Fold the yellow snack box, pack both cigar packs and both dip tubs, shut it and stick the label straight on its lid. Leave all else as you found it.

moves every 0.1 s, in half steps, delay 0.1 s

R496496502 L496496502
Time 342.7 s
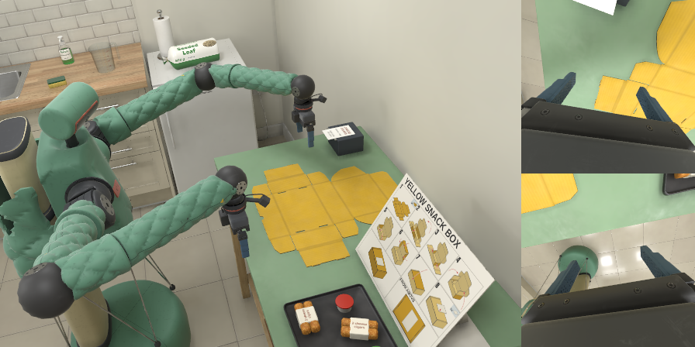C535 R457742508500600500528500404110e361688426 L515748651500600500528500404110e414708728

L496496502
R497490499e513496502 L496490502e510500488
R497482499e513488502 L498484501e510494488
R496476500e513480502 L498476501e510486488
R496472502e514476501 L496472502e510482488
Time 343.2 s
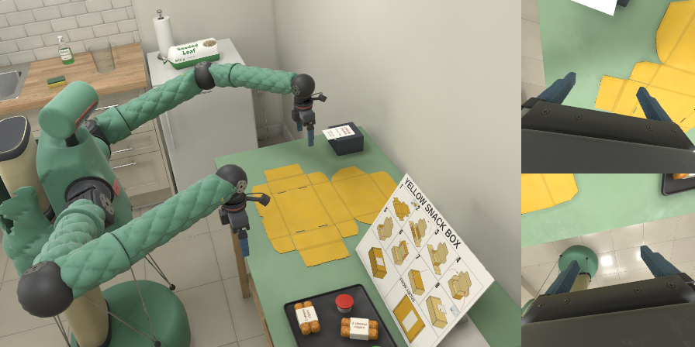C535 R458740508500600500528500404110e360685426 L515746651500600500528500404110e414705728

R496464502e514470501 L496466502e508474489
R496458502e514464501 L496460502e509468486
R496452500e513460502 L496454502e509464486
R497446499e514456504 L498446501e509460486
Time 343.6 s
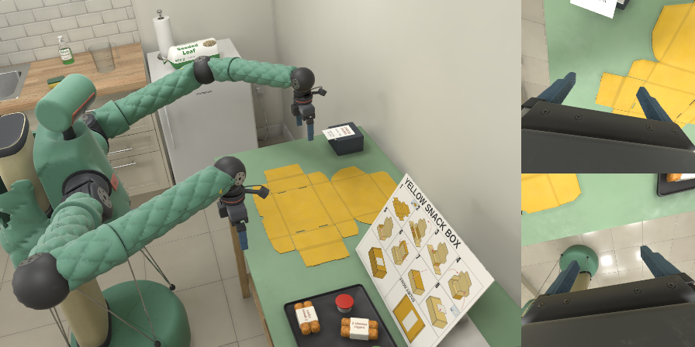C535 R457732508500600500528500404110e360677426 L515739652500600500528500404110e414697728

R498442501e514454504 L498440501e508458485
R496446502e514456504 L496444500e508462485
R496452502e514460504 L496454502e509466486
R496460502e514464501 L498462501e509470486
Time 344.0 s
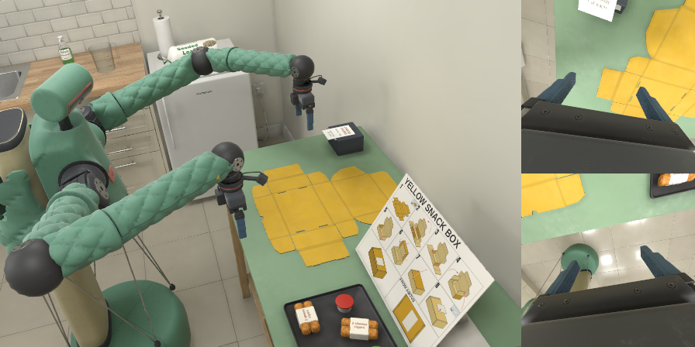C535 R457721508500600500528500404110e360667426 L514727651500600500528500404110e414687728

R498460501e514464501 L498460501e509468486
R497460499e514464501 L496458502e510468488
R496458500e514462501 L496456502e510468488
R494454501e514458501 L496454502e509464486
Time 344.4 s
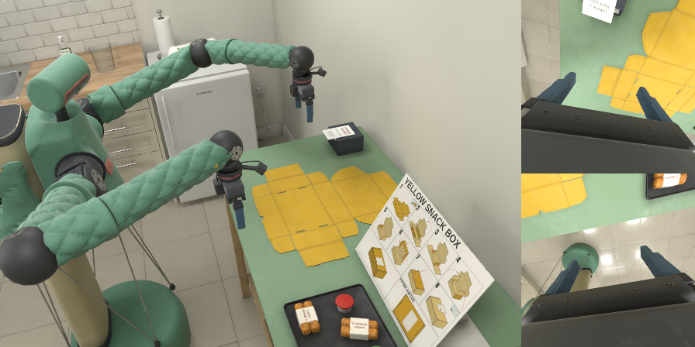C535 R458713508500600500528500404110e360659426 L515719652500600500528500404110e414679728

R496450502e514456504 L496452502e509460486
R496454502e515460503 L496456502e509466486
R496454502e515460503 L498454501e510466485
R496454500e514458501 L498454501e510464485
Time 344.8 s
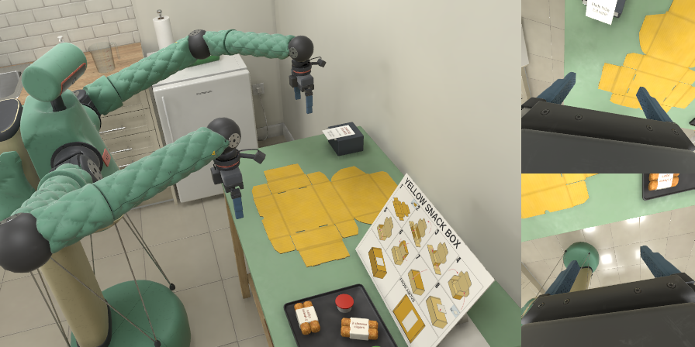C535 R457704508500600500528500404110e360649426 L515710652500600500528500404110e414669728

R496454500e515458503 L496452502e509462486
R496452502e515458503 L496454502e509464486
R496454502e515460503 L496456502e510466485
R496458502e515462503 L496458502e510468485
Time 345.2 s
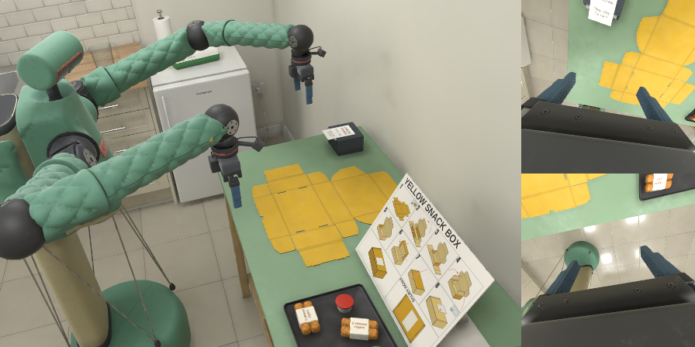C535 R457694508500600500528500404110e360640426 L515701652500600500528500404110e414660728

R497458499e515462503 L496456502e510466485
R496454500e515458503 L496454502e510464485
R496452500e515458503 L496454500e510464485
R496452502e515458503 L496452500e510464485
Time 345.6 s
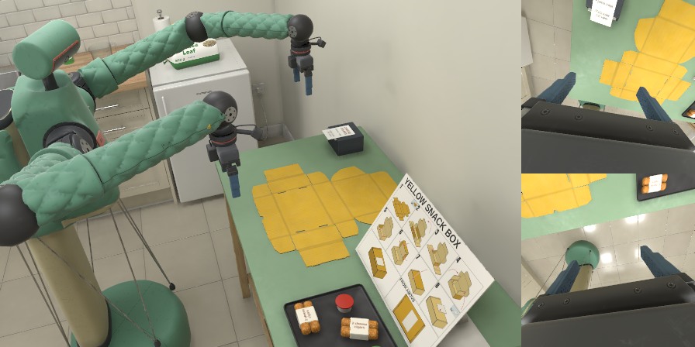C535 R458685508500600500528500404110e360631426 L515692652500600500528500404110e414651728

R496454502e515460503 L496456502e510466485
R496454502e515460503 L496454502e509466484
R496456502e515462503 L496456502e509466484
R496458500e515464503 L496458502e509468484
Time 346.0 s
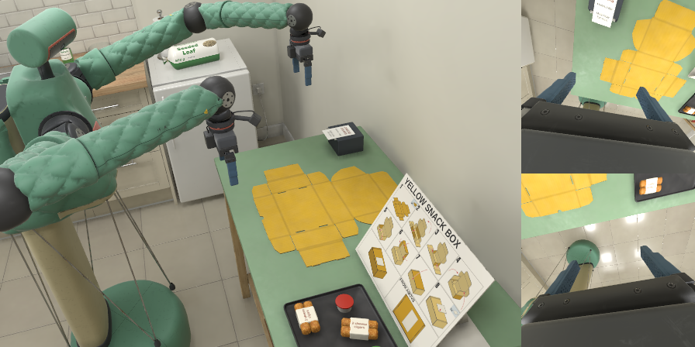C535 R458676508500600500528500404110e360622426 L515682651500600500528500404110e414642728

R496460500e515464503 L496460502e510470485
R496460500e517464502 L496460502e512470484
R496458502e517460502 L496458502e512468484
R496454502e518458504 L496454502e511466483
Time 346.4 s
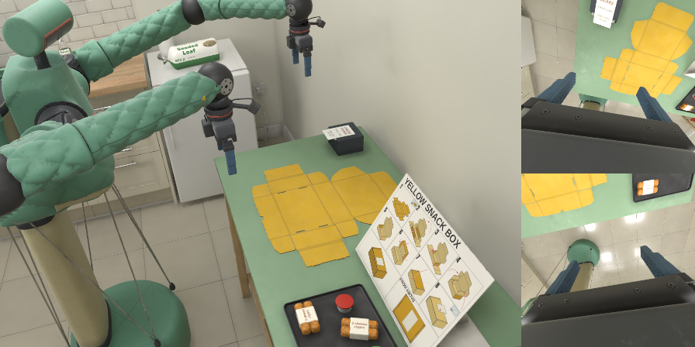C535 R458668508500600500528500404110e360614426 L515674652500600500528500404110e414634728

R496454502e515460503 L496454502e511466483
R494458501e515462503 L496458502e511468483
R494458501e515462503 L496460502e511468483
R496456502e517462502 L496458500e511466483
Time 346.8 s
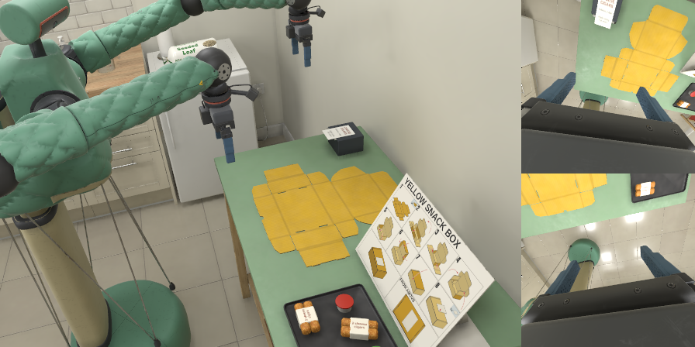C535 R457659508500600500528500404110e360605426 L515665652500600500528500404110e414625728

R496456502e518462504 L496456500e511466483
R496456500e518462504 L496456502e511468483
R496458500e517462502 L496458502e511470483
R496458502e517460502 L496460502e512468484
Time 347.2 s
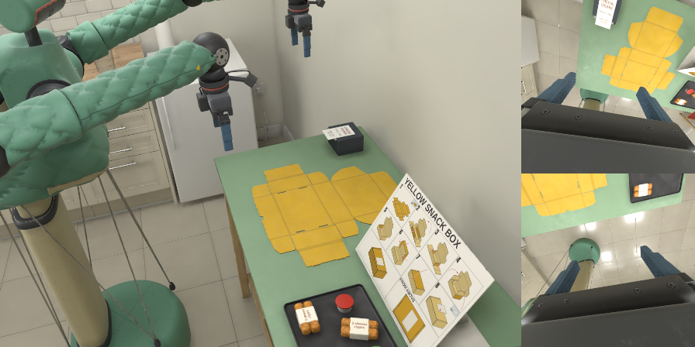C535 R458650508500600500528500404110e360596426 L515657651500600500528500404110e414616728

R496462502e519460501 L496462502e512466484
R496468500e519466501 L496468502e510472485
R496474500e517476502 L496476502e511482483
R495482503e518488504 L496484502e511492483
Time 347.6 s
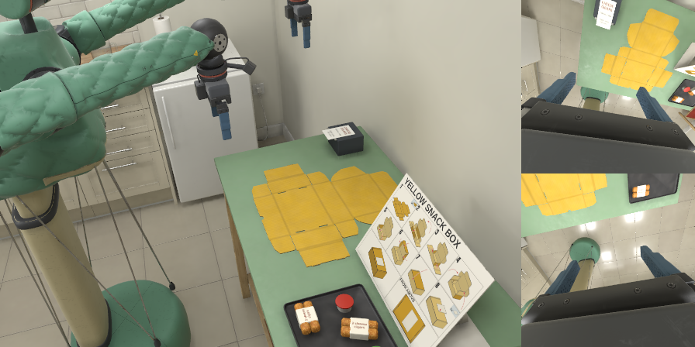C535 R458643508500600500528500404110e360589426 L515650651500600500528500404110e414609729

R496488502e518494504 L496488502
hold
hold
R494496501
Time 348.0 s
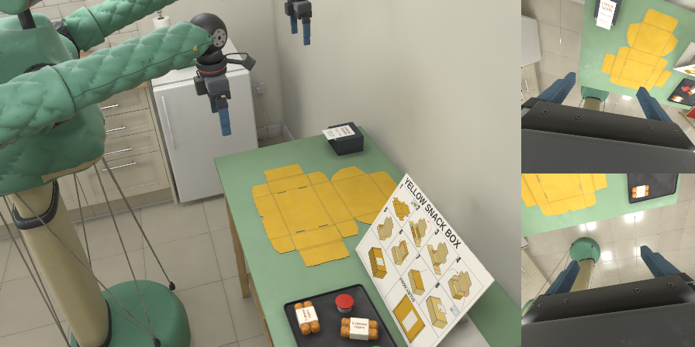C535 R458642508500600500528500404110e360588426 L515648651500600500528500404110e414608729

hold
hold
B501499500
B503494500
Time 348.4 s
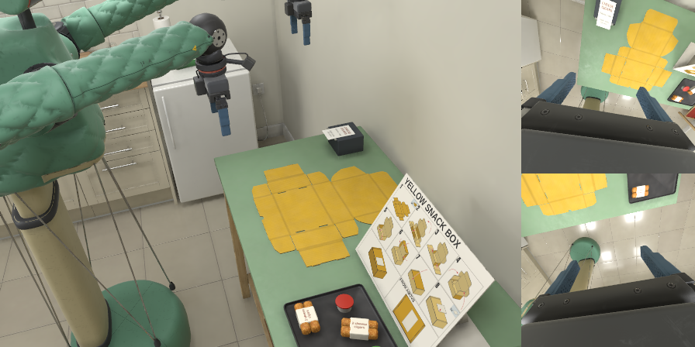C535 R458642508500600500528500404110e360588426 L515648651500600500528500404110e414608729

B506486500
B509478500
B512471499
B515466499
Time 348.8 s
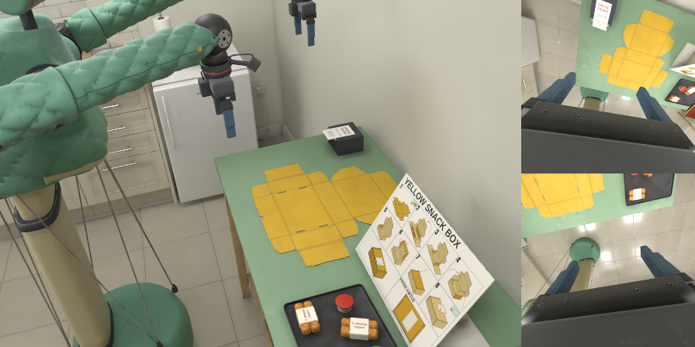C535 R463642501500600500528500404110e366588418 L521648644500600500528500404110e421608720

B517461499
B518458499
B518458499
B518458499
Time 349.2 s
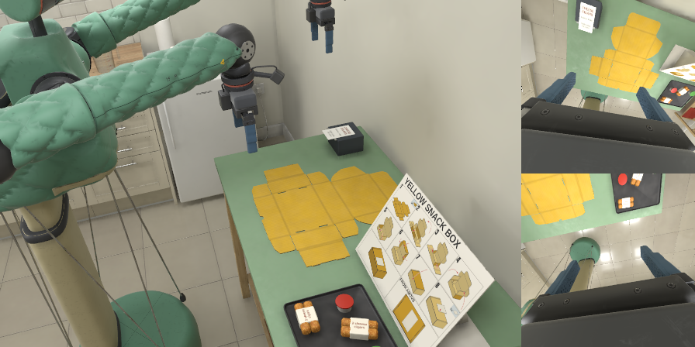C535 R476642484500600500528500404110e378588404 L534649628500600500528500404110e433608706

B518459499
B516463499
B514467499
B512473499
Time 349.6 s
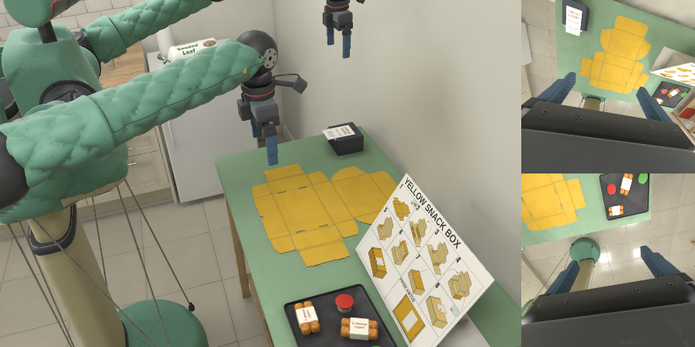C535 R487642471500600500528500404110e388588390 L545648615500600500528500404110e444608693

B509480499
B505488499
hold
hold
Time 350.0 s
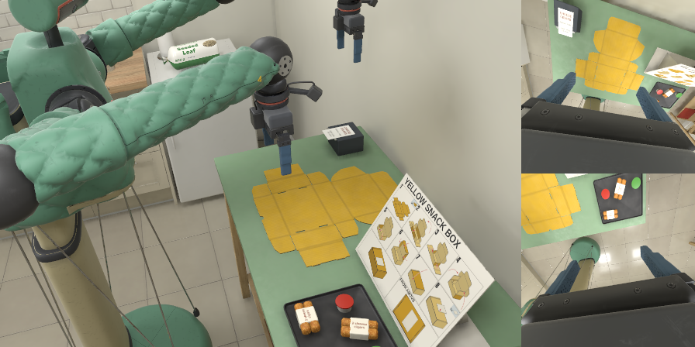C535 R490642466500600500527500404110e392587385 L549648609500600500527500404110e448608689

hold
hold
hold
hold
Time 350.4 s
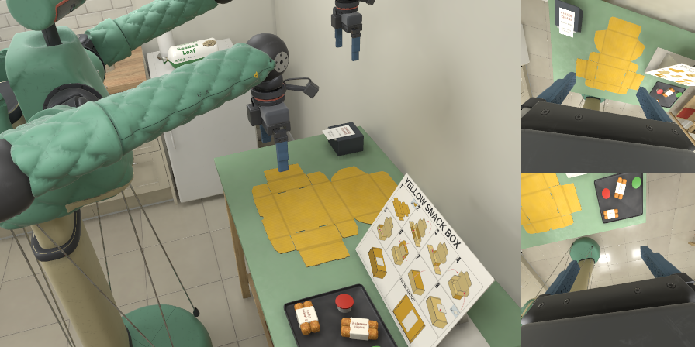C535 R490642467500600500527500404110e392588385 L548648610500600500528500404110e449608687

hold
hold
hold
hold
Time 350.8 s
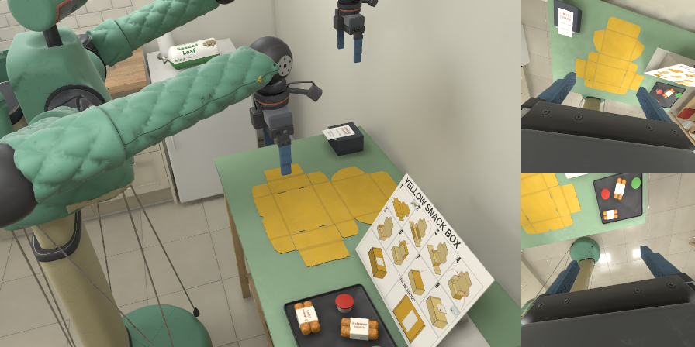C535 R490642466500600500527500404110e392588385 L549648609500600500527500404110e448608688

R495496503
R497500499 L497498499
R500502496503500501500
R503504494
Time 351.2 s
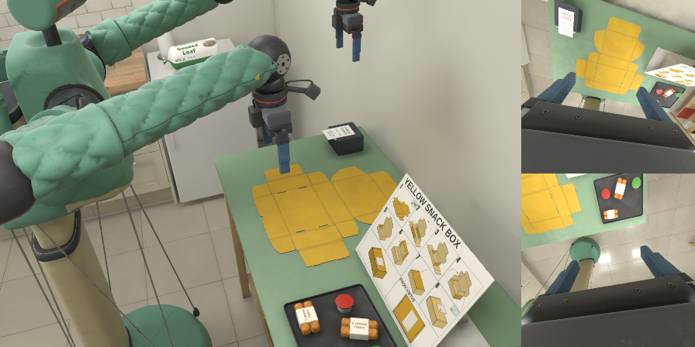C535 R490642466500600501527501404110e392588385 L548648609500600500528500404110e448608687

R502506492504500500500
R503510494504498500500
R505512493506498499500e523536492
R509516491507498501500e524544490
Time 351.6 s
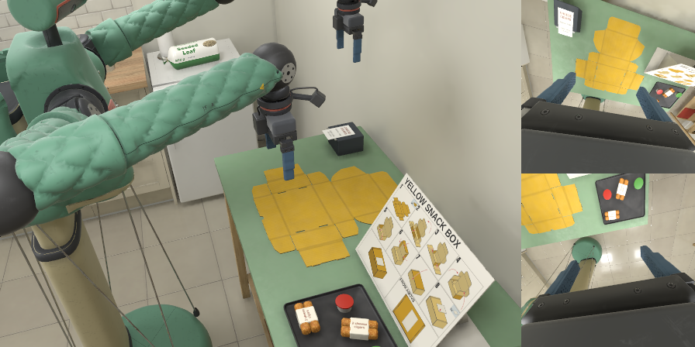C535 R492645464499600505528505404110e392593383 L549648609500600500528500404110e448608688

R512520489510498502500e524548490
R514526488512496501500e524552490
R518530488512496501500e528556489
R519534490512494501500e533566489
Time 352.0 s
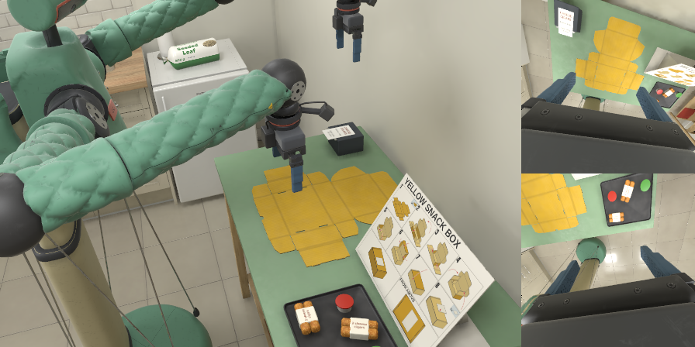C535 R496651461498599513530513406110e393601381 L549648609500600500528500404110e448608687

R521538493512494501500e537578489
R524542499513494500500e540584490
R526546502514492501500e544588493
R528550506514490501500e547596495
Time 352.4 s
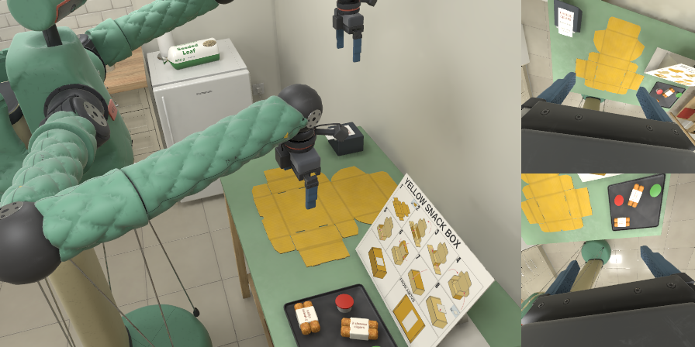C535 R503661460496597523535523409110e397613379 L549648609500600500528500404110e448608688

R529554512514490501500e555602500
R533556519513488500500e556602504
R535560527513486500500
R538564534515486499500
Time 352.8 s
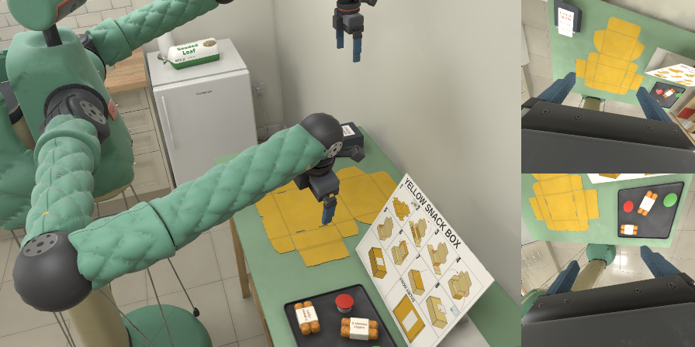C535 R510674464493594533543533416110e406630379 L549648609500600500528500404110e448608688

R539564540513484500500e570596522
R540564549513482500500e576596528
R542562562513482500500e580586535
R544560570512480498500e587584544
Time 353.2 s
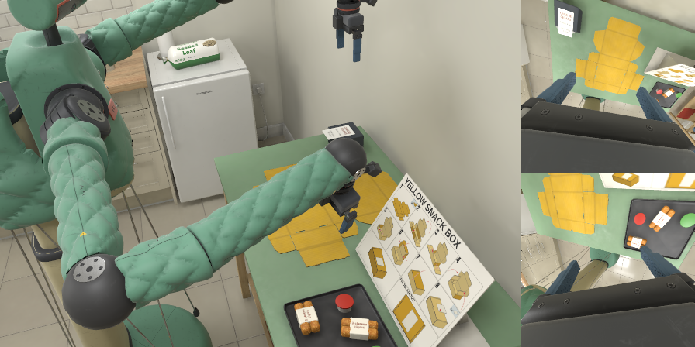C535 R520689473487590542552542426110e418645384 L549649609500600500527500404110e448608688

R544560579512478496500e587574549
R541560582510478497500e587562553
R540552588509476495500e591554560
R538546593506476494500e592550567
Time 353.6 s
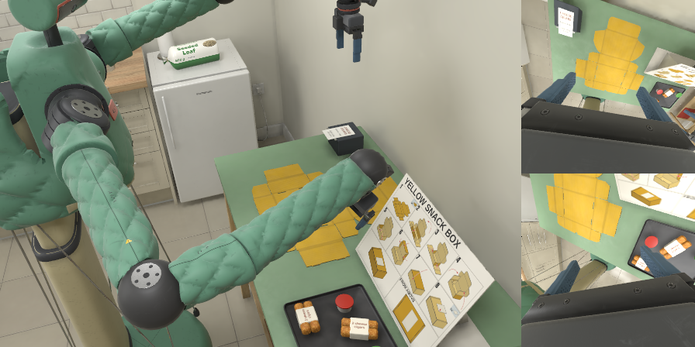C535 R530702491481587546565546439110e435657393 L549648609500600500528500404110e448608688

R536544598506476494500e591538569
R535540599505476493500e591528574
R534536602502474492500e592522580
R531530601500472491500e590516584
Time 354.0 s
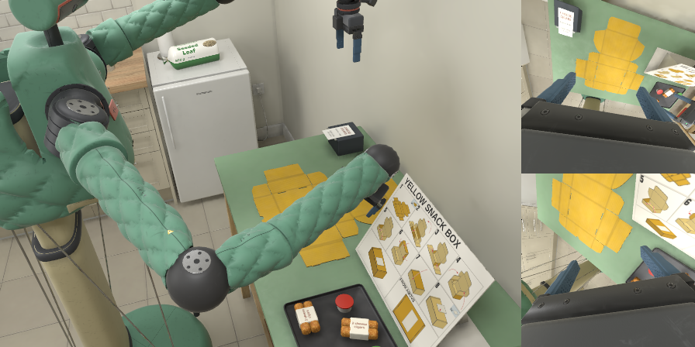C535 R538712513476586545577545455110e453662407 L549648609500600500528500404110e448607688

R528524600500472491500e590504588
R528522603498474492500e587498592
R527516597497474490500e584490594
R524512592496474488500e576484591
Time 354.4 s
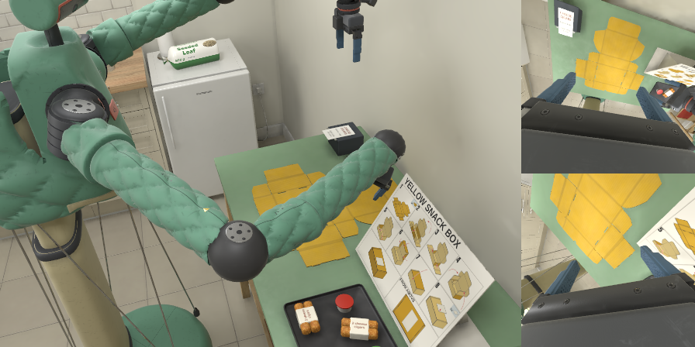C535 R545718534472588538587540472110e469660424 L549648609500600500528500404110e448607688

R524506587495474487500e572478593
R523502581493474488500e569472595
R523500578491474487500e566468599
R522498572491476487500e556470593
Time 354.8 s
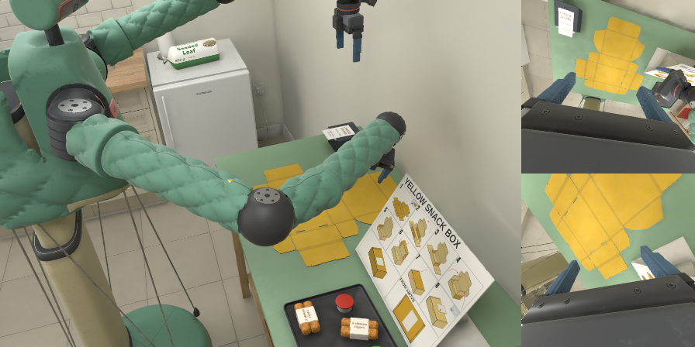C535 R551719552474592529594531488110e482653441 L548648609500600500528500404110e448607688

R522492563491478487500e550466589
R522490559491480487500e548460590
R521486552491480487500e541460585
R521484548491480487500e535464583 Le513510482
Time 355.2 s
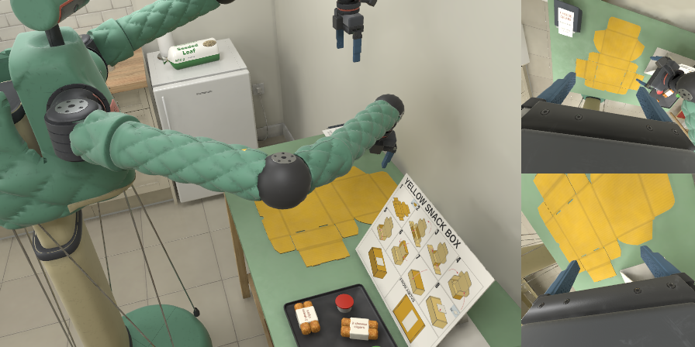C535 R556719565478596518598522502110e490643455 L549649609500600500528500404110e448608687

R522480541489482488500e532462582
R519484535489484488500e528470578
R520480533489486488500e523470574
R519480528492486489500e521474570
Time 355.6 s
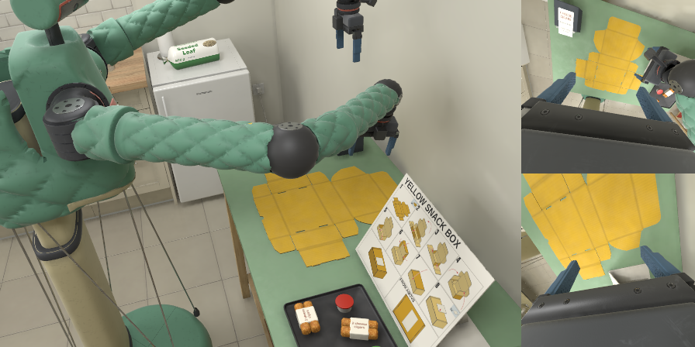C535 R561715572485598509598514513110e494633467 L549648609500600500528500404110e448607688

R518480525493488490500e519480565
R515480519493490490500e516480560
R511482517494490492500e511480555
R509484513494492494500e511492551
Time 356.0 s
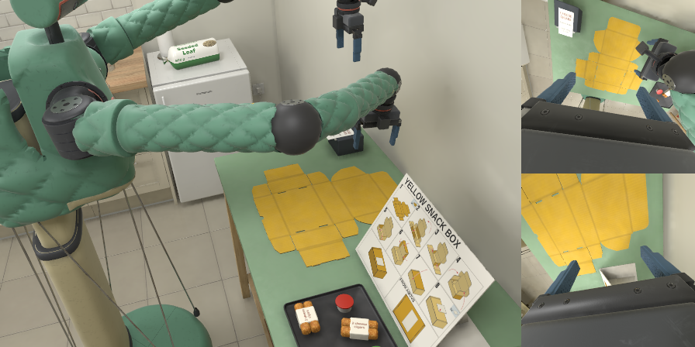C535 R565712576491600502597509521110e496626475 L548649609500600500528500404110e448607687

R509482513494494494500e512496548
R506486508495496496500e511500542
R503492505496498497500e508508536
R500494504499498498500e507512530
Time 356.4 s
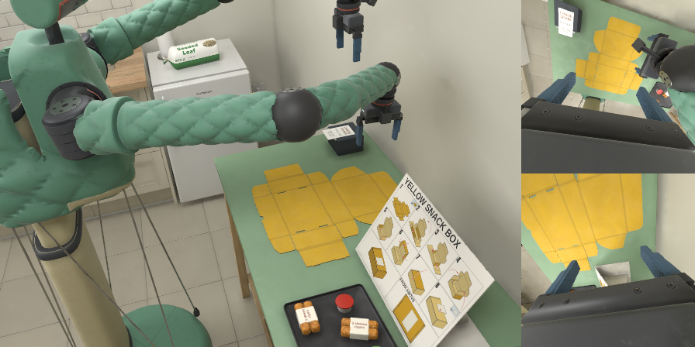C535 R567710578494600499597507524110e497622479 L548648609500600500528500404110e448607687

hold
hold
hold
hold
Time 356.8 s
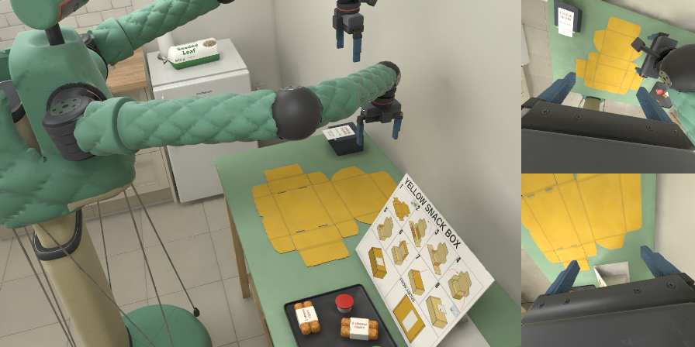C535 R567710578494600499597506525110e497622479 L549648609500600500528500404110e448607687

hold
hold
R496494500
R494492501
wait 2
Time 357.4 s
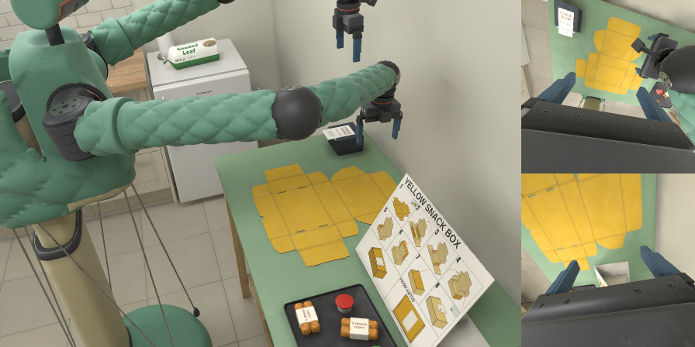C535 R567709578494600499597506524110e497622479 L549648609500600500528500404110e448607687

hold
R503508514499500498475 L477520494500512500475
R512522527 L454548486502526499500
R518536543 L433574481502538499500
R524540550 L423586478500544500500e497550524
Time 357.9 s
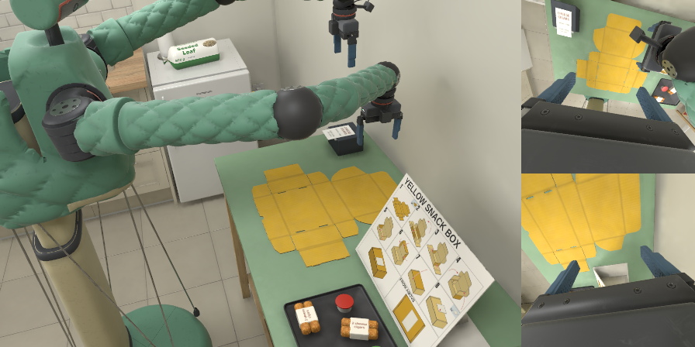C535 R569713582494600499597506524091e498625485 L542655607500600501515501401100e447612692

R525544552 L419590475500548500500
R524544550500500500500e512550595 L417590472502548499500
R524542549 L418590469502548499500
R525542552 L413594469500550500500
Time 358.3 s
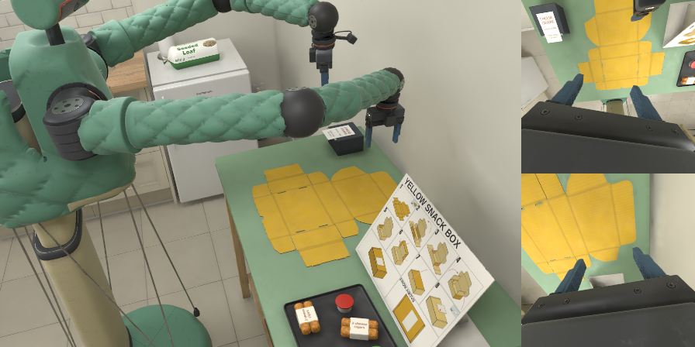C535 R575723593493600498597507524085e501632500 L526676601502600502480502402085e444621699

R524546550 L417592472500548500500e498556513
R524544549 L420588472502548499500
R521546543 L420590472502548499500
R517550536e491564602 L417590472500548500500
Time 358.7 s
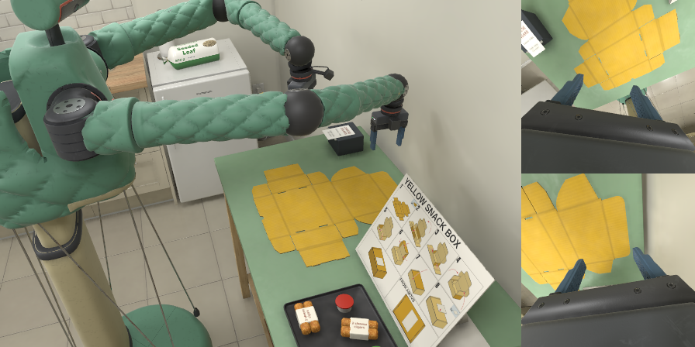C535 R581734604493600498597507524085e501643516 L508696595503600502445504416085e443631703

R512558527499500498500e485568596 L417592472501548502500
R508560519e483570588 L418592469502548499500
R502566508 L418592469502548499500
R499568503 L418594469502550499500
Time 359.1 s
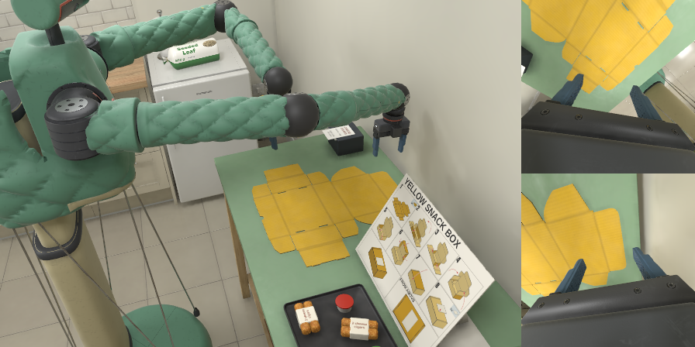C535 R584747609493600498597507524085e499652527 L491717589505600502419505441085e443642703

R497568499 L423594471502548499500e505554488
R496566497 L430596474502544499500e506552486
R496560497 L447604481500532500500e503562485
R496554497 L464614487500516500500e501572484
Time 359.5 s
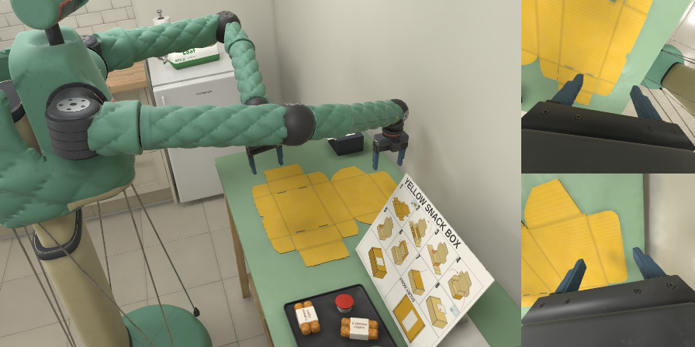C535 R584762610493600498597507524085e496663532 L476738583506600502404506472085e444653700

R495544498 L484616495500506500500
R495536498 L494616497
R495524496 L497598499
R495516498 L497578499e495550487
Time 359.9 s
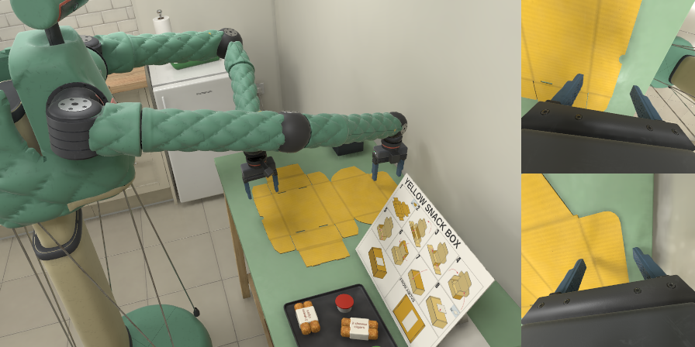C535 R585772610494600498597507524085e494669536 L473763582505600501403505476085e443668696

R494512497 L497556499e498534488
R492510498 L497538499
R494508497 L497524499
R495504498 L500516500
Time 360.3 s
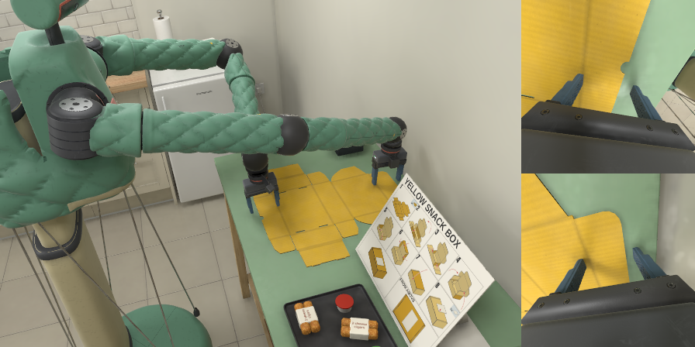C535 R584776609494600498597506524085e493672538 L473775582505600501403506476085e443673694

L500506500
R494500497
hold
hold
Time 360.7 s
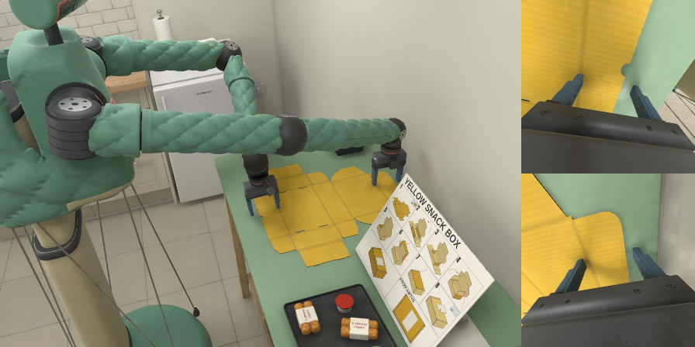C535 R584776609495600498597506524085e493672538 L473776582505600501403505476085e443674694

R486500494499500498500 L514500504500500500500
R475498491501500497500 L526498507499500503500
R472498490e501502497 L529498507
R477496492e493508517 L518496504
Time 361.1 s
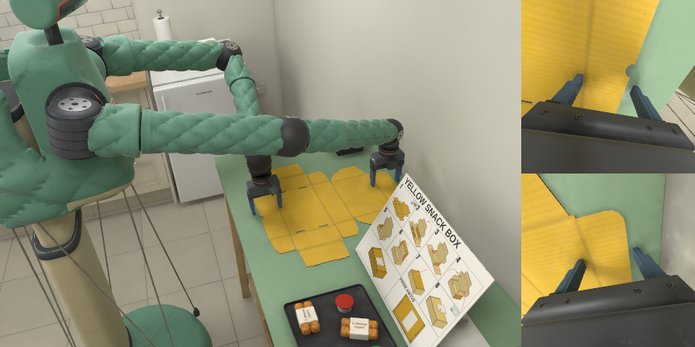C535 R582777609497600499597503524086e496669531 L477777583503600501403503476085e443674694

R482496496499500498500 L507496501500500500500
R486494499499500498500 L505494502499500503500
R488492499500500496500 L506492503499500507500
R490492498502500490500 L506490503497500511500
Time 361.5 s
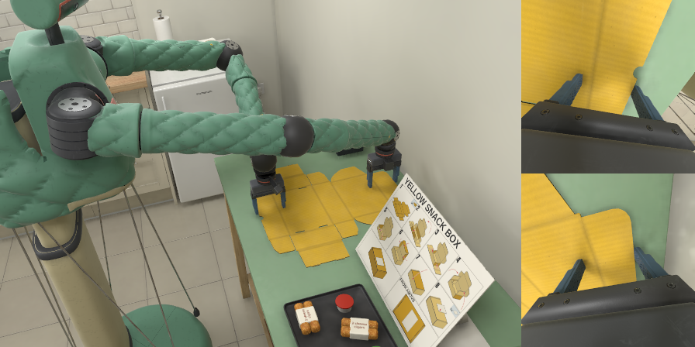C535 R581776608500600500597500524088e497666527 L477776583500600500403500476088e443673694

R489490497502500487507 L508486502497500511500
R487488498503500489500 L508482502498500508500
R486482499 L511478503498498505500
R483480498500500500500 L514476504500498500507e505488497
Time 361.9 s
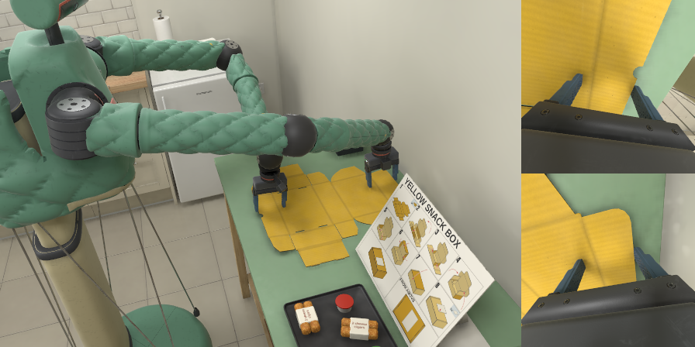C535 R581774608509600502597490524088e498661521 L478774583491600497403490477088e443673695

R482480496 L516476505e507484496
R479480495 L518474504
R476482497 L522476507
R473486496 L524476507
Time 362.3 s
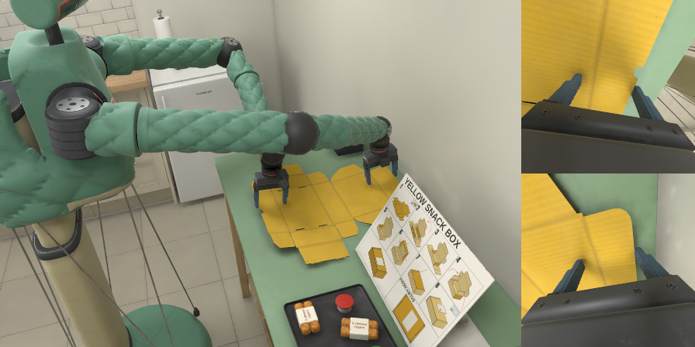C535 R580770608511599503596488524090e499658518 L479769583489599497404489476091e443670695

R472490494 L525480509
R475490495 L524482507
hold
R486502499 L508494502
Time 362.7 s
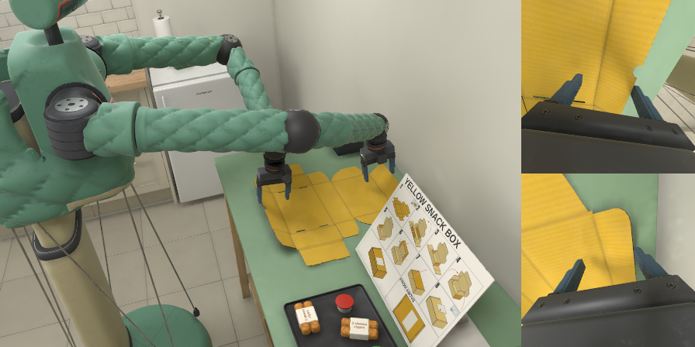C535 R577766607511599503596489524088e500655515 L482766584490599497403490476087e444668696

hold
hold
R498506501497500506500 L496502500502500495500
R508508502498500508500e492542557 L487504498
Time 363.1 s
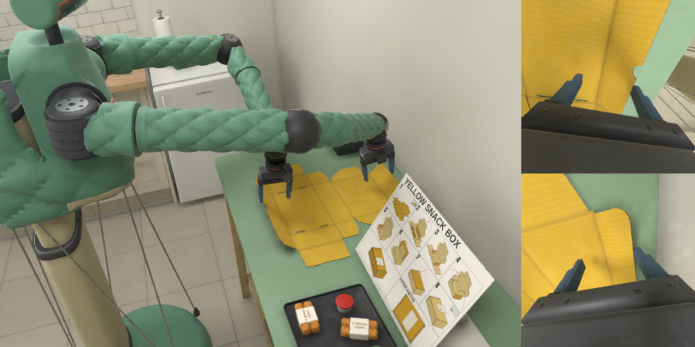C535 R577767607511599503597489524087e499656516 L482766584490599497403490476087e444668696

R514512504498500508500e488546563 L480510497501500493500
R515510503498500505500e486544564 L478514496501500493500
R514512504497500506500e481552571 L477516494502502492500
R513514502498500508500e477558576 L478518493502500492500
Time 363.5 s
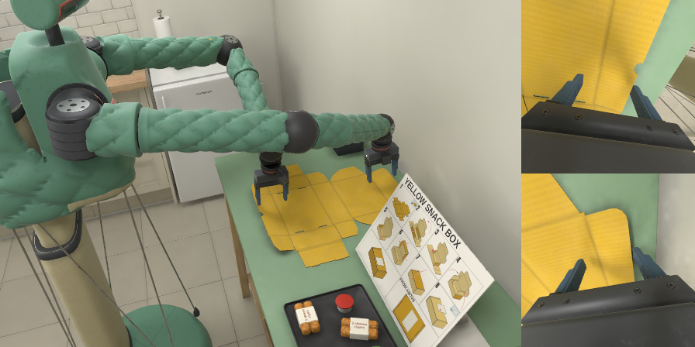C535 R581770608505600501597495524085e498661524 L479769584495600498403495476085e443669696

R505520502499500507500 L484524495502500495500
R500520500 L493522499502500495500
R489514497498500501500 L505516502
R481504494 L514506504
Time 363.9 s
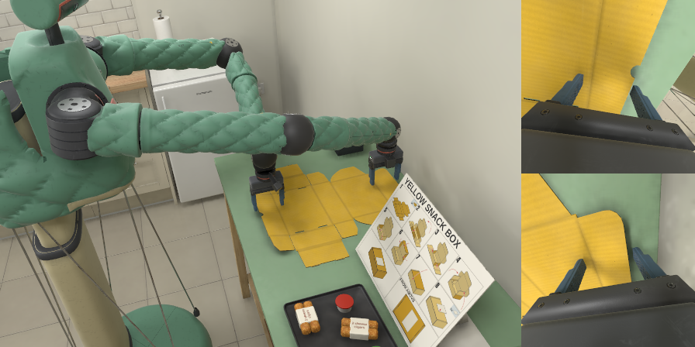C535 R582775608500600500597500524085e496666528 L477774583500600500403500476085e443672695

R481490494 L515490503
R482476496 L514476504
R478470496 L519468506e506480499
R474470493 L526466507
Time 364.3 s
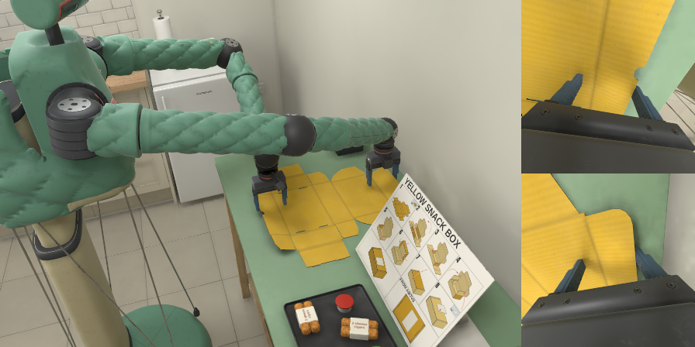C535 R580772608501600500597499524087e498662523 L479772584499600500403499476087e444670695

R471474493 L532466508
R471478493 L532472508
R478486496 L524482507
Re494512523
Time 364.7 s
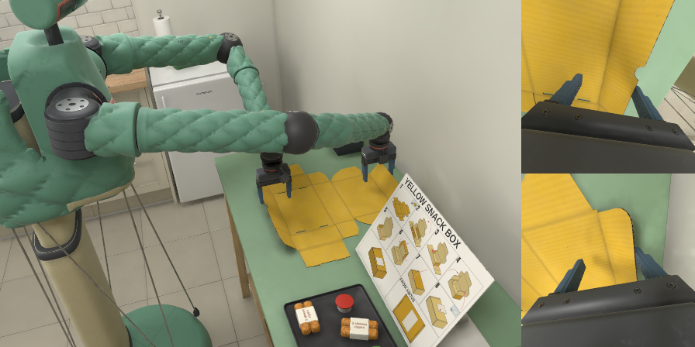C535 R575767607501600500597499524087e499658518 L484765585499600499403499476087e444666696

hold
hold
R484500508 L496500514
R475500520 L485500524
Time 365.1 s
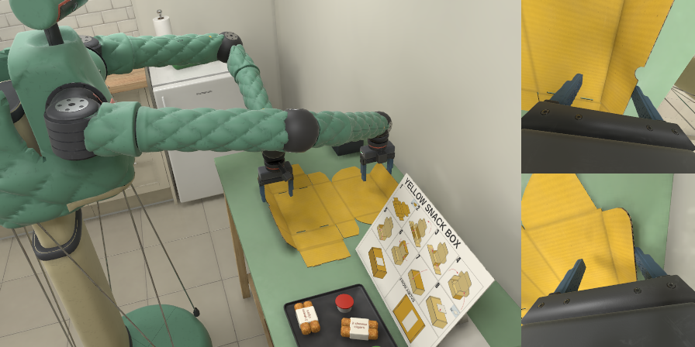C535 R575767607501600500597499524087e499656518 L485765585498600499403498476087e444666696

R461500534 L470500537
R453498543 L461498546
R458498540 L465498541
R469498530e494518540 L476498531e483496520
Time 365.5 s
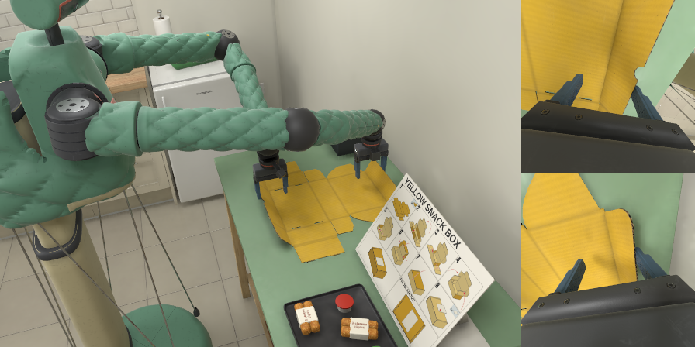C535 R568767614501600500597499524086e499656521 L478765593499600500403499476086e438665704

R481498515 L486498516
hold
hold
hold
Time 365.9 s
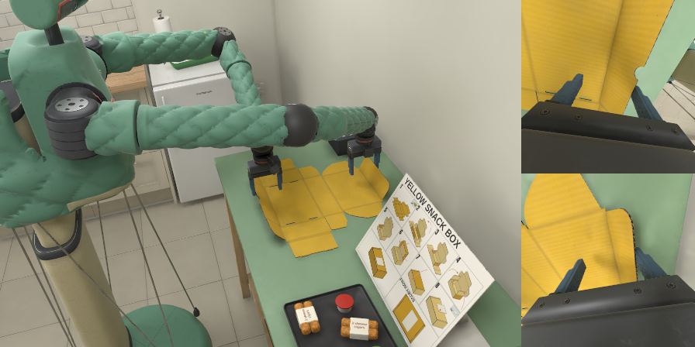C535 R565767617501600499597499524086e499656522 L476765596500600500403499476086e437664706

R507498501501500502460 L520490503
R519498501501500502460 L536484508500500500484
R514502501500500500460 L533486507
R502506499500500500460 L521492505501500497463
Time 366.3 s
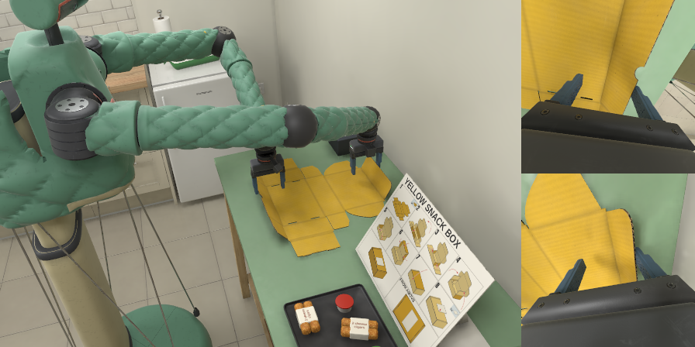C535 R568767617500600500597500524065e499657524 L480764597499600499403499476087e438663706

R495504498500500500460 L510496502
R492506498498500501460 L510500502501500497474
R492510498499500503469 L515500503
L523500506500500500500
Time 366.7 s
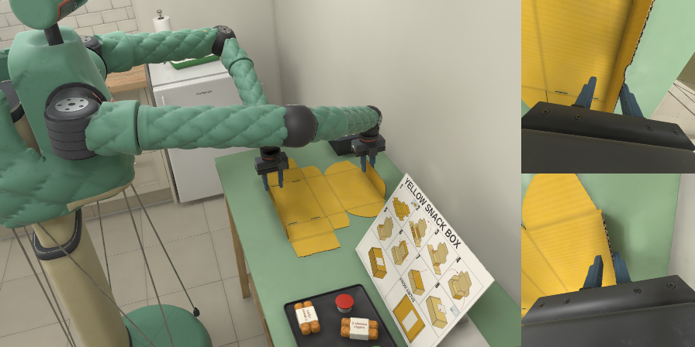C535 R569767617501600500597499524003e498657525 L483763597500600500403500476041e438663706

L531504506
L532508508
L529510507
L523510506e506506490
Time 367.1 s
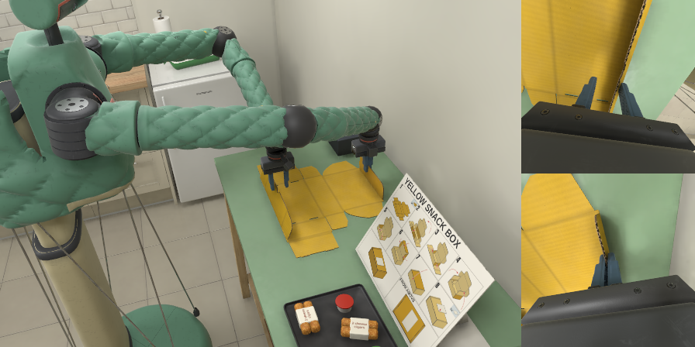C535 R569767618500600500597500524002e498658525 L489765599499600499403499476041e439664705

L514506504
L503496501
L486480496
L471460497502500499540
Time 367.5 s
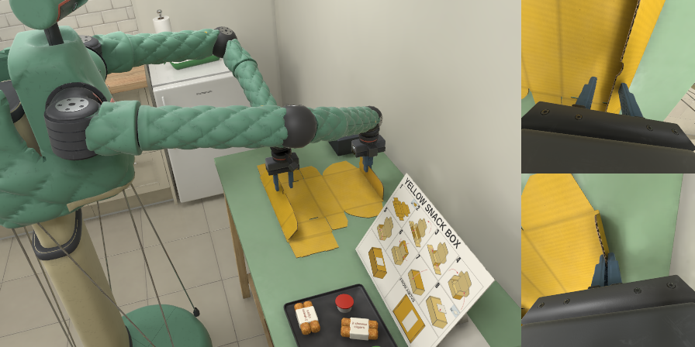C535 R569767618500600500597500524002e498657525 L491765599499600499403499476040e439663704

L461448512502500499540
L457444534500500500540
R495506498 L466458568500500500540e454470563
L480474599500500500533e441472572
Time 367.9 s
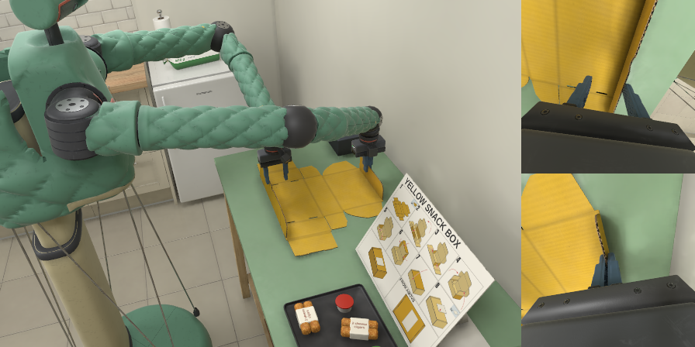C535 R569767618500600500597500523002e498657525 L483756604500600500403500476078e433656714

L490494614e431484575
L496512616497500499500e429498567
L501530608495500498500e430510560
L506542601492500498500e437520547
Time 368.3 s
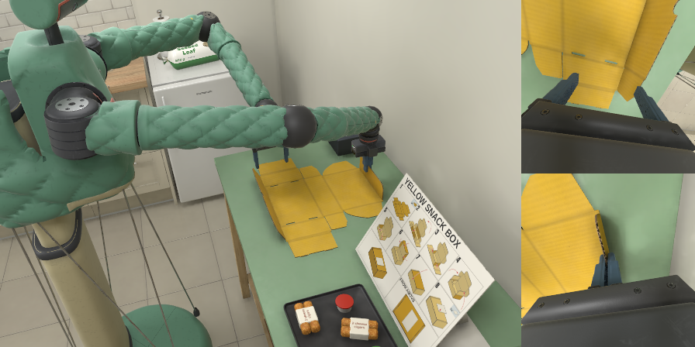C535 R569767618500600500597500523002e498658524 L482756628500600498403500476100e417654730

L507554587490500498500e448528534
L505560574492500498500
L503560548495500498500
L500552521
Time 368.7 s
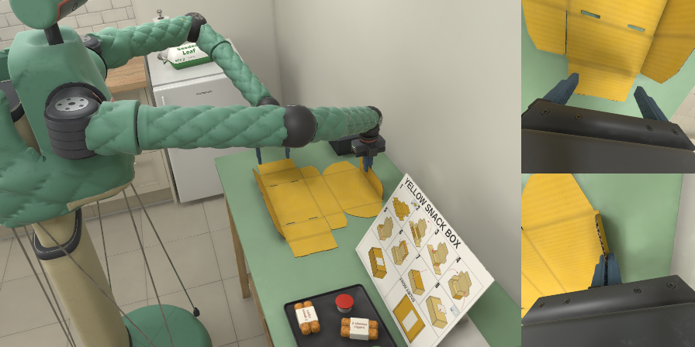C535 R569767618500600500597500523002e498658524 L483768646502600491403500476100e406659736

L500542504
L499532498
L498522496
L496522497
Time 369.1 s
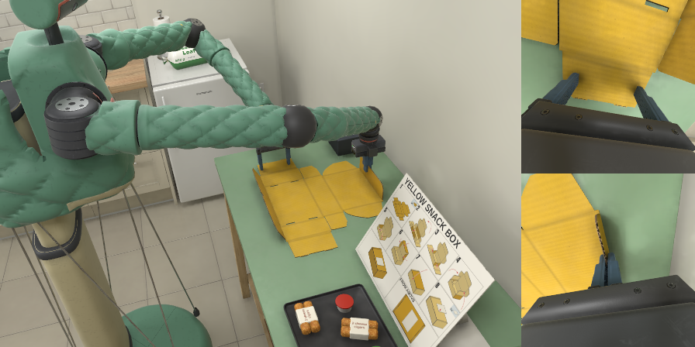C535 R569767618500600500597500523002e498658524 L483776648502600491403500476099e406663736

hold
hold
R495488498 L496522497
R492466498
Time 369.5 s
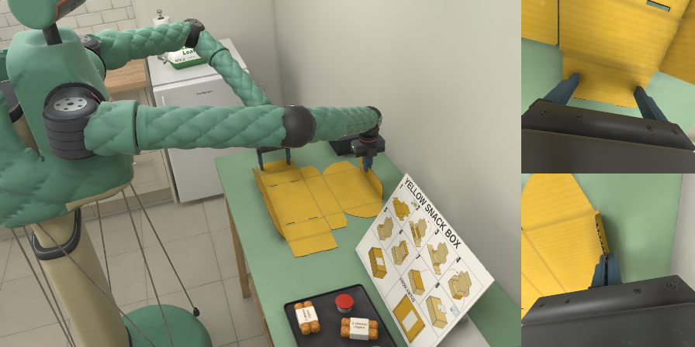C535 R568767617501600500597499524002e498658524 L483776648502600492403500476099e406663735

R487438498501500497500e506470494
R479420495501500493500e509448482 Le512512489
R468404492502498490500e507432467
R455398488503498485500e506424452
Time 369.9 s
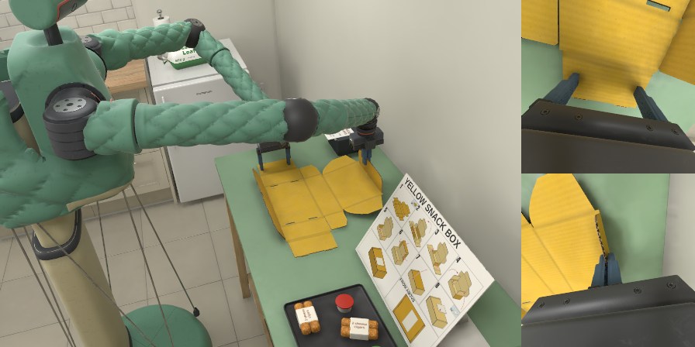C535 R566754617506600501597494523002e500644516 L483776648502600492403500476099e407662735

R437392484505500479500e502412440
R423392479507500474500e497408434
R411402477507498471500e491412441
R403416475506498469500
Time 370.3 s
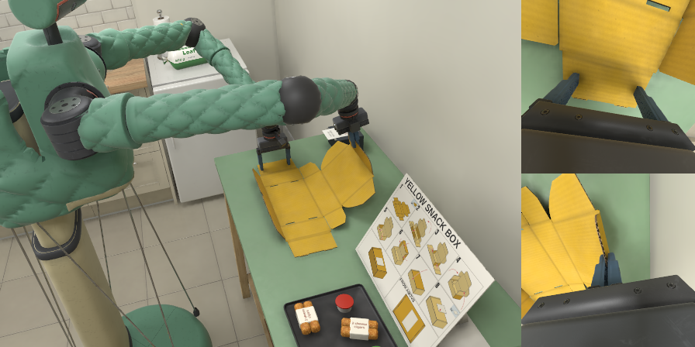C535 R553732614525597505594475522002e500621500 L483776648502600492403500476099e407662735

R391428474508498468500
R385442471508498468500
R379458469508498468500e490470469
R371472466510498468500e493486483
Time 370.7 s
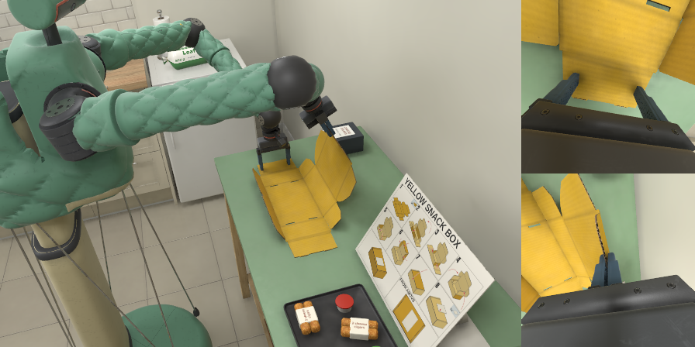C535 R529717608549586511584450520002e496609490 L483776648502600492403500476099e407662735

R369488467510498468500
R367504467507498467500
R374522467506498472500e512544532
R373536466507498474500e515556549
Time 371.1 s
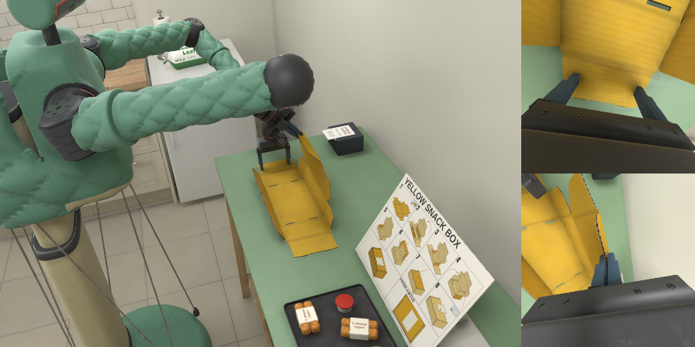C535 R502715601570569516568428516002e497612492 L483776648502600492403500476099e407663735

R382550470506498477500e516574564
R390562472506500477500e519588574
R405568474505500479500e511598580
R420570477502498483500
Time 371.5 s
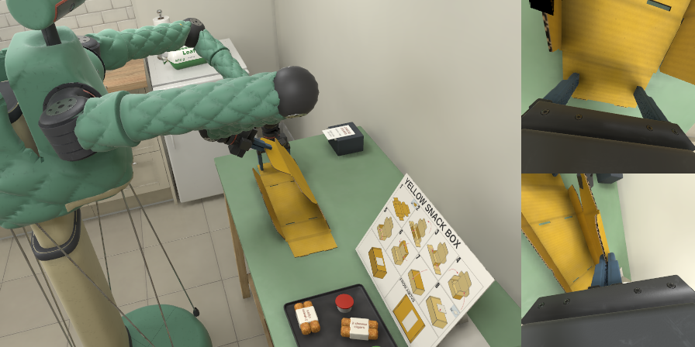C535 R477725595582553520552415512002e501629508 L483776648502600492403500476099e407663735

R435568480501498488500
R456556485501498493500
R476534490
R500508496e499496503
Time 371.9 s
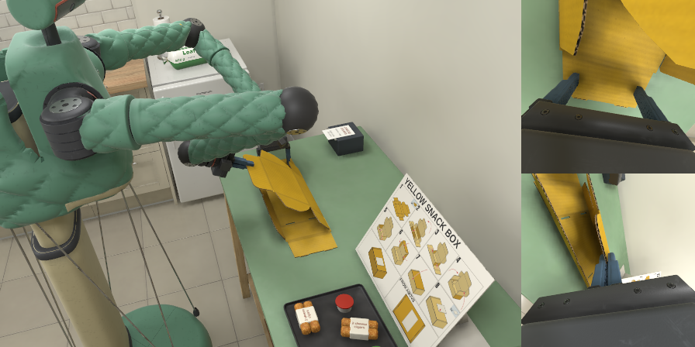C535 R464736592587545521544411510002e500645517 L483776648502600492403500476099e407663735

R544464506497500504500e504440469
R586426518496500509500e501392434
R621414524495500516500e496370403
R642422529493500522500e487380398
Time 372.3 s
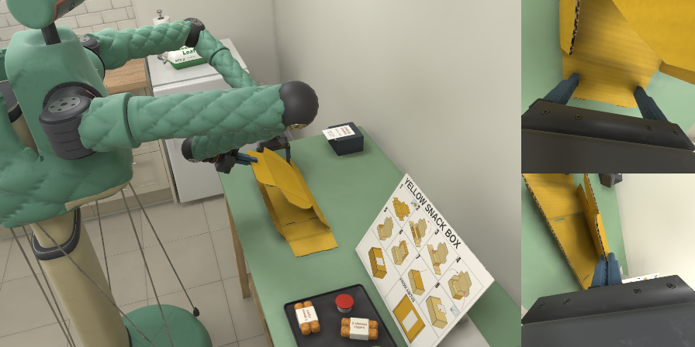C535 R475727595585548521547413511002e500626506 L484776648502600492403500476099e407663735

R645442530492502527500e484406414
R640462530491502530528e483434439
R638480529490502532500e487454462
R622490526489502535537e491466478
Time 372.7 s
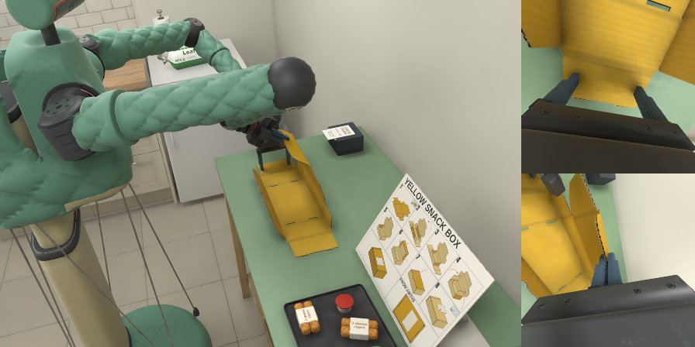C535 R505715602574564518562423515002e497610492 L484776648502600492403500476099e407663735

R584470517488500538500e488456486
R541446505492500536500e484448483
R514448501495500521500
R504476498497500506500
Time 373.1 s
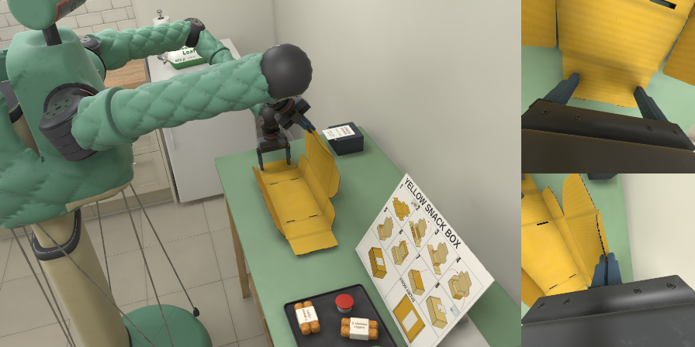C535 R520708606555582514580443519006e494600488 L484776648502600492403500476099e407663735

hold
hold
hold
hold
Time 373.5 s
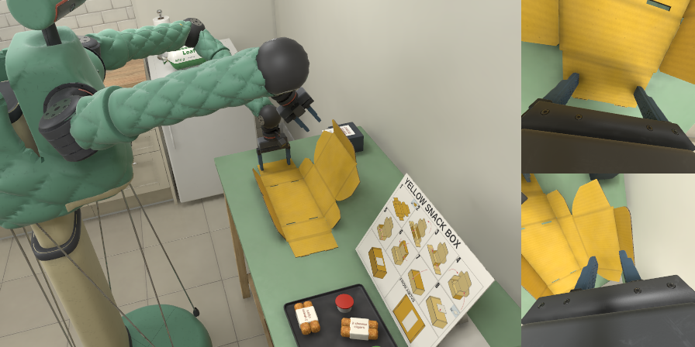C535 R520707606555583513580444520039e494600488 L484776648502600492403500476099e407663735

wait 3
R500498496
R502500495
R500500496
hold
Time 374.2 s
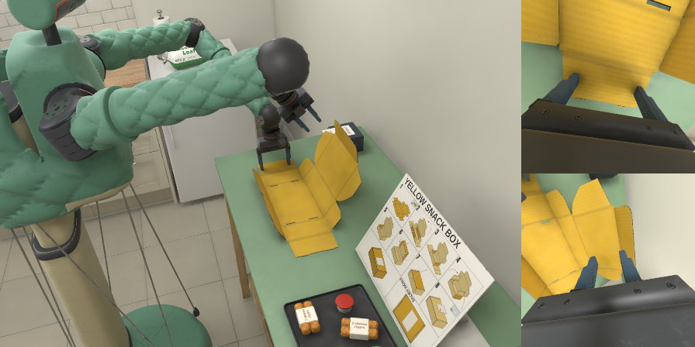C535 R520707605555583513580444520039e494600488 L484776648502600492403500476099e407663735

hold
R479512473498500508460
R457528444496500518500
R438544417495500525500e494522438
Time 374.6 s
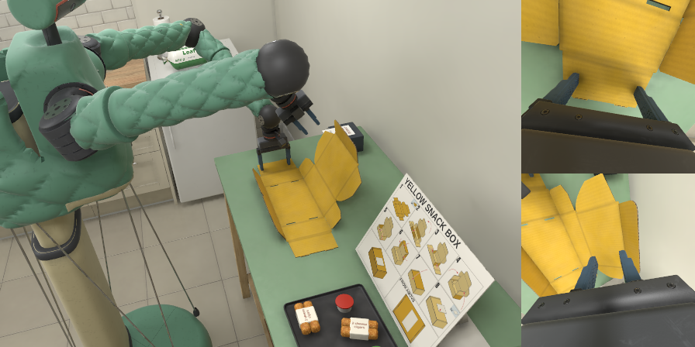C535 R516710600550586512584449521036e493601483 L484776648502600492403500476099e407663735

R424554400493500529500e490524430
R418556396494500531500e488542422
R418558396492502532500e488572405
R422566396492502532500
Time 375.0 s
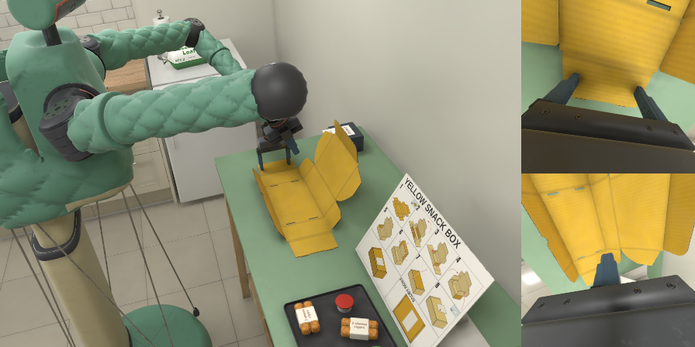C535 R499722579530595507592469523000e490610464 L484776648502600492403500476099e407663735

R427572401493500529500
R436578409494498523500
R442586413495500521500e483552446
R443592415495500521500e484552457
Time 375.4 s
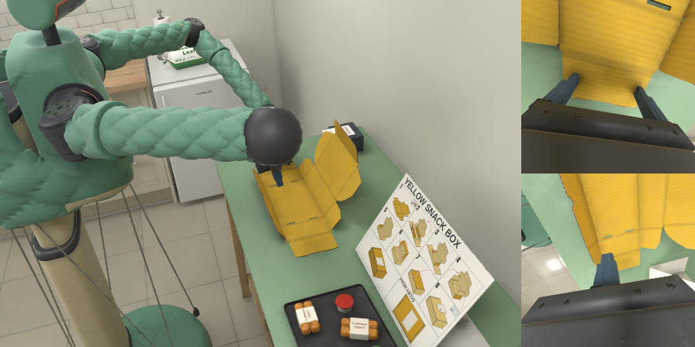C535 R485740558512599503596488524000e486622448 L484776648502600492403500476099e407663735

R447594422494500519500e487550464
R457602437496500514500e494560480
R469606455498500508500
R483598477498500505500e501584497 Le507516492
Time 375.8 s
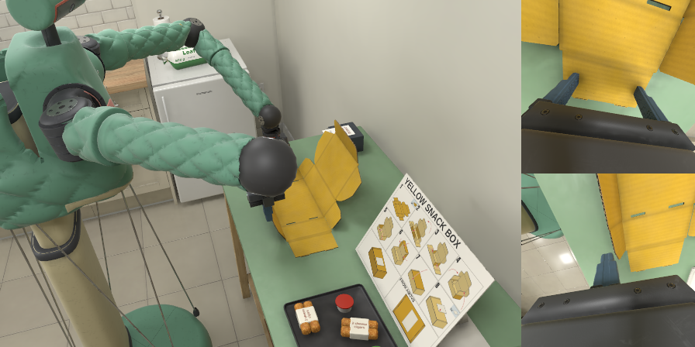C535 R476762544501600500597499524000e483634442 L484776648502600492403500476099e407663735

R494582492e494596492
R497544499e494560494
R498514501e500524504
R499498503e502506504
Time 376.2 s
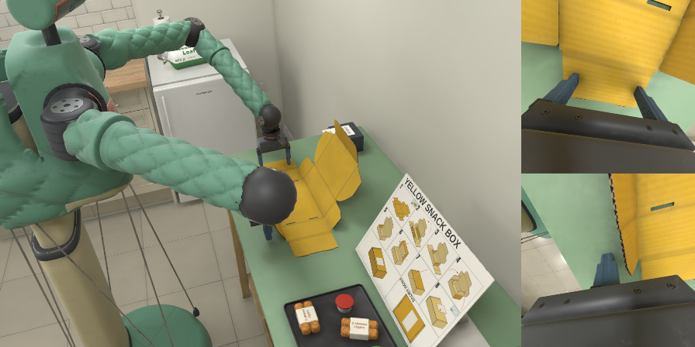C535 R476773543500600500597500524000e482647440 L484776648502600492403500476099e407662735

Re502504504
hold
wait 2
R499498503
hold
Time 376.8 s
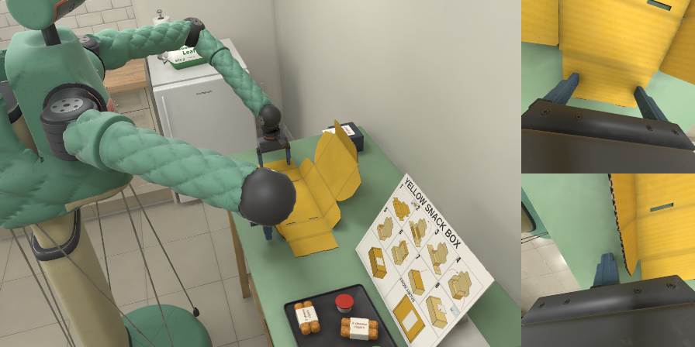C535 R476773543500600500597500524000e482647440 L484776648502600492403500476099e407662735

hold
hold
R515498503e498516501
R534498505500502500500e494524492
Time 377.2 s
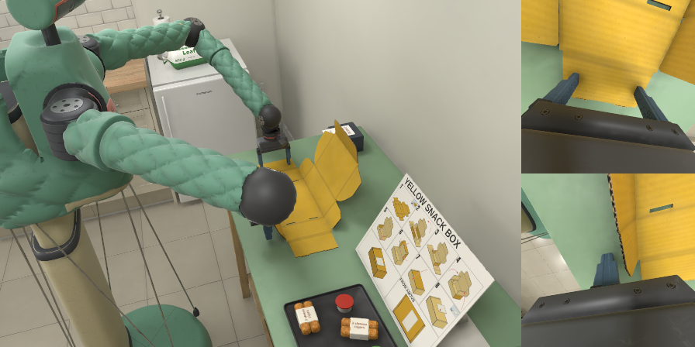C535 R477773544500600500597500524000e482648440 L484776648502600492403500476099e407662735

R551494502e496516497
R561486504e506496511
R564478523
R560474545
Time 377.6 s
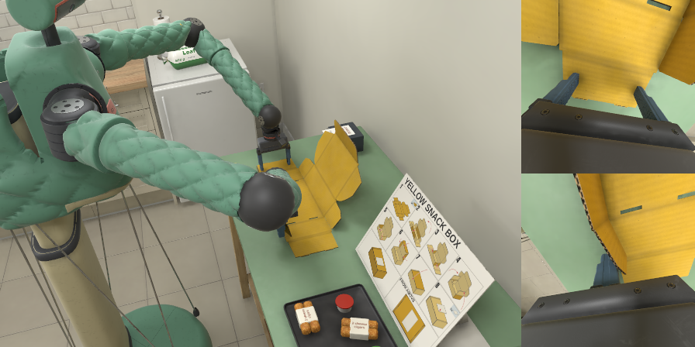C535 R489771546500600500597500523000e482648440 L484776648502600492403500476099e407662735

R547474568
R529480580
R508488575e534504573
R494496562e528508565
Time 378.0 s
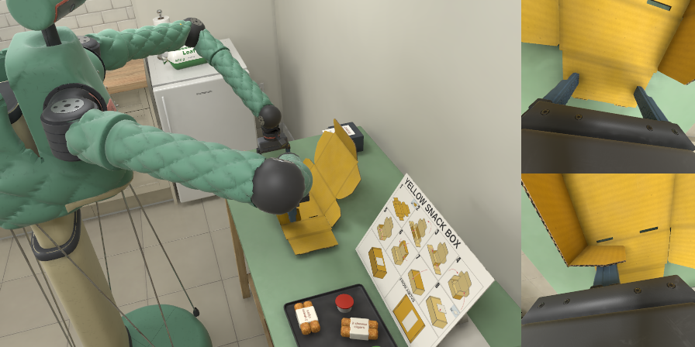C535 R496767561500600500597500523000e489648453 L484776648502600492403500476099e407662735

R482500551e521510552
R470506545
R461508537
R459512526
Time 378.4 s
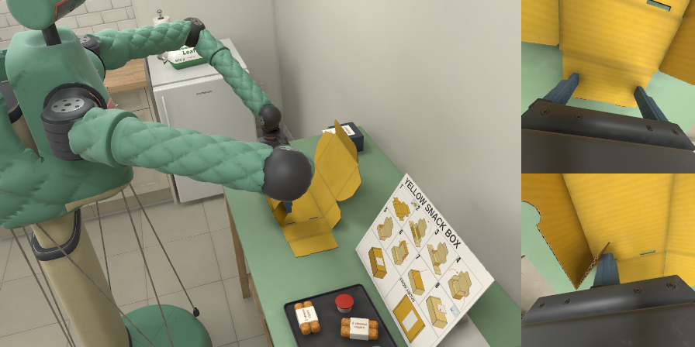C535 R491768570500600499597500523000e492650462 L484776648502600492403500476099e407662735

R464512517
R472510508
R483504502
R496500497
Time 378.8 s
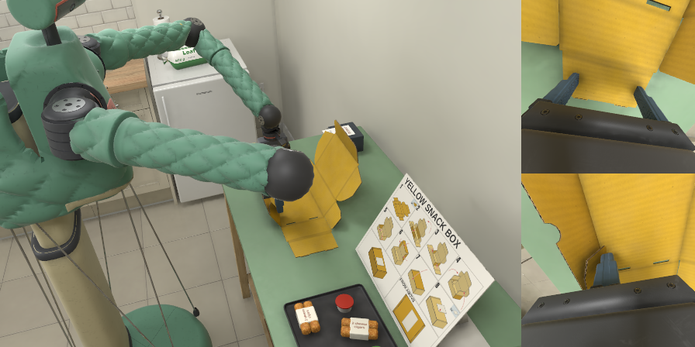C535 R485771573500600500597500523000e493652464 L484776648502600492403500476099e407662735

R520490491
R543482482e498482488
R547482466e494476476
R544484450
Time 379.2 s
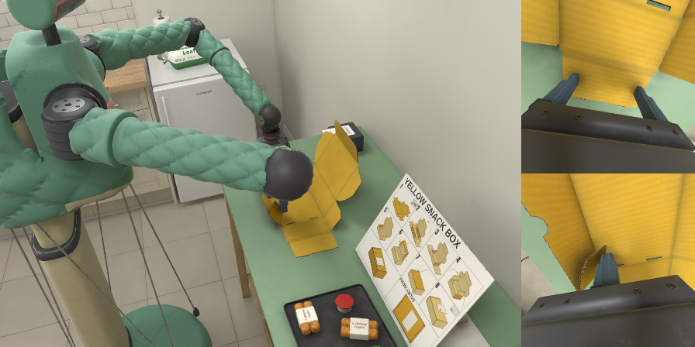C535 R493768569500600500597500523000e492649460 L484776648502600492403500476099e407662735

R527490440
R519494433502498499540
R532496424510486502540
R554496419518472504540e456490412
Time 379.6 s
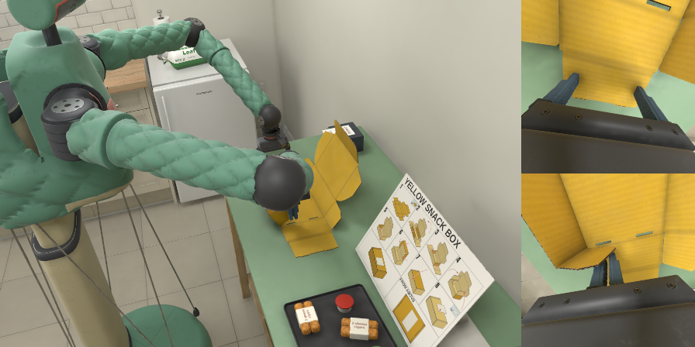C535 R499767555499600503596500527027e485647446 L484776648502600492403500476099e407662735

R578502429519466501540e466496441
R596510451515466499524e485506476
R609516467512466498500e501510502
R607514484510470497500
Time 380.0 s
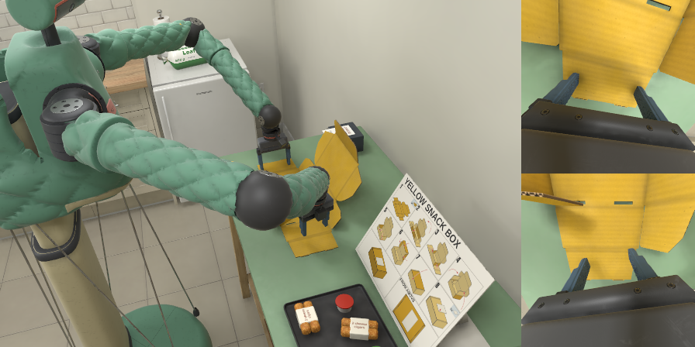C535 R519769543496599515586496551070e480646437 L484776648502600492403500476100e407663735

R594510511505482497500
R573508539
R531504558499498498500e533518566
R496502561e528508557
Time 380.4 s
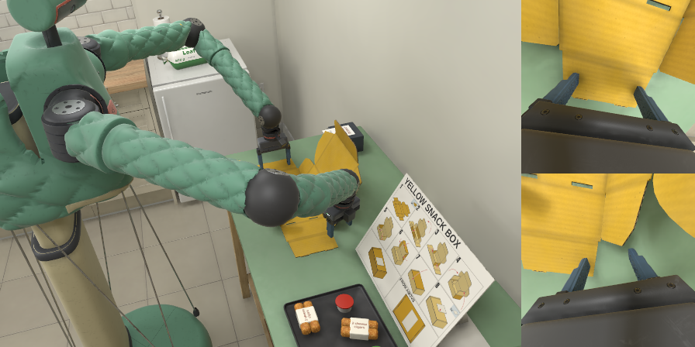C535 R535771549495599517582494557070e485650445 L484776648502600492403500476100e407662735

R487500539
hold
hold
hold
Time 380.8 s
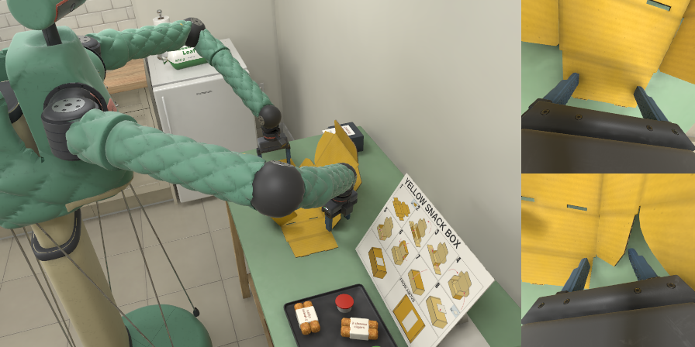C535 R533772553496599516582494557070e487649449 L484776648502600492403500476100e407662735

R482494496502498499500
R466488491501494497500
R458478489501486493500
R455472492502480490496
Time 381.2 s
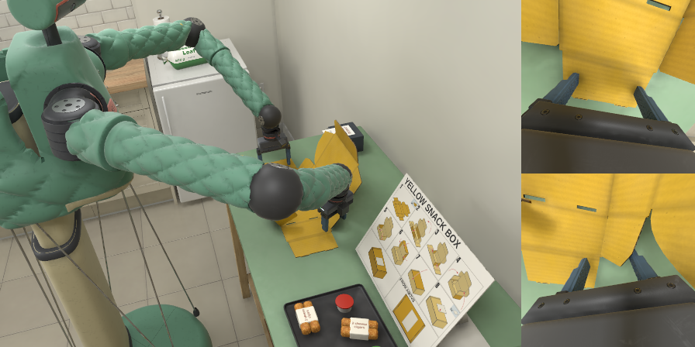C535 R528769552498599517578491561070e485648444 L484776648502600492403500476100e407662735

R451472506501484488500e496480488
R450476522499494485482e504484507
R449484541494502480500 Le506520490
R452492550493512479476
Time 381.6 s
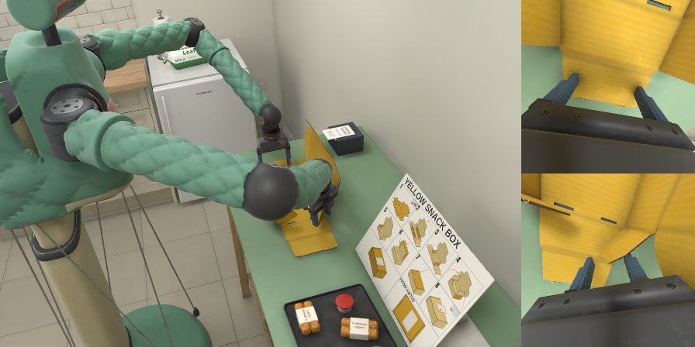C535 R518764556509598516573483566051e484644443 L484776648502600492403500476100e407662735

R455508565495530482500
R470508575499546485475e533536575
R496512577502550490500e534538586
R519510574502548495493
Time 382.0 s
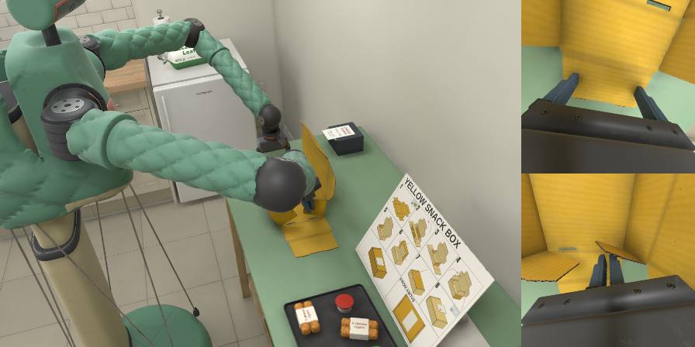C535 R512767570523597509587475543002e490651456 L484776648502600492403500476100e407663735

R526514558501532497500
R526520545499516498500
R523520526
R519516515
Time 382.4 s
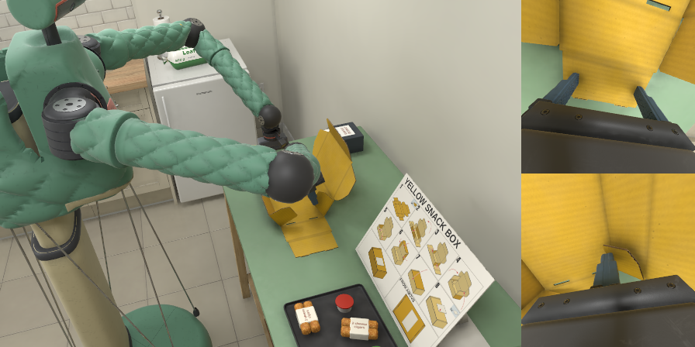C535 R518770580526597505592474529000e493656468 L484776648502600492403500476100e407663735

R510508506
R499498498
R484480483503508501500
R476466467505514502500
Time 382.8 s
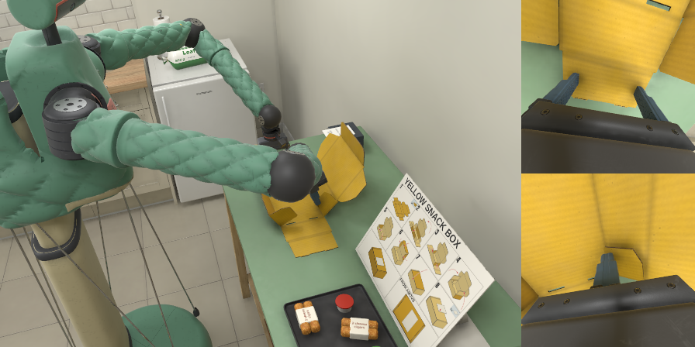C535 R518770580525597505593474527000e493656467 L484776648502600492403500476100e407663735

R478466450508510502500e482484440
R476476442509502504500e478484437 L494518497
R443486469499500512500e491492475 L484498495
R409492503488500520500e510496524 L468476490500500500460
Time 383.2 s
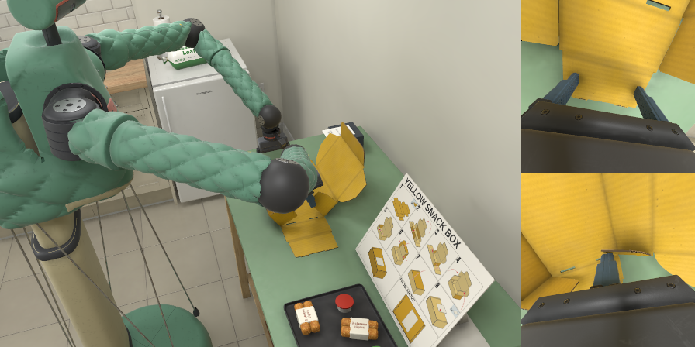C535 R511765571521597508595477522000e489653455 L483776648502600492403500476101e406663736

R415498527487500523500 L440464484503500501460
R448502530492500523530 L415462481507502501460
R473514526494500519500 L396478474511502503460e490494507
R494522519497500515540 L396492462511500503460e502502499
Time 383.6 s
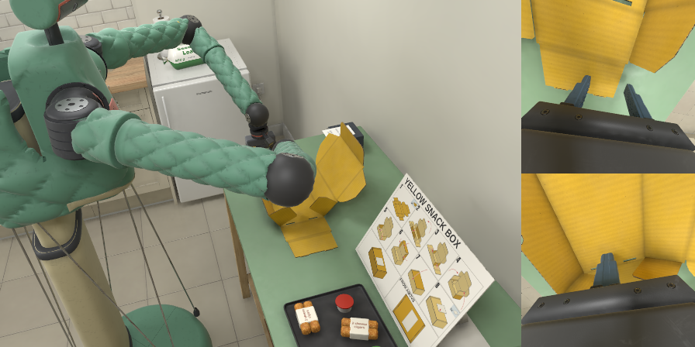C535 R499766576506600501597494523012e492654463 L466770644501600497403500477055e402660739

R508538511497500511540 L415508443506500503460e518522483
R516548505499500507540 L441518427503500501467e538532469
R510546502499500503528 L475520427
R504534498500500500500 L505514441
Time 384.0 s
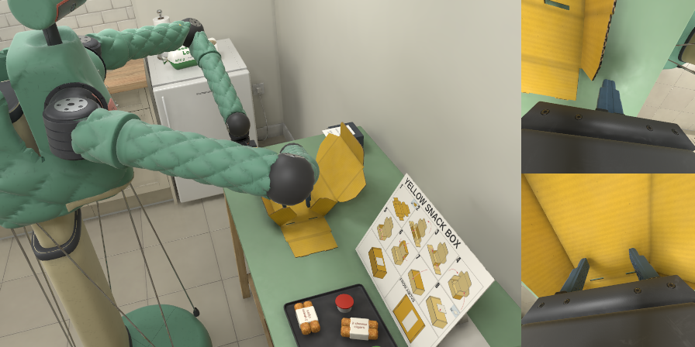C535 R501776578500600499597500523080e493659468 L454773630500600500403500477000e407665735

R499522498 L509504466
R496524497
R497526499
L501500502
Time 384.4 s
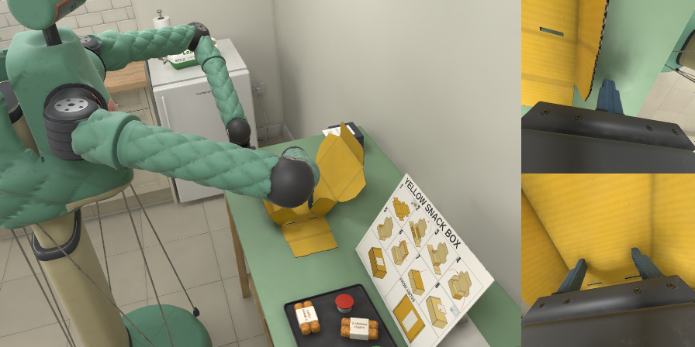C535 R502776578500600500597500523080e493660468 L455773626500600500403500477000e410666732

hold
hold
hold
hold
hold
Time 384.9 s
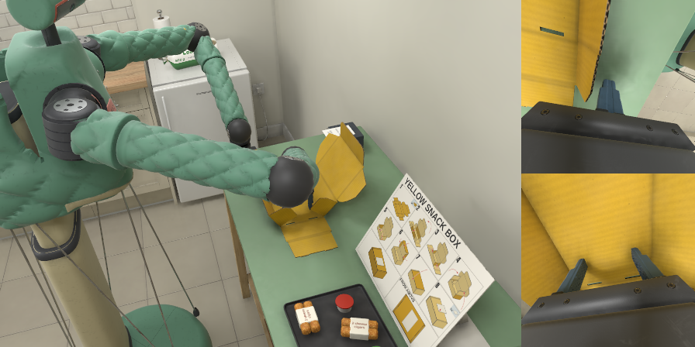C535 R502776578500600500597500523080e493660468 L455774626500600500403500477000e411666732

L499496498
hold
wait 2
L509504504
L521510509
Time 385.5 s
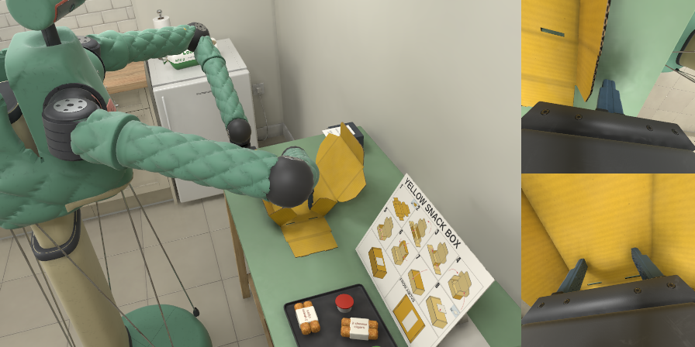C535 R502776578500600500597500523080e493660468 L455774626500600500403500477000e411666731

L537498519
L554478526
L572464512e526472486
L579458487
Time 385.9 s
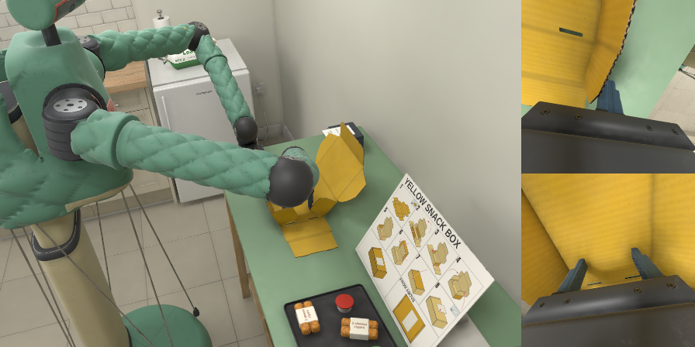C535 R502776578500600499597500523080e493660468 L465772630500600500403500477000e413663731

L575462458
L559474441
L540486438
L520494444500500500500e545508456
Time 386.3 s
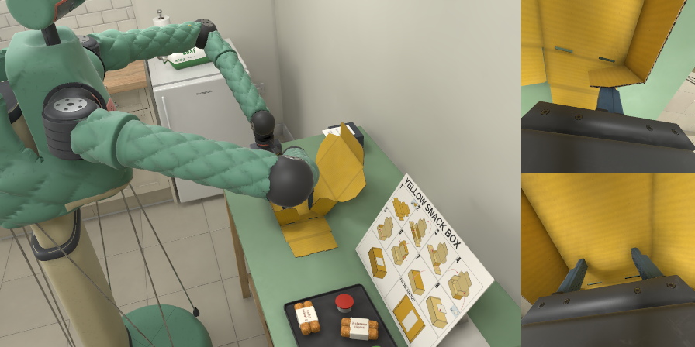C535 R502776578500600500597500523080e493660469 L479766621500600500403500477000e424662721

L506502447e539510459
L494508446
L484512452
L478516459
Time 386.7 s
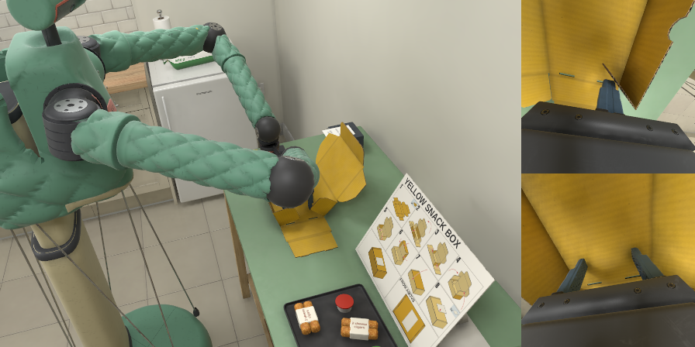C535 R502776578500600500597500523080e493660468 L480767610500600500403500477000e431665714

L479516473
L479512482
L486506491
L496498502
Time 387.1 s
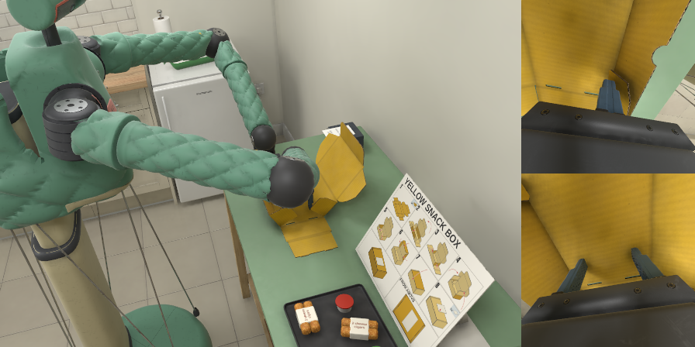C535 R502776578500600500597500523080e493660468 L476770604500600500403500477000e432668712

L514488518
L528478535
L525476552e484476525
L513480563e475476534
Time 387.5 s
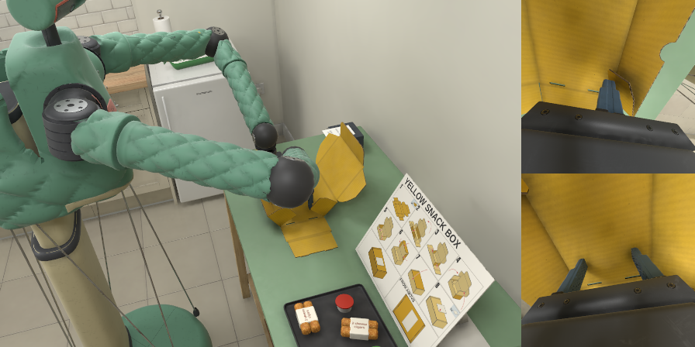C535 R502776578500600500597500523080e493660468 L480767609500600500403500477000e430664715

L497488567e463484542
L486496567497502499540e457492543
L498500585489514497540e438490558
L519506601484526495540
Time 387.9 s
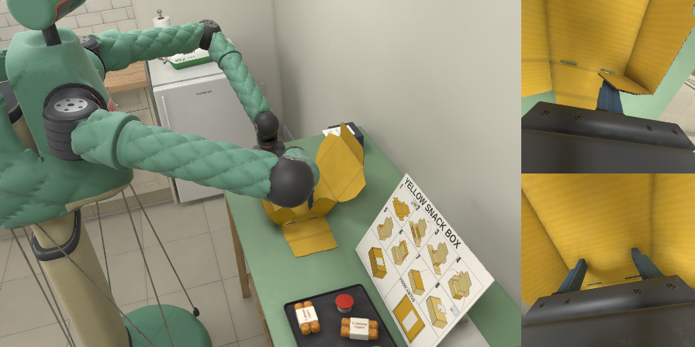C535 R502776578500600500597500523080e493660468 L480765623500600498402500479000e419660726

L546512604483532493540
L567516589487534493540
L586520581491534491531e496506502
L591520565492532493500
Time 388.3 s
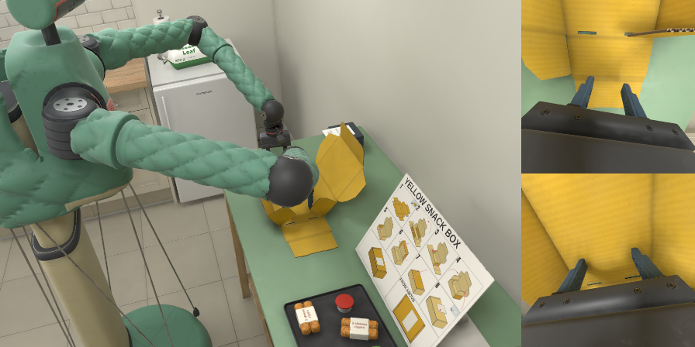C535 R502776578500600499597500523080e493660468 L491769644503599486400503502068e410660733

L594516536495520496500
L587512501
L556506466e557518449
L527502445e547510457
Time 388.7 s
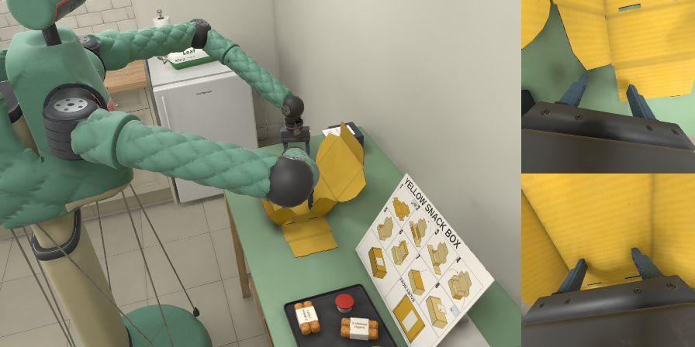C535 R502776578500600499597500523080e493660468 L510772650503598483401506514070e418663727

L507498458
L500498482
hold
hold
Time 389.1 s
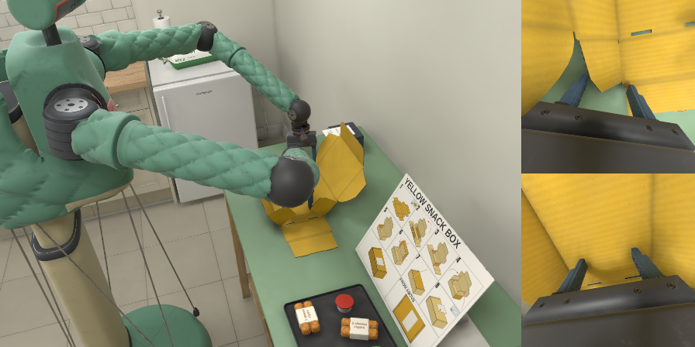C535 R502776578500600500597500523080e493660468 L512773643504599483401506514070e421664724

L484496499499504498500
L470492495501506497500
L462478493502514495500
L461466487504522491495
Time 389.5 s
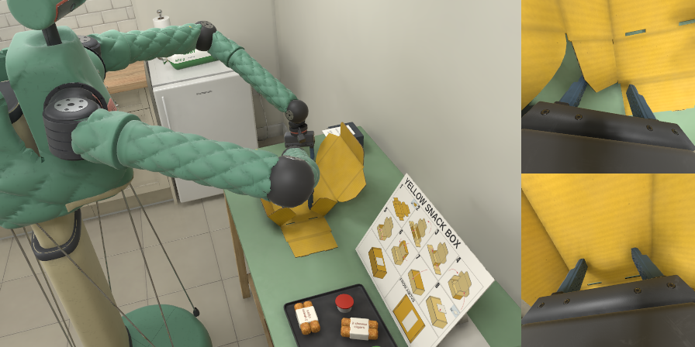C535 R502776578500600499597500523080e493660468 L509771643505598483402508517071e418662727

L461468473505518488500
L464470458509506486482e506482499
L469478442512498484500
L479488430514490484476
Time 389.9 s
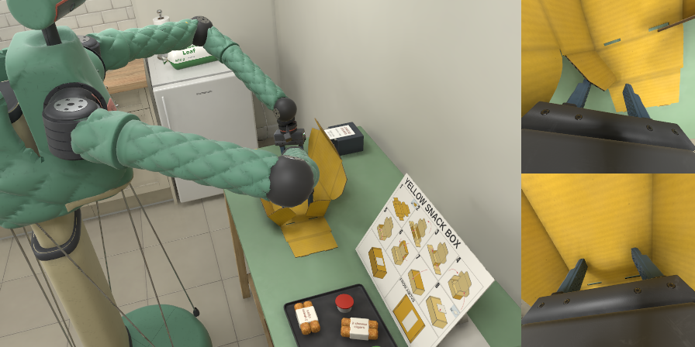C535 R502776578500600499597500523080e493660468 L501765637513598488405516526052e418658728

L490500422513470486500
L504506418510452488475
L526510425504448491500
L547512443502452495492e557538429
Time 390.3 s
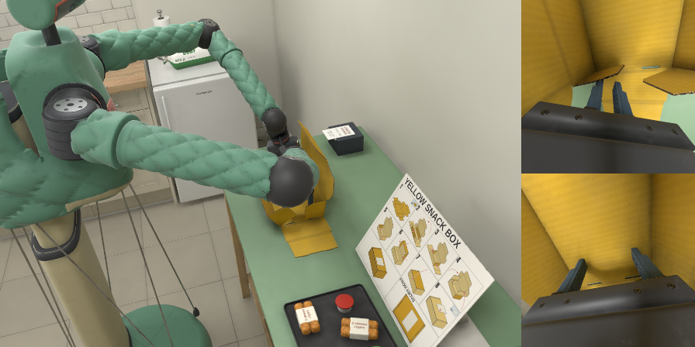C535 R502776578500600500597500523080e493660468 L500765620524597501403524503003e428664717

L549520460499468498500e545532440
L542524473499486498500e534524453
L530522489e520520469
L520516496
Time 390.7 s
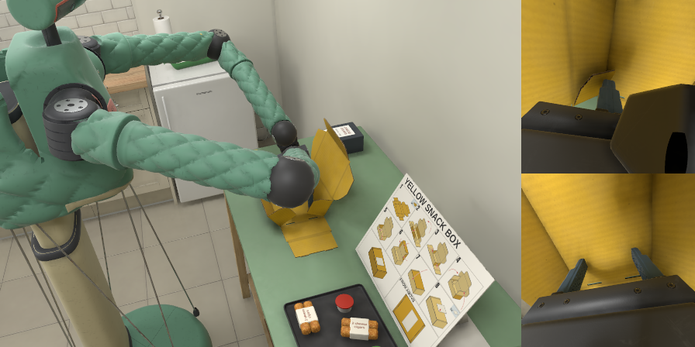C535 R502776578500600500597500523080e493660469 L510770613525597506405525484000e435669708

L510508502500498500500
L498498501
L482480509497492499500
L467464520495488498500
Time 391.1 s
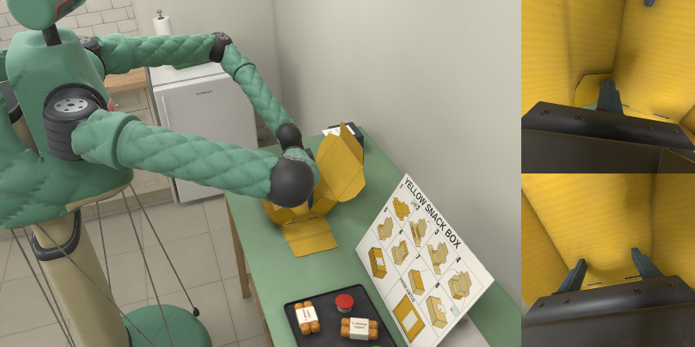C535 R502776578500600500597500523080e493660468 L512771612525597506405525483000e434669708

L461462537492492498500
L460470548489498497500
L470484559487500498500e442490562
L476496565487498500530e445494554
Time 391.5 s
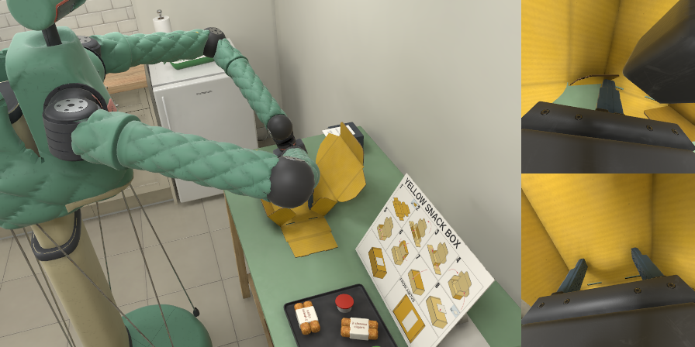C535 R502776578500600500597500523080e493660468 L504764621526596501406526476000e424666721

L464500564492476511500e455500540
L448502559496452522540e467506527
L447500549497440524540e475508518
L456502541495438521540e478512514
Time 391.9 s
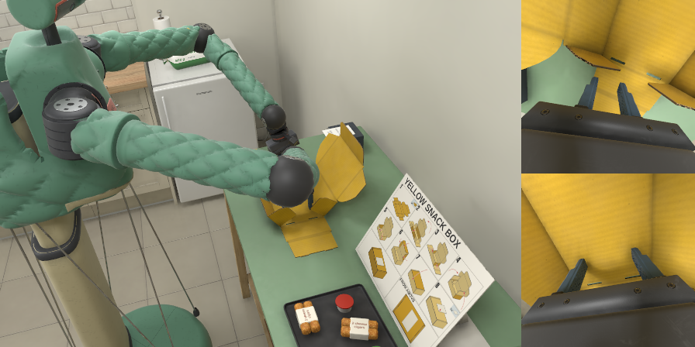C535 R502776578500600500597500523080e493660468 L496764634517599500412515454053e414666729

L466502534494434514521e479518511
L474504527492434511500e477520512
L481504524492432506500
L484504525492434506500
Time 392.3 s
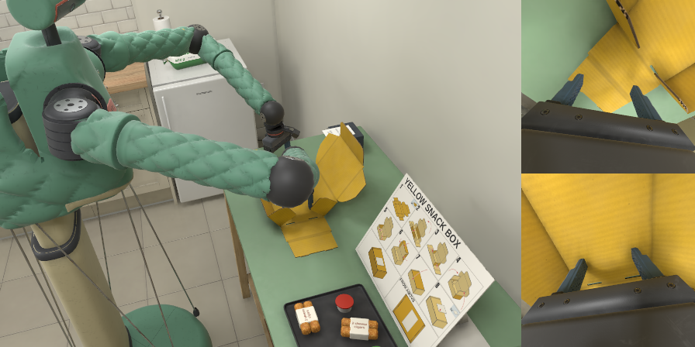C535 R502776578500600500597500523080e493660468 L489765641506600500444504417085e408670733

L483506523492434506500
L484504522494434506500e476518510
L483508520493434504500e478514509
L485510519491436505500
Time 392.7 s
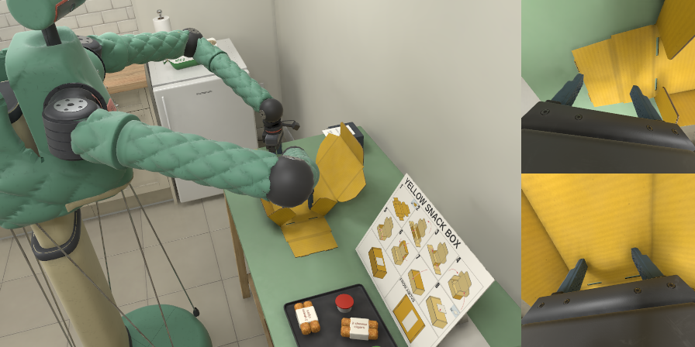C535 R502776578500600499597500523080e493660468 L486767646503600497490498400085e401673736

L489520517493450504500
L492528511496468502500
L496532505
L498530501500496500500
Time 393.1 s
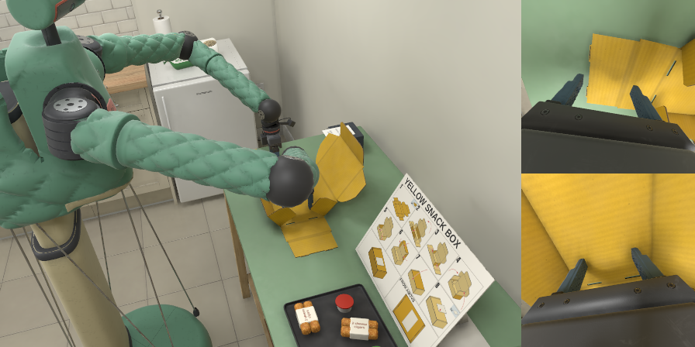C535 R502776578500600499597500523080e493660468 L483772649502600494523494403085e397678737

L499522498
L499516498
L499508498
hold
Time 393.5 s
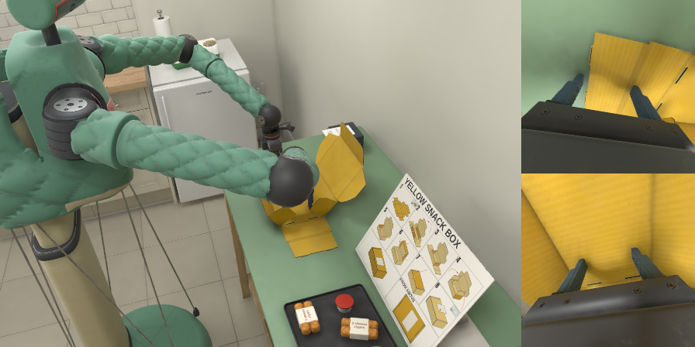C535 R502776578500600499597500523080e493660468 L483776650502600494524494403085e397679736

hold
R496528497 L501502493501500502500
R496530497 L503500485503500501500
L505500479
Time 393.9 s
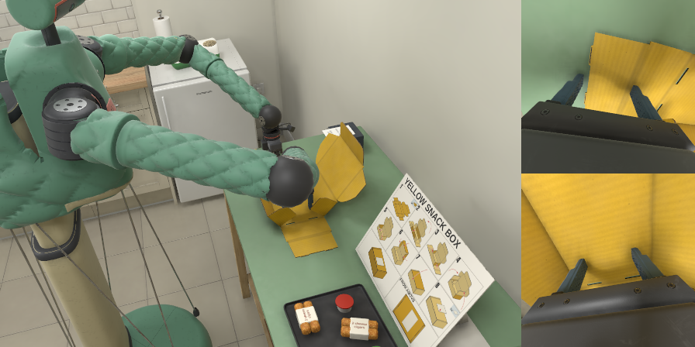C535 R502776578500600499597500523080e493660468 L484776649501600495524495403085e399680735

L504498482
L502498487503502501500
L502496490504502500500
L502492490507500501500
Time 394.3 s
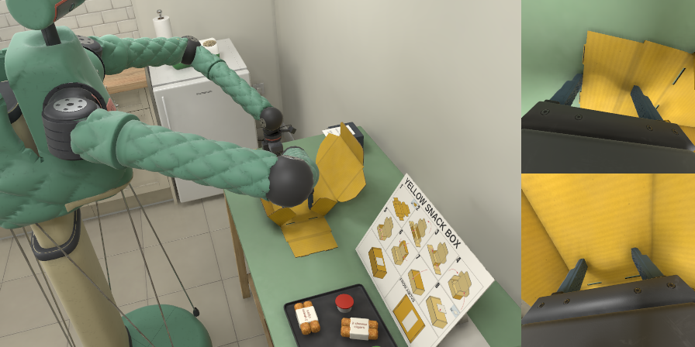C535 R502776578500600499597500523080e493660468 L484776647500600498524498403087e401680733

L502490490510500502500
L502486490511502503500e532490483
L502484487511502503500
L503480485
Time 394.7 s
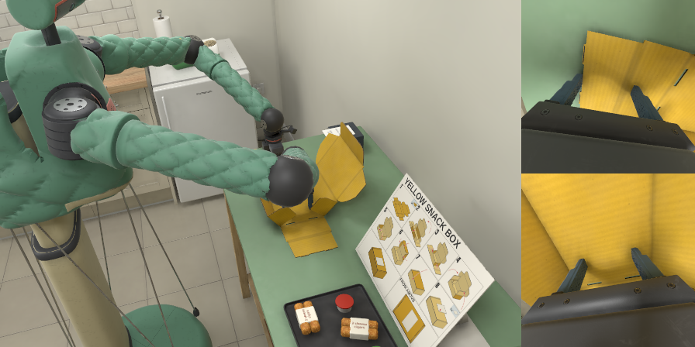C535 R502776578500600499597500523080e493660468 L484775647498600507524507403087e406678731

L503476485
L502474483497500499507
L504476482
L503478480
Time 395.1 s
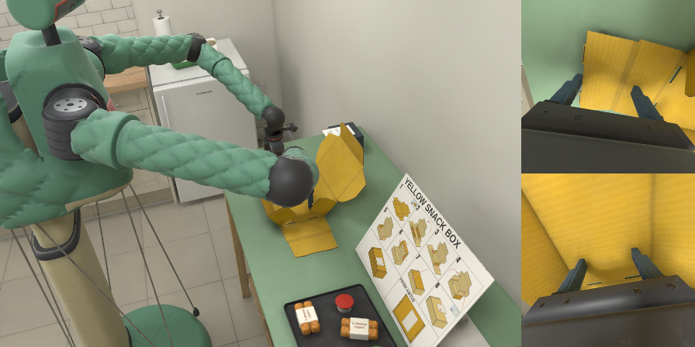C535 R502776578500600499597500523080e493660468 L485770646497600510524510403088e408676731

L504480478
L504482478
L504486478
hold
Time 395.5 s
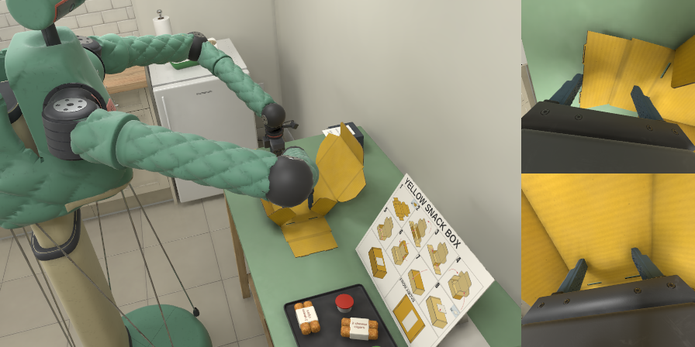C535 R502776578500600499597500523080e493660468 L485766643497599510524510404088e410675730

hold
hold
hold
L500504500494502497500
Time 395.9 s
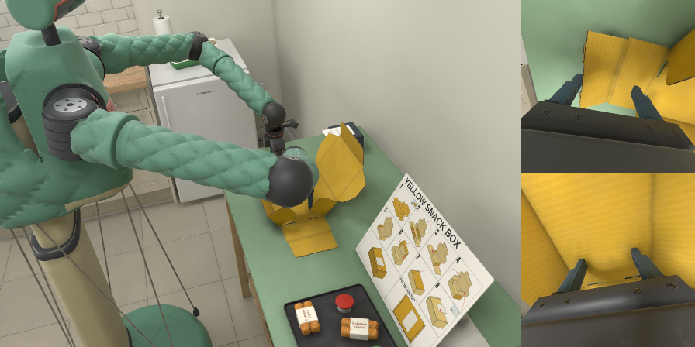C535 R502776578500600499597500523080e493660468 L485766643497599510524511404088e410675730

L496508509492502498500
L495512516492502498500
L494516519492500498500
R496532497 L494518519492500498500e482504509
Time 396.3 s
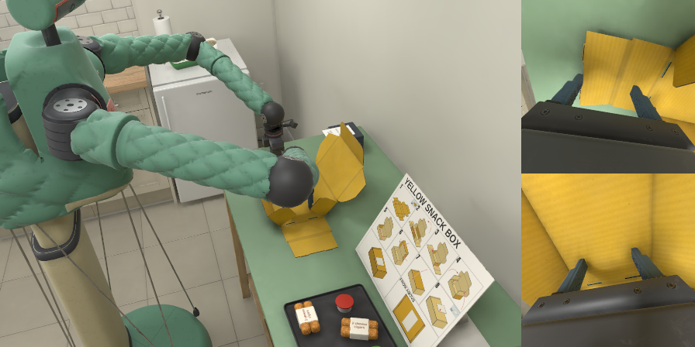C535 R502776578500600500597500523080e493660468 L485768646499600505523505403085e405676733

L495520516492500498500
L497522511493500499500
L497526504495500498500
L502518490
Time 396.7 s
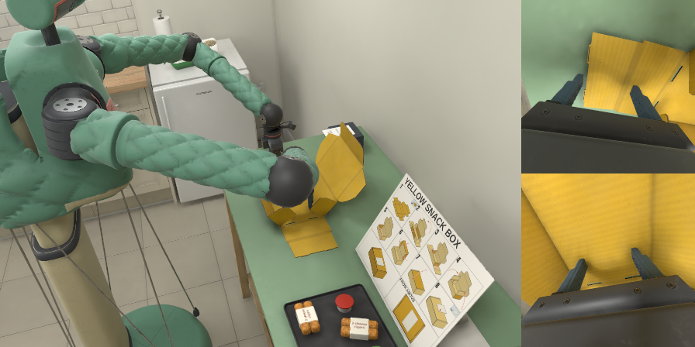C535 R502776578500600500597500523080e493660468 L484774648500600500523500403085e401678734

L504506482
L506490481
L504474482
L505466475
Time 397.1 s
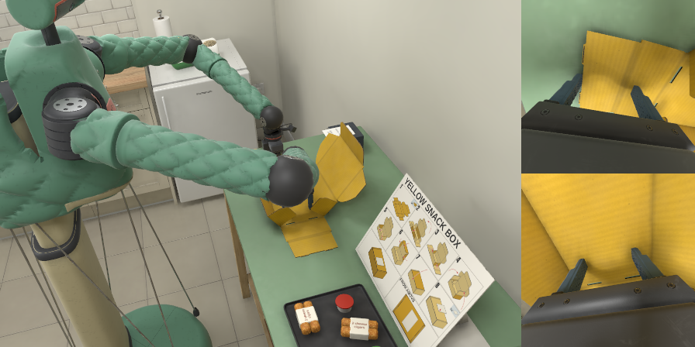C535 R502776578500600499597500523080e493660469 L484772647500600501524501403088e403678733

L505466468
L507470462
L509474457496502500481e526496484
L509484461e522498486
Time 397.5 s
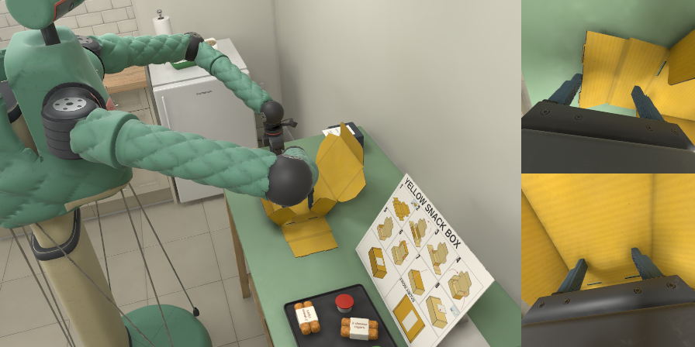C535 R502776578500600499597500523080e493660469 L486765642499600502524502403088e407676731

L506492472495500498460
L498500496496500497460
L495510512497500499460
L494522514498500501473
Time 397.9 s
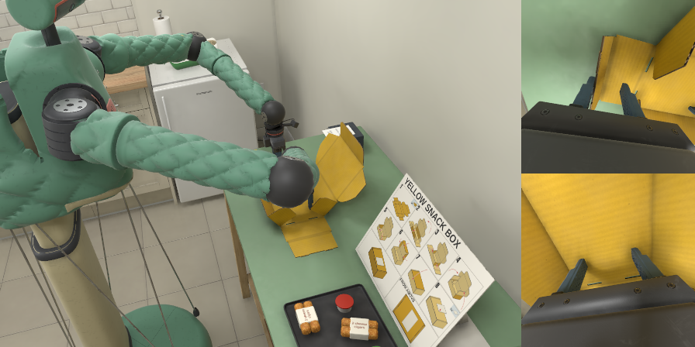C535 R502776578500600500597500523080e493660469 L486765640500600501524501403025e407676731

L497532504497500499489
L499534498
L501518497
hold
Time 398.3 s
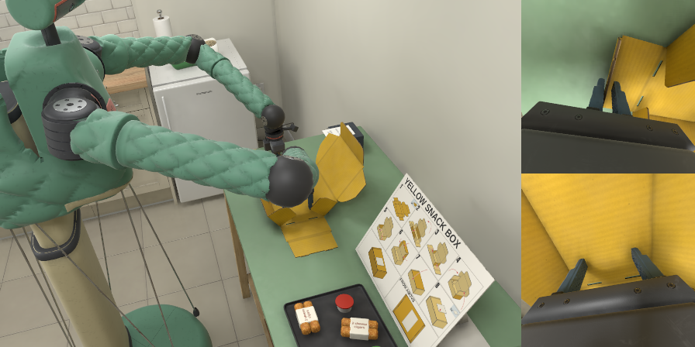C535 R502776578500600499597500523080e493660468 L486771641500600499524499403015e406679731

hold
L497500499500500500485
hold
hold
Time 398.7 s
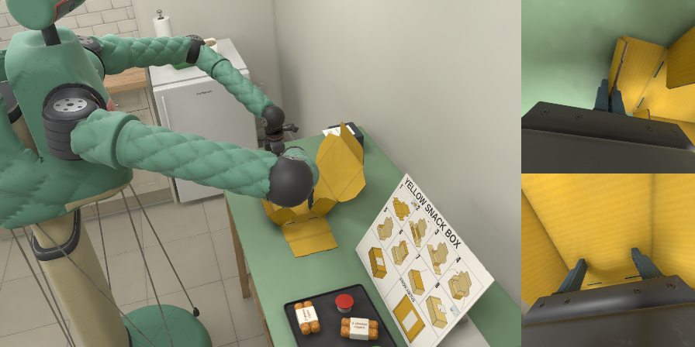C535 R502776578500600499597500523080e493660468 L486771641500600499524499403002e406679731

hold
L498484496
L499466494
L501456488e514480497
L501454484
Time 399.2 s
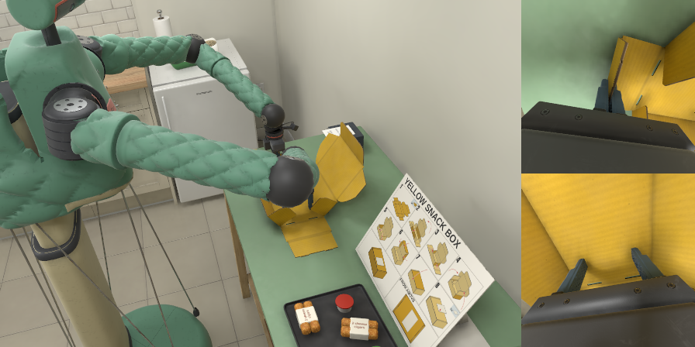C535 R502776578500600499597500523080e493660468 L486767640500600500524500403002e407676731

L503450476504500500500
L505452468508500502500
L508456460510500502500
L509460457508500502500
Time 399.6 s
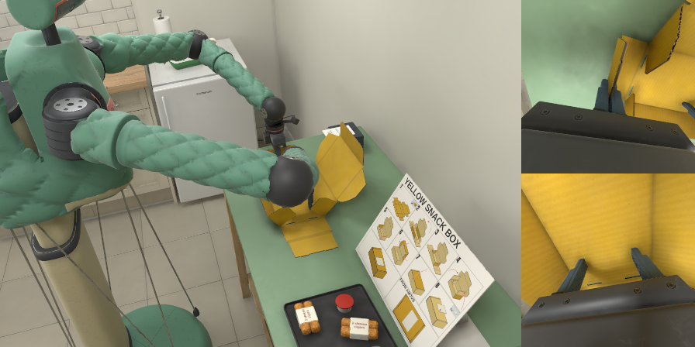C535 R502776578500600500597500523080e493660468 L487757635499600504524504403002e413672728

L510470454507500501500
L510476451507500501500
L510482451508502502500e553494454
L509488457508502502500e547494457
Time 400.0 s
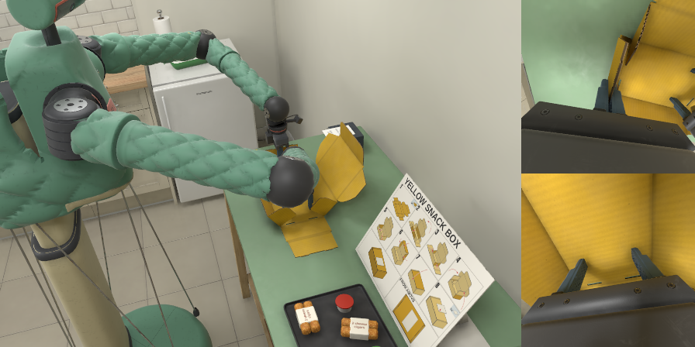C535 R502776578500600500597500523080e493660468 L490752625497599510524511403002e423671720

L505492475504500500500
L501492493500500500523
L493480517495500498500
R497526499 L489462535486500496528
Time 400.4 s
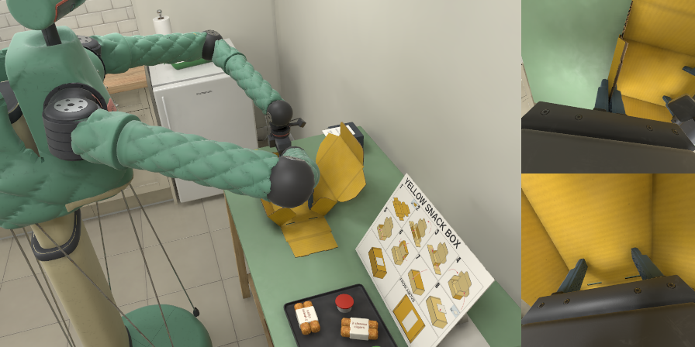C535 R502776578500600500597500523080e493660469 L491751621497599513523513404004e424670719

R496500497 L487442552481500494500
R496466497e503484501 L484428556481504494539
R497420499e503456489 L480424531492526486500
R496386493502498499530e500440479 L477428499505550475500
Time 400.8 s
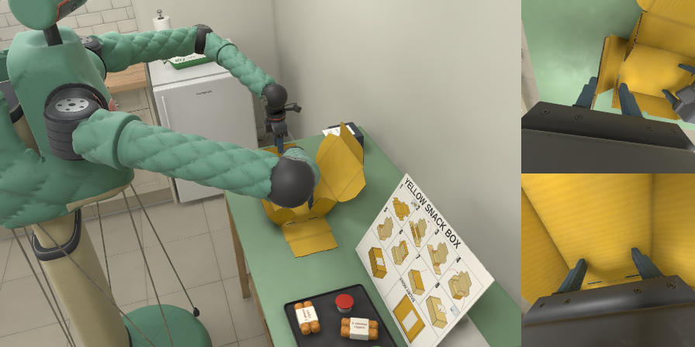C535 R502772578500600499597500523080e493655466 L489738632502600501520501402062e412664732

R500396466 L480436475515560474500e508458502
R510418442 L486440465521564475500e524456490
R521460432499500498500 L491446457525562478500e532460483
R528488438500500496500 L494448455525562480500e534462479
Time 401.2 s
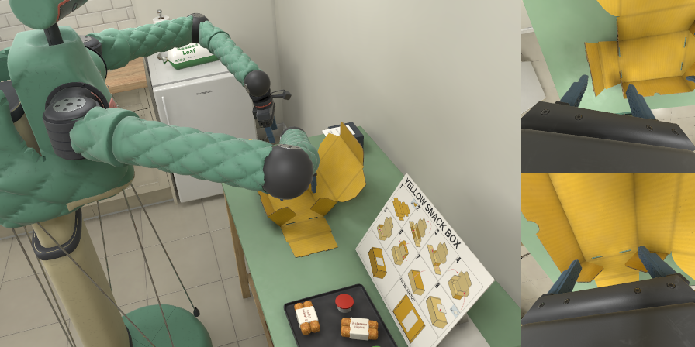C535 R503752570501600500597499524110e489644454 L485725627523597507476513404070e414654732

R517502464 L499450455524562481500e533462478
R505500488 L502452453525560480500e538458473
R496498502499500498500 L511452453530556480500e549452460
L521452446538554478500
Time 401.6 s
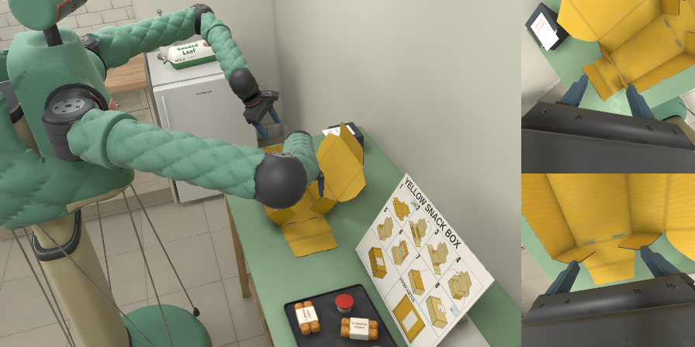C535 R507752563502600500597498524110e487644450 L486714616541590511441536428070e422644726

L529450439541552476500
L532456437540550477500
L529462444535542481500
L520470457526532486500e537458455
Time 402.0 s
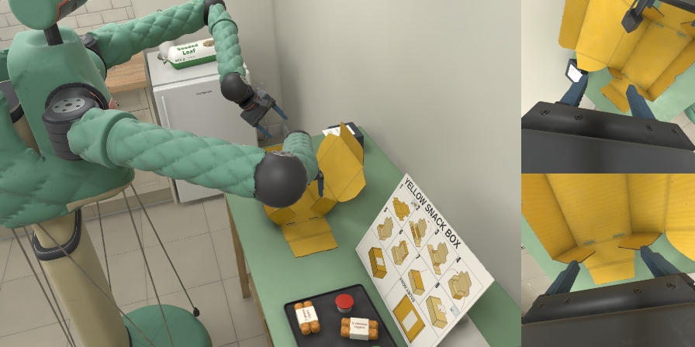C535 R506752563503600500597497524110e487644450 L492705604561578516429563469070e435632713

L509480479514518492500e517478477
L501492497e505496493
Le500510500
L496496502499500498500
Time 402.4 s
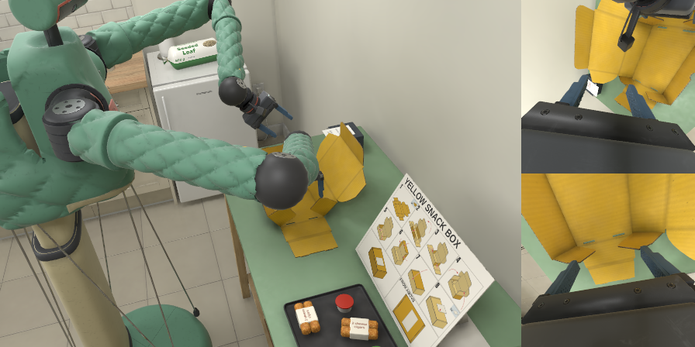C535 R506752563503600500597497524110e488644450 L495702599566573516429568483070e437628710

hold
hold
hold
hold
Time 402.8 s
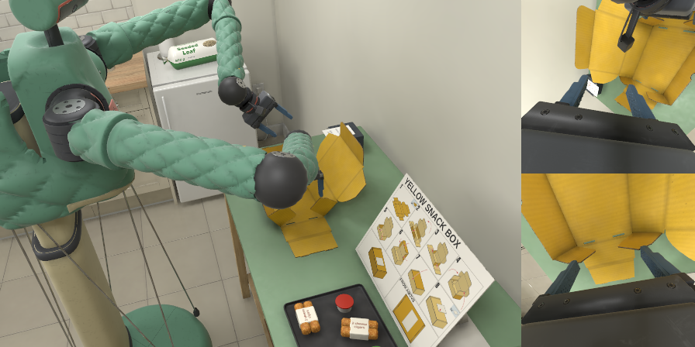C535 R506752563503600500597497524110e487644450 L495702599567573516429569483070e437629709

L496498505
L494500506
hold
R496498502
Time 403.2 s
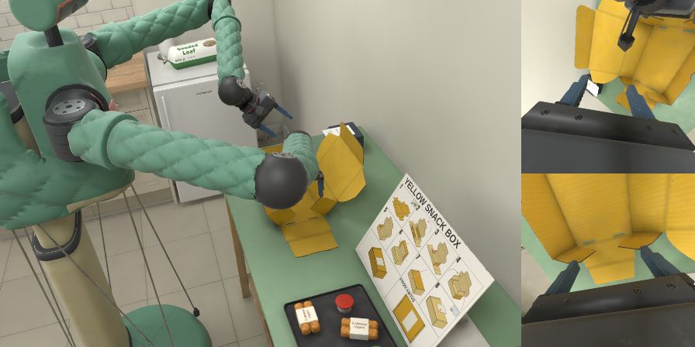C535 R506752563503600500597497524110e487644450 L494702600567573516429569483070e437629710

hold
hold
R499502503498500510500
R500508504496500518500
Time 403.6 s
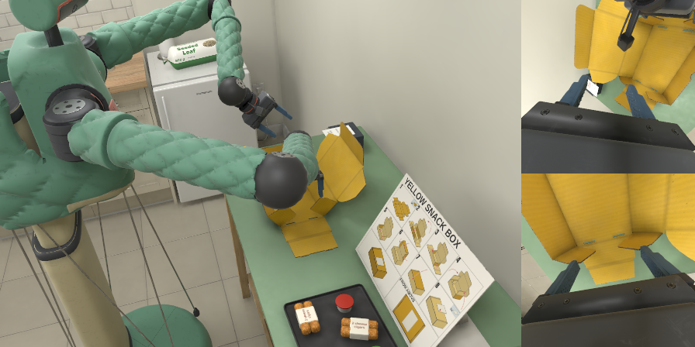C535 R506752563502600500597498524110e488644450 L494702600567573516429569483070e437629710

R500512504496500514500
R499516503
R492520498499500503500
R486524494499500503500
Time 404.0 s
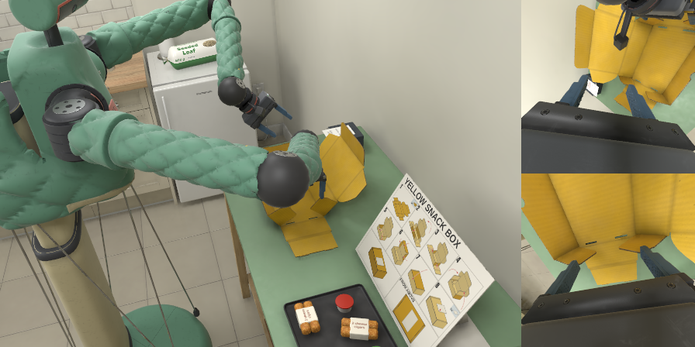C535 R507754564496600499597505524109e488645452 L494702600567573516429569483070e437629710

R488528495501500497500
R494530497502500490490
R494530497502500495500
R492528498499500503482
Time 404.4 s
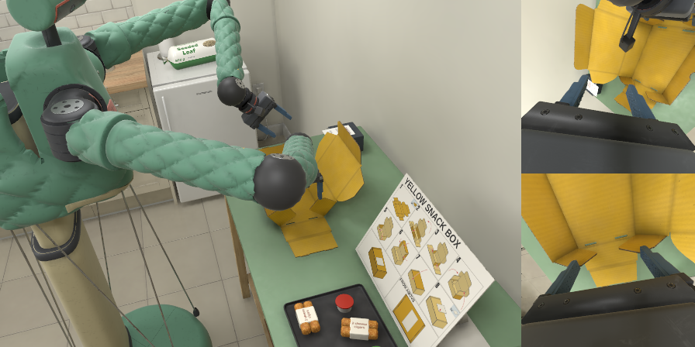C535 R506755564504600501597496524096e488647450 L494702599567573516429569483070e437629710

R490528498
R493524499498500505490
R492526498
R495524498497500504490
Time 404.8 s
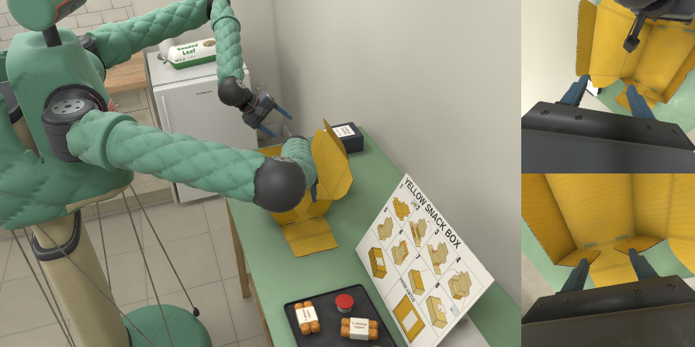C535 R505757564503600501597497524069e488647450 L494702600567573516429569483070e437629710

R495526498
R495522498499500503491
R495526498e505514513
R495522498499500503491e506510515
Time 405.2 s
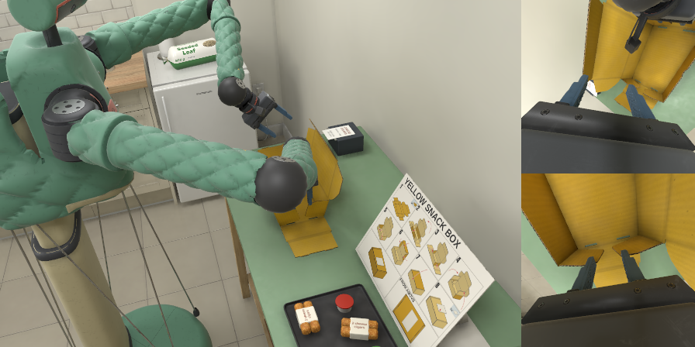C535 R505758563502600500597499524043e488648451 L494702600567573516429569483070e437629710

R495524498
R496520500501500502493
R496524500
R496520500500500500494
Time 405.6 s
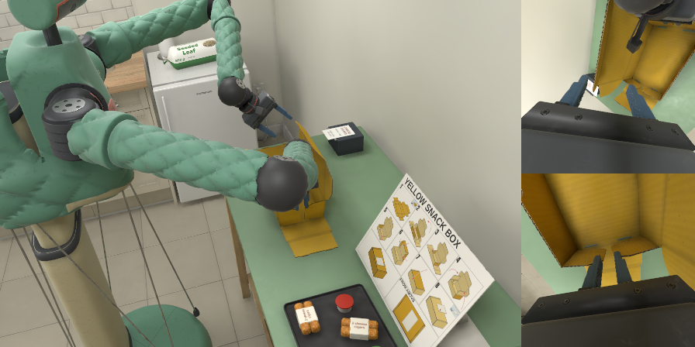C535 R505761563500600500597500524020e488648452 L494702600567573516429569483070e437629710

R495524498
R496520500
hold
hold
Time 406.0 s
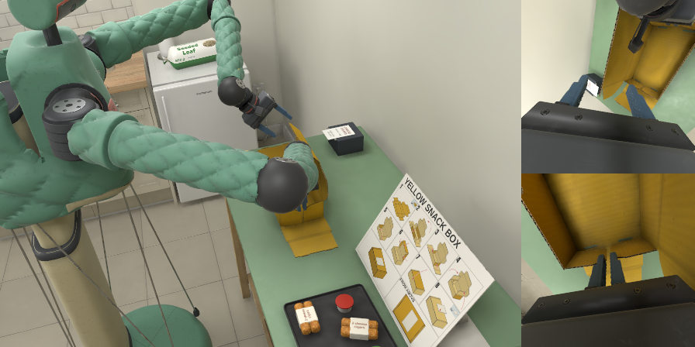C535 R504762563501600500597500524009e488649452 L494702600567573516429569483070e437629710

hold
L521510505498500505490
L543524509497502511475
L548538513
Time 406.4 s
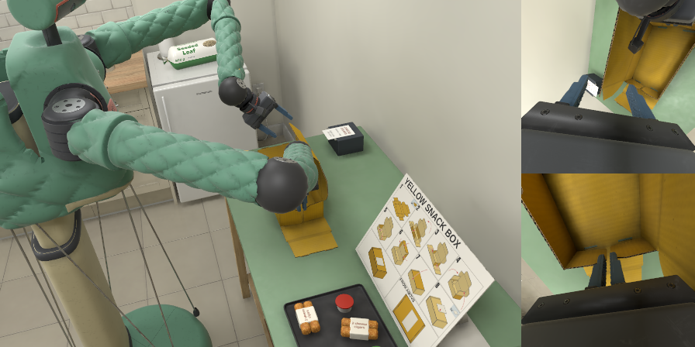C535 R504762563501600500597500524009e488649452 L497704600565575516427566482055e437630710

L543544513499500503475e506524494
L530538509
L522526507500500500476
L510514506
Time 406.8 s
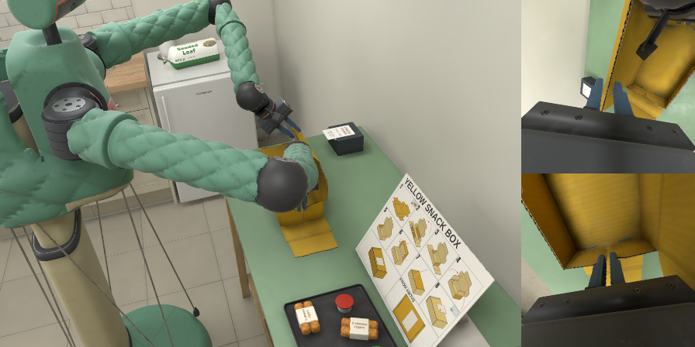C535 R505762563500600499597500524008e488649453 L506713602563577515426564482010e438634709

hold
hold
hold
hold
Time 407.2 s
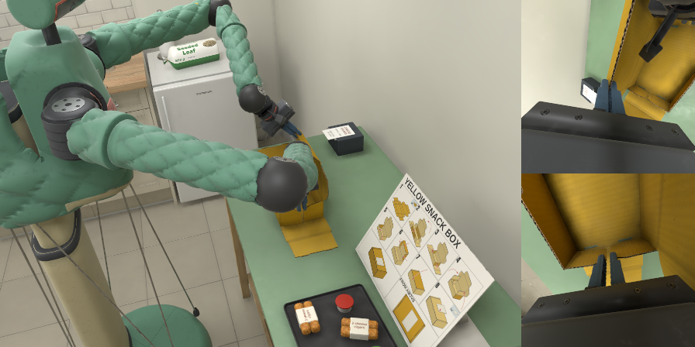C535 R504762563501600500597499524009e488649453 L507713602563576515426565482002e438635709

L499504503
L514506506501500497500
L532508510501500493500
L548514513502500487500
L556520516504500482500
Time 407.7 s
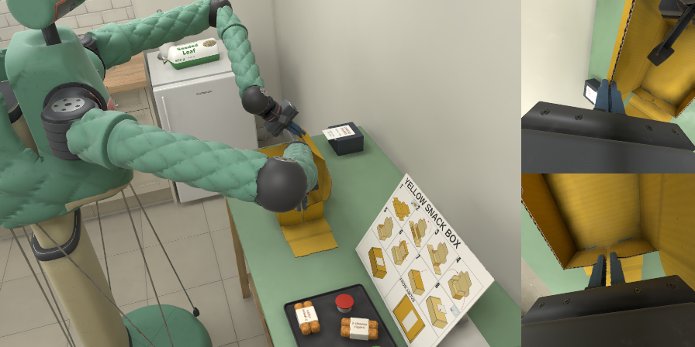C535 R504762563501600500597499524009e488649453 L514714604568571516431570483002e439636709

Re504514512 L559530516505500479500e510528485
L560538516506500477500e512534484
R495518498 L556546516507500474500e514548479
L549548515507500471500e515554474
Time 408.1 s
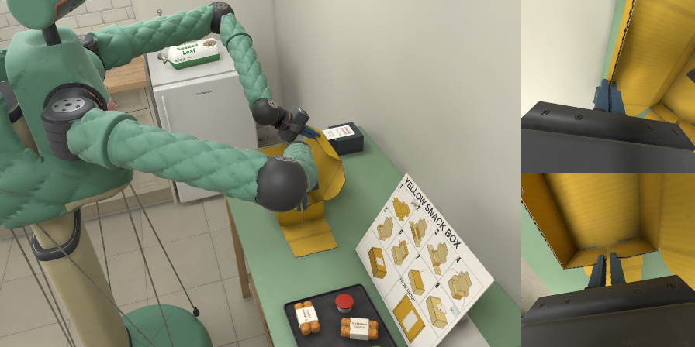C535 R505762564501600500597499524009e488649453 L527721607581556519445583487002e441643706

L541552512508500468500
L535552511509498466500
L527550508510498463500
L520546508511498460500e512566467
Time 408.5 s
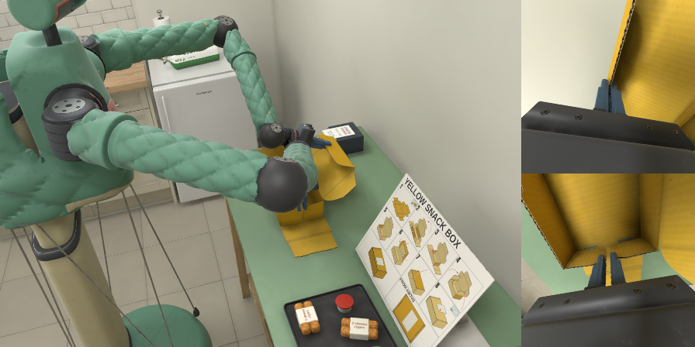C535 R505762564501600500597499524010e488649453 L535733609592532521469595492002e443657701

L513540507509498461500e511562465
L509532504509498466500e511554465
L505518504507498478500
hold
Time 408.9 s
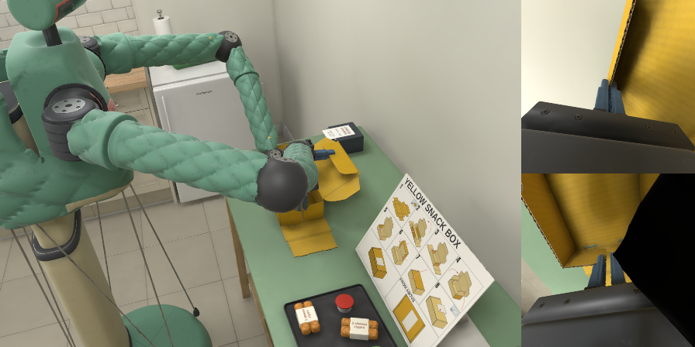C535 R505762564501600500597499524010e488649453 L538740609597509522491600498002e444666695

hold
hold
L488470502494498523510
L475442500489498547528e492428536
L467428497487498557500
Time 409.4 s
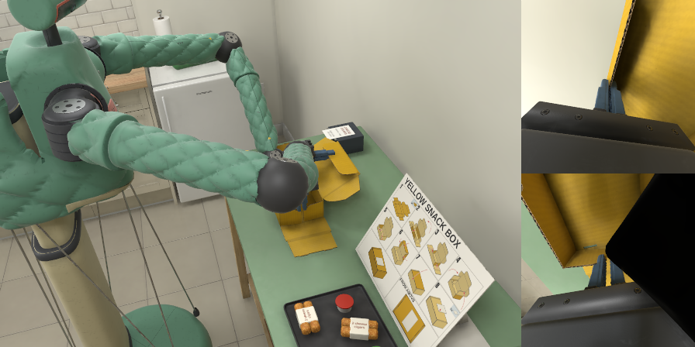C535 R505762563501600500597499524010e488649452 L536736609595521522480598496005e443659700

L460428494486500559524
L451430490485500558500e489418526
L445428486486500550500e491420518
L434422483489500540500
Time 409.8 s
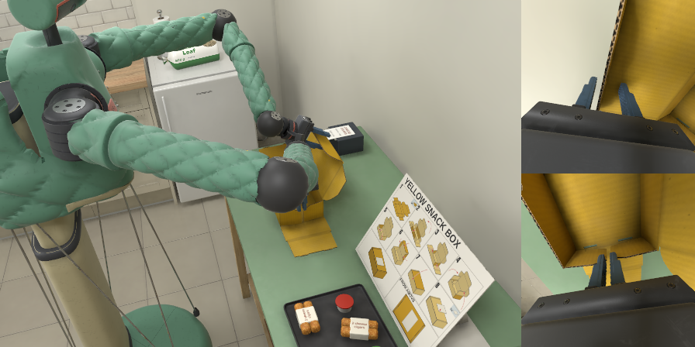C535 R504762563501600499597499524009e488649452 L527721607579559519443581487040e440641706

L423422487489496531480
L426456514478478523500
L435500544464456517500e462530547
L441520559457444516500
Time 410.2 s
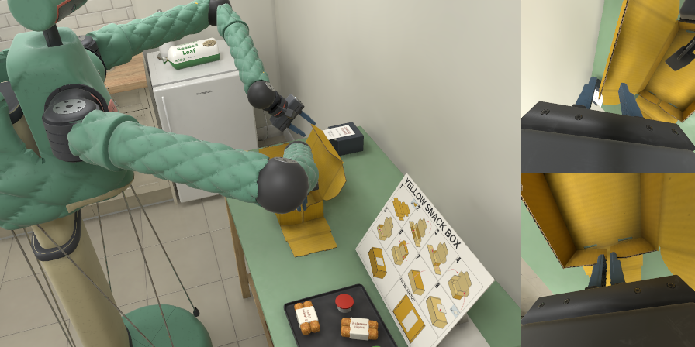C535 R504762563501600500597499524009e488649453 L513711608563576517430565470022e434637714

L439522560455442517500
L441524559455444517500
L446526560457442516500
L452534566464440517500e438546549
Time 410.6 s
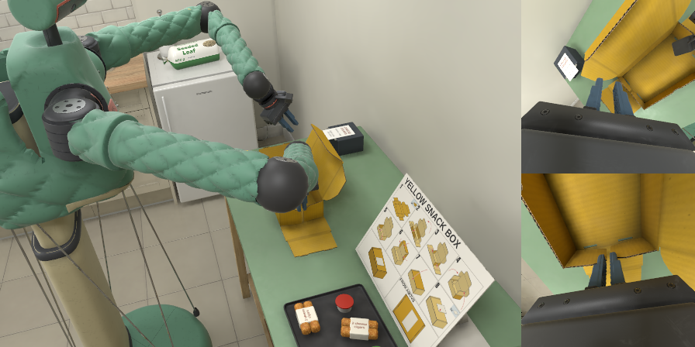C535 R504762563501600499597500524009e488649452 L501716620547588512447539425020e420649727

L458540570471438518500e445540538
L465546575475436520500e446540535
L467548574475436520500e448540530
L469552573475434520500e443540533
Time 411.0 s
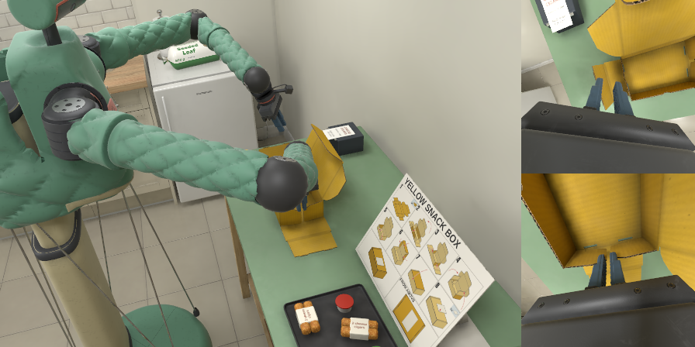C535 R504762563501600499597500524009e488649452 L493725636529595510485515402020e407657736

L470554568476438519500e448540525
L479556550484458513500e465534514
L490552528492480506500
L496532509
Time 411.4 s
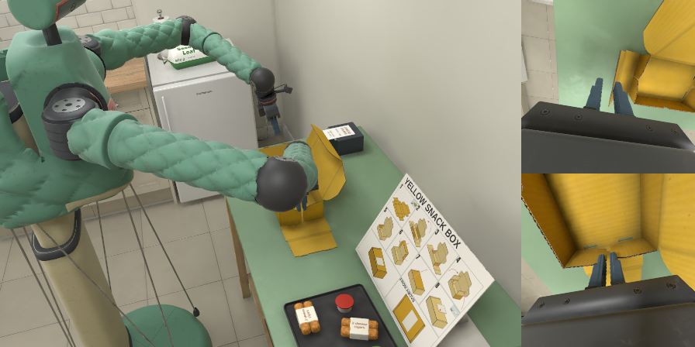C535 R504762564501600499597500524008e488649452 L488737648515599504522500402020e398663741

hold
L497498499500500500500
L497496499
L500504500
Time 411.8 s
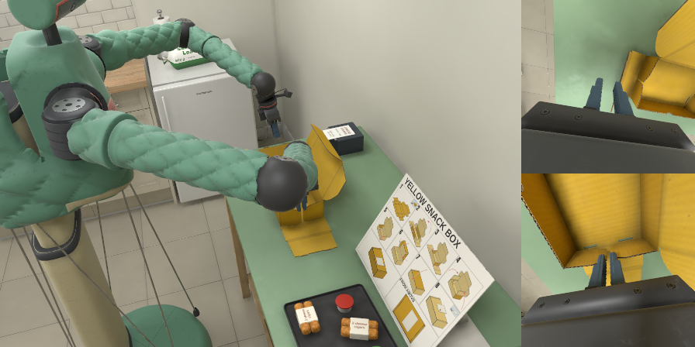C535 R504762564501600499597500524008e488649453 L487740649514599503523499403020e397664741

L505540504496502497500
L506580508494504494505
L506592503494502492500e495544491
L508578489491502491512
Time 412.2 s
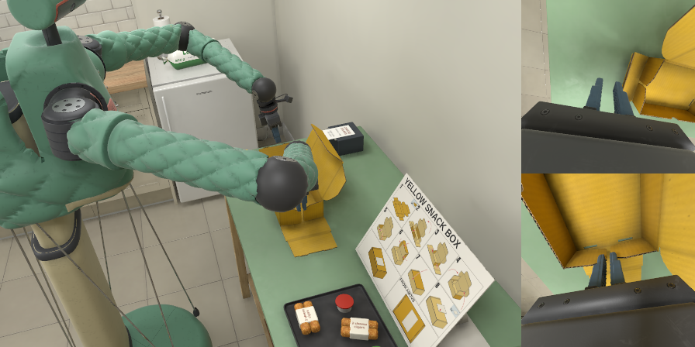C535 R504762564501600499597500524009e488649452 L488752650516599500522496402025e395671740

L514538458484502488500
L520500431480502483510
L523476420479502482500
L522476427481502481507e516522483
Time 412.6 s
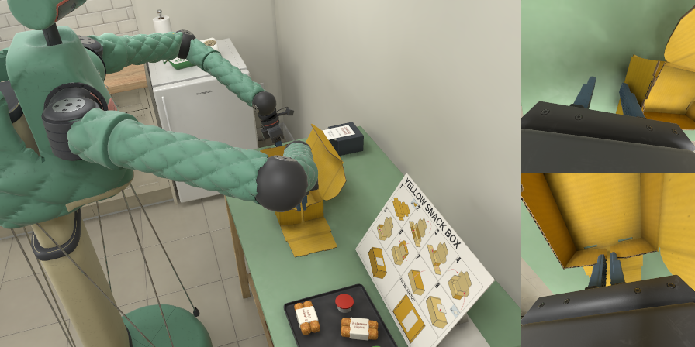C535 R504762564501600499597500524008e488649452 L492758640525596488519483403045e396677738

L520488444483500482500e511518487
L517494455484500483505e505524488
L513500466490500485500e505524488
L512504471497500486496e509526484
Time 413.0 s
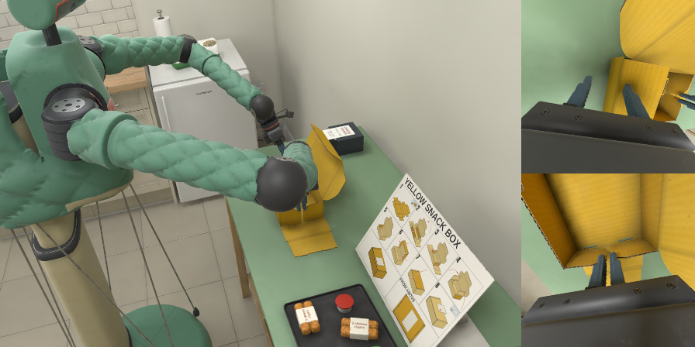C535 R504762564501600499597500524008e488649453 L497755629537590477516469406056e397681736

L512510471504498486500e517528477
L512512471511496487484e528528472
L509516475519494490500e537524467
L507524483527492490490
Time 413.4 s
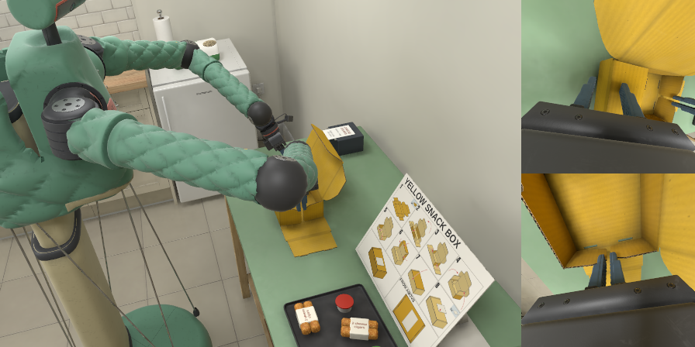C535 R504762564501600499597499524009e488649453 L499757623546587482515472405040e401686731

L506526490527492490500
L505526497525494491492
L504526503522494495500
L504530507519494501493
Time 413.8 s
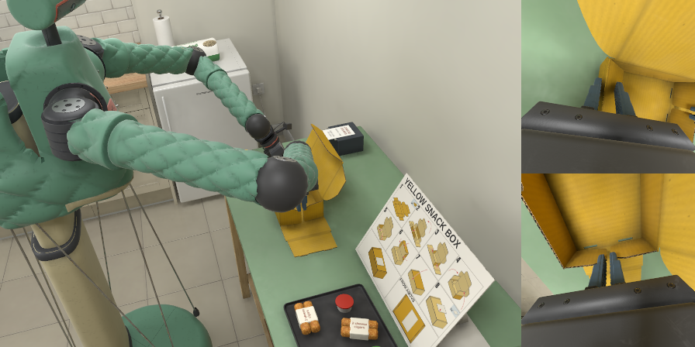C535 R504762564501600499597500524008e488649453 L501762621552585500518489402024e407691725

L504532507515496503495
L506538506513496502493e525510475
R496508497 L504542507508498502500
R495500498 L502534508504498503488
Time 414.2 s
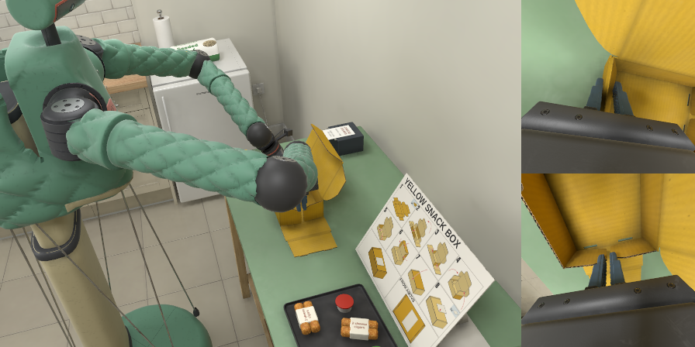C535 R504762563501600499597499524008e488649453 L502768622551585510521499402021e411692721

R496490500 L498522508
R496476500 L498518501
R497464499 L496516502
R496458500 L496520500500500500497
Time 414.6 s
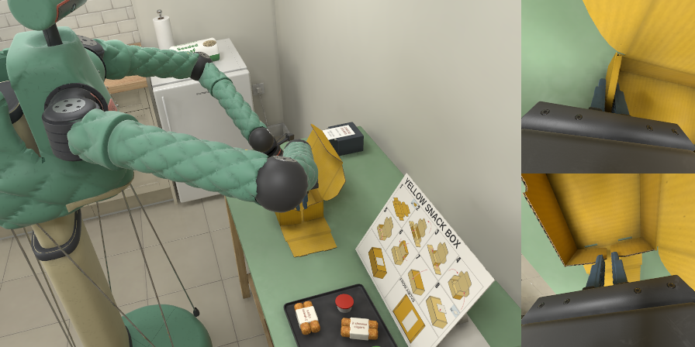C535 R504759563500600499597500524014e488647451 L502771623550586511522500402011e410693721

R496472500 L496522500500500500497
L496524500
L496524500
hold
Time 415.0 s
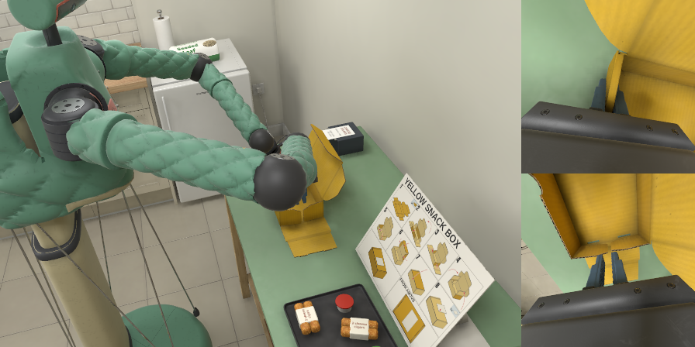C535 R504754563500600500597500524014e488646450 L502773623550586512522500403010e410694720

R500498500
hold
hold
hold
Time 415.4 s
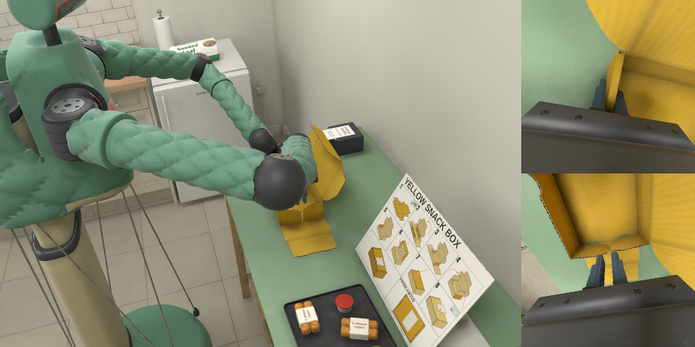C535 R504754563500600500597500524014e488646450 L502773623549586512522500403009e410694720

R501498488500518500540 L497528499
R503498476500536500540e493504488 L497538499
R506498465500552500540e489504479 L497540499
R509498457500564500540e483508468 L498538501
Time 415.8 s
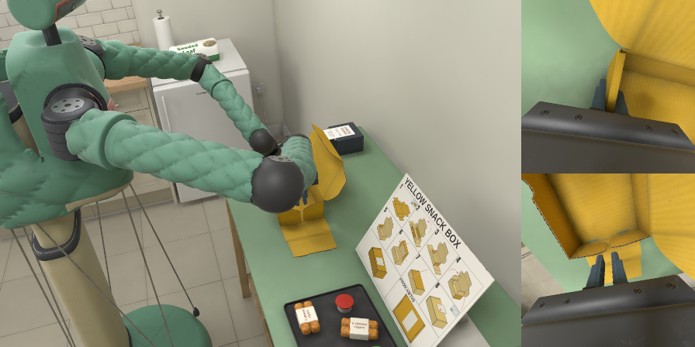C535 R505754560500600500600500506028e486646446 L502774623548587511522500403010e410694720

R510504454500568500540e480512463
R511508456500568500531e480518467 L500536500501502493503
R511514460501568502500e481516469
R508522460504568503500e480520470
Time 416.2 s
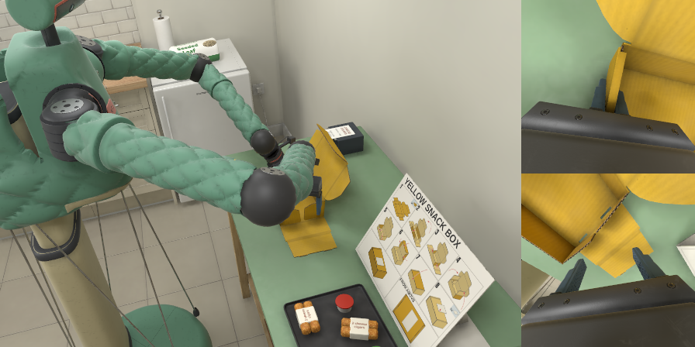C535 R507756550500600500590500457085e481649438 L502774623547588511522500402010e411694720

R506528460504568503500e480522470
R506530460504568503500e481526476
R507530462504568503500e481524476
R507528462504566503500e481520476
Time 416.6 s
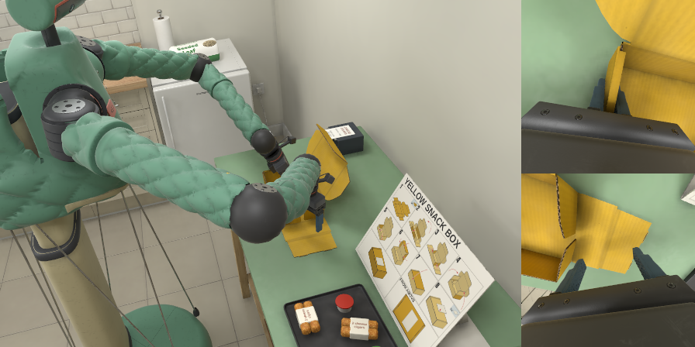C535 R509762542498600503557503418085e475653430 L501775622546588509521499402013e410694720

R505524470504556503500
R506518477501544502500
R502508487501522502500
R501500497500508500500
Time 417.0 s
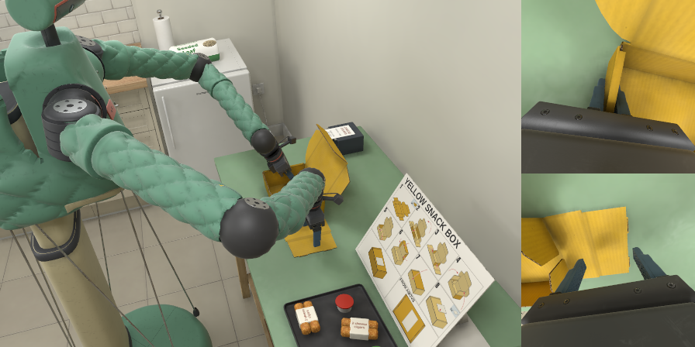C535 R510768535498600505523506403085e472656427 L501775622546588509521499402013e410694720

hold
hold
R498514501 L501530506
R498530501 L503528505505498488487
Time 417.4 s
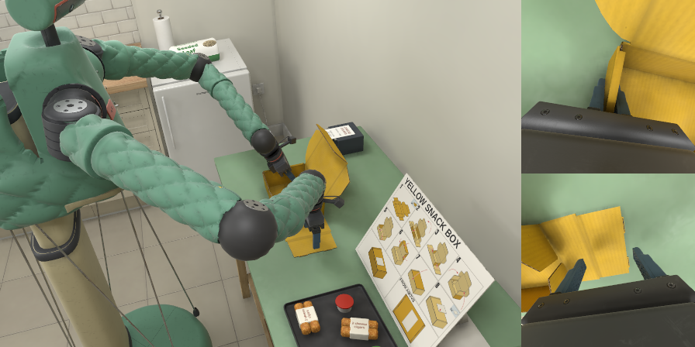C535 R510768535498600506521506402085e472656427 L501775622546588509521499402013e410694720

R496534502
R496530502 L502528504
R498524501
R498516501
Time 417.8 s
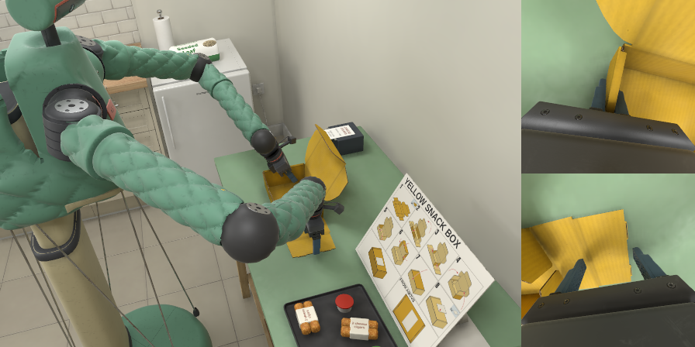C535 R510775535498600506522506403085e473660428 L501775623546588510521500402009e411694720

hold
hold
R494502510500500500500e511502517
R489500517497502499500
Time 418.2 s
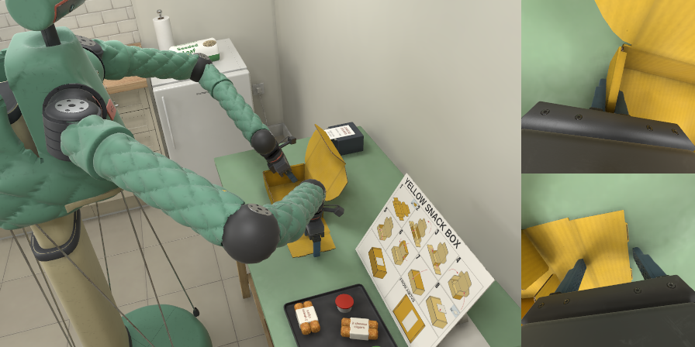C535 R510776535499600505521505402085e473660429 L502775623546588510521500402009e411694720

R489500522
R491498518
R492498515500500500500
R491496514497500499500 L502528504
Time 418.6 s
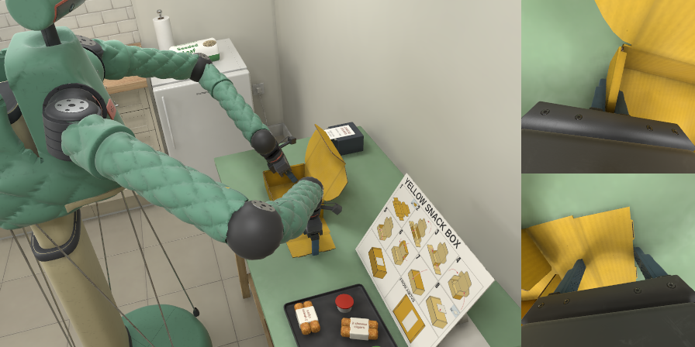C535 R509777537499600503520503402088e475660432 L502775622546588510521500402009e411694720

R491494514493500499500
R494492514490500498507
R494488514488500499500
R495484516490500498500
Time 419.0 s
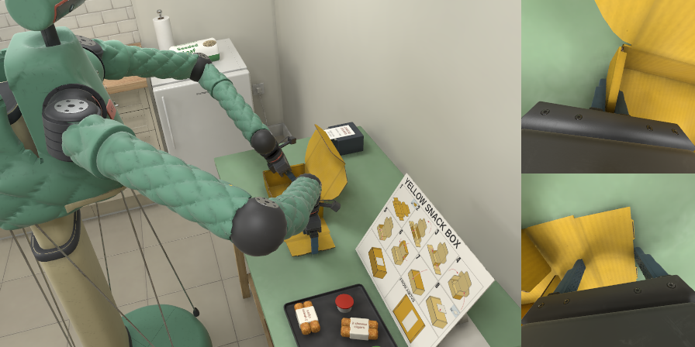C535 R509775537501600494520494402088e478659435 L502775623546588510521500402009e411694720

R493480517
R494476519
R492476520
R493478522e507492510
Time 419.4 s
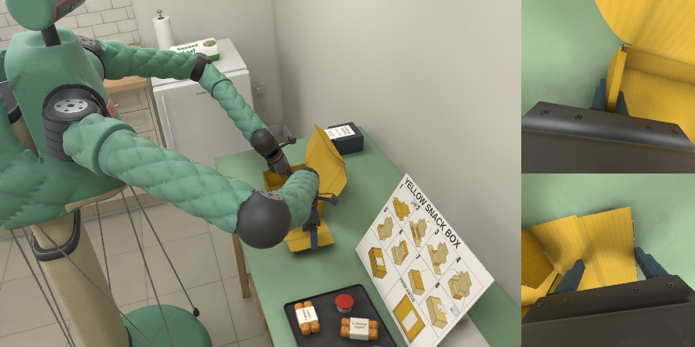C535 R509771538502599489520489403089e479658437 L502775623546588510521500402009e411694720

R493480524
R493480524
R493484524
R493488524
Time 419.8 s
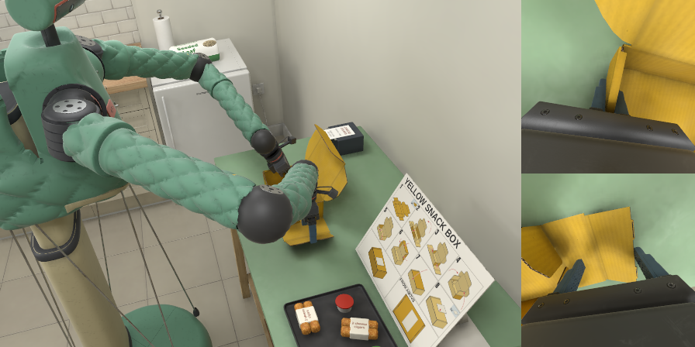C535 R509767541502599489520489403089e480655438 L502775623546588510521500402009e411694720

hold
R494500514
hold
hold
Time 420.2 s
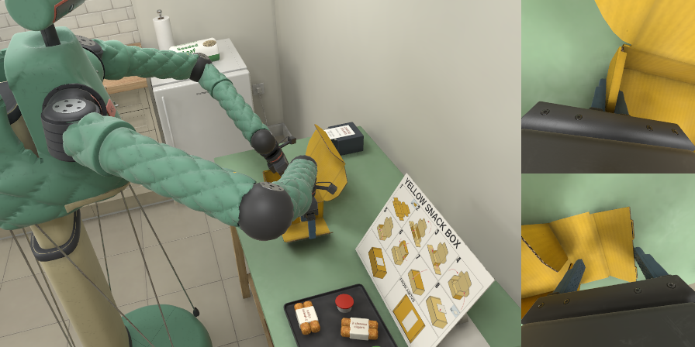C535 R508765542502599489520488403089e481655439 L502775623546588510521500402009e411694720

hold
R496508497508500502500
R498512488511500503500
R499516480
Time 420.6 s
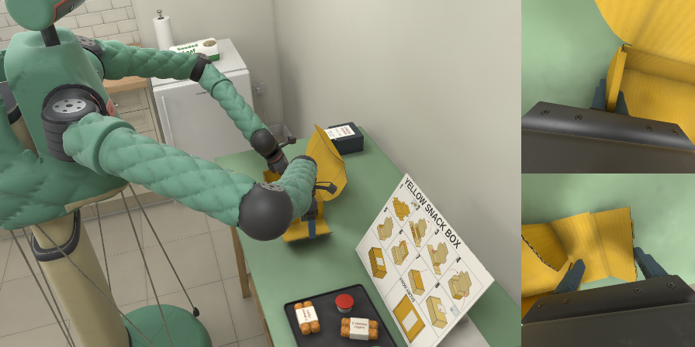C535 R508766541502600490520490403087e479655436 L502775623546588510521500402009e411694720

R499518480508500502500
R500520482508500502500
R502518483507500501500
R502522490507500501500
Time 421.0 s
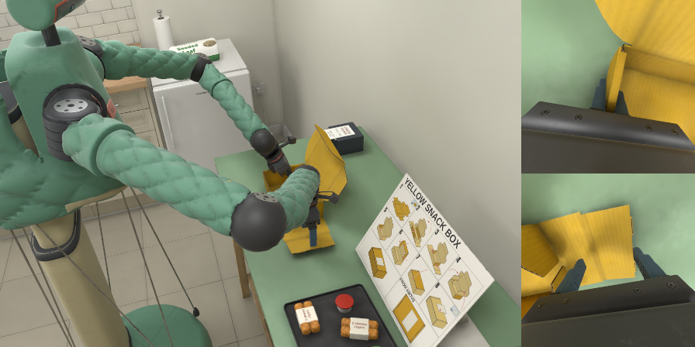C535 R509770537500600496521496402085e475657432 L502775623546588510521500402009e411694720

R499524498505500502500e502508504
R498518508e508510514
R496506518e512506518
R494490519
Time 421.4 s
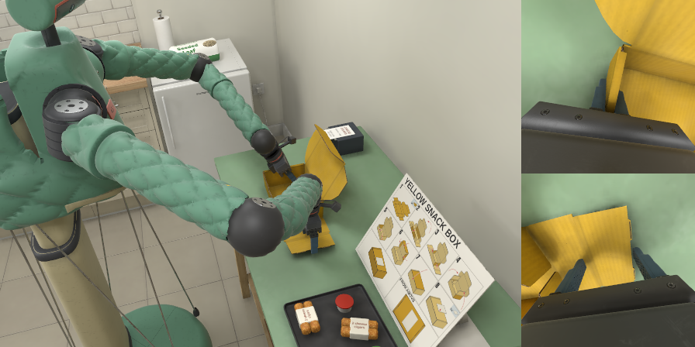C535 R509775537499600499521500402086e476659433 L502775623546588510521500402009e411694720

R494474519502500499500
R493466526
R492466532
R490470537503500501506
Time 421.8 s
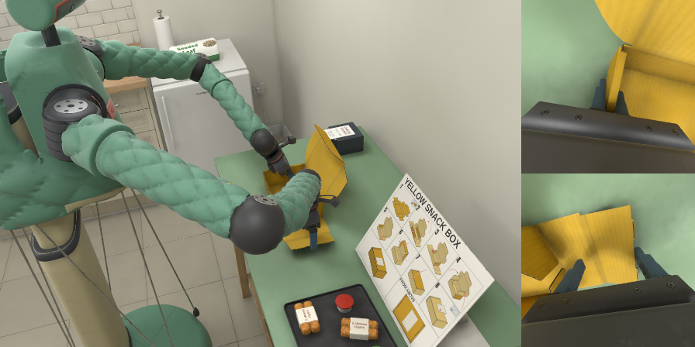C535 R508770539500600498520498402089e477657433 L502775623546588510521500402009e411694720

R489474540504500500490
R491484534505500502483
R493490522503500501460
R496498502503500501469
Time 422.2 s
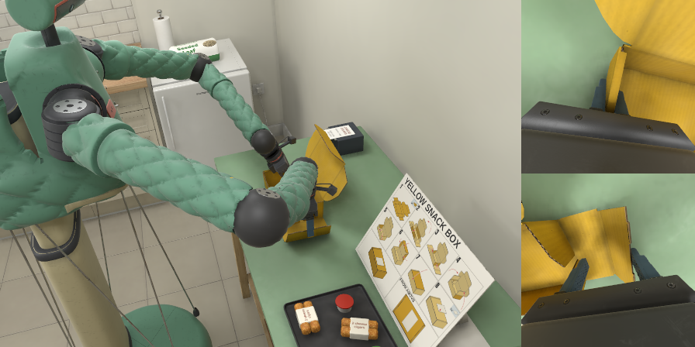C535 R507765546500600499520499402061e479656436 L502775623546588510521500402009e411694720

R500506487503500501468
R500520487
R499530498502498499494e506510511
R499526503e509508518
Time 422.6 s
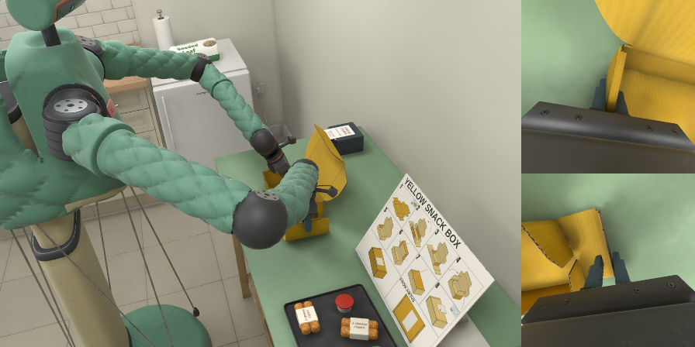C535 R507768544499600500520500402014e478657435 L502775623546588510521500402009e411694720

R499516503e505514513
R498508501e504508507
Re505506509
hold
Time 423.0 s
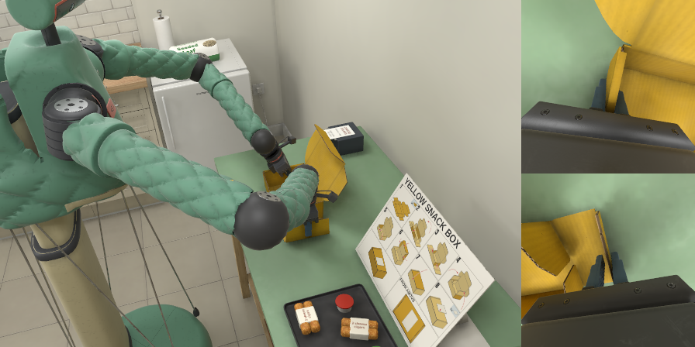C535 R507771544500600500521500402014e478658436 L502775623546588510521500402009e411694720

R496500502498500501486
hold
hold
hold
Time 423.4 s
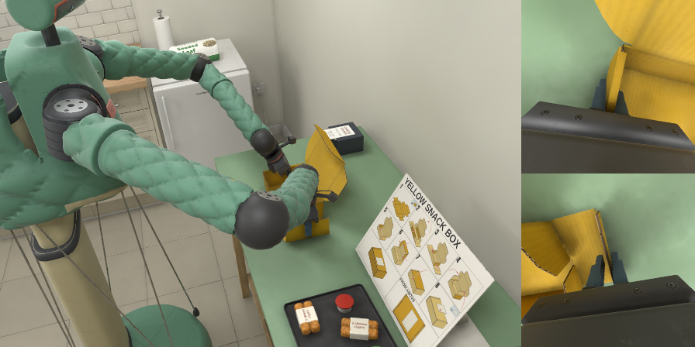C535 R507771544500600499520499402003e478658436 L502775623546588510521500402009e411694720

hold
hold
R497484504
R497466506
R495454512
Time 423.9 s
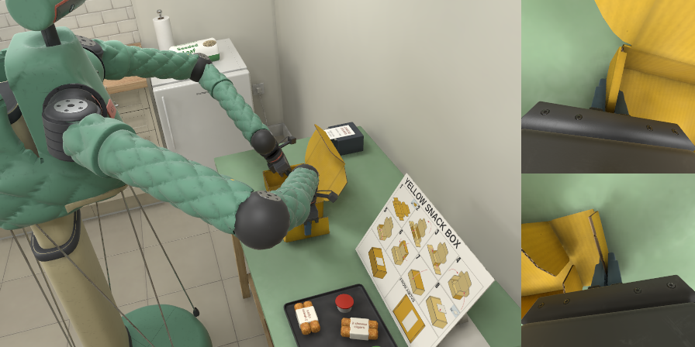C535 R507769544500600499520499402002e478657435 L502775623546588510521500402009e411694720

R493452517
R493450526497500499500
R491452534495500498500e523482535
R490458541492500498500e529484546
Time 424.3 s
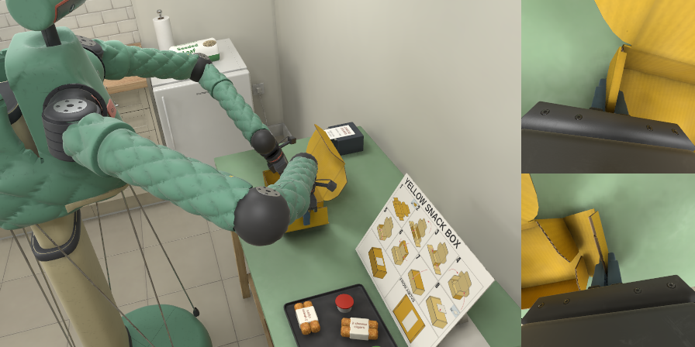C535 R507760548500600497520497402002e480653438 L502775623546588510521500402009e411694720

R489462547492500498500e531484549
R488470550492498498500
R489476551492498498500
R488482550492500498500
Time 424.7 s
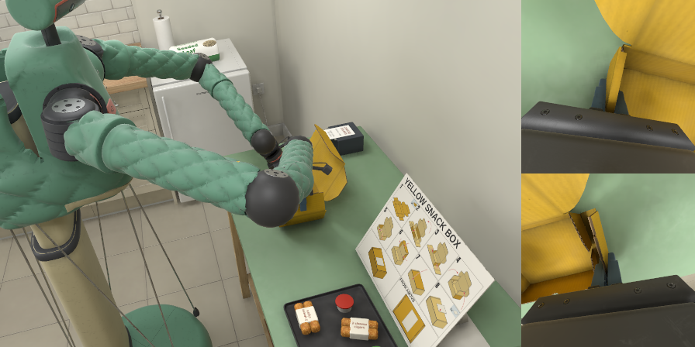C535 R505753557501600490520490402002e486650448 L502775623546588510521500402009e411694720

R489488544492500498500
R493494529
R498494508502498499523
R501484484507500501500
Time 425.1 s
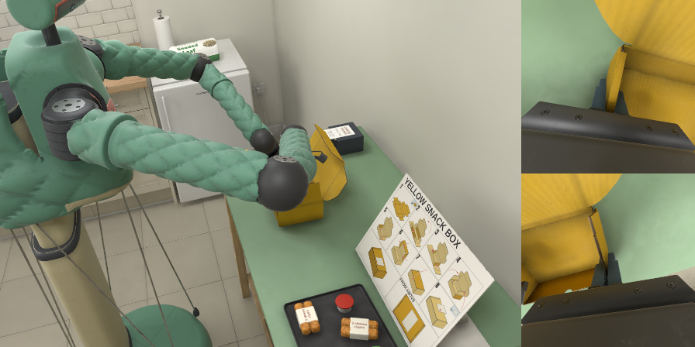C535 R503751564502599486520485403002e489650454 L502775623547588510521500402009e411694720

R506468465513500502522
R510446450518500504500e463474422
R512430437521500500490
R526448421517500489500
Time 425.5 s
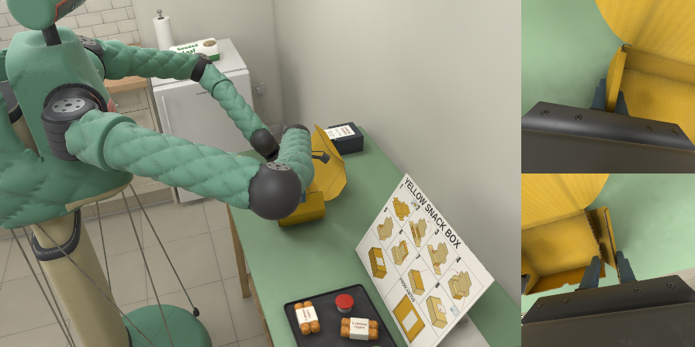C535 R505743555500600496520496402030e481645437 L502775623546588510521500402009e411694720

R537484412509500479500
R534506423504500482500
R524514442501500488500e470500461
R512510471
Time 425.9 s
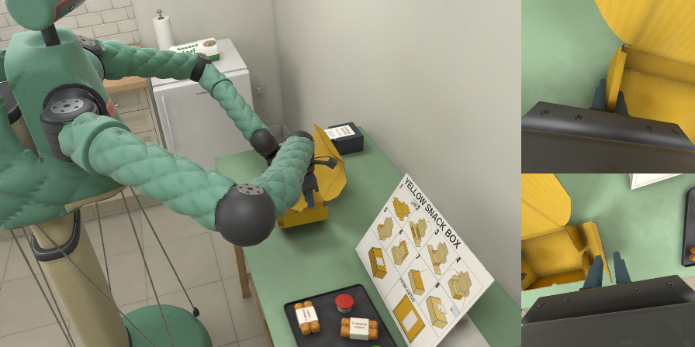C535 R512740538512599503520500402020e470645422 L502775623546588510521500402009e411694720

hold
hold
R496498502
R498504501
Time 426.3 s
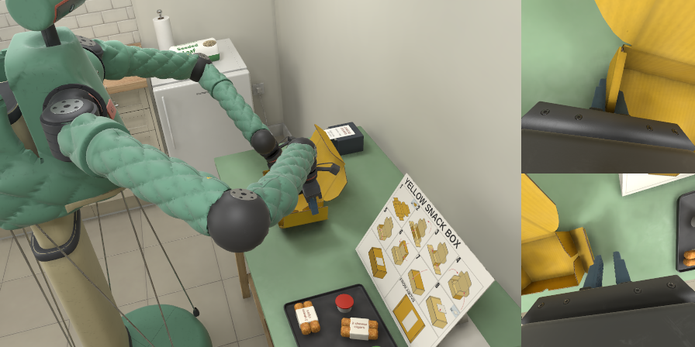C535 R513741536513599502520500402020e469644421 L502775623546588510521500402009e411694720

R497538504504500498500
R500574509508498498505
R501586511510498497500e508542516
R500576518512500496515e509538518
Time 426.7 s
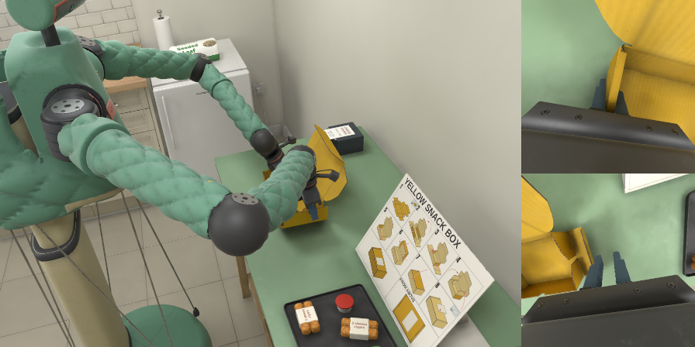C535 R513751537514599506521503402020e470651423 L502775623546588510521500402009e411694720

R496536543520500494500e508528514
R488502567526498493510e506524511
R488480576528498492500e507520512
R490478571525498491508e508518516
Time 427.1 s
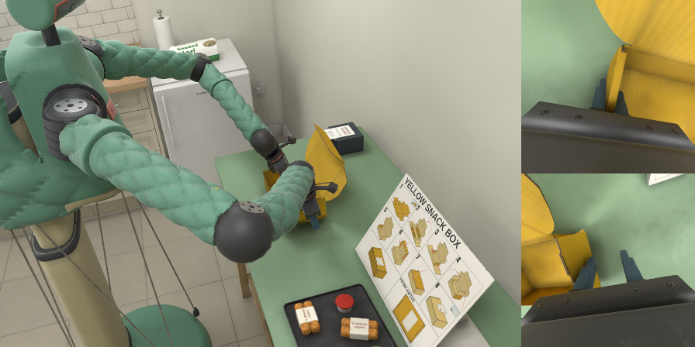C535 R512758547518596521522517404044e470655424 L502775623546588510521500402009e411694720

R494486562522498491500e508520514
R498494548520498491504e504518507
R500500538515500490500
R501506531509502486496
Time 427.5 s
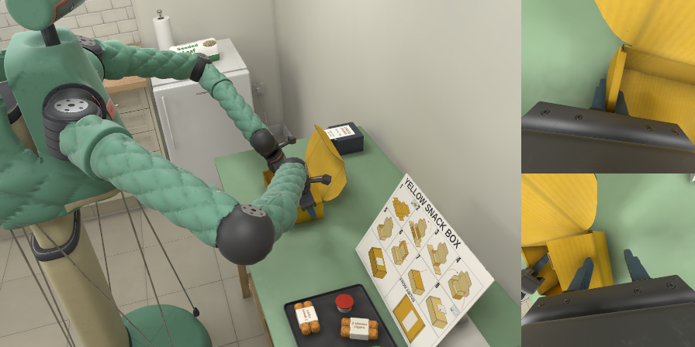C535 R512755559523590536524530408056e471659426 L502775623546588510521500402009e411694720

R499510532501502486500
R499512532496504484484
R499518528486506482500 L500528504
R500524518479508482491
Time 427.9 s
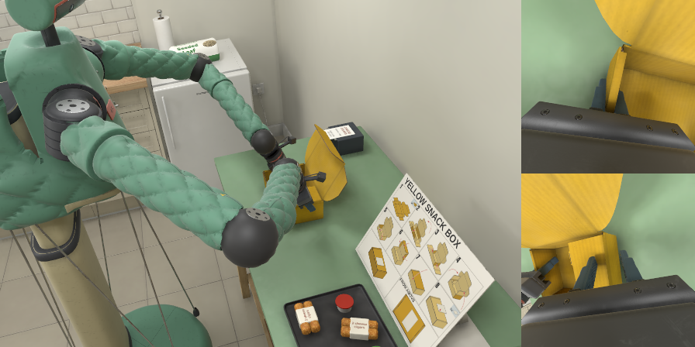C535 R512757565534587535525528407040e474665431 L502775623546588510521500402009e411694720

R500526513478508480500
R504526507481508481492
R505526502482506487500e523514544
R505530497483504493493
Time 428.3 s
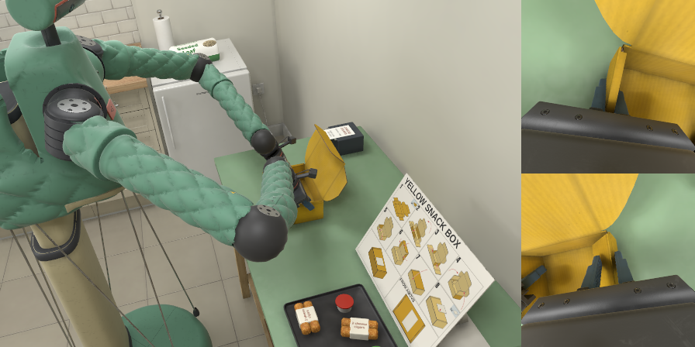C535 R512762567547586521523511403023e478669440 L502775623546588510521500402009e411694720

R507532496485504497500
R508538498487504498493 L502524504502498490511
R507542496493502499494 L504508503502500490500
R504540498497502499492 L504492500501502488521e498500501
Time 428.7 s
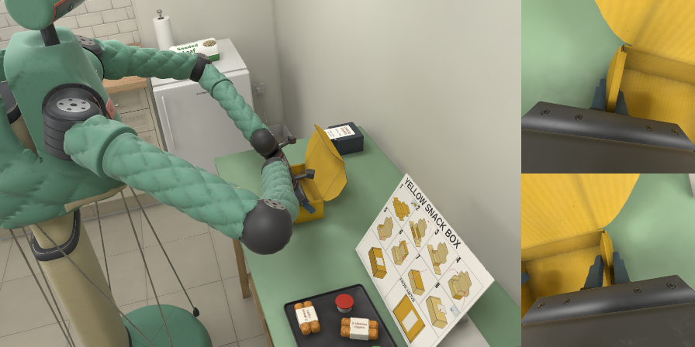C535 R513767567550586511521500402016e480672445 L502775622546588510521500402018e411694720

R500528496498500501492 L505488502
R499516498 L499482503502500492500
R496512497 L492450502
R495518498 L488414499e507466512
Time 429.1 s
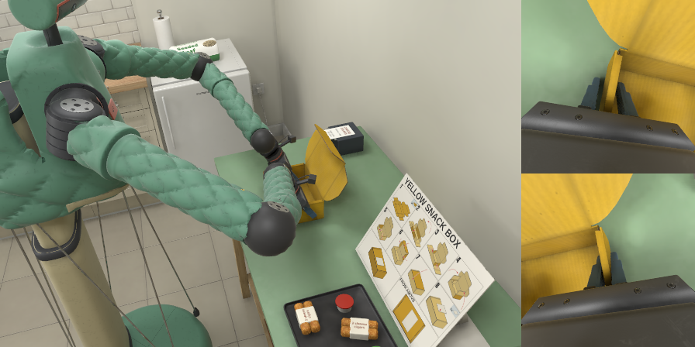C535 R514772567550586510520500402011e480673445 L502772622550586510520500402030e410692721

R496524500 L486392499e511452517
R494524501500500500497 L486394499e510452515
R494524501 L491434500
R496522500500500500500 L496474502
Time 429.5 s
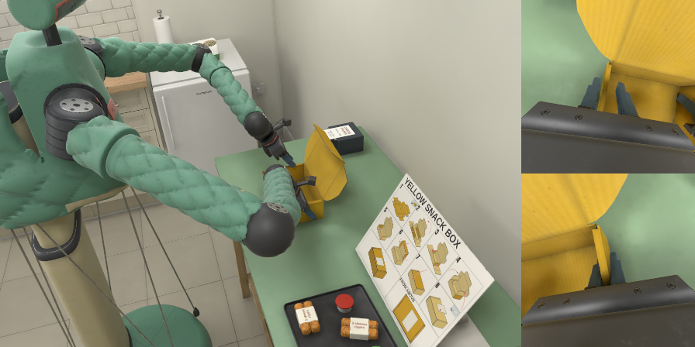C535 R514773566550586510520500402009e480674446 L500750622551585510520500402030e411683725

hold
L501500502
hold
hold
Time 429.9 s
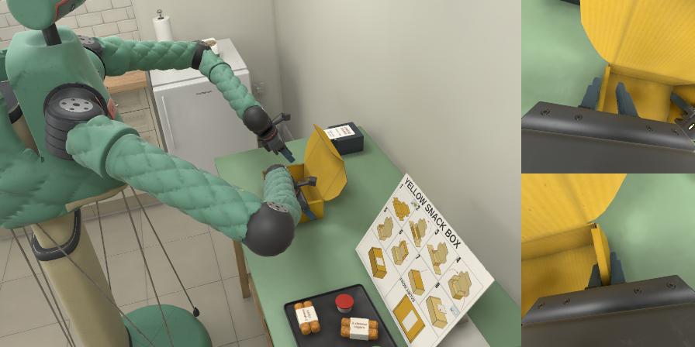C535 R514773566549587510520500402009e480674446 L500749622551586510520500402030e411683725

hold
R498518501
R498524501
R498532501
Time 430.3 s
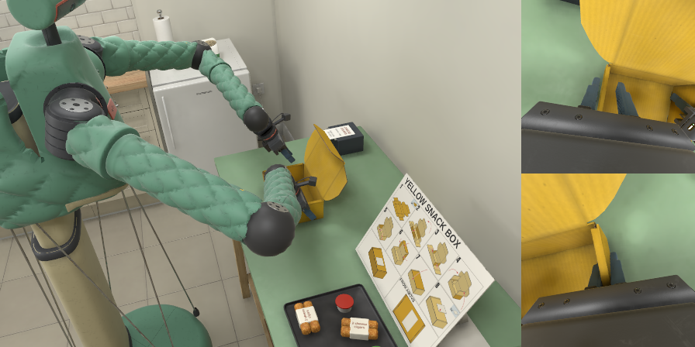C535 R514774566548587510520500402009e480674446 L500749622551586510520500402030e411683725

R498534501
R500534500
R500534500
R500532500502500492503
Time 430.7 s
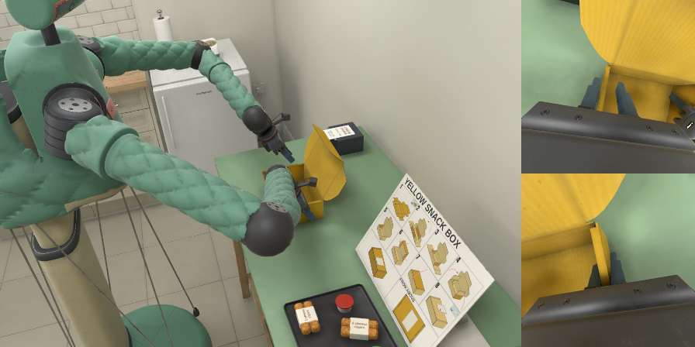C535 R514774566547588510520500402010e480674447 L500749622551586510520500402030e412683725

Re500520513
hold
hold
hold
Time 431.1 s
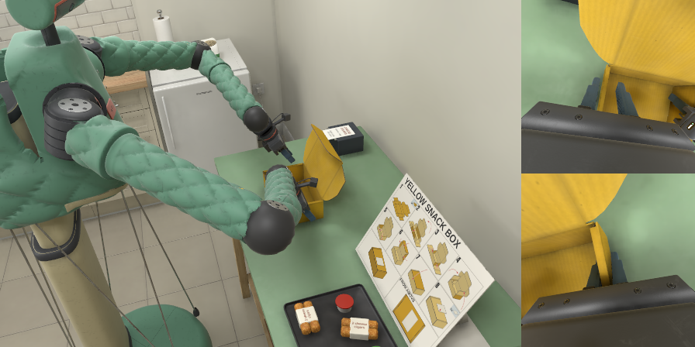C535 R513775567546588511521501402013e481673447 L500750622551586510520500402030e412683725

R504530498
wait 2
R504514498
R504498498498502488517 L498498501498504501520
R504490498 L496494505488528502500
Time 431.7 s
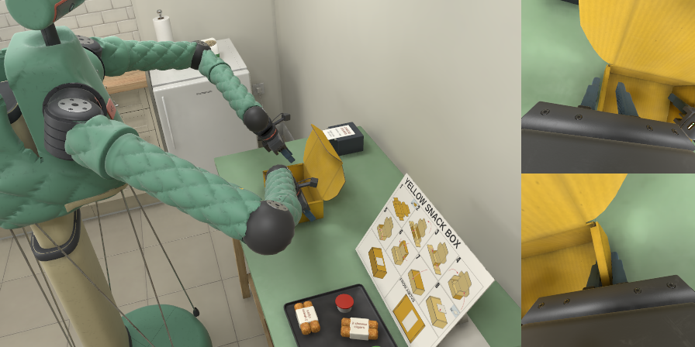C535 R513774567546588511521501402013e481674446 L500750622551586510520500402030e411683725

R502480499 L491488509478554505500
R495448498e503482496 L484484513473566505500e442452558
R488414499e505462488 L483482511472568503500e452446550
R487404498501500497500e504456486 L485484510474562502500e471442536
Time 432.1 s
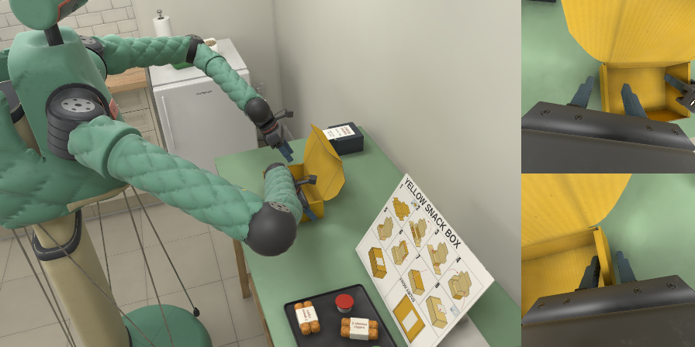C535 R514767566549586510520500402030e480669444 L499748624545587478482485403050e400674737

R489414497e503462489 L489488508477554503500e489448522
R494426492499496503540e502462487 L491488509477550503500e493464513
R509456482494480510540e498460483 L491490509479548502500
R521484471490466515540e494458476 L490488510479548502500e487532498
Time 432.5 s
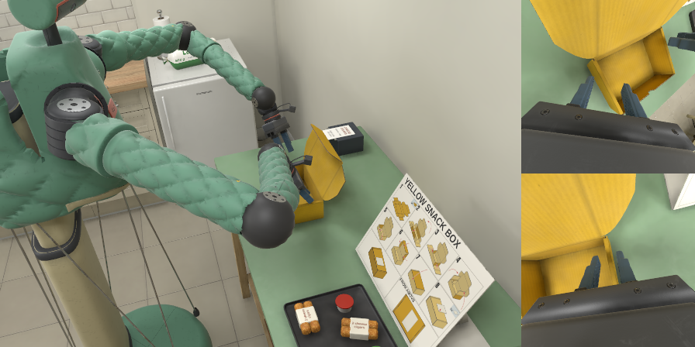C535 R512750565548587511523500403030e480660439 L497746626528581449447469421050e396666741

R525496462487460518540e492458477 L486488512480552504500e483576489
R527494456486454521529e493454479 L482488514475558504500e489590479
R529490453485448524500 L481486515475560504500e507574471
R532490449485446526500 L482484514477552503500e523548470
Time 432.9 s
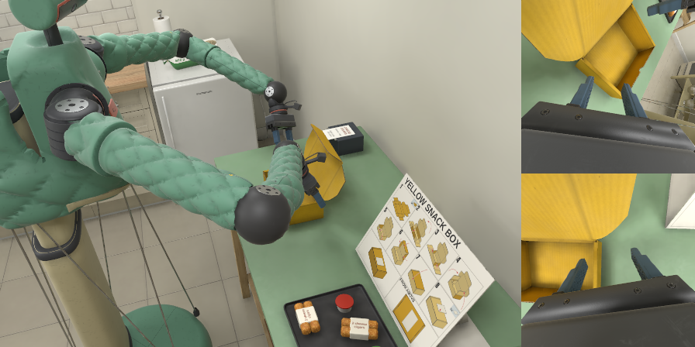C535 R518749557531594515553496415079e477649432 L494743629502571430423456454050e392679739

R530490450484448525500 L487488509483540502500e527528474
R525490457486456521500 L493494504491520500500
R516494471490470515500
R506496486495484507500
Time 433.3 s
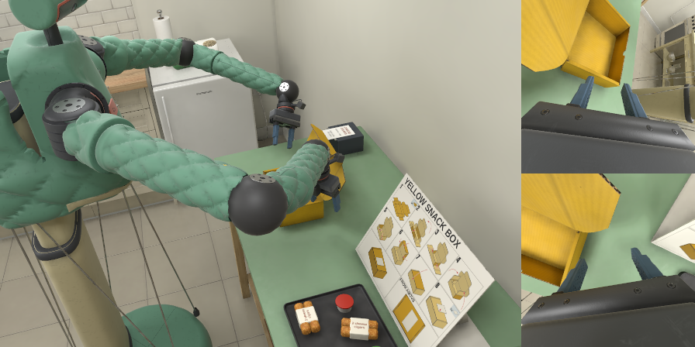C535 R524747547510599512579500439079e477643431 L492742631484564425415452478050e394682737

R498496496
L496498502
hold
R498498501 B498499499
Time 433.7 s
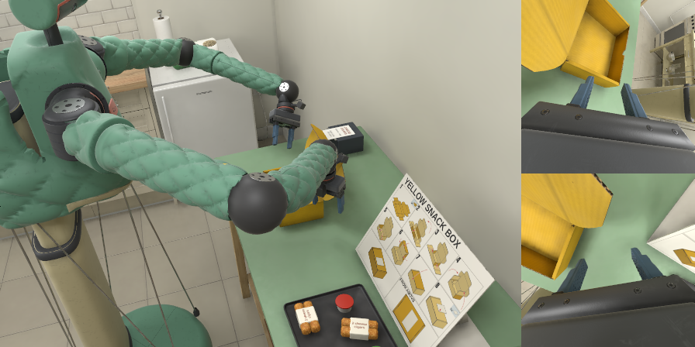C535 R525747546507599511582500443079e477643431 L492742631484564425415452478050e394682737

B489495497
B475489494
B462484491
B453480488
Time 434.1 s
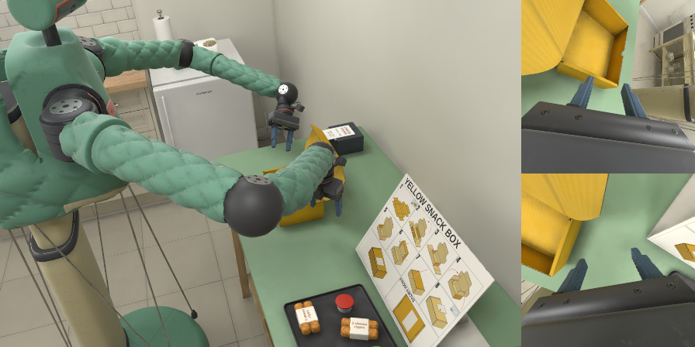C535 R520748540507599511581500442079e466643421 L488743625483563425415452479050e388682730

B448480485
B452482486
B460484490
B474488494
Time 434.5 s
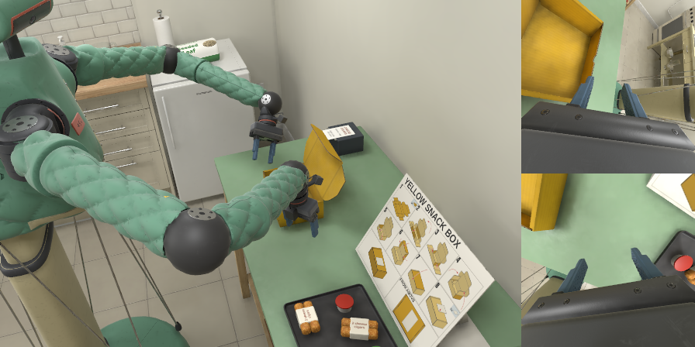C535 R498746516509599512579500439079e444643404 L470740603481564426414453482050e378682714

B489494497
hold
hold
hold
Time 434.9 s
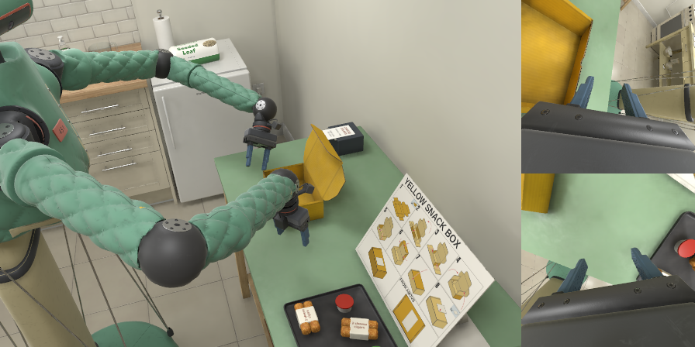C535 R497748514508599511578501438079e442644402 L469743600479564426414452483050e377683711

hold
hold
hold
hold
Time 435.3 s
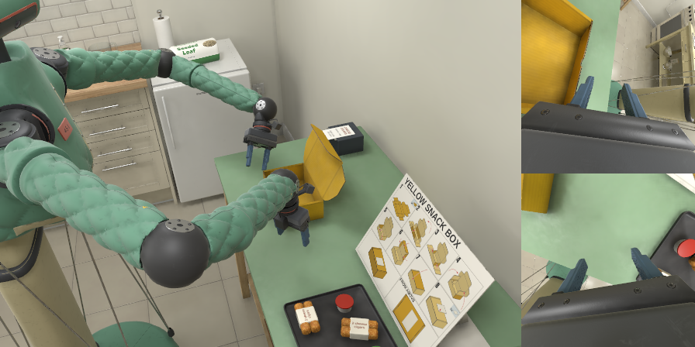C535 R495746513508599511578500438079e441643401 L467741599480564426414452482050e376682711

hold
hold
R532488458 L520464542
R567478412 L539428579
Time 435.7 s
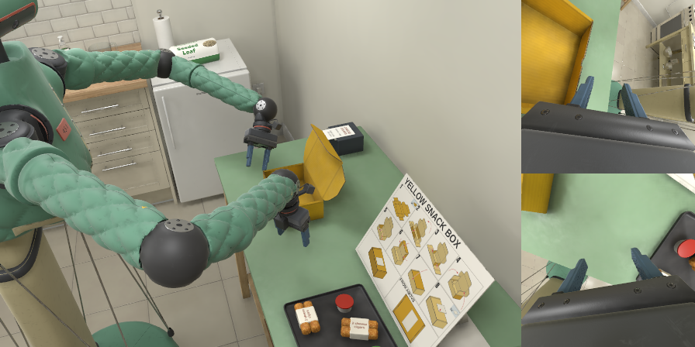C535 R497747513508599511579501438079e440643400 L469742600479564426414452483050e376681712

R582474391e476492472 L551412595e511460508
R582478393e486492482 L549416592e517462502
R586478393e490496490 L553416596e521466498
R583486400499498498500e495504496 L554420598e524470494
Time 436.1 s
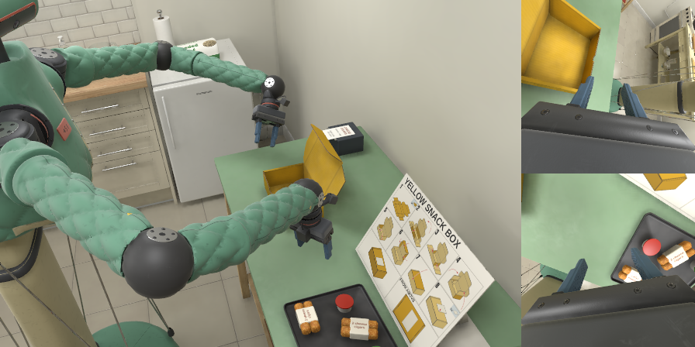C535 R515742490508599511579501438079e434641392 L480724621480564426414452482050e376672715

R568508419e506512506 L553420596e529466491
R550532437 L553422596e534466487
R525556466 L553440583e544478477
R509564486 L559462568e558484465
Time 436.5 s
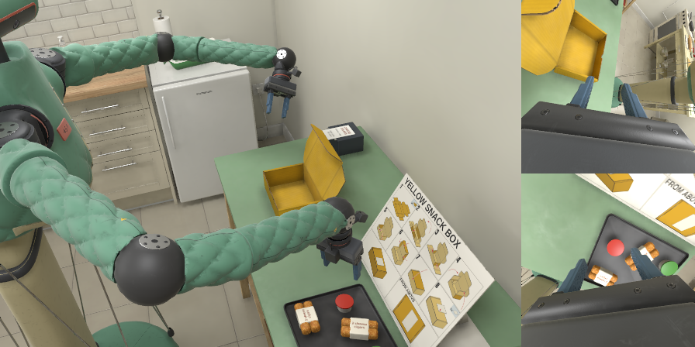C535 R528747474508599511579500439079e433644392 L492708641480564426414452482050e380665714

R497542499 L568510539
L580552514502498499500
R498498501 L582586493
L586594486e604542393
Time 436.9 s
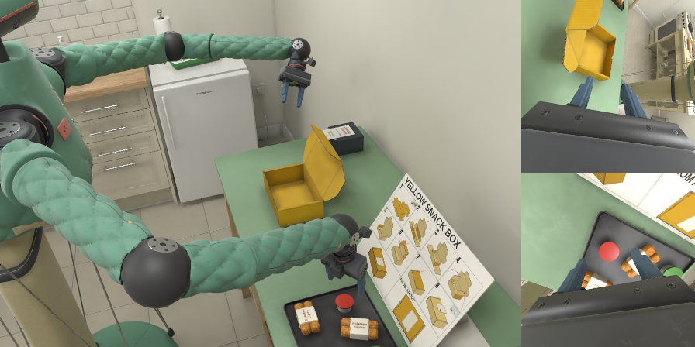C535 R529754473509599511579500439079e434646393 L508713648480564426414452482050e395668703

L571584485e598532394
L552566488502500499500e580526403
R494494501 L526538493e556518430
Le536510456
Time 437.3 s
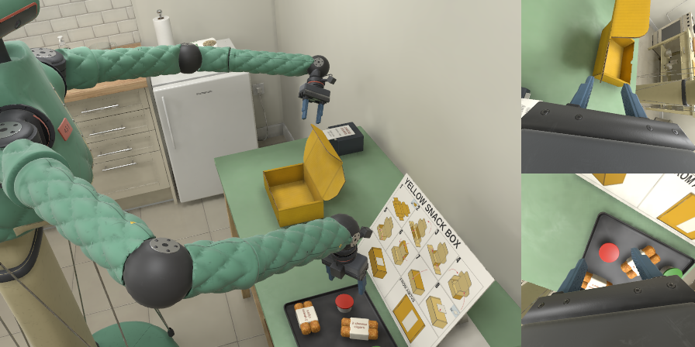C535 R529755473509599511579500439079e434646393 L523729646480564426414452482050e407673689

hold
hold
L498500501
hold
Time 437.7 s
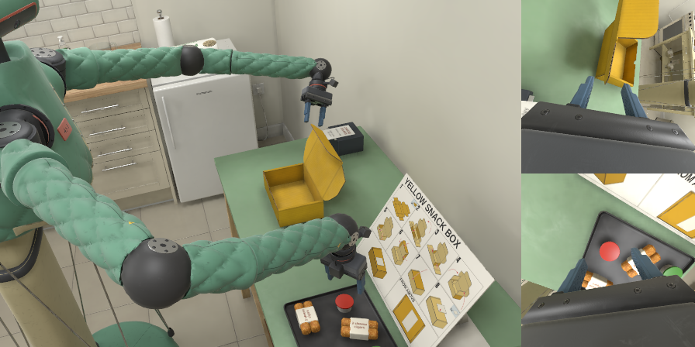C535 R529754473509599511579500439079e434646393 L522729646480564426414452482050e407673689

R498510501500500500492
R495530498
R492552498
R491564496
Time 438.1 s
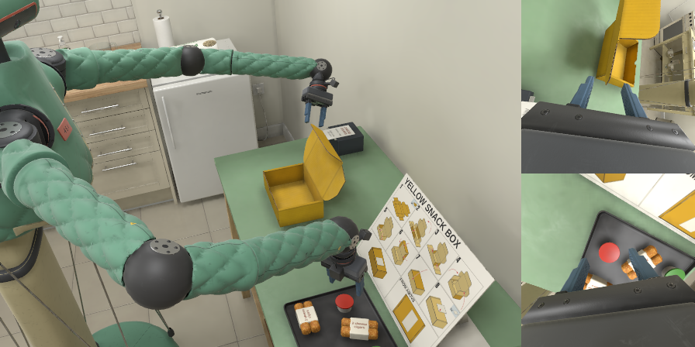C535 R528760473508599511579500439071e435649394 L523730646480564426414452482050e407673689

R492564498e524536533
R493550499
R496530500
hold
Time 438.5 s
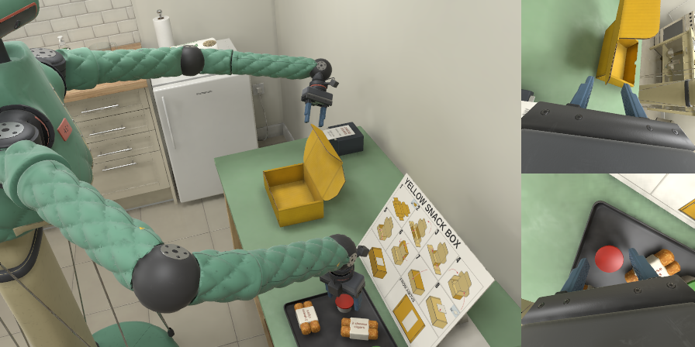C535 R527773472508599511579500439071e436654397 L523730646480564426414452482050e407673689

hold
R496494502500500500471
R496496502
hold
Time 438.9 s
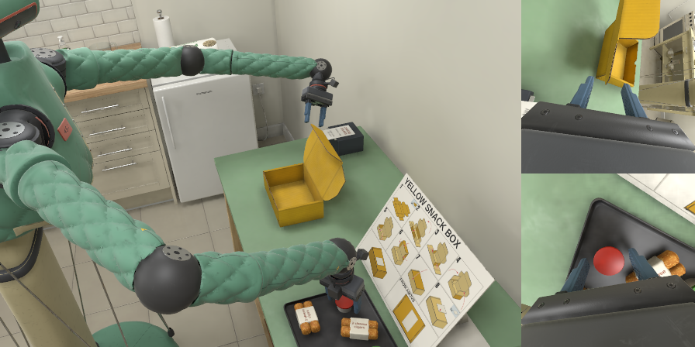C535 R527773472508599511579500439071e436654397 L523729646480564426414452482050e407673689

hold
hold
hold
R498496501500500500493
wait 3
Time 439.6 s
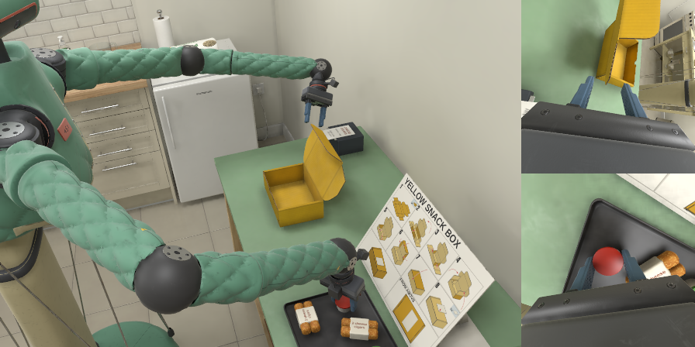C535 R528773472508599511579500439049e436654397 L523729646480564426414452482050e407673689

hold
R496496500
hold
R496494500
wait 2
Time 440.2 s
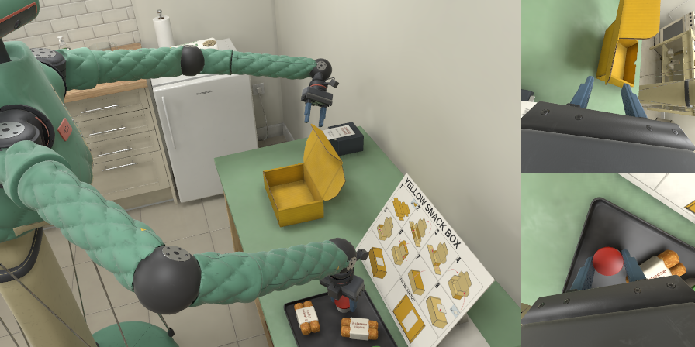C535 R527773472508599511579500439049e436654396 L523729646480564426414452482050e407673689

hold
R496464502
R497430504
R496404509e504468500
R493398522500502500500e506466503
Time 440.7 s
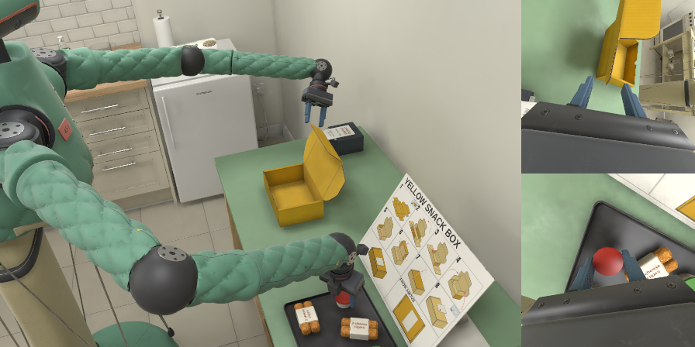C535 R527764472508599511579500439049e434649393 L523730646480564426414452482050e407673689

R491408543500506500500e518472517
R489430569500512500500e531478533
R485452596498516501500 L498500501
R481466614498520501500
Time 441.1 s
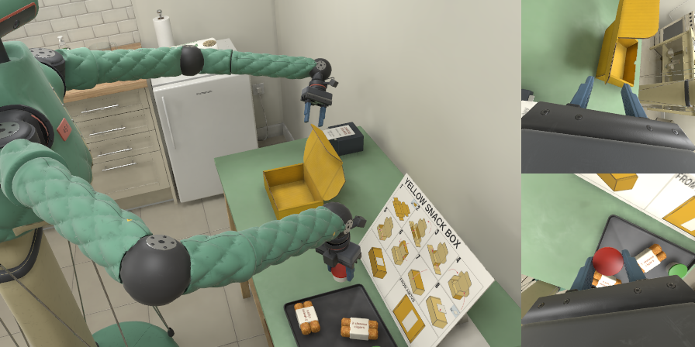C535 R525747484510599511575500434049e437642396 L523729646480564426414452482050e407673689

R479476622500520500500e556502572
R478476625500520500500e561498581
R479476622500520500500e559498586 Le523504472
R477478623500518500500e557508590
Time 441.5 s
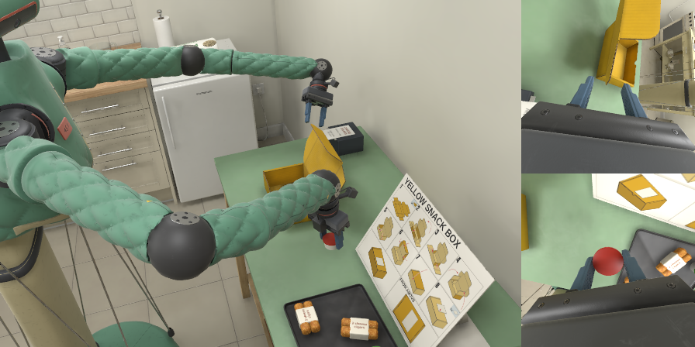C535 R522742509511599508564500423049e447641410 L523730646480564426414452482050e407673689

R479478622502518499500e555502595 Le525498466
R477492623502520499500e556510602
R481498621500520500500e552516606 Le524512469
R480500624500520500500e549520614
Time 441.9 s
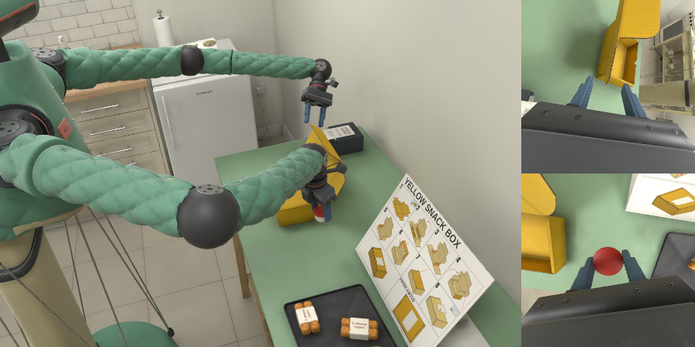C535 R518740536512599507552500415049e457641428 L523730646480564426414452482050e407674690

R479508622500520500500e547520618 Le527494465
R475522620502520499500e540530619
R478518620502518499500e535532622
R481510621502518499500
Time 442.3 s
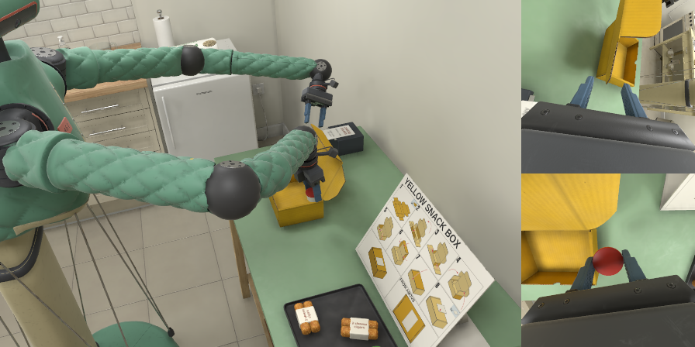C535 R514743562513599505539500408049e465643450 L523730646480564426414452482050e407673690

R479518622500520500500
R480518615499520498500e516534625
R480514599499516498500e511528614
R486508576502512499500e506524592
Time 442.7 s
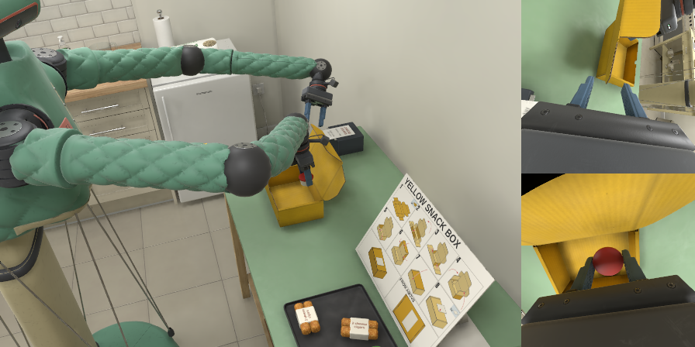C535 R510747588513599503525499403049e469648474 L523730646480564426414452482050e407672690

R491504539e501524554
R496498509502502499500
hold
hold
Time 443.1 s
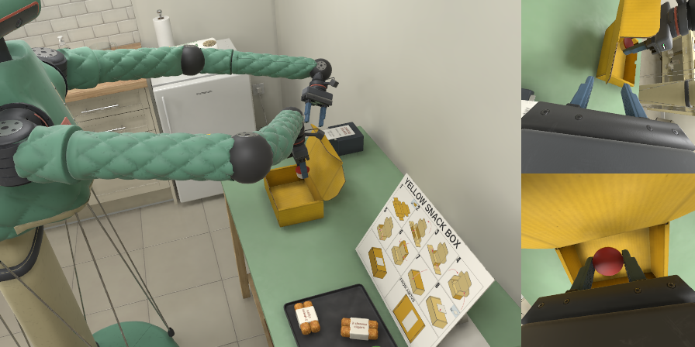C535 R509748596514599503521500402049e469649478 L523730646480564426414452482050e407672690

hold
hold
hold
R500498496
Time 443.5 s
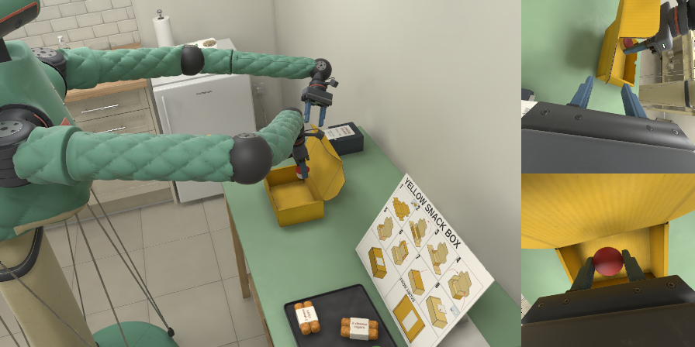C535 R509748596514599503521500402049e469649479 L523730646480564426414452482050e407672690

hold
hold
hold
hold
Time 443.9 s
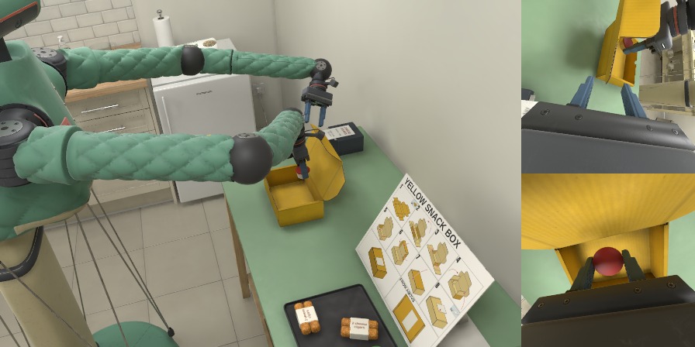C535 R509748596514599503521500402049e469649478 L523730646480564426414452482050e407672690

R496518497
R496542497
R497566495
R497574495e495558532
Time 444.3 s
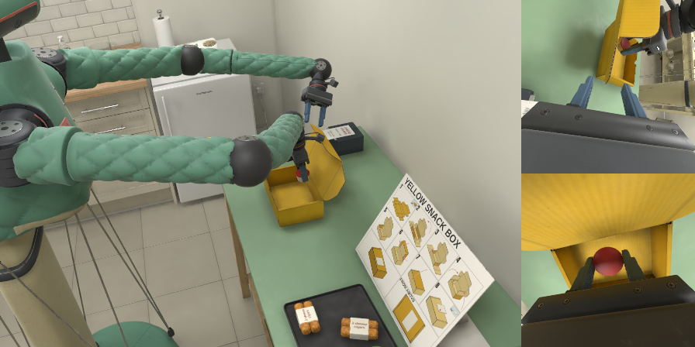C535 R509755596514599503521500402049e469655479 L523730646480564426414452482050e407672689

R495574496e493550529
R496560497
R495544496
R498528496500500500510
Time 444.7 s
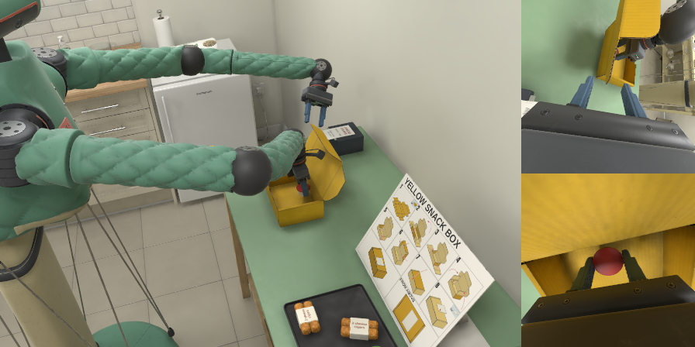C535 R508770595514599503521500402049e468662482 L523730646480564426414452482050e407672690

R498514496
hold
hold
hold
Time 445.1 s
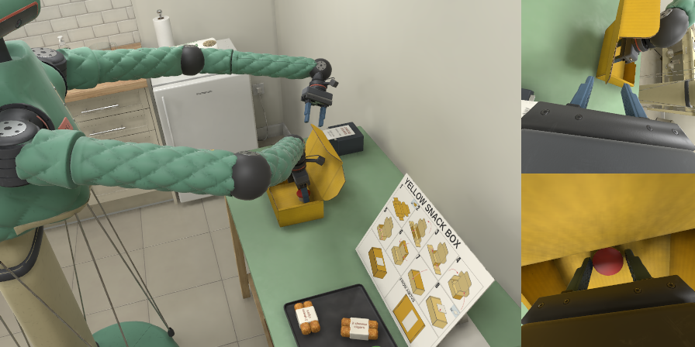C535 R508773595513599503521500402059e467664483 L523730646480564426414452482050e407672690

hold
hold
hold
R498494496
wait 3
R496464497
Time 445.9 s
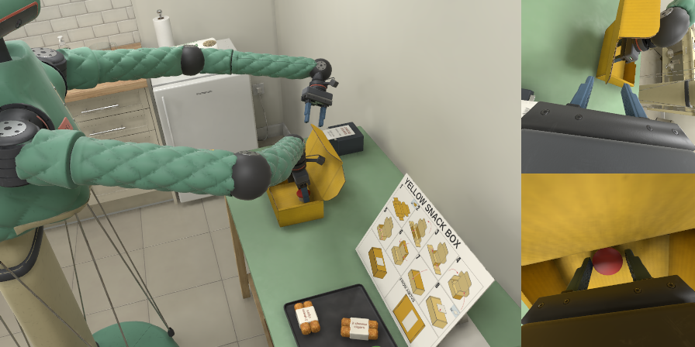C535 R508773595514599503521500402059e468663482 L523730646480564426414452482050e407672690

R498430496e504472500
R501406486e507458492
R503402471500500500521e505456475
R508422443500496500500e502466456
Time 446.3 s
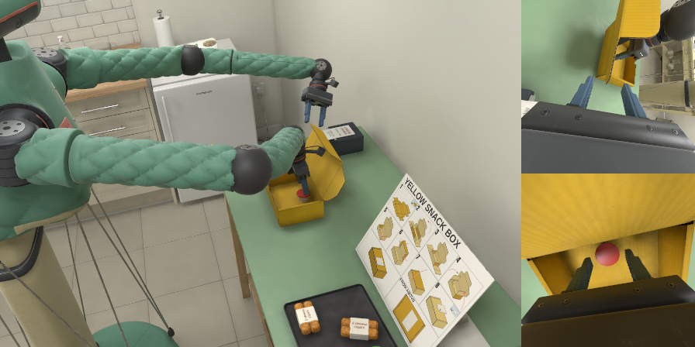C535 R509758593514599503521500402059e469653476 L523730646480564426414452482050e407672690

R515448417500492500500e497480438
R521472389500488500500e491488419
R524488374501488502500e485500413
R525496367501488502500e480502407
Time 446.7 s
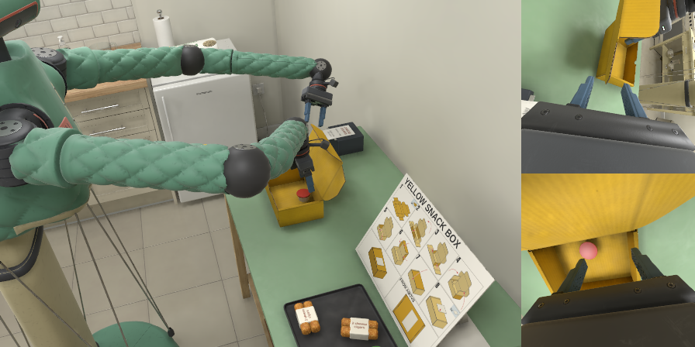C535 R512749574514599504528500404080e466647455 L523730646480564426414452482050e407672689

R525494371500488500500e478504416
R524494370497488499500e474504417
R523492372500488500500e472502422
R523494372500490500500e469504424
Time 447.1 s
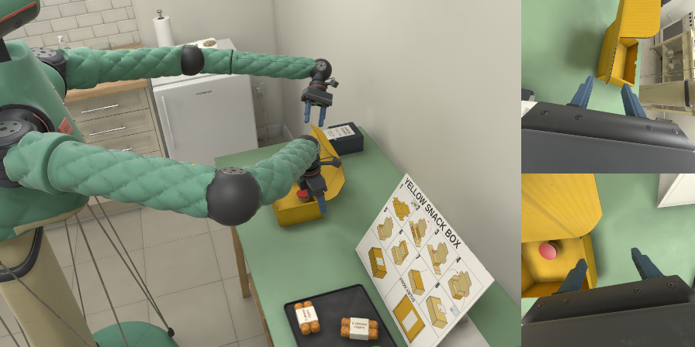C535 R518748546513599505536500407080e460645433 L523729646480564426414452482050e407672689

R525496369500490500500e467504425
R525494371500488500500e467502434
R525496369498488501500e463508434
R526490371500488500500e464502440
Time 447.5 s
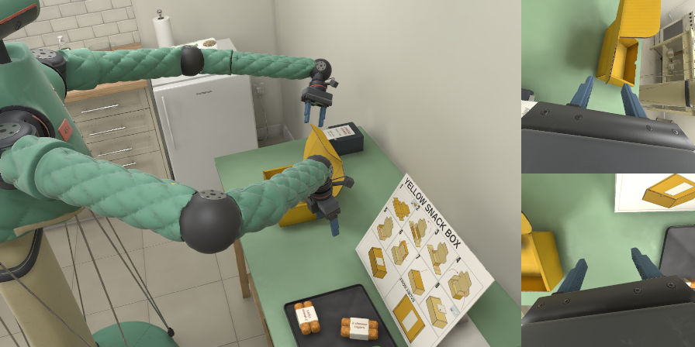C535 R524747518513599506544500410080e450643414 L523730646480564426414452482050e407672689

R522496371500488500500e464508445
R525494371500488500500e465506451
R525492371498490501500e469504460
R523494377497490499500e473506467
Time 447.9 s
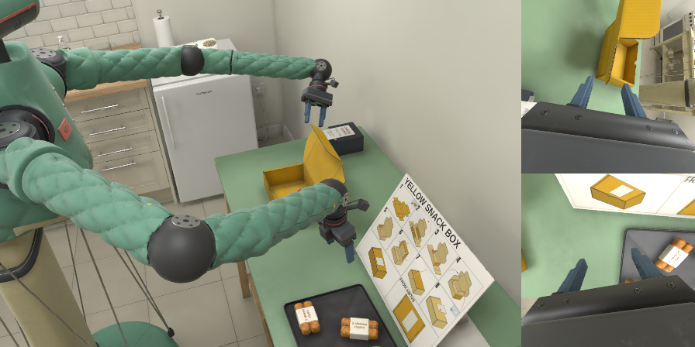C535 R530747490512599508552501415080e440642399 L523729646480564426414452482050e407672689

R524496374499488498500e471512466
R526492373500488500500e473506471
R523492372500490500500e479510477
R522494375500490500500e482514483
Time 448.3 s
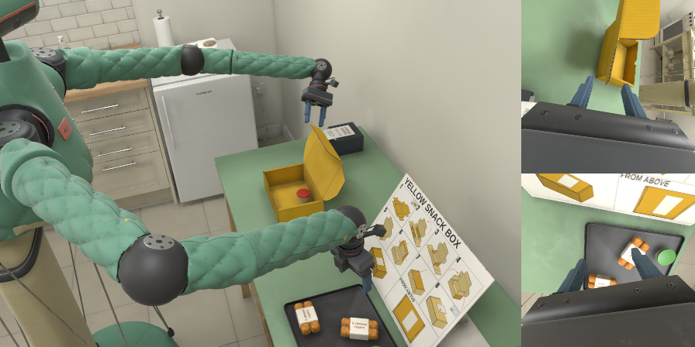C535 R535746463511599509559500419080e430643389 L523729646480564426414452482050e407672689

R523494372499488498500e489512488
R521502382499488498500e495514496
R519514395497490499500e502522504
R511530431498494501500e516526517
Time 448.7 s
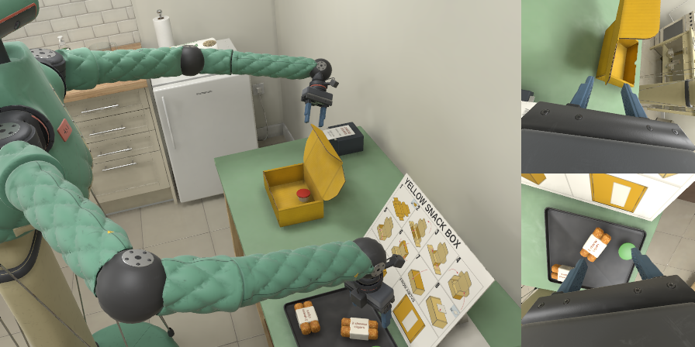C535 R541747436511599510566500425080e425645384 L523730646480564426414452482050e407673689

R504542469e522528525
R500530491e525524525
R499506498499500498500e523510522
Re522508520
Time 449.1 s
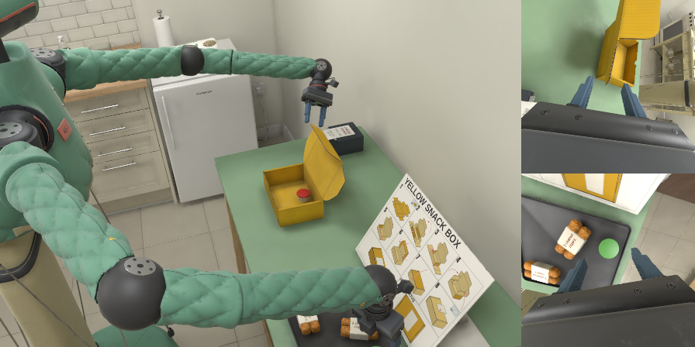C535 R542755429510599509567500426080e426647385 L523730646480564426414452482050e407672689

hold
hold
hold
R497496504
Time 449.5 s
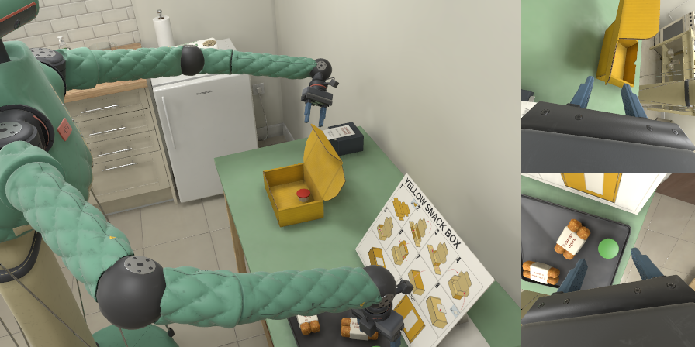C535 R542754429510599509567500426080e425647385 L523729646480564426414452482050e407672689

R496496505
hold
R496494502
hold
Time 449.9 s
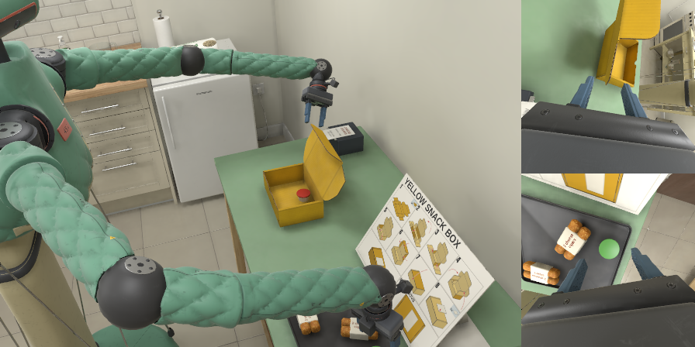C535 R542754429510599509567500426080e425647385 L523730646480564426414452482050e407672689

hold
R496518502500500500492
R496544502
R496562502
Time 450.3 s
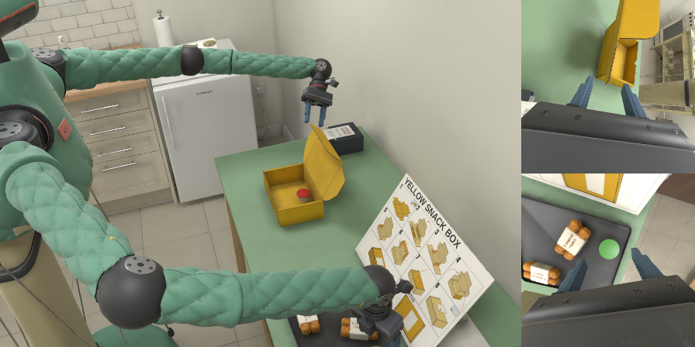C535 R542757429510599509567500426073e426649386 L523729646480564426414452482050e407672689

R496566502
R495558503
R496540500e526528532
R496518502e524518528
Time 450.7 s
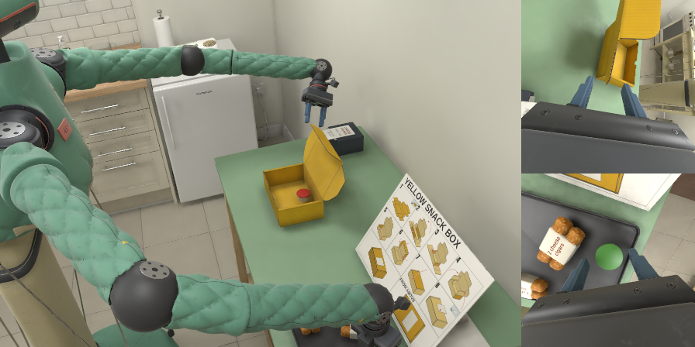C535 R542771429510599510567500426072e429655389 L523730646480564426414452482050e407672689

Re522512525
hold
R498496501500500500471
hold
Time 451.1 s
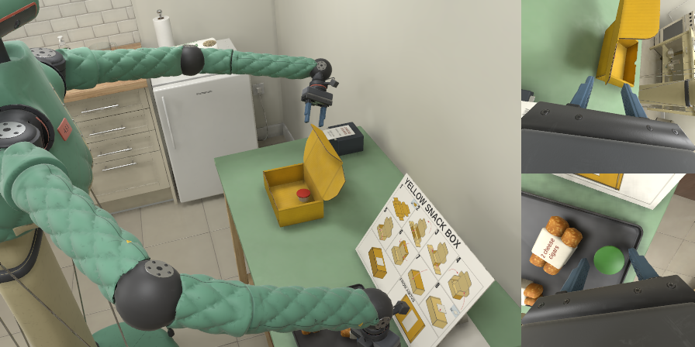C535 R542773430510599510567500426072e429655390 L523729646480564426414452482050e407672689

hold
R496496500
hold
hold
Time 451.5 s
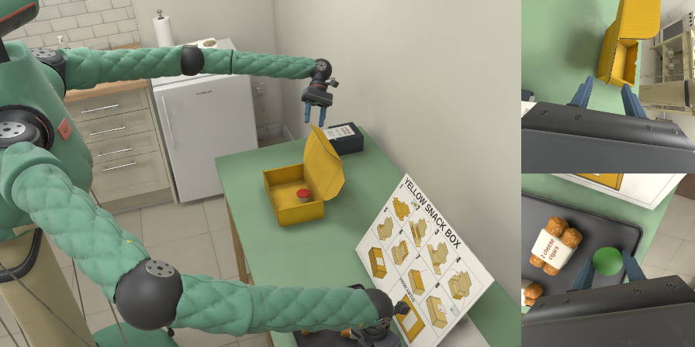C535 R542773430510599510567500426049e429655390 L523730646480564426414452482050e407672689

R498496501500500500493
R498496501500500500504
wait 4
R496464502
R496428502
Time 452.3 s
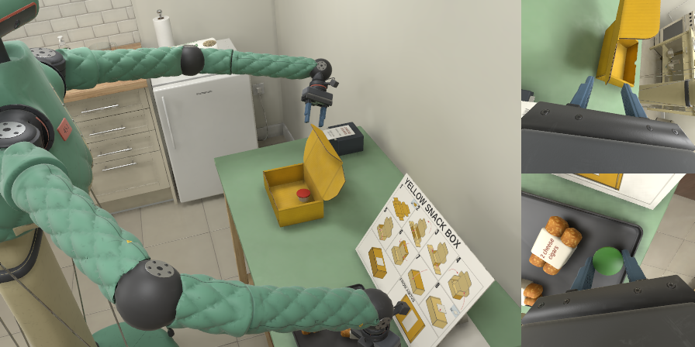C535 R542773429510599510567501426048e429654389 L523730646480564426414452482050e407672689

R494400510
R492394523e501466497
R484408547500504500500e510468506
R477428571500508500500
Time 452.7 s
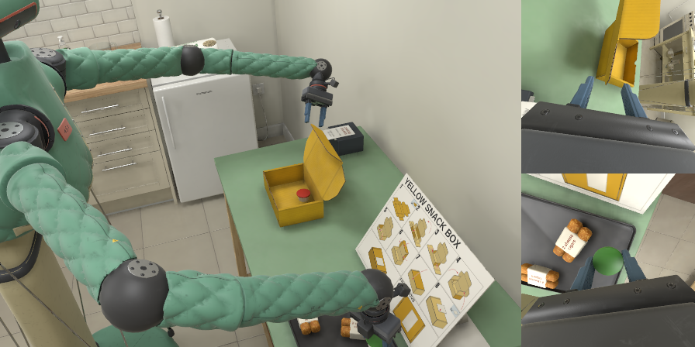C535 R541753433511599510567500426048e425645384 L523729646480564426414452482050e407672689

R471458595498510501500
R465474614498510501500e536494533
R464480623500510500500e541494539
R462480624502512499500e542494541
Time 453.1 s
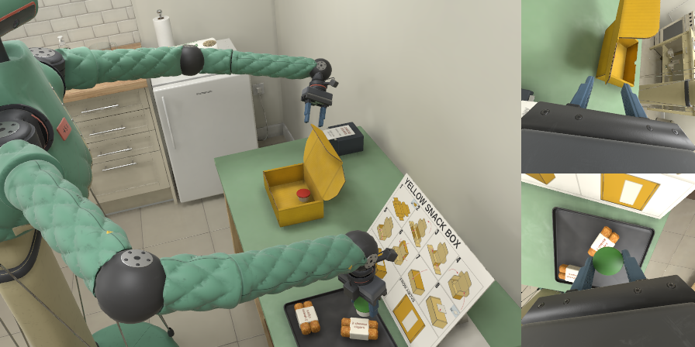C535 R535745454511599508561499421048e428642387 L523730646480564426414452482050e407672689

R461482623501512502500e549500549
R460480621501510502500e547502550
R459480624500510500500e553498558
R460482621500512500500e553500562 Le523512470
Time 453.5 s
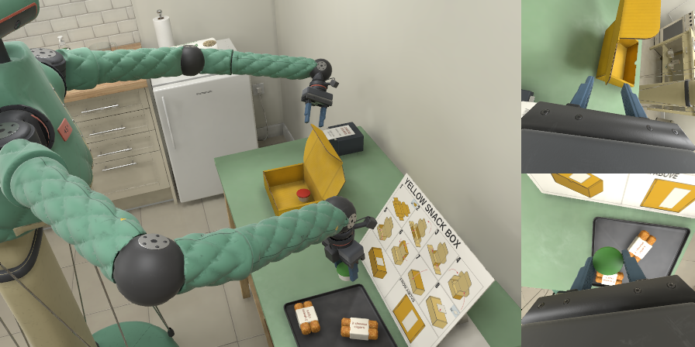C535 R527742480512599507554500416048e435640394 L523729646480564426414452482050e407672689

R461484623500512500500e557504569
R464482623500510500500e556500572
R461492623500510500500e557508578
R461496623500510500500e559510586
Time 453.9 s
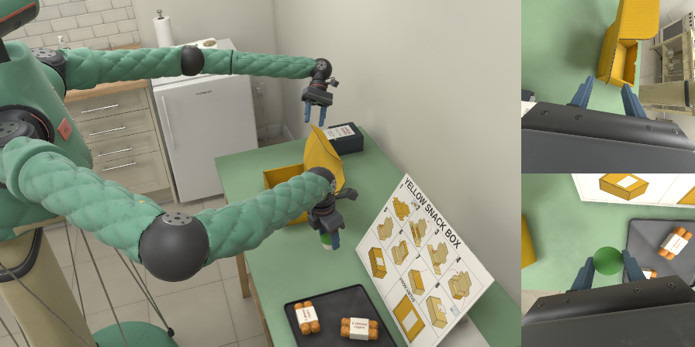C535 R519739506512599506547499412048e445639406 L523730646480564426414452482050e407673689

R460502625502510499500e558514592 Le523502470
R462506620502512499500e554518594
R461510623501512502500e555520604
R462512620500510500500e551522604
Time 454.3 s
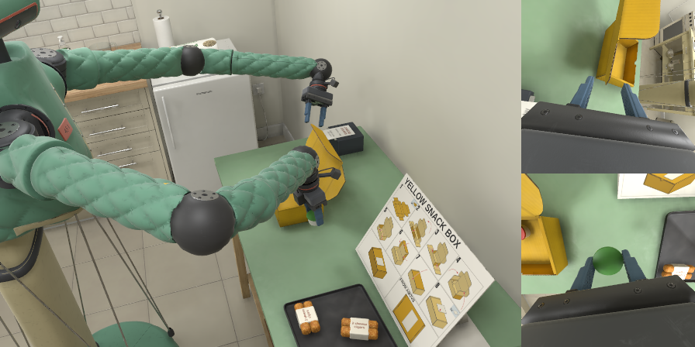C535 R511741533513599505539500408048e456641424 L523729646480564426414452482050e407673689

R464512619500510500500e546526607 Le526504468
R460510621502510499500e542528613
R459510624502512499500e539524615
R460514616500512500500e533528618
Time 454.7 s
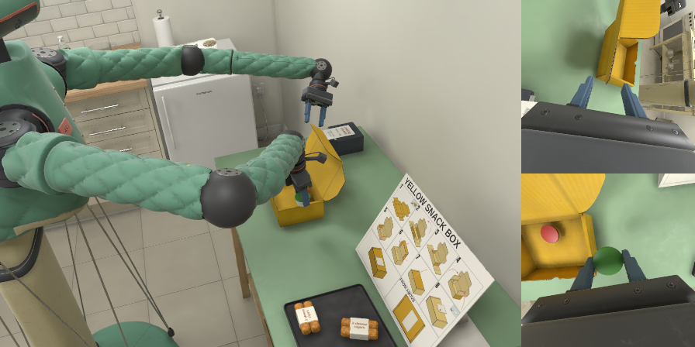C535 R504744559513599504532500405048e464644445 L523729646480564426414452482050e407672689

R462514620500510500500e528534621
R465508618502510499500e522530622
R467512599502510499500e515530605
R474504575502508499500
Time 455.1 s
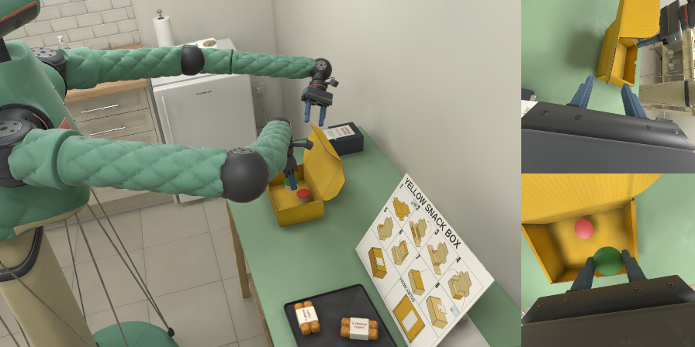C535 R496747585513599503524500403048e468648467 L523730646480564426414452482050e407672689

R486502537
R492498511
hold
R498496496500500500500
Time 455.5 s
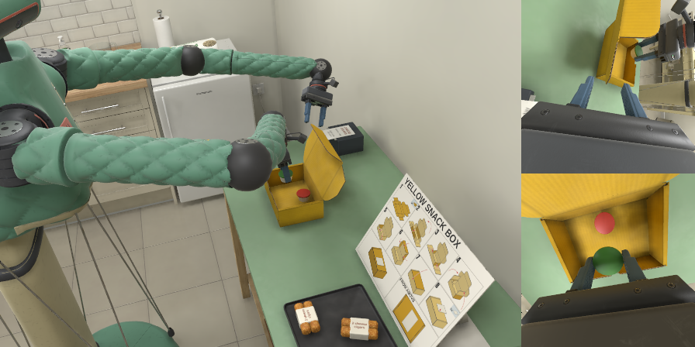C535 R494748592514599503521500402048e469649472 L523730646480564426414452482050e407673690

R497500499
R497518499
R497542499
R499562498e497546529
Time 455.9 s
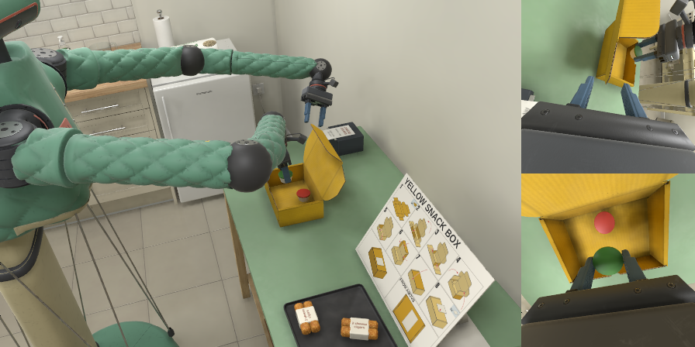C535 R493751592513599503521500402048e469652473 L523730646480564426414452482050e407673690

R501576497e495552530
R498574496e494554528
R498562496e493550522
R496546497e494540523
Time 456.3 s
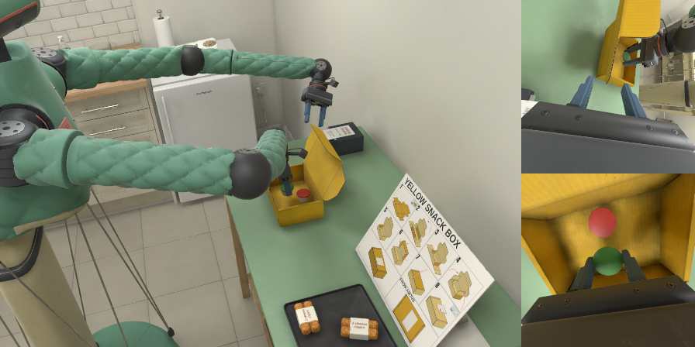C535 R494767592513599503521500402048e468661476 L523730646480564426414452482050e407673689

R496530497500500500510
R496514497
hold
hold
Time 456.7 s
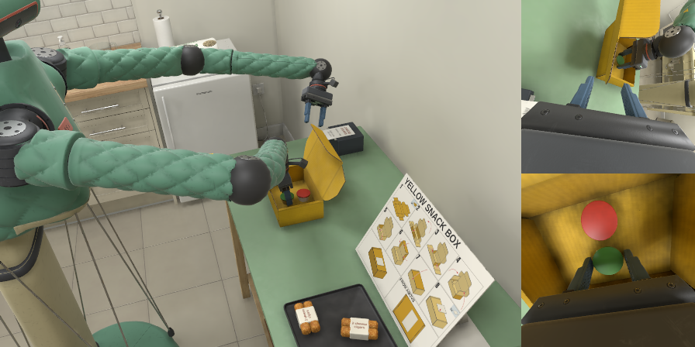C535 R493773592513599503521500402058e467663477 L523730646480564426414452482050e407672689

hold
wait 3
R500498496
hold
hold
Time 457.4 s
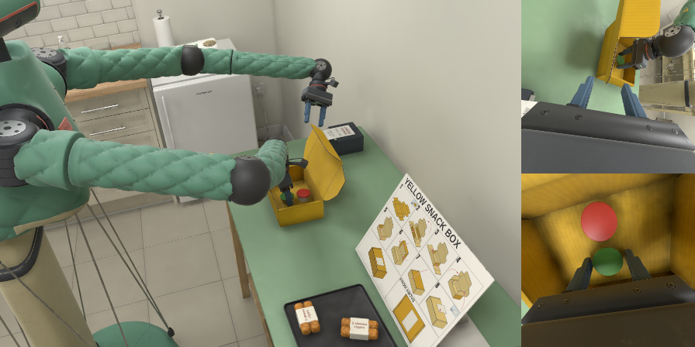C535 R494773592513599503521500402058e467663477 L523730646480564426414452482050e407672689

hold
R498462496
R498428496
R499404485e506458486
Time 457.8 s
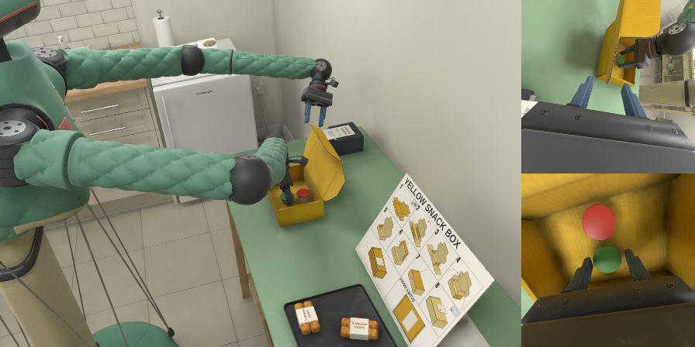C535 R494766592514599503521500402058e468659475 L523730646480564426414452482050e407672689

R497404468500496500521e505450470
R504418439500482500500e499456442
R503446412500466500500e491472419
R505474386500458500500e483482405
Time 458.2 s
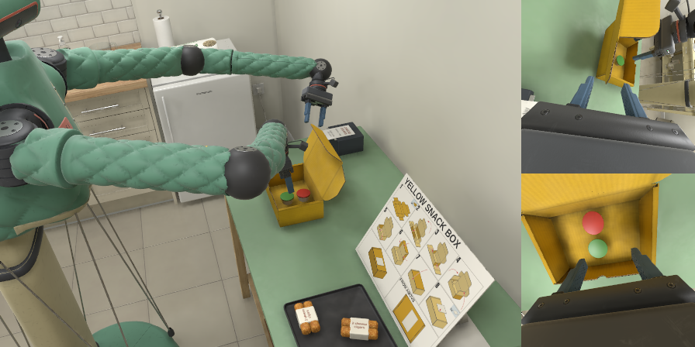C535 R494749580514599505534500406079e467648460 L523729646480564426414452482050e407672689

R506490370500454500500e476488395
R507494365500454500500e469490390
R507492367498454501500e463490393
R505494364498454501500e457494394
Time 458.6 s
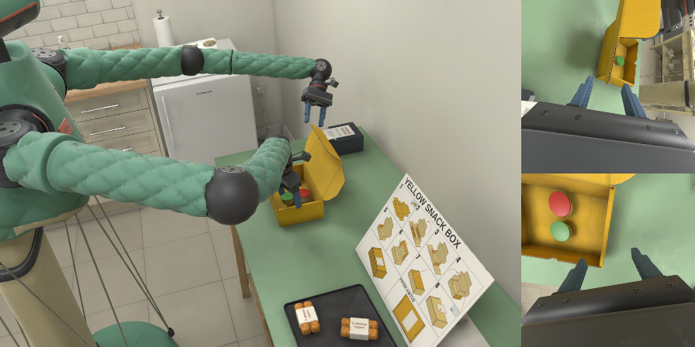C535 R496748552511599509564500423079e460643434 L523730646480564426414452482050e407672689

R502494368500456500500e453492398
R505494368500456500500e450496406
R507494367498454501500e449498412
R506494366498454501500e444498416 Le526506468
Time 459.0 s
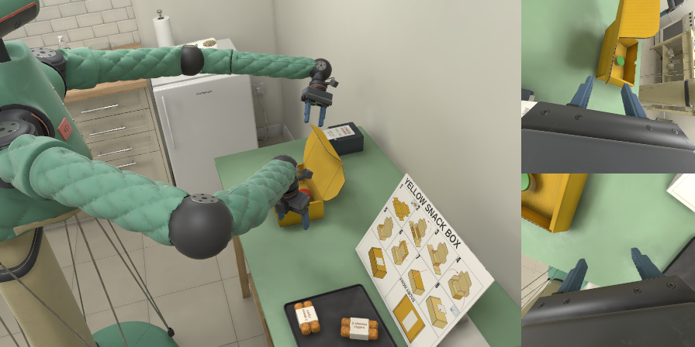C535 R498747523508599512586500449079e447641410 L523729646480564426414452482050e407673690

R505492368498454501500e442500420
R506492366500454500500e441496427
R502498368500454500500e444502437 Le526504468
R505492368500454500500e444500441
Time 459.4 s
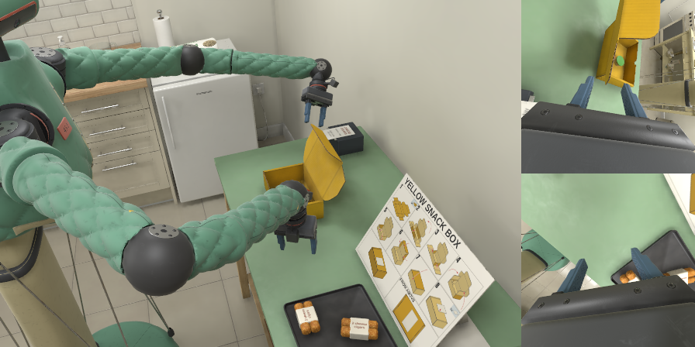C535 R499746494503599514598500481079e432639390 L523729645480564426414452482050e407672689

R504494371498454501500e449504450
R504502380498456501500e457508462
R503514394500458500500e471508475
R502532427499472498500
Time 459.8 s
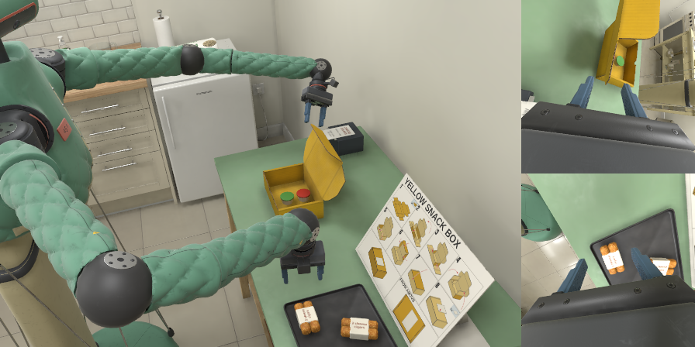C535 R500748468498599515599500514079e419640378 L523729646480564426414452482050e407672689

R500542462
R499528489
hold
hold
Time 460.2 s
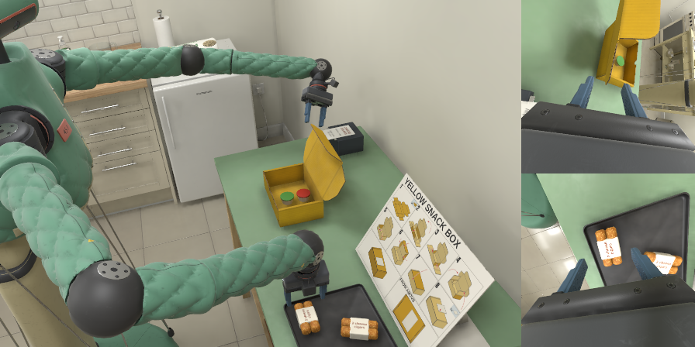C535 R501754463498599514598500518079e418642378 L523730646480564426414452482050e407672689

hold
hold
hold
hold
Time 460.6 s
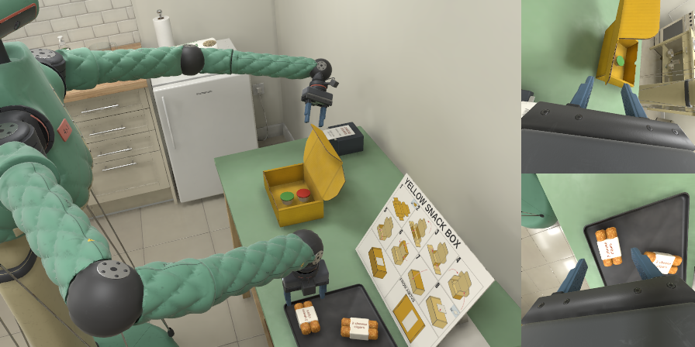C535 R500754463498599514598500518079e417642378 L523729646480564426414452482050e407672689

R498498505
hold
hold
hold
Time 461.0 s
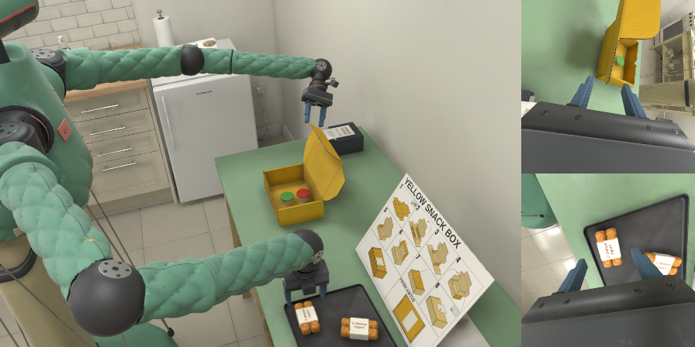C535 R501754463498599514598500518079e418642378 L523730646480564426414452482050e407672689

R496518500500500500492
R496542502
R499562503
R501568502e539530536
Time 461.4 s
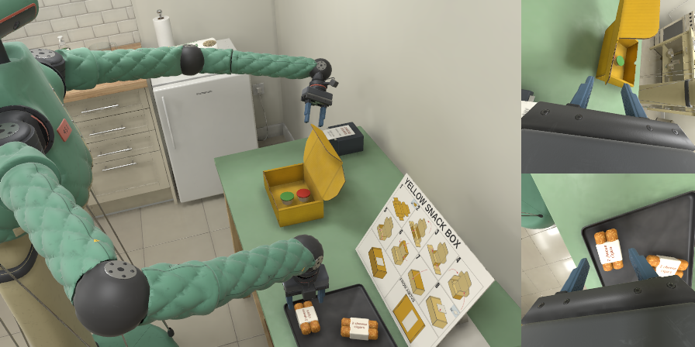C535 R501762463498599514598500518071e420645380 L523729646480564426414452482050e407672689

R498560501e536526533
R496540502e527522526
R496518500e522512520
Re518510517
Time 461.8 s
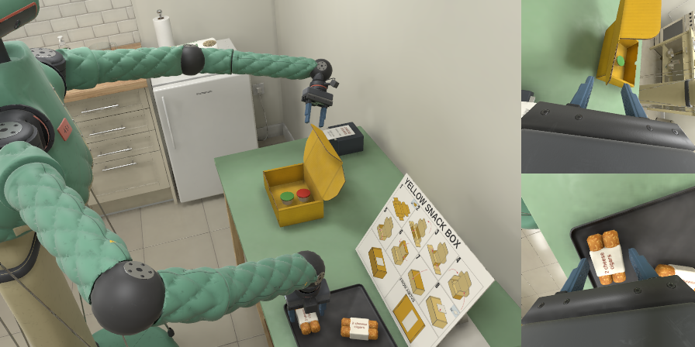C535 R501773463497599514598500518071e423648383 L523730646480564426414452482050e407672689

hold
R496498502500500500473
hold
hold
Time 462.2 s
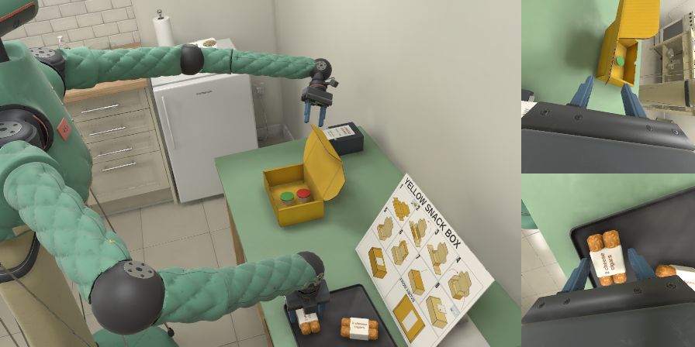C535 R501773463497599514598500518051e423648383 L523729646480564426414452482050e407672689

hold
hold
R496496502500500500492
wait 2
R498462501
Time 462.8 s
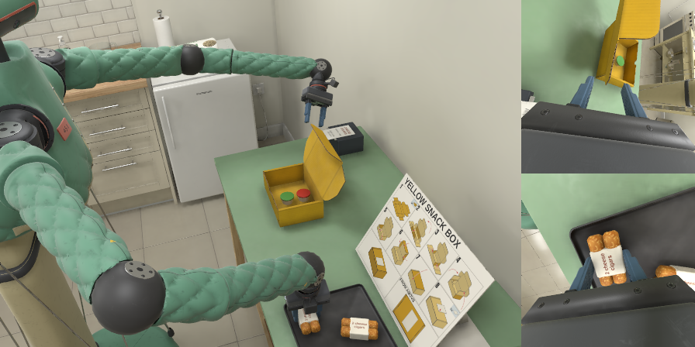C535 R501773464497599514598500518051e423648383 L523729646480564426414452482050e407672689

R498428501
R497402511e497468495
R494394523500502500500
R498404551498512501500
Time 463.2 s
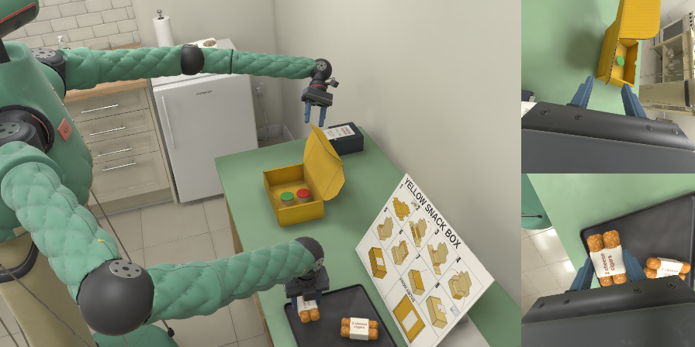C535 R501755466498599514598499518051e419642379 L523730646480564426414452482050e407672689

R498430578498526501500
R497458606500534500500e559492552
R497472622500538500500e570492564
R496478629500538500500e580492578
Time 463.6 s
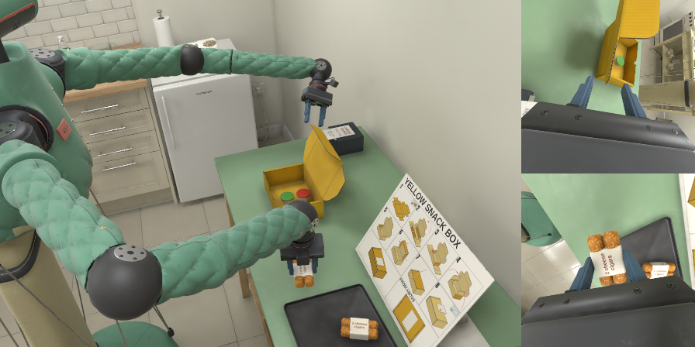C535 R501745487501599514600500494051e428639387 L523729646480564426414452482050e407672689

R493480628500538500500e580496582
R494476630502540499500e576500584
R492476631502540499500e577504595
R492480631500540500500e577506602
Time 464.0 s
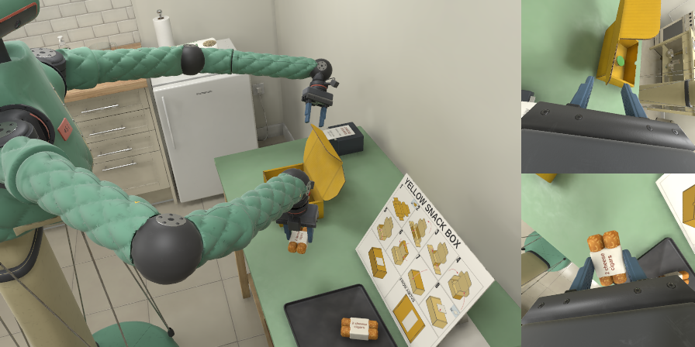C535 R500741514505599513594500466051e442637403 L523729646480564426414452482050e407672689

R494482630500540500500e573506608
R496490629500538500500e569508613
R496498629500538500500e566510619
R496504629502540499500e562516626
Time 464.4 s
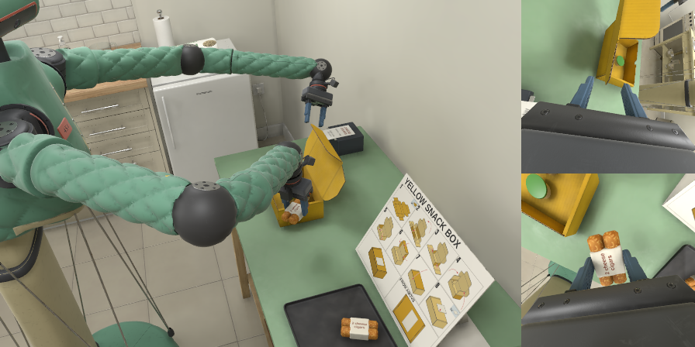C535 R500740542508599511580500440051e456637424 L523730646480564426414452482050e407672689

R494508630502540499500
R493512624500538500500
R491514629500540500500e541534637
R494514625501540497500e534528641
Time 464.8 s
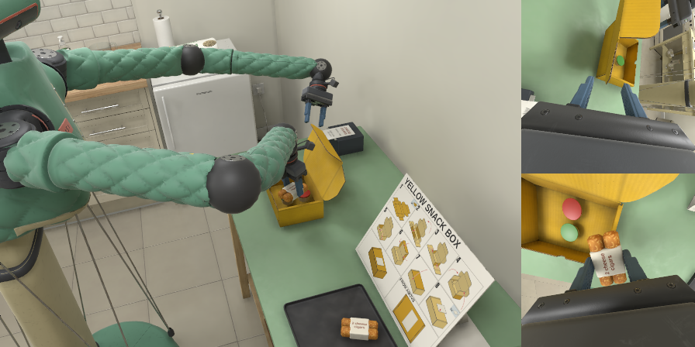C535 R499743570510599508559500419051e465641450 L523730646480564426414452482050e407672690

R494514625501538497500e526528638
R495516623500538500500e518538640
R496512620502538499500e511538639
R494508605502534499500
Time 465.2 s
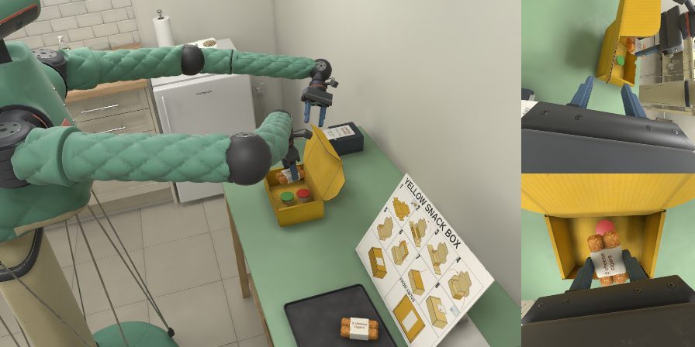C535 R498746598513599504533500406051e470645478 L523730646480564426414452482050e407672690

R494508578502524499500
R497504540502514499500
hold
hold
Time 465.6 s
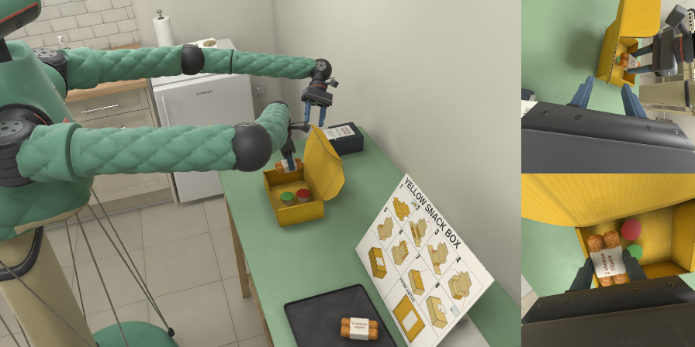C535 R498748609514599503521500402051e469648489 L523730646480564426414452482050e407672690

R498496496
hold
hold
R498498496
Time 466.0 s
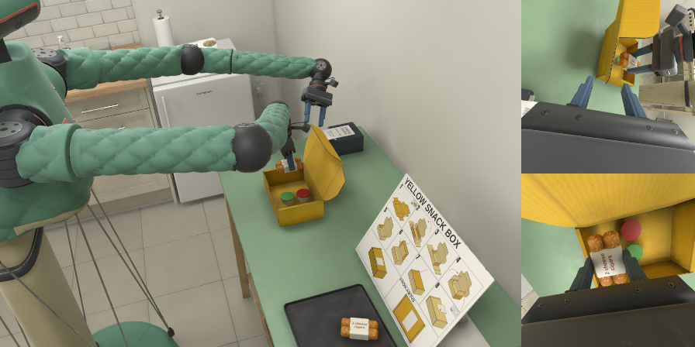C535 R498748609514599503521500402051e469648489 L523730646480564426414452482050e407672690

hold
hold
hold
R498518496
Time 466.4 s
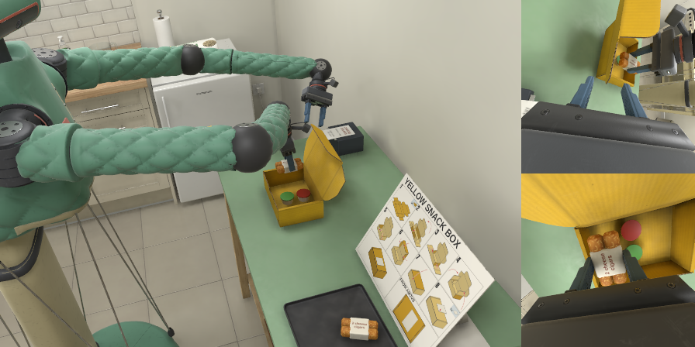C535 R498748608514599503521500402051e470648489 L523730646480564426414452482050e407672690

R498542496e496534527
R499564498
R502572499
R498574496
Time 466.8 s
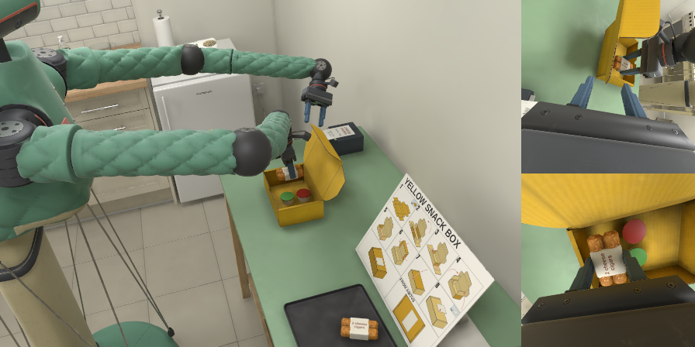C535 R498761608513599503521500402051e469656492 L523730646480564426414452482050e407672690

R497560495
R497544495e492540527
R498528496499500498510
R497514499
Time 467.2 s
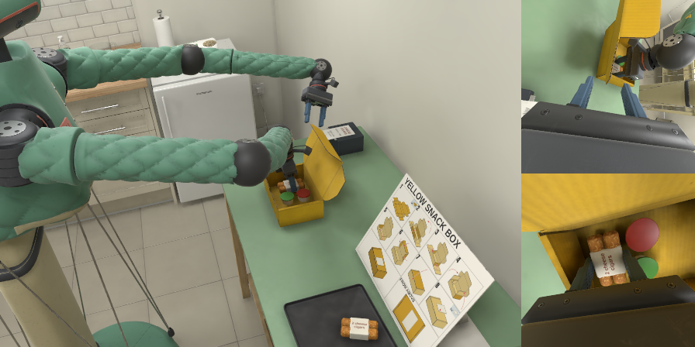C535 R498772608514599503521500402051e467662494 L523729646480564426414452482050e407671690

R496504497500500500500
hold
hold
hold
hold
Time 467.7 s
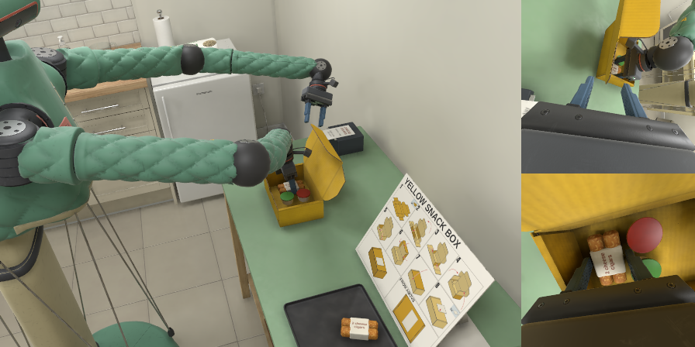C535 R498773608514599503521500402061e467663494 L523730646480564426414452482050e407672690

hold
R496496497
hold
R498496496
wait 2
R499464498
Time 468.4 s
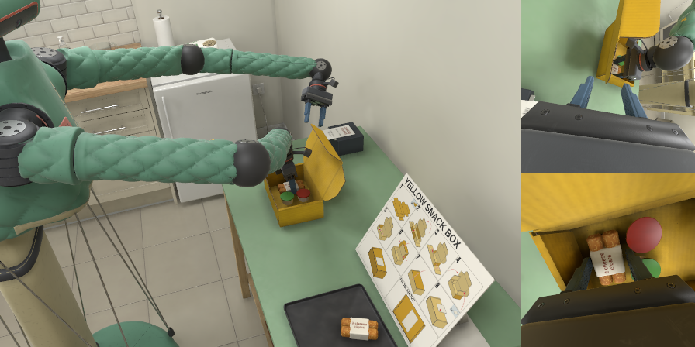C535 R498773608514599503521500402061e467663494 L523730646480564426414452482050e407672690

R498432496e504474500
R501406488e508456489
R502404474500500500519e507456474
R511420449500504500500e504466457
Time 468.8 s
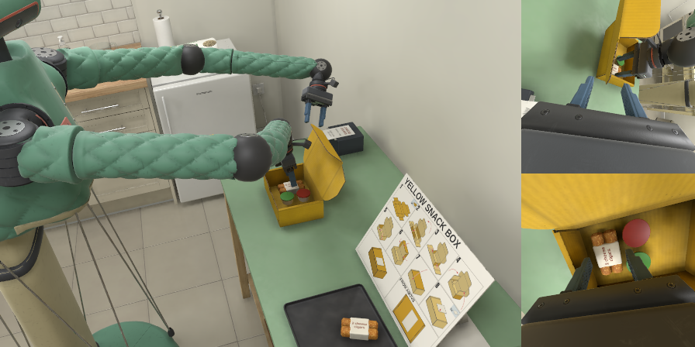C535 R499759606514599503521500402061e469652488 L523730646480564426414452482050e407672690

R516444424500506500500e502478440
R521470398501508502500e498492424
R526486382501508502500e494500417
R529492376500508500500e490500413
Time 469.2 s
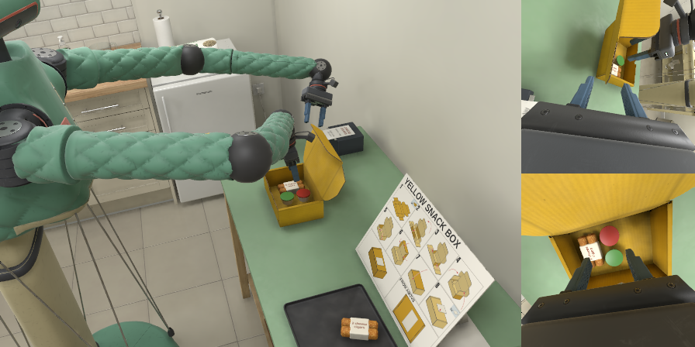C535 R502749589514599503517500401079e469646469 L523730646480564426414452482050e407672689

R526496373498510501500e486502414
R525494376498510501500e483502416
R526494375500508500500e479498414
R526496375500508500500e476502416
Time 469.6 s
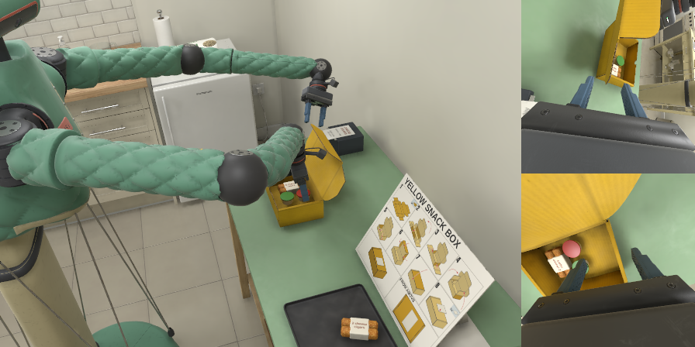C535 R509748563514599501510500401080e464643447 L523729646480564426414452482050e407672690

R526494375500508500500e472504417
R528492374500510500500e471498425
R526496371498510501500e470504430
R526494375498508501500e469504433 Le527510465
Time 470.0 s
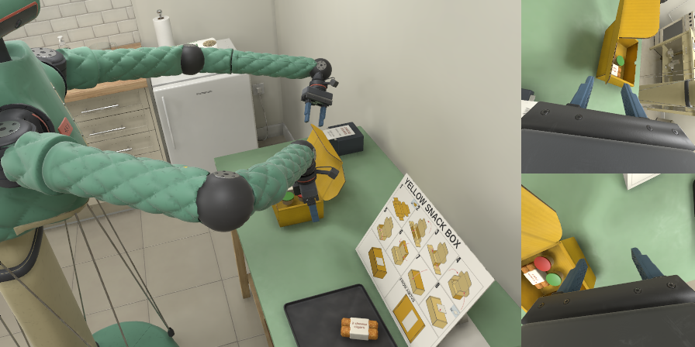C535 R515747536514599501504500400080e457642426 L523730646480564426414452482050e407671689

R526494375500508500500e465504435
R526496375500510500500e465506439 Le526512468
R527492377499510498500e466502445
R526496378499508498500e466508448
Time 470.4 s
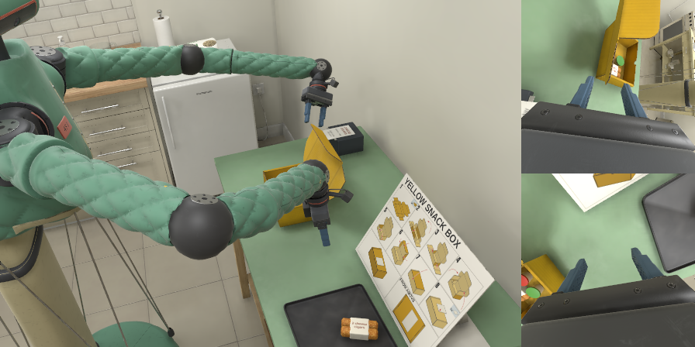C535 R521747509514599500497500400080e447641409 L523729646480564426414452482050e407672689

R526492382500508500500e467504454
R526494378498510501500e469504460 Le523510467
R525494376498510501500e473502467
R524496379500508500500e471510466
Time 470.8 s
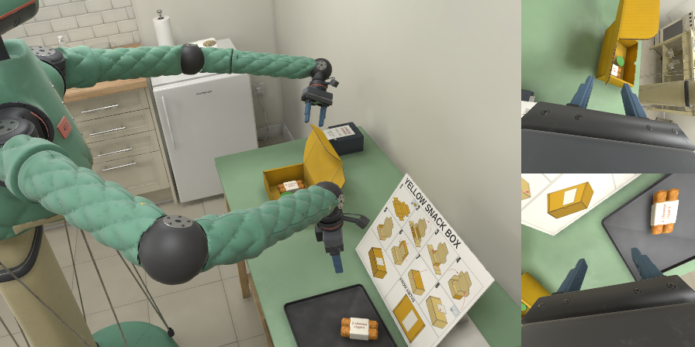C535 R527746482514599499490500400080e437640396 L523730646480564426414452482050e407673689

R528492379499508498500e472508469
R523504390500508500500e484514483
R522514405500508500500e495514496
R514528436
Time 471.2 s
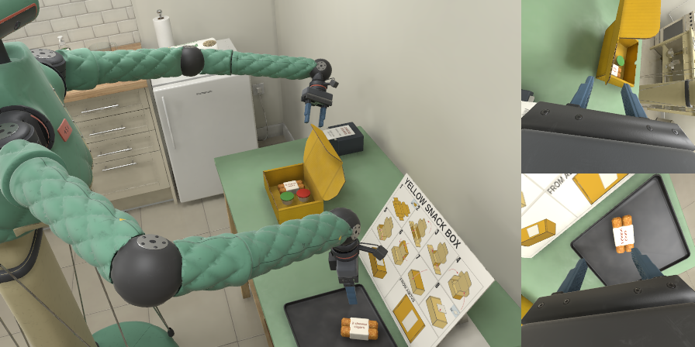C535 R533747457513599498484501401080e430641388 L523729646480564426414452482050e407672689

R504544469
R499532489
hold
hold
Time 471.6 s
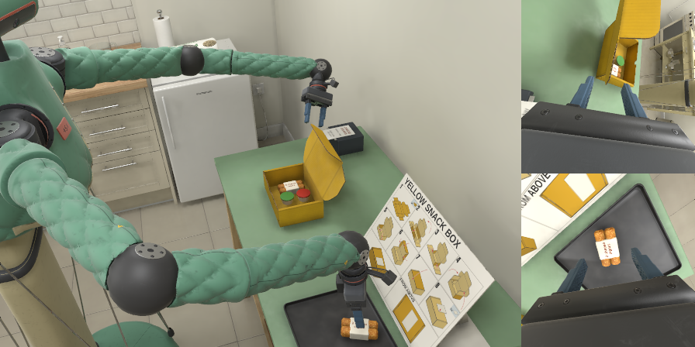C535 R535754450513599498483500401080e430644389 L523730646480564426414452482050e407672689

hold
hold
hold
R497496504
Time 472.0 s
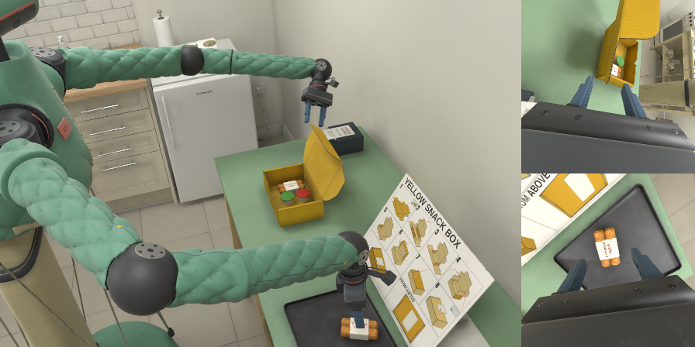C535 R535754450514599498483500401080e430644388 L523729646480564426414452482050e407672689

R497496506
hold
hold
R496496502
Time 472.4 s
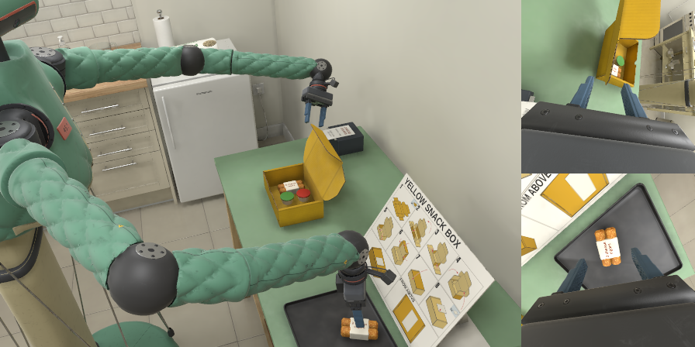C535 R535754451514599498483500401080e430644389 L523730646480564426414452482050e407672689

hold
R496504502500502500492
R498526501
R499548503
R498564505499502498500
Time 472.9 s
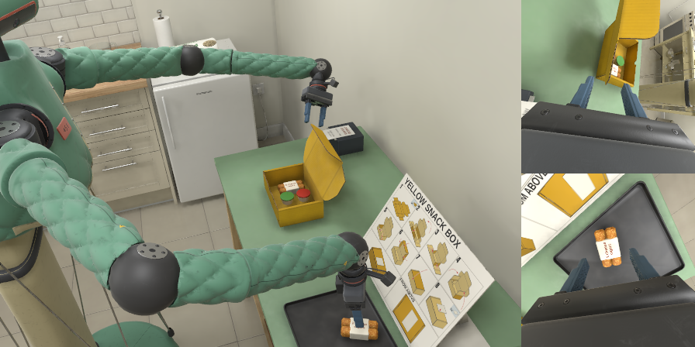C535 R535758451513599498482500402072e431646390 L523729646480564426414452482050e407672689

R499564503e535532540
R497552504
R499532503
R496512500
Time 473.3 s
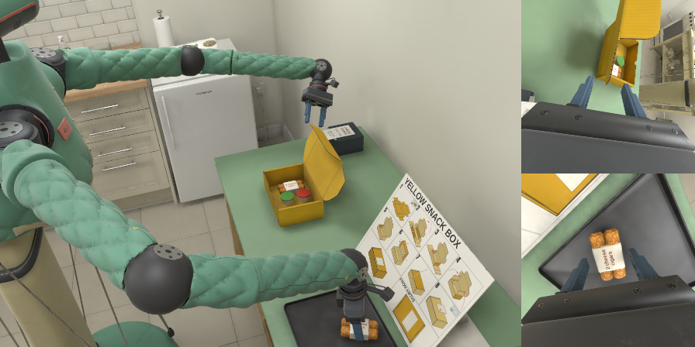C535 R535772451514599498481500402072e434651394 L523730646480564426414452482050e407673689

R496500500
hold
R498496501500500500473
hold
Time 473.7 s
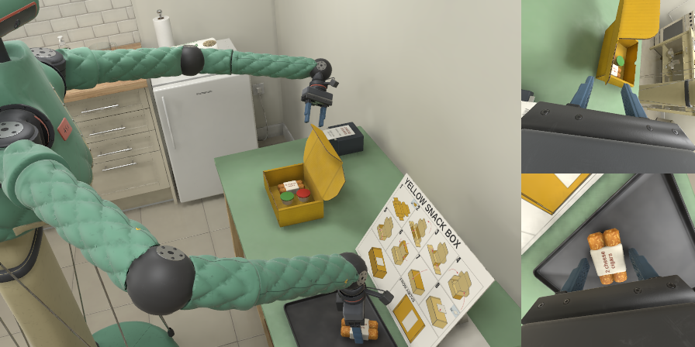C535 R535773451514599498481500402072e434651394 L523729646480564426414452482050e407673689

hold
hold
hold
R496496502498500501492
hold
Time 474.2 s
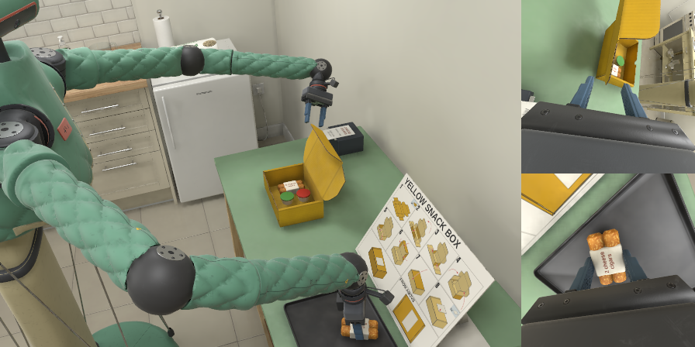C535 R535773451514599498481500402051e434651394 L523730646480564426414452482050e407673689

R496496502500500500500
hold
R496484500
R496454500
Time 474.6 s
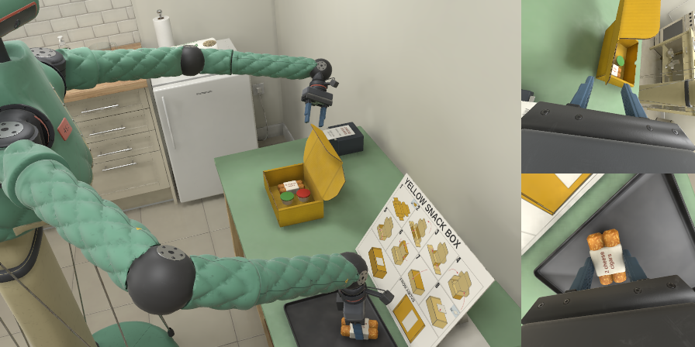C535 R535773451514599497481500402051e434651394 L523730646480564426414452482050e407673689

R497422504
R496398514e501470497
R490398532e507464505
R485416558500496500500e518476517
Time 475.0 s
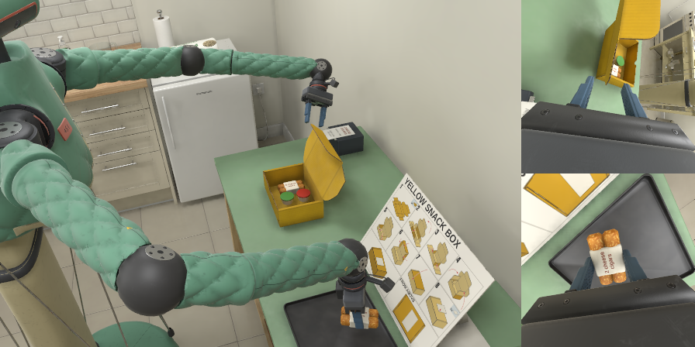C535 R534756453514599498481500402051e431643390 L523729646480564426414452482050e407673689

R479442584498492501500e530488531
R473468607498490501500e543496547
R470478622500488500500e551498557
R468482628500488500500e554498564
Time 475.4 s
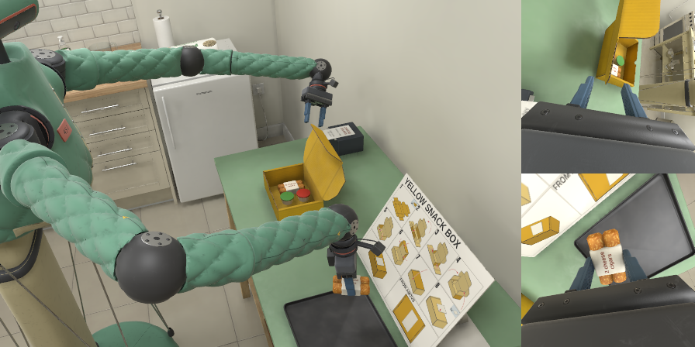C535 R530746473514599498487500401051e436640395 L523729646480564426414452482050e407672689

R466486627500488500500e554506567
R465480630500488500500e558502576
R466480627501488502500e556502579 Le523510470
R466484624501488502500e555506582
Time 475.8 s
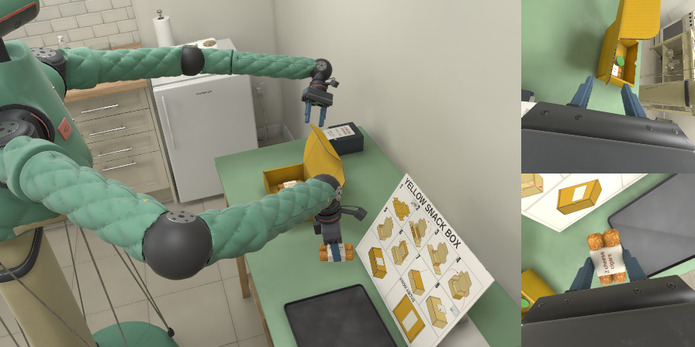C535 R523743500514599499496499400051e446639408 L523730646480564426414452482050e407674689

R469482625502488499500e556502588
R466486627502488499500e553506592 Le526500468
R467486626500490500500e552508597
R468486628500490500500e549510601
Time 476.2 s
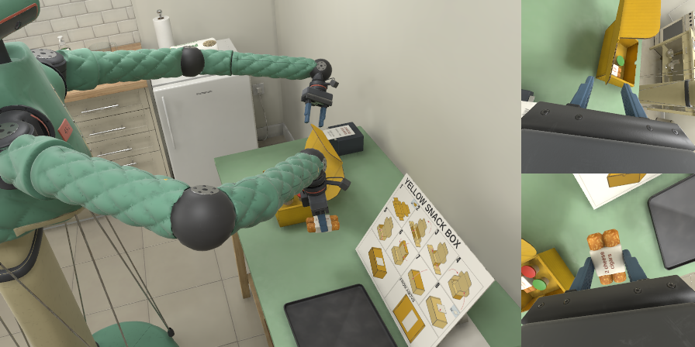C535 R517740527514599501505500400051e456637424 L523730646480564426414452482050e407672689

R467496626500488500500e546516604
R467506622500488500500e541522607 Le523506467
R468516623500488500500e539530615
R468526619502488499500e534534615
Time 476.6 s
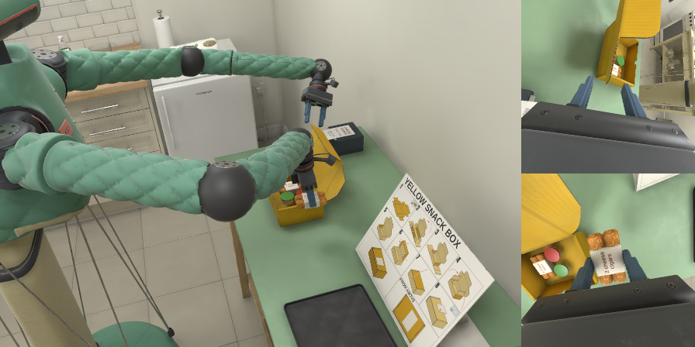C535 R510741555514599501513499401051e464640445 L523729646480564426414452482050e407672689

R469532612502490499500e527536610
R474528595502492499500
R485512565502494499500
R489508526
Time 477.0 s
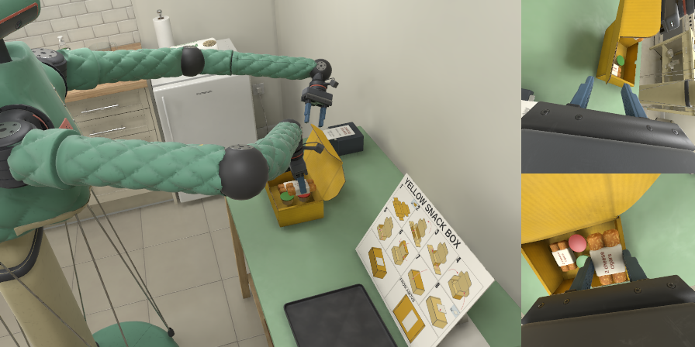C535 R505747577513599503520500402051e468645462 L523729646480564426414452482050e407673689

R495498503
hold
hold
R499498498
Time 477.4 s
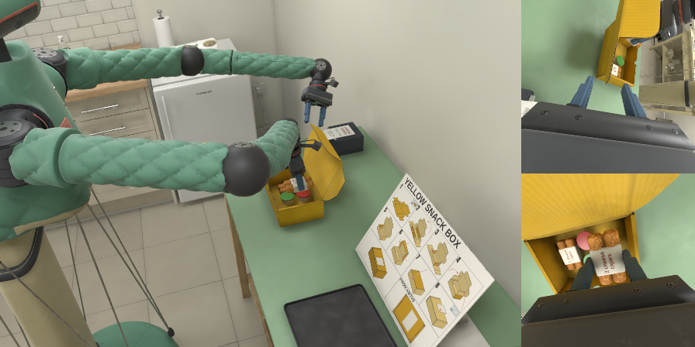C535 R504748579514599503521500402051e468645463 L523729646480564426414452482050e406673690

hold
R501500497
hold
R499498494
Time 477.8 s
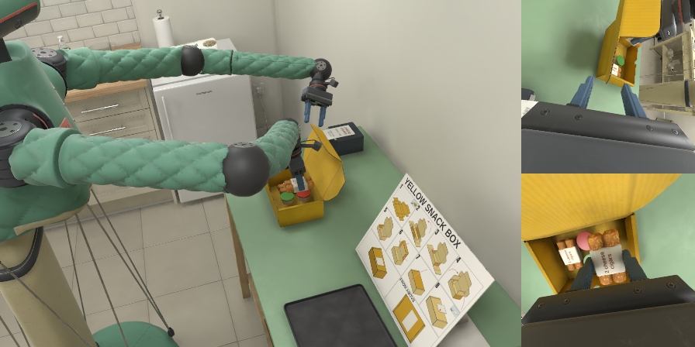C535 R505748580514599503521500402051e468646463 L523730646480564426414452482050e407673689

hold
hold
R497500499
R497518499
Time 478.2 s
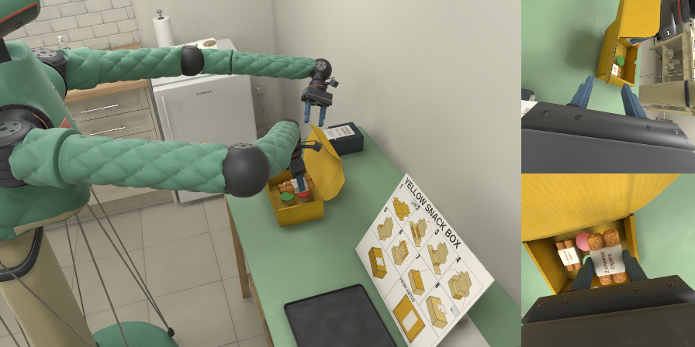C535 R505748579514599503521500402051e468646463 L523730646480564426414452482050e407673689

R498540496e501532524
R497562495e501542527
R498572496
R497572495
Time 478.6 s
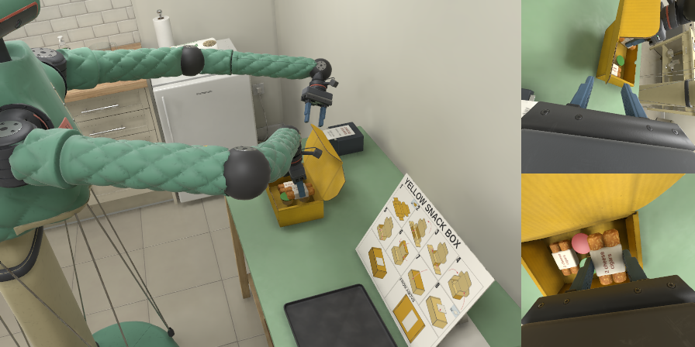C535 R505759579513599503521500402051e468652465 L523730646480564426414452482050e407673689

R497562495
R495544496
R496528497499500498510e499528528
R499514498e501516527
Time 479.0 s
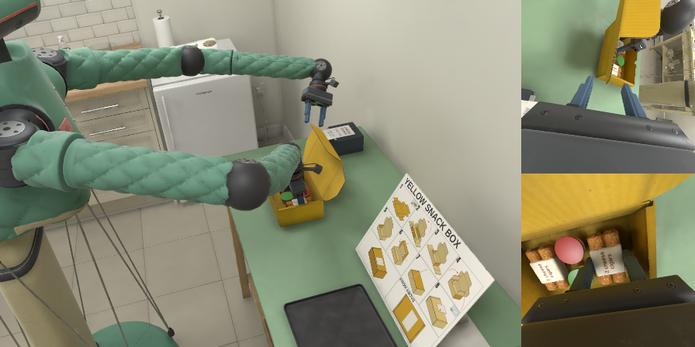C535 R504772578514599503521500402051e467659467 L523730646480564426414452482050e406673690

R499502498500500500500
hold
hold
hold
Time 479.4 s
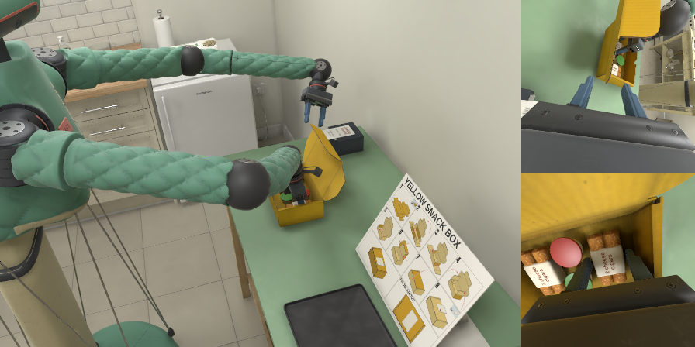C535 R504773579514599503521500402061e467659468 L523730646480564426414452482050e407673689

hold
R497496499
hold
R496494497
R496494497
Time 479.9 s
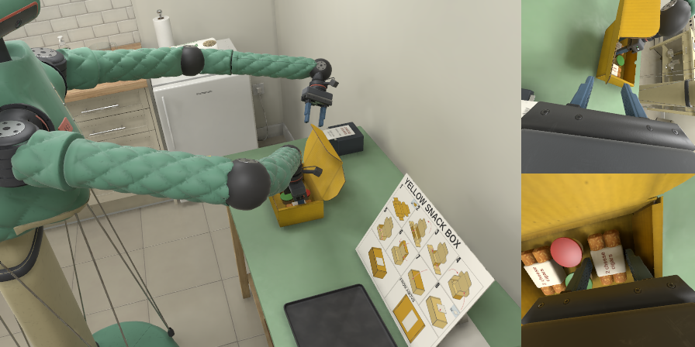C535 R504773579514599503521500402061e467659468 L523730646480564426414452482050e407673689

hold
hold
hold
R499466498
R498432496
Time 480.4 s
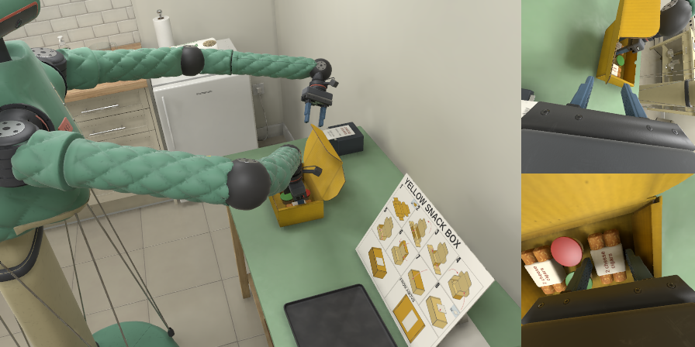C535 R504771579514599503521500402061e467658467 L523730646480564426414452482050e407673689

R502404490e503454485
R501394481503496501489e502452478
R507386467512482501500e493456440
R510396451522464502500e483474412
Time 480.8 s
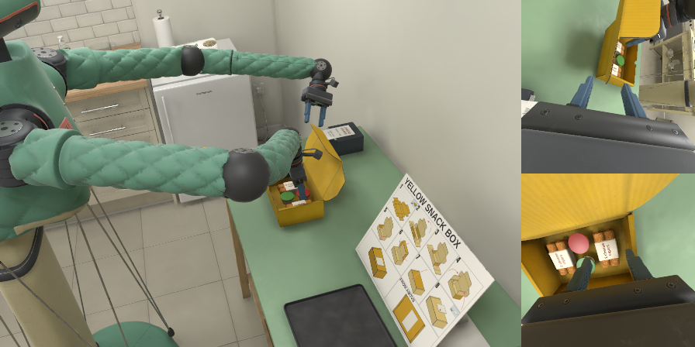C535 R505749575513599507527503404051e467645457 L523730646480564426414452482050e407673689

R515406435529454503500e472486392
R519408424531448504500
R517414421531448504500
R517412421533448503500
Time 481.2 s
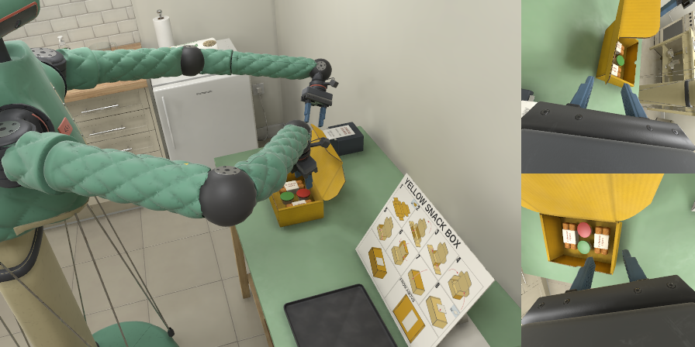C535 R509730561504595531559523422050e459642430 L523729646480564426414452482050e407673689

R517410416534446505500
R514414420534446505500
R517422430533446503500e473530458
R524436439533448503500e486532482
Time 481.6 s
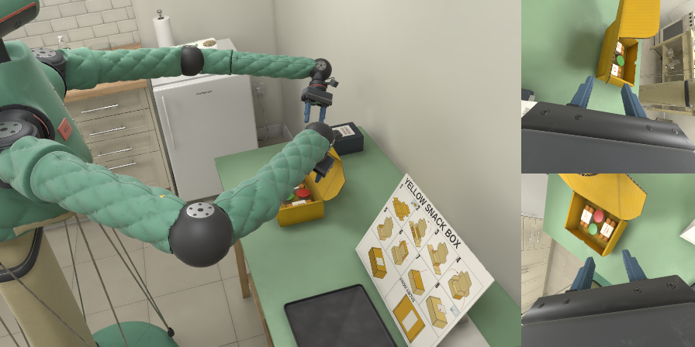C535 R512712544485584552582539459050e448646412 L523729646480564426414452482050e407673689

R534466466529454503500
R545504494522464502500
R557538526517470502500
R567558546517472502500
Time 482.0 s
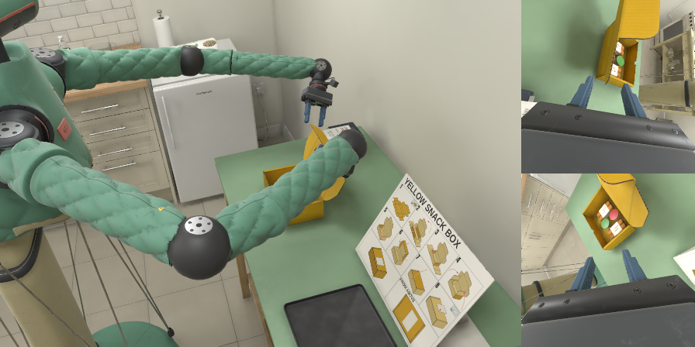C535 R523711541467574559589545492050e451655418 L523729646480564426414452482050e407673689

R568570556515474503500e557564642
R568570555514474501500e553556655
R555560548513478500500
R542546537511484499500
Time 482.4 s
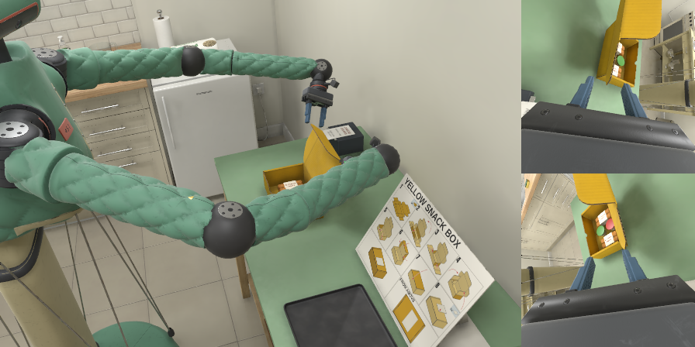C535 R538725552455566560587547515050e460666443 L523730646480564426414452482050e407673689

R521526518
R503506505499498498500
R497498499499500498500
hold
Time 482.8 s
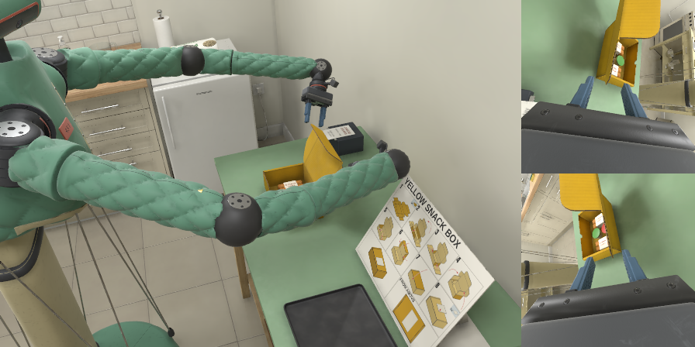C535 R541729555453565560587546519050e462669450 L523729646480564426414452482050e406673690

R498500501 L497500495
R491512514501498497500 L491510482500502496500
R482524525501496497495 L483522468498504492495
R471532536 L482532457499504494500
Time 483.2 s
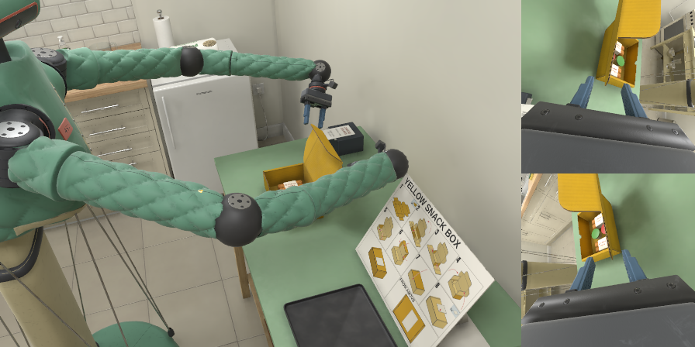C535 R539732558452565559587545521050e462671452 L521732643481564426413455483050e405675691

R469534535500500500475e503526544 L485534454499502498475e521524466
R473530526e504522541 L487526459
R483518516e503518539 L490516473
R490506507 L495506487
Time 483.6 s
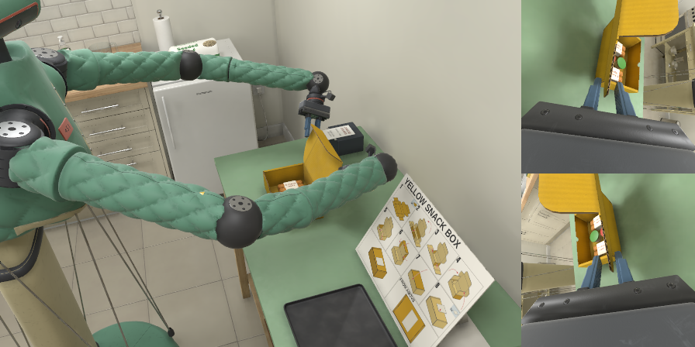C535 R534738564452565559587545521025e461674453 L519739635480564426412455484025e404678690

hold
L497496499
R497498499502500499475 L497496499500500500475
L497496499
hold
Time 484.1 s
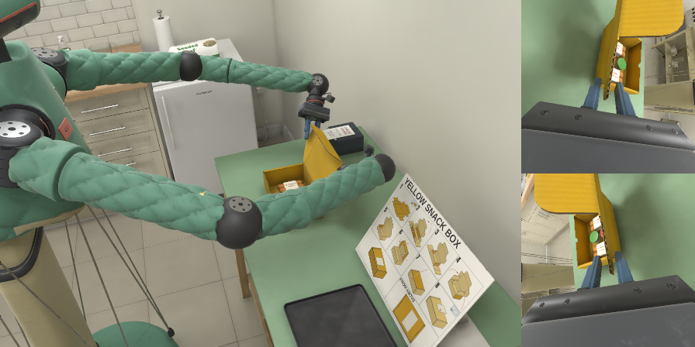C535 R534739564453565560587545521023e461674453 L519739634480564426412455484025e404678690

hold
hold
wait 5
L498494496
L497494495
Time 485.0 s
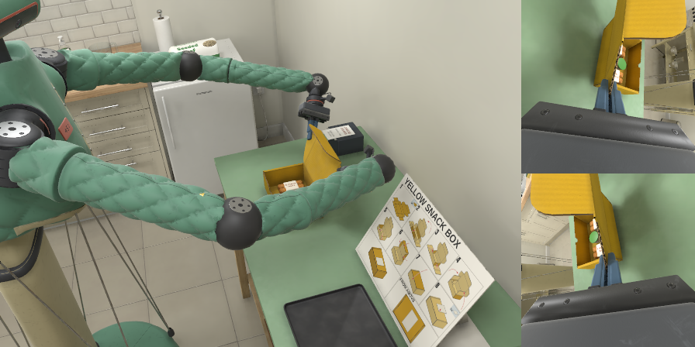C535 R534739564453565560587544521002e461674453 L519739634481564426412455484002e404678690

hold
hold
hold
R490494498489518497500 L490492494511480499500
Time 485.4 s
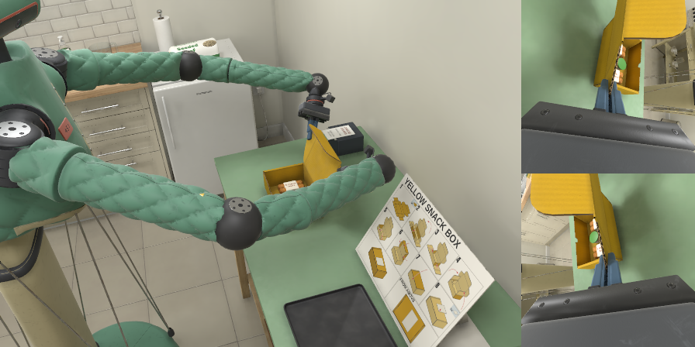C535 R534739564453565560587544521002e461674453 L519739634481564426412455484002e404678690

R481490499482538491500 L482488491521458498500
R470486500475554484500e488458430 L471484488528442497500
R466484500475562482500e490442435 L469484485530436493500
R470488503477560483500e499434460 L473486483528440492500
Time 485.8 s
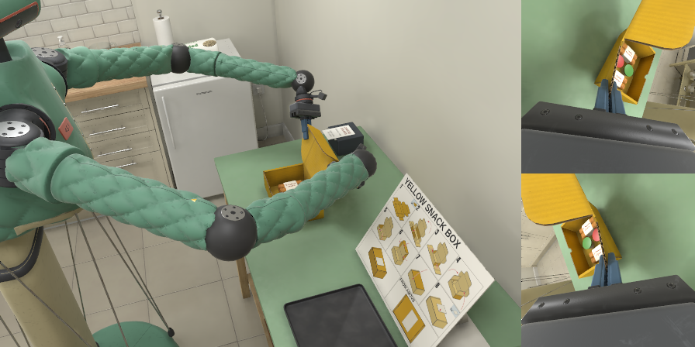C535 R529737564482577561591536481002e458664435 L514737632510577437425464444002e389672707

R475490504480554483500e504438482 L477490483523446492500
R478494505483548484500e510438502 L483494484520452494500
R477496508487546484500e513440511 L483494484519454492500
R476496506490544485500e509466513 L482496483517458489500
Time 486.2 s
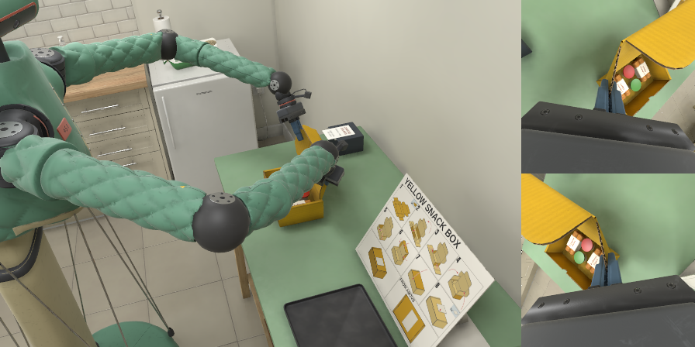C535 R524736565515584552580521444002e458648429 L510735629535584459451479415002e382662714

R474496507490542485500e504516512 L479496482515458490500e502514495
R474498507492542484500e499558512 L481496481514456488500e505532488
R475502509494546480500e501566520 L480502479513454486500
R475502509495550478500e507556535 L481502476513452482500
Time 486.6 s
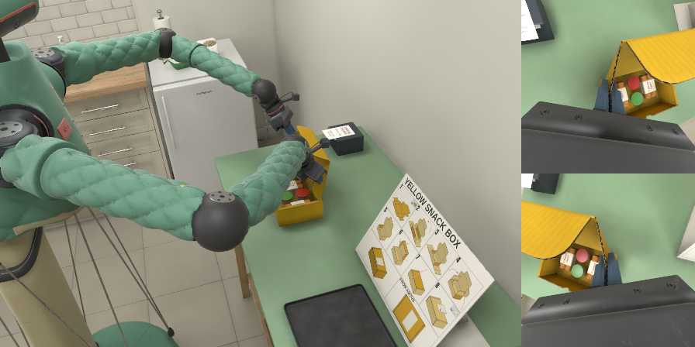C535 R519735566541583537558507419002e457655430 L506735626553583484482493402003e381664714

R473504512498554474500e511554546 L478504475511446478500
R468508512502560470500e512566561 L477508474510440472500
R465512512509552461500e506574554 L473510476509448461500
R463518506514540454500e498580547 L468516478507460453500
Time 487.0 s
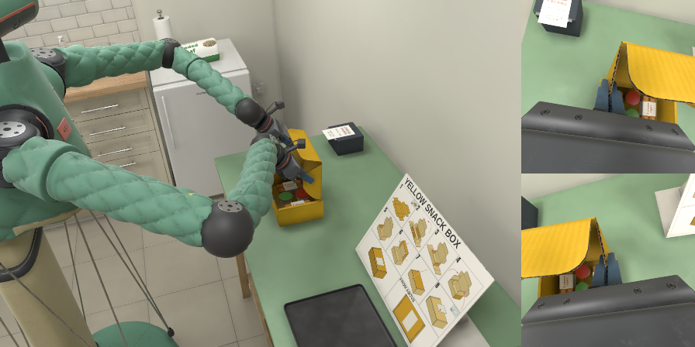C535 R512737568570570514520500402002e459667439 L501737621570570516523500403003e384676708

R462524500516524449500e490576528 L466522482509476448500
R463528495515508447500 L464526487510492447500
R468528492510498450500 L466526491512502450500
R472528490507494453500e483554507 L471526493514506454518
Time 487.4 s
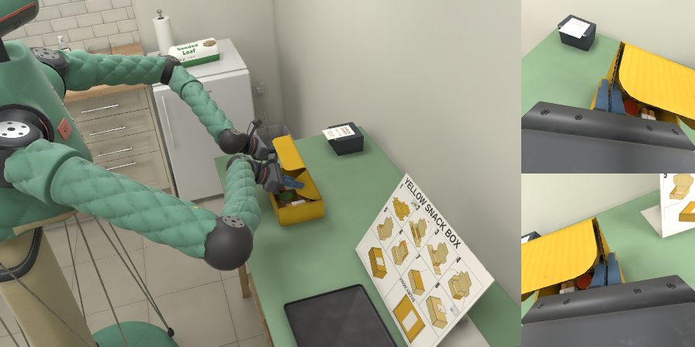C535 R505742568592538512511505401002e455681441 L494742618588538528532495405002e379691706

R483520493504496469500e491532509 L477516494511506469500
L479504495
L465492489
R499500498500500500500 L443484483e489502506
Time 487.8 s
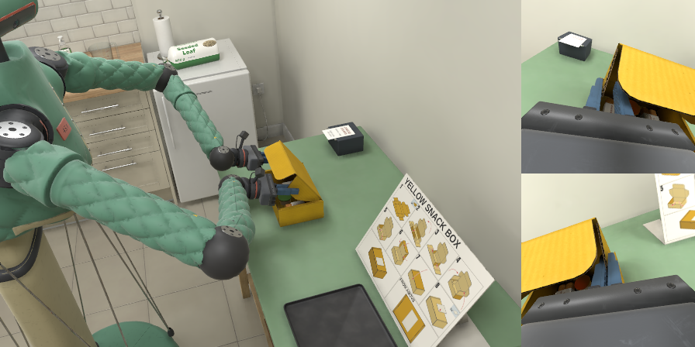C535 R503744567596524515514505401002e454685442 L488744617593524527528495404021e374696706

L435482480e490500507
L444482484e491500505
L463490511501510511500e476476527
L478498543501524527520e454434558
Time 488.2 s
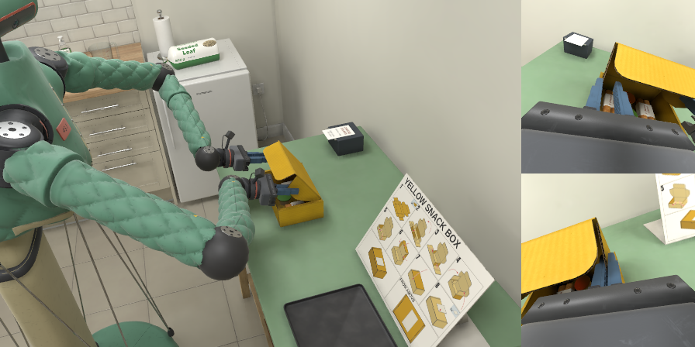C535 R503745567596524516515505401002e454685442 L477741615593527524526496404020e370694710

L498494564504530541500e444422566
L516484569509530547500e458418554
L525478564513532550500
R500498496 L528470557516534551510e503398530
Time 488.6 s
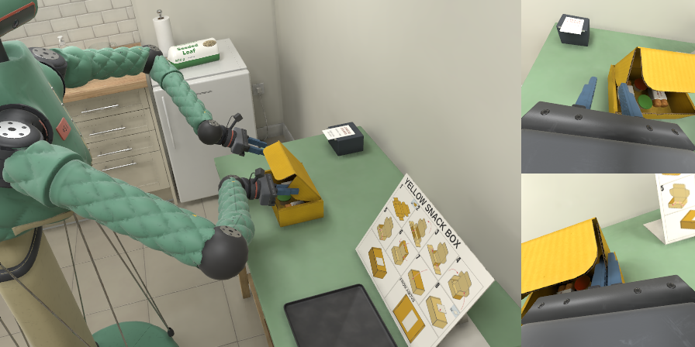C535 R503745567596524515515505401002e454685441 L479739629583555507503507400040e361675722

L529456546519538549500e509418518
L521448532520540546500e516444505
L518440522519542544515
L514428484516556543500
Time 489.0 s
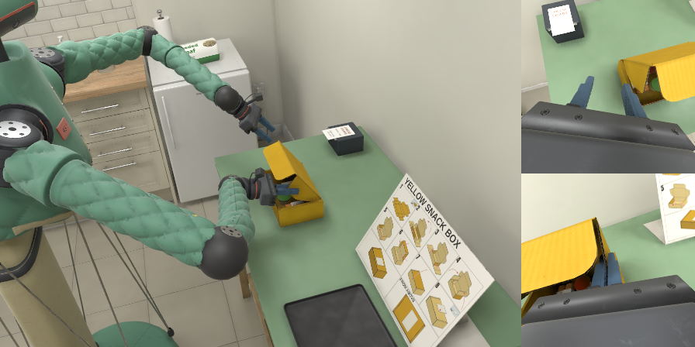C535 R503745567596524516515505401002e454685441 L485729637560580495470517406066e362659725

L509416441514568540504
L513426400512576539500
L522454371511578537500
L530484353506578537500
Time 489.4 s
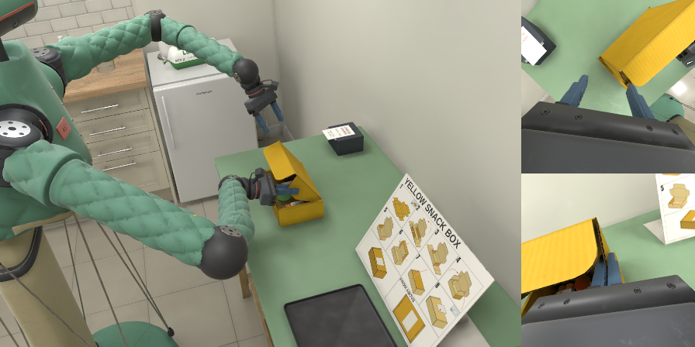C535 R503745567596524515515505401002e454685441 L488715619527594479422509437070e382646716

L533512353499570537500e651516379
L531534361495558532500e634530377
L525552376495538521500e606546387
L511558410497520511486e570548415
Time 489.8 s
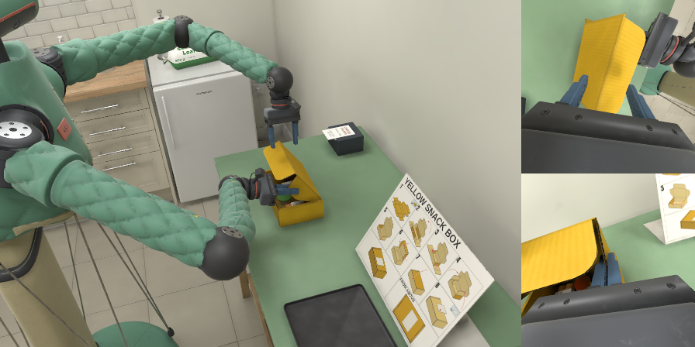C535 R503745567596524516515505401002e454685442 L496722590495596472404488475070e408650693

L497550456497508504500
L493532490
L493514504
hold
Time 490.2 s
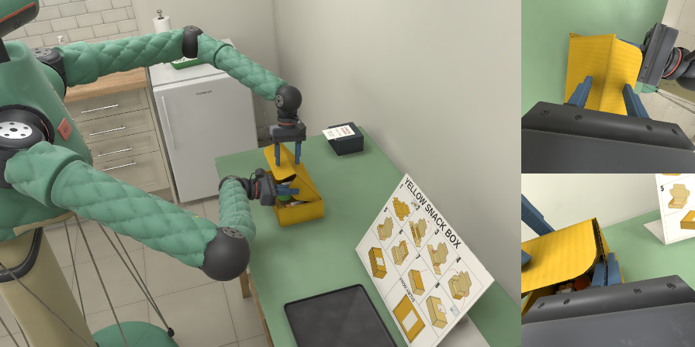C535 R503745567596524516515505401002e454685441 L496730584492596471403486479056e412655689

L498498501
hold
hold
hold
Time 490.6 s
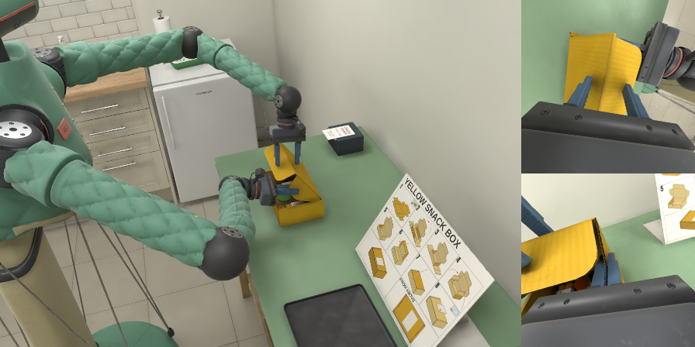C535 R503745567596524515515505401002e454685441 L496730584492596472403486479056e412655689

hold
hold
hold
L498498501
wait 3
R489496501500500500518
R478494501
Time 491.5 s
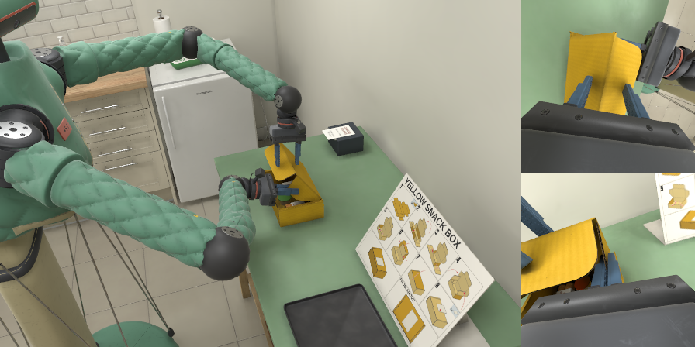C535 R503745567596524515515505401002e454685441 L496730585492596471403486478056e412655689

R453488498e498506501
R433480493e497504495
R432480491e494508494
R448484487499498503500e494502489
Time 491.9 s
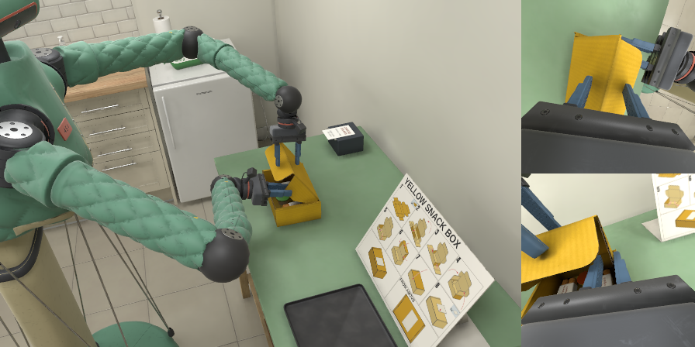C535 R493742566596524516515505401020e453686440 L496730585492596472403486479056e412655689

R479492468494486514500e492468450
R508500443488474529510e485432408
R540512422489474544500e478412390
R561522415493480556540e476408404
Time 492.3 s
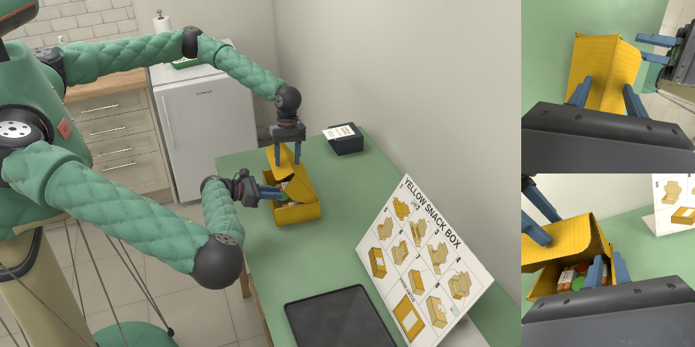C535 R490742557588539525526502404020e449674423 L496730585492596471403486479056e412655689

R572524430496486556500e488412439
R575522453496490556500e506414477
R575522474494492553530e524422515
R578518493492496549500e541428551
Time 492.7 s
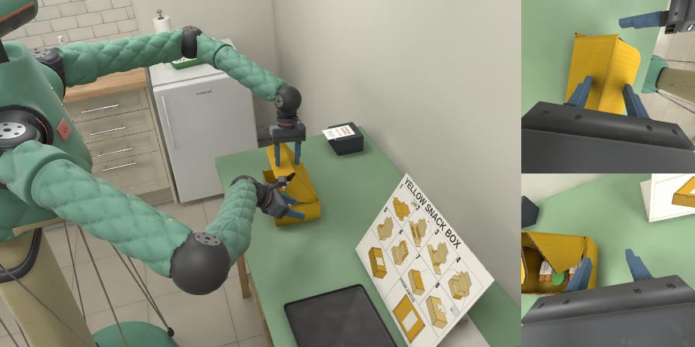C535 R506748544563571531533511406070e449656415 L496730584492596472403486478056e411655689

R577518504491500548500e545452567
R575514517489502547500e542498579
R573518531484502551500e541548598
R569520545483502554500e547554627
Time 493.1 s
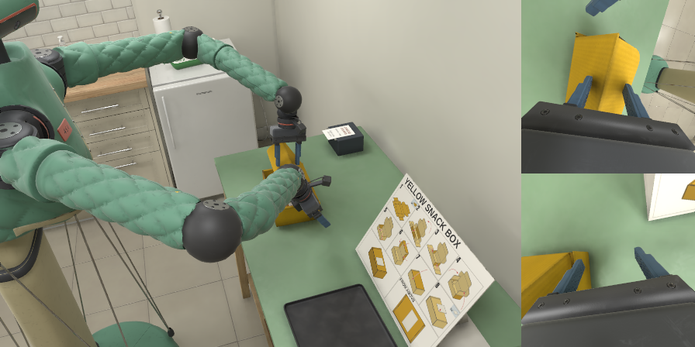C535 R524753546534591524528515405090e457654429 L496730585492596472403486478056e412655689

R557520556481502553500e549552653
R533514566480500547500e539566658
R511516576480500544500e524588664
R501518574480500543500e512586677
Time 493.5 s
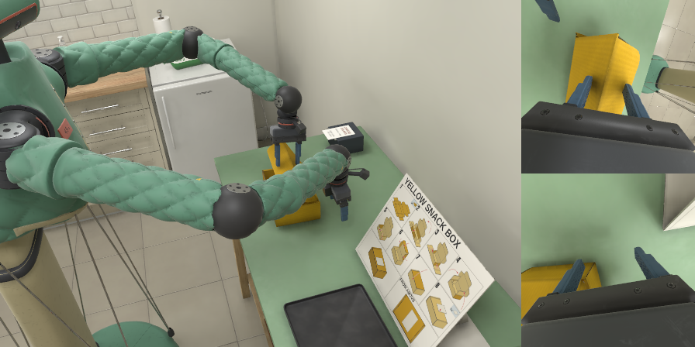C535 R535757558497599511522511403090e464666458 L496730584492596472403486479056e412655689

R490520571479498538500
R477522571479498534500
R470522571480498531500
R461522571482496525500
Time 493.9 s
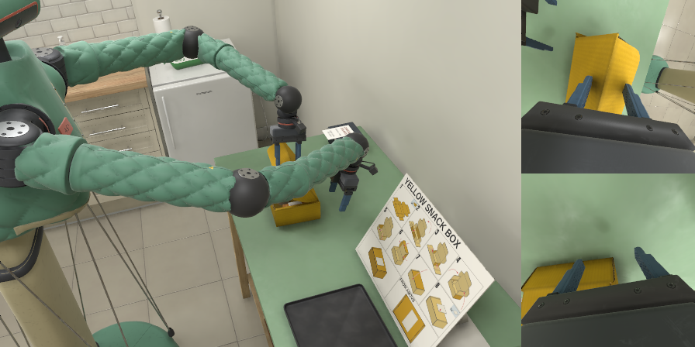C535 R533762574469595497521504402090e465675490 L496730585492596471403486479056e411655689

R448522568490498512500
R445522554
R459514522500500500500e489516540
R478504501
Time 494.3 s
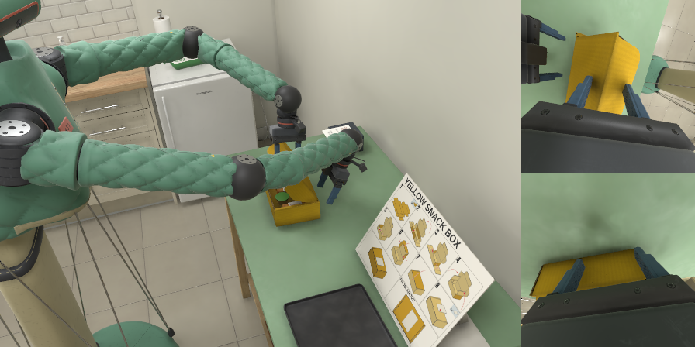C535 R523768587460591491522500403090e463678500 L496730585492595471403486479056e411655689

hold
hold
R497498499
hold
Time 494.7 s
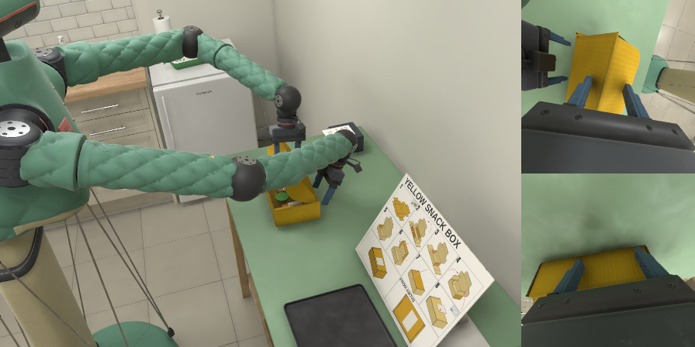C535 R522768587460591491522500403090e463678500 L496730585492596472403486479056e411655689

R494496497500502500500 L494504497501502497500
R486496496500508500500 L484516495503506489500
R484496495500510500500 L478528493505508479497
R488496495 L479534495506506469500
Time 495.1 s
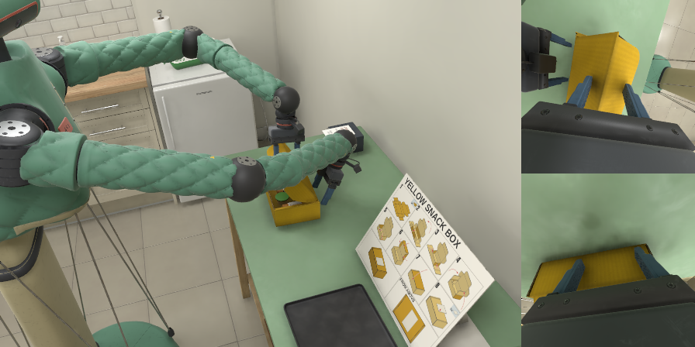C535 R520768587460591492519500402090e463679497 L494733585497596473402492481056e410656691

L482534496506502460494
L479540495509500452500e479516520
L477542494510500450497
L478542493509500452500
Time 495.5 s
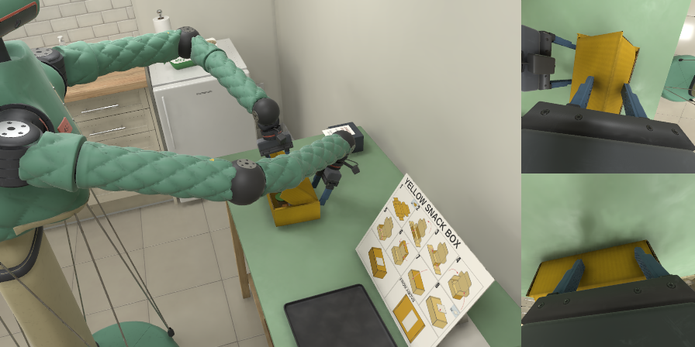C535 R519768587460591493518500402090e463679497 L490740584526594478404523483049e404658697

L480540492508500460500
L483534493505500468500
L486530494503500476504
L488524495503500485500
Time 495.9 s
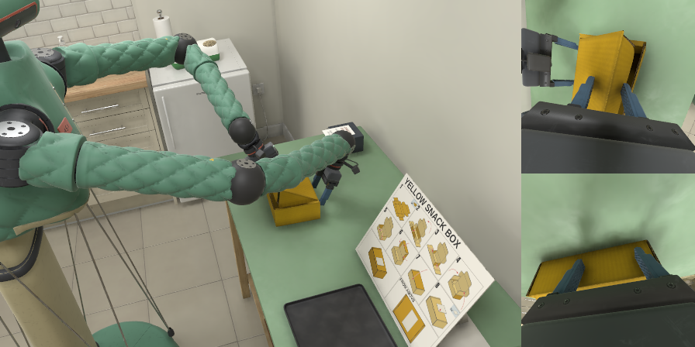C535 R519768587460591493518500402090e463679497 L487748583551584483414549485049e399668699

L491518496502500490500
hold
hold
hold
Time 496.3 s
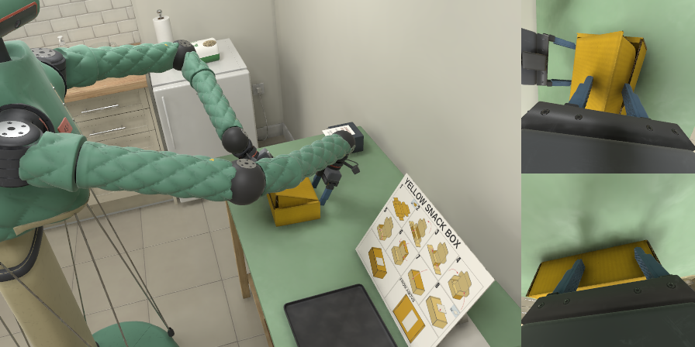C535 R519768587460591493518500402090e463679497 L485751583556581483418555485053e398671699

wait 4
R498498496
hold
R498498496
hold
hold
L489506492499500507509
L480514488498500513515
L476522488497502520500
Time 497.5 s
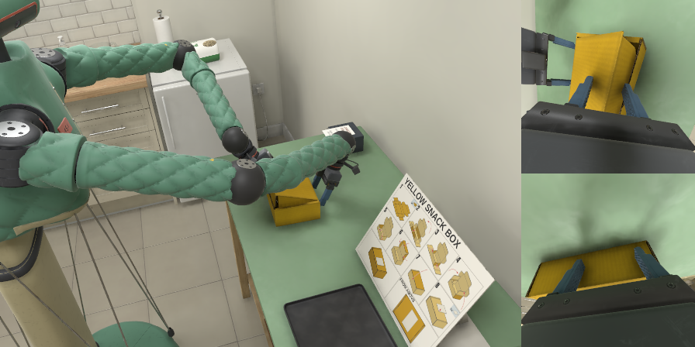C535 R519768587460591493518500402090e463679497 L484752582554583483416552485053e399671699

L479528491497502524514e519490485
L486524494496500527500
L490520494494500528500
L494516497496500522500
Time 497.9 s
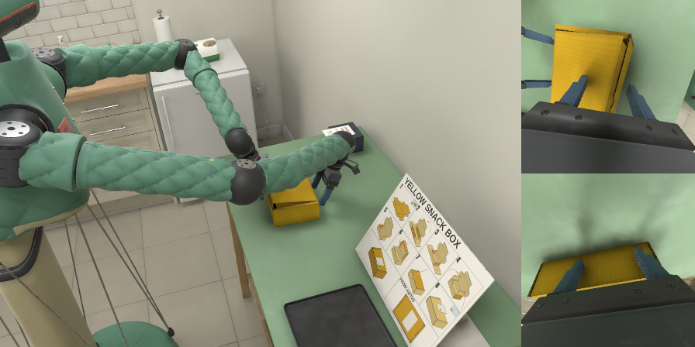C535 R519768587460591493518500402090e463679497 L481758581539590480408536484070e401668697

L495514498498500517500
L496508497500500509500
L496504497
hold
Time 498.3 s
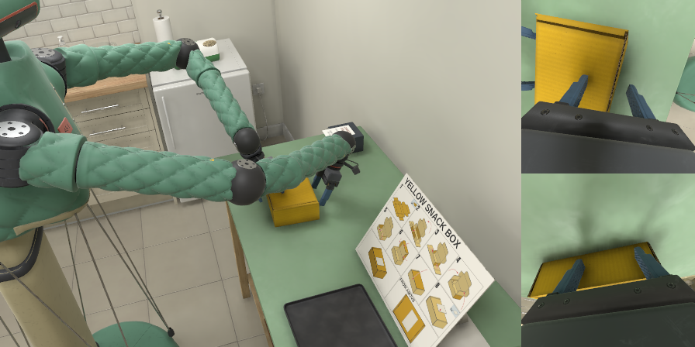C535 R519768587460591493518500402090e463679497 L480761581530593479405526483070e403668695

hold
R506492499 L499486498
R520484499 L499470498
R533460489 L499444498
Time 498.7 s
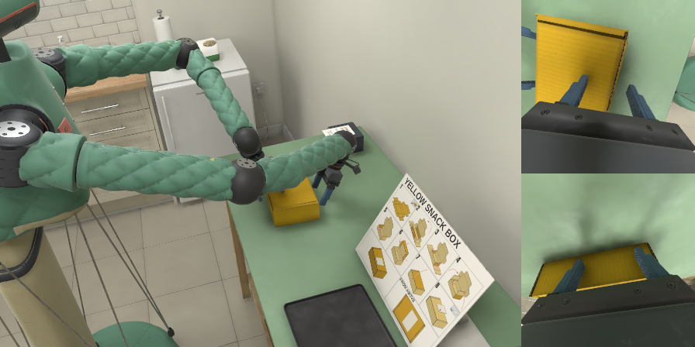C535 R522767587459591493518500402090e463679499 L480758581529593479405526483070e403667696

R541436474 L501428506501500497460e504460507
R534412462 L525438548508496485500
R518406457501496497460e511460483 L551460595514492470500
R498436462511476492460e513466464 L563472618516490462500
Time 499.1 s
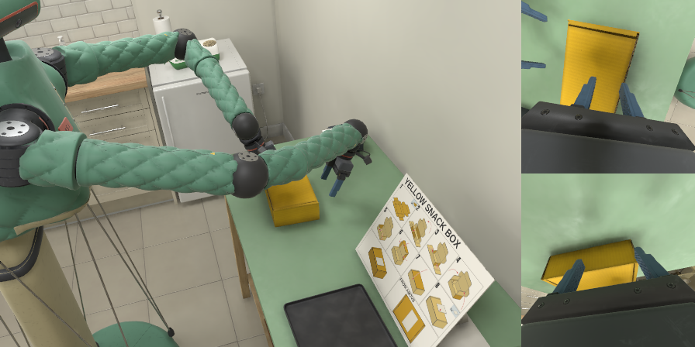C535 R529751580460592493519500402089e466670492 L486746592540590484409538482030e398659702

R482470471520452487460e505486454 L566470624517490459500
R475488475523442483460e501500450 L565472622517488459500
R475490475525440482460e498502445 L567474625516488458500
R475492475525440482460e496506446 L562486621517490459500
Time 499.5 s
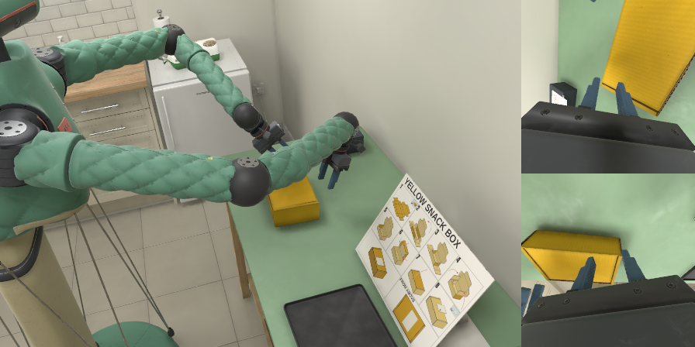C535 R525747575474596495555510417025e467666475 L500741619566575499426564482030e387659711

R475488475526440484475e493506445 L563498623517490459500
R474488477526440484500e492506446 L561510619517488459500
R474488477525440482500e491504444 L560520622517488459500
R473488478525440482500e488506443 L561522624519490458500
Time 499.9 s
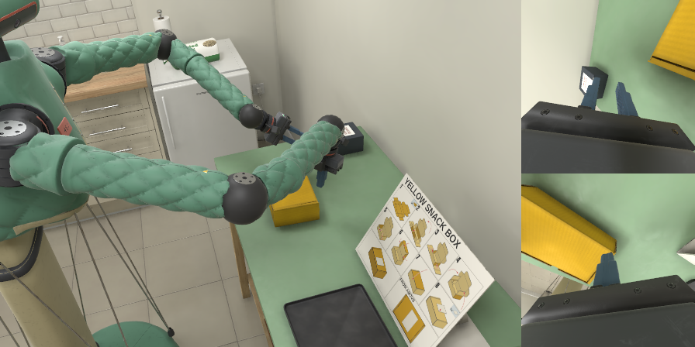C535 R520745571488599504587513453000e465665459 L514743646584553513449585486030e378667716

R473486478526440484500 L558522621517490459500
R473488478526442484500 L547518597513490466500
R472488477524444485500 L534514573511492474500
R475488479521450484500 L519506540507496483500
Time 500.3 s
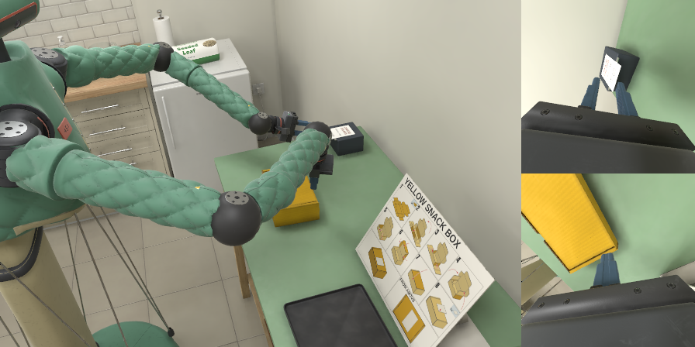C535 R514742566495598519600506497000e460666443 L525747668593529523472596493030e373679715

R481490485517460489500
R486494491509478495500e497504495
Re503502510
hold
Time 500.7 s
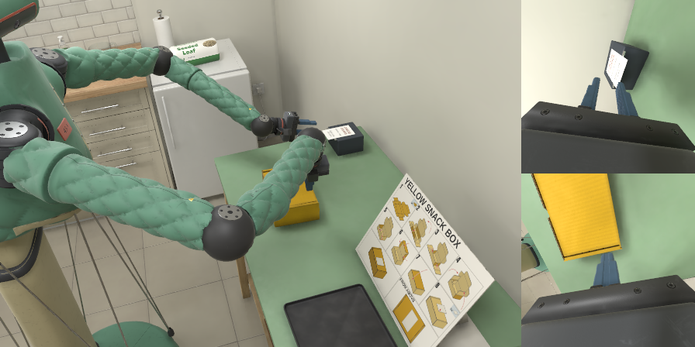C535 R512741565496597525599500516000e458667438 L526747670594526523475597494030e373681714

hold
hold
hold
R498496496 L498494496
L500494496
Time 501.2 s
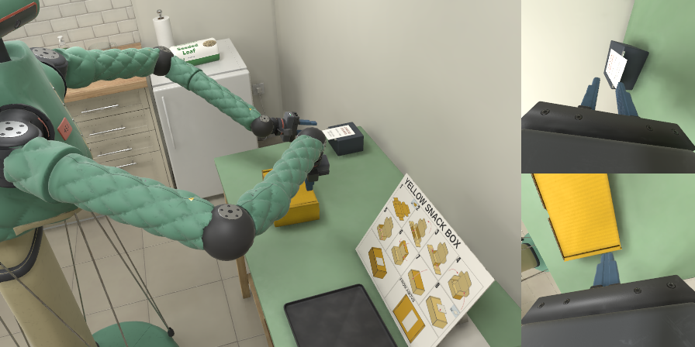C535 R512742565496597525599500516000e458667438 L526747670594526523475597494030e373681714

L500494496
hold
hold
hold
L512518501500502500500e527512479
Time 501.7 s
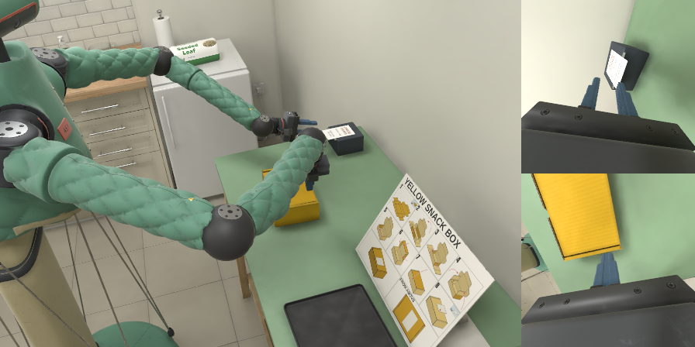C535 R512742565496597525599500515000e458667438 L526747669594526523475597494030e373681714

L528540506500502500496
L538542507500502500500
L540532508
L539516509
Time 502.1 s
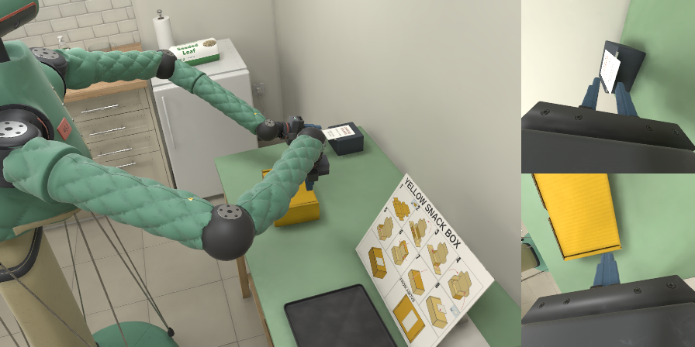C535 R512742565496597525599500515000e458667438 L533755671594526522475597494026e379685709

L532504505
L518496504
hold
hold
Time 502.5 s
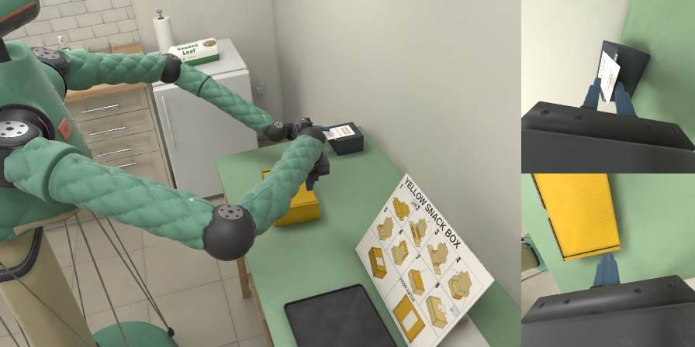C535 R512742565496597525599500516000e458667438 L539757673594526522475597494026e381686706

L498496496500500500474
hold
hold
hold
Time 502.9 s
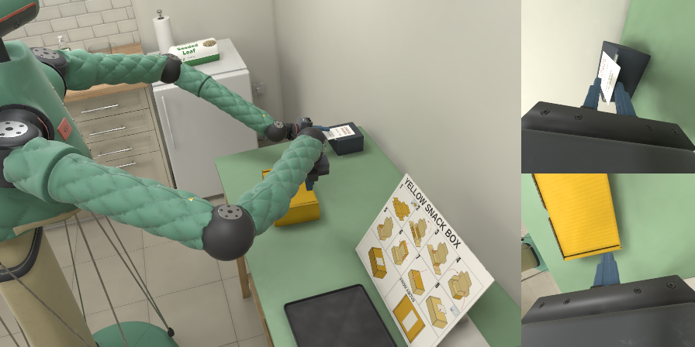C535 R512741565496597525599500515000e458667438 L539757672594526522475596494005e382686706

hold
hold
L496490497e517498489
L495480498
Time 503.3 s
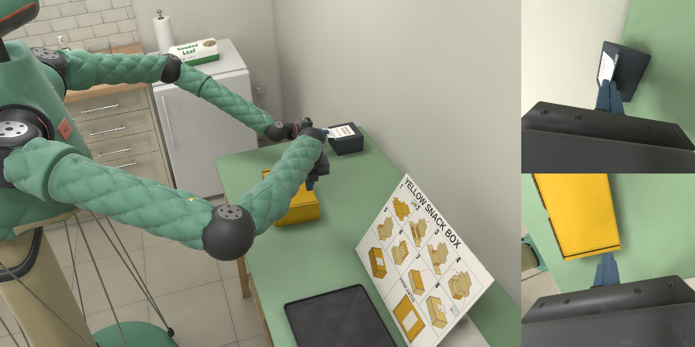C535 R512742565496597525599500515000e458667438 L539756672594526522475597494000e382686706

L496468497
L496456497
L494438492
L487428484e506468508
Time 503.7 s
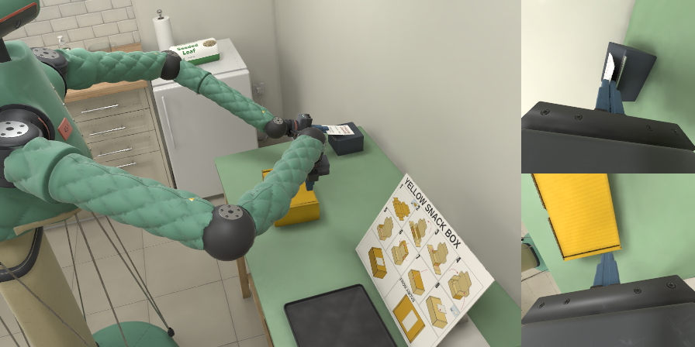C535 R512741565496597525599500515000e458667438 L538750672594526522475597494000e380681709

L475436466502502499500e504474507
L465456442e507486501
L451478415500502500500
L444490398500502500500
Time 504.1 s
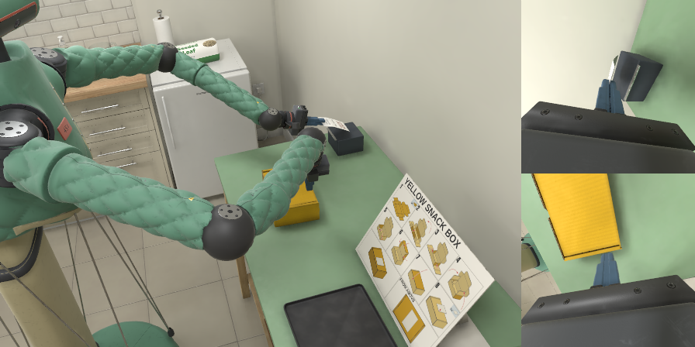C535 R512742565496597525599500515000e458667438 L532739663594526521475597494000e379676712

L438498388500502500500e515522481
L437498386500502500500e520522478
L436498387500504500500e523526474
L435500385e523530472
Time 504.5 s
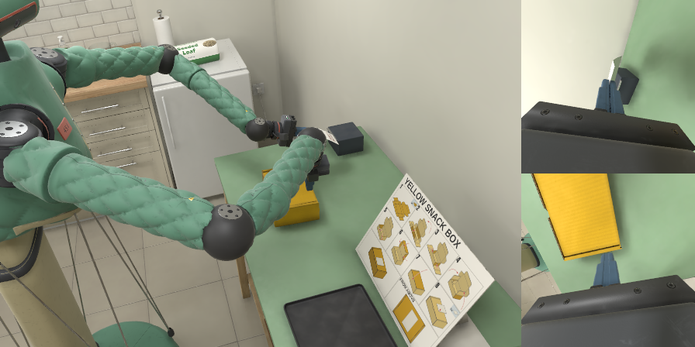C535 R512742565496597525599500515000e458667438 L519739640594526520474596495000e380680710

L438498388e528530467
L438500388500502500500e532532463
L437500391e531536461
L436500389502504499500e535538454
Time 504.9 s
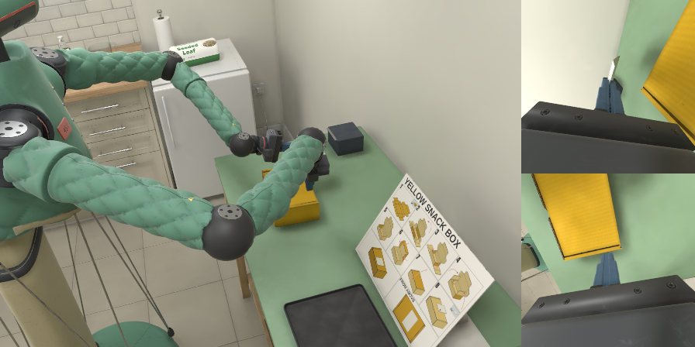C535 R512742564496597525599500515000e458667438 L506739616595527518474596495000e385686704

L436500389e536538452
L440500396499502498500e535538450
L446500406e533536451
L460498429500502500500e526528459
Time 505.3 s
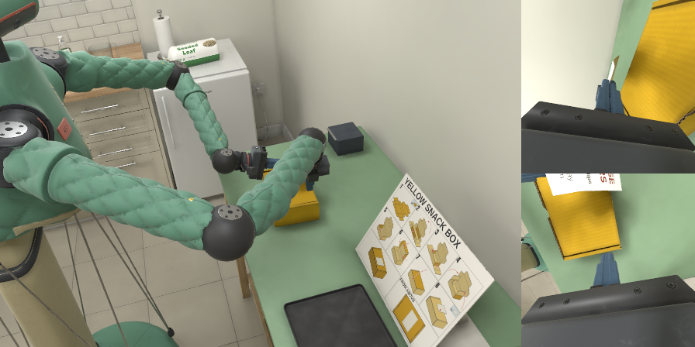C535 R512741564496597525599500515000e458667438 L493740593595526516474597496000e391694694

L478498462e515514476
hold
hold
L496498502
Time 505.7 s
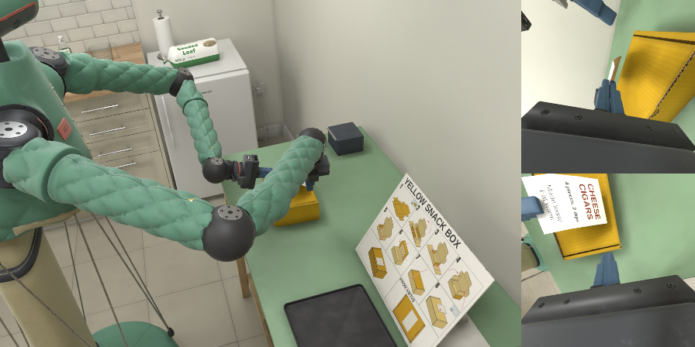C535 R512742564496597525599500515000e458667438 L489740586595526515474596496000e393695692

hold
hold
L498498501
L497498504
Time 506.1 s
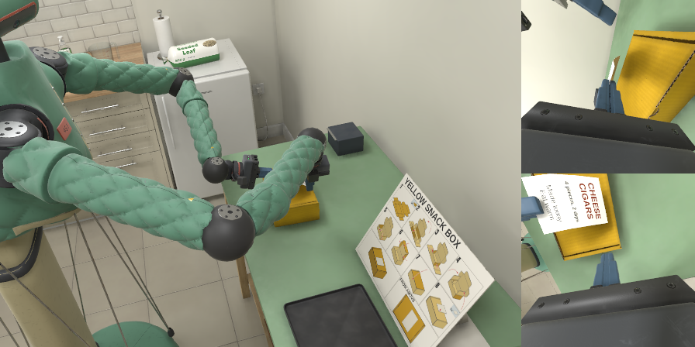C535 R512742564496597525599500515000e458667438 L489740586595526515474596496000e393695692

hold
hold
L497498499
hold
R496498509 L497502499
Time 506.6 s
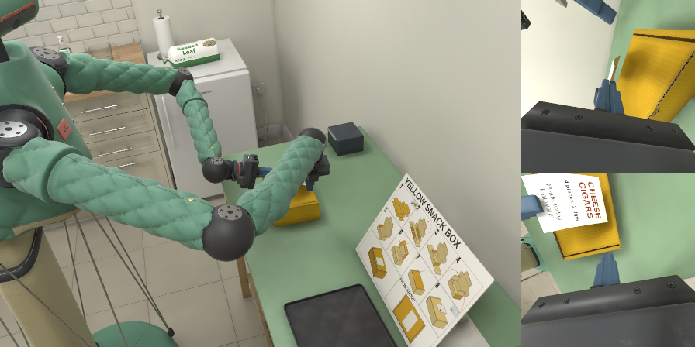C535 R512742564496597525599500515000e458667438 L489740586595526515474596496000e392696692

R493502522 L497506499
R488508538 L499514498
R486512555 L500520500
R485514562 L498526501
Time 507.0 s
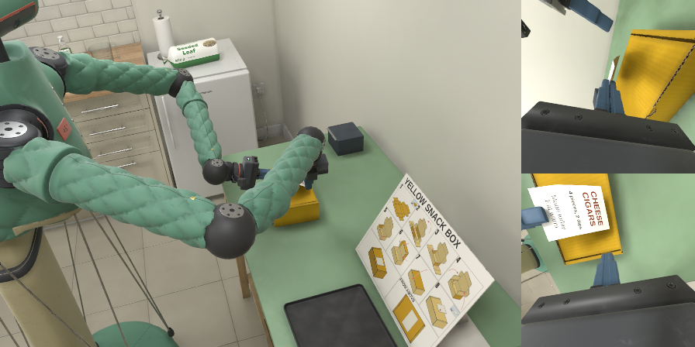C535 R510743570496597525599500516000e460669444 L489743586595526515474596496000e392697691

R486514559 L496528502
R487516552e512516557 L493528499e503512489
R488518545e509516552 L489528497e502510492
R488520538502498499500e506520549 L489526497e500514491
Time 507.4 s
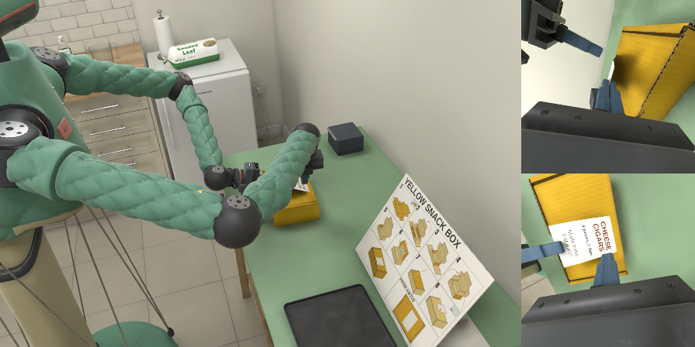C535 R508747582496597525599500515000e462671454 L488749586595526515474597496000e392700690

R491522530 L487526498e497516490
R493522526 L490520498e500512491
R494522523 L495512498
R494522519 L497504499
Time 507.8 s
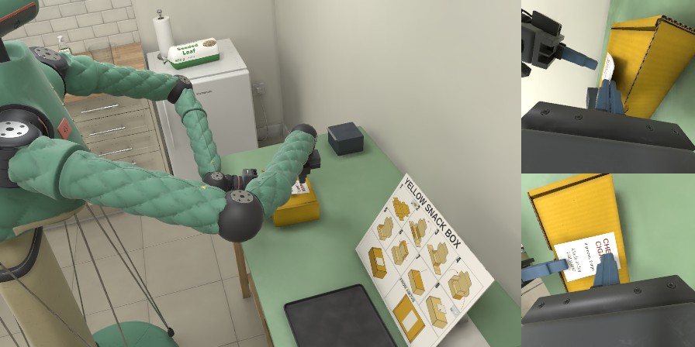C535 R507753589495597526599500516000e463675460 L487755586595526515474597496000e390703689

R498520508 L497500499
R498518501
R496514497
R496508497
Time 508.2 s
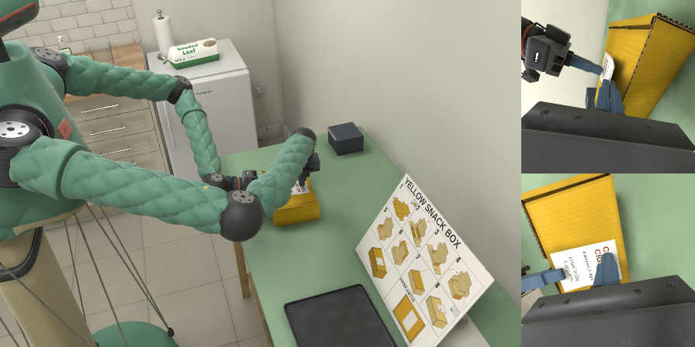C535 R507757591496596526599500516000e462677462 L487755586595526515474596496000e390703689

R497508499
R497502499
R495492498
R480488497
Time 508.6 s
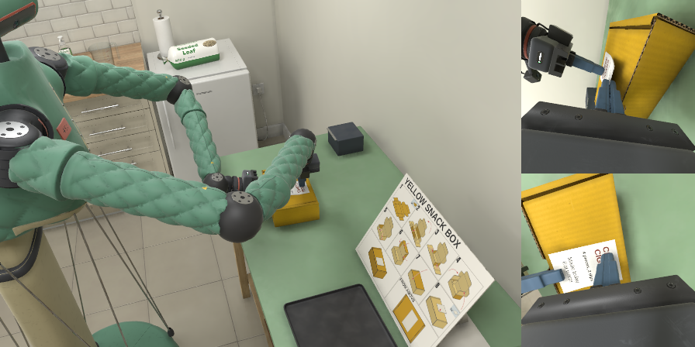C535 R506757591496596526599500516000e462677462 L487755586595526515474597496000e390703689

R458490493
R454498490e497506495
R471508493e499508507
R490510498
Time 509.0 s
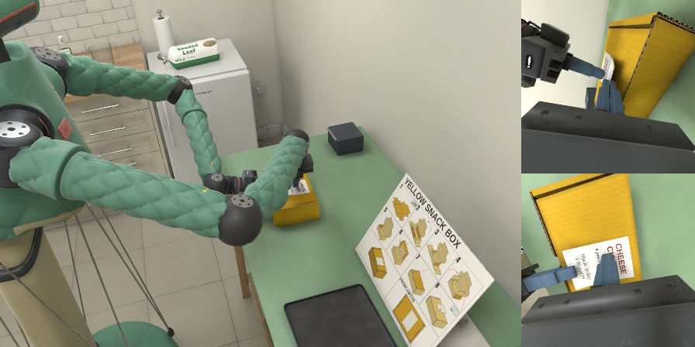C535 R500757590496597526599500516000e462677458 L487755586595526515474597496000e390703689

R496512500 L499498498
R497512499
hold
hold
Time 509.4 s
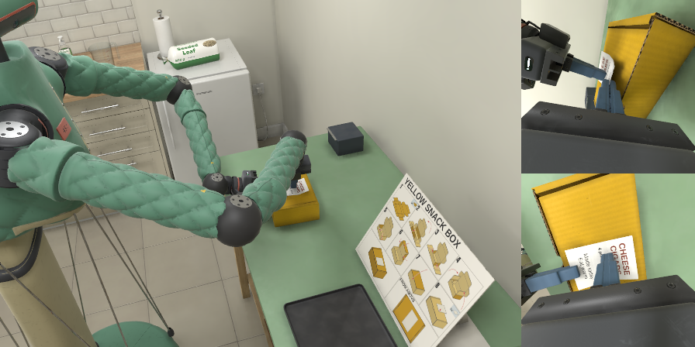C535 R499757590496596526599500516000e461677458 L486756586595527515473596496000e390703689

R497512499 L499488498501500497512
L499482498501500497516
L499484498
hold
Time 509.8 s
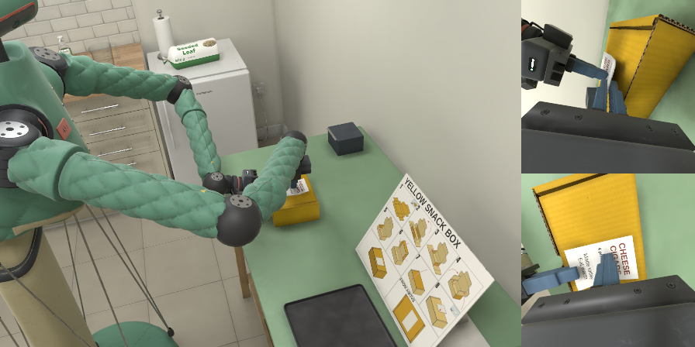C535 R499758590496596526599500516000e461677458 L487753586595526516474596496016e391702689

hold
L496498500
L486498499
L473496496
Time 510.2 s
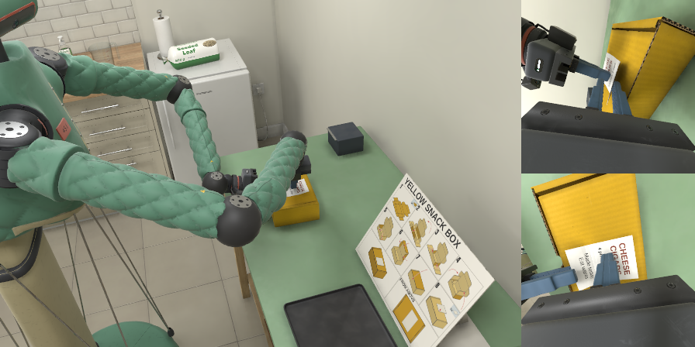C535 R499758590496596526599500516000e461677458 L486753586595526515474597496016e390703689

L460494494
L449490493500500500540e492502506
L432470500500500500540e485494519
R497508499 L422448510500500500540e476486531
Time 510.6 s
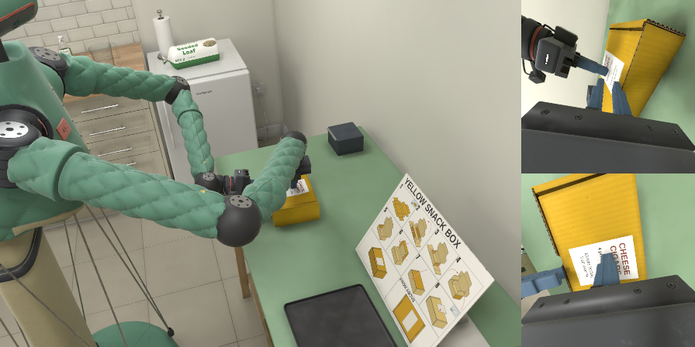C535 R499758590496596526599500516000e462677458 L477752585595526515474597496024e387703692

R496498500 L422430523500500500540e469474544
R490488498 L433424536499500498524e465464550
R470488495 L445430538e466464547
R457494491 L457444530e474470536
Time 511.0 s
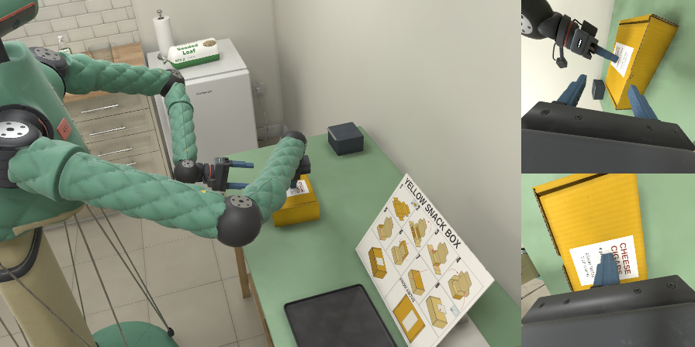C535 R498757590496597526599500516000e461677457 L461738591595526515474597496080e379696703

R464506492 L474466516
R484510495
R496510497
hold
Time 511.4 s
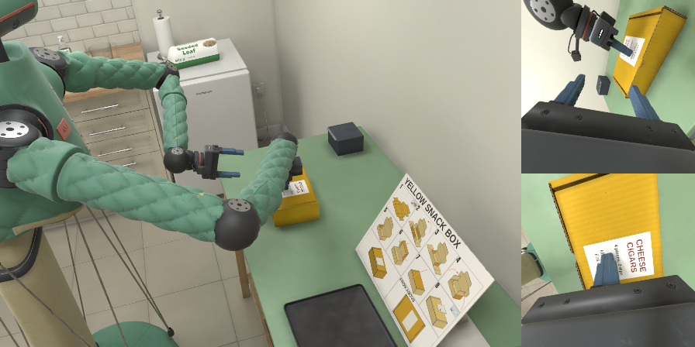C535 R492758589496596526599500516000e461678455 L457732594595526515475597496080e377694705

R497496499
R492488498
R472486494
R457492491
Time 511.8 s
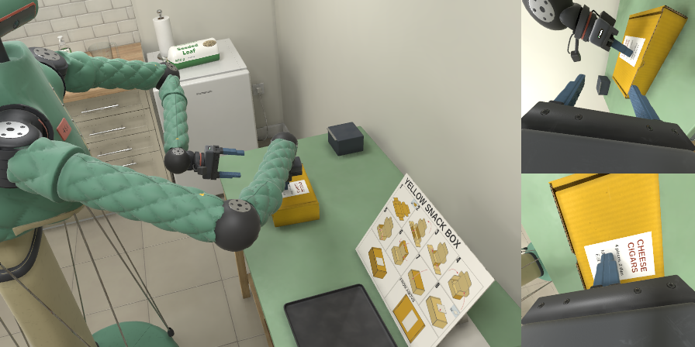C535 R491757589496597526599500516000e461677454 L457733594595526515474597495080e377694705

R464506492
R482512496
R495510498
R499506498
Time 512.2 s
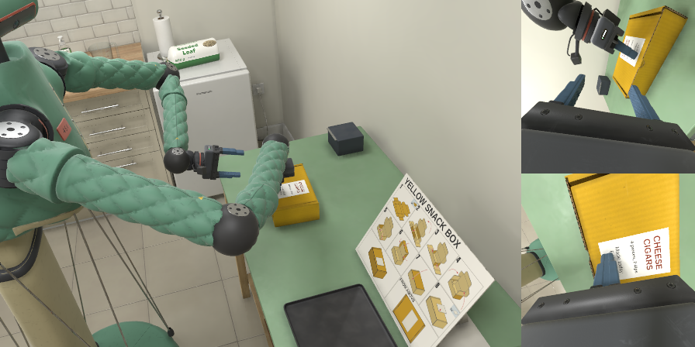C535 R485758588496597526599500516000e460679453 L457732594595526515475597496080e377694705

R499508498e502502512
hold
hold
hold
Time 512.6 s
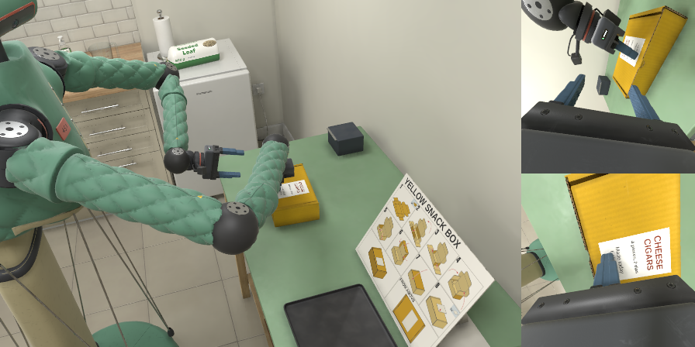C535 R485758588496596526599500516000e460678453 L457732594595526515475597496080e377694705

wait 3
L500496496
hold
L499498498
hold
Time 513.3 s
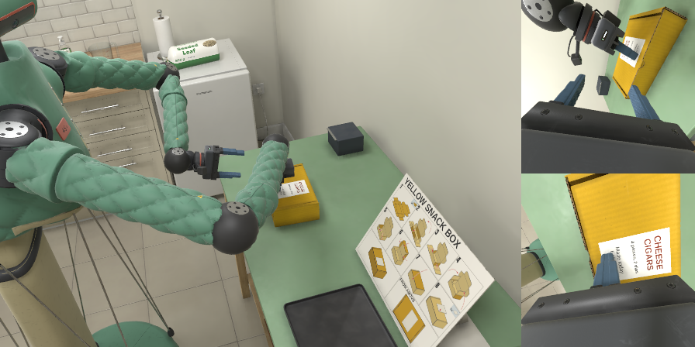C535 R485758588496596526599500516000e460678453 L457732594595526515475597496080e377694705

R499502498
R500480496
R503452489500502500540
R512424471500502500540
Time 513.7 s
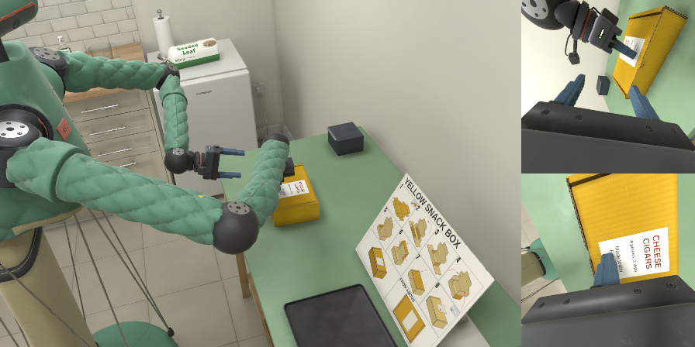C535 R486754587496597526599500516003e460676452 L458733594595526515474597495080e377694705

R518414449500500500540
R525414432500500500540e496456450
R529418426500500500537e493458449
R527430436e492464455
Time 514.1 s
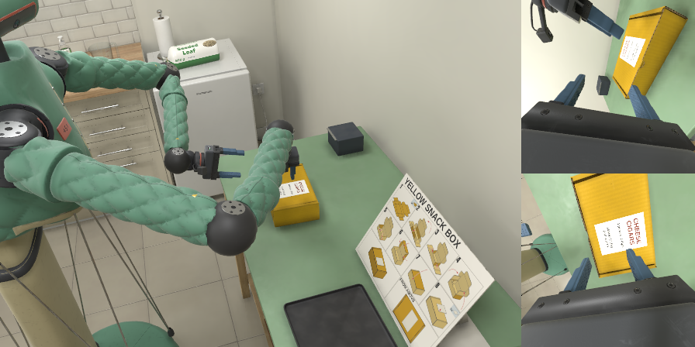C535 R491736574496597526599500515080e459666439 L457732594595526515475597496080e377694705

R521448450
R511472474
hold
hold
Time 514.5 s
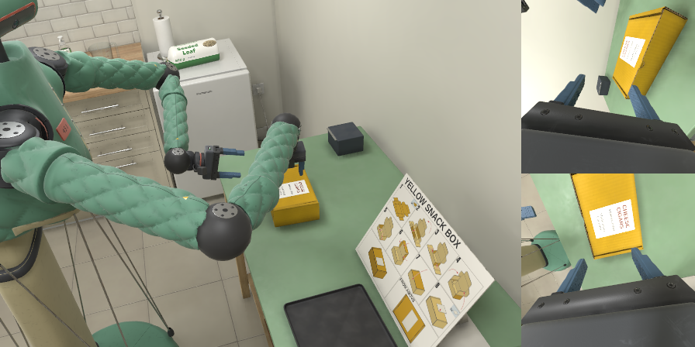C535 R494729568496597526599500516080e458662434 L457732593595526515475597496080e377694705

hold
hold
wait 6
R496496500
hold
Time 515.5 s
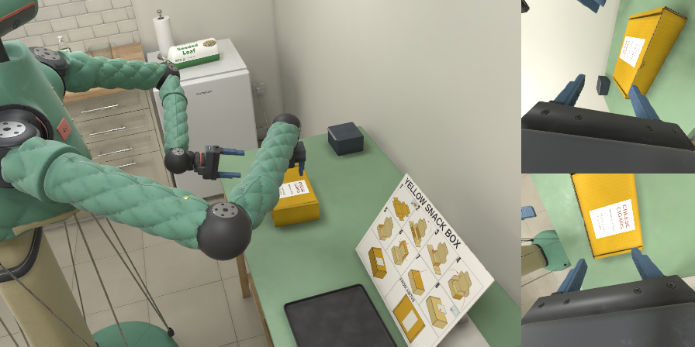C535 R494729568496597526599500516080e458662434 L457732594595526515475597496080e377694705

hold
hold
hold
hold
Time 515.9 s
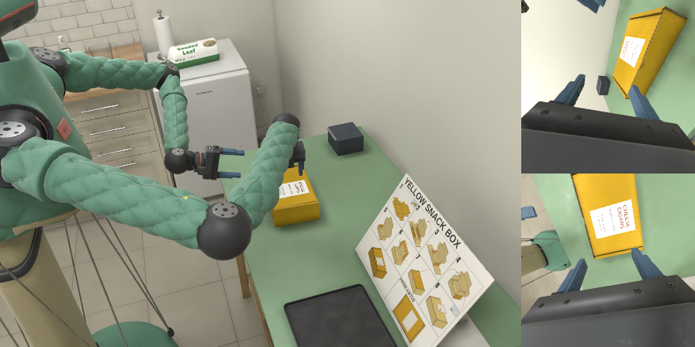C535 R494729568496597526599500516080e458662434 L457732594595526515475597496080e377694705

hold
hold
hold
hold
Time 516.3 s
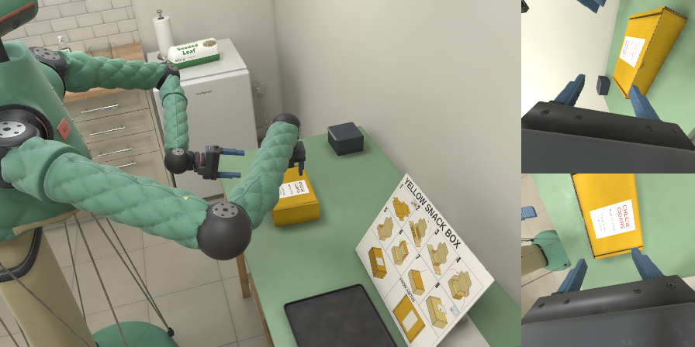C535 R494729568496597526599500516080e458662434 L457732594595526515475597496080e377694705

done
